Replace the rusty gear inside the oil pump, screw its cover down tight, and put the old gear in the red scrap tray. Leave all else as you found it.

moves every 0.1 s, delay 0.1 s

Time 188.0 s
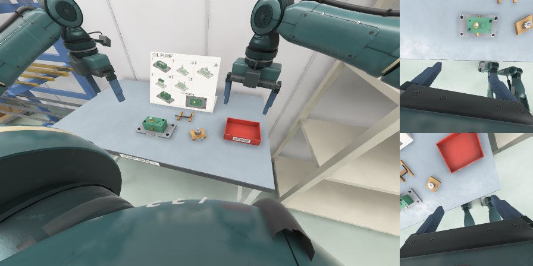C546 R530562334501600499590499456110e576517276 L417560350499600500589501455110e377538296 E526547

hold
B500501500
B501503501
B501507502
B501511503
B502514504
B503517505
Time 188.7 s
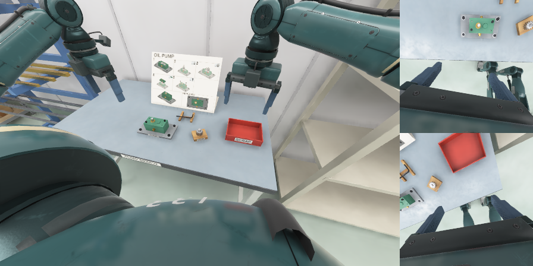C546 R530562334500600499590499456110e576517277 L417560350499600500589501455110e376538296 E526547

B503521506
B503524507
B504527508
B505529509
B505532509
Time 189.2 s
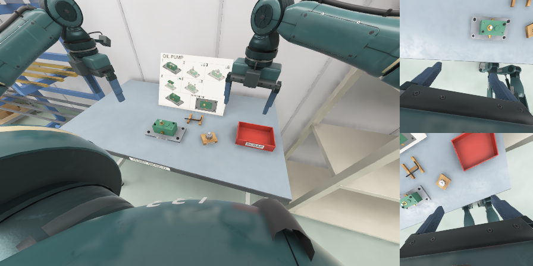C546 R530562334500600499590499456110e575517277 L417560350499600500589501455110e376538296 E526547

B505534510
B505536511
B505537511
B505539511
B506540511
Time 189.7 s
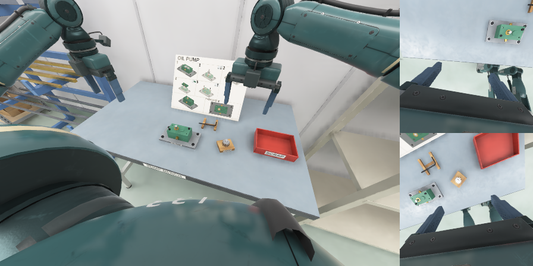C546 R530562334500600499590499456110e576517276 L417560350499600500589501455110e377538296 E526547

B506541512
B506540512
B505540512
B506541512
B506541512
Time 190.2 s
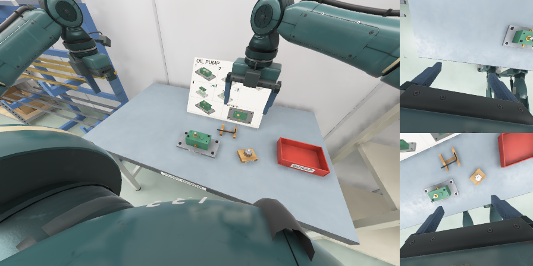C546 R530562334500600499590499456110e576517276 L417560350499600500589501455110e377538296 E526547

B506539512
B505538511
B505537511
B505535510
B505533510
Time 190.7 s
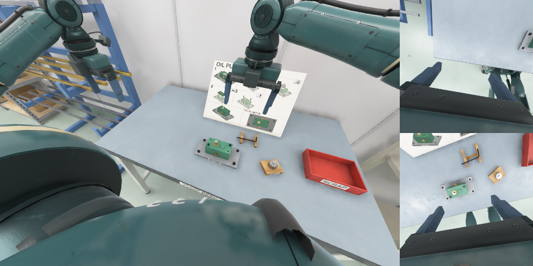C546 R530562334501600499590499456110e575517277 L417560350499600500589501455110e376538296 E526547

B504531509
B504528508
B504525507
B504522507
B503520506
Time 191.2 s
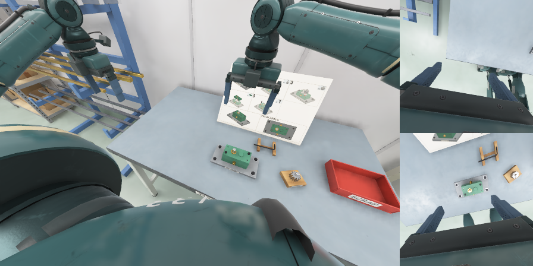C546 R530562334501600499590499456110e575517277 L417560350499600500589501455110e376538296 E526547

B502516505
B502512503
B501508502
B501505501
hold
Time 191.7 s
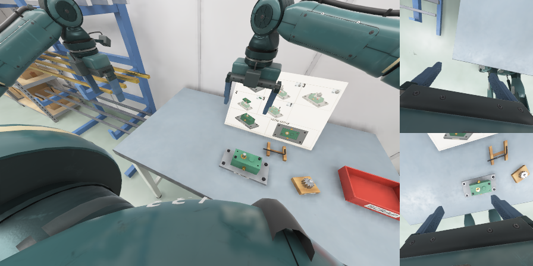C546 R530562334501600499590499456110e576517276 L417560350499600500589501455110e377538296 E526547

hold
hold
hold
hold
E496500
E477501
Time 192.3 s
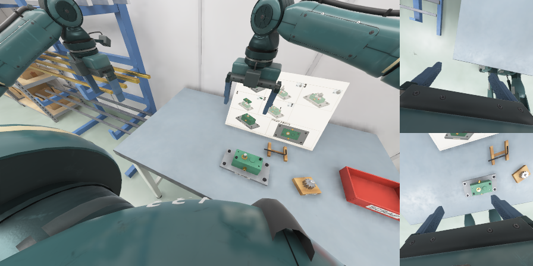C546 R530562334500600499590499456110e576517276 L417560350499600500589501455110e377538296 E526547

E447503
E412504
E385505
E372506
E376506
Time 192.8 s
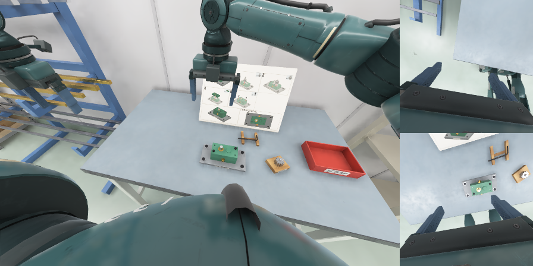C547 R498561340501600500599499484110e559517298 L384560323499600500598501483110e363537259 E509547

E398505
E433503
hold
hold
hold
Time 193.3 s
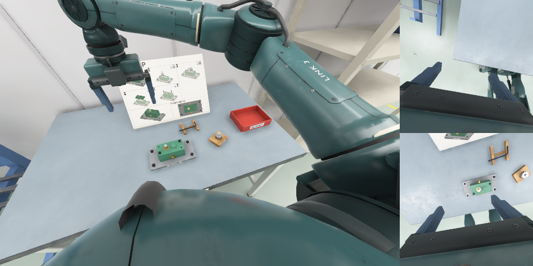C549 R443561328501600500594499533110e517516321 L352559259499600499595501532110e364537192 E480549

hold
hold
hold
R505506505500506500489 L507501504501500498492
R511513511500514500478 L517502509501500496484
R521524521500526500500 L532503518502500494500
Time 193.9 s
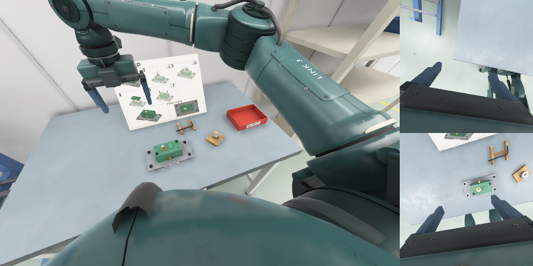C549 R443562329501600500595499531110e517517321 L353559258501600500594499533109e364537191 E480549

R529533530500537500468 L544504525503500491486
R535540536500544501500e534517514 L553505529504500488500
R537542537500546501460e534517512 L557505531505499487492
R537541537500546500500e532518509 L558505532505499487500
R537543536500546500467e528519507 L559505533505500487492
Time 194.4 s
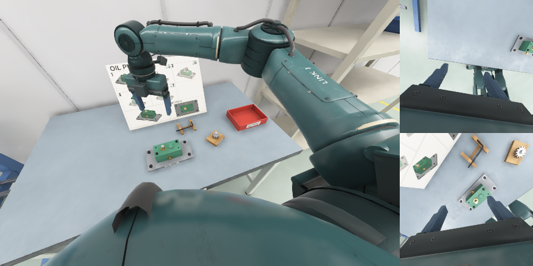C549 R459581345500600500592500460084e534527328 L378562272518598506593481533078e363526197 E480549

R535551536500545500500 L559505533505500487500
R533556533500542500474 L558504532505500487492
R525547525500532500500 L558504532505500487500e501480528
R516530516501521501500 L557504532505499487492
R507514508501510501500 L558504533506499486500
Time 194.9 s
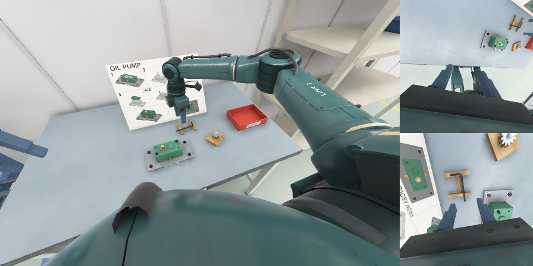C549 R475604360500600499548499412045e542537330 L405564286537592512587461530062e364515208 E480549

R503504503500503500500 L557503533506500486492
L558503533505500487500
L557504532505500487492
L555503531505499487500
L549502528505499488492
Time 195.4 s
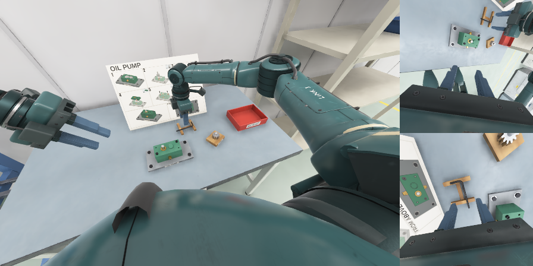C549 R477607362500600500540500408045e543539330 L438567304558579519574439526038e369507233 E480549

L537502522504500491500
L524501514503500494500
L511500508
L504499503
hold
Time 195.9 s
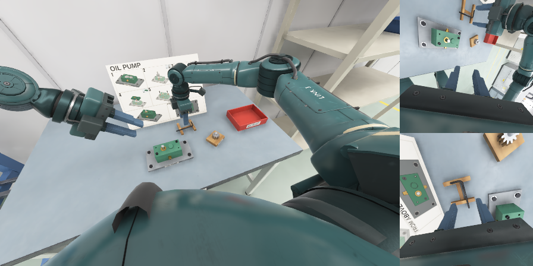C549 R477607362500600500540500408045e543539330 L452567312567571523567429524030e372508242 E480549

hold
hold
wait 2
R499516501500499500484
R499531502500499500478
R499535501500499500500
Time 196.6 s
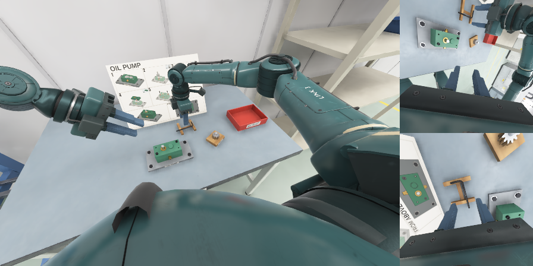C549 R476611362500600500540500409040e542542330 L452567312567571523567429524030e372508242 E480549

R500525501501499500483e495510499
R500518500
R500513500
R500508500
hold
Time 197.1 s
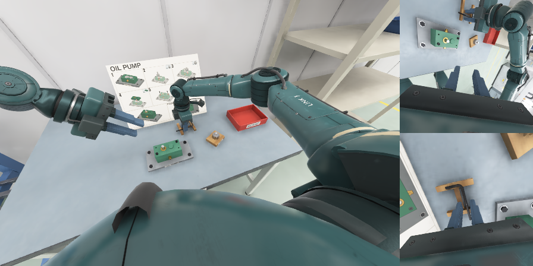C549 R476622362500600500541500409018e541546329 L452567312567571523567429524030e372508242 E480549

hold
hold
R500500500500500500482
hold
hold
hold
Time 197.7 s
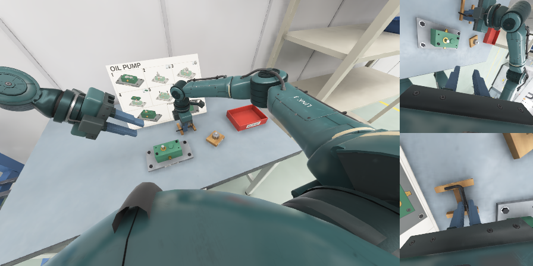C549 R476623362500600500541500409007e540546329 L452567312567571523567429524030e372508242 E480549

hold
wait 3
R500493500
R500485500
R500472500
R500463499
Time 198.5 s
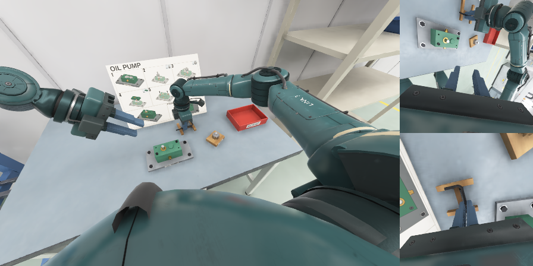C549 R476619362500600500541500409005e542544329 L452567312567571523567429524030e372508242 E480549

R499458497499496501500e508477502 Le500501500
R498460493499490503500
R495469486499478506500
R492479478499467508500
R491487474500459510500
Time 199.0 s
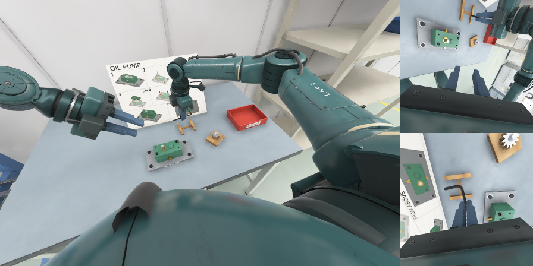C549 R475600358494600499560503420005e548536330 L452567312567571523567429524030e372508242 E480549

R491491471501456512500e518502500
R491492471503455513500e517502499 L499502497
R490492471505456514500 L499503494
R490492471507456514500 L498504490
R490493470508457514500 L498505488
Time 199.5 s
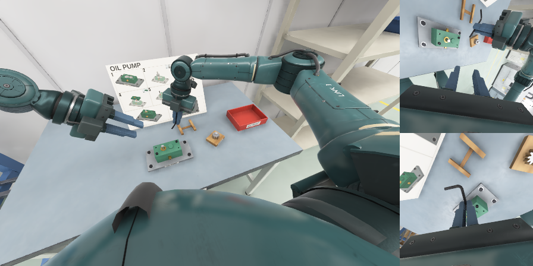C549 R470595345477597493595521478005e556537329 L452568311567571523567429524030e371508241 E480549

R490492471510457515500 L498506486
R491492471512457516500e515508497 L497506486
R491491471513459517500e514506497 L497506487
R491491470515460517500 L497506487
R491491471517460518500 L498506489
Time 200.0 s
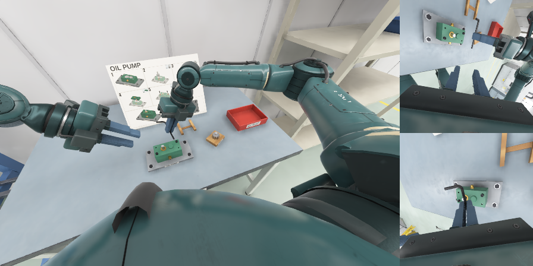C549 R465591330459590486573542554005e563541328 L450571304567571523567429524030e369509236 E480549

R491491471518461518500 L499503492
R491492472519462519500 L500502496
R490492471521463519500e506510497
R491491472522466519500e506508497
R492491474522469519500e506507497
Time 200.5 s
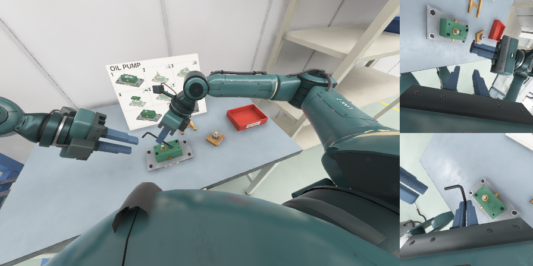C549 R460587315442579480506529596005e567547326 L450572301567571523567429524030e368510233 E480549

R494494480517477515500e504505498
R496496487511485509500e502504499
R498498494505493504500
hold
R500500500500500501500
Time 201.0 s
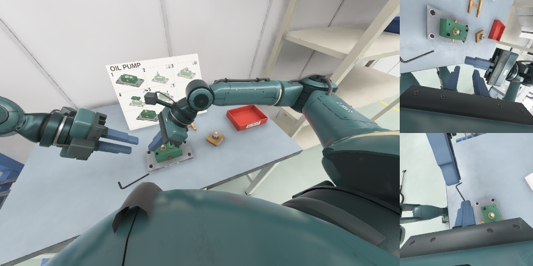C549 R457584306434571477467500594000e569549325 L450573301567571523567429524030e368510233 E480549

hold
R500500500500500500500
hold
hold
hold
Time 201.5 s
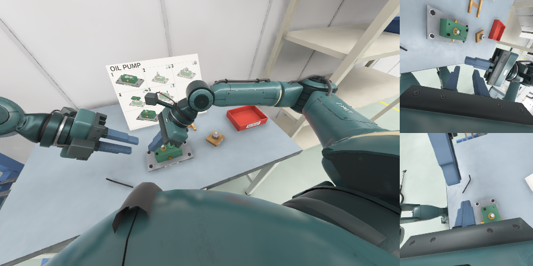C549 R457584306433571477467500594000e569550325 L450573301567571523567429524030e368510233 E480549

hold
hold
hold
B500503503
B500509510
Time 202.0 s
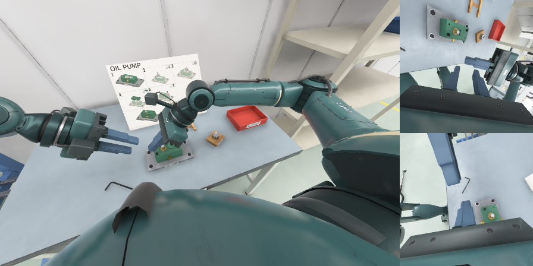C549 R457584306433571477467500594000e569550325 L450573301567571523567429524030e367510233 E480549

B501518519
B501525527
B501530532
B501532534
B501532534
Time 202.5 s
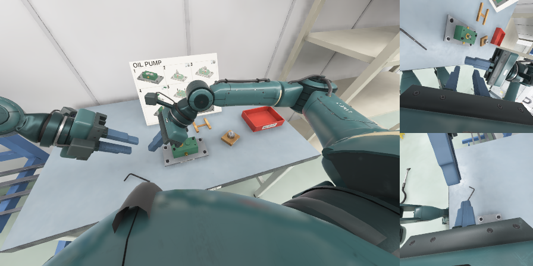C549 R457584306433571477467500594000e569550325 L450573301567571523567429524030e368510233 E480549

B501528530
B501523524
B501515516
hold
hold
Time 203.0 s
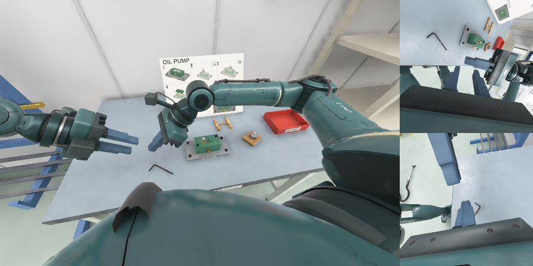C549 R457584306433571477467500594000e570550325 L450573301567571523566429524030e368510234 E480549

hold
B500501501
hold
hold
hold
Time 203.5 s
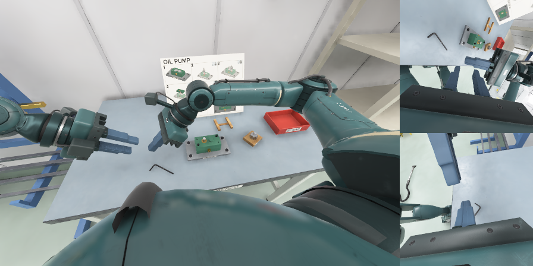C549 R457584306433571477467500594000e569550325 L450573301567571523567429524030e368510234 E480549

hold
hold
R500505501499503495510 L491502498499500502500
R500512502497507489518 L480504496497499505500
R499521503495514480500 L461506492494498510500
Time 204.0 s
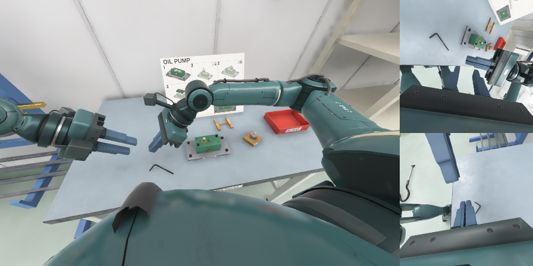C549 R457585306436573478470502595006e568549325 L447573300565572523568431524030e367510233 E480549

R500530504494521472517 L446509488492497514500
R500534505496526468500 L437511486491496516500
R501535505498529467509 L433512485491496518500
R502534506501530468500 L431511485491496519500
R502531506503529471509e447493497 L431511485491495519500
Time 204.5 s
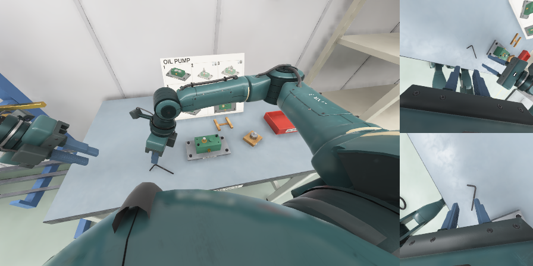C549 R458601308474596491517514598036e549545329 L418578294543589515581455537030e366509221 E480549

R501522504504522479500e459494496 L430511485491495519500e499501486
R501514502504515487500 L430510485491495519500
R501507501502507494500 L432510485492495519500
R500502501501502498500 L436508486493495518500
L451507489494497514500
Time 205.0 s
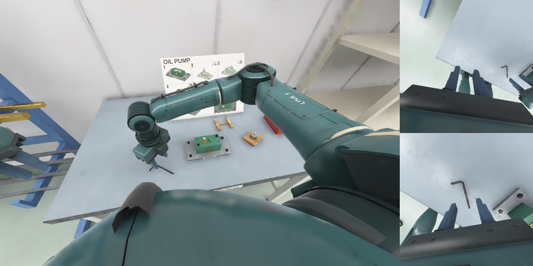C549 R458610310500600500546500589045e530543328 L380583286509600503586491550030e365509213 E480549

L468504493496498509500
L484502497498499505500
hold
hold
hold
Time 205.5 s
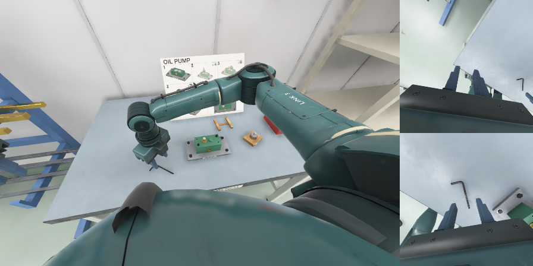C549 R458610310500600500546500589045e530543328 L371584285500600500585500552030e366509213 E480549

hold
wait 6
R501515499500500500484
R502529497500500500478
R502532497
R501525499500500500473
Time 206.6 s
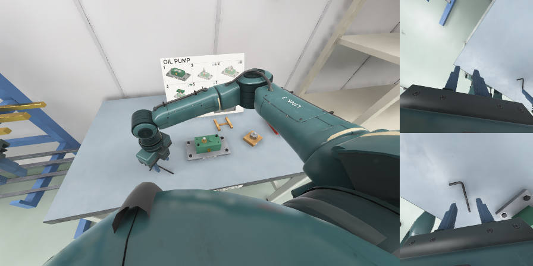C549 R459617309500600500546500589044e530546327 L371584285500600500585500552030e366509213 E480549

R500518500
R500513500
R500507500
hold
hold
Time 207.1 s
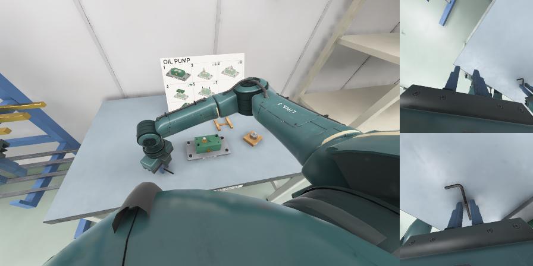C549 R459625309500600500546500589018e530551327 L371584285500600500585500552030e366509213 E480549

hold
R500500500500500500482
hold
hold
hold
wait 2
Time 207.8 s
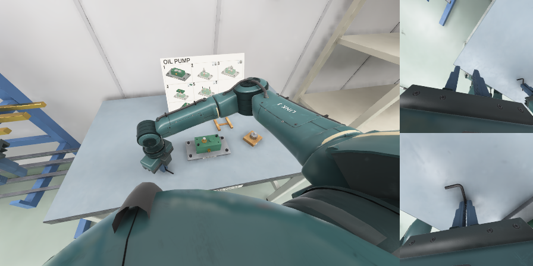C549 R459625309500600500546500589005e530551327 L371584285500600500585500552030e366509213 E480549

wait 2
R500491500
R500481500500499501500
R500470500499497502500e506483504
R499465499498494505500e511481505 L501500500
R499464498497486513500
R499464496496477522500
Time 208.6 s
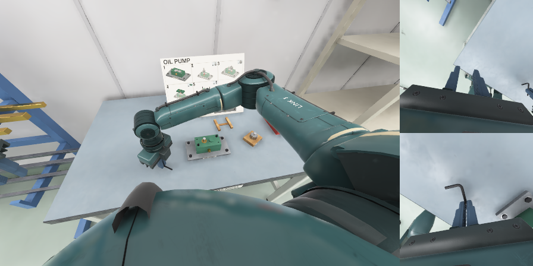C549 R459614309497600499542502591005e533545328 L371584285500600500585500552030e366509213 E480549

R499460496497471530500
R499458495499469534500
R499456495502470535500
R500458496505472534500 L501500501
R500468497505480526500 L509499502501501498500
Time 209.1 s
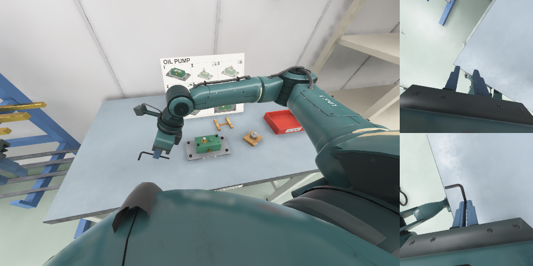C549 R458591306447583482484511598005e564547327 L371584285500600500585500552030e366509213 E480549

R500479498504488518500 L520497504502502495500
R499490499502494509500 L538495508504503489500
R500497500501498503500 L554493512506504485500
L564492514507504483500
L568490515508504482500
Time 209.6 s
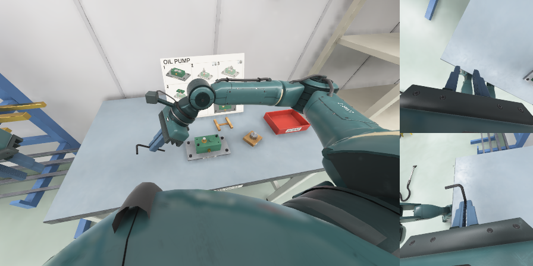C549 R458583306433571476467500594005e570549325 L386582288514599505587486548030e366509214 E480549

L570490515508505481500
L570489515509505481500
L569489515509505481500
L570488515510504481500
L566489515510504482500
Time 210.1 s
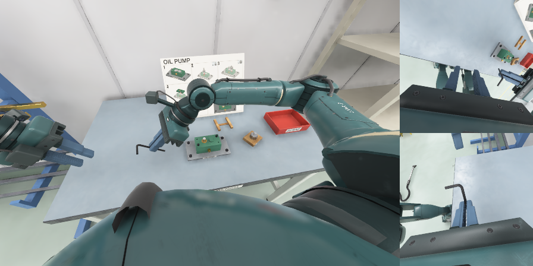C549 R458583306433571477467500594005e570549325 L421577295545588516580453536030e366508222 E480549

L561489513509503484500
L547492510507503487500
L530494506505502491500
L514497503
hold
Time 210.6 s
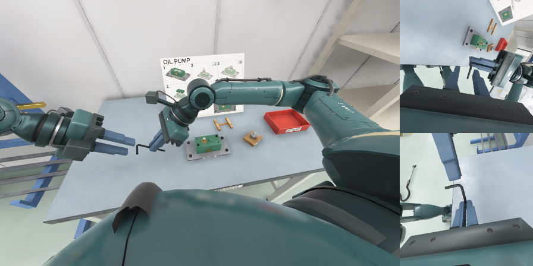C549 R458583306433571477467500594005e570549325 L448573300566572522568431524030e368509233 E480549

L501500501
hold
B500499499
B500496495
R500500500 B499489489
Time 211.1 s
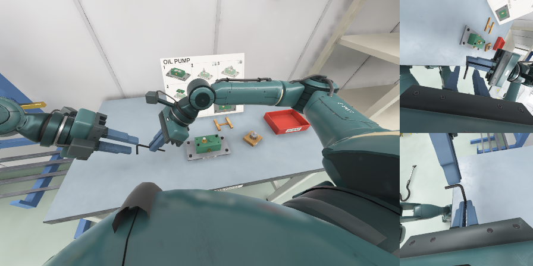C549 R458583306434571477467500594005e571549325 L450573301567571523567430524030e368509234 E480549

B498481481
L501500500 B497473474
B496469469
B496467467
B496467467
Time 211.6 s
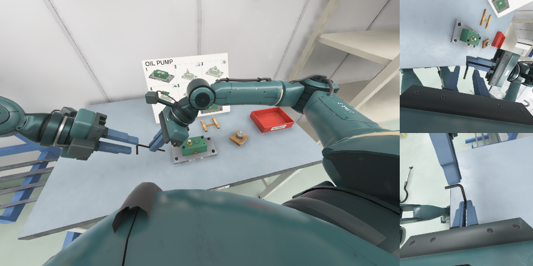C549 R458583306434571477467500594005e573549324 L450573301567571523567430524030e370509236 E480549

B497470471
B497475475
B498483482
B499491490
hold
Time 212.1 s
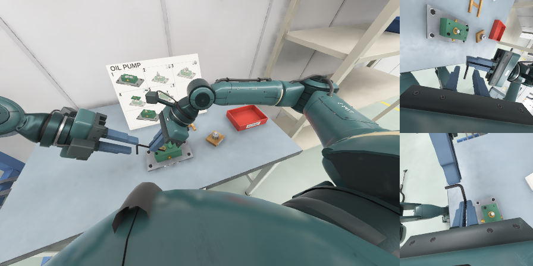C549 R458583306433571477467500594005e570549325 L449573301566571523567430524030e368509234 E480549

hold
hold
hold
hold
hold
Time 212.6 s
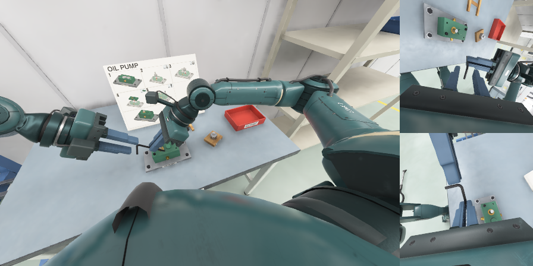C549 R458583306433571477467500594005e570549325 L450573301567571523567430524030e368509233 E480549

hold
hold
hold
hold
L499500499
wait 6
L504503502500501500497
L509507504500503500500
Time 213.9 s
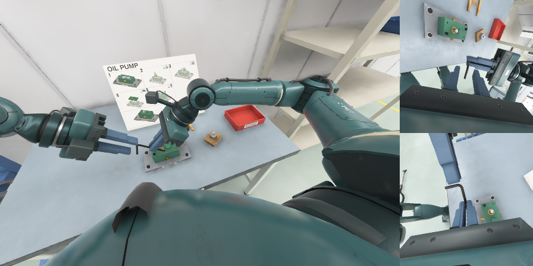C549 R458583306433571477467500594005e570549325 L449573301567571523567430524030e368510233 E480549

L512511505500502500495
L512512504500501500491
L510510503
L507507502
L504504501
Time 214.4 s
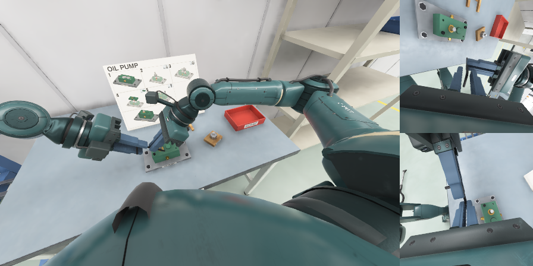C549 R458583306433571477467500594005e570549325 L455578303567571521568430522018e370510241 E480549

hold
hold
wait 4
L500500501500499500495
L501501502501499500482
L501501501
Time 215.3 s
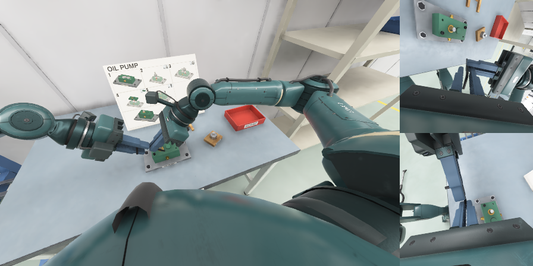C549 R458583306433571477467500594005e570549325 L456579303567571522568430522006e371509242 E480549

hold
hold
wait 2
R500500500500500500517
hold
hold
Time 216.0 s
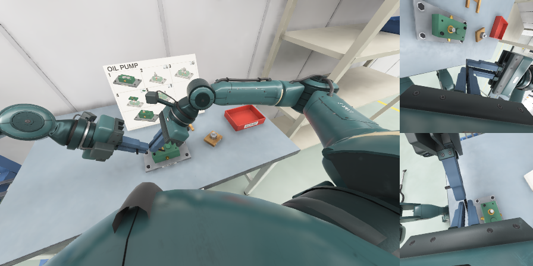C549 R458583306434571477467500594017e570549325 L456579303567571522567430522004e371509242 E480549

hold
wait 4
R503497501
R507492502
R514485505
R519481506500500500511
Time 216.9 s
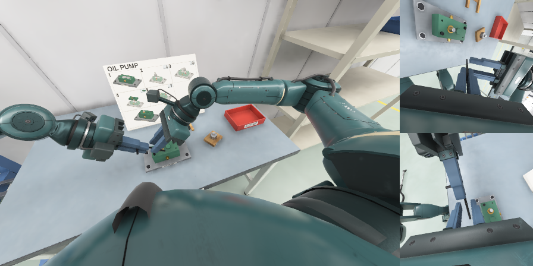C549 R460582306434571477467500594022e571549325 L456579303567571522567430522004e371510242 E480549

R524483507501500497500
R529491507502500493517
R540504507505500485500
R551517507507500478515
R560525507509501472500e516482493
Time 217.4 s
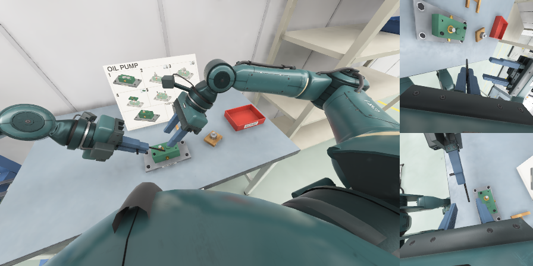C549 R477577310445581481467500594048e583542320 L456579303567571522567429522004e371510242 E480549

R565527508510501470515
R566526508511501469500
R561523507510501472515
R546517506507500478500
R531511504505500485500
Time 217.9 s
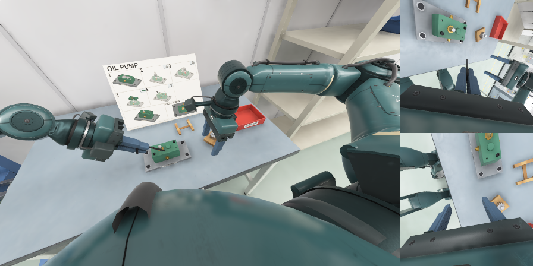C549 R506588313486599496469500595077e589537317 L456579303567571522567430522004e371509242 E480549

R516506502503500492500
hold
hold
hold
hold
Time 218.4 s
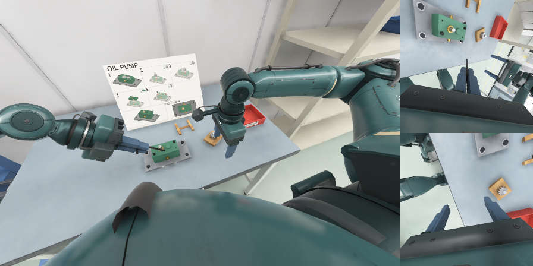C549 R514591314500600500469500595081e590537317 L456579303567571522567430522004e371509242 E480549

hold
R499500500
hold
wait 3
Le504491502
L500500500500500501500
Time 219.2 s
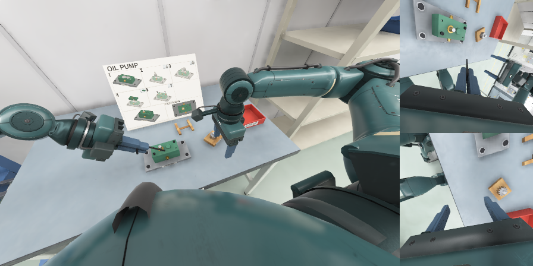C549 R514591314500600500469500595081e589537317 L456579303567571522567429522004e371509242 E480549

L497500497e504489498
L492500490e497496488
L481499479e489503471
L470499467
L462499457
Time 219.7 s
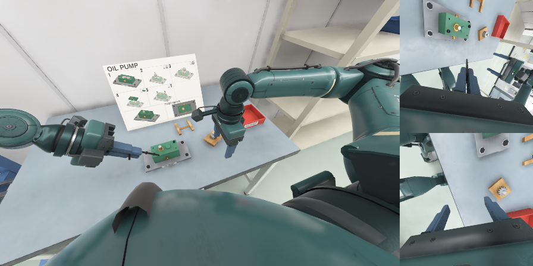C549 R514592314500600500469500595081e589537317 L450579297566571523568430522004e370506237 E480549

L459498452
L463498455
L471499464
L478500473
L480500476
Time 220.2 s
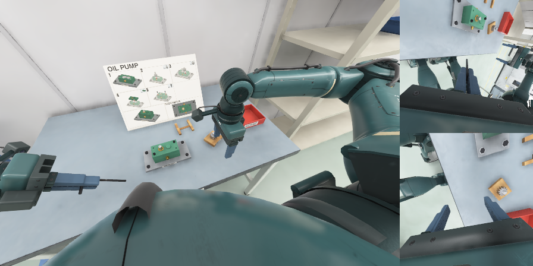C549 R514592314500600500469500595081e589537317 L431578276567571523568430521004e363532195 E480549

L481504475
L483513474499500500500
L491526479
L507540491
L518545502500501502500
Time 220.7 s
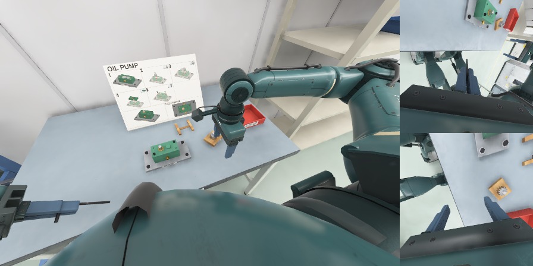C549 R514591314500600500469500595081e589537317 L427587266567571522567429522004e372561181 E480549

L520539508502503503500e491493513
L515525510506507505500e490496519
L510510513512514509500e497515523
L507498516516520512500e502529527
L507493520520528515500e505537538
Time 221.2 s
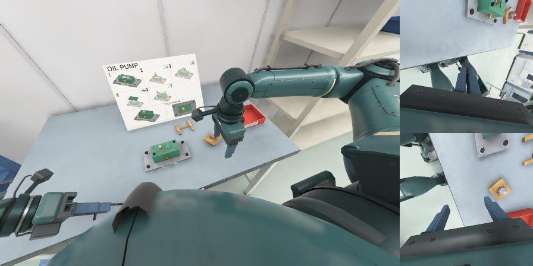C549 R514592314500600500469500595081e589537317 L434598271563575521577437497004e370565191 E480549

L508492523522534518500e504534549
L509490526524539520500e505529558
L510489527524541520500
L510489528523543519500
L509489528522545519500
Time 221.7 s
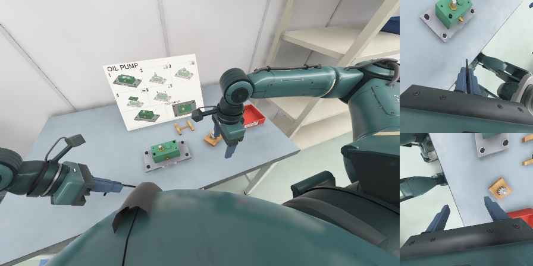C549 R514592314500600500469500595081e589537317 L439593285548587515564478426004e373578220 E480549

L509489527520546518500
L510489527518548518500e509487557
L510489528516549517500e506475554
L509488528514549516500e504467549
L509488527512549515500e505461545
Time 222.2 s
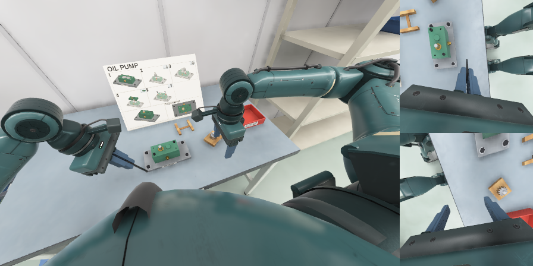C549 R514592314500600500469500595081e589537317 L444587299529595509484514402004e378570249 E480549

L509488527510550515500e508458542
L509488527508551514500e512457539
L509488528507552513500e515459535
L509488527504551512500e520461533
L508489525502549511500e522464529
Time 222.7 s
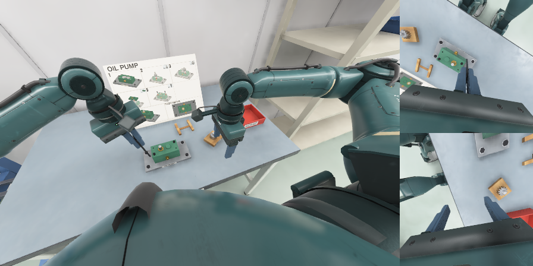C549 R514592314500600500469500595081e589537317 L448581313509600502410509456004e385548269 E480549

L507491520501539509500e520471522
L504494514501527505500e513478513
L502496507500514502500e505485505
L501499503500506501500
L501500500
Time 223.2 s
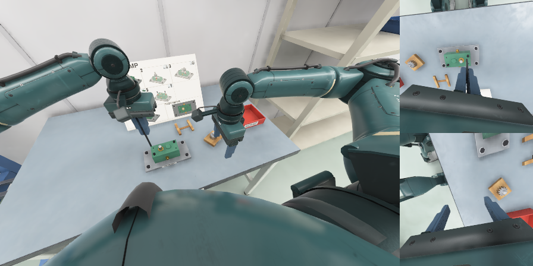C549 R514592314500600500469500595081e589537317 L450578319500600500400500498004e391539275 E480549

hold
hold
L505502504500501500500
L513505511500502500500
L526511522500505500500
L538517532500507500500
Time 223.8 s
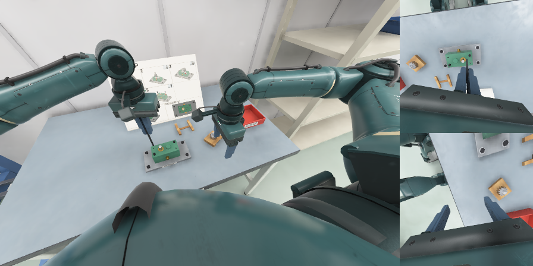C549 R514592314500600500469500595081e589537317 L454580322500600500400500501004e397539280 E480549

L537517531501507500500
L528512524501506500500
L515506513
L506502505
hold
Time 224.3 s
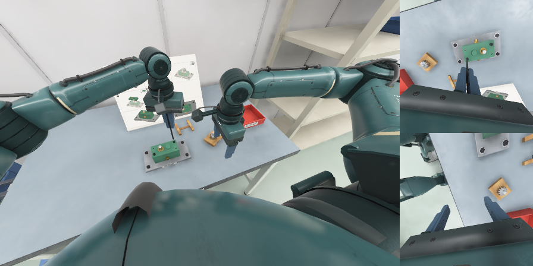C549 R514592314500600500469500595081e589537317 L468586334499600499401499510004e411541286 E480549

L500500500
hold
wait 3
L500501501500506500500
L500503501500512500500
L499507501501522500500
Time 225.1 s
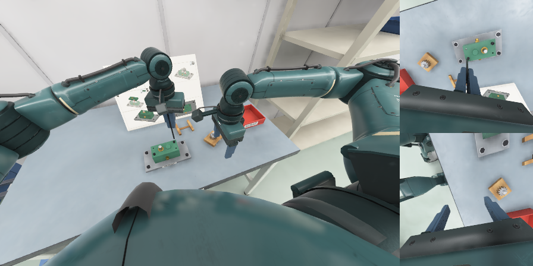C549 R514592314500600500469500595081e589537317 L468586334500600500401500516004e411541287 E480549

L499510501501531499500
L499510501501532499500
L499508501500528500500e500501500
L499505501500518500500e498498499
L500503500500509500500
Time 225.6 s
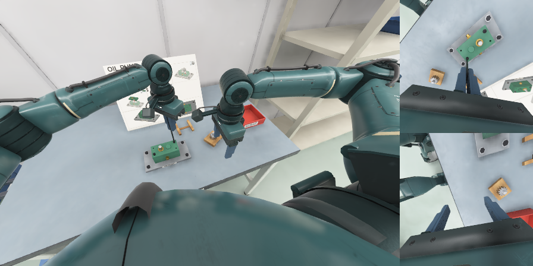C549 R514592314500600500469500595081e589537317 L468590335500600500418500557004e411543286 E480549

L500503500
L500503500500501500500
L500504500
L500505500
L500505500
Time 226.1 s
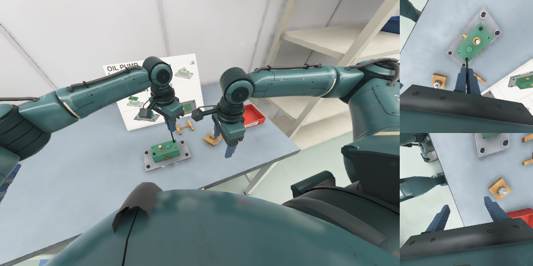C549 R514591314500600500469500595081e589537317 L468592335500600500423500564004e410543286 E480549

hold
hold
L498503500500475501500
L497503501499450501500
L496503501499438500500
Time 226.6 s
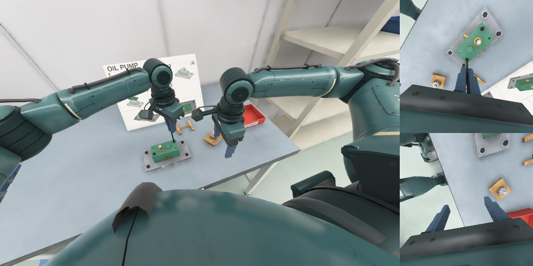C549 R514591314500600500469500595081e589537317 L467592335500600500411500545004e410544286 E480549

L496503501499438500500
L496503500499437500500e496501498
L496503499498436500500e496501498
L497503498499436500500
L497502498499437501500
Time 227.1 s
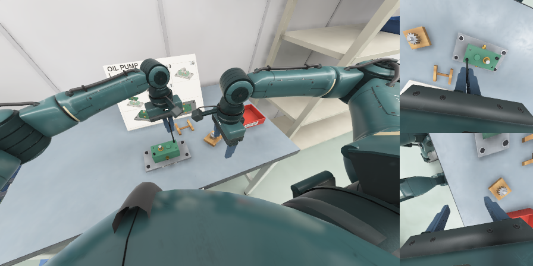C549 R514591314500600500469500595081e589537317 L466592335501600500414501449004e409545286 E480549

L498502497498437501500
L498502497498437500500
L499502497499437500500
L500502497499436500500e498505498
L501502497499437501500
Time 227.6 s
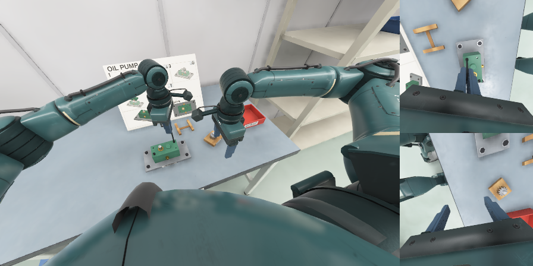C549 R514591314500600500469500595081e589537317 L465592333500600500508500400004e408548285 E480549

L502502497499436501500
L502502498499436500500
L503502499499436500500
L503502499499436500500e503506500
L503502500499437500500
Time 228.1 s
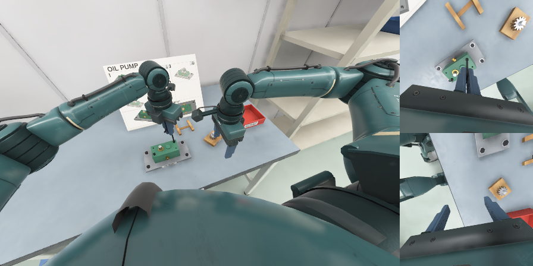C549 R514592314500600500469500595081e589537317 L466593332500600500593500464004e409552284 E480549

L503502501499436500500
L503502502499436500500
L502502503499437500500e503502501
L502502503499437500500e501495502
L501502504499437501500
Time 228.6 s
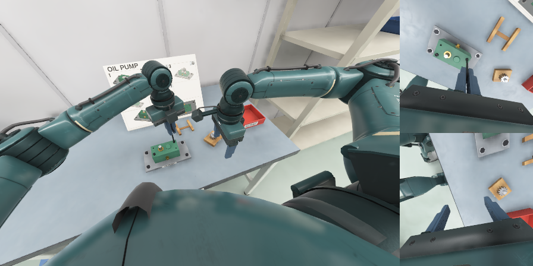C549 R514592314500600500469500595081e589537317 L468592332500600500573500568004e411554285 E480549

L500503504499437501500
L499502504499436500500e504507500
L499502504499441500500
L499498502499465501500
L499495500500495501500
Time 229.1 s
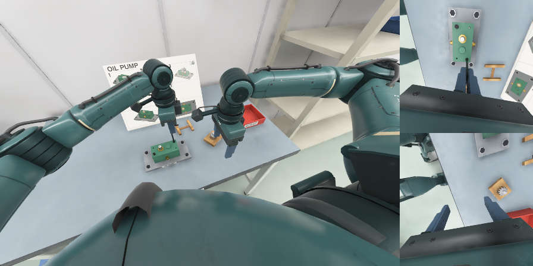C549 R514592314500600500469500595081e589537317 L468592334501600500473500596004e413555285 E480549

L499494498501526500500
L500496497501547500500
L500499497501558500500
L499500497501560500500e494490500
L498500497501560500500
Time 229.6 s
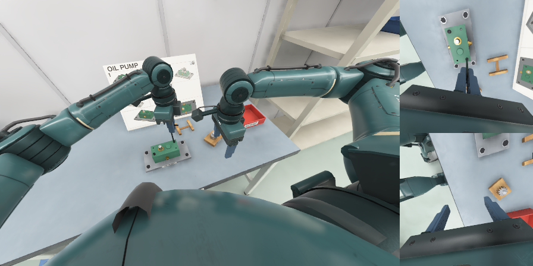C549 R514591314500600500469500595081e589537317 L468591333500600500518500598004e413553285 E480549

L498500497501560499500
L498500498501560499500
L497500499501560500500
L497500499501560500500
L497500499501561500500e496492500
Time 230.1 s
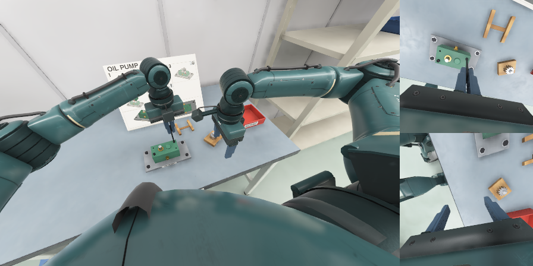C549 R514592314500600500469500595081e589537317 L467591332500600500595500531004e410550285 E480549

L496500501501560500500
L496499502501561500500
L497500502501561500500
L498500503502560500500
L498500503502559500500e499492501
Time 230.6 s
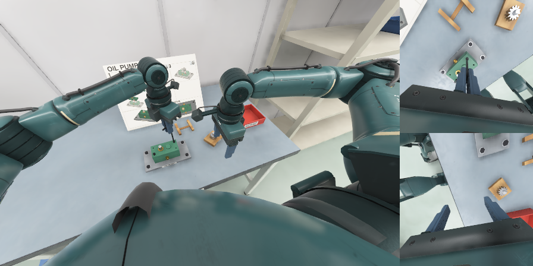C549 R514592314500600500469500595081e589537317 L465591332500600500564500423004e408547285 E480549

L499500503501560500500
L500500503501561500500
L501500504501561500500
L501500504501560500500
L502500503501560500500
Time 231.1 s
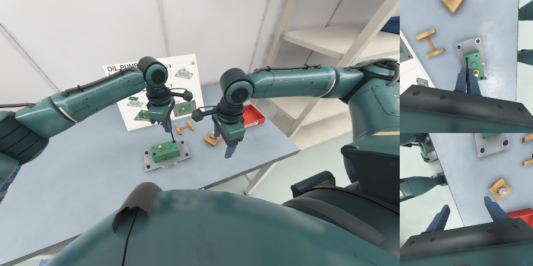C549 R514592314500600500469500595081e589537317 L465591334500600500464500407004e409545285 E480549

L502500502501561499500e501495501
L503500502502561499500
L503500502502560500500
L503500501501557500500
L503500500501542500500
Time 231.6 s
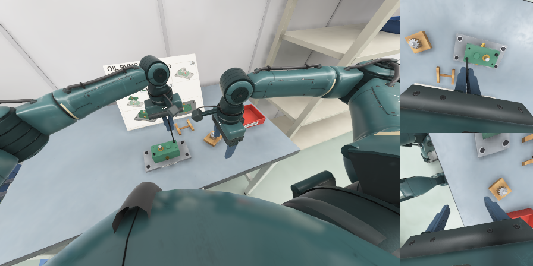C549 R514592314500600500469500595081e589537317 L466591335500600500401500488004e410543286 E480549

L502502499501525500500
L501505499500511500500
L500507500
Le500499500
L500502500
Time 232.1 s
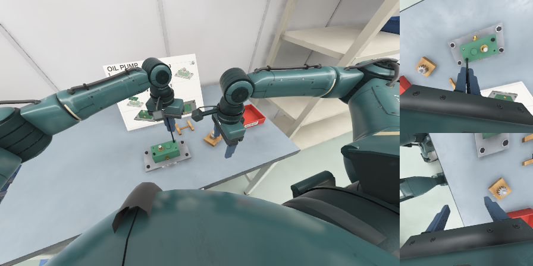C549 R514592314500600500469500595081e589537317 L467592335500600500402500521004e410544286 E480549

hold
L500502500500500500500
L500502500500496500500
L498502500500475500500
L497502500499452500500
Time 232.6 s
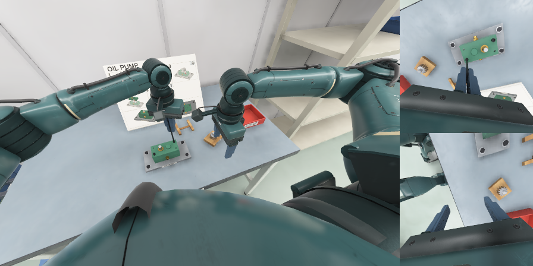C549 R514592314500600500469500595081e589537317 L467592335500600500401500516004e410543286 E480549

L496502500499439500500
L496502499499436500500e497501499
L497502498499436500500
L497502498499436500500
L498502497498436500500
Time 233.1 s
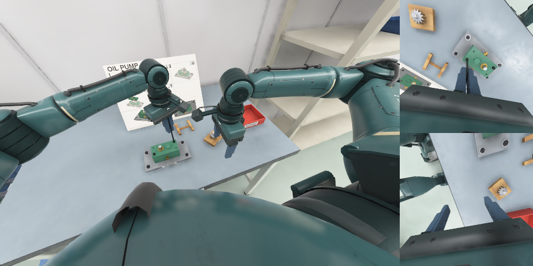C549 R514592314500600500469500595081e589537317 L465592334500600500447501415004e408545285 E480549

L498502497498436500500
L499502497499436501500
L500502497499436501500e499503499
L501502497499436500500
L502502497499437500500
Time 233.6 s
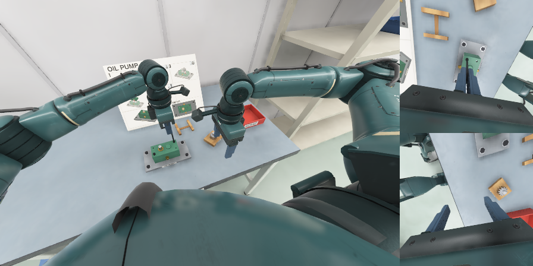C549 R514592314500600500469500595081e589537317 L465592333500600500553500415004e408547285 E480549

L502502498499436500500
L503502499498436500500
L503502500499436500500e503506500
L503502500499436500500
L503502501499436500500
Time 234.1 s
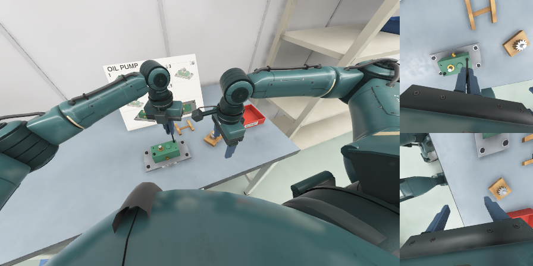C549 R514592314500600500469500595081e589537317 L467592332500600500600500500004e409550285 E480549

L503502502499436500500e505506501
L502502503499436501500
L502502503499436500500
L501502504499436500500
L500502504499435500500e505508500
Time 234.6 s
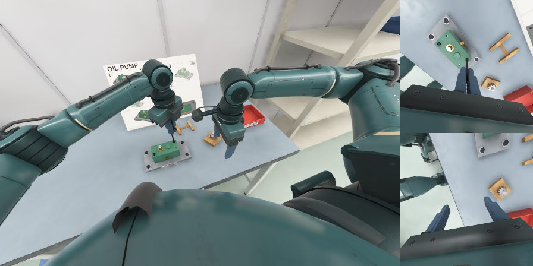C549 R514592314500600500469500595081e589537317 L468592333500600500534500594004e412555285 E480549

L499502504499436501500e505506500
L499501504499441501500e505506500
L499498502499465501500
L499494500500494500500
L499494499501526500500
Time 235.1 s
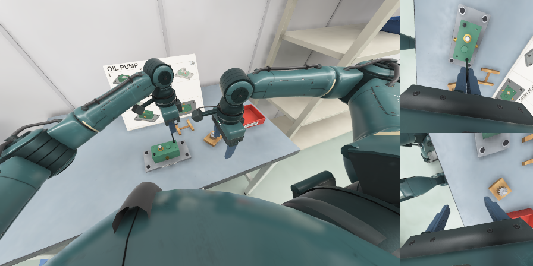C549 R514592314500600500469500595081e589537317 L468592334500600500461500592004e414556285 E480549

L500496497501547500500e494488501
L500500496501558500500e491482501
L499500497501559500500e491484500
L498500497501560499500
L498500497501560499500
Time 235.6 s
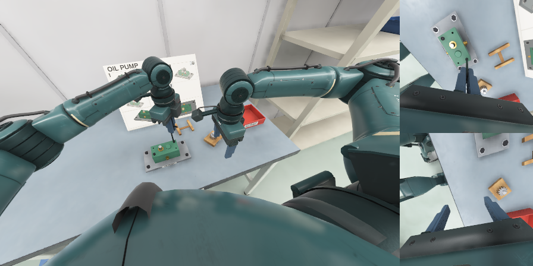C549 R514592314500600500469500595081e589537317 L468591333500600500545500589004e411550285 E480549

L498500498501561500500
L497500498501560500500e496492500
L497500499501560500500
L496500500501560500500
L496499501501561500500
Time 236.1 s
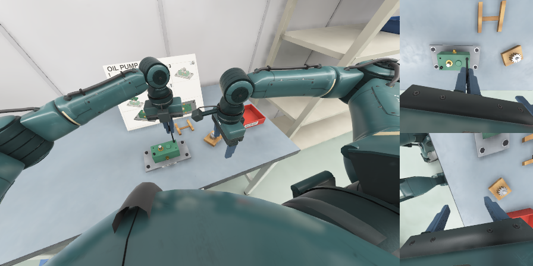C549 R514592314500600500469500595081e589537317 L467590332500600500600500503004e409547285 E480549

L496499501501561500500
L497500502501560500500e498493500
L498501502501560500500
L499500503502560500500
L499500503502560500500
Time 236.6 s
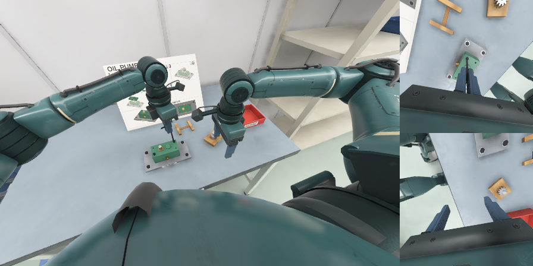C549 R514592314500600500469500595081e589537317 L465590333500600500540500408004e408545285 E480549

L499500504501560500500
L500500504501560500500e501494501
L502500503501560500500e503495502
L502500503501561500500
L503500503501561500500
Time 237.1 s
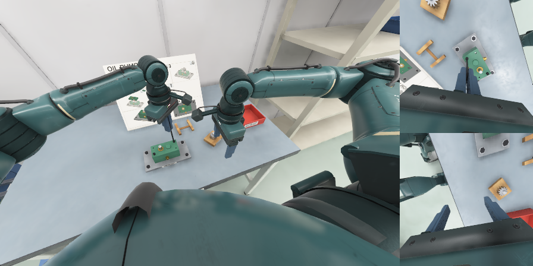C549 R514592314500600500469500595081e589537317 L465590334500600500438500421004e409543285 E480549

L503500502502560499500e501495501
L503499501502560499500
L502500501501558500500
L503501501501542500500
L502502500500525500500
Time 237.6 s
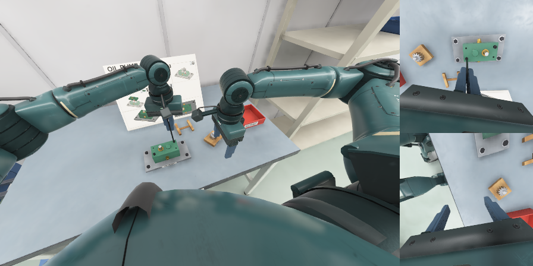C549 R514592314500600500469500595081e589537317 L467591335500600500400500507004e410542286 E480549

L501505499500511500500
L500507499
L500505500
hold
hold
L498502500500475500500
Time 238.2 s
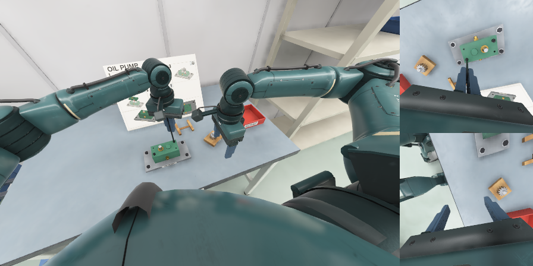C549 R514592314500600500469500595081e589537317 L467592335500600500401500517004e410543286 E480549

L497502500499450500500e496501498
L496502499499438500500
L496502499498437501500
L497502498498436501500
L497502498499436500500
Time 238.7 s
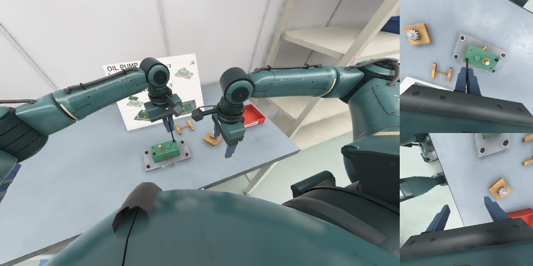C549 R514591314500600500469500595081e589537317 L466592335500600500417500444004e409543286 E480549

L498502497499437500500e496502498
L498502497499437500500
L499502497499436500500
L500502497499436500500
L501502497498436500500
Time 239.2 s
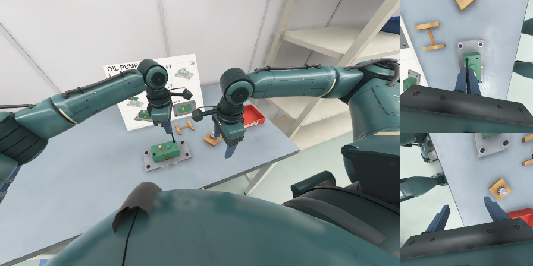C549 R514592314500600500469500595081e589537317 L465592333500600500526500403004e407546285 E480549

L502502497498436500500e501504500
L503502498499436501500
L503502499499437501500
L503502500499436500500
L503502500499436500500
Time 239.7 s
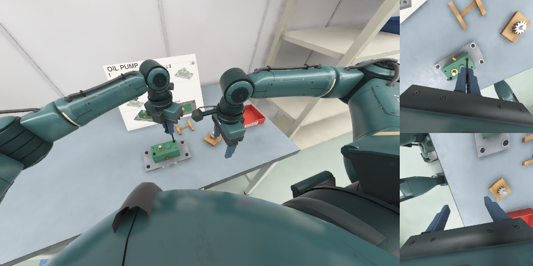C549 R514592314500600500469500595081e589537317 L466592332500600500598500481004e409549285 E480549

L503502501499436500500e503505500
L502502502499436500500
L502502503499436500500
L501502504499436500500
L501502504499436501500e505505501
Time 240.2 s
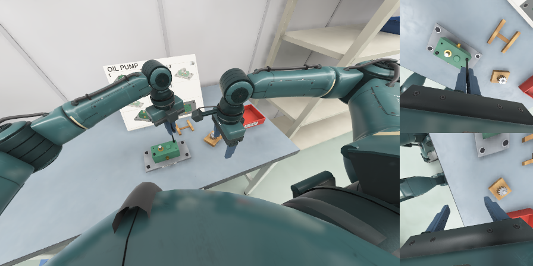C549 R514592314500600500469500595081e589537317 L468592332500600500569500573004e411551285 E480549

L500502504499436500500
L499502504499436500500
L498501504499441500500
L499498502499465501500
L499494501500494501500
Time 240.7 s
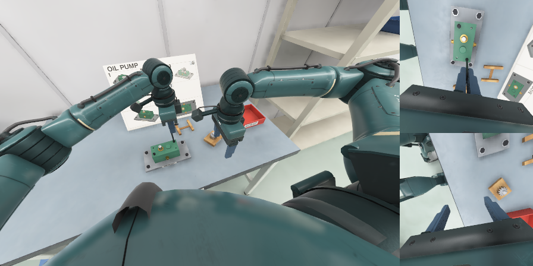C549 R514592314500600500469500595081e589537317 L468592334501600500460500592004e414555285 E480549

L500494499501525500500
L500496497501547500500e496490501
L500500496501558500500e494490500
L499500497501560500500e495492500
L498500497501560500500
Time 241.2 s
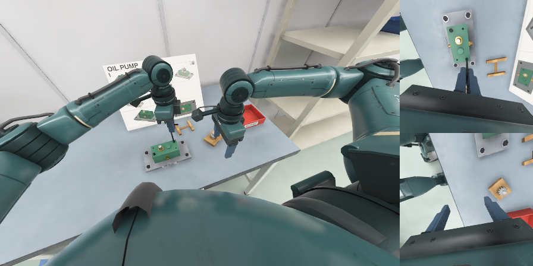C549 R514592314500600500469500595081e589537317 L468590333500600500523500597004e412551285 E480549

L498500497501560500500
L498500497501560500500
L497499498501560500500e494491499
L497499499501561500500
L496500500501561500500
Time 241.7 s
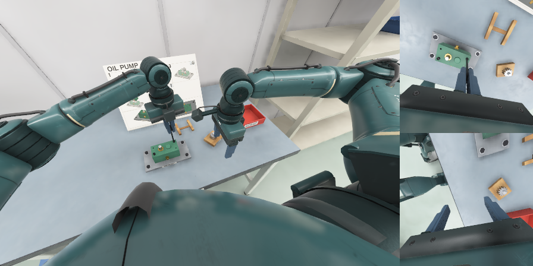C549 R514592314500600500469500595081e589537317 L467590332500600500593500537004e410549285 E480549

L497501501501560500500
L496500501501560500500
L497499502501560500500
L497500503501560500500e498493500
L498500503501560500500
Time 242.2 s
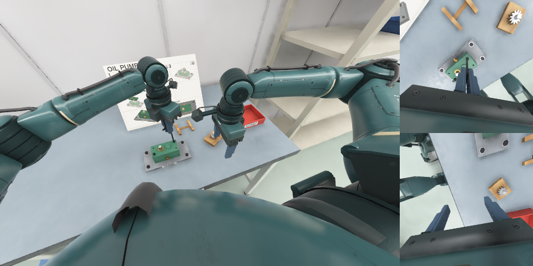C549 R514592314500600500469500595081e589537317 L465590332500600500569500427004e408546285 E480549

L499500503501559500500
L500500503501560500500
L501500504501561500500
L501500504501561500500e500494500
L501500503502560500500e502494502
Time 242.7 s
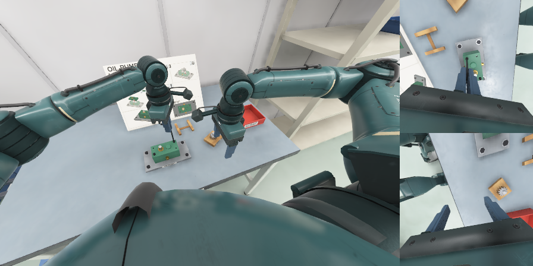C549 R514592314500600500469500595081e589537317 L465590334500600500480500402004e408545285 E480549

L502500502502560499500
L503500502501560499500
L503500502501560500500
L503500501501557500500e503494502
L503501500501542500500
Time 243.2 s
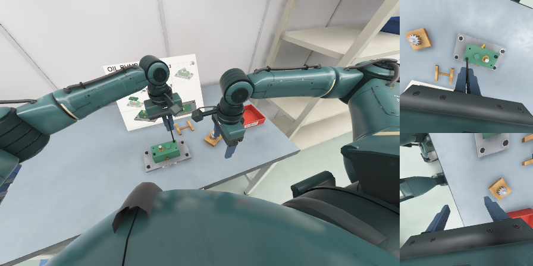C549 R514592314500600500469500595081e589537317 L466591335500600500404500471004e410543286 E480549

L502502500501525500500
L501504500501511500500
L500506500500504500500
L500505500
hold
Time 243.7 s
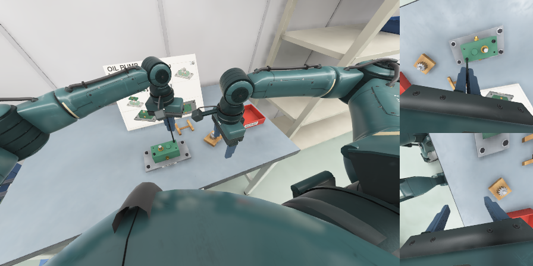C549 R514592314500600500469500595081e589537317 L467592335500600500401500514004e410543286 E480549

L500502500
hold
L499502500500496500500
L498502500500475500500
L497502500499452500500
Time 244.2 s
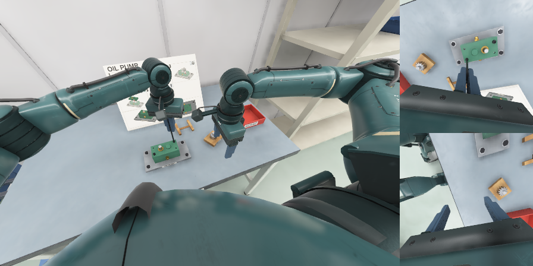C549 R514592314500600500469500595081e589537317 L467592335500600500400500509004e410543286 E480549

L496502499499440500500
L496502499499436500500e496503498
L497502498499436500500e497501499
L497502498498437500500
L498502497498437500500
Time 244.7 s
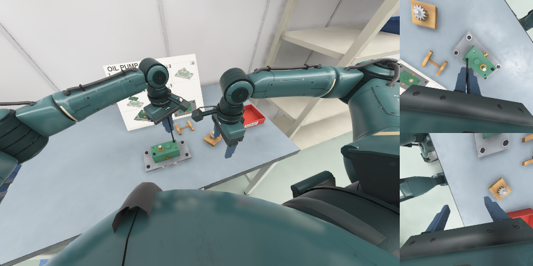C549 R514592314500600500469500595081e589537317 L465592334500600500443500418004e409544285 E480549

L499502497499437500500
L500502496499437501500
L500502497499436501500
L501502497498436500500e499503499
L502502498499436500500
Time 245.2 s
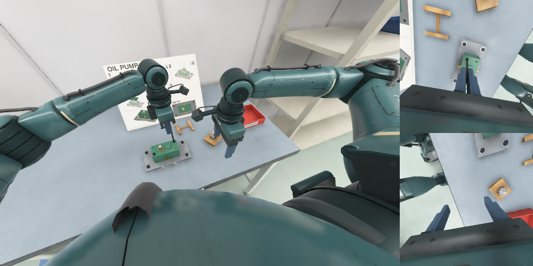C549 R514592314500600500469500595081e589537317 L465592333500600500548500412004e408547285 E480549

L502502498499437500500
L503502499499437500500
L503502500499437500500
L503502501499436500500
L503502501499436500500e504505501
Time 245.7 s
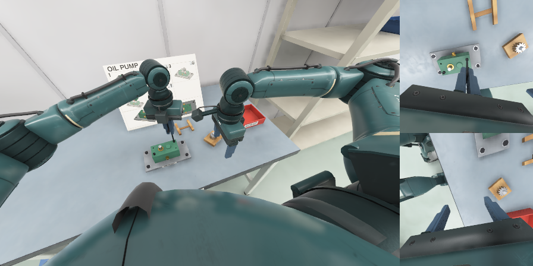C549 R514591314500600500469500595081e589537317 L467592332500600500599500516004e409550285 E480549

L503502502499436500500
L502502503499437500500
L501502503499437500500
L501502504499436500500
L500502504499437501500e506505501
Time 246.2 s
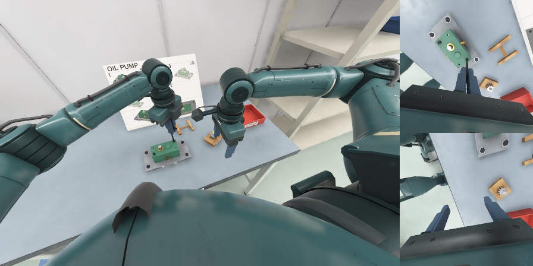C549 R514591314500600500469500595081e589537317 L468592333501600500530500595004e412554285 E480549

L499502504498436501500e505505500
L498501504499441500500e504506500
L498498502500465500500e502504500
L499494500500495500500
L500494499501526501500
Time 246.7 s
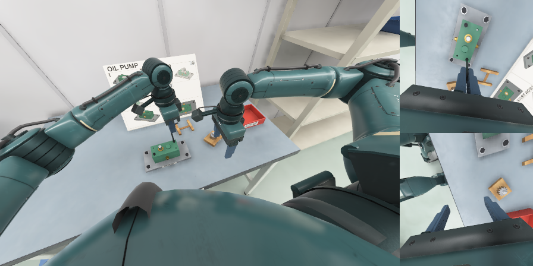C549 R514592314500600500469500595081e589537317 L468591334501600500457500590004e414556285 E480549

L500496498501547501500
L500499497501558500500
L499500496501560499500e493491500
L499500496501560500500e494491500
L498500497501560500500e495492500
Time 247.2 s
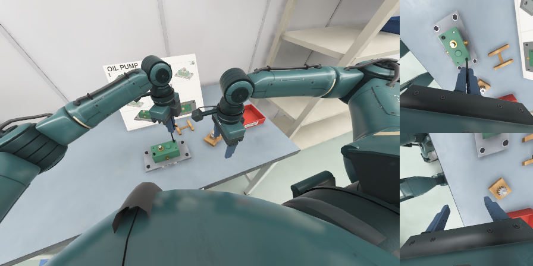C549 R514592314500600500469500595081e589537317 L468590332500600501552500586004e411551285 E480549

L498500498501560500500
L497500498501560500500
L497500499501560500500
L496500500501561500500
L496500500501560500500e495493499
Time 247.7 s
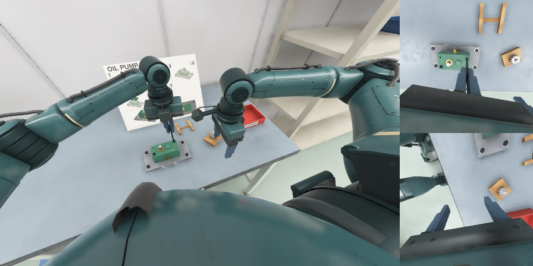C549 R514592314500600500469500595081e589537317 L466590332500600500600500495004e409549285 E480549

L496500501501560500500e496491500
L497500502501561500500
L498500503501560500500
L498500503501560500500
L499500503501561500500
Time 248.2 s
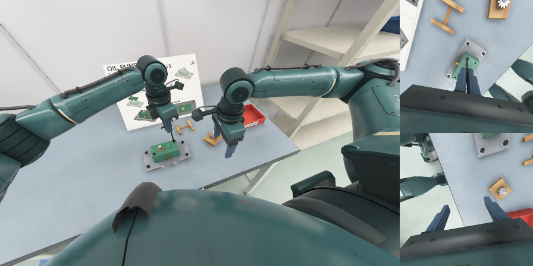C549 R514591314500600500469500595081e589537317 L465590333500600500553500415004e408546285 E480549

L500500503501561500500e501494501
L501500504502560500500
L501499504502560500500
L501500503501560500500
L502500502501561500500
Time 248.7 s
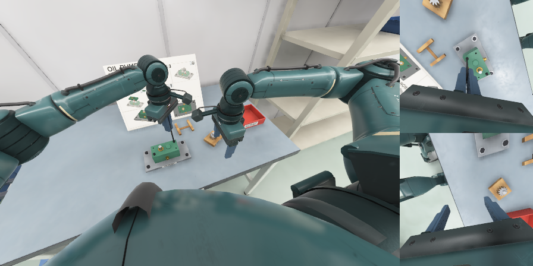C549 R514592314500600500469500595081e589537317 L465590334500600500450500413004e409544285 E480549

L503500502501560500500e503494502
L503500502501560500500
L503500501501557499500
L503501500501543499500
L502502500501525500500
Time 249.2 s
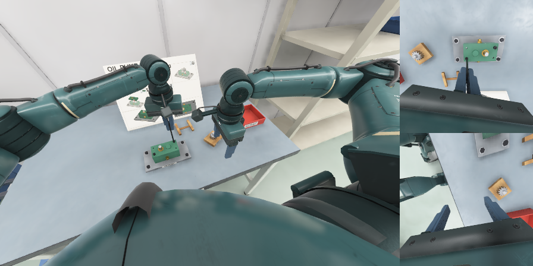C549 R514592314500600500469500595081e589537317 L466590335500600500400500499004e410543286 E480549

L501504500500511500500
L500507500
hold
L500502500
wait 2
L498502500500475500500
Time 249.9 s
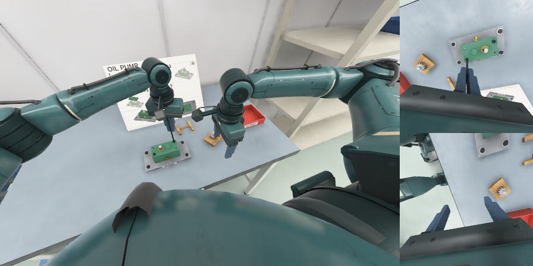C549 R514592314500600500469500595081e589537317 L467592335500600500401500514004e410544286 E480549

L496502500499450500500e497500499
L496502499499438500500
L496502499499437501500
L497502498499436501500
L497502498498436500500
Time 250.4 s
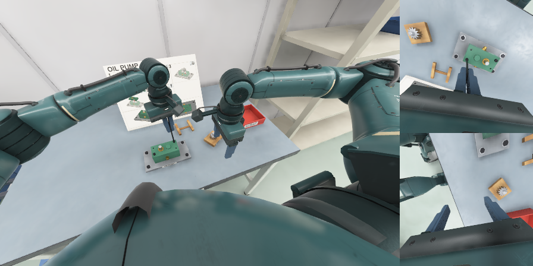C549 R514592314500600500469500595081e589537317 L466592335500600500426500433004e409545285 E480549

L498502497499437500500e498504499
L498502497499436500500
L499502497499436500500
L500502497498436500500
L501501497499437501500e501504500
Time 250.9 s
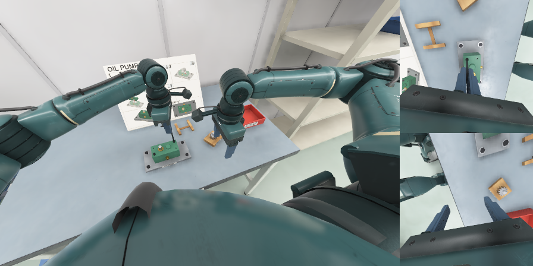C549 R514592314500600500469500595081e589537317 L465592333501600500517500401004e408547285 E480549

L502501497499436501500
L502502498499436500500
L503502499499437500500e502505500
L503502500499437500500
L503502501499437500500
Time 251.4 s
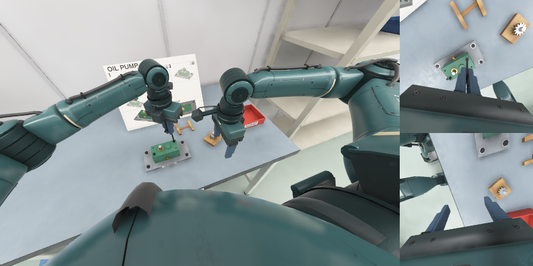C549 R514592314500600500469500595081e589537317 L466592332500600500596500472004e409549285 E480549

L503502502499436500500
L502502502499436500500
L502502503499436500500e504506500
L501502503499436500500
L501502504499437501500e503499501
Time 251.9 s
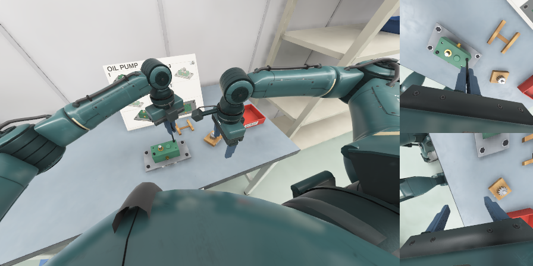C549 R514591314500600500469500595081e589537317 L468592332500600500559500581004e412553285 E480549

L500502504499437501500e501496501
L499502504499436500500e502500501
L498501504499440500500e502504500
L498498502499465500500
L499494501500495501500
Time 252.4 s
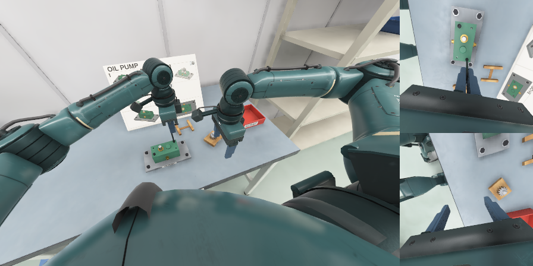C549 R514592314500600500469500595081e589537317 L468592334501600500465500594004e413553285 E480549

L500493499501526501500
L500496497501547501500
L500500496501558500500
L500500497501560499500
L499500497501561499500e495492500
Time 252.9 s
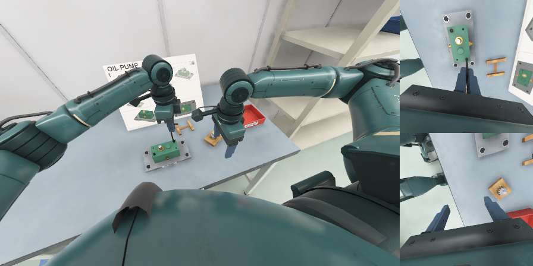C549 R514592314500600500469500595081e589537317 L468590333500600500511500599004e412551285 E480549

L498500497501560500500
L497500497501560500500
L497500498501560500500
L496500499501560500500
L496500500501561500500e495493499
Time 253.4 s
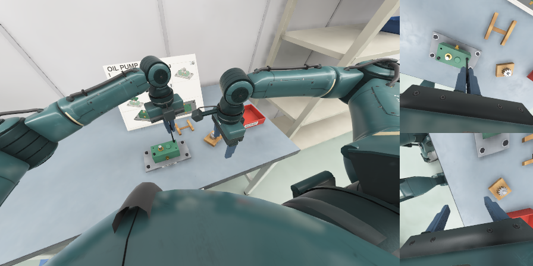C549 R514592314500600500469500595081e589537317 L467590332500600500593500538004e410549285 E480549

L497500500501560500500e495491499
L497499501501560500500
L497500502501560500500
L497500503501560500500
L498500503501560500500
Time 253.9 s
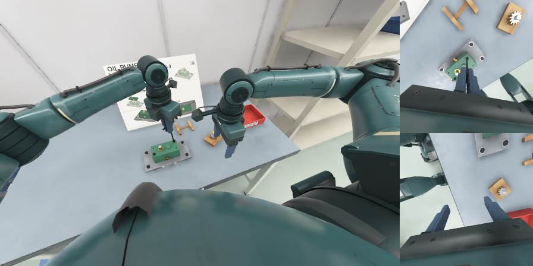C549 R514592314500600500469500595081e589537317 L465590332500600500570500428004e408545285 E480549

L499500503501560500500
L500500504501561500500e500495500
L501500504502560499500e500492501
L501500503501560499500
L501500503501559500500
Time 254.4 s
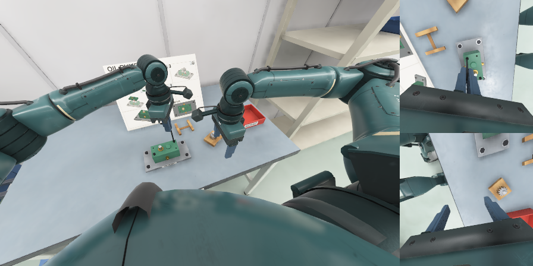C549 R514592314500600500469500595081e589537317 L465590334500600500470500405004e408543285 E480549

L502500503502560500500
L503500502502560500500
L503500501501560500500
L503500501501557500500e503494502
L502501501501543500500
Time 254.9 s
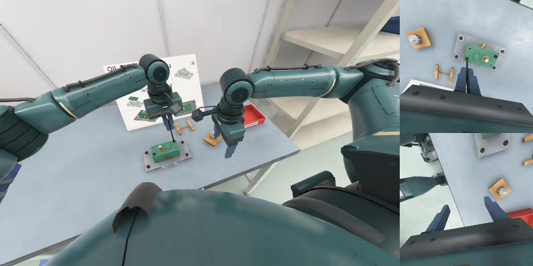C549 R514592314500600500469500595081e589537317 L466590335500600500404500470004e410542286 E480549

L502502500501525500500
L501504500500511500500
L501506500
L500505500
hold
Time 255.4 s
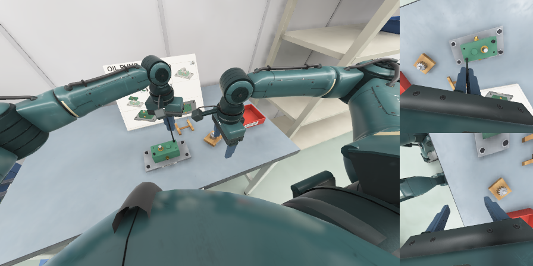C549 R514591314500600500469500595081e589537317 L467591335500600500401500514004e410542286 E480549

hold
L498502500500475500500
L496502500499450500500
L496502499499438500500
L496502499499437500500
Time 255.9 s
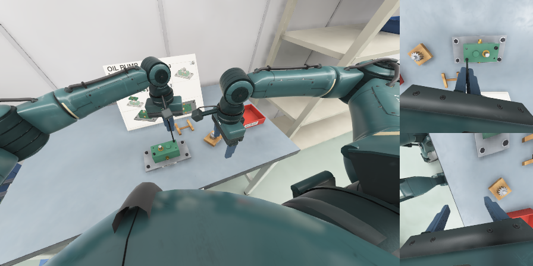C549 R514591314500600500469500595081e589537317 L466591335500600500402500481004e410543286 E480549

L497502498499436500500e497501499
L497502498499437500500
L498502497499438501500
L498502497498436500500
L499502497498437500500
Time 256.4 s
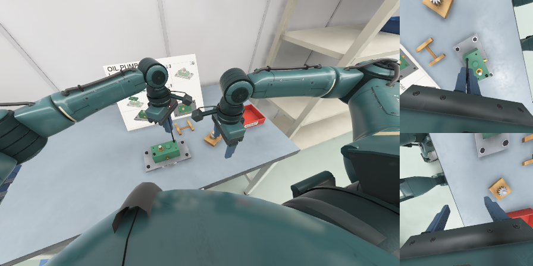C549 R514592314500600500469500595081e589537317 L465592334500600500484500401004e408545285 E480549

L500502497499437500500
L501502497499436501500e499503499
L502502497499437500500
L502502498499437500500
L503502499498436500500
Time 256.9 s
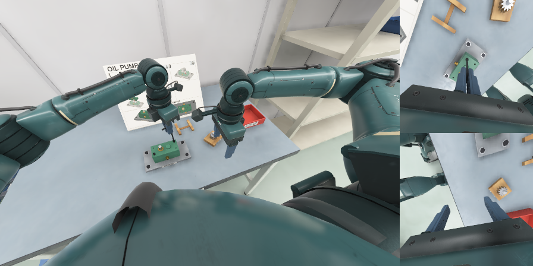C549 R514592314500600500469500595081e589537317 L465591332500600500574500433004e408547285 E480549

L503502500498436500500
L503502500499436500500e503503501
L503502501499437500500
L503502502499437500500
L502502503499436500500
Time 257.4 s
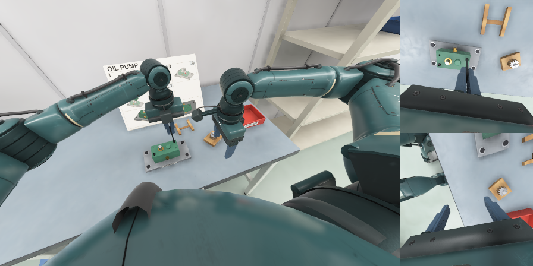C549 R514592314500600500469500595081e589537317 L467591332500600500593500537004e409549285 E480549

L501502503499437500500
L500502504499437500500
L500502504498436501500e505506500
L499502504498437501500e505504501
L498502504499440501500
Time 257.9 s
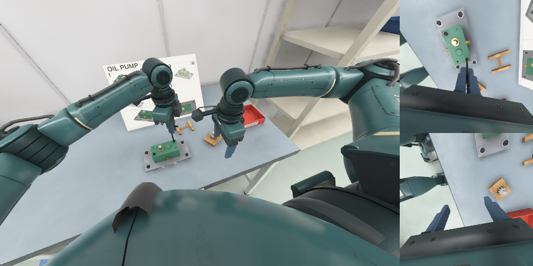C549 R514592314500600500469500595081e589537317 L468591333500600500496500600004e413553285 E480549

L499502502500461500500
L499502501
hold
hold
L499495500500501500500
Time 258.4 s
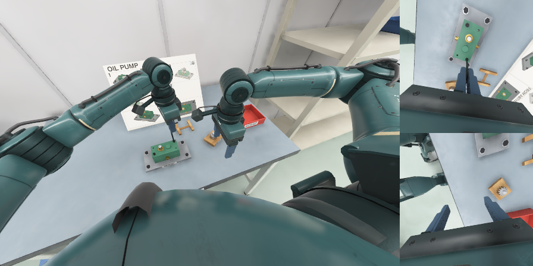C549 R514592314500600500469500595081e589537317 L468591334500600501454500589004e413555285 E480549

L499487500500504500500
L499480500500509500500
L500480499500514500500
L498487498500525500500e494482501
L496495496500537500500e489481499
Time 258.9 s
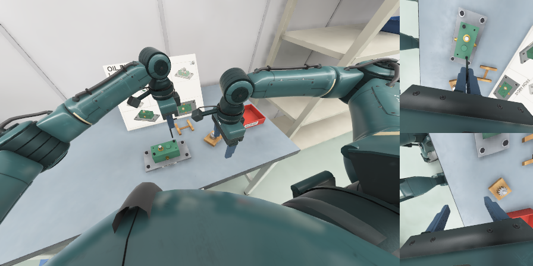C549 R514592314500600500469500595081e589537317 L468585334500600500464500593004e413551286 E480549

L493500496501546500500
L493501495501552500500
L493500495501555500500
L493500495501555500500
L493501495501556500500e490495496
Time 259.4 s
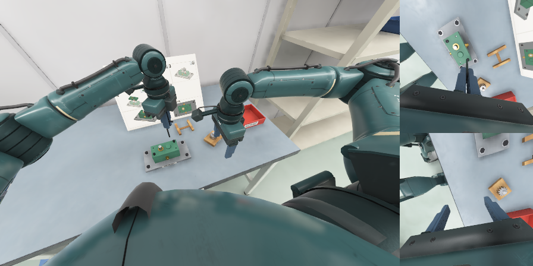C549 R514592314500600500469500595081e589537317 L465584332500600500552500585004e407546285 E480549

L493501495501556500500
L493500495501556500500
L494500495501556500500
L493500495501556500500
L493500495501556500500
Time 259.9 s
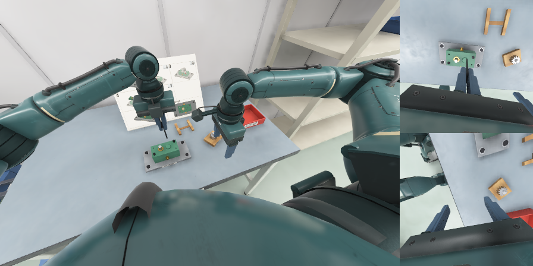C549 R514592314500600500469500595081e589537317 L461584329500600500600500502004e403545283 E480549

L493501495501556500500e492497496
L493501495501556500500e492496496
L493500495501556500500e492496496
L493500495501555500500e491497495
L493501495501555500500e493498496
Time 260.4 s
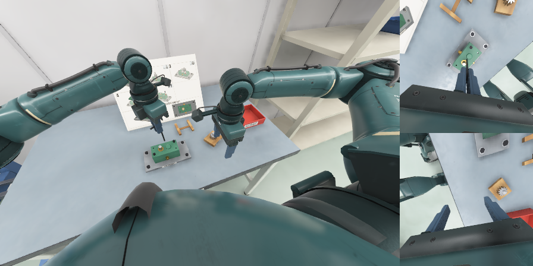C549 R514592314500600500469500595081e589537317 L457584326500600500556500417004e399543280 E480549

L494500495501556500500e492498495
L493500495501556500500e492497495
L493500495501556500500
L493501495501555500500
L493501494501556500500
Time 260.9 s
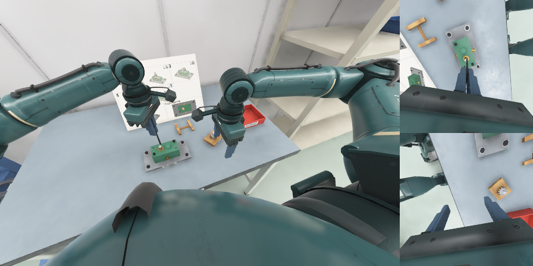C549 R514592314500600500469500595081e589537317 L454584324500600500470500404004e395542278 E480549

L493501495501555500500
L493500495501555500500
L494500495501555500500
L494500495501551500500e493496495
L495500496501539500500
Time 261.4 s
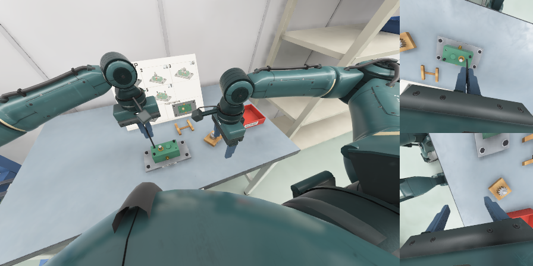C549 R514592314500600500469500595081e589537317 L451585321500600500404500472004e392543276 E480549

L497500498500525500500
L499500499500512500500
hold
hold
L500500500500500500500
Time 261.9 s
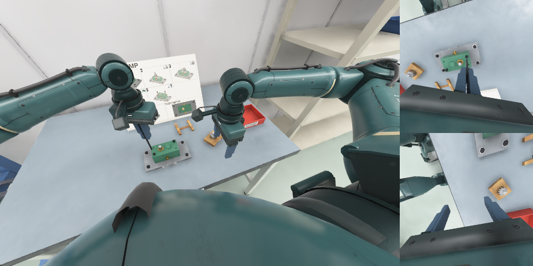C549 R514592314500600500469500595081e589537317 L449585320500600500401500513004e390542275 E480549

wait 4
L500502500500505500500
L501505500500512500500
L502509499500522499500
L502512499501530499500
L502512499501531500500
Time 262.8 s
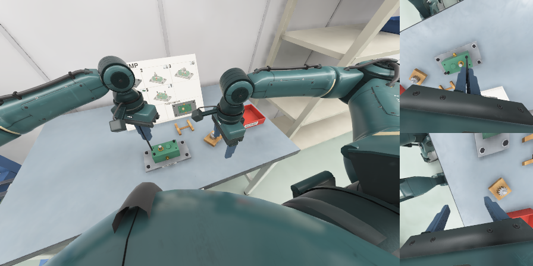C549 R514592314500600500469500595081e589537317 L450587320500600500406500534004e390544275 E480549

L501510499501527500500
L501507499500518500500
L500504499500508500500
L501502500500502500500
L501503500
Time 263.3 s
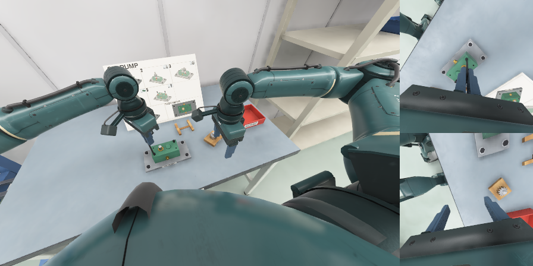C549 R514592314500600500469500595081e589537317 L450591320500600500423500563004e391545275 E480549

L500504500
L500505500500500500500
L499505500
hold
hold
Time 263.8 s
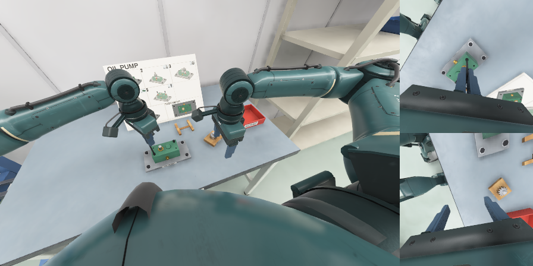C549 R514592314500600500469500595081e589537317 L450593320500600500423500564004e390546275 E480549

L498503500499475500500
L497503501499450500500e499501499
L496503501498438500500
L496503500498437500500
L496503499498437501500
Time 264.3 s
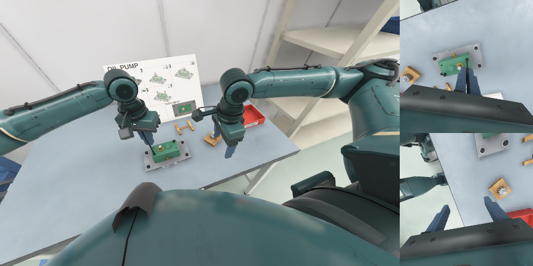C549 R514592314500600500469500595081e589537317 L449593320501600500400501492004e390547274 E480549

L496503499498436501500
L496503498498437500500
L496503497499437500500e497503497
L497503497499436500500
L498503496498436501500
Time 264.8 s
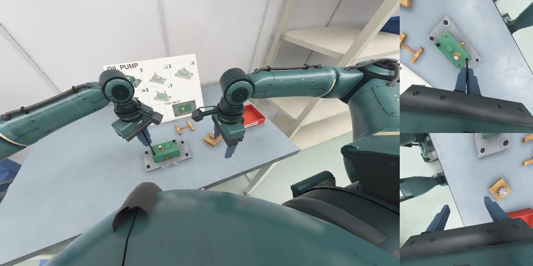C549 R514591314500600500469500595081e589537317 L447593319501600501464501407004e389549272 E480549

L499503496498436501500
L500502496498437501500
L500502497498437500500
L501502497498436500500e501506499
L502502497498436500500
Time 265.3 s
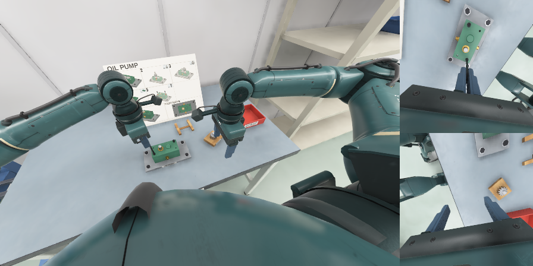C549 R514591314500600500469500595081e589537317 L448593317501600500568500427004e389552272 E480549

L503502498498437501500
L503502499498436501500
L503502499498436500500e501496502
L503502500499436500500e500493502
L503503501499436500500
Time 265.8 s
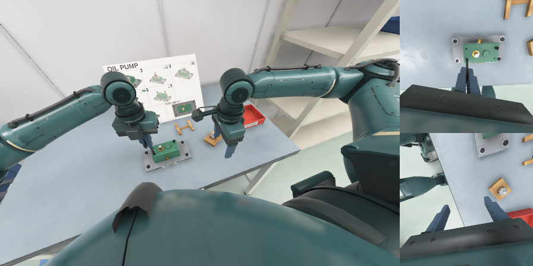C549 R514592314500600500469500595081e589537317 L449593317501600501598499518004e390554272 E480549

L502503502498436501500
L502503503498437500500e504504502
L501503503498436500500e502495503
L500503503498436500500e500493502
L500503504498437501500
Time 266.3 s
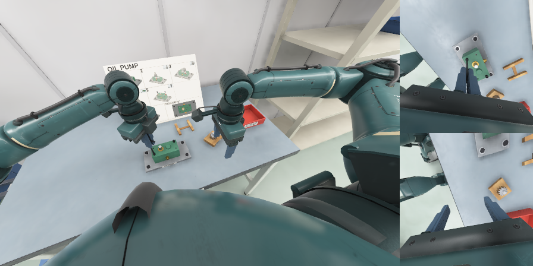C549 R514592314500600500469500595081e589537317 L451593318501600500526500597004e391553274 E480549

L499502503498442501500
L499498502499465501500
L499495500500495500500
L499494498501526500500
L500497497501547500500
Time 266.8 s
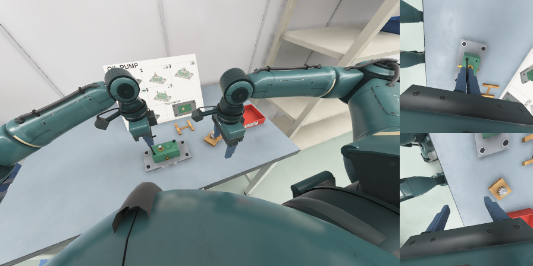C549 R514592314500600500469500595081e589537317 L451591319500600500470500596004e392553274 E480549

L500500496501557500500e496492499
L499500497501560500500
L498499497501560500500
L498500497501560500500
L497500498501560500500
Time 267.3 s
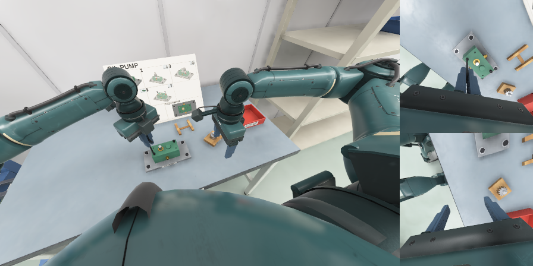C549 R514592314500600500469500595081e589537317 L450591317500600500566500575004e391550274 E480549

L497500499501561500500
L497500499501561499500e496493498
L497500500501560499500
L496500500502560500500
L496500501502561500500
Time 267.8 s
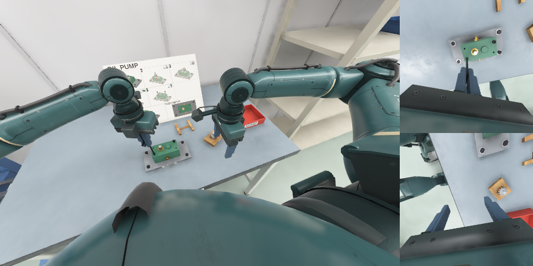C549 R514592314500600500469500595081e589537317 L448591317500600500594500467004e388547272 E480549

L497500502501560500500
L498500503501560500500e500494501
L498500504502560500500
L498500504502560500500
L500500503501559500500
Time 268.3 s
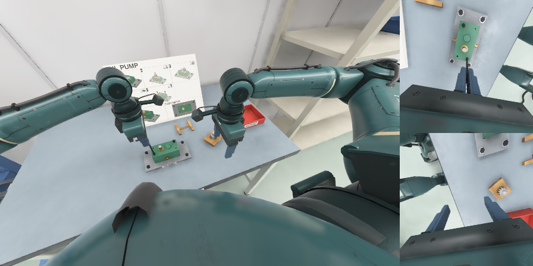C549 R514592314500600500469500595081e589537317 L447591318500600500516500401004e388545272 E480549

L501500503501561500500
L501500503501561500500e502496502
L502500503502560500500
L503499503502560500500
L503500502501560500500
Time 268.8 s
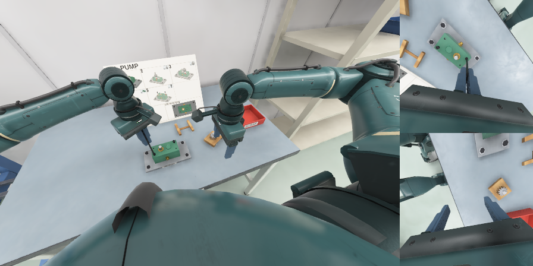C549 R514592314500600500469500595081e589537317 L448592320500600500428500431004e389545273 E480549

L503500501501560500500
L504500501501558499500e501494502
L503501500501542499500e502497502
L501502500501525500500
L501504500500511500500
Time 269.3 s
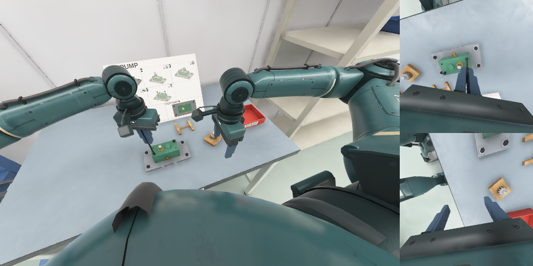C549 R514592314500600500469500595081e589537317 L449592320500600500402500517004e390544274 E480549

L500507500
hold
L500503499500500500500
hold
hold
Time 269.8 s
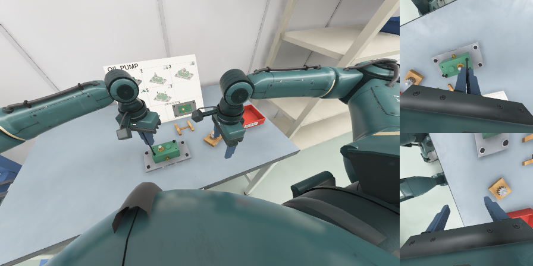C549 R514592314500600500469500595081e589537317 L450593320500600500402500521004e390544274 E480549

L498502500499475500500
L496502500499450500500
L496502499498438500500e496501497
L496502498498437500500
L496502498498436501500
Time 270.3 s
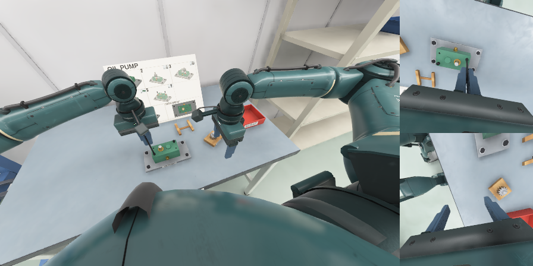C549 R514592314500600500469500595081e589537317 L448592320501600500410501457004e389544274 E480549

L497502497498436501500
L498502496498437501500
L498502496499437500500
L499502496499437500500e497502497
L500502496498436500500
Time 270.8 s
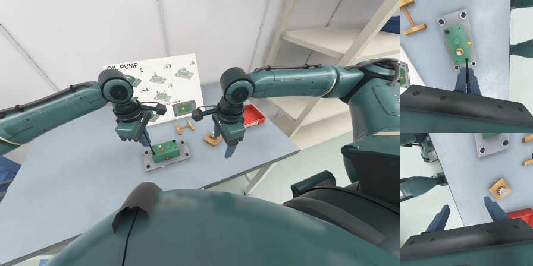C549 R514591314500600500469500595081e589537317 L447592318501600501511501401004e388546272 E480549

L501502497498437501500
L502502497498436500500
L502502497498437500500
L503502498498437500500
L503502499498437500500e502503501
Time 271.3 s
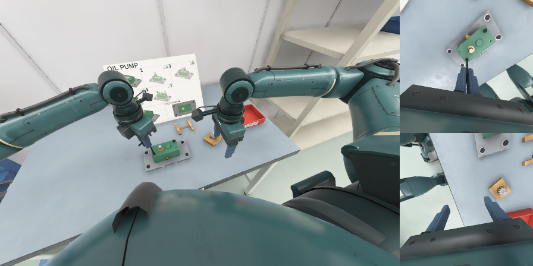C549 R514591314500600500469500595081e589537317 L448592317501600501590500455004e388548272 E480549

L503502500498437500500
L503502500498437500500
L503502501498436501500
L502502502498437501500
L502502503499436501500
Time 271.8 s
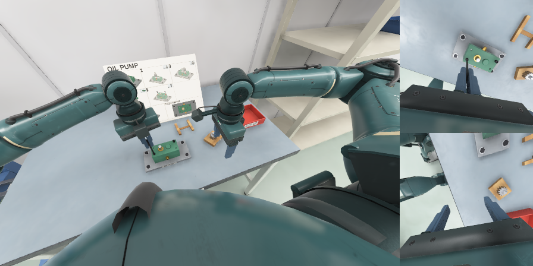C549 R514592314500600500469500595081e589537317 L450592317500600500572500569004e391552273 E480549

L501502503499436500500e503505501
L500502503499436500500
L499502504498436500500
L499501503498442501500
L499498502499465501500
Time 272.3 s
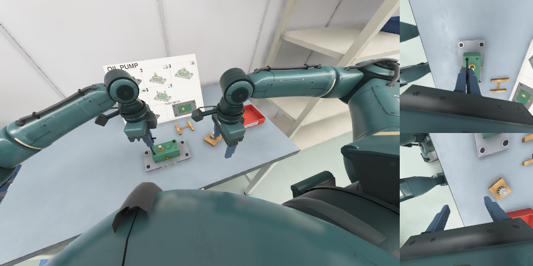C549 R514592314500600500469500595081e589537317 L451592319501600500481500598004e392554274 E480549

L499494500500495501500
L499493498500526500500
L500496497501547500500e497491500
L500500497501557500500e495490499
L499500497501559500500
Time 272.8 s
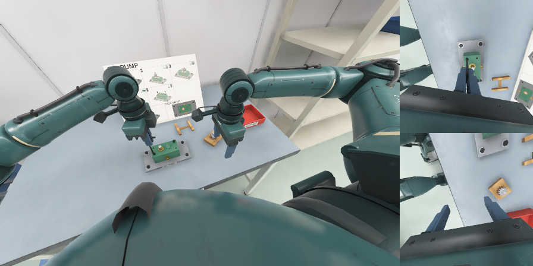C549 R514592314500600500469500595081e589537317 L451591318500600500517500599004e392552274 E480549

L498500496501560500500
L498499497502561499500
L498500498501560499500
L497501498501560500500
L496500499501560500500e496493498
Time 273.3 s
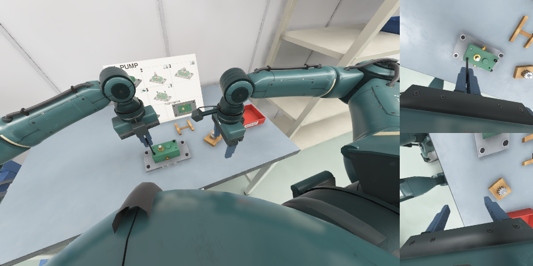C549 R514592314500600500469500595081e589537317 L450590317501600500591499542004e390550273 E480549

L496500500502561500500e497492499
L497500501502560500500e496494498
L497500501501560500500
L497499502501560500500
L497500503501560500500
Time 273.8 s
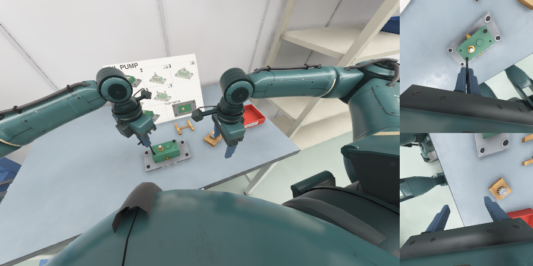C549 R514592314500600500469500595081e589537317 L448590317500600500580500440004e388548272 E480549

L498500503502561500500
L499500504502560500500
L500500504502561500500e500494501
L500500504501560500500e501493502
L501500503501560500500e500495501
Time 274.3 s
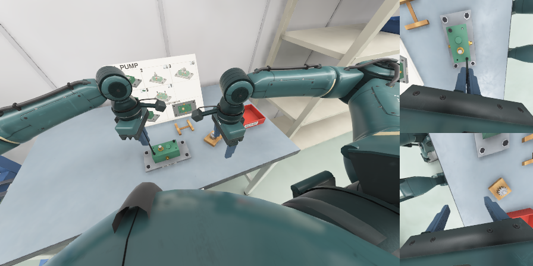C549 R514592314500600500469500595081e589537317 L447591319500600500474500403004e388545273 E480549

L502500503501560500500
L503500502502560500500
L503500502502560500500
L503500501501560500500
L504500501501557500500e503495503
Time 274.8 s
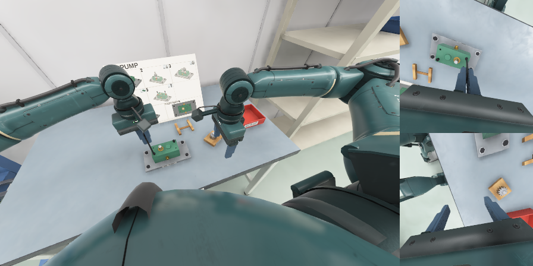C549 R514591314500600500469500595081e589537317 L448590320500600500406500466004e389544274 E480549

L503501500501542500500
L502502500501524499500
L500505500500511499500
L500506500
L500505500
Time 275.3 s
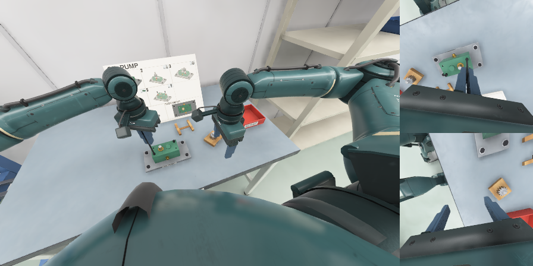C549 R514592314500600500469500595081e589537317 L449592320501600500402501520004e390544274 E480549

hold
hold
L498502500499475501500
L496502500499450501500
L496502499498438500500
L496502498498437500500e497503497
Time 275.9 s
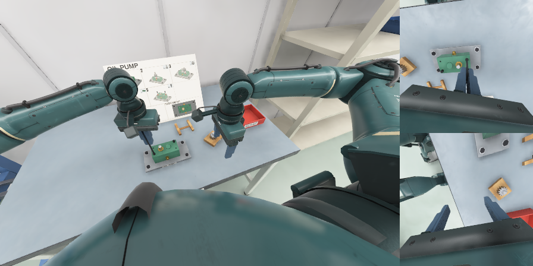C549 R514592314500600500469500595081e589537317 L449592320501600500403501476004e389546274 E480549

L496502497498437501500e497503497
L497502497498437501500e498502498
L498502496498436501500
L498502496498436501500
L499502496498437500500
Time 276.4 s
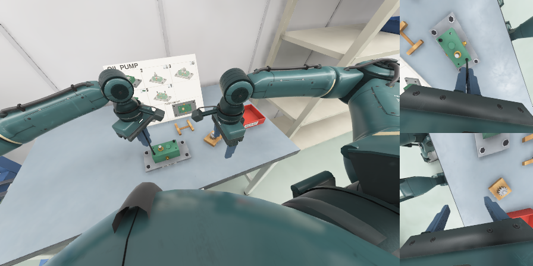C549 R514592314500600500469500595081e589537317 L447592319501600500468500405004e388547273 E480549

L500502496498436500500
L501502496498437501500
L502502497498437501500e501504500
L502502497498437500500
L502502498498437500500
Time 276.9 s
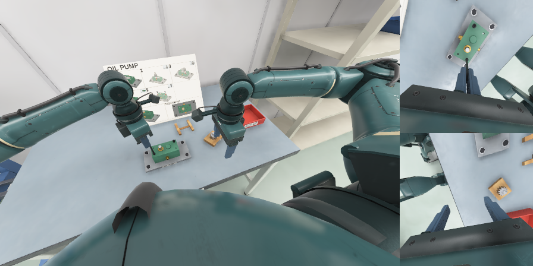C549 R514592314500600500469500595081e589537317 L448592317501600501578500437004e388550272 E480549

L503502499498436500500
L503502500498436501500e503503502
L503502500498436501500
L503502501498436501500
L502502502499436500500
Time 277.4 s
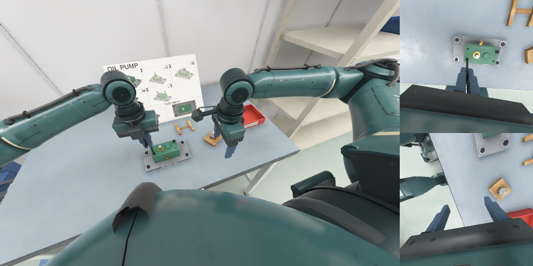C549 R514592314500600500469500595081e589537317 L450592317500600500595500531004e390551273 E480549

L502502502499437500500e503501502
L501502503498437500500e500493502
L500502504498436501500
L499502504498436501500
L499501503499441501500
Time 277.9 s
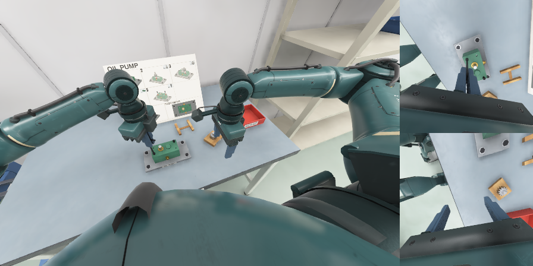C549 R514592314500600500469500595081e589537317 L451592318501600500513500599004e391551274 E480549

L499498502499466501500
L499494500500495500500
L499493498500526500500e497491500
L500496497501547500500
L500500497501557500500
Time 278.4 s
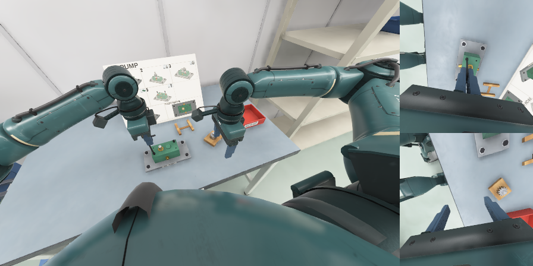C549 R514592314500600500469500595081e589537317 L451590318500600500486500599004e392551274 E480549

L500500496501560500500
L499500496501560500500
L498500497501560500500e496494498
L497500498501560499500
L496500499502561499500
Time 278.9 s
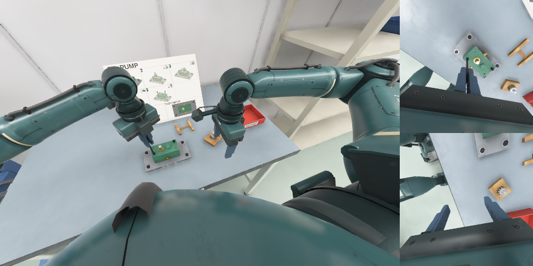C549 R514592314500600500469500595081e589537317 L450590317500600500579500561004e390549273 E480549

L496500499502561500500
L497500500501560500500
L497500500501560500500e497493499
L496500501501560500500
L496499502502560500500
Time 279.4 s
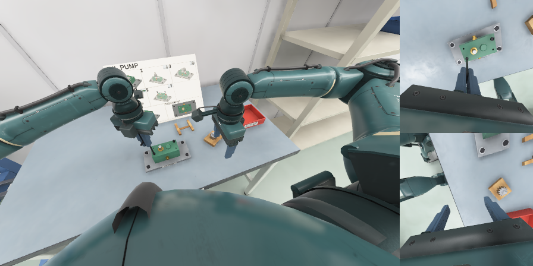C549 R514592314500600500469500595081e589537317 L448590317500600500591500458004e388546272 E480549

L498500503501560500500
L499501503501560500500
L499500504501560500500e499495500
L499500504502560500500e499494500
L500499504502560500500e500494501
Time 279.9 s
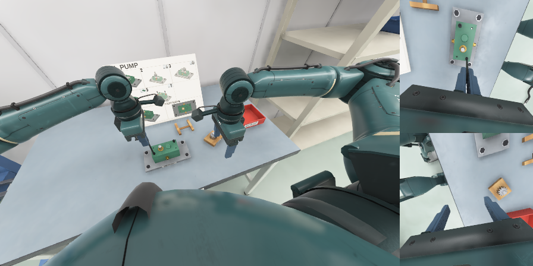C549 R514591314500600500469500595081e589537317 L447590318501600500517500401004e388545272 E480549

L501500503502560500500
L502500503501560500500
L503500503501561500500
L503500502501560500500
L504500501502560499500
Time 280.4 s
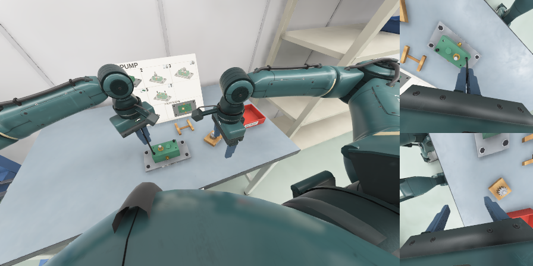C549 R514591314500600500469500595081e589537317 L448590320500600500415500447004e389543274 E480549

L504500501502557499500e502496502
L503501500501543500500
L501502500500525500500
L500505500500510500500
L500506500
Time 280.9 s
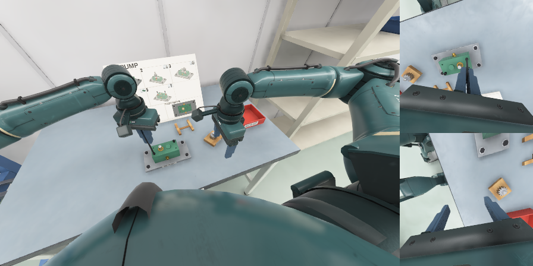C549 R514592314500600500469500595081e589537317 L449591320501600500402501518004e390543274 E480549

hold
L500502500
hold
hold
L498502500499476500500
L496502499499451500500
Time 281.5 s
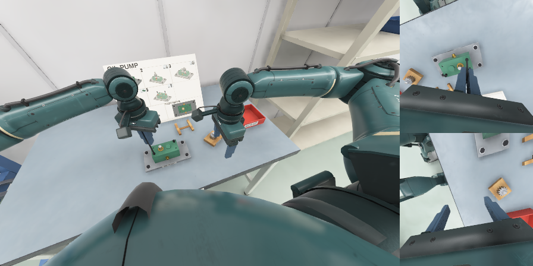C549 R514592314500600500469500595081e589537317 L449592320500600500400500508004e390544274 E480549

L496502499498439500500
L496502498498437501500e498501498
L497502498498437501500e499500499
L497502497498437501500
L497502496498437500500
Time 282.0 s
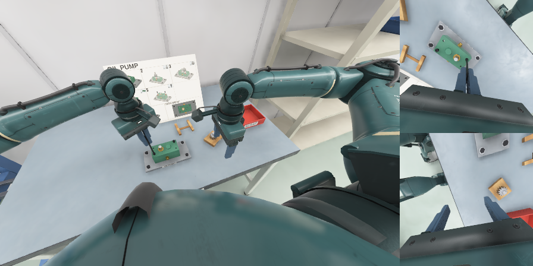C549 R514592314500600500469500595081e589537317 L448592320501600500438501421004e389545273 E480549

L498502496499437500500
L499502496498437501500
L500502496498437501500e499502499
L501502497498437501500
L501502497498437500500
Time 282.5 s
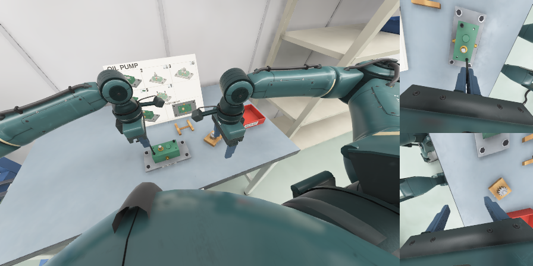C549 R514592314500600500469500595081e589537317 L448592317501600501553500415004e388547272 E480549

L502502497498437500500
L502502498498437500500
L503502499498436501500e503503502
L503502499498437501500
L503502500498437501500
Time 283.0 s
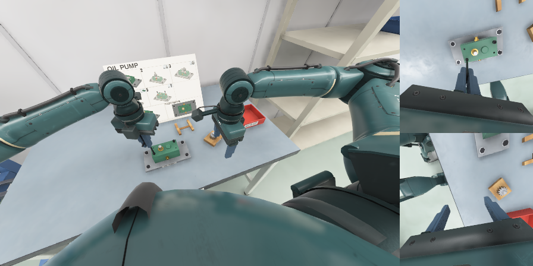C549 R514591314500600500469500595081e589537317 L449592317500600501600500499004e389549272 E480549

L502502501498437500500
L502502502498437500500
L502502502498436500500
L501502503498437501500e504504502
L500502503498437501500
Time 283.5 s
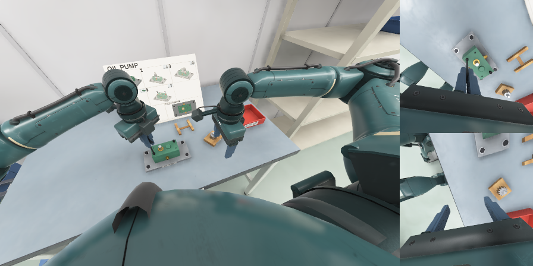C549 R514592314500600500469500595081e589537317 L451592318501600500536500593004e391553274 E480549

L499502503498436501500
L499501503499442501500
L499498502499466501500
L499494500499495501500
L499493498500526500500
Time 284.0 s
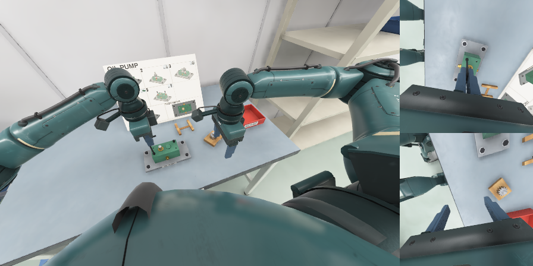C549 R514592314500600500469500595081e589537317 L451592319500600500463500593004e393555274 E480549

L500496497501548500500e497492500
L500500497502558500500e495490499
L499500496501559500500
L498500496501560500500
L498500497501560499500
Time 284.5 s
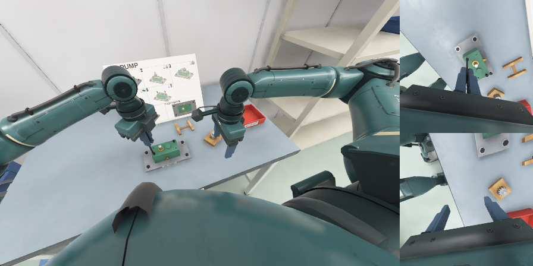C549 R514591314500600500469500595081e589537317 L450590317500600500557500582004e391551274 E480549

L498500498501560499500
L497500499501560500500
L496500499502561500500e496493498
L496500500501560500500e496493498
L496500501501561500500e496494498
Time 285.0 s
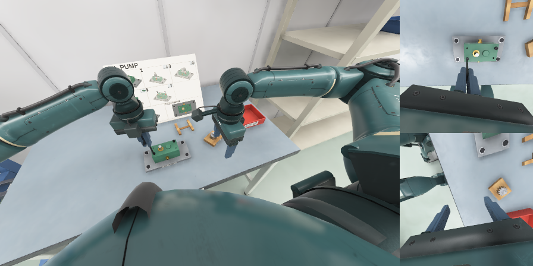C549 R514592314500600500469500595081e589537317 L449590316500600500599500489004e389549272 E480549

L497500501501561500500e499495500
L497500502502560500500
L498499503502560500500
L498500503501560500500
L499500504501560500500
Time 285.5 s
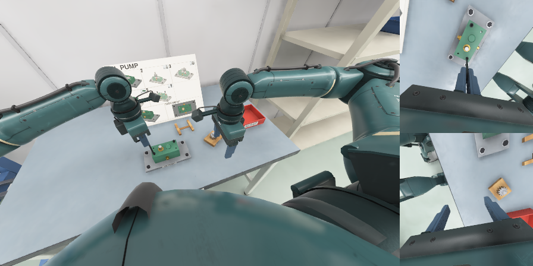C549 R514592314500600500469500595081e589537317 L447590317500600500547500412004e388547272 E480549

L500500504501560500500
L500500504502560500500e500495501
L501500503502560500500e500494501
L502500503501561500500
L503500502501561500500
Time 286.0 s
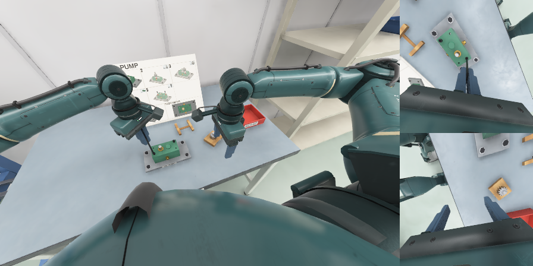C549 R514592314500600500469500595081e589537317 L448590319500600500436500423004e389545273 E480549

L503500502501560500500
L503500501501560499500
L504500501501557499500e500495501
L503501500501542500500
L502502500501524500500
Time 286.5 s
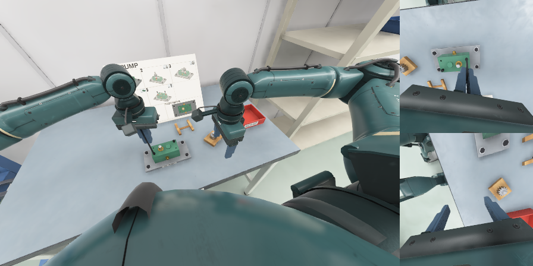C549 R514591314500600500469500595081e589537317 L449590320500600500401500510004e390543274 E480549

L501504500500511500500
L500506500
L500505500
hold
L499502499500500500500
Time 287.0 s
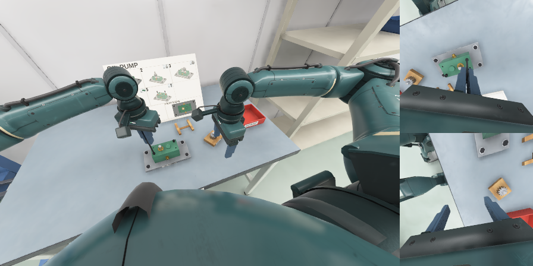C549 R514591314500600500469500595081e589537317 L450592320500600500402500520004e390544274 E480549

hold
hold
L498502500499475500500
L496502500498450500500
L496502499498438500500
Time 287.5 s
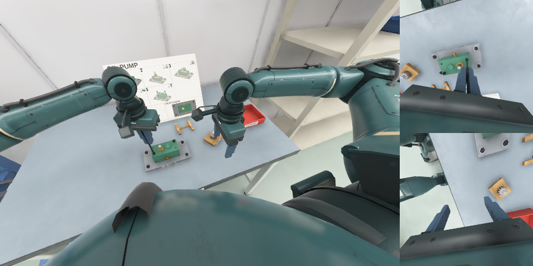C549 R514591314500600500469500595081e589537317 L449591320501600500400501499004e390544274 E480549

L496502498498436501500
L496502497498436501500e497502497
L497502497498436501500
L498502496498437501500
L498502496498437500500
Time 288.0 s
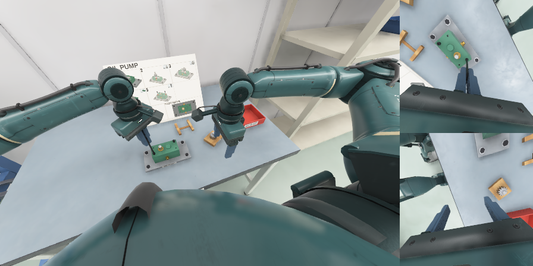C549 R514591314500600500469500595081e589537317 L448592319501600500457501410004e388546273 E480549

L499502496498436500500
L500502496498436500500e500504499
L501502496498437501500e501503500
L501502497498437501500e501503500
L502502497498437500500
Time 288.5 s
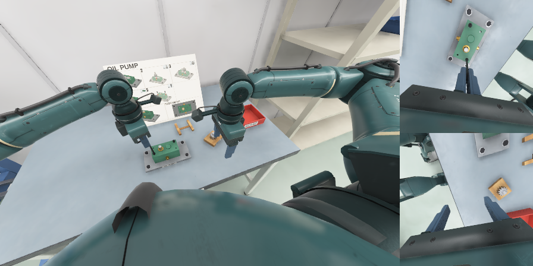C549 R514592314500600500469500595081e589537317 L448592317501600501562500421004e388549272 E480549

L502502498498436500500
L503502499498437500500
L503502499498437500500
L503502500498437501500e504503503
L503502501498437501500
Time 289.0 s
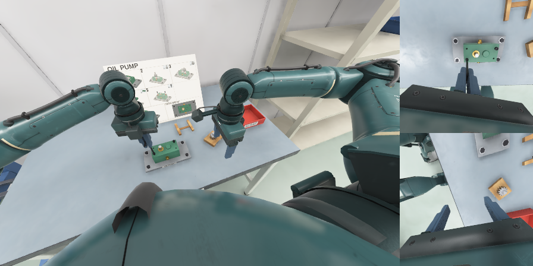C549 R514592314500600500469500595081e589537317 L449592317501600501598499521004e389552272 E480549

L502502502498437500500
L501502502498437500500e502498502
L501502503498436500500e501495502
L500502503498436501500
L499502503498437501500
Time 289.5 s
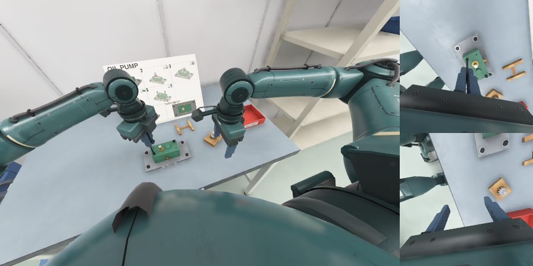C549 R514592314500600500469500595081e589537317 L451592318501600500524500597004e391551274 E480549

L499501503498441501500e502503501
L499498502499465501500
L499494500500494501500
L499493498501526500500
L499496497501548500500
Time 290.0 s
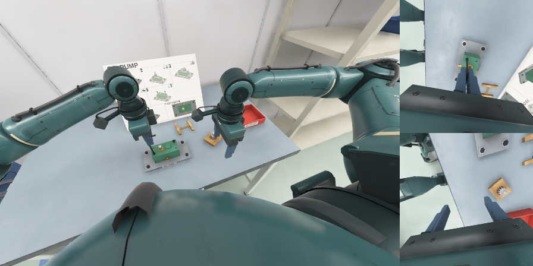C549 R514592314500600500469500595081e589537317 L451590319500600500468500595004e392552274 E480549

L500500497501558500500
L500500496501560500500
L499500496501560500500
L498500497501560500500e497493499
L497500498501560500500
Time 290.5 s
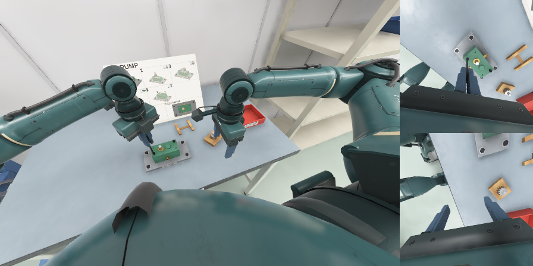C549 R514592314500600500469500595081e589537317 L450590317500600500573500568004e390549273 E480549

L496500499501560500500
L496500499501560500500
L497500500501561500500
L497500500501560499500e496493498
L497500501501560499500
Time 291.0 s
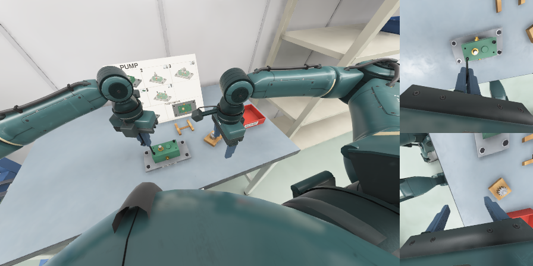C549 R514592314500600500469500595081e589537317 L449590316500600500598500478004e389548273 E480549

L496500502502559500500
L498500503502560500500
L498500503502561500500
L499500504501560500500
L499500504501560500500e500495501
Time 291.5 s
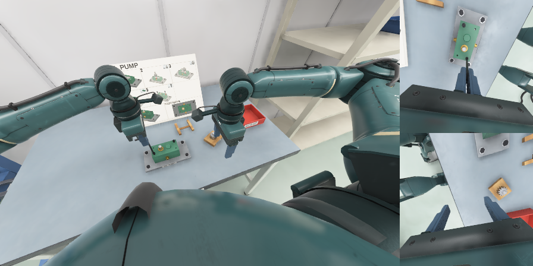C549 R514591314500600500469500595081e589537317 L447590318501600500528500404004e388546272 E480549

L501500504501561500500e500494501
L501499503502560500500e503495503
L502500503502560500500
L502500503502561500500
L503500502501560500500
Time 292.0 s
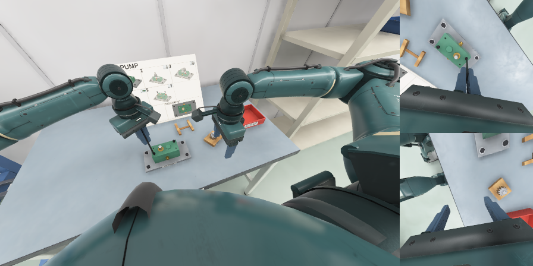C549 R514592314500600500469500595081e589537317 L448590320500600500421500438004e389544273 E480549

L504500501501560500500
L504500501501557500500e503496503
L503501500501542499500e502496502
L501502500501524499500
L500505499500511500500
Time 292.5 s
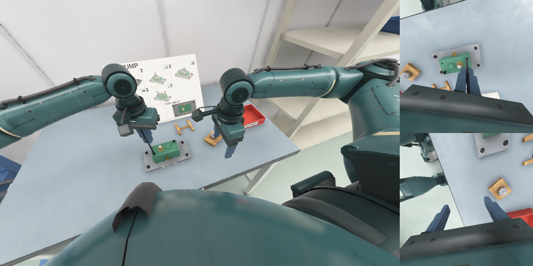C549 R514592314500600500469500595081e589537317 L449590320500600500401500513004e390543274 E480549

L500507500
hold
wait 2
L500502500
L500500500
L501499500
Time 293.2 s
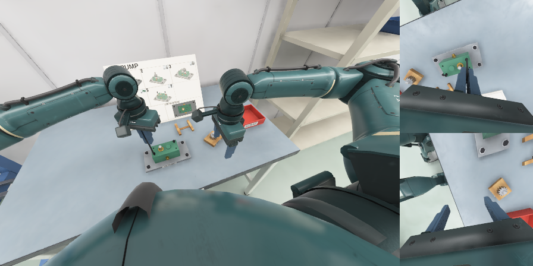C549 R514592314500600500469500595081e589537317 L449591320500600499402500520004e390543275 E480549

hold
L500501500
L500503500
L500504500
L500504499500500500500
hold
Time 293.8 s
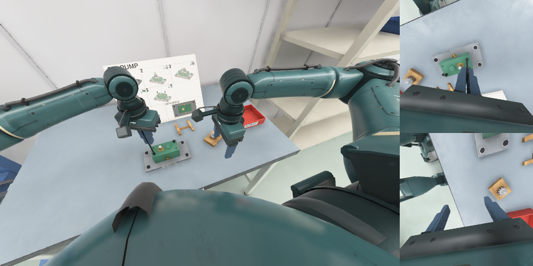C549 R514592314500600500469500595081e589537317 L450592320500600500402500519004e390544274 E480549

hold
L500502500
hold
L499502500500496500500
L498502500499476500500
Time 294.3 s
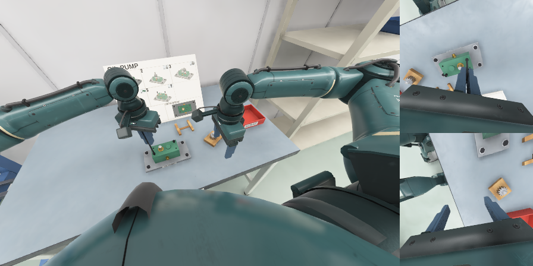C549 R514592314500600500469500595081e589537317 L450592320500600500402500518004e390544274 E480549

L496502499499453500500
L496502499498440500500
L496502498498437500500e498502498
L496502497498437500500e498502498
L497502497498437501500e498503498
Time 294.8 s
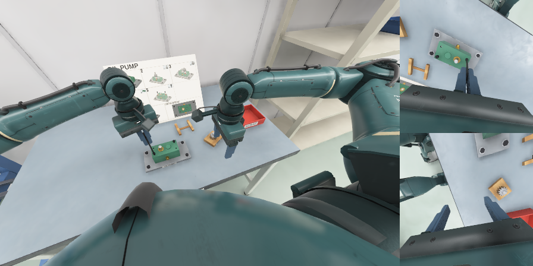C549 R514592314500600500469500595081e589537317 L448592320501600500422501437004e389545273 E480549

L498502496498436501500
L498502496498437501500
L499502496498437500500e497503497
L500502496498437500500
L501502496498438500500
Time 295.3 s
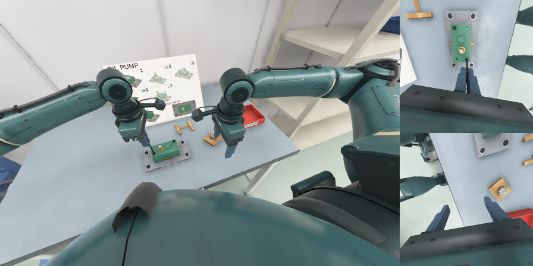C549 R514592314500600500469500595081e589537317 L447592318501600501522500402004e388547272 E480549

L501502497498436501500
L502502497498436500500
L503502498498437500500e502503501
L503502499498437500500
L503502499498437500500
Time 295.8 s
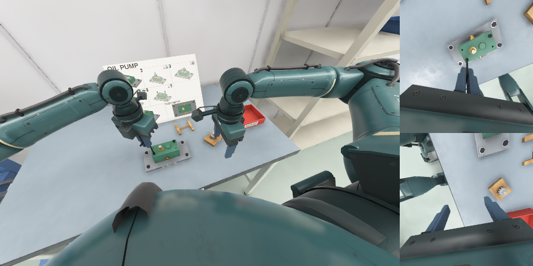C549 R514592314500600500469500595081e589537317 L449592317501600501597500476004e388549272 E480549

L503502500498436500500
L503502501498437500500
L502502502498437500500
L502502502498437500500e505504503
L501502503498437500500
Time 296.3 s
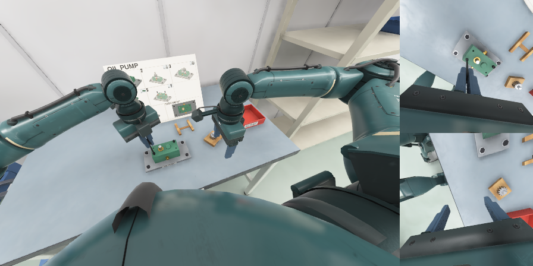C549 R514592314500600500469500595081e589537317 L451592317501600501555499584004e391552273 E480549

L501502503498437501500
L500502503498437501500
L499502503498441500500
L499502502499461500500e501503500
L499502501
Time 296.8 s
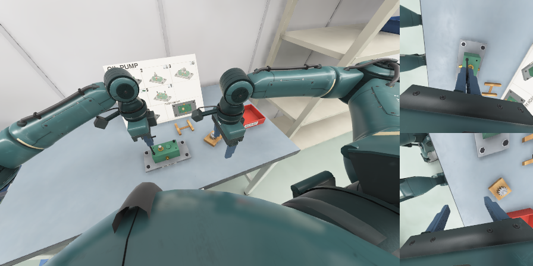C549 R514592314500600500469500595081e589537317 L451591319501600500464500593004e393555274 E480549

hold
hold
L499496499499501500500
R499500500 L499489499500504500500
R492500501 L498481498500506500500e496484501
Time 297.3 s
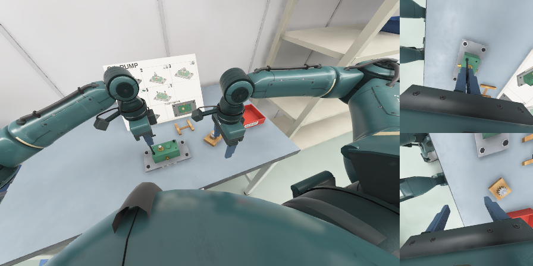C549 R514592314500600500469500595081e589537317 L451590319500600500461500592004e393554274 E480549

R482500503 L495480495500507500500e493476500
R467501507 L485486488500507500500e480473489
R453502510 L474494479500507500500e473482479
R443501511500499500500 L462498469500507500500e464493465
R439501512 L456499463500508500500e462499456
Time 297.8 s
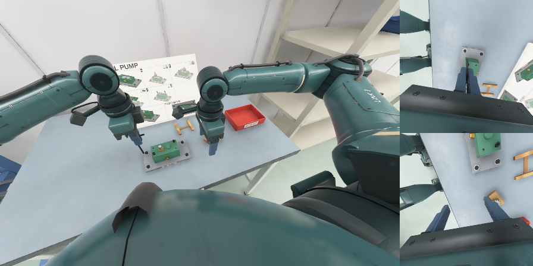C549 R498592318500600500469500595081e576537324 L443584312500600501472499596004e385545270 E480549

R438501512500499500500 L453499461500509500500
R438501512e440497508 L453499461499510500500
R441502512501499501500 L455500463499509500500
R446501511501499501500 L459499467500508500500
R460501508 L470499475500506500500
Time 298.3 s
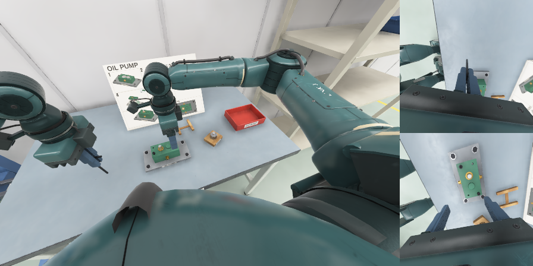C549 R465592324500600500467500594081e540536329 L417583292501600501489499599004e365543239 E480549

R474501505500499501500 L481500483499504501500
R488501503 L491500492
R496500502
L499500500500500500500
L500500501
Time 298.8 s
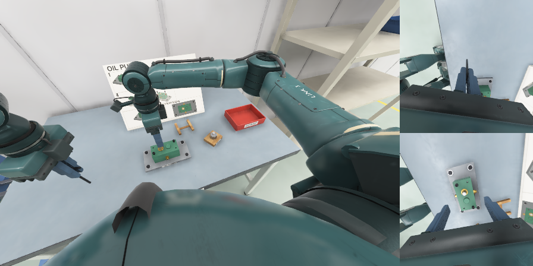C549 R457593326500600500466500594081e533537329 L412583287500600500493500600004e363543232 E480549

hold
hold
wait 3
R503515499
R505529498500499499495
R505534498
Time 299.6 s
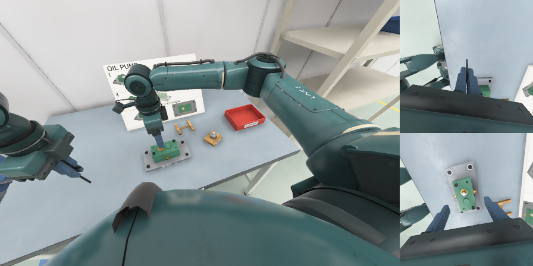C549 R459598326500600500466500594080e534540329 L412583287500600500493500600004e363543232 E480549

R503528499500500500493
R502526499
R501524500500500500496e500508499
R499518500
R499512500
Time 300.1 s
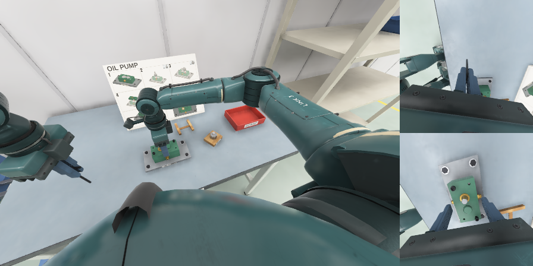C549 R460611325501600500465501594069e534546328 L412583287500600500493500600004e363543232 E480549

R500506500
hold
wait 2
R500500500500500500472
hold
hold
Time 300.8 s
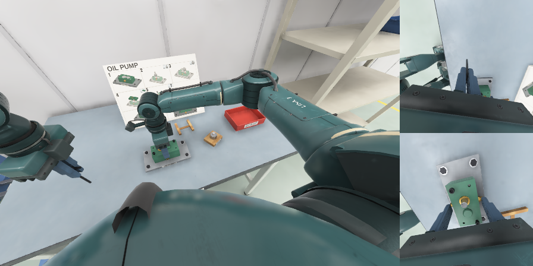C549 R459613325500600500465500594068e534547328 L412583287500600500493500600004e363543232 E480549

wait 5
R500499500
R500497500
R500494500
R500491500
R500491500
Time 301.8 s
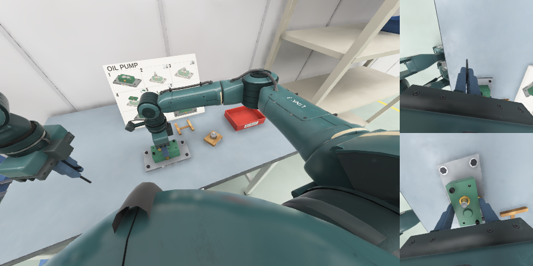C549 R459612325501600500465501594056e534546328 L412583287500600500493500600004e363543232 E480549

R500494500
R500494500
hold
hold
hold
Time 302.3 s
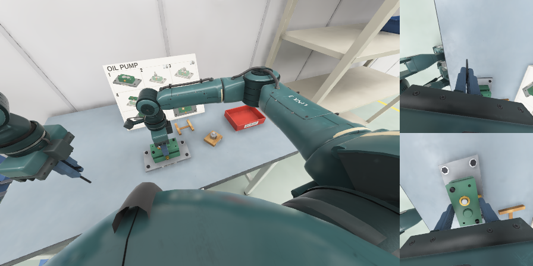C549 R460610325500600500465501594056e534545328 L412583287500600500493500600004e363543232 E480549

R499495500
R499489500
R500481500
R501475499
R502475494
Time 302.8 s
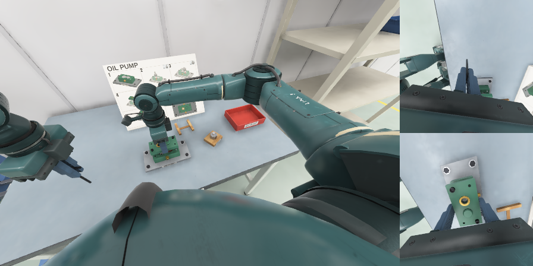C549 R459605325500600500465500594056e534544328 L412583287500600500493500600004e363543232 E480549

R505477486
R511485469
R517492455e508496501
R519498449e507498501
R517504453e502503500
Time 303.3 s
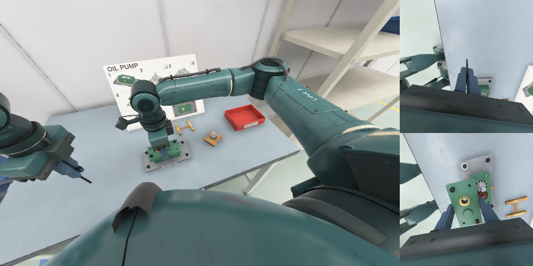C549 R465598308500600500465500594056e538540329 L412584287500600500493500600004e363543232 E480549

R512520467e499512499
R506534483e498519498
R503544494e499524497
R501546498e500523497
R500535500
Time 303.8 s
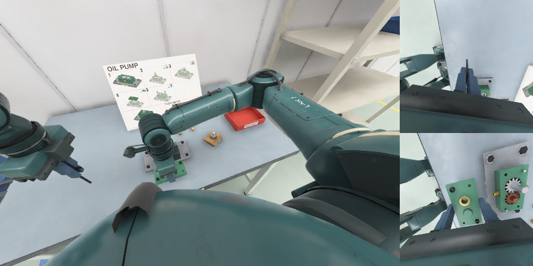C549 R469615299500600500465500594056e538549328 L412583287500600500493500600004e363543232 E480549

R500521500
R500512500
R500509500
R500506500
R500503500
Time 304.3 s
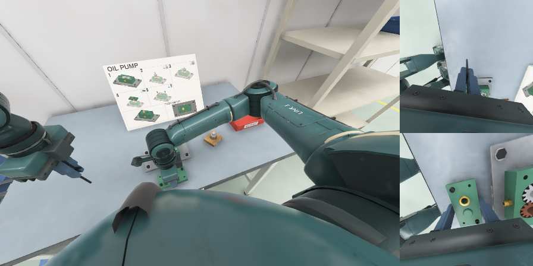C549 R469624299500600500465500594056e537554327 L412583287500600500493500600004e363543232 E480549

R500501500
hold
hold
R500498500
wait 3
R500500500500500500519
hold
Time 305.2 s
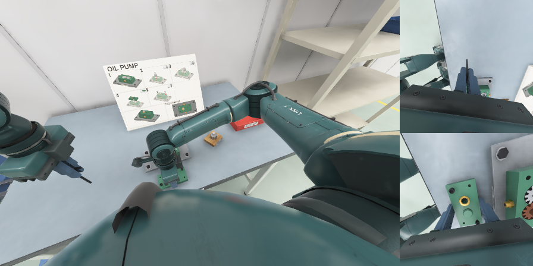C549 R469624299500600500465500594056e537554327 L412583287500600500493500600004e363543232 E480549

hold
hold
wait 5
R501500500
hold
hold
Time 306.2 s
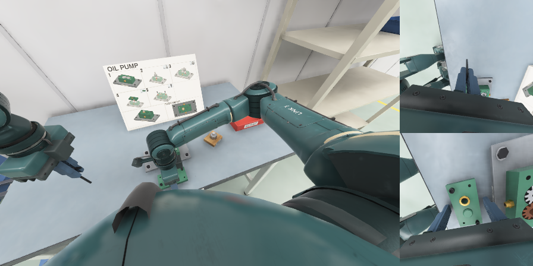C549 R469624299500600500465500594075e537554327 L412583287500600500493500600004e363543232 E480549

hold
R499494500
R499487500
R499474499
R500464500500500500494
R499458503
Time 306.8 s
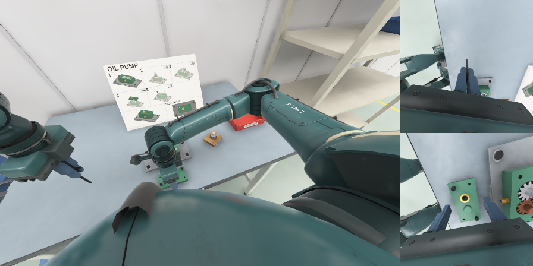C549 R469619299500600500465500594075e538551328 L412583287500600500493500600004e363543232 E480549

R499459508500500500485
R496466522
R492476538500500500489
R489486550e502488501
R488493553500500500489
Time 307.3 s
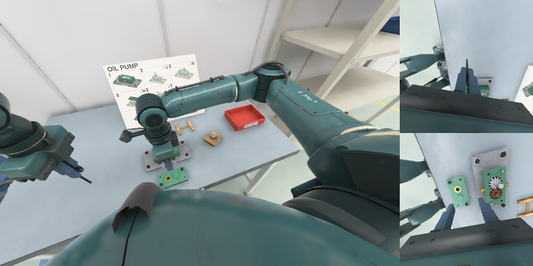C549 R466600310500600500465500594049e540541329 L412583287500600500493500600004e363543232 E480549

R491497543
R494499527
R497500513
hold
hold
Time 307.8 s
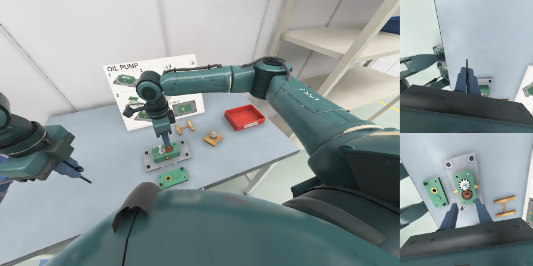C549 R463598326500600499465501594040e539540329 L412583287500600500493500600004e363543232 E480549

R500500500
hold
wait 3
R500515500500500500496
R499528500500500500489
R500532500
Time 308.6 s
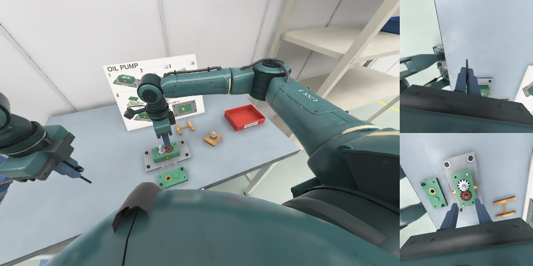C549 R463602327500600500465500594034e538541329 L412583287500600500493500600004e363543232 E480549

R500526501501500500492
R500520500
R500514499
R500507500500500500500
hold
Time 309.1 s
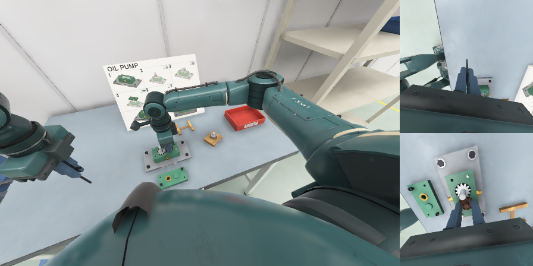C549 R463613327500600501465500594022e538548328 L412583287500600500493500600004e363543232 E480549

hold
hold
R500500500500500500478
hold
hold
hold
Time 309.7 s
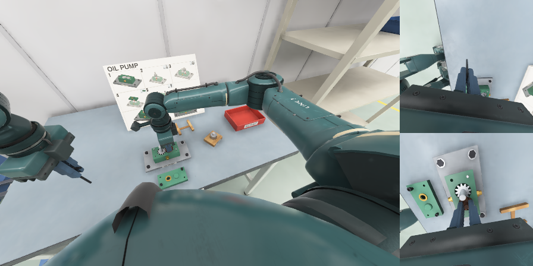C549 R463613327500600500465500594012e538548328 L412583287500600500493500600004e363543232 E480549

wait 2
R500494500
R500486500e499491501
R500473500e500484502
R500463500e500480502
R502458501e502479502
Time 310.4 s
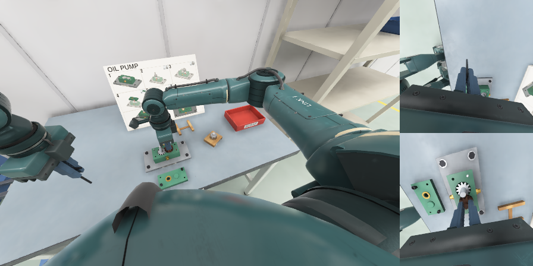C549 R463608327500600501465500594011e538545329 L412584287500600500493500600004e363543232 E480549

R506459504e506479502
R518468512e518483503
R530479520
R544490528
R551498532
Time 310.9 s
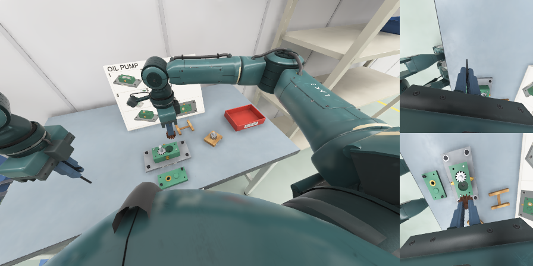C549 R472590332500600501465499594011e550536330 L412584287500600500493500600004e363543232 E480549

R554501535
R554502535e546500492
R555501535e543499490
R555501535e539499488
R554501534e535500488
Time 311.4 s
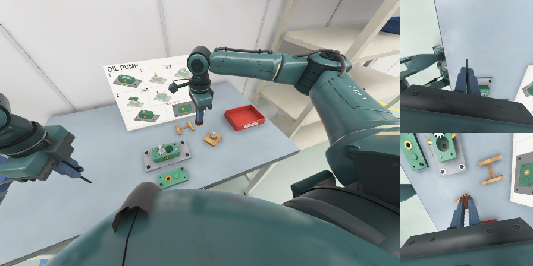C549 R500590350500600500465500594011e574536325 L412584287500600500493500600004e363543232 E480549

R554501535e531499487
R555501535e527500488
R555501535e522500488
R555504535e518501490
R553508534e513502492
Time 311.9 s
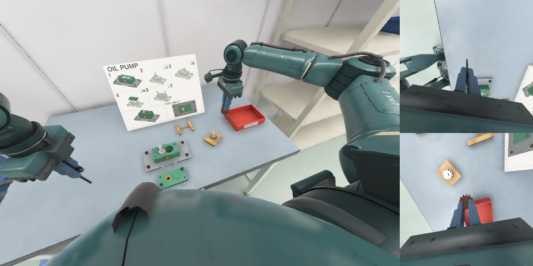C549 R529591368500600500465500594011e587536318 L412584287500600500493500600004e363543232 E480549

R552520533
R549528531
R537522523501500499500
R523509515
R510500507
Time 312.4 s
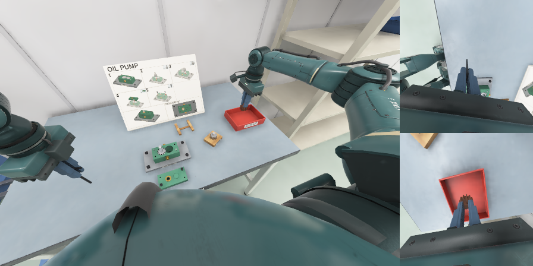C549 R551601382500600499465501594011e589540317 L412584287500600500493500600004e363543232 E480549

hold
hold
hold
hold
R501513499
R502526498
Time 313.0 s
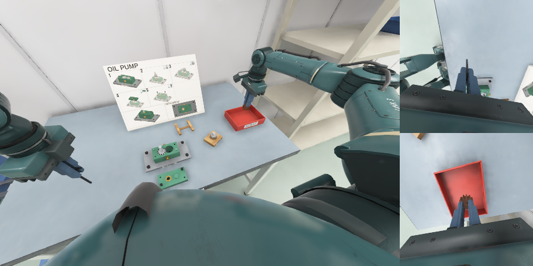C549 R554601383500600500465500594011e589540317 L412584287500600500493500600004e363543232 E480549

R503532497
R503527498
R502519499
R501512500
R500507500
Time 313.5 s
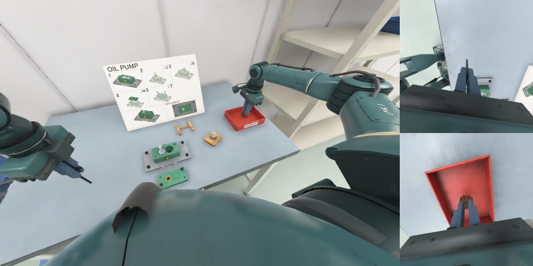C549 R555614382500600500465500594011e589545316 L412584287500600500493500600004e363543232 E480549

R500505500
hold
hold
hold
R499500500500500500515
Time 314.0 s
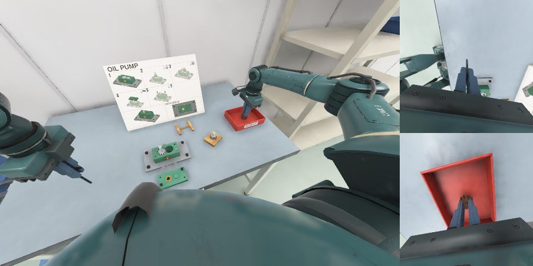C549 R555616383500600500465500594011e588546317 L412584287500600500493500600004e363543232 E480549

hold
R500500499
hold
hold
R500500500
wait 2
R500492500e502493499
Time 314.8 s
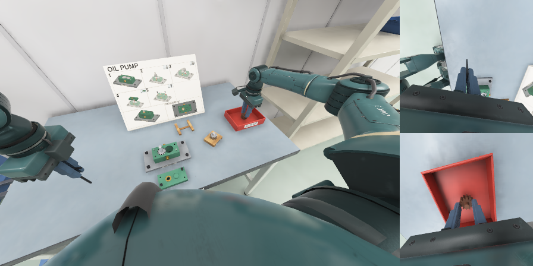C549 R555616382500600500465500594026e589546316 L412584287500600500493500600004e363543232 E480549

R499483500500500500503
R498473499
R494469495500500500503
R483475486
R469486476500500500503
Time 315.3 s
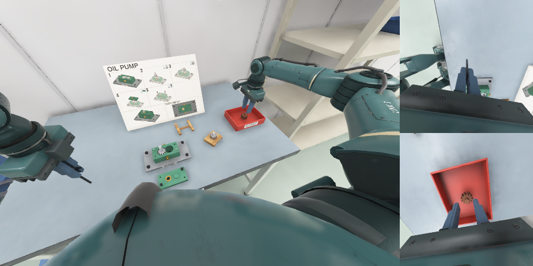C549 R553605381500600501465499594032e591541315 L412583287500600500493500600004e363543232 E480549

R457494467
R450496462499500500504e497497502
R447497459e490497507
R446497458499500501503e486499509
R447497459e482500511
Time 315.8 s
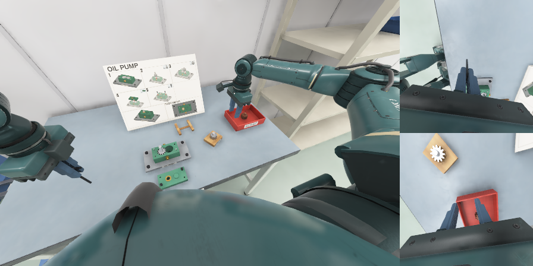C549 R532602365501600501465500594039e589540316 L412583287500600500493500600004e363543232 E480549

R451497463499500501504e479500512
R462498471
R475499481
R489500491500500500500
hold
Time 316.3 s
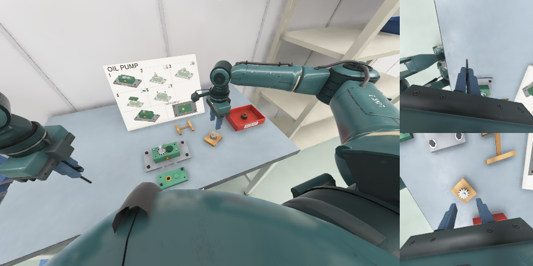C549 R510601348500600500465500594046e580540322 L412584287500600500493500600004e363543232 E480549

hold
hold
hold
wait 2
R503514499500500500495
R505528498500500500486
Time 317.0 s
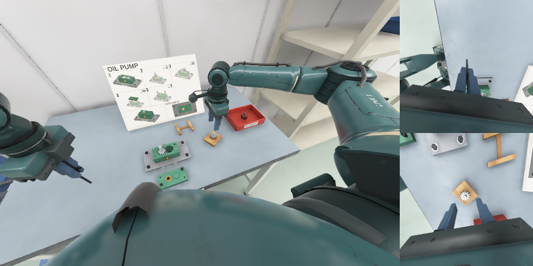C549 R510601348500600501465500594046e581541322 L412584287500600500493500600004e363543232 E480549

R504531498
R502526499500500500487
R500519500
R500514500
R500508500
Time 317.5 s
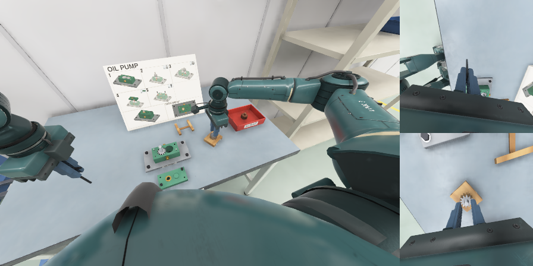C549 R511614347500600500465500594022e581546321 L412584287500600500493500600004e363543232 E480549

R500503500
hold
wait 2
R500500500500500500478
hold
hold
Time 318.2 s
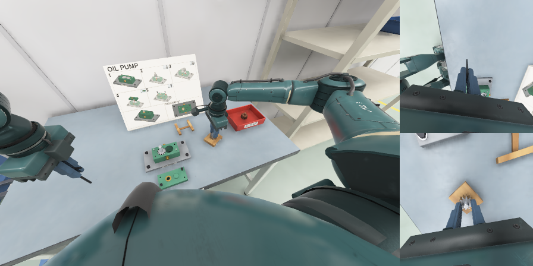C549 R511616347500600500465500594020e580546321 L412584287500600500493500600004e363543232 E480549

hold
hold
hold
R500494500
R500487500
R499475500
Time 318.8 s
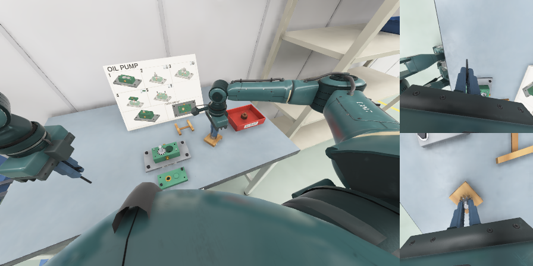C549 R511613347500600500465500594011e581546321 L412584287500600500493500600004e363543232 E480549

R499465500e502482501
R497459499
R493460496
R480468491
R466478485
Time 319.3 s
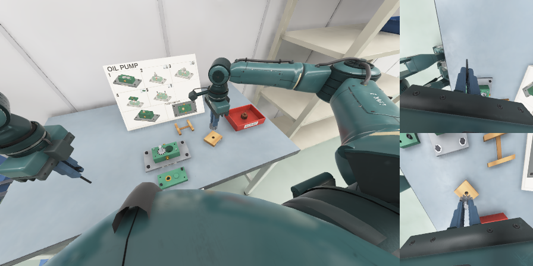C549 R509596346500600500465500594011e581539322 L412583287500600500493500600004e363543232 E480549

R452489479
R446496476
R443499475e449497513
R442501475
R445507476
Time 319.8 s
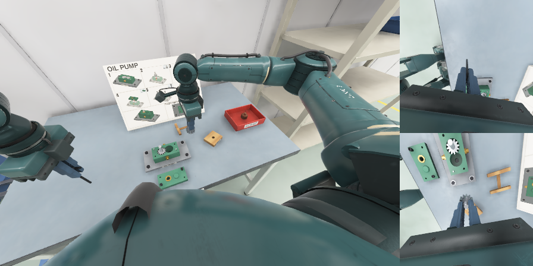C549 R480592334501600501465500594011e555536329 L412583287500600500493500600004e363543232 E480549

R449513477
R462514483
R476512489
R490507495
R497502499
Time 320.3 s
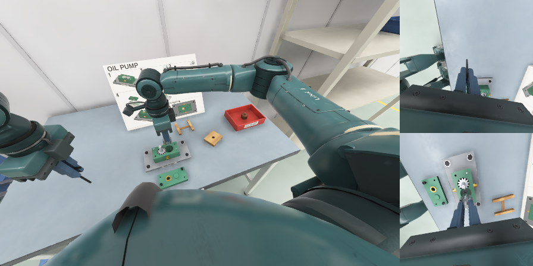C549 R463598327501600501465500594011e538540329 L412583287500600500493500600004e363543232 E480549

hold
R500499500499500500500
hold
hold
R501504500
R501508500
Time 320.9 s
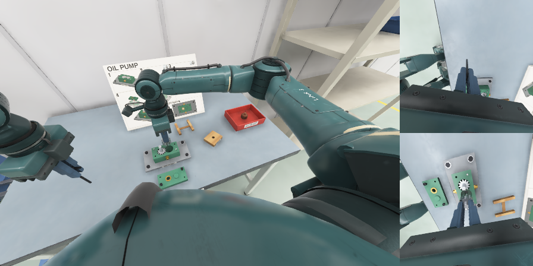C549 R463598326500600500465500594011e538540329 L412583287500600500493500600004e363543232 E480549

R501515500500499500500
R500519500
R500517500e499506499
R501511499501500500500e500501500
R501505500
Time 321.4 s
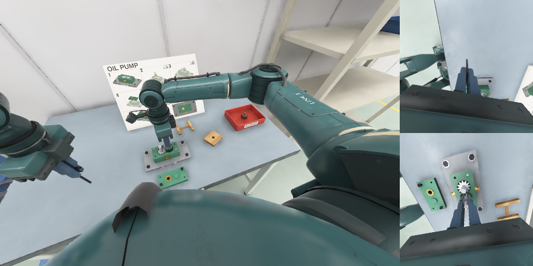C549 R463606326500600500464500593011e538544329 L412584287500600500493500600004e363543232 E480549

hold
hold
hold
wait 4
R500501500500499501500
R499503500
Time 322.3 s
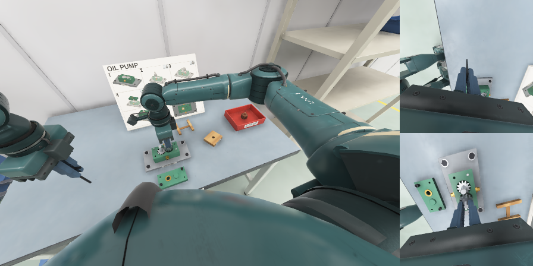C549 R463606326500600501464500593011e538544329 L412583287500600500493500600004e363543232 E480549

R500504500
R500504500
R500505500
R500505500
R500505500
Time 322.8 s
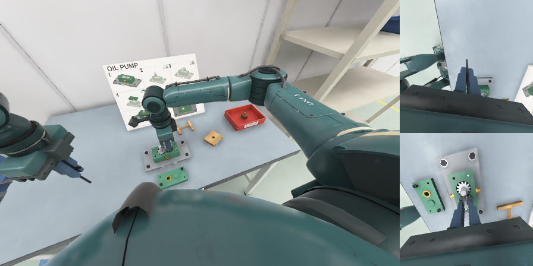C549 R463609326500600501464499593011e538545329 L412583287500600500493500600004e363543232 E480549

R500505500
R500505500
R500505500
R500505500
R500505500
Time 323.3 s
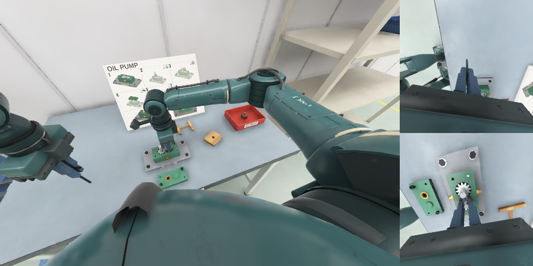C549 R463612327500600500464499593011e538547329 L412583287500600500493500600004e363543232 E480549

R500504500
R500503500
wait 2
R500502500
R500503500500500500513
hold
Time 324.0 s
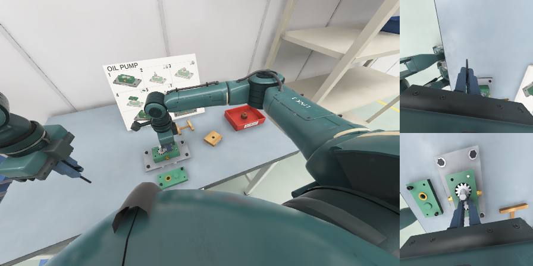C549 R463613327500600501464499593011e538547329 L412583287500600500493500600004e363543232 E480549

hold
hold
hold
hold
R500494499
R500486499499500500506
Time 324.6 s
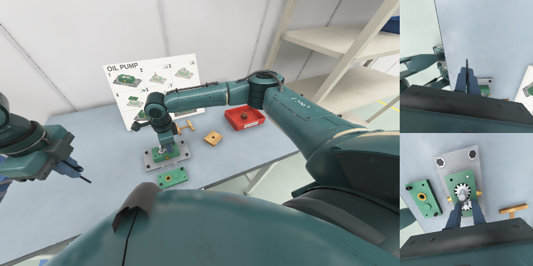C549 R463613327500600501464499593024e538548328 L412583287500600500493500600004e363543232 E480549

R500473499
R501466496500500500520
R503471483500501500500
R505482468500501500525e502489501
R507493452500501499500e498496500
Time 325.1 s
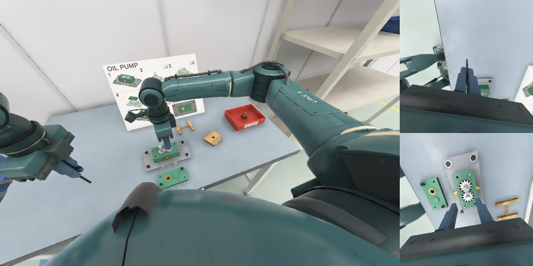C549 R464601324499600500464500593047e539542329 L412583287500600500493500600004e363543232 E480549

R508500445500501499525e496500500
R508512452499501500500e495507499
R506519468499501500500
R502515484
hold
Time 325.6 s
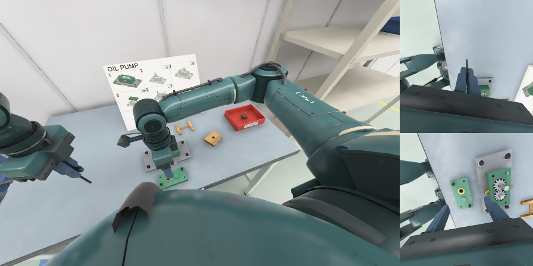C549 R467603301500600501466499594081e537543329 L412583287500600500493500600004e363543232 E480549

R500501500
hold
hold
hold
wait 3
R502514499
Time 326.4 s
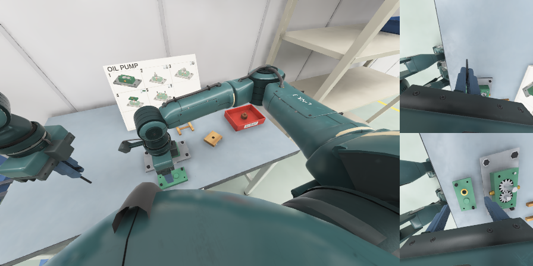C549 R467605300500600500466500594081e537545329 L412584287500600500493500600004e363543232 E480549

R505528499500499500495
R505531498
R503526499500500500494
R501524499
R500522500500500500496
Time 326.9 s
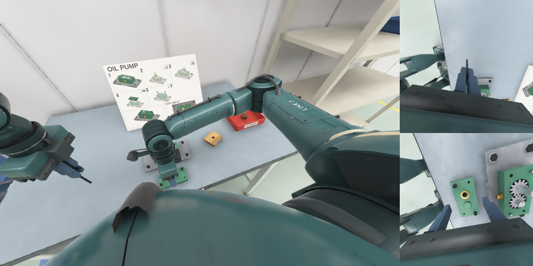C549 R469616299500600500465500594073e538551328 L412584287500600500493500600004e363543232 E480549

R500517500
R500511500
hold
hold
R500500500
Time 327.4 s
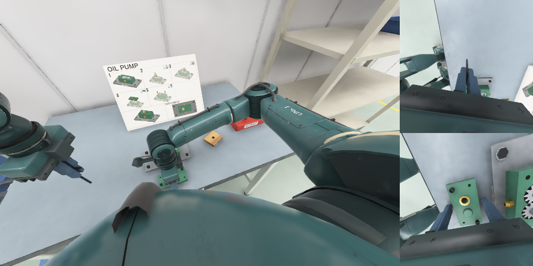C549 R469624299500600500465500594069e538555327 L412584287500600500493500600004e363543232 E480549

hold
R500500500500500500472
hold
hold
hold
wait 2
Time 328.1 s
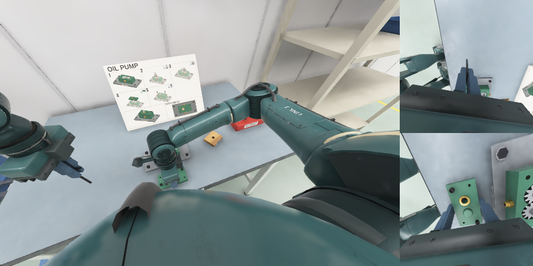C549 R469624299500600500465500594056e538555327 L412584287500600500493500600004e363543232 E480549

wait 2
R500494500
R500486500
R499472500
R499459500
R499453501e499474504
R499455503e501473504
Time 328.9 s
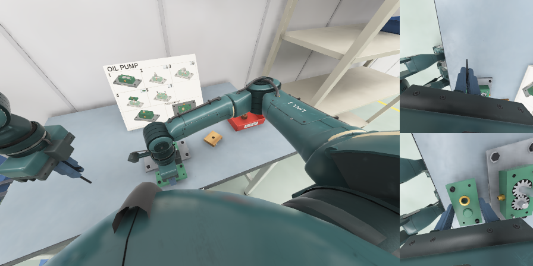C549 R469612299500600500465500594056e538547328 L412584287500600500493500600004e363543232 E480549

R496464511
R492474520
R488486532
R485494539
R485498541
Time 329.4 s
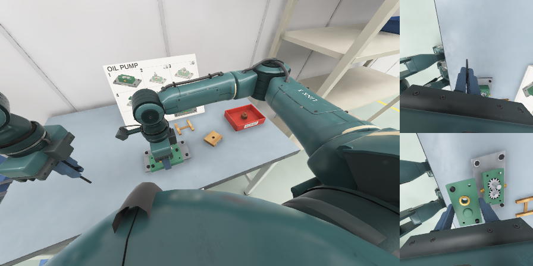C549 R466598307500600500465500594056e538541329 L412583287500600500493500600004e363543232 E480549

R485498539
R488498530
R492499519
R496499509
hold
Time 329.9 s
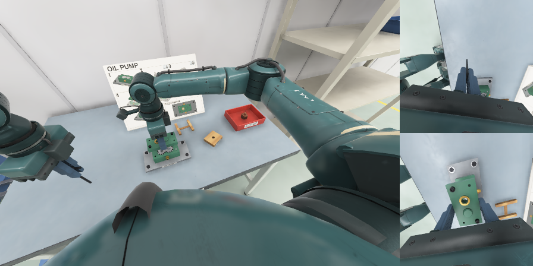C549 R460598324500600499465501594056e535541329 L412583287500600500493500600004e363543232 E480549

hold
hold
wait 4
R501503500
R501507500
R501510500
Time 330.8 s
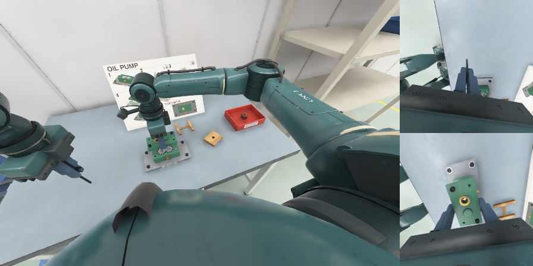C549 R459600325500600499465501594056e535542329 L412583287500600500493500600004e363543232 E480549

R500509500501500501500e501502500
R500505500e500501500
Re500500500
hold
hold
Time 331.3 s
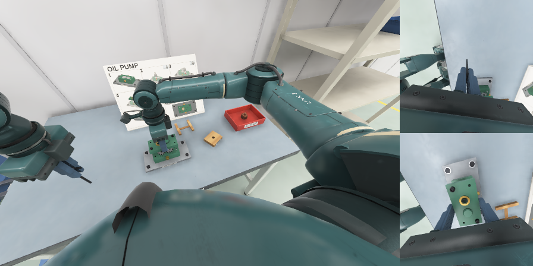C549 R459603325499600500465499594056e535543329 L412584287500600500493500600004e363543232 E480549

hold
R500500500
R500501500
R500502500
R500503499
R500503499
R500503500
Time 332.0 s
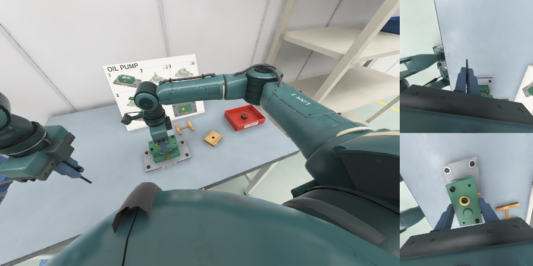C549 R460605325499600500465500594056e535545328 L412584287500600500493500600004e363543232 E480549

R500503500
R500504500
R500504500
R500504500
R500504499
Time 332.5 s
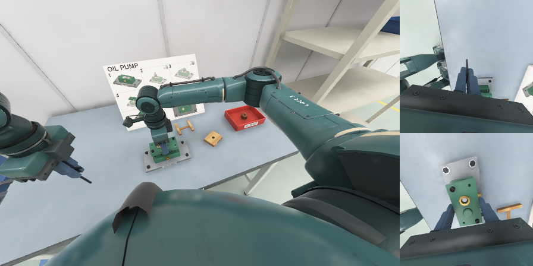C549 R460608325499600500465499594056e535546328 L412584287500600500493500600004e363543232 E480549

R500504499
R500503500
R500503500
R500504500
R500504500
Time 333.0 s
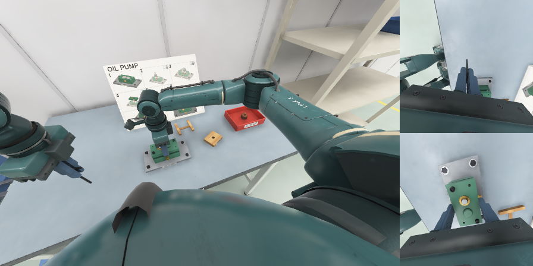C549 R459611325499600500465500594056e535548328 L412584287500600500493500600004e363543232 E480549

R500504500
R500503500
hold
R500500500
hold
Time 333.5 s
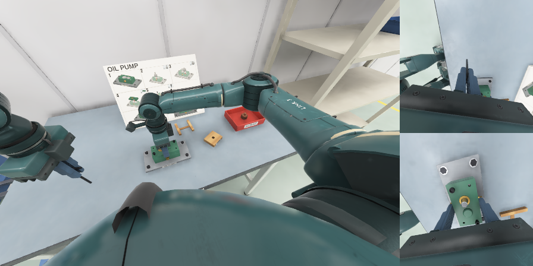C549 R459613325499600500465500594056e535549328 L412584287500600500493500600004e363543232 E480549

hold
R500501500
R500504500500500500519
hold
R500503500
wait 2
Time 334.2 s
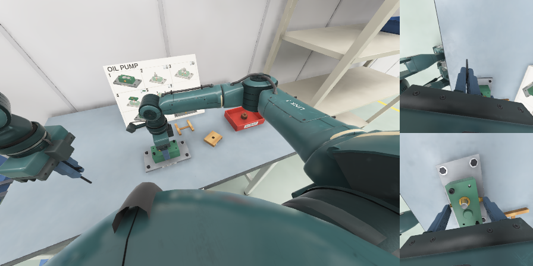C549 R459614325499600500465500594075e534549328 L412584287500600500493500600004e363543232 E480549

hold
R500496500e500494501
R500490500
R500480500
R500474500
R500473500
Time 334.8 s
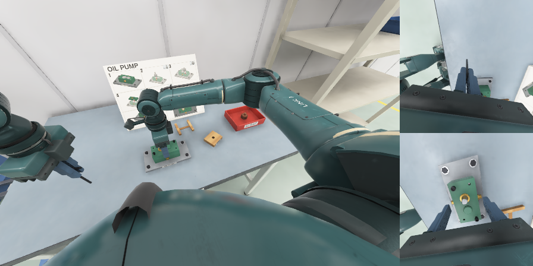C549 R459608325499600500465500594075e535546328 L412584287500600500493500600004e363543232 E480549

R501479499500500500496
R503486499
R508492499500500500492 L501500501
R520493498500499500500 L507500505500501500500
R534492497500497500493 L516500512500503500500
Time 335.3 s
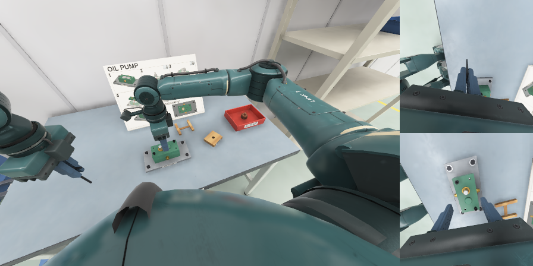C549 R463600325499600500465499593065e539541329 L413584288500600500493500600004e364543233 E480549

R548492496500496499500e548492502 L530500524500505500500
R558492494500496499493 L542501534500507500500
R562492493499496499500 L550501540501508500500
R562492493499495500493 L552501542501509500500
R561492494500495500500 L551501541501508500500e538498552
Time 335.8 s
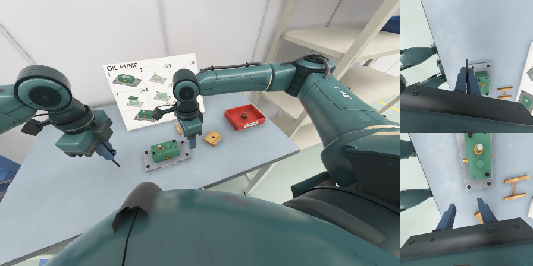C549 R492595321499600500458499591044e568538327 L434583305500600500505500600004e376545260 E480549

R561492494500496499494 L548501538500508499500
R559492493500496499500 L536500529501506499500
R554493494499496499493 L523500519501504500500
R541494495499497499500 L511500510
R526496497500498499500
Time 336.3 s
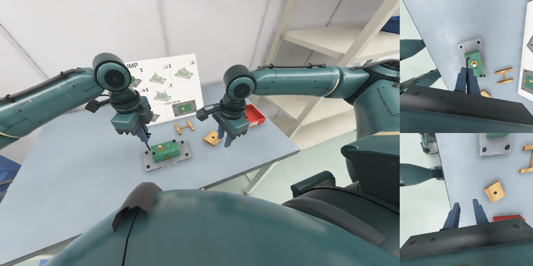C549 R518591319499600500452499588031e592537315 L450584317500600500515500599004e390545274 E480549

R512499499
R504500500
hold
hold
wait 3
L500502500500507500500
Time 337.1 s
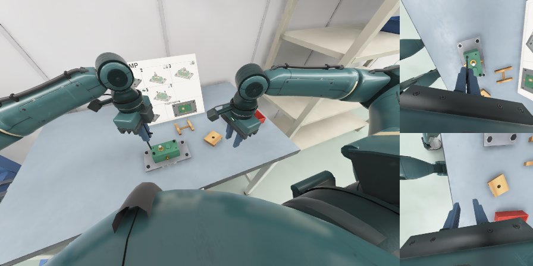C549 R523591318500600500451500587031e598537310 L451584318500600500514500599004e391545275 E480549

L500505499500515500500
L500510499500525500500
L500513499501532500500
L500511499501528500500
L500507499500519500500
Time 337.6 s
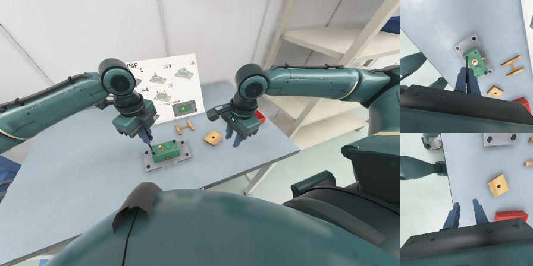C549 R523591318500600500451500587031e598537310 L451588317500600500550500586004e390547274 E480549

L500504499500509500500
L500503500
L499504500
L500505500
L500505500
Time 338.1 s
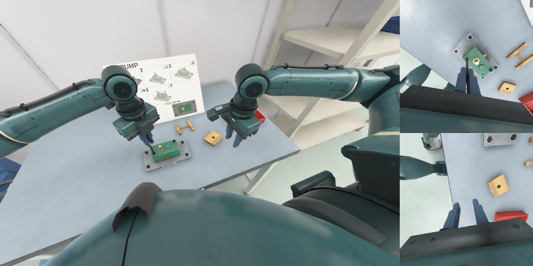C549 R523591318500600500451500587031e598537310 L450590317500600500560500580004e390548274 E480549

L500504500
hold
hold
L498501499501525500500e498495499
L497502498501550500500
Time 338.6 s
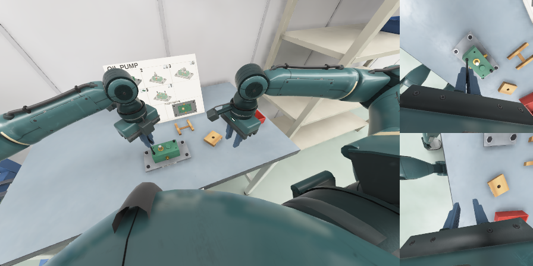C549 R523591318500600500451500587031e598537310 L451591317500600501562500578004e390548274 E480549

L496502498501561500500
L496502499501561501500
L496502499502563500500
L496502500502563500500e497496498
L496502501501563500500e498495499
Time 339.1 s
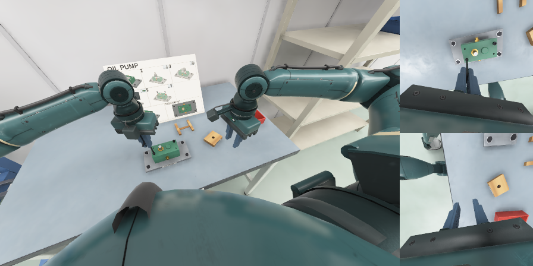C549 R523591318500600500451500587031e598537310 L449592317501600501598499481004e388547272 E480549

L497502502501562501500e499494500
L497502503501562500500
L498502503501562500500
L498502503502563500500
L499502503502563500500
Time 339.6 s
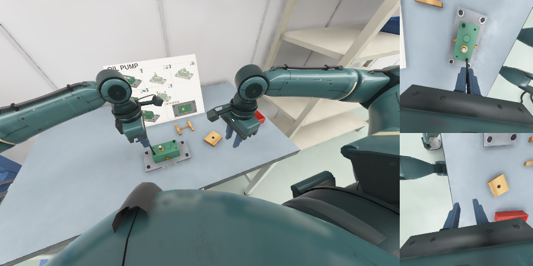C549 R523591318500600500451500587031e598537310 L447592318502600500527500404004e387545272 E480549

L500502504502563500500e504496504
L501502504501563501500e505495505
L502502503502562501500e504496504
L502502502502563500500
L503502502501563500500
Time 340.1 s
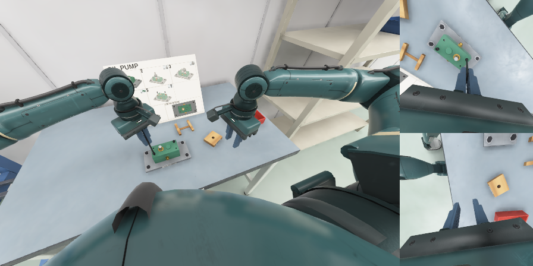C549 R523591318500600500451500587031e598537310 L448592320501600499418501443004e389543273 E480549

L503502501501563500500
L504502500501562500500
L504502499502563500500e502497502
L503502498501563500500e503495503
L503501498501558500500
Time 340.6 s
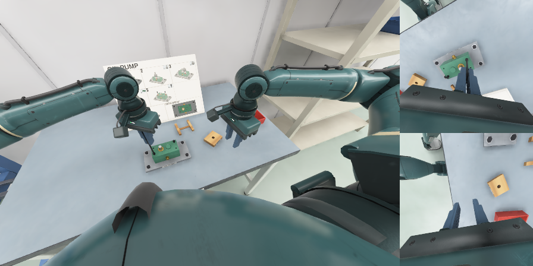C549 R523591318500600500451500587031e598537310 L450592320500600499413500549004e390542275 E480549

L501498498500534500500
L500494499500505500500
L498493501499473500500
L497496502498452501500
L497500502498442500500e500499500
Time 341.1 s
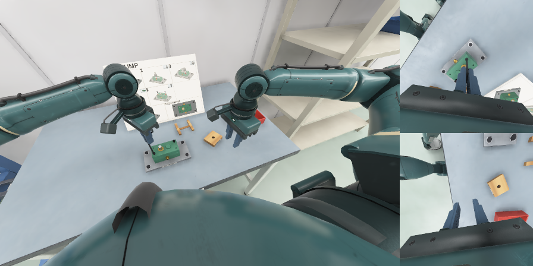C549 R523591318500600500451500587031e598537310 L450590320500600499416500554004e390541275 E480549

L497501501499440500500
L496500499499440501500
L496500499499440501500
L497500498499439500500
L498500498499440500500e495500496
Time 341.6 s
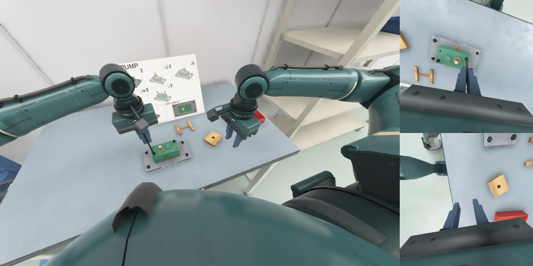C549 R523591318500600500451500587031e598537310 L448590320501600499418500443004e389542273 E480549

L498500497498440500500
L498499497498440500500
L499500496498440500500
L500500496499440501500
L501500497498440501500e499500499
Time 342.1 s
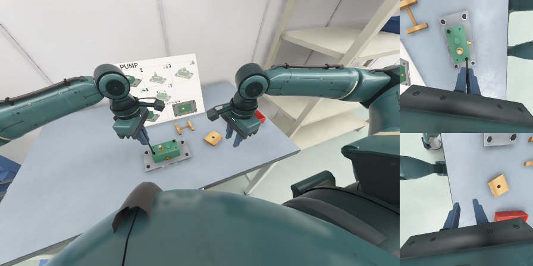C549 R523591318500600500451500587031e598536310 L447590318501600500511500401004e387543272 E480549

L502500497498439500500
L502500497499440500500
L503500497499440500500
L503500498498440500500e501500501
L504500499498440500500
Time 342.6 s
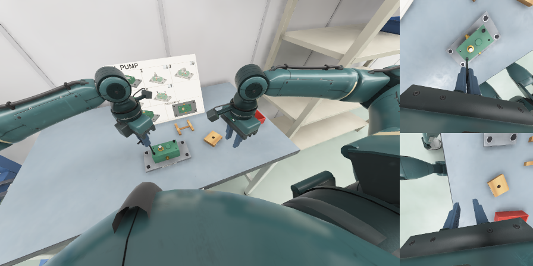C549 R523591318500600500451500587031e598537310 L448590317501600501593499464004e388544272 E480549

L503500500499440501500
L504500500499440500500
L503500501499440500500
L503500502498440500500e505500504
L503500503498439500500
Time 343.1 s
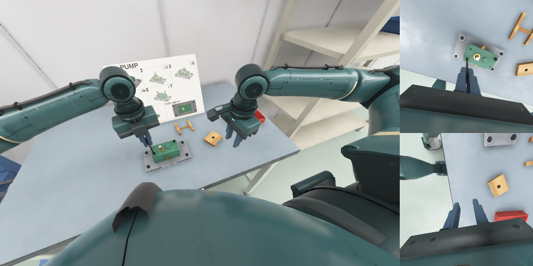C549 R523591318500600500451500587031e598537310 L450590317500600500576500565004e389545274 E480549

L502500503499443500500
L501501502499458500500
L500502502500475500500
L500505501500489500500
L500507500
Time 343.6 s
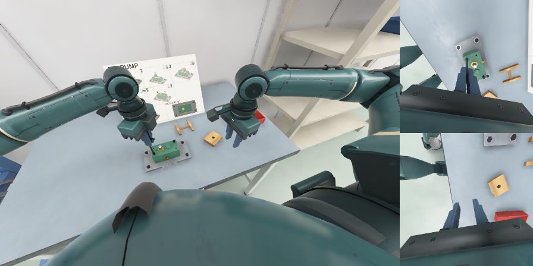C549 R523591318500600500451500587031e598537310 L451591318500600500523500597004e390546274 E480549

hold
L500502500
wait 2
L499502498500525500500
L498502497501550500500e495495497
L497502497502561500500
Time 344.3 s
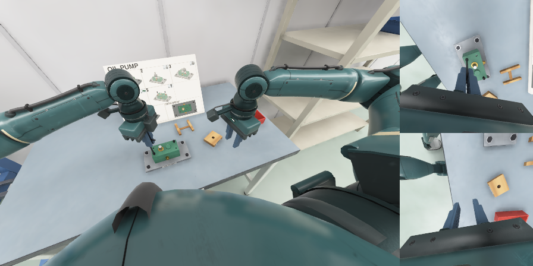C549 R523591318500600500451500587031e598537310 L451592318500600500543500590004e390546274 E480549

L497502497501563500500
L496502498501564501500
L496502499501563500500
L496502499501563500500e497495498
L496502500501564500500e497494498
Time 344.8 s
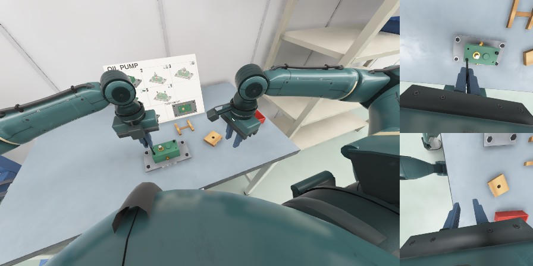C549 R523591318500600500451500587031e598537310 L449592317501600501600499503004e388545272 E480549

L496502501502564500500
L496502502502563500500
L497502503501563500500
L498502503501563501500
L499502503502563501500e502497502
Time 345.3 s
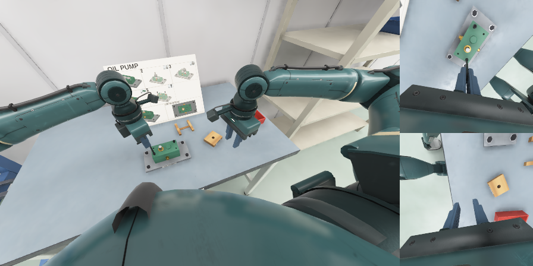C549 R523591318500600500451500587031e598537310 L448592318502600501555499417004e387544272 E480549

L499502503502563500500
L500502504501563500500
L501502504501562500500
L502502503502563500500e504497504
L502502502502563500500
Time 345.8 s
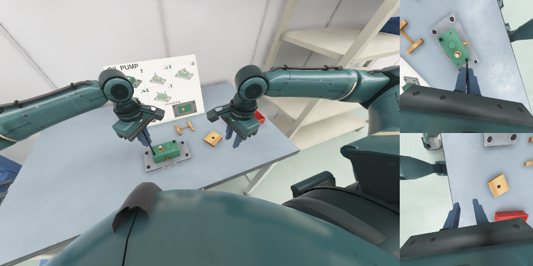C549 R523592318500600500451500587031e598537310 L448592320502600499440500420004e388543273 E480549

L503502501502563500500
L503502501501563500500e502497502
L503502500501563500500
L504502499501562500500
L503502498501563500500
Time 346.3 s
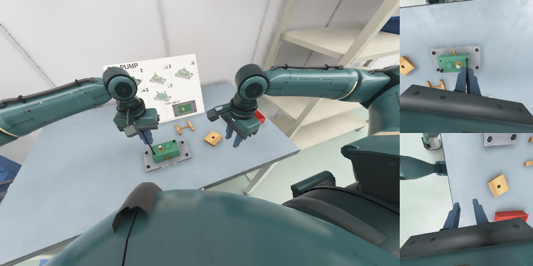C549 R523591318500600500451500587031e598537310 L449592320501600499400501507004e390541274 E480549

L503501498501559500500
L501498499500534500500e501496501
L500494500500505500500
L498494501499474500500
L497497501499452500500
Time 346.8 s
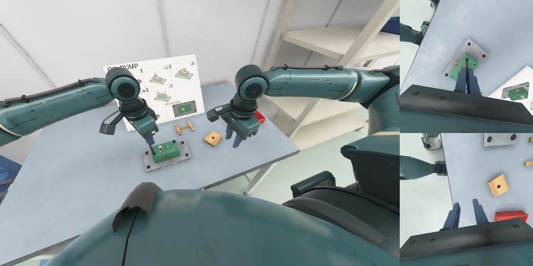C549 R523592318500600500451500587031e598537310 L450591320500600499426500568004e390541275 E480549

L497499501499442500500e497499498
Re500499501 L497500501499440501500
L496500500498440501500
L496500499498440500500
L497501498499440500500
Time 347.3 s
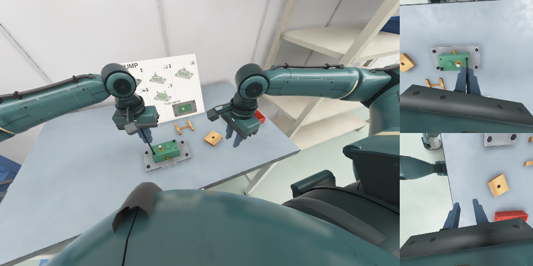C549 R523591318500600501451500587031e598536310 L448590320501600499404500471004e389540274 E480549

L498500498499440500500
L498499497498440500500
L498499497498440500500e496498497
L499500496498440501500
L500500496498440501500
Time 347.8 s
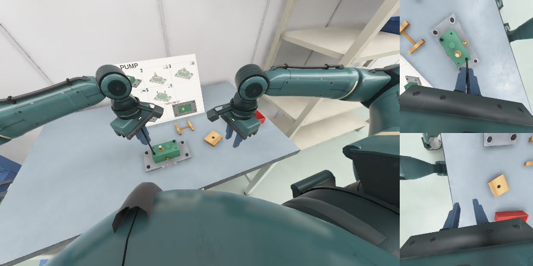C549 R523591318500600500451500587031e598536310 L447590319502600500469500405004e388541273 E480549

L501500497499440500500
L501500497499439500500
L502500497498440500500
L503500497498440500500e500499500
L504500498499440500500
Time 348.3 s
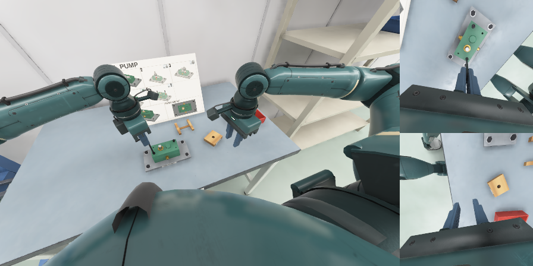C549 R523590318500600500451500587031e598536310 L448589317501600500576499435004e387541272 E480549

L504500499499439501500
L503501500498440500500
L503500501498440500500
L503500501499440500500e504501503
L503500501499440500500
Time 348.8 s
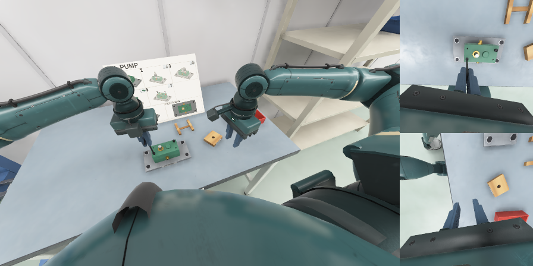C549 R523591318500600500451500587031e598536310 L449590317500600501596500526004e388543273 E480549

L503500502499440500500
L502500503498443500500e505501504
L501501503499457500500
L501502502500475500500
L500504500500489500500
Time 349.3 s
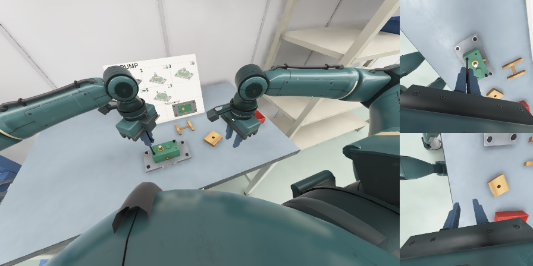C549 R523591318500600500451500587031e598536310 L451591318500600500528500596004e390544274 E480549

L500506500
L500505500
hold
L500502500
hold
L500502500500504500500
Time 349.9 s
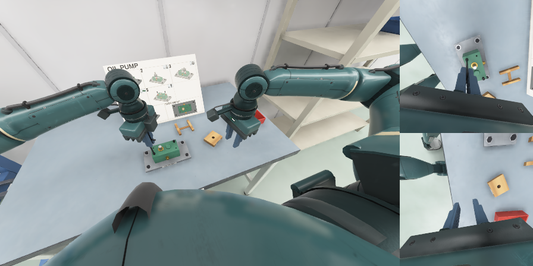C549 R523591318500600500451500587031e598536310 L451592318500600500522500597004e390544274 E480549

L499502498501525500500
L498502497501548500500
L497502497501560500500e496497497
L497502497501563500500
L496502498501564500500
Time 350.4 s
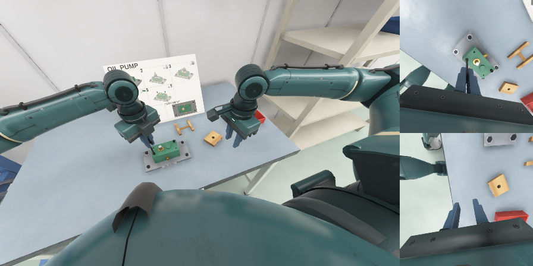C549 R523591318500600500451500587031e598536310 L450592317500600501577499564004e389544273 E480549

L496502499501564500500e496497497
L496502499501563500500e497495498
L496502500502563500500
L496502501502563500500
L497502502501564500500
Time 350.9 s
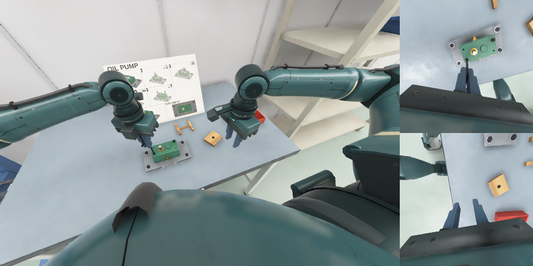C549 R523591318500600500451500587031e598536310 L448592317501600501591499459004e387542272 E480549

L497502503501564501500
L498502503502564501500e502496502
L499502503502563500500
L499502504502564500500
L500502504501564500500
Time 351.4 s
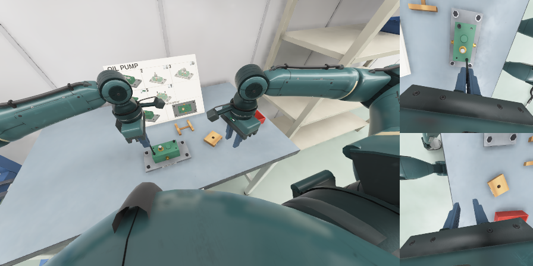C549 R523591318500600500451500587031e598536310 L447592318502600500515500401004e387542272 E480549

L501502503501563500500e503497503
L502502503502564500500
L503502502502564500500
L503502502502564500500
L503502501501563500500
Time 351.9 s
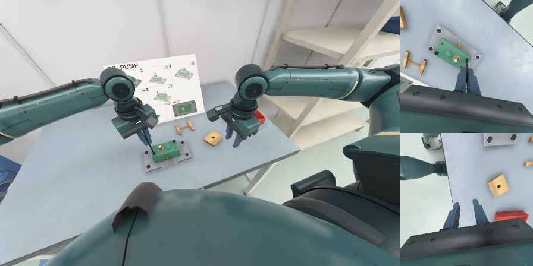C549 R523591318500600500451500587031e598536310 L448592320501600499417501444004e389541274 E480549

L503502500501563500500e502497502
L504502499501563500500
L503502498501564500500
L503502498501559500500
L501498498501534499500
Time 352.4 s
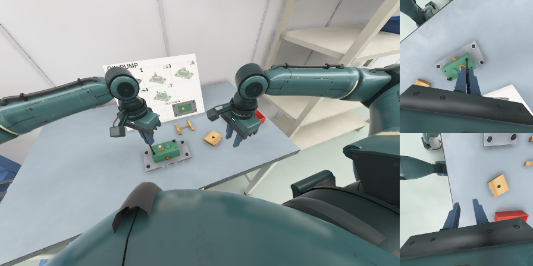C549 R523591318500600500451500587031e598536310 L450592320500600499413500550004e390540275 E480549

L500494499500505500500
L498494501499474500500e501494501
L498497502498453500500e501495501
L497500502499442500500
L496500501499440501500
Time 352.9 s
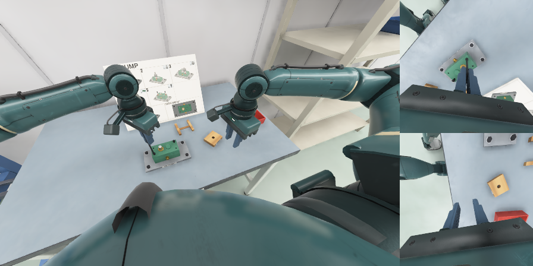C549 R523591318500600500451500587031e598536310 L450591320500600499411501545004e390539275 E480549

L496499500499439501500
L496500499499440500500e495500496
L497501498499440500500e495498496
L497500497498440500500
L498499497498440500500
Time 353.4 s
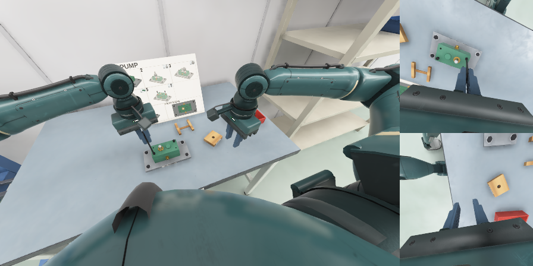C549 R523591318500600500451500587031e598536310 L448590320501600500424501435004e388539273 E480549

L498500497498440500500
L499500497498440500500
L500500496498439500500e499499499
L501500496499439501500e499499499
L502500497499440501500e500500500
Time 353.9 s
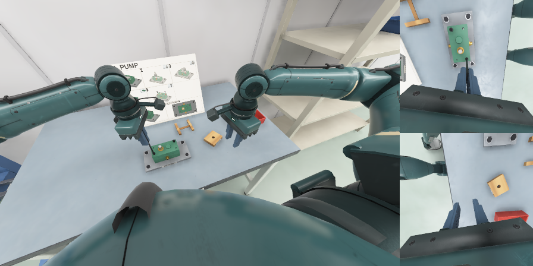C549 R523591318500600500451500587031e598536310 L447590318502600500511500401004e387540272 E480549

L502501497498441500500
L503500498498440500500
L503500498499440500500e501499501
L504499499499439500500
L504499500499440500500
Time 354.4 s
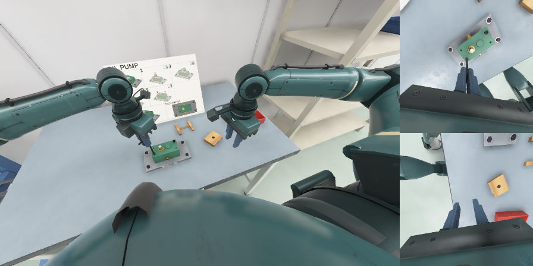C549 R523591318500600500451500587031e598536310 L448591317501600501593500462004e387541272 E480549

L504500500498440500500
L503500501498439500500e504501503
L502500502499439500500
L502500502499440501500
L502501502499443500500e505500504
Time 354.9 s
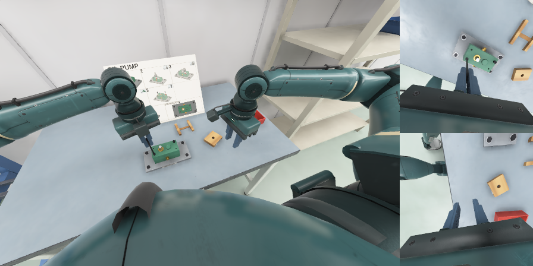C549 R523592318500600500451500587031e598536310 L450591317500600501570500572004e389542274 E480549

L502501503499457500500
L501502502499475500500
L500505500500489500500
L500507500
hold
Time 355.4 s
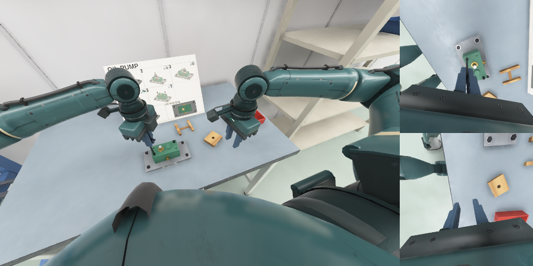C549 R523592318500600500451500587031e598536310 L451592318499600500523500597004e390542274 E480549

hold
hold
L499502498500525500500
L498502497501550500500
L497502497501563500500e496498497
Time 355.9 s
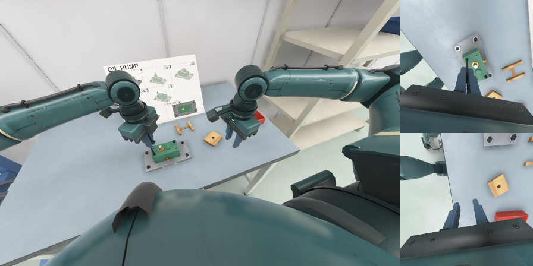C549 R523592318500600500451500587031e598536310 L451593318499600501543500590004e390543274 E480549

L497502497501563500500
L497502498501563500500
L496502499501563500500e496497497
L496502500501563500500e496497497
L496502500501564500500e496498497
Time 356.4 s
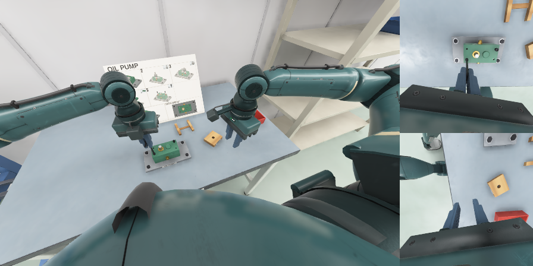C549 R523591318500600500451500587031e598536310 L449592317501600501600499490004e387541273 E480549

L496502501501564500500e499500499
L497502502501563500500e499500499
L497502503502563500500
L498502503502564500500
L499502503502563500500e502497502
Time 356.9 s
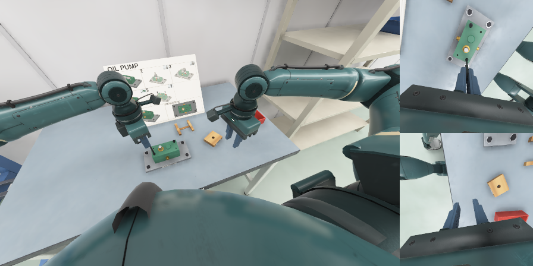C549 R523591318500600500451500587031e598536310 L447593318502600501534500406004e387541272 E480549

L500502504502563500500
L501502504502563500500
L501502503502563500500
L502502503502563500500
L503502502501563500500e503498503
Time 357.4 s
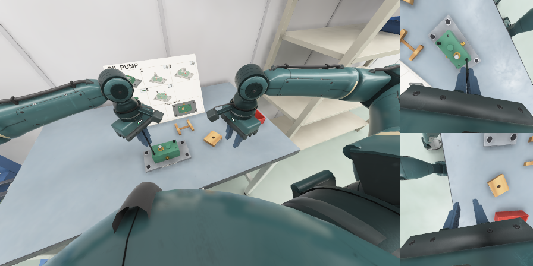C549 R523591318500600500451500587031e598536310 L448592320502600500432501427004e388540273 E480549

L503502502501564500500
L504502501501564500500
L504502500502563500500e504499503
L504502499502564500500e501497501
L503503498501563499500e500498500
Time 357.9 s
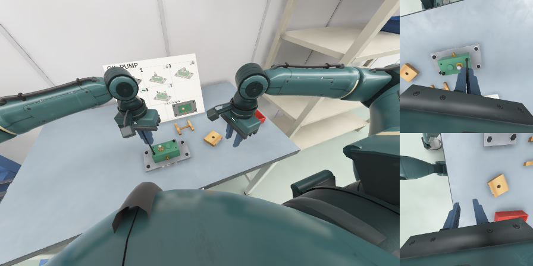C549 R523591318500600500451500587031e598536310 L450593320500600499402500519004e390540275 E480549

L503502498501558500500
L501498499500534500500e501495501
L500495500500505500500
L498494501499474500500
L497497501499452500500e498496499
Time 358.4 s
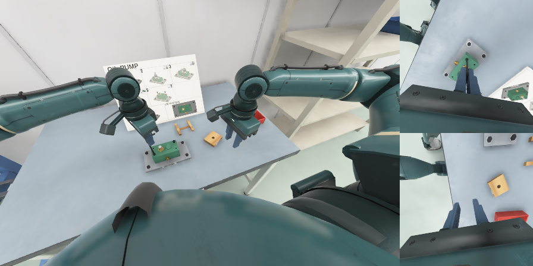C549 R523591318500600500451500587031e598536310 L450592320500600499427500569004e390538275 E480549

L497499501499442500500
L497500501499440500500
L496499500498439500500
L496500500498440500500
L497500499498440501500e497497498
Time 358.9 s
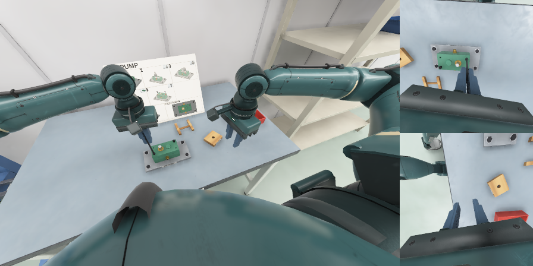C549 R523591318500600500451500587031e598536310 L448590320501600499407501463004e389537274 E480549

L498500498499439501500
L498500497499439500500
L498500496499440500500
L499500496498441500500e497497498
L500500497498440500500
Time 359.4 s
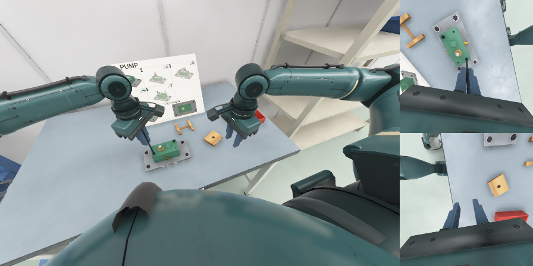C549 R523591318500600500451500587031e598536310 L447591319501600500478501402004e387537273 E480549

L501500497498440500500
L501500496498439500500
L502500497499439500500
L503500498499440501500e502498502
L503500498498441500500
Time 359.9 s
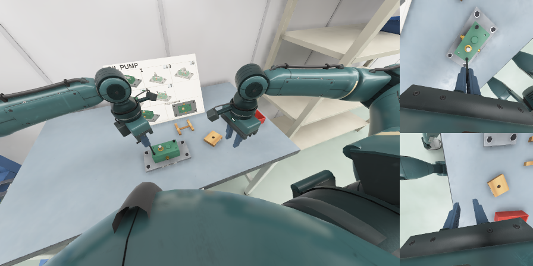C549 R523591318500600500451500587031e598536310 L448591317501600501582500443004e387537272 E480549

L504499499498440500500
L504500499498439500500e501498502
L504500500499439500500
L503500501499439500500
L503500502499440500500
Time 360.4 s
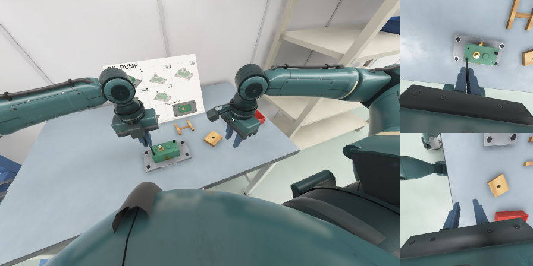C549 R523591318500600500451500587031e598536310 L450591317500600501593500536004e388536273 E480549

L502500503498440500500e503499503
L502500503498443500500
L501501502499459500500
L501502501500475501500
L500505501500489501500
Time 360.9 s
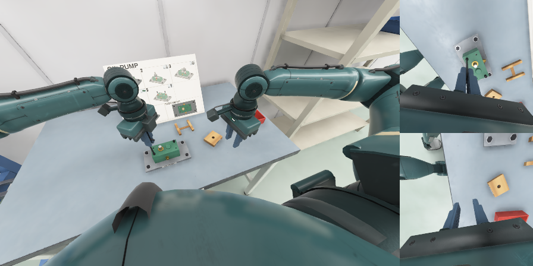C549 R523591318500600500451500587031e598536310 L451591318500600500530500595004e390537274 E480549

L500507500
L500505500
hold
hold
L499502498500525499500
L498503497501550499500e495499496
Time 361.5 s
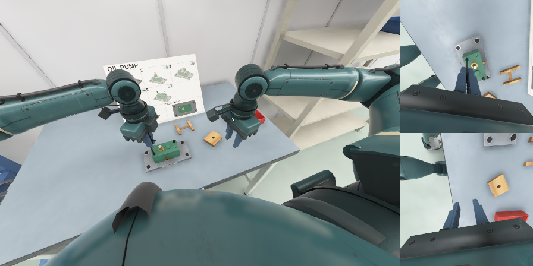C549 R523591318500600500451500587031e598536310 L451592318499600500524500597004e390537275 E480549

L498503496501562499500
L497503497501563500500
L497503498501563500500
L496503499501563500500e496498497
L496502499501563500500
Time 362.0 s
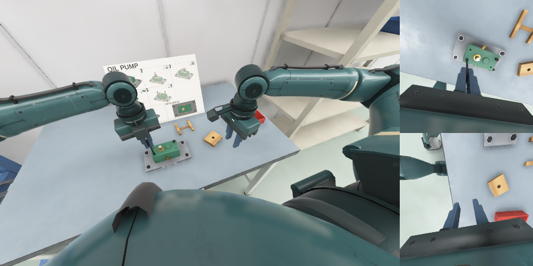C549 R523591318500600500451500587031e598536310 L450593317500600501594499534004e388538273 E480549

L496502500501563500500
L496502501501564500500
L497502502501563500500
L497502502502563500500e500499500
L498502503502563500500
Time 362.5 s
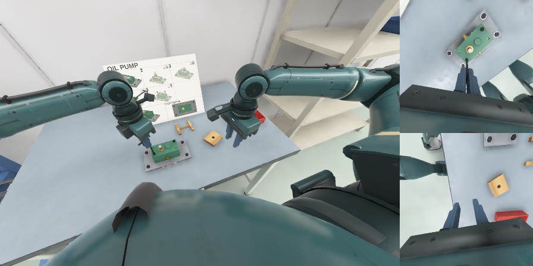C549 R523591318500600500451500587031e598536310 L448592317501600501572499430004e387537272 E480549

L499502503502563500500
L500502504501563500500
L500502504501563500500e502499502
L501502503502563500500e503497503
L502502503502563500500
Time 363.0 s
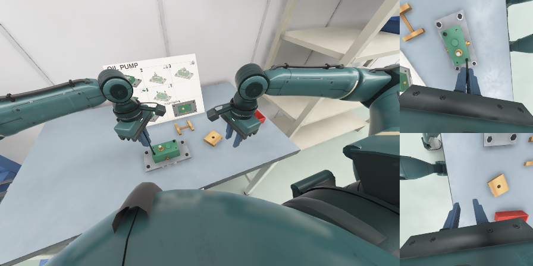C549 R523591318500600500451500587031e598536310 L447592319502600499469500405004e388537273 E480549

L503503502502564500500
L503503502502564500500e505501504
L503503501502563500500
L504503500501563500500
L504503499501564500500e502499502
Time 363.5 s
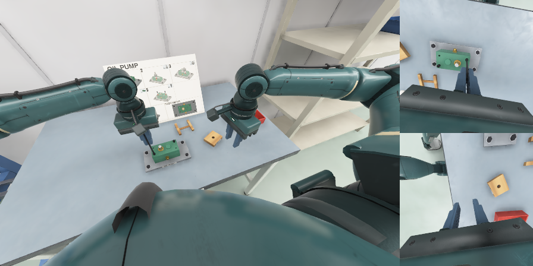C549 R523591318500600501451500587031e598536310 L449593320500600499401500485004e389537274 E480549

L503503499501564499500
L503502498501558499500
L502498499500535500500
L500495500500505500500
L498494501499474500500
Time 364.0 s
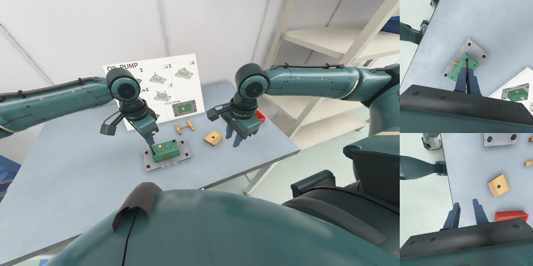C549 R523591318500600500451500587031e598536310 L451592320499600499431500573004e391537275 E480549

L497497501499452500500e498497499
L497500501499442500500
L496500501499440500500
L496500500499440500500e497499498
L496500499498440501500e497498498
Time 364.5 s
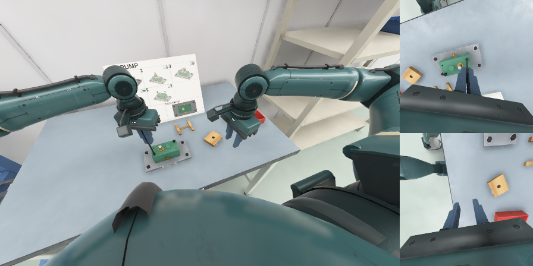C549 R523591318500600500451500587031e598536310 L449591320501600499400501505004e389537274 E480549

L497500498498440501500e497498498
L498500498499440500500
L498500498499440500500
L499500497499439500500e497500498
L499500496498440500500
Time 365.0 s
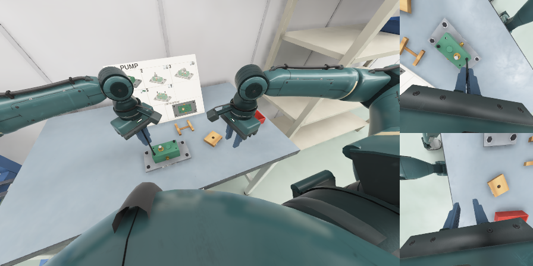C549 R523591318500600500451500587031e598536310 L448591319501600500458500409004e387536273 E480549

L500499496498440500500e499496498
L501500496498439500500e498497498
L501500497499440501500e500497500
L502501497498440500500
L503499498498440500500
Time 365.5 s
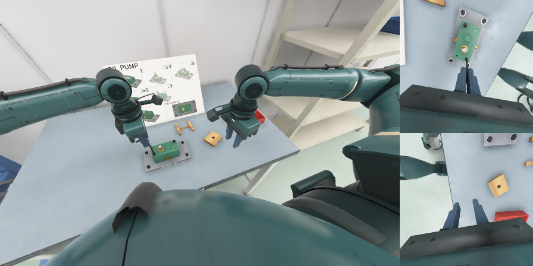C549 R523591318500600500451500587031e598536310 L448591317501600501551500414004e387535272 E480549

L503500498498440500500
L503500499499440501500e501497501
L504500499499440500500
L504500500499440500500
L504501501498440500500e504499503
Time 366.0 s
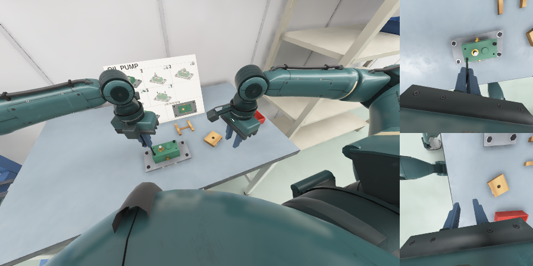C549 R523592318500600500451500587031e598536310 L449592317500600501599500514004e388536273 E480549

L503500502498439500500e505497504
L502499503499440500500
L502499503499442500500
L501501502499458500500
L501503501499475500500
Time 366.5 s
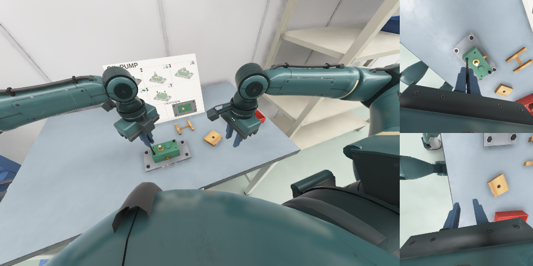C549 R523590318500600500451500587031e598536310 L451591318500600500545500589004e389534274 E480549

L500505501500489500500
L500506500
L500505500
hold
hold
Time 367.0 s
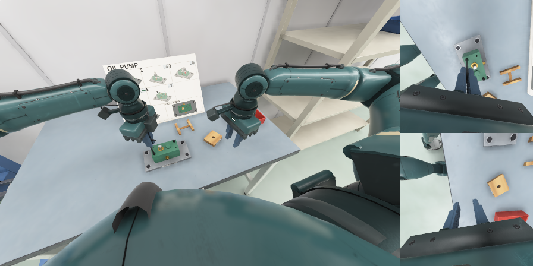C549 R523591318500600500451500587031e598536310 L451592318499600500523500597004e390535275 E480549

L500503498500525500500e500498500
L499503497501550500500
L498503496501562500500
L497502497501563499500e496502496
L496502498501563499500
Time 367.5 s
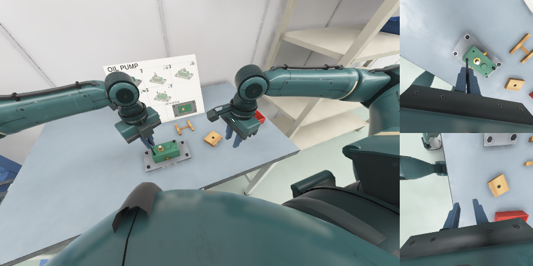C549 R523591318500600500451500587031e598536310 L450593317499600501578500562004e389536274 E480549

L496502499501563500500
L496502499501564500500e498499498
L496502500501563500500e499498499
L497502501501563500500e497501498
L497502502502563500500
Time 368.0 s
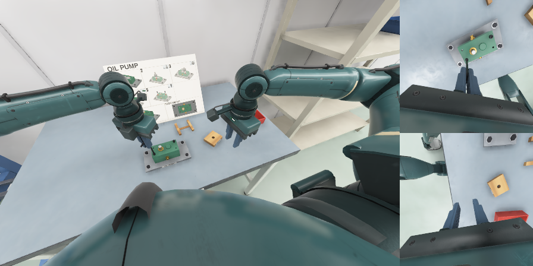C549 R523591318500600500451500587031e598536310 L448593317501600501591499458004e387535272 E480549

L497502502502563500500
L498502503501563500500e501501502
L499502504501564500500
L500502504501564500500
L501502503502564500500e503500503
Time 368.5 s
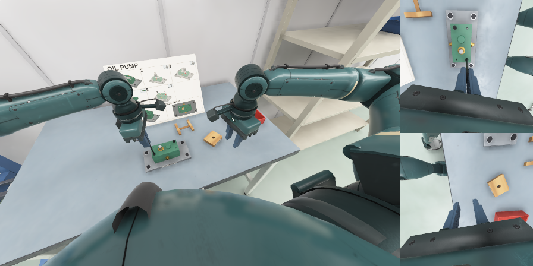C549 R523591318500600500451500587031e598536310 L447593318502600500502500400004e387536272 E480549

L501502503502563500500
L502502503502563500500
L502503503501563500500e503500503
L503503502501563500500
L503503501501563500500
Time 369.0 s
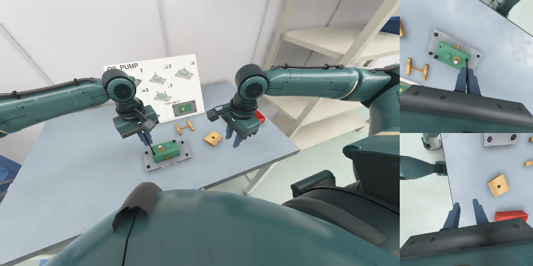C549 R523591318500600500451500587031e598536310 L449593320501600499407500464004e389536274 E480549

L504503500502563499500
L504503499502563499500e502500502
L504503498501564499500e502497502
L503502498501559500500e502501501
L502498498501535500500
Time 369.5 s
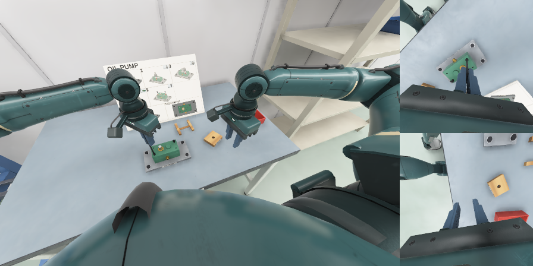C549 R523591318500600500451500587031e598536310 L450593320500600499419500559004e390536275 E480549

L500495500500505499500
L499494501499476499500
L498497502498456500500
L497500502499446501500
L496500501499443501500e498498499
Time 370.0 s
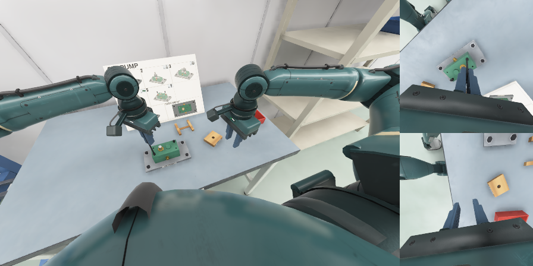C549 R523591318500600500451500587031e598536310 L450591320500600499404501529004e390537275 E480549

L496500500499443500500e497497498
L496500499499444500500e497497497
L497500498499444500500e496500497
L498499498498444500500
L498500498498443500500
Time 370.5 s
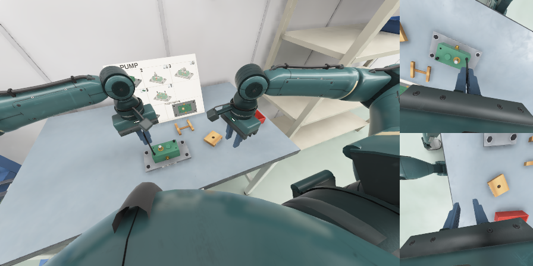C549 R523591318500600500451500587031e598536310 L448591320501600500418501443004e389536274 E480549

L498501498498446500500e497499498
L499501498499460501500
L499502498500477501500
L500505499500489500500
L499506500
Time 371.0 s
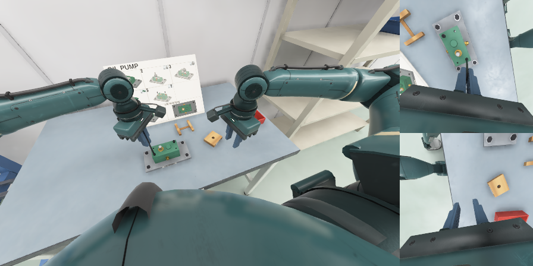C549 R523591318500600500451500587031e598536310 L447592319501600500475500403004e388536273 E480549

L500505500
hold
hold
L500502501500517500500
L501502502500533500500
L501502502501541500500e502499502
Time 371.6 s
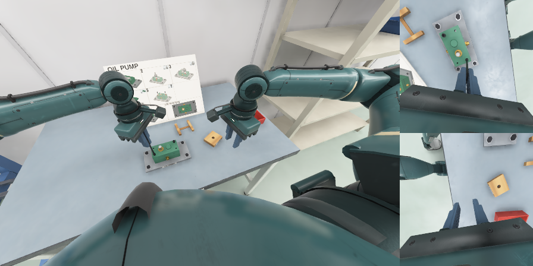C549 R523591318500600500451500587031e598536310 L447593319502600500469500405004e387537273 E480549

L501502502501540500500
L501502501501526500500
L500502500500511500500
hold
hold
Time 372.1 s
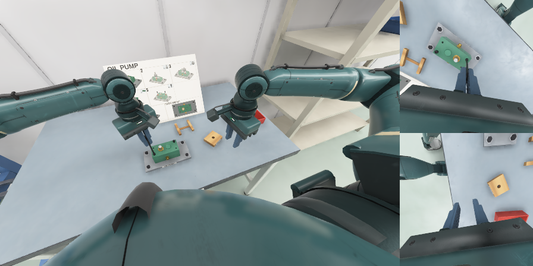C549 R523591318500600500451500587031e598536310 L448593320501600499427500432004e388537274 E480549

L500503500500508500500
L501503500500515500500
L501503501500519500500
L501503500500519500500
L501503500500520500500
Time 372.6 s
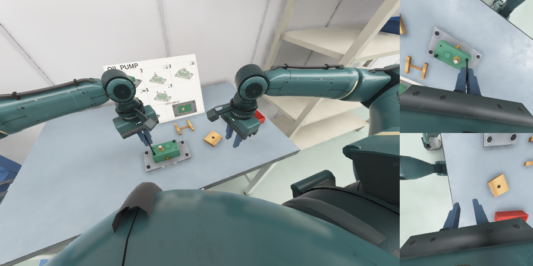C549 R523591318500600500451500587031e598536310 L448593320501600499417501444004e389537274 E480549

L501503500501520500500
L501503500500520500500e501498501
L501503500500519500500
L501503500500516500500
L500503500500511500500
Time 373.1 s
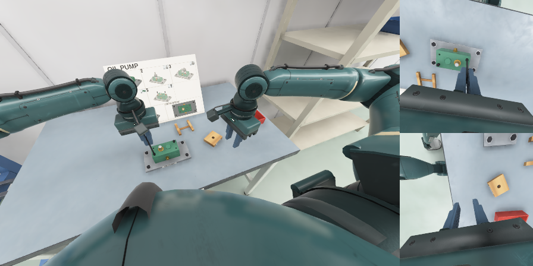C549 R523591318500600500451500587031e598536310 L449593320501600499403501475005e389537274 E480549

L500503500500509500500
L500503500500508500500
L500503500500508500500
L500503500500509500500
L500503500500509500500
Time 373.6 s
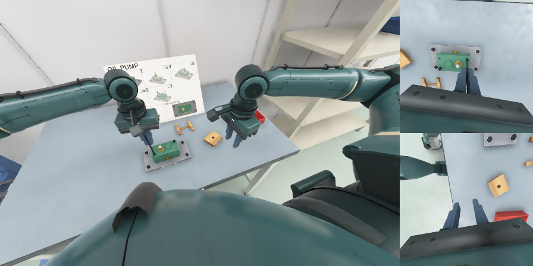C549 R523591318500600500451500587031e598536310 L449593320501600499401501486005e390537275 E480549

L500503500500509500500
L500503499500508500500
L500503499500508501500
L500503499500509501500
L500503500500509500500
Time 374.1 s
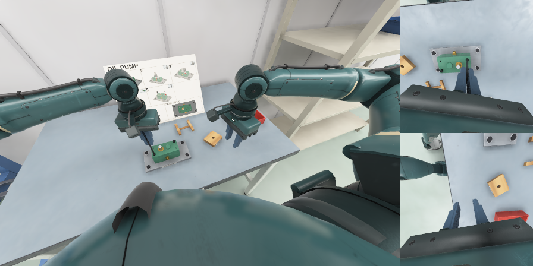C549 R523591318500600500451500587031e598536310 L449593320501600499400501496005e390537275 E480549

L500503500500509500500
L500503500500509500500
L500503499500509500500
L500503499500509500500
L499503499500509500500
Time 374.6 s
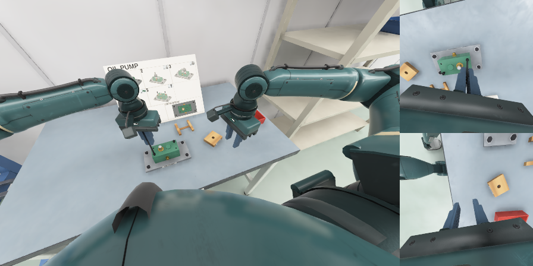C549 R523591318500600500451500587031e598536310 L450593320501600499400501507005e390537275 E480549

L500500500500499500500
hold
L500500500
hold
hold
L499500500500496500500
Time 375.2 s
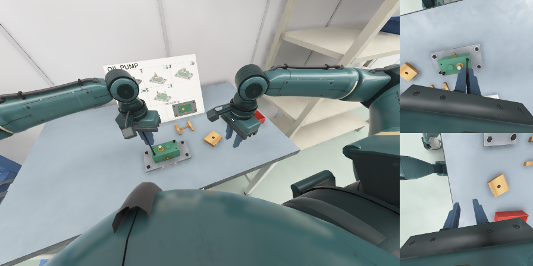C549 R523591318500600500451500587031e598536310 L450593320501600499400501507005e390537275 E480549

L498499500499491500500
L499494500500492500500
L499487500500497500500
L500479500500499500500
L500478501500496500500
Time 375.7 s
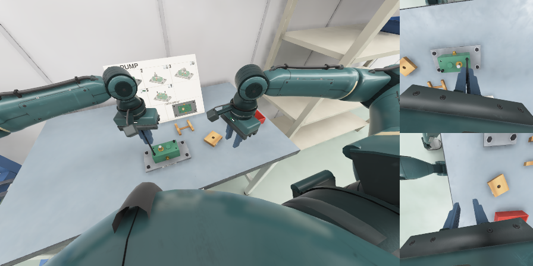C549 R523591318500600500451500587031e598536310 L449590320501600499400501498004e390535274 E480549

L502484502499485500500
L504492503499473501500e504492503
L507498503499460501500e508494506
L508500504499452501500e507495505
L508501505499447501500
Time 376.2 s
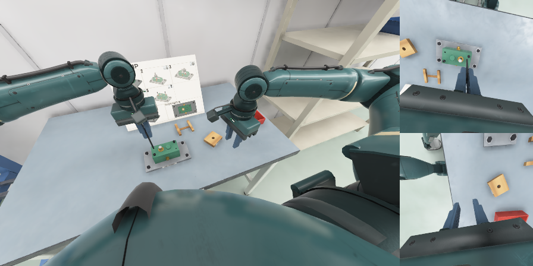C549 R523592318500600500451500587031e598536310 L451584321500600499411500455004e392532276 E480549

L507500506499446501500
L508500505499446501500
L508500505499446501500e509497506
L508500505499446501500e508495505
L508500506499446500500e508496505
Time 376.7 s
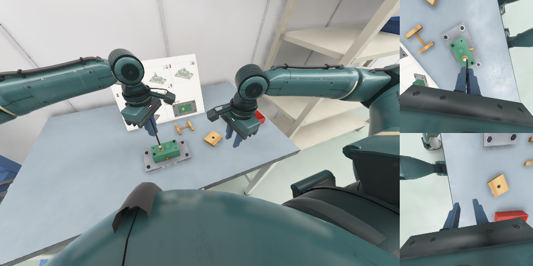C549 R523591318500600500451500587031e598536310 L455584324500600499476499403004e395531278 E480549

L508500506500446500500e508497505
L508500505499446501500e507497504
L507500505499446501500e507497504
L508500505499446500500e509497505
L508500505500446500500
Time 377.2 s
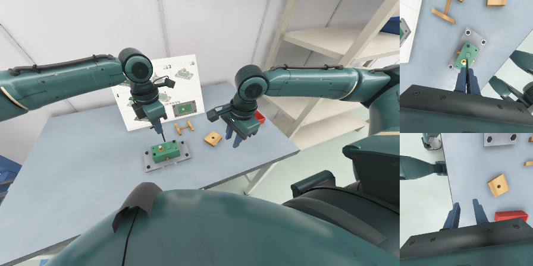C549 R523592318500600500451500587031e598536310 L459584327500600499566500425004e400530281 E480549

L508500505499446501500
L508500505499446501500
L508500505499446500500e508497504
L508500505500447500500e507495503
L507500505500446500500e509493504
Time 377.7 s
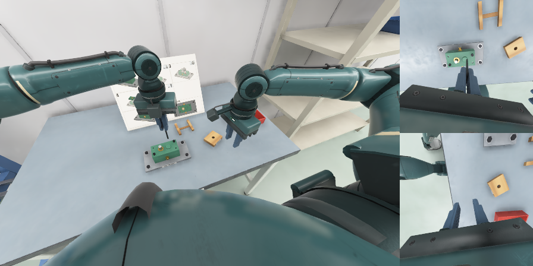C549 R523591318500600500451500587031e598536310 L463584329500600500598500522004e405528284 E480549

L507500505499446501500
L508499506499447500500
L508500505500448500500
L507500504500452500500
L505500503500464500500
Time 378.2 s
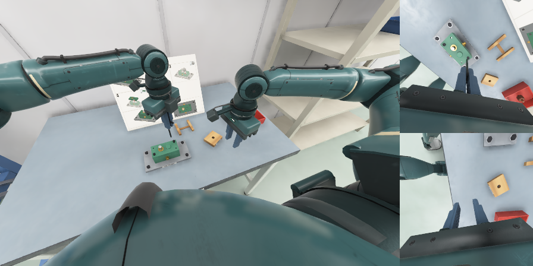C549 R523591318500600500451500587031e598536310 L467584332500600500540500592004e409526285 E480549

L503500503500476500500e504496501
L501500501500488500500
L501500500
L500500500
hold
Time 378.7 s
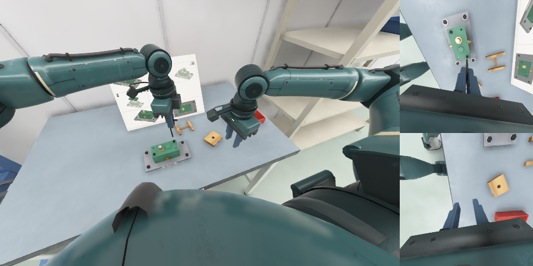C549 R523591318500600500451500587031e598536310 L469584333500600500511500599004e410525286 E480549

hold
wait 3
L500503500500506501500
L500506499500514501500
L499511498500525500500
L499513498500532500500
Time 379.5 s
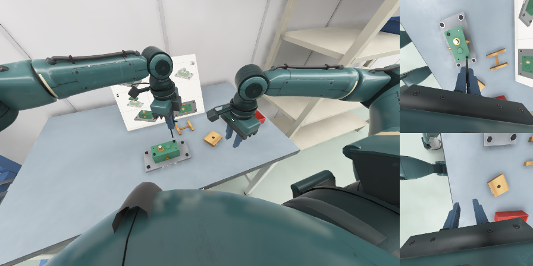C549 R523591318500600500451500587031e598536310 L468586333499600500524500597004e411526286 E480549

L499512499500527500500
L500507499500517500500
L500504500500508500500
L500503500
L500505500
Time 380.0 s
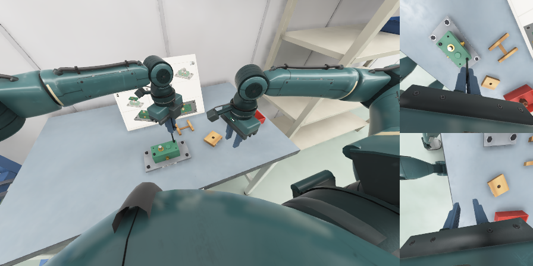C549 R523591318500600500451500587031e598536310 L468590332499600500555501583004e410530286 E480549

L500506500e502499501
L500505500
hold
hold
L498503499500525500500
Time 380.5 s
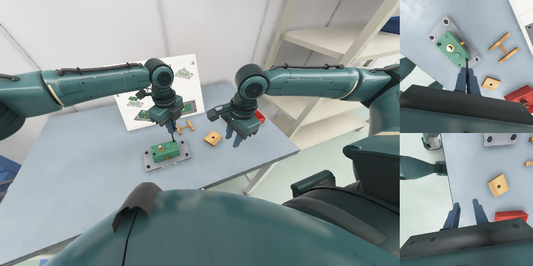C549 R523591318500600500451500587031e598536310 L468591332499600500555501583004e410530286 E480549

L497503498501550500500
L496503498501562500500e496503499
L495503498501563500500e496502499
L495503499501563500500e495502498
L495503500501563500500e495505498
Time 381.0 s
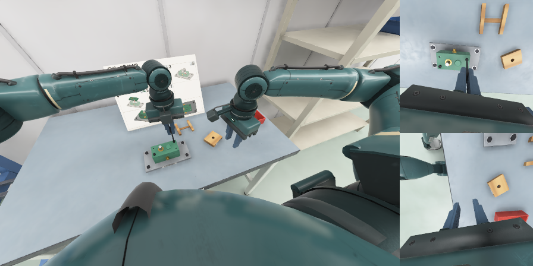C549 R523591318500600500451500587031e598536310 L467592332500600501600500509004e408531285 E480549

L496503502500563500500e499505500
L496503502501563501500e499504500
L496503503501563500500e498504499
L497503503501563500500e500503500
L498503504501564500500
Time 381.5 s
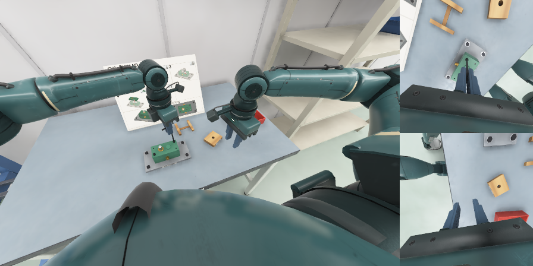C549 R523591318500600500451500587031e598536310 L465592333501600500552500414004e407532285 E480549

L499503504501563500500
L500503504501563500500e502503501
L501503504501563500500e503502501
L501503503501563500500e503502501
L502503503501563500500
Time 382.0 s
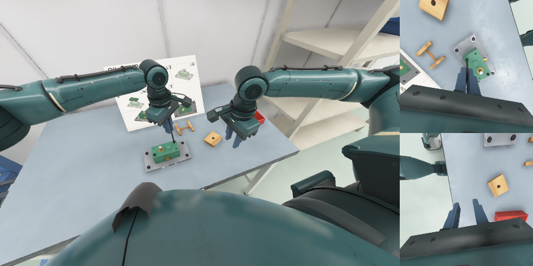C549 R523592318500600500451500587031e598536310 L465593335501600499446500416004e408534286 E480549

L503503502501563500500
L503503501501563500500e505503502
L503503500501564500500
L503503500501563500500e503501501
L503503499501563500500
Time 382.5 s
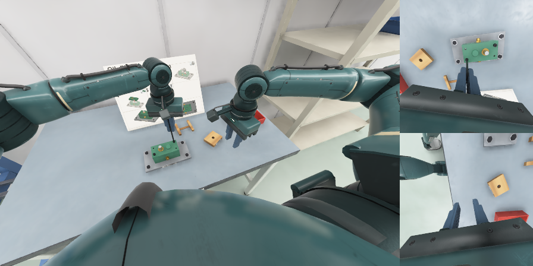C549 R523591318500600500451500587031e598536310 L467592335499600499403500524004e411535287 E480549

L503502498500558500500
L501499499500535500500
L499495500500504500500
L498494501499473500500e499493499
L497496501499452500500e498493499
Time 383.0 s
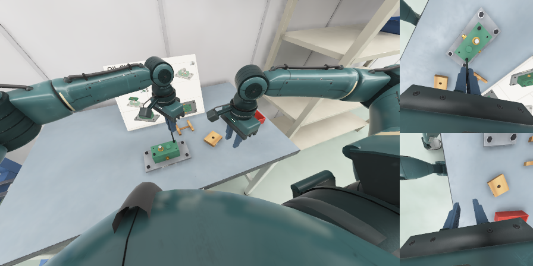C549 R523591318500600500451500587031e598536310 L468591335499600499418500557004e411534287 E480549

L497499501499443500500e496497498
L496500500499440500500
L497501500499440501500
L497500499499440501500e496499498
L497499498499440501500
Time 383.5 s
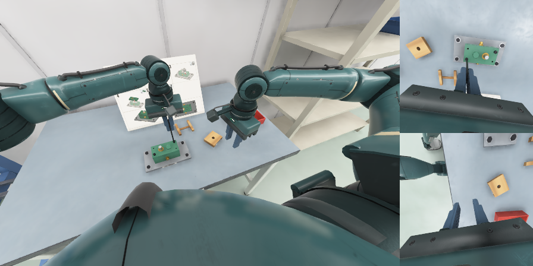C549 R523592318500600500451500587031e598536310 L466591335500600499410500457004e409534286 E480549

L497499498499440500500e494495497
L498500497499440500500
L498500497499440501500
L500501496499440501500e497497498
L500500496499439500500e498495499
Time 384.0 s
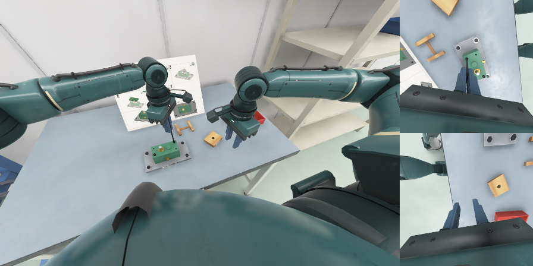C549 R523592318500600500451500587031e598536310 L465591333500600500495500400004e407533285 E480549

L501500496499440500500e497496498
L501499497499440500500e500496500
L502500498499440500500
L503500498499440500500
L504500498499440500500
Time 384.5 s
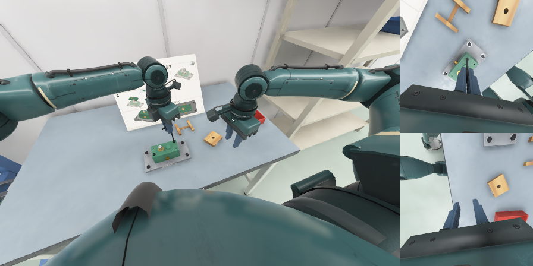C549 R523591318500600500451500587031e598536310 L465590332500600501580500440004e407531285 E480549

L504500499499440501500e504495501
L504501500499440501500e506494502
L503500501499439500500e505495502
L503500501499440500500
L502500502499439500500
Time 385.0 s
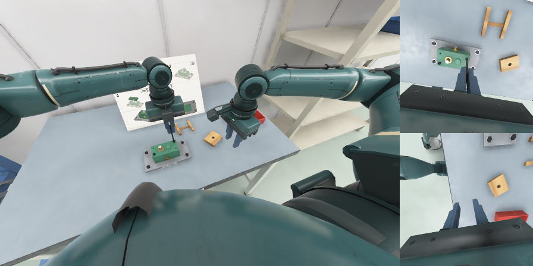C549 R523591318500600500451500587031e598536310 L467591332499600501591501541004e409529285 E480549

L503500502499439500500e504496501
L502500503499443500500
L502500502500459500500
L500502502500475500500
L500505501500489500500
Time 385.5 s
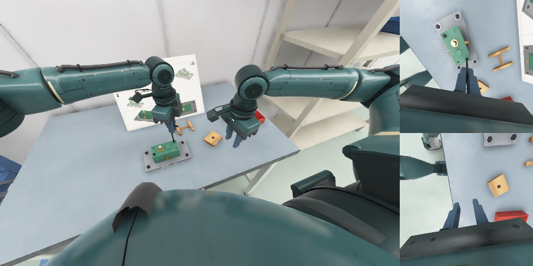C549 R523591318500600500451500587031e598536310 L468591333499600500524501597004e411528286 E480549

L500507500
L500505500
hold
L500503500500500500500
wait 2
L499503498500525500500e498500499
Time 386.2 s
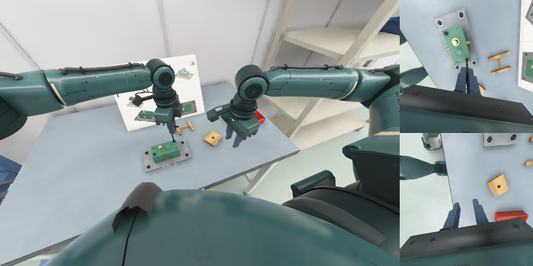C549 R523591318500600500451500587031e598536310 L468592333499600500517500598004e411529287 E480549

L498503497501550500500
L497503497501562500500
L497502497500563500500e495503498
L496502498500564500500
L496502499501564500500
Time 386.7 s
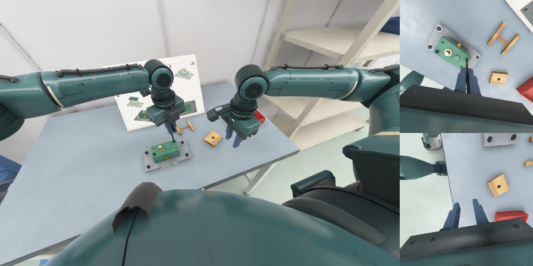C549 R523591318500600500451500587031e598536310 L468592332499600501587501549004e409530286 E480549

L495502500501563500500e495503498
L495502500501563500500e497501499
L496502501501564500500e497503499
L496502502501563500500e497505499
L497502503501563500500e498504499
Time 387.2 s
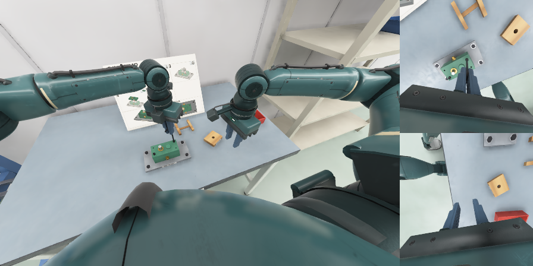C549 R523591318500600500451500587031e598536310 L466592332500600501583500444004e407532285 E480549

L498502503501563500500
L498502504501563500500
L499502504501564500500e502503501
L500502504502564500500e502502501
L501502504502564500500e504501502
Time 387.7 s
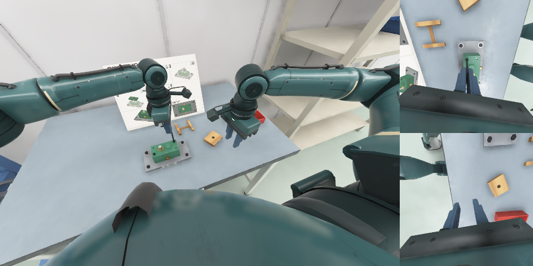C549 R523591318500600500451500587031e598536310 L465592333501600500498500400004e407533285 E480549

L502502503501563500500e506503503
L502503503501563500500
L503503502501563500500
L503503501501563500500e503502501
L503503500501564500500
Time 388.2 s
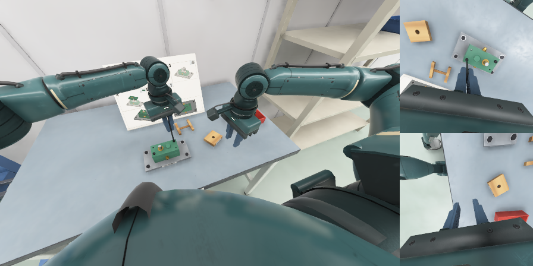C549 R523590318500600501451500587031e598536310 L466591335500600499405500468004e410534286 E480549

L503503500501563500500
L503503499501563500500e504501502
L503502498500559500500
L501498499500535500500
L500495500500505500500
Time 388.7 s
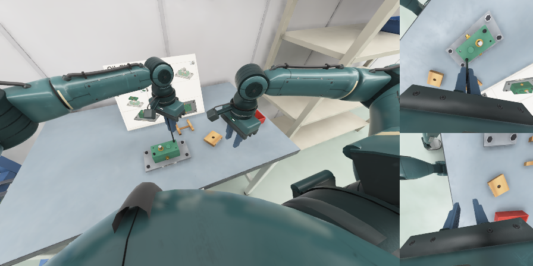C549 R523591318500600500451500587031e598536310 L468592335499600499421500561004e411534287 E480549

L498494501500474500500
L497496501499452500500e498495499
L496499501499442500500e496496498
L496500501499441500500e497498499
L497501499499440500500e498499500
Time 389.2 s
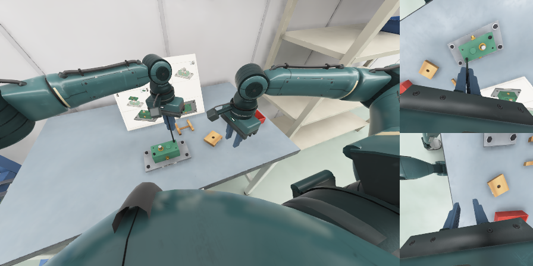C549 R523591318500600500451500587031e598536310 L467590335500600499402500519004e410533286 E480549

L497501499499440500500
L497500498499440501500
L497500498499440501500e495497497
L498500497499439500500
L499500497499439500500
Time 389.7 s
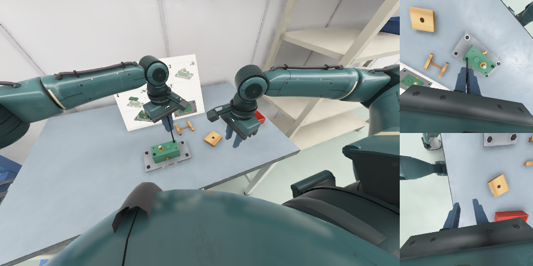C549 R523591318500600500451500587031e598536310 L465591334500600499436500423004e408533286 E480549

L500499496499440500500e498494499
L500500496499440501500
L501499497499440500500
L501500497499440500500
L502500497499439500500e501494500
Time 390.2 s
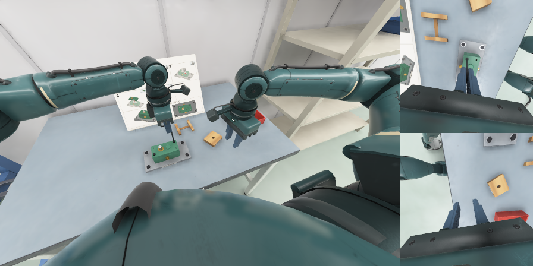C549 R523591318500600500451500587031e598536310 L465591333500600501537501407004e407531285 E480549

L503500497499439500500
L504500498499439500500
L504500499499440500500
L503500500499440500500e505495502
L503500500499440500500
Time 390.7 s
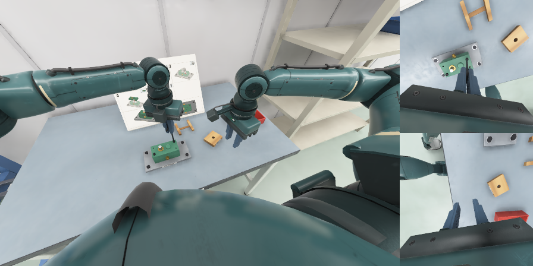C549 R523591318500600500451500587031e598536310 L467591332499600501599501489004e408529285 E480549

L503500501499439500500
L503500502499440500500e507496503
L503500503499440500500
L502500503499443501500
L501501502499458500500
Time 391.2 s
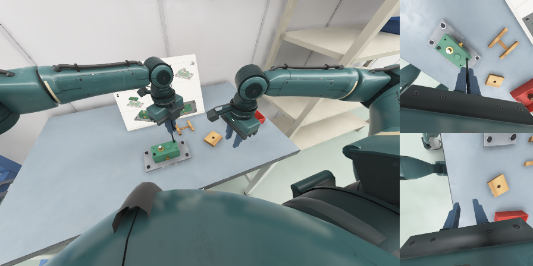C549 R523591318500600500451500587031e598536310 L468591332499600500547501588004e411527286 E480549

L500502502500476500500e503497501
L500504501500490500500
L500506500
L500505500500499500500
hold
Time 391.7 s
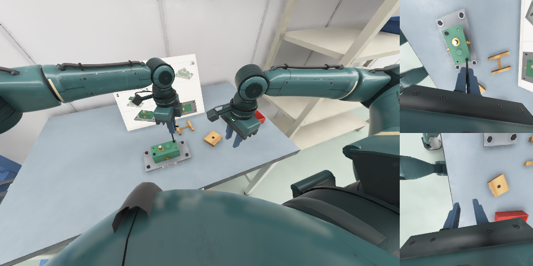C549 R523591318500600500451500587031e598536310 L468592333499600499517501598004e412527286 E480549

hold
L499503498501525500500
L498503497501550500500
L497503497501562500500e494504498
L497503497500563500500
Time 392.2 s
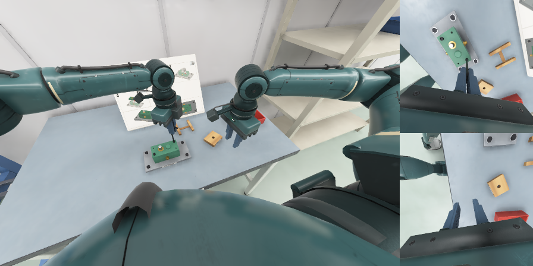C549 R523591318500600500451500587031e598536310 L468592332499600501557500582004e410528286 E480549

L496503498500563500500
L496503499501563500500e496504499
L496503500501563500500e495504498
L496503500501564500500e497503499
L496503501501564500500e498505500
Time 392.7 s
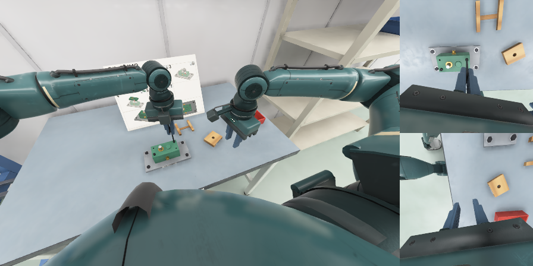C549 R523591318500600500451500587031e598536310 L467592332500600501600500497004e408530285 E480549

L496503502501564500500e497505499
L497503503501563500500e499505500
L497503503501563500500
L498503504501563500500
L499503504501564500500e502504501
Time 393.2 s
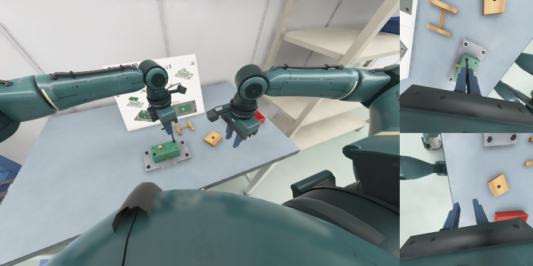C549 R523591318500600500451500587031e598536310 L465592333500600500542500409004e407532285 E480549

L500503504501564500500e504502502
L501503504501563500500e503503501
L502503503501563500500e503504501
L502503503501563500500
L503503502501564500500
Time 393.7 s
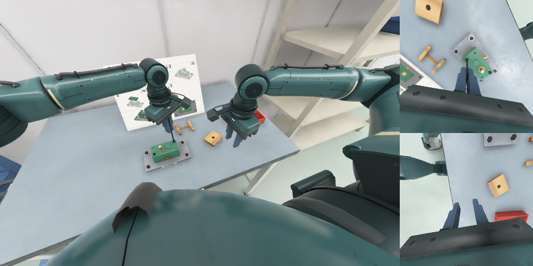C549 R523591318500600500451500587031e598536310 L465592335500600499428500430004e409533286 E480549

L503503501501563500500e503503501
L503503500501564499500
L504503500501564499500e504501502
L504503499501563500500e503500501
L503502498501558500500
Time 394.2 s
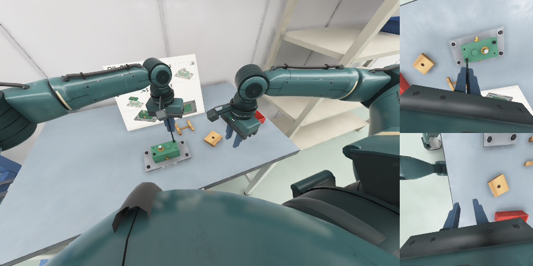C549 R523591318500600500451500587031e598536310 L467593335500600499406500533004e411534287 E480549

L501499499500535500500
L500495500500506500500
L498494501499474500500
L497496501499452500500e498496499
L496500501499442500500e496497498
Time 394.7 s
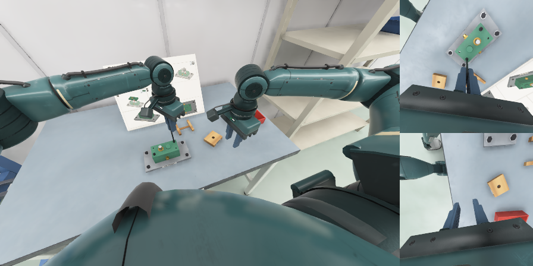C549 R523591318500600500451500587031e598536310 L468591335499600499417500556004e411534287 E480549

L496500501499441501500e498496499
L497500500499441501500
L497500499500440501500
L497500498500440500500
L498500497499440500500e496496498
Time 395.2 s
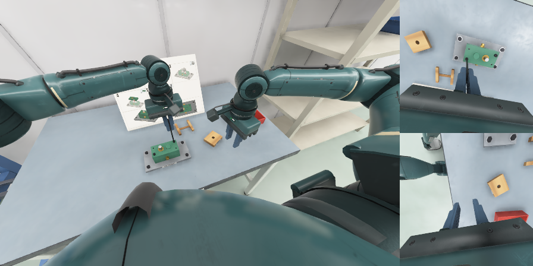C549 R523591318500600500451500587031e598536310 L466591335500600499410499455004e409533286 E480549

L498500497499440500500
L499500497499440500500
L499500496499441500500e498495499
L500500496499440500500
L501499496499440500500
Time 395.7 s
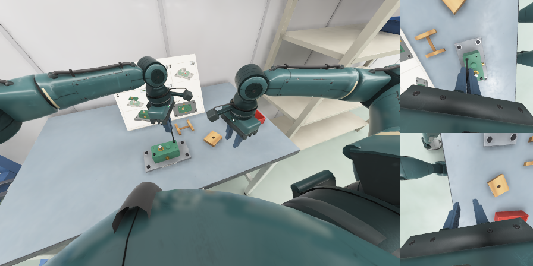C549 R523591318500600500451500587031e598536310 L465591333501600500496500400004e407531285 E480549

L501500497499440500500
L502500498498440500500e501495500
L503500498498440500500
L504500499499439501500
L504501499499440501500e504496501
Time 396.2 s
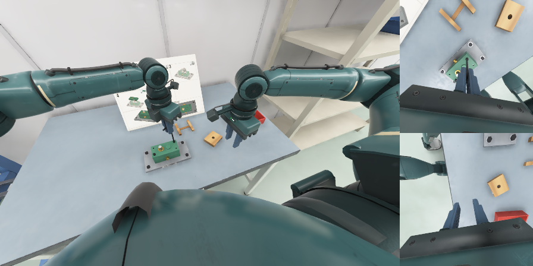C549 R523591318500600500451500587031e598536310 L466591332500600501591500459004e408529285 E480549

L504500500499440500500e503493500
L503499500499440500500
L503499501499440501500
L503500502499440501500
L503500503500439500500e505494501
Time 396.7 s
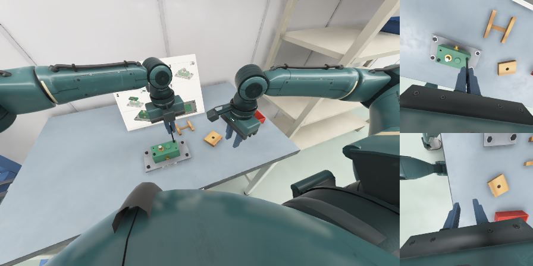C549 R523591318500600500451500587031e598536310 L468591332499600500586501551004e410527286 E480549

L502501503500442500500
L501501502500458500500
L500502501499476500500
L500504501500489500500
L500506500
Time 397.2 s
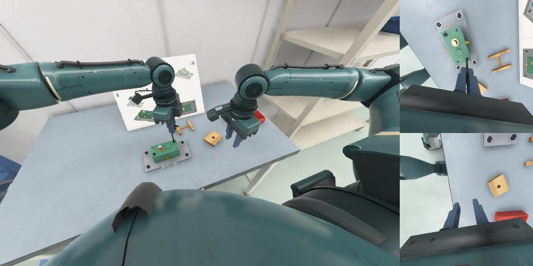C549 R523591318500600500451500587031e598536310 L468591333499600500520501598004e412525286 E480549

L500505500
hold
hold
L499503498500525500500e499501500
L498503497500550500500
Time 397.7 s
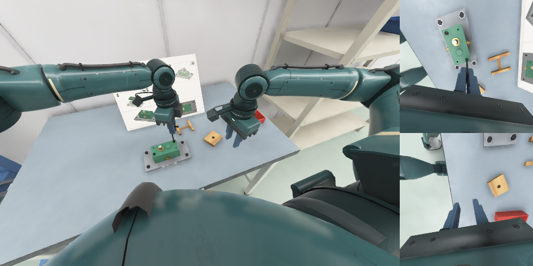C549 R523591318500600500451500587031e598536310 L468592333498600500527500596004e412526286 E480549

L497503497501562500500
L497503497501563500500e495505499
L496503498501564500500
L496503499500563500500
L495503500500563500500e496505499
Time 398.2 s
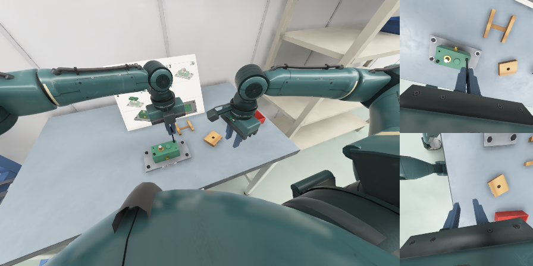C549 R523591318500600500451500587031e598536310 L467592332499600501598501518004e409529286 E480549

L496503500501563500500e495503498
L496503501501563500500e497503499
L496503502501563500500e497505499
L497503503501563500500e500506501
L498503503501563500500
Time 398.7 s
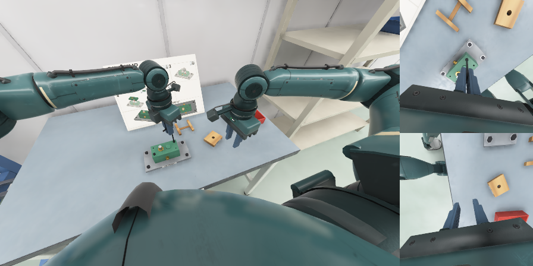C549 R523591318500600500451500587031e598536310 L465592332501600501561500420004e407530285 E480549

L498503504501564500500
L499503504501564500500e502504501
L500503504501563500500e504502502
L501503504501563500500e503503501
L502503503501563500500e504505502
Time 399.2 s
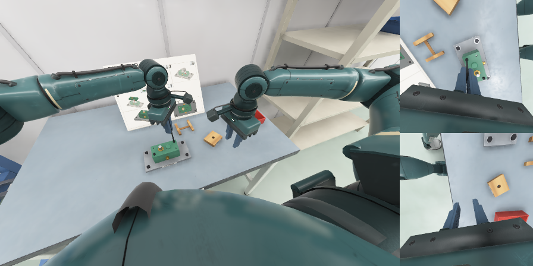C549 R523591318500600500451500587031e598536310 L465592334501600499465500406004e408532285 E480549

L502503503502564500500
L503503502501564500500
L503503502501564499500e504504502
L504503501501564499500
L504503499501563500500e503502501
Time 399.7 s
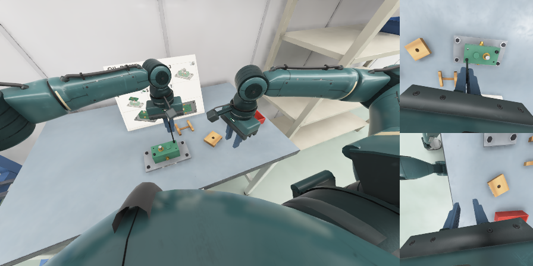C549 R523592318500600500451500587031e598536310 L467593335500600499400500501004e410534286 E480549

L504503499501563500500e503502501
L503502498501558500500e502500501
L501499499500535499500
L500495500500506499500
L498495501499474500500
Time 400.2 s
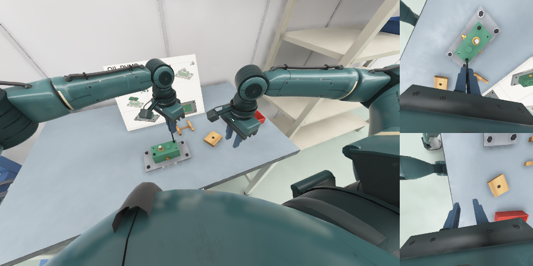C549 R523591318500600500451500587031e598536310 L468592335499600499427500568004e411534287 E480549

L497497501499453501500
L497500501499443500500e499497500
L496500501500440500500
L496499500499439501500
L497500499499440500500e497498499
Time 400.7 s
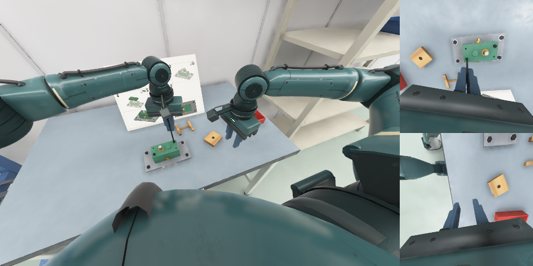C549 R523591318500600500451500587031e598536310 L466591335500600499403500476004e410533286 E480549

L498500498499441500500
L497500497499440501500e496496498
L497499497499440501500
L498500497499439500500e496495498
L500500497499439500500
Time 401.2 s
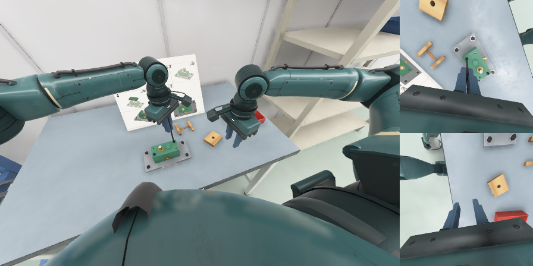C549 R523591318500600500451500587031e598536310 L465591334500600500464500407004e408532285 E480549

L501500496499440500500
L501500496499441500500e500495500
L501500497499440500500e501493500
L502500498499439500500
L503500497499440500500
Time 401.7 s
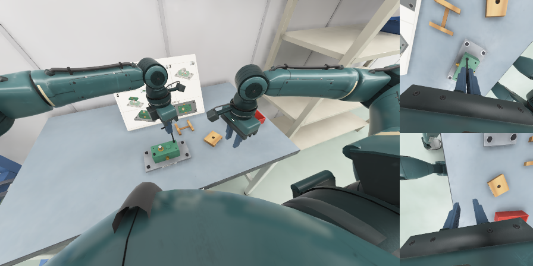C549 R523591318500600500451500587031e598536310 L465591332500600501573500431004e407529285 E480549

L503500498499440501500e504493501
L504500499499439501500
L504500500499440500500
L504500500499439500500e504496501
L503500501499440500500e505494501
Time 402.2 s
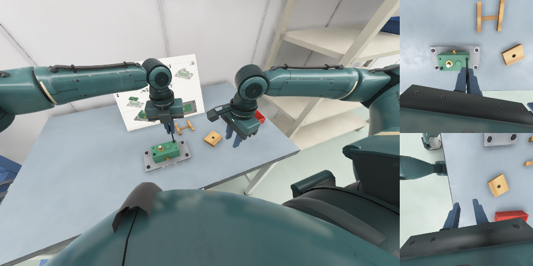C549 R523591318500600500451500587031e598536310 L467591332499600500595501531004e410527285 E480549

L503500502499439500500
L502500503500439500500
L502500503500443500500e505493501
L501501502500458500500
L501502502499475500500
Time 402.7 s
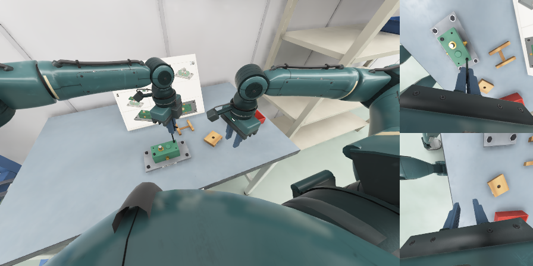C549 R523591318500600500451500587031e598536310 L468591333499600500527500596004e412524286 E480549

L500504501499489500500
L500506500
L500505500
hold
hold
L499503498501525500500
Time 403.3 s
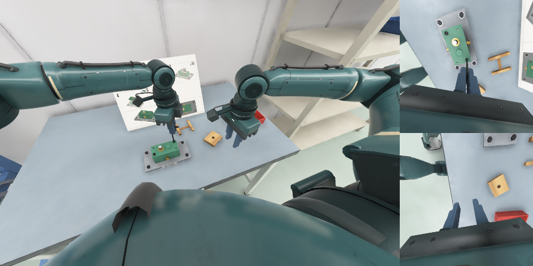C549 R523591318500600500451500587031e598536310 L468593333499600500517501599004e413524286 E480549

L499503497501550500500
L498503496501562500500e495505499
L497503497500563500500e494504498
L496503498500563500500
L496503499500563500500
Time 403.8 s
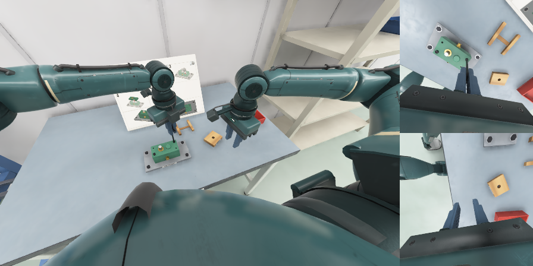C549 R523591318500600500451500587031e598536310 L468593332499600501587501550004e410527286 E480549

L496503500500563500500e495505498
L496503500501563500500e495503498
L496503501501563499500e496504499
L496503502501563500500
L497503503501563500500
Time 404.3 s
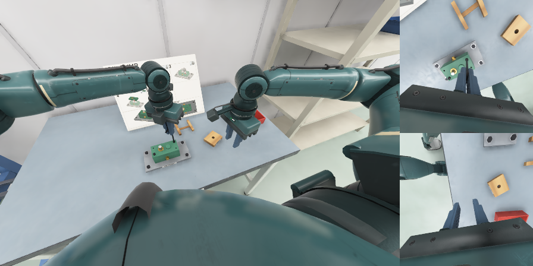C549 R523591318500600501451500587031e598536310 L466593332500600501583500445004e408529285 E480549

L497503503501563500500
L498503504501564500500e501505501
L499503504501563500500e502503501
L500503504501563500500e504502502
L501503504501563500500e504503502
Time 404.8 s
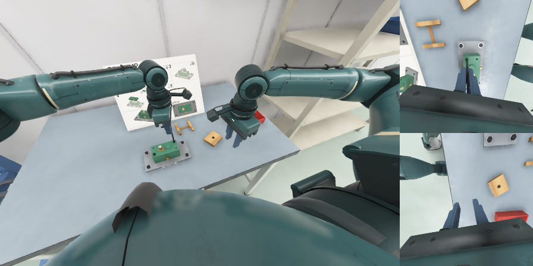C549 R523591318500600500451500587031e598536310 L465593333501600500498500400004e408531285 E480549

L502503503501563500500
L502503503501563500500
L503503502501564499500
L503503502501564499500e504503502
L504503500501563500500
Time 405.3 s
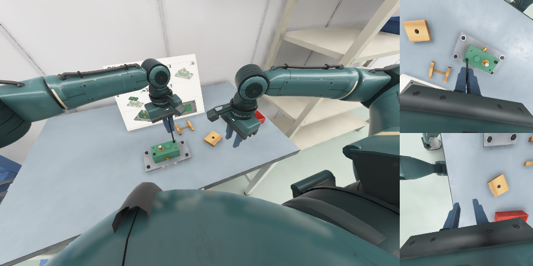C549 R523591318500600500451500587031e598536310 L466593335500600499405500467004e410533286 E480549

L504503500501563500500
L503503499501564499500e503503502
L503502498501559499500
L501499499501534499500
L500495500500505500500
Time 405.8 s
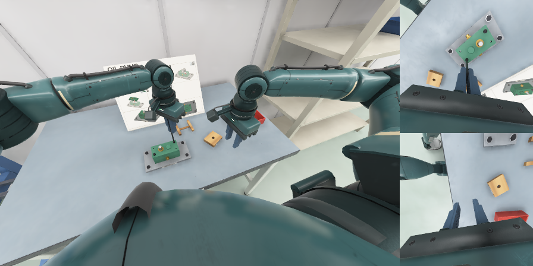C549 R523592318500600500451500587031e598536310 L468593335499600499420500560004e411534287 E480549

L498495501499474500500
L497497501499453500500e498495499
L497500501499442500500
L497499501499440501500
L497500500499440501500e497497498
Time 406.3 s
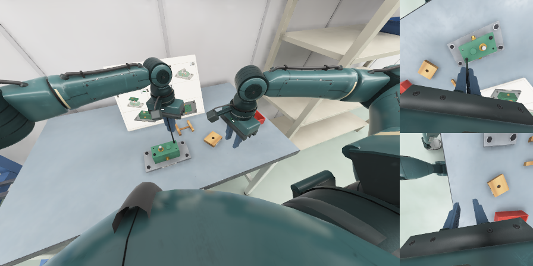C549 R523592318500600500451500587031e598536310 L467592335500600499402500517004e410533286 E480549

L496500499499440500500
L496500498499440500500
L498499497499440500500e497496499
L498500497499440501500
L499500497499440501500
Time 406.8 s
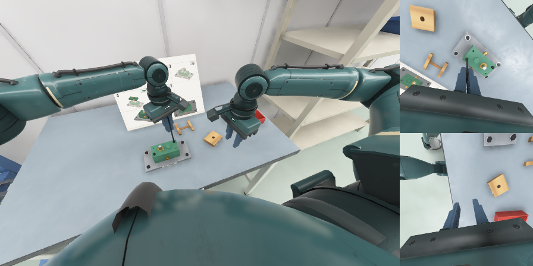C549 R523591318500600500451500587031e598536310 L465591334501600500446500416004e408531285 E480549

L499500496499440500500e498495499
L500500496499440500500e497494498
L501500497499439500500e499494499
L502500497499440500500
L502500497499441500500
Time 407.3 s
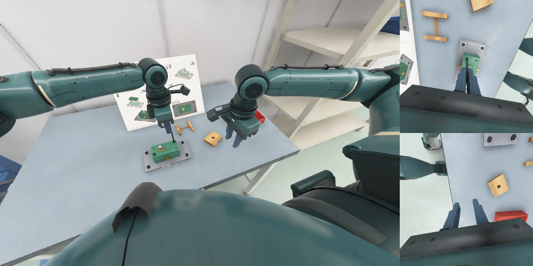C549 R523591318500600500451500587031e598536310 L465592333500600501549500413004e407529285 E480549

L503500497499440501500e502495500
L503500498499440500500
L504500499499439500500e505491501
L504500500499439500500
L504500501499440500500
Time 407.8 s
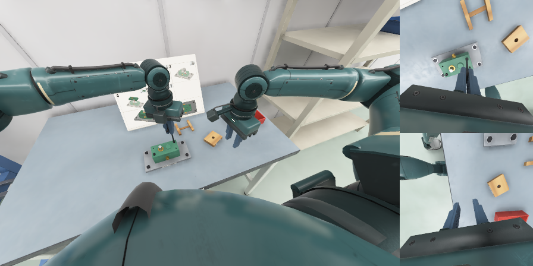C549 R523591318500600500451500587031e598536310 L467591331499600501600501491004e408526285 E480549

L503500502499440500500
L502500502499439500500e506495502
L502499503499439501500
L502500503500443501500
L501501502500458500500e504495501
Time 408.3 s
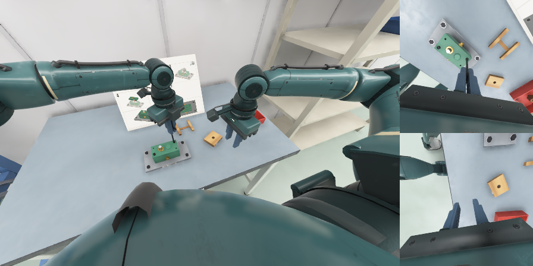C549 R523591318500600500451500587031e598536310 L468591332498600500555501583004e412524286 E480549

L501502502500475500500
L500504501500489500500
L501507500
L500505500
L500503500
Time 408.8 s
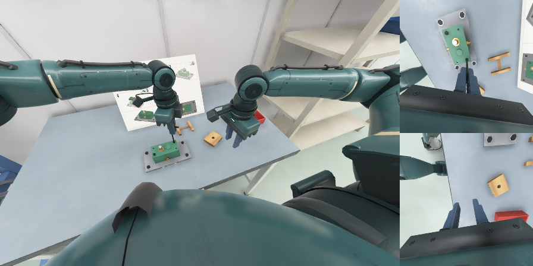C549 R523592318500600500451500587031e598536310 L468593333498600500515500599004e413523286 E480549

hold
hold
L499503498500525499500
L498503497500550499500
L498502497501563500500e494504498
L497502497501564500500
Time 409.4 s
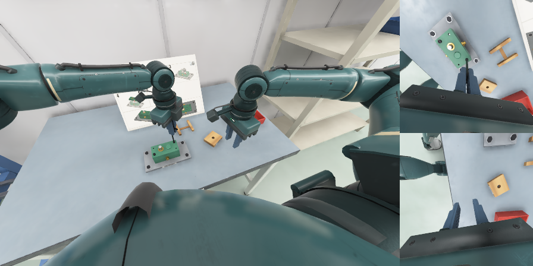C549 R523591318500600500451500587031e598536310 L468593332499600500556500583004e412525286 E480549

L496502498501563500500
L496502499500562500500e494505498
L496502500500563500500e496505499
L496502500501563500500e496504499
L496502501501563500500
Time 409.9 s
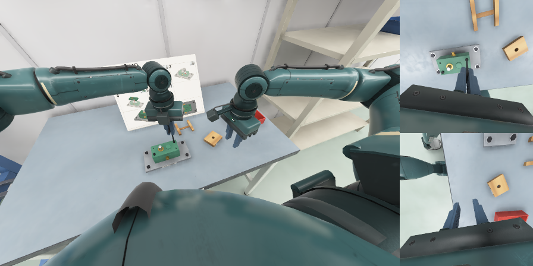C549 R523591318500600500451500587031e598536310 L467593332499600501599501486004e409527285 E480549

L496502502501563500500
L497502503501564500500e497506499
L497502503501563500500
L498502504501564500500
L499502504501563500500e501506501
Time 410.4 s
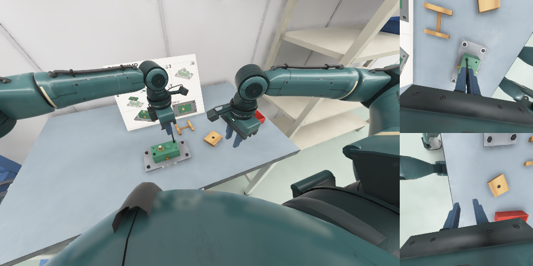C549 R523591318500600500451500587031e598536310 L465593333500600500531500405004e407529285 E480549

L500502504501563500500e504502502
L501502504501564500500e504504502
L502502503501562500500e504505502
L502502503502563500500
L503503502501563499500e503502501
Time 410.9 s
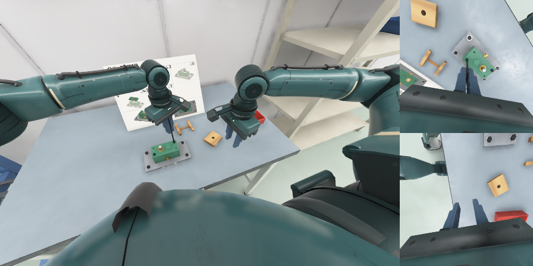C549 R523591318500600500451500587031e598536310 L466593335500600499429500430004e409532286 E480549

L503503502501563499500
L504503500501563500500
L504503500501564500500
L503503499501564500500e504502502
L503502498501558499500
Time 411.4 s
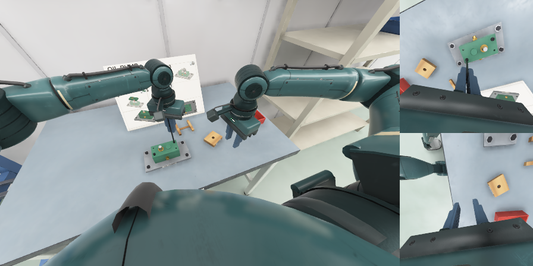C549 R523591318500600500451500587031e598536310 L467593335499600499406499534004e411533287 E480549

L501498499501534499500
L500495500500505500500
L498494501499475500500
L497496501499455500500e498495499
L497499501499445500500e498494499
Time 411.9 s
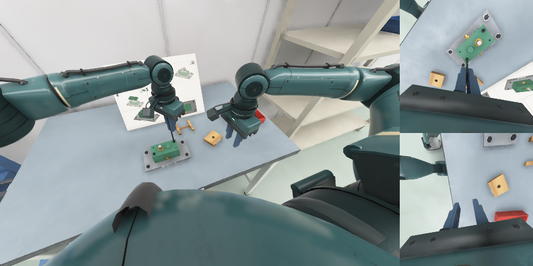C549 R523590318500600500451500587031e598536310 L467591335499600499413500549004e411532287 E480549

L497500501499444501500
L497501500499444501500
L496500499499443500500
L497500498500444500500e494496497
L497500498499444501500
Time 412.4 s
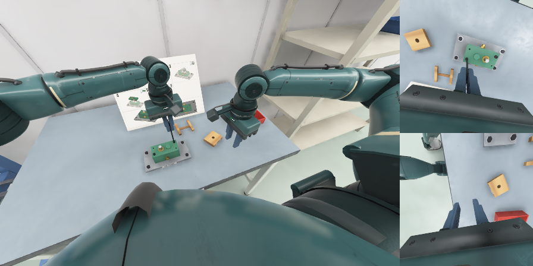C549 R523591318500600500451500587031e598536310 L466591335501600499412500453004e410532286 E480549

L498500498499443501500
L498500497499446500500e496497498
L499501497500460500500
L499502498500476500500
L500505500499489500500
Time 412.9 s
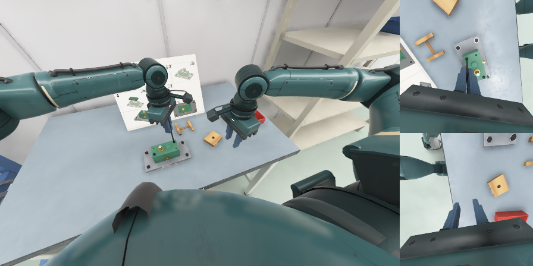C549 R523591318500600500451500587031e598536310 L465592333500600500481500402004e408530285 E480549

L500506500
L500505500
hold
hold
L500502501500517500500
L500503502501535500500e502501501
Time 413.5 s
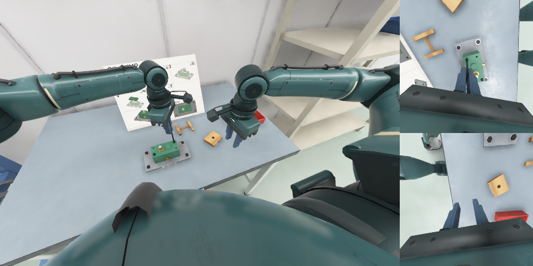C549 R523591318500600500451500587031e598536310 L465593334501600500484500401004e408531285 E480549

L501503502501543500500
L501503502501541500500
L501503502500527500500
hold
L500503500500503500500
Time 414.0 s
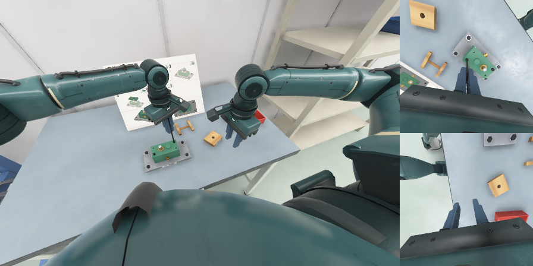C549 R523591318500600500451500587031e598536310 L465593335501600499432500427004e409532286 E480549

hold
L499503500500502500500
L500503500500508500500
L500503501500515500500
L500503501500518500500e502500501
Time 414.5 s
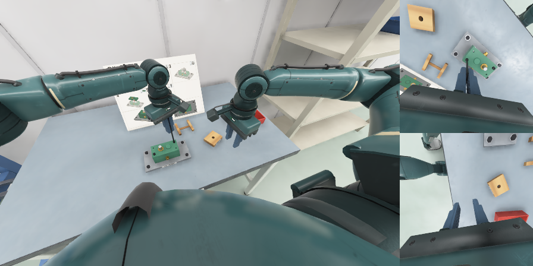C549 R523591318500600500451500587031e598536310 L466593335501600499426500433004e409532286 E480549

L500503501500519500500
L501503500501519500500
L501503500501520500500
L500503500500520500500
L500503501500519500500
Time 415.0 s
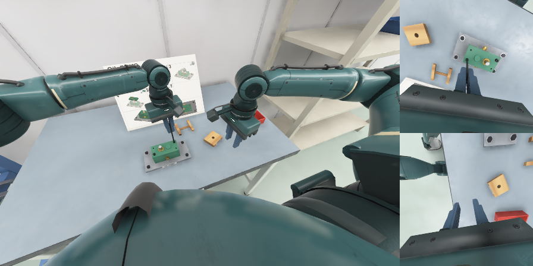C549 R523591318500600500451500587031e598536310 L466593335500600500410500456004e410532286 E480549

L500503500500515500500
L500503500500511500500
L500503500500509500500
L500503500500509500500
L500503500500509500500
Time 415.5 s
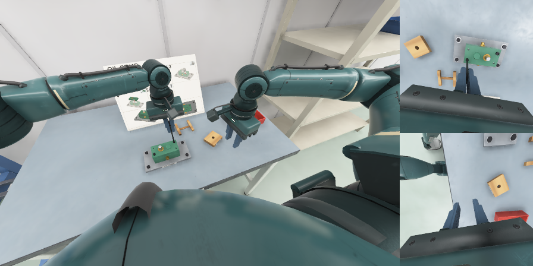C549 R523591318500600500451500587031e598536310 L466593335500600499403500476005e410533286 E480549

L500503500500508500500
L500503500500508500500e502498501
L500503500500509500500
L499503500500509500500
L499503500500508500500
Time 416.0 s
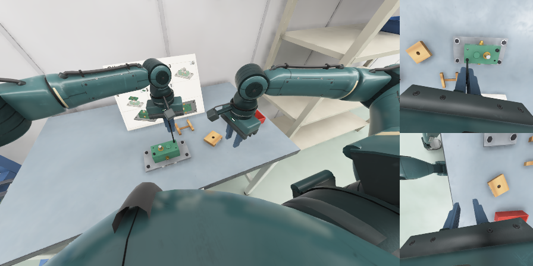C549 R523591318500600500451500587031e598536310 L467592335500600499401500488005e410532286 E480549

L499503500500508500500
L500503500500509501500
L500503500500509501500
L499503500500509500500
L499503500500509500500
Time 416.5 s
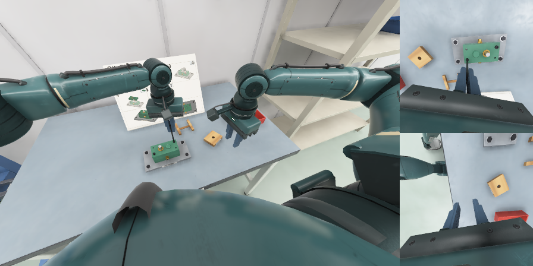C549 R523591318500600500451500587031e598536310 L467592335500600499400500497005e411532287 E480549

L500500500500500500500
hold
hold
hold
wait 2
L499500500499496499500
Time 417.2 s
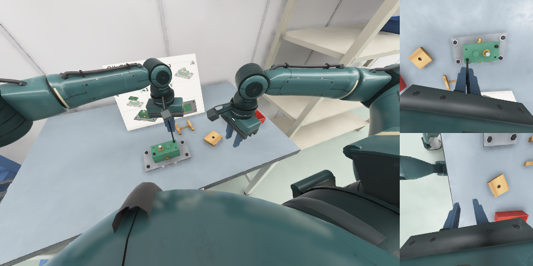C549 R523591318500600500451500587031e598536310 L467592335500600499400500498005e410532286 E480549

L498499500499492499500
L498494500499493499500
L499488500
L500480500500497500500
L499478499501493499500
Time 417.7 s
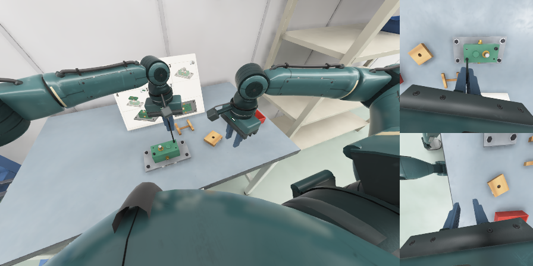C549 R523591318500600500451500587031e598536310 L466590335501600498401501490004e410532286 E480549

L499483496501481496500e490489495
L499491494500469493500
L499496492499458490500
L499498491497452489500
L498498490495449487500e475503486
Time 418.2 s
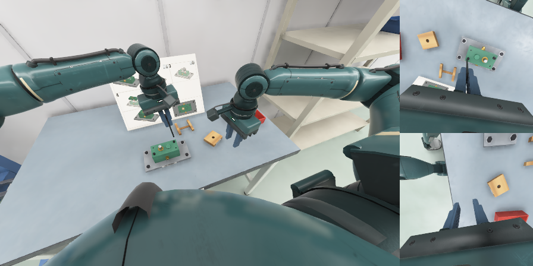C549 R523591318500600500451500587031e598536310 L466583333510599502413510451004e403528283 E480549

L499498490493449486500e476501485
L498497490491450486500
R498500500 L498497490489451485500
R490497501499501504500 L498497491487451484500
R479494501497502509500 L498498491486451483500e480504483
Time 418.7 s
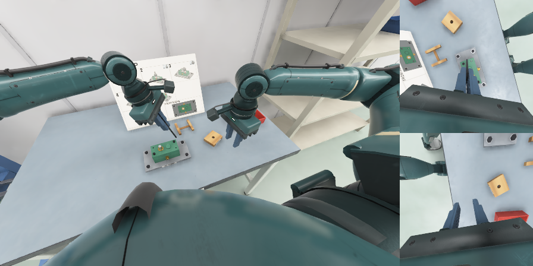C549 R522591318500600500451500587031e597536311 L465582327532594510497511401004e389531273 E480549

R461490502493504516500 L499498490484452483500e479504481
R444486503490505523500 L498497490482453482500e482504482
R433482504489506527500 L498497490479455481500e482505481
R430480504488506528500 L498497490478456480500e482507480
R431478504487506528500 L498496490477457479500e483507479
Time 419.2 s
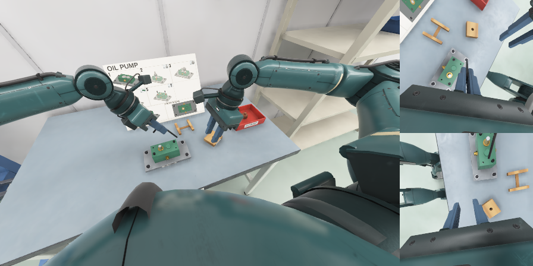C549 R501585319469595489458497591031e592537315 L464581323548586516566477428004e381533266 E480549

R437480504487506526500 L497497491475459479500e484505479
R452485504490504520500 L498497491474462479500
R468489503494503514500 L498496492475465480500
R484494501 L498498493481474485500
R495498500499501503500 L499499496487484491500
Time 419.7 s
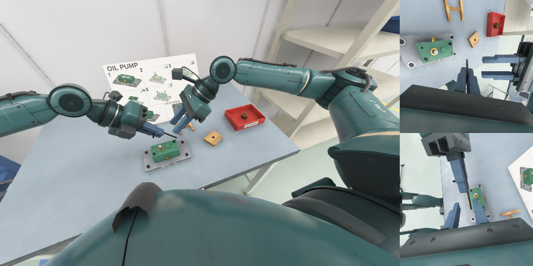C549 R472576321434572477467500594031e582544321 L463579317565573522573432510004e372536254 E480549

L500499498494493495500
L500500499498498498500
hold
L500500500
hold
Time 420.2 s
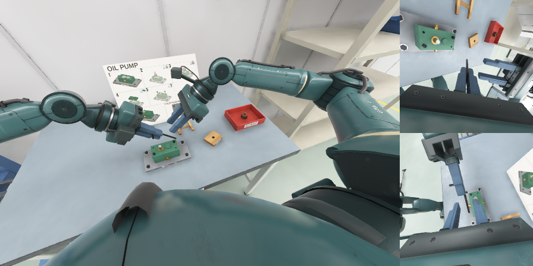C549 R471576321433571477467500595031e582544320 L463579317567571523567429523004e371537253 E480549

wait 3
R497507498499500499497
R493514496498499499492
R489516495
R489514496499500500496
R490511496
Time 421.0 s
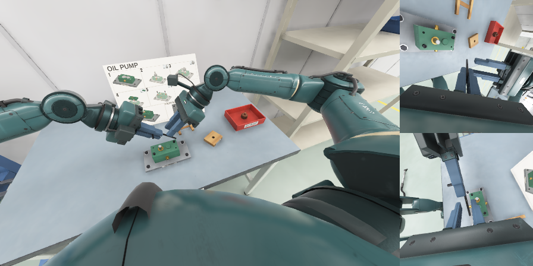C549 R468581320434571475466502594019e579547321 L463579317567571523567429522004e371537253 E480549

R493508497
hold
R499501500
R500500500
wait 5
R499500500501500499495
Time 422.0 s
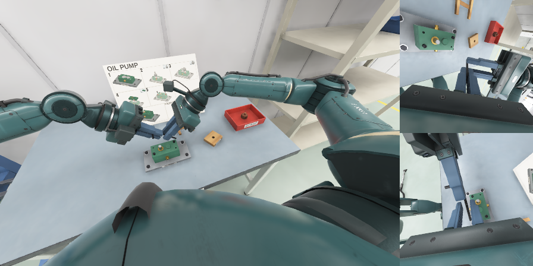C549 R466584319434571475467502594018e577548322 L463579317567571523567429522004e371537253 E480549

R498500500501501498482
hold
hold
hold
hold
hold
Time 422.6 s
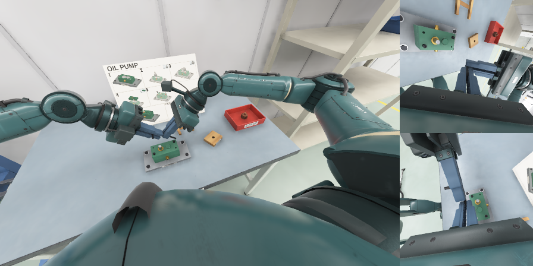C549 R465584319435572476468502595005e576548323 L463579317567571523567429522004e371537253 E480549

L500500500500499500518
hold
L500500500
hold
hold
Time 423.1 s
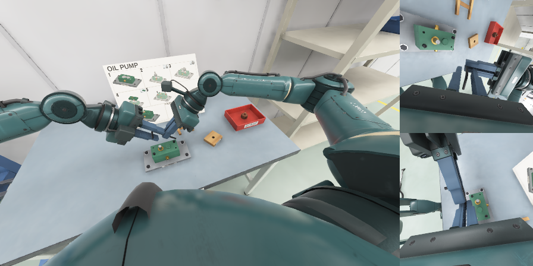C549 R465584319435572476468502595005e576548323 L463579317567571524567429523022e371537253 E480549

hold
L497496499
L492492497
L485485495
L481481493500501501506
L480484493499501505500
L483493494498503511513
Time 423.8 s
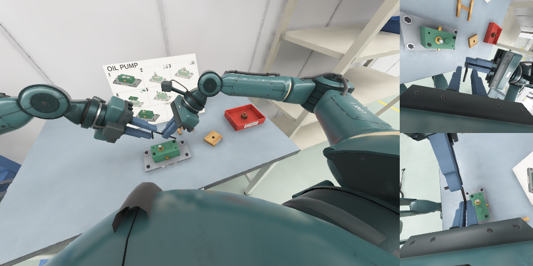C549 R465584319435572476468502595005e576548323 L457573314566571523568430523027e368534247 E480549

L486508495495505523500e510475516
L488520496493508533507e521467532
L487525496491510539500
L486524496489510539507
L488519496491507531500
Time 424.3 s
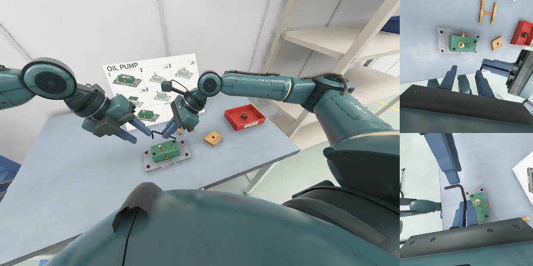C549 R465584319435572477468502595005e576548323 L449579312525597508595474518047e379520262 E480549

L492511498494505520500
R500501503497504497500 L496505499497502509500
R501503507492510493500 L499502499499501503500
R501506514486520487500e491489505
R502508520481529483500 L500500500
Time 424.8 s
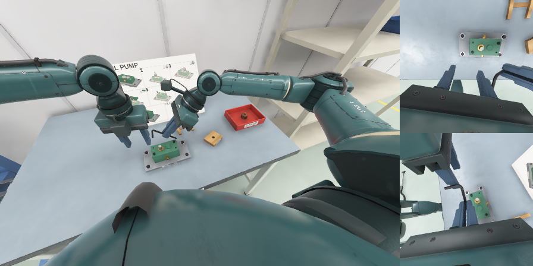C549 R465584320437574477474508596005e575547323 L446583311500600500599500513050e386518268 E480549

R503508524478537480500
R503509525477541479500
R503509526478543479500
R503510526480543480500e481485506
R504509526482544480500
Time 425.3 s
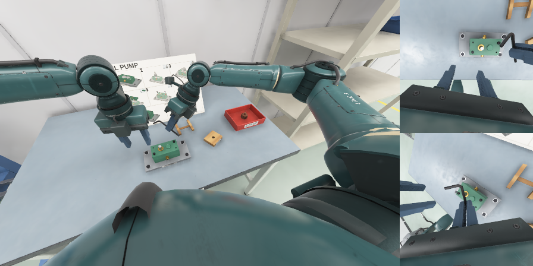C549 R467589332452586483543540581005e568541327 L446583311500600501599500513050e386518268 E480549

R504508525485545481500
R504509525486547482500
R503509526488547483500e478489503
R503509526490549484500e476489503
R503509526493549484500e475491502
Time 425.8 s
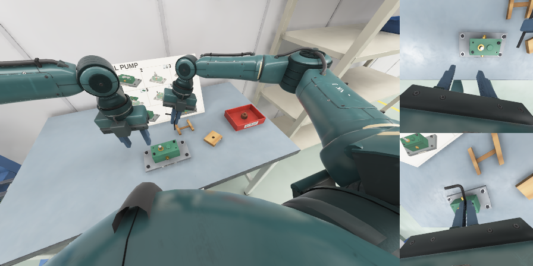C549 R469594345471595489595530509005e557535329 L446583311500600501599500513050e386518268 E480549

R504514526495549485500e475496501
R504519526497549486500e474498500
R504523524499548487500e474502499
R504525522500544489500e473506499
R503519517501533492500
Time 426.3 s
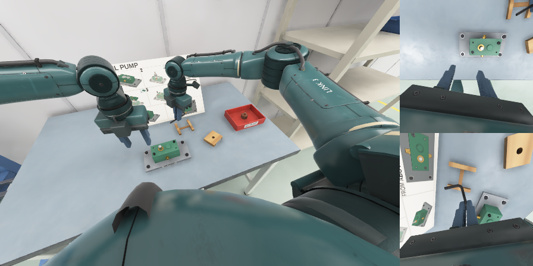C549 R471602358492600497570504429005e543533330 L446583311500600501599500513050e386518268 E480549

R502508511502521495500
R501502505502510498500
hold
hold
hold
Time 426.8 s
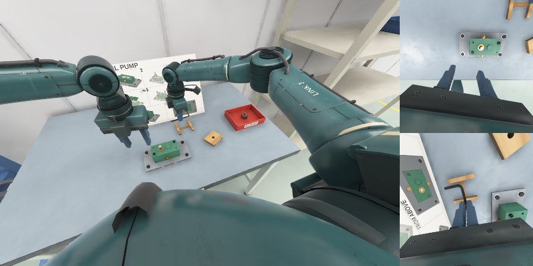C549 R472607364500600501542501409005e537535329 L446583311500600501599500513050e386518268 E480549

hold
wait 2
R502513498499500499500
R505526496
R505528496
R503519498500501500500
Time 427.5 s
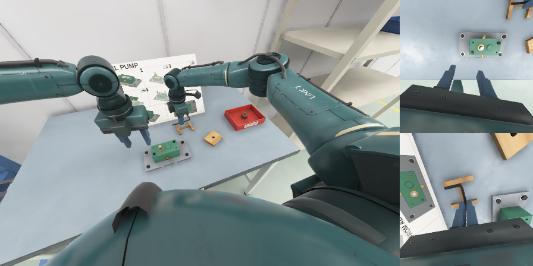C549 R473614362501600500542499409005e537537329 L446583311500600501599500513050e386518268 E480549

R501513499
R500512499
R500511500
R500510500
R500508500
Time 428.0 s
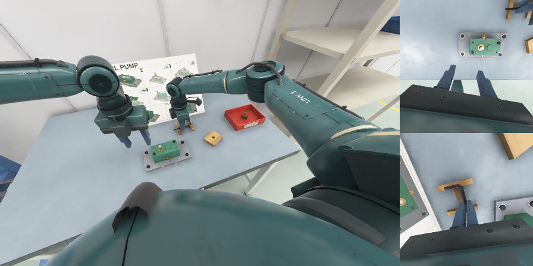C549 R474620362501600499541499409005e537542329 L446583311500600501599500513050e386518268 E480549

R500506500
hold
hold
R500501500500500500513
hold
hold
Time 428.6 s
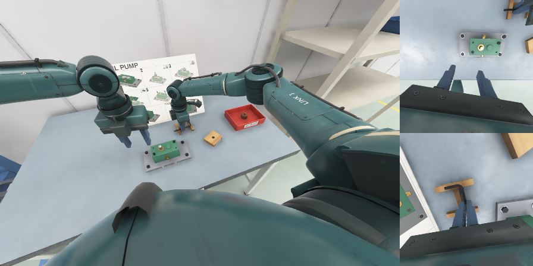C549 R474622362501600500541499409011e536543329 L446583311500600501599500513050e386518268 E480549

hold
hold
hold
R500495500
R500489500
R500480500e504485501
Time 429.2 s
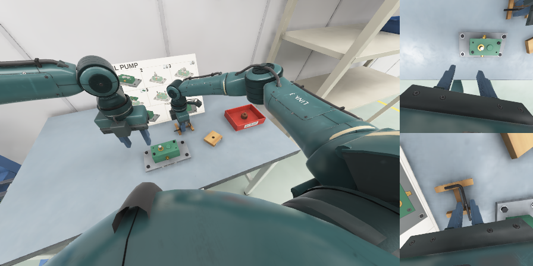C549 R474620362501600500541499409018e537542329 L446583311500600501599500513050e386518268 E480549

R500473499500500500505
R501470498500499500500
R504471494500498500508
R511474484500495500500
R518475472500491500507
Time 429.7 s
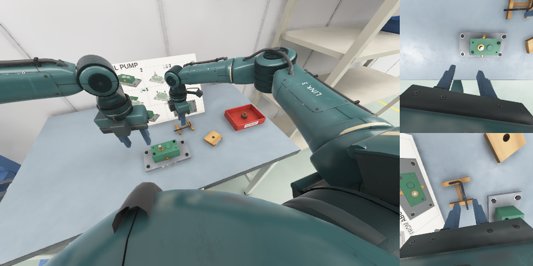C549 R476606359501600500544500410029e542533330 L446583311500600501599500513050e386518268 E480549

R525474462499488500500e539477498
R529473456499487500507
R530474455499486500500
R527476459500487500507
R521482469500490500500
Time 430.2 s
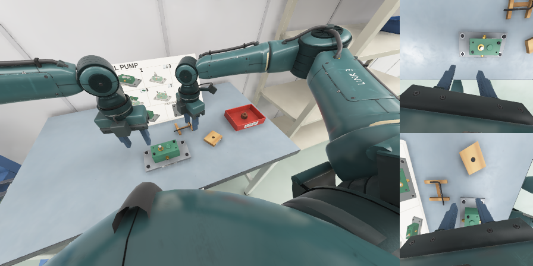C549 R488594340500600500562500421048e559525328 L446583311500600500599500513050e386518268 E480549

R513489480499494500500
R506495490
hold
hold
hold
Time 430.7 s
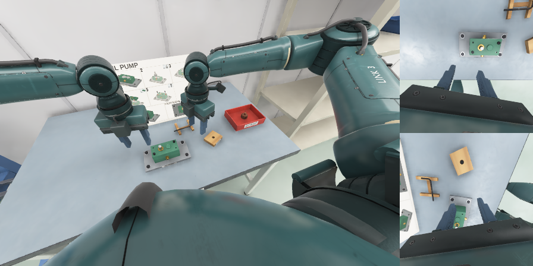C549 R493590333500600500567500426050e567522326 L446583311500600501599500513050e386518268 E480549

hold
hold
hold
hold
hold
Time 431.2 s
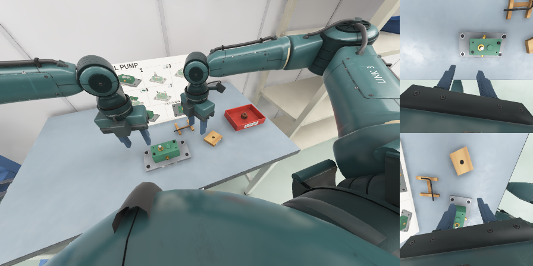C549 R493590333500600500567500426050e567522326 L446583311500600501599500513050e386518268 E480549

hold
hold
hold
hold
hold
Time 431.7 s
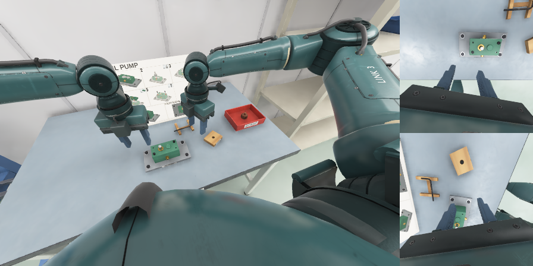C549 R493590333500600500567500426050e567522326 L446583311500600501599500513050e386518268 E480549

done
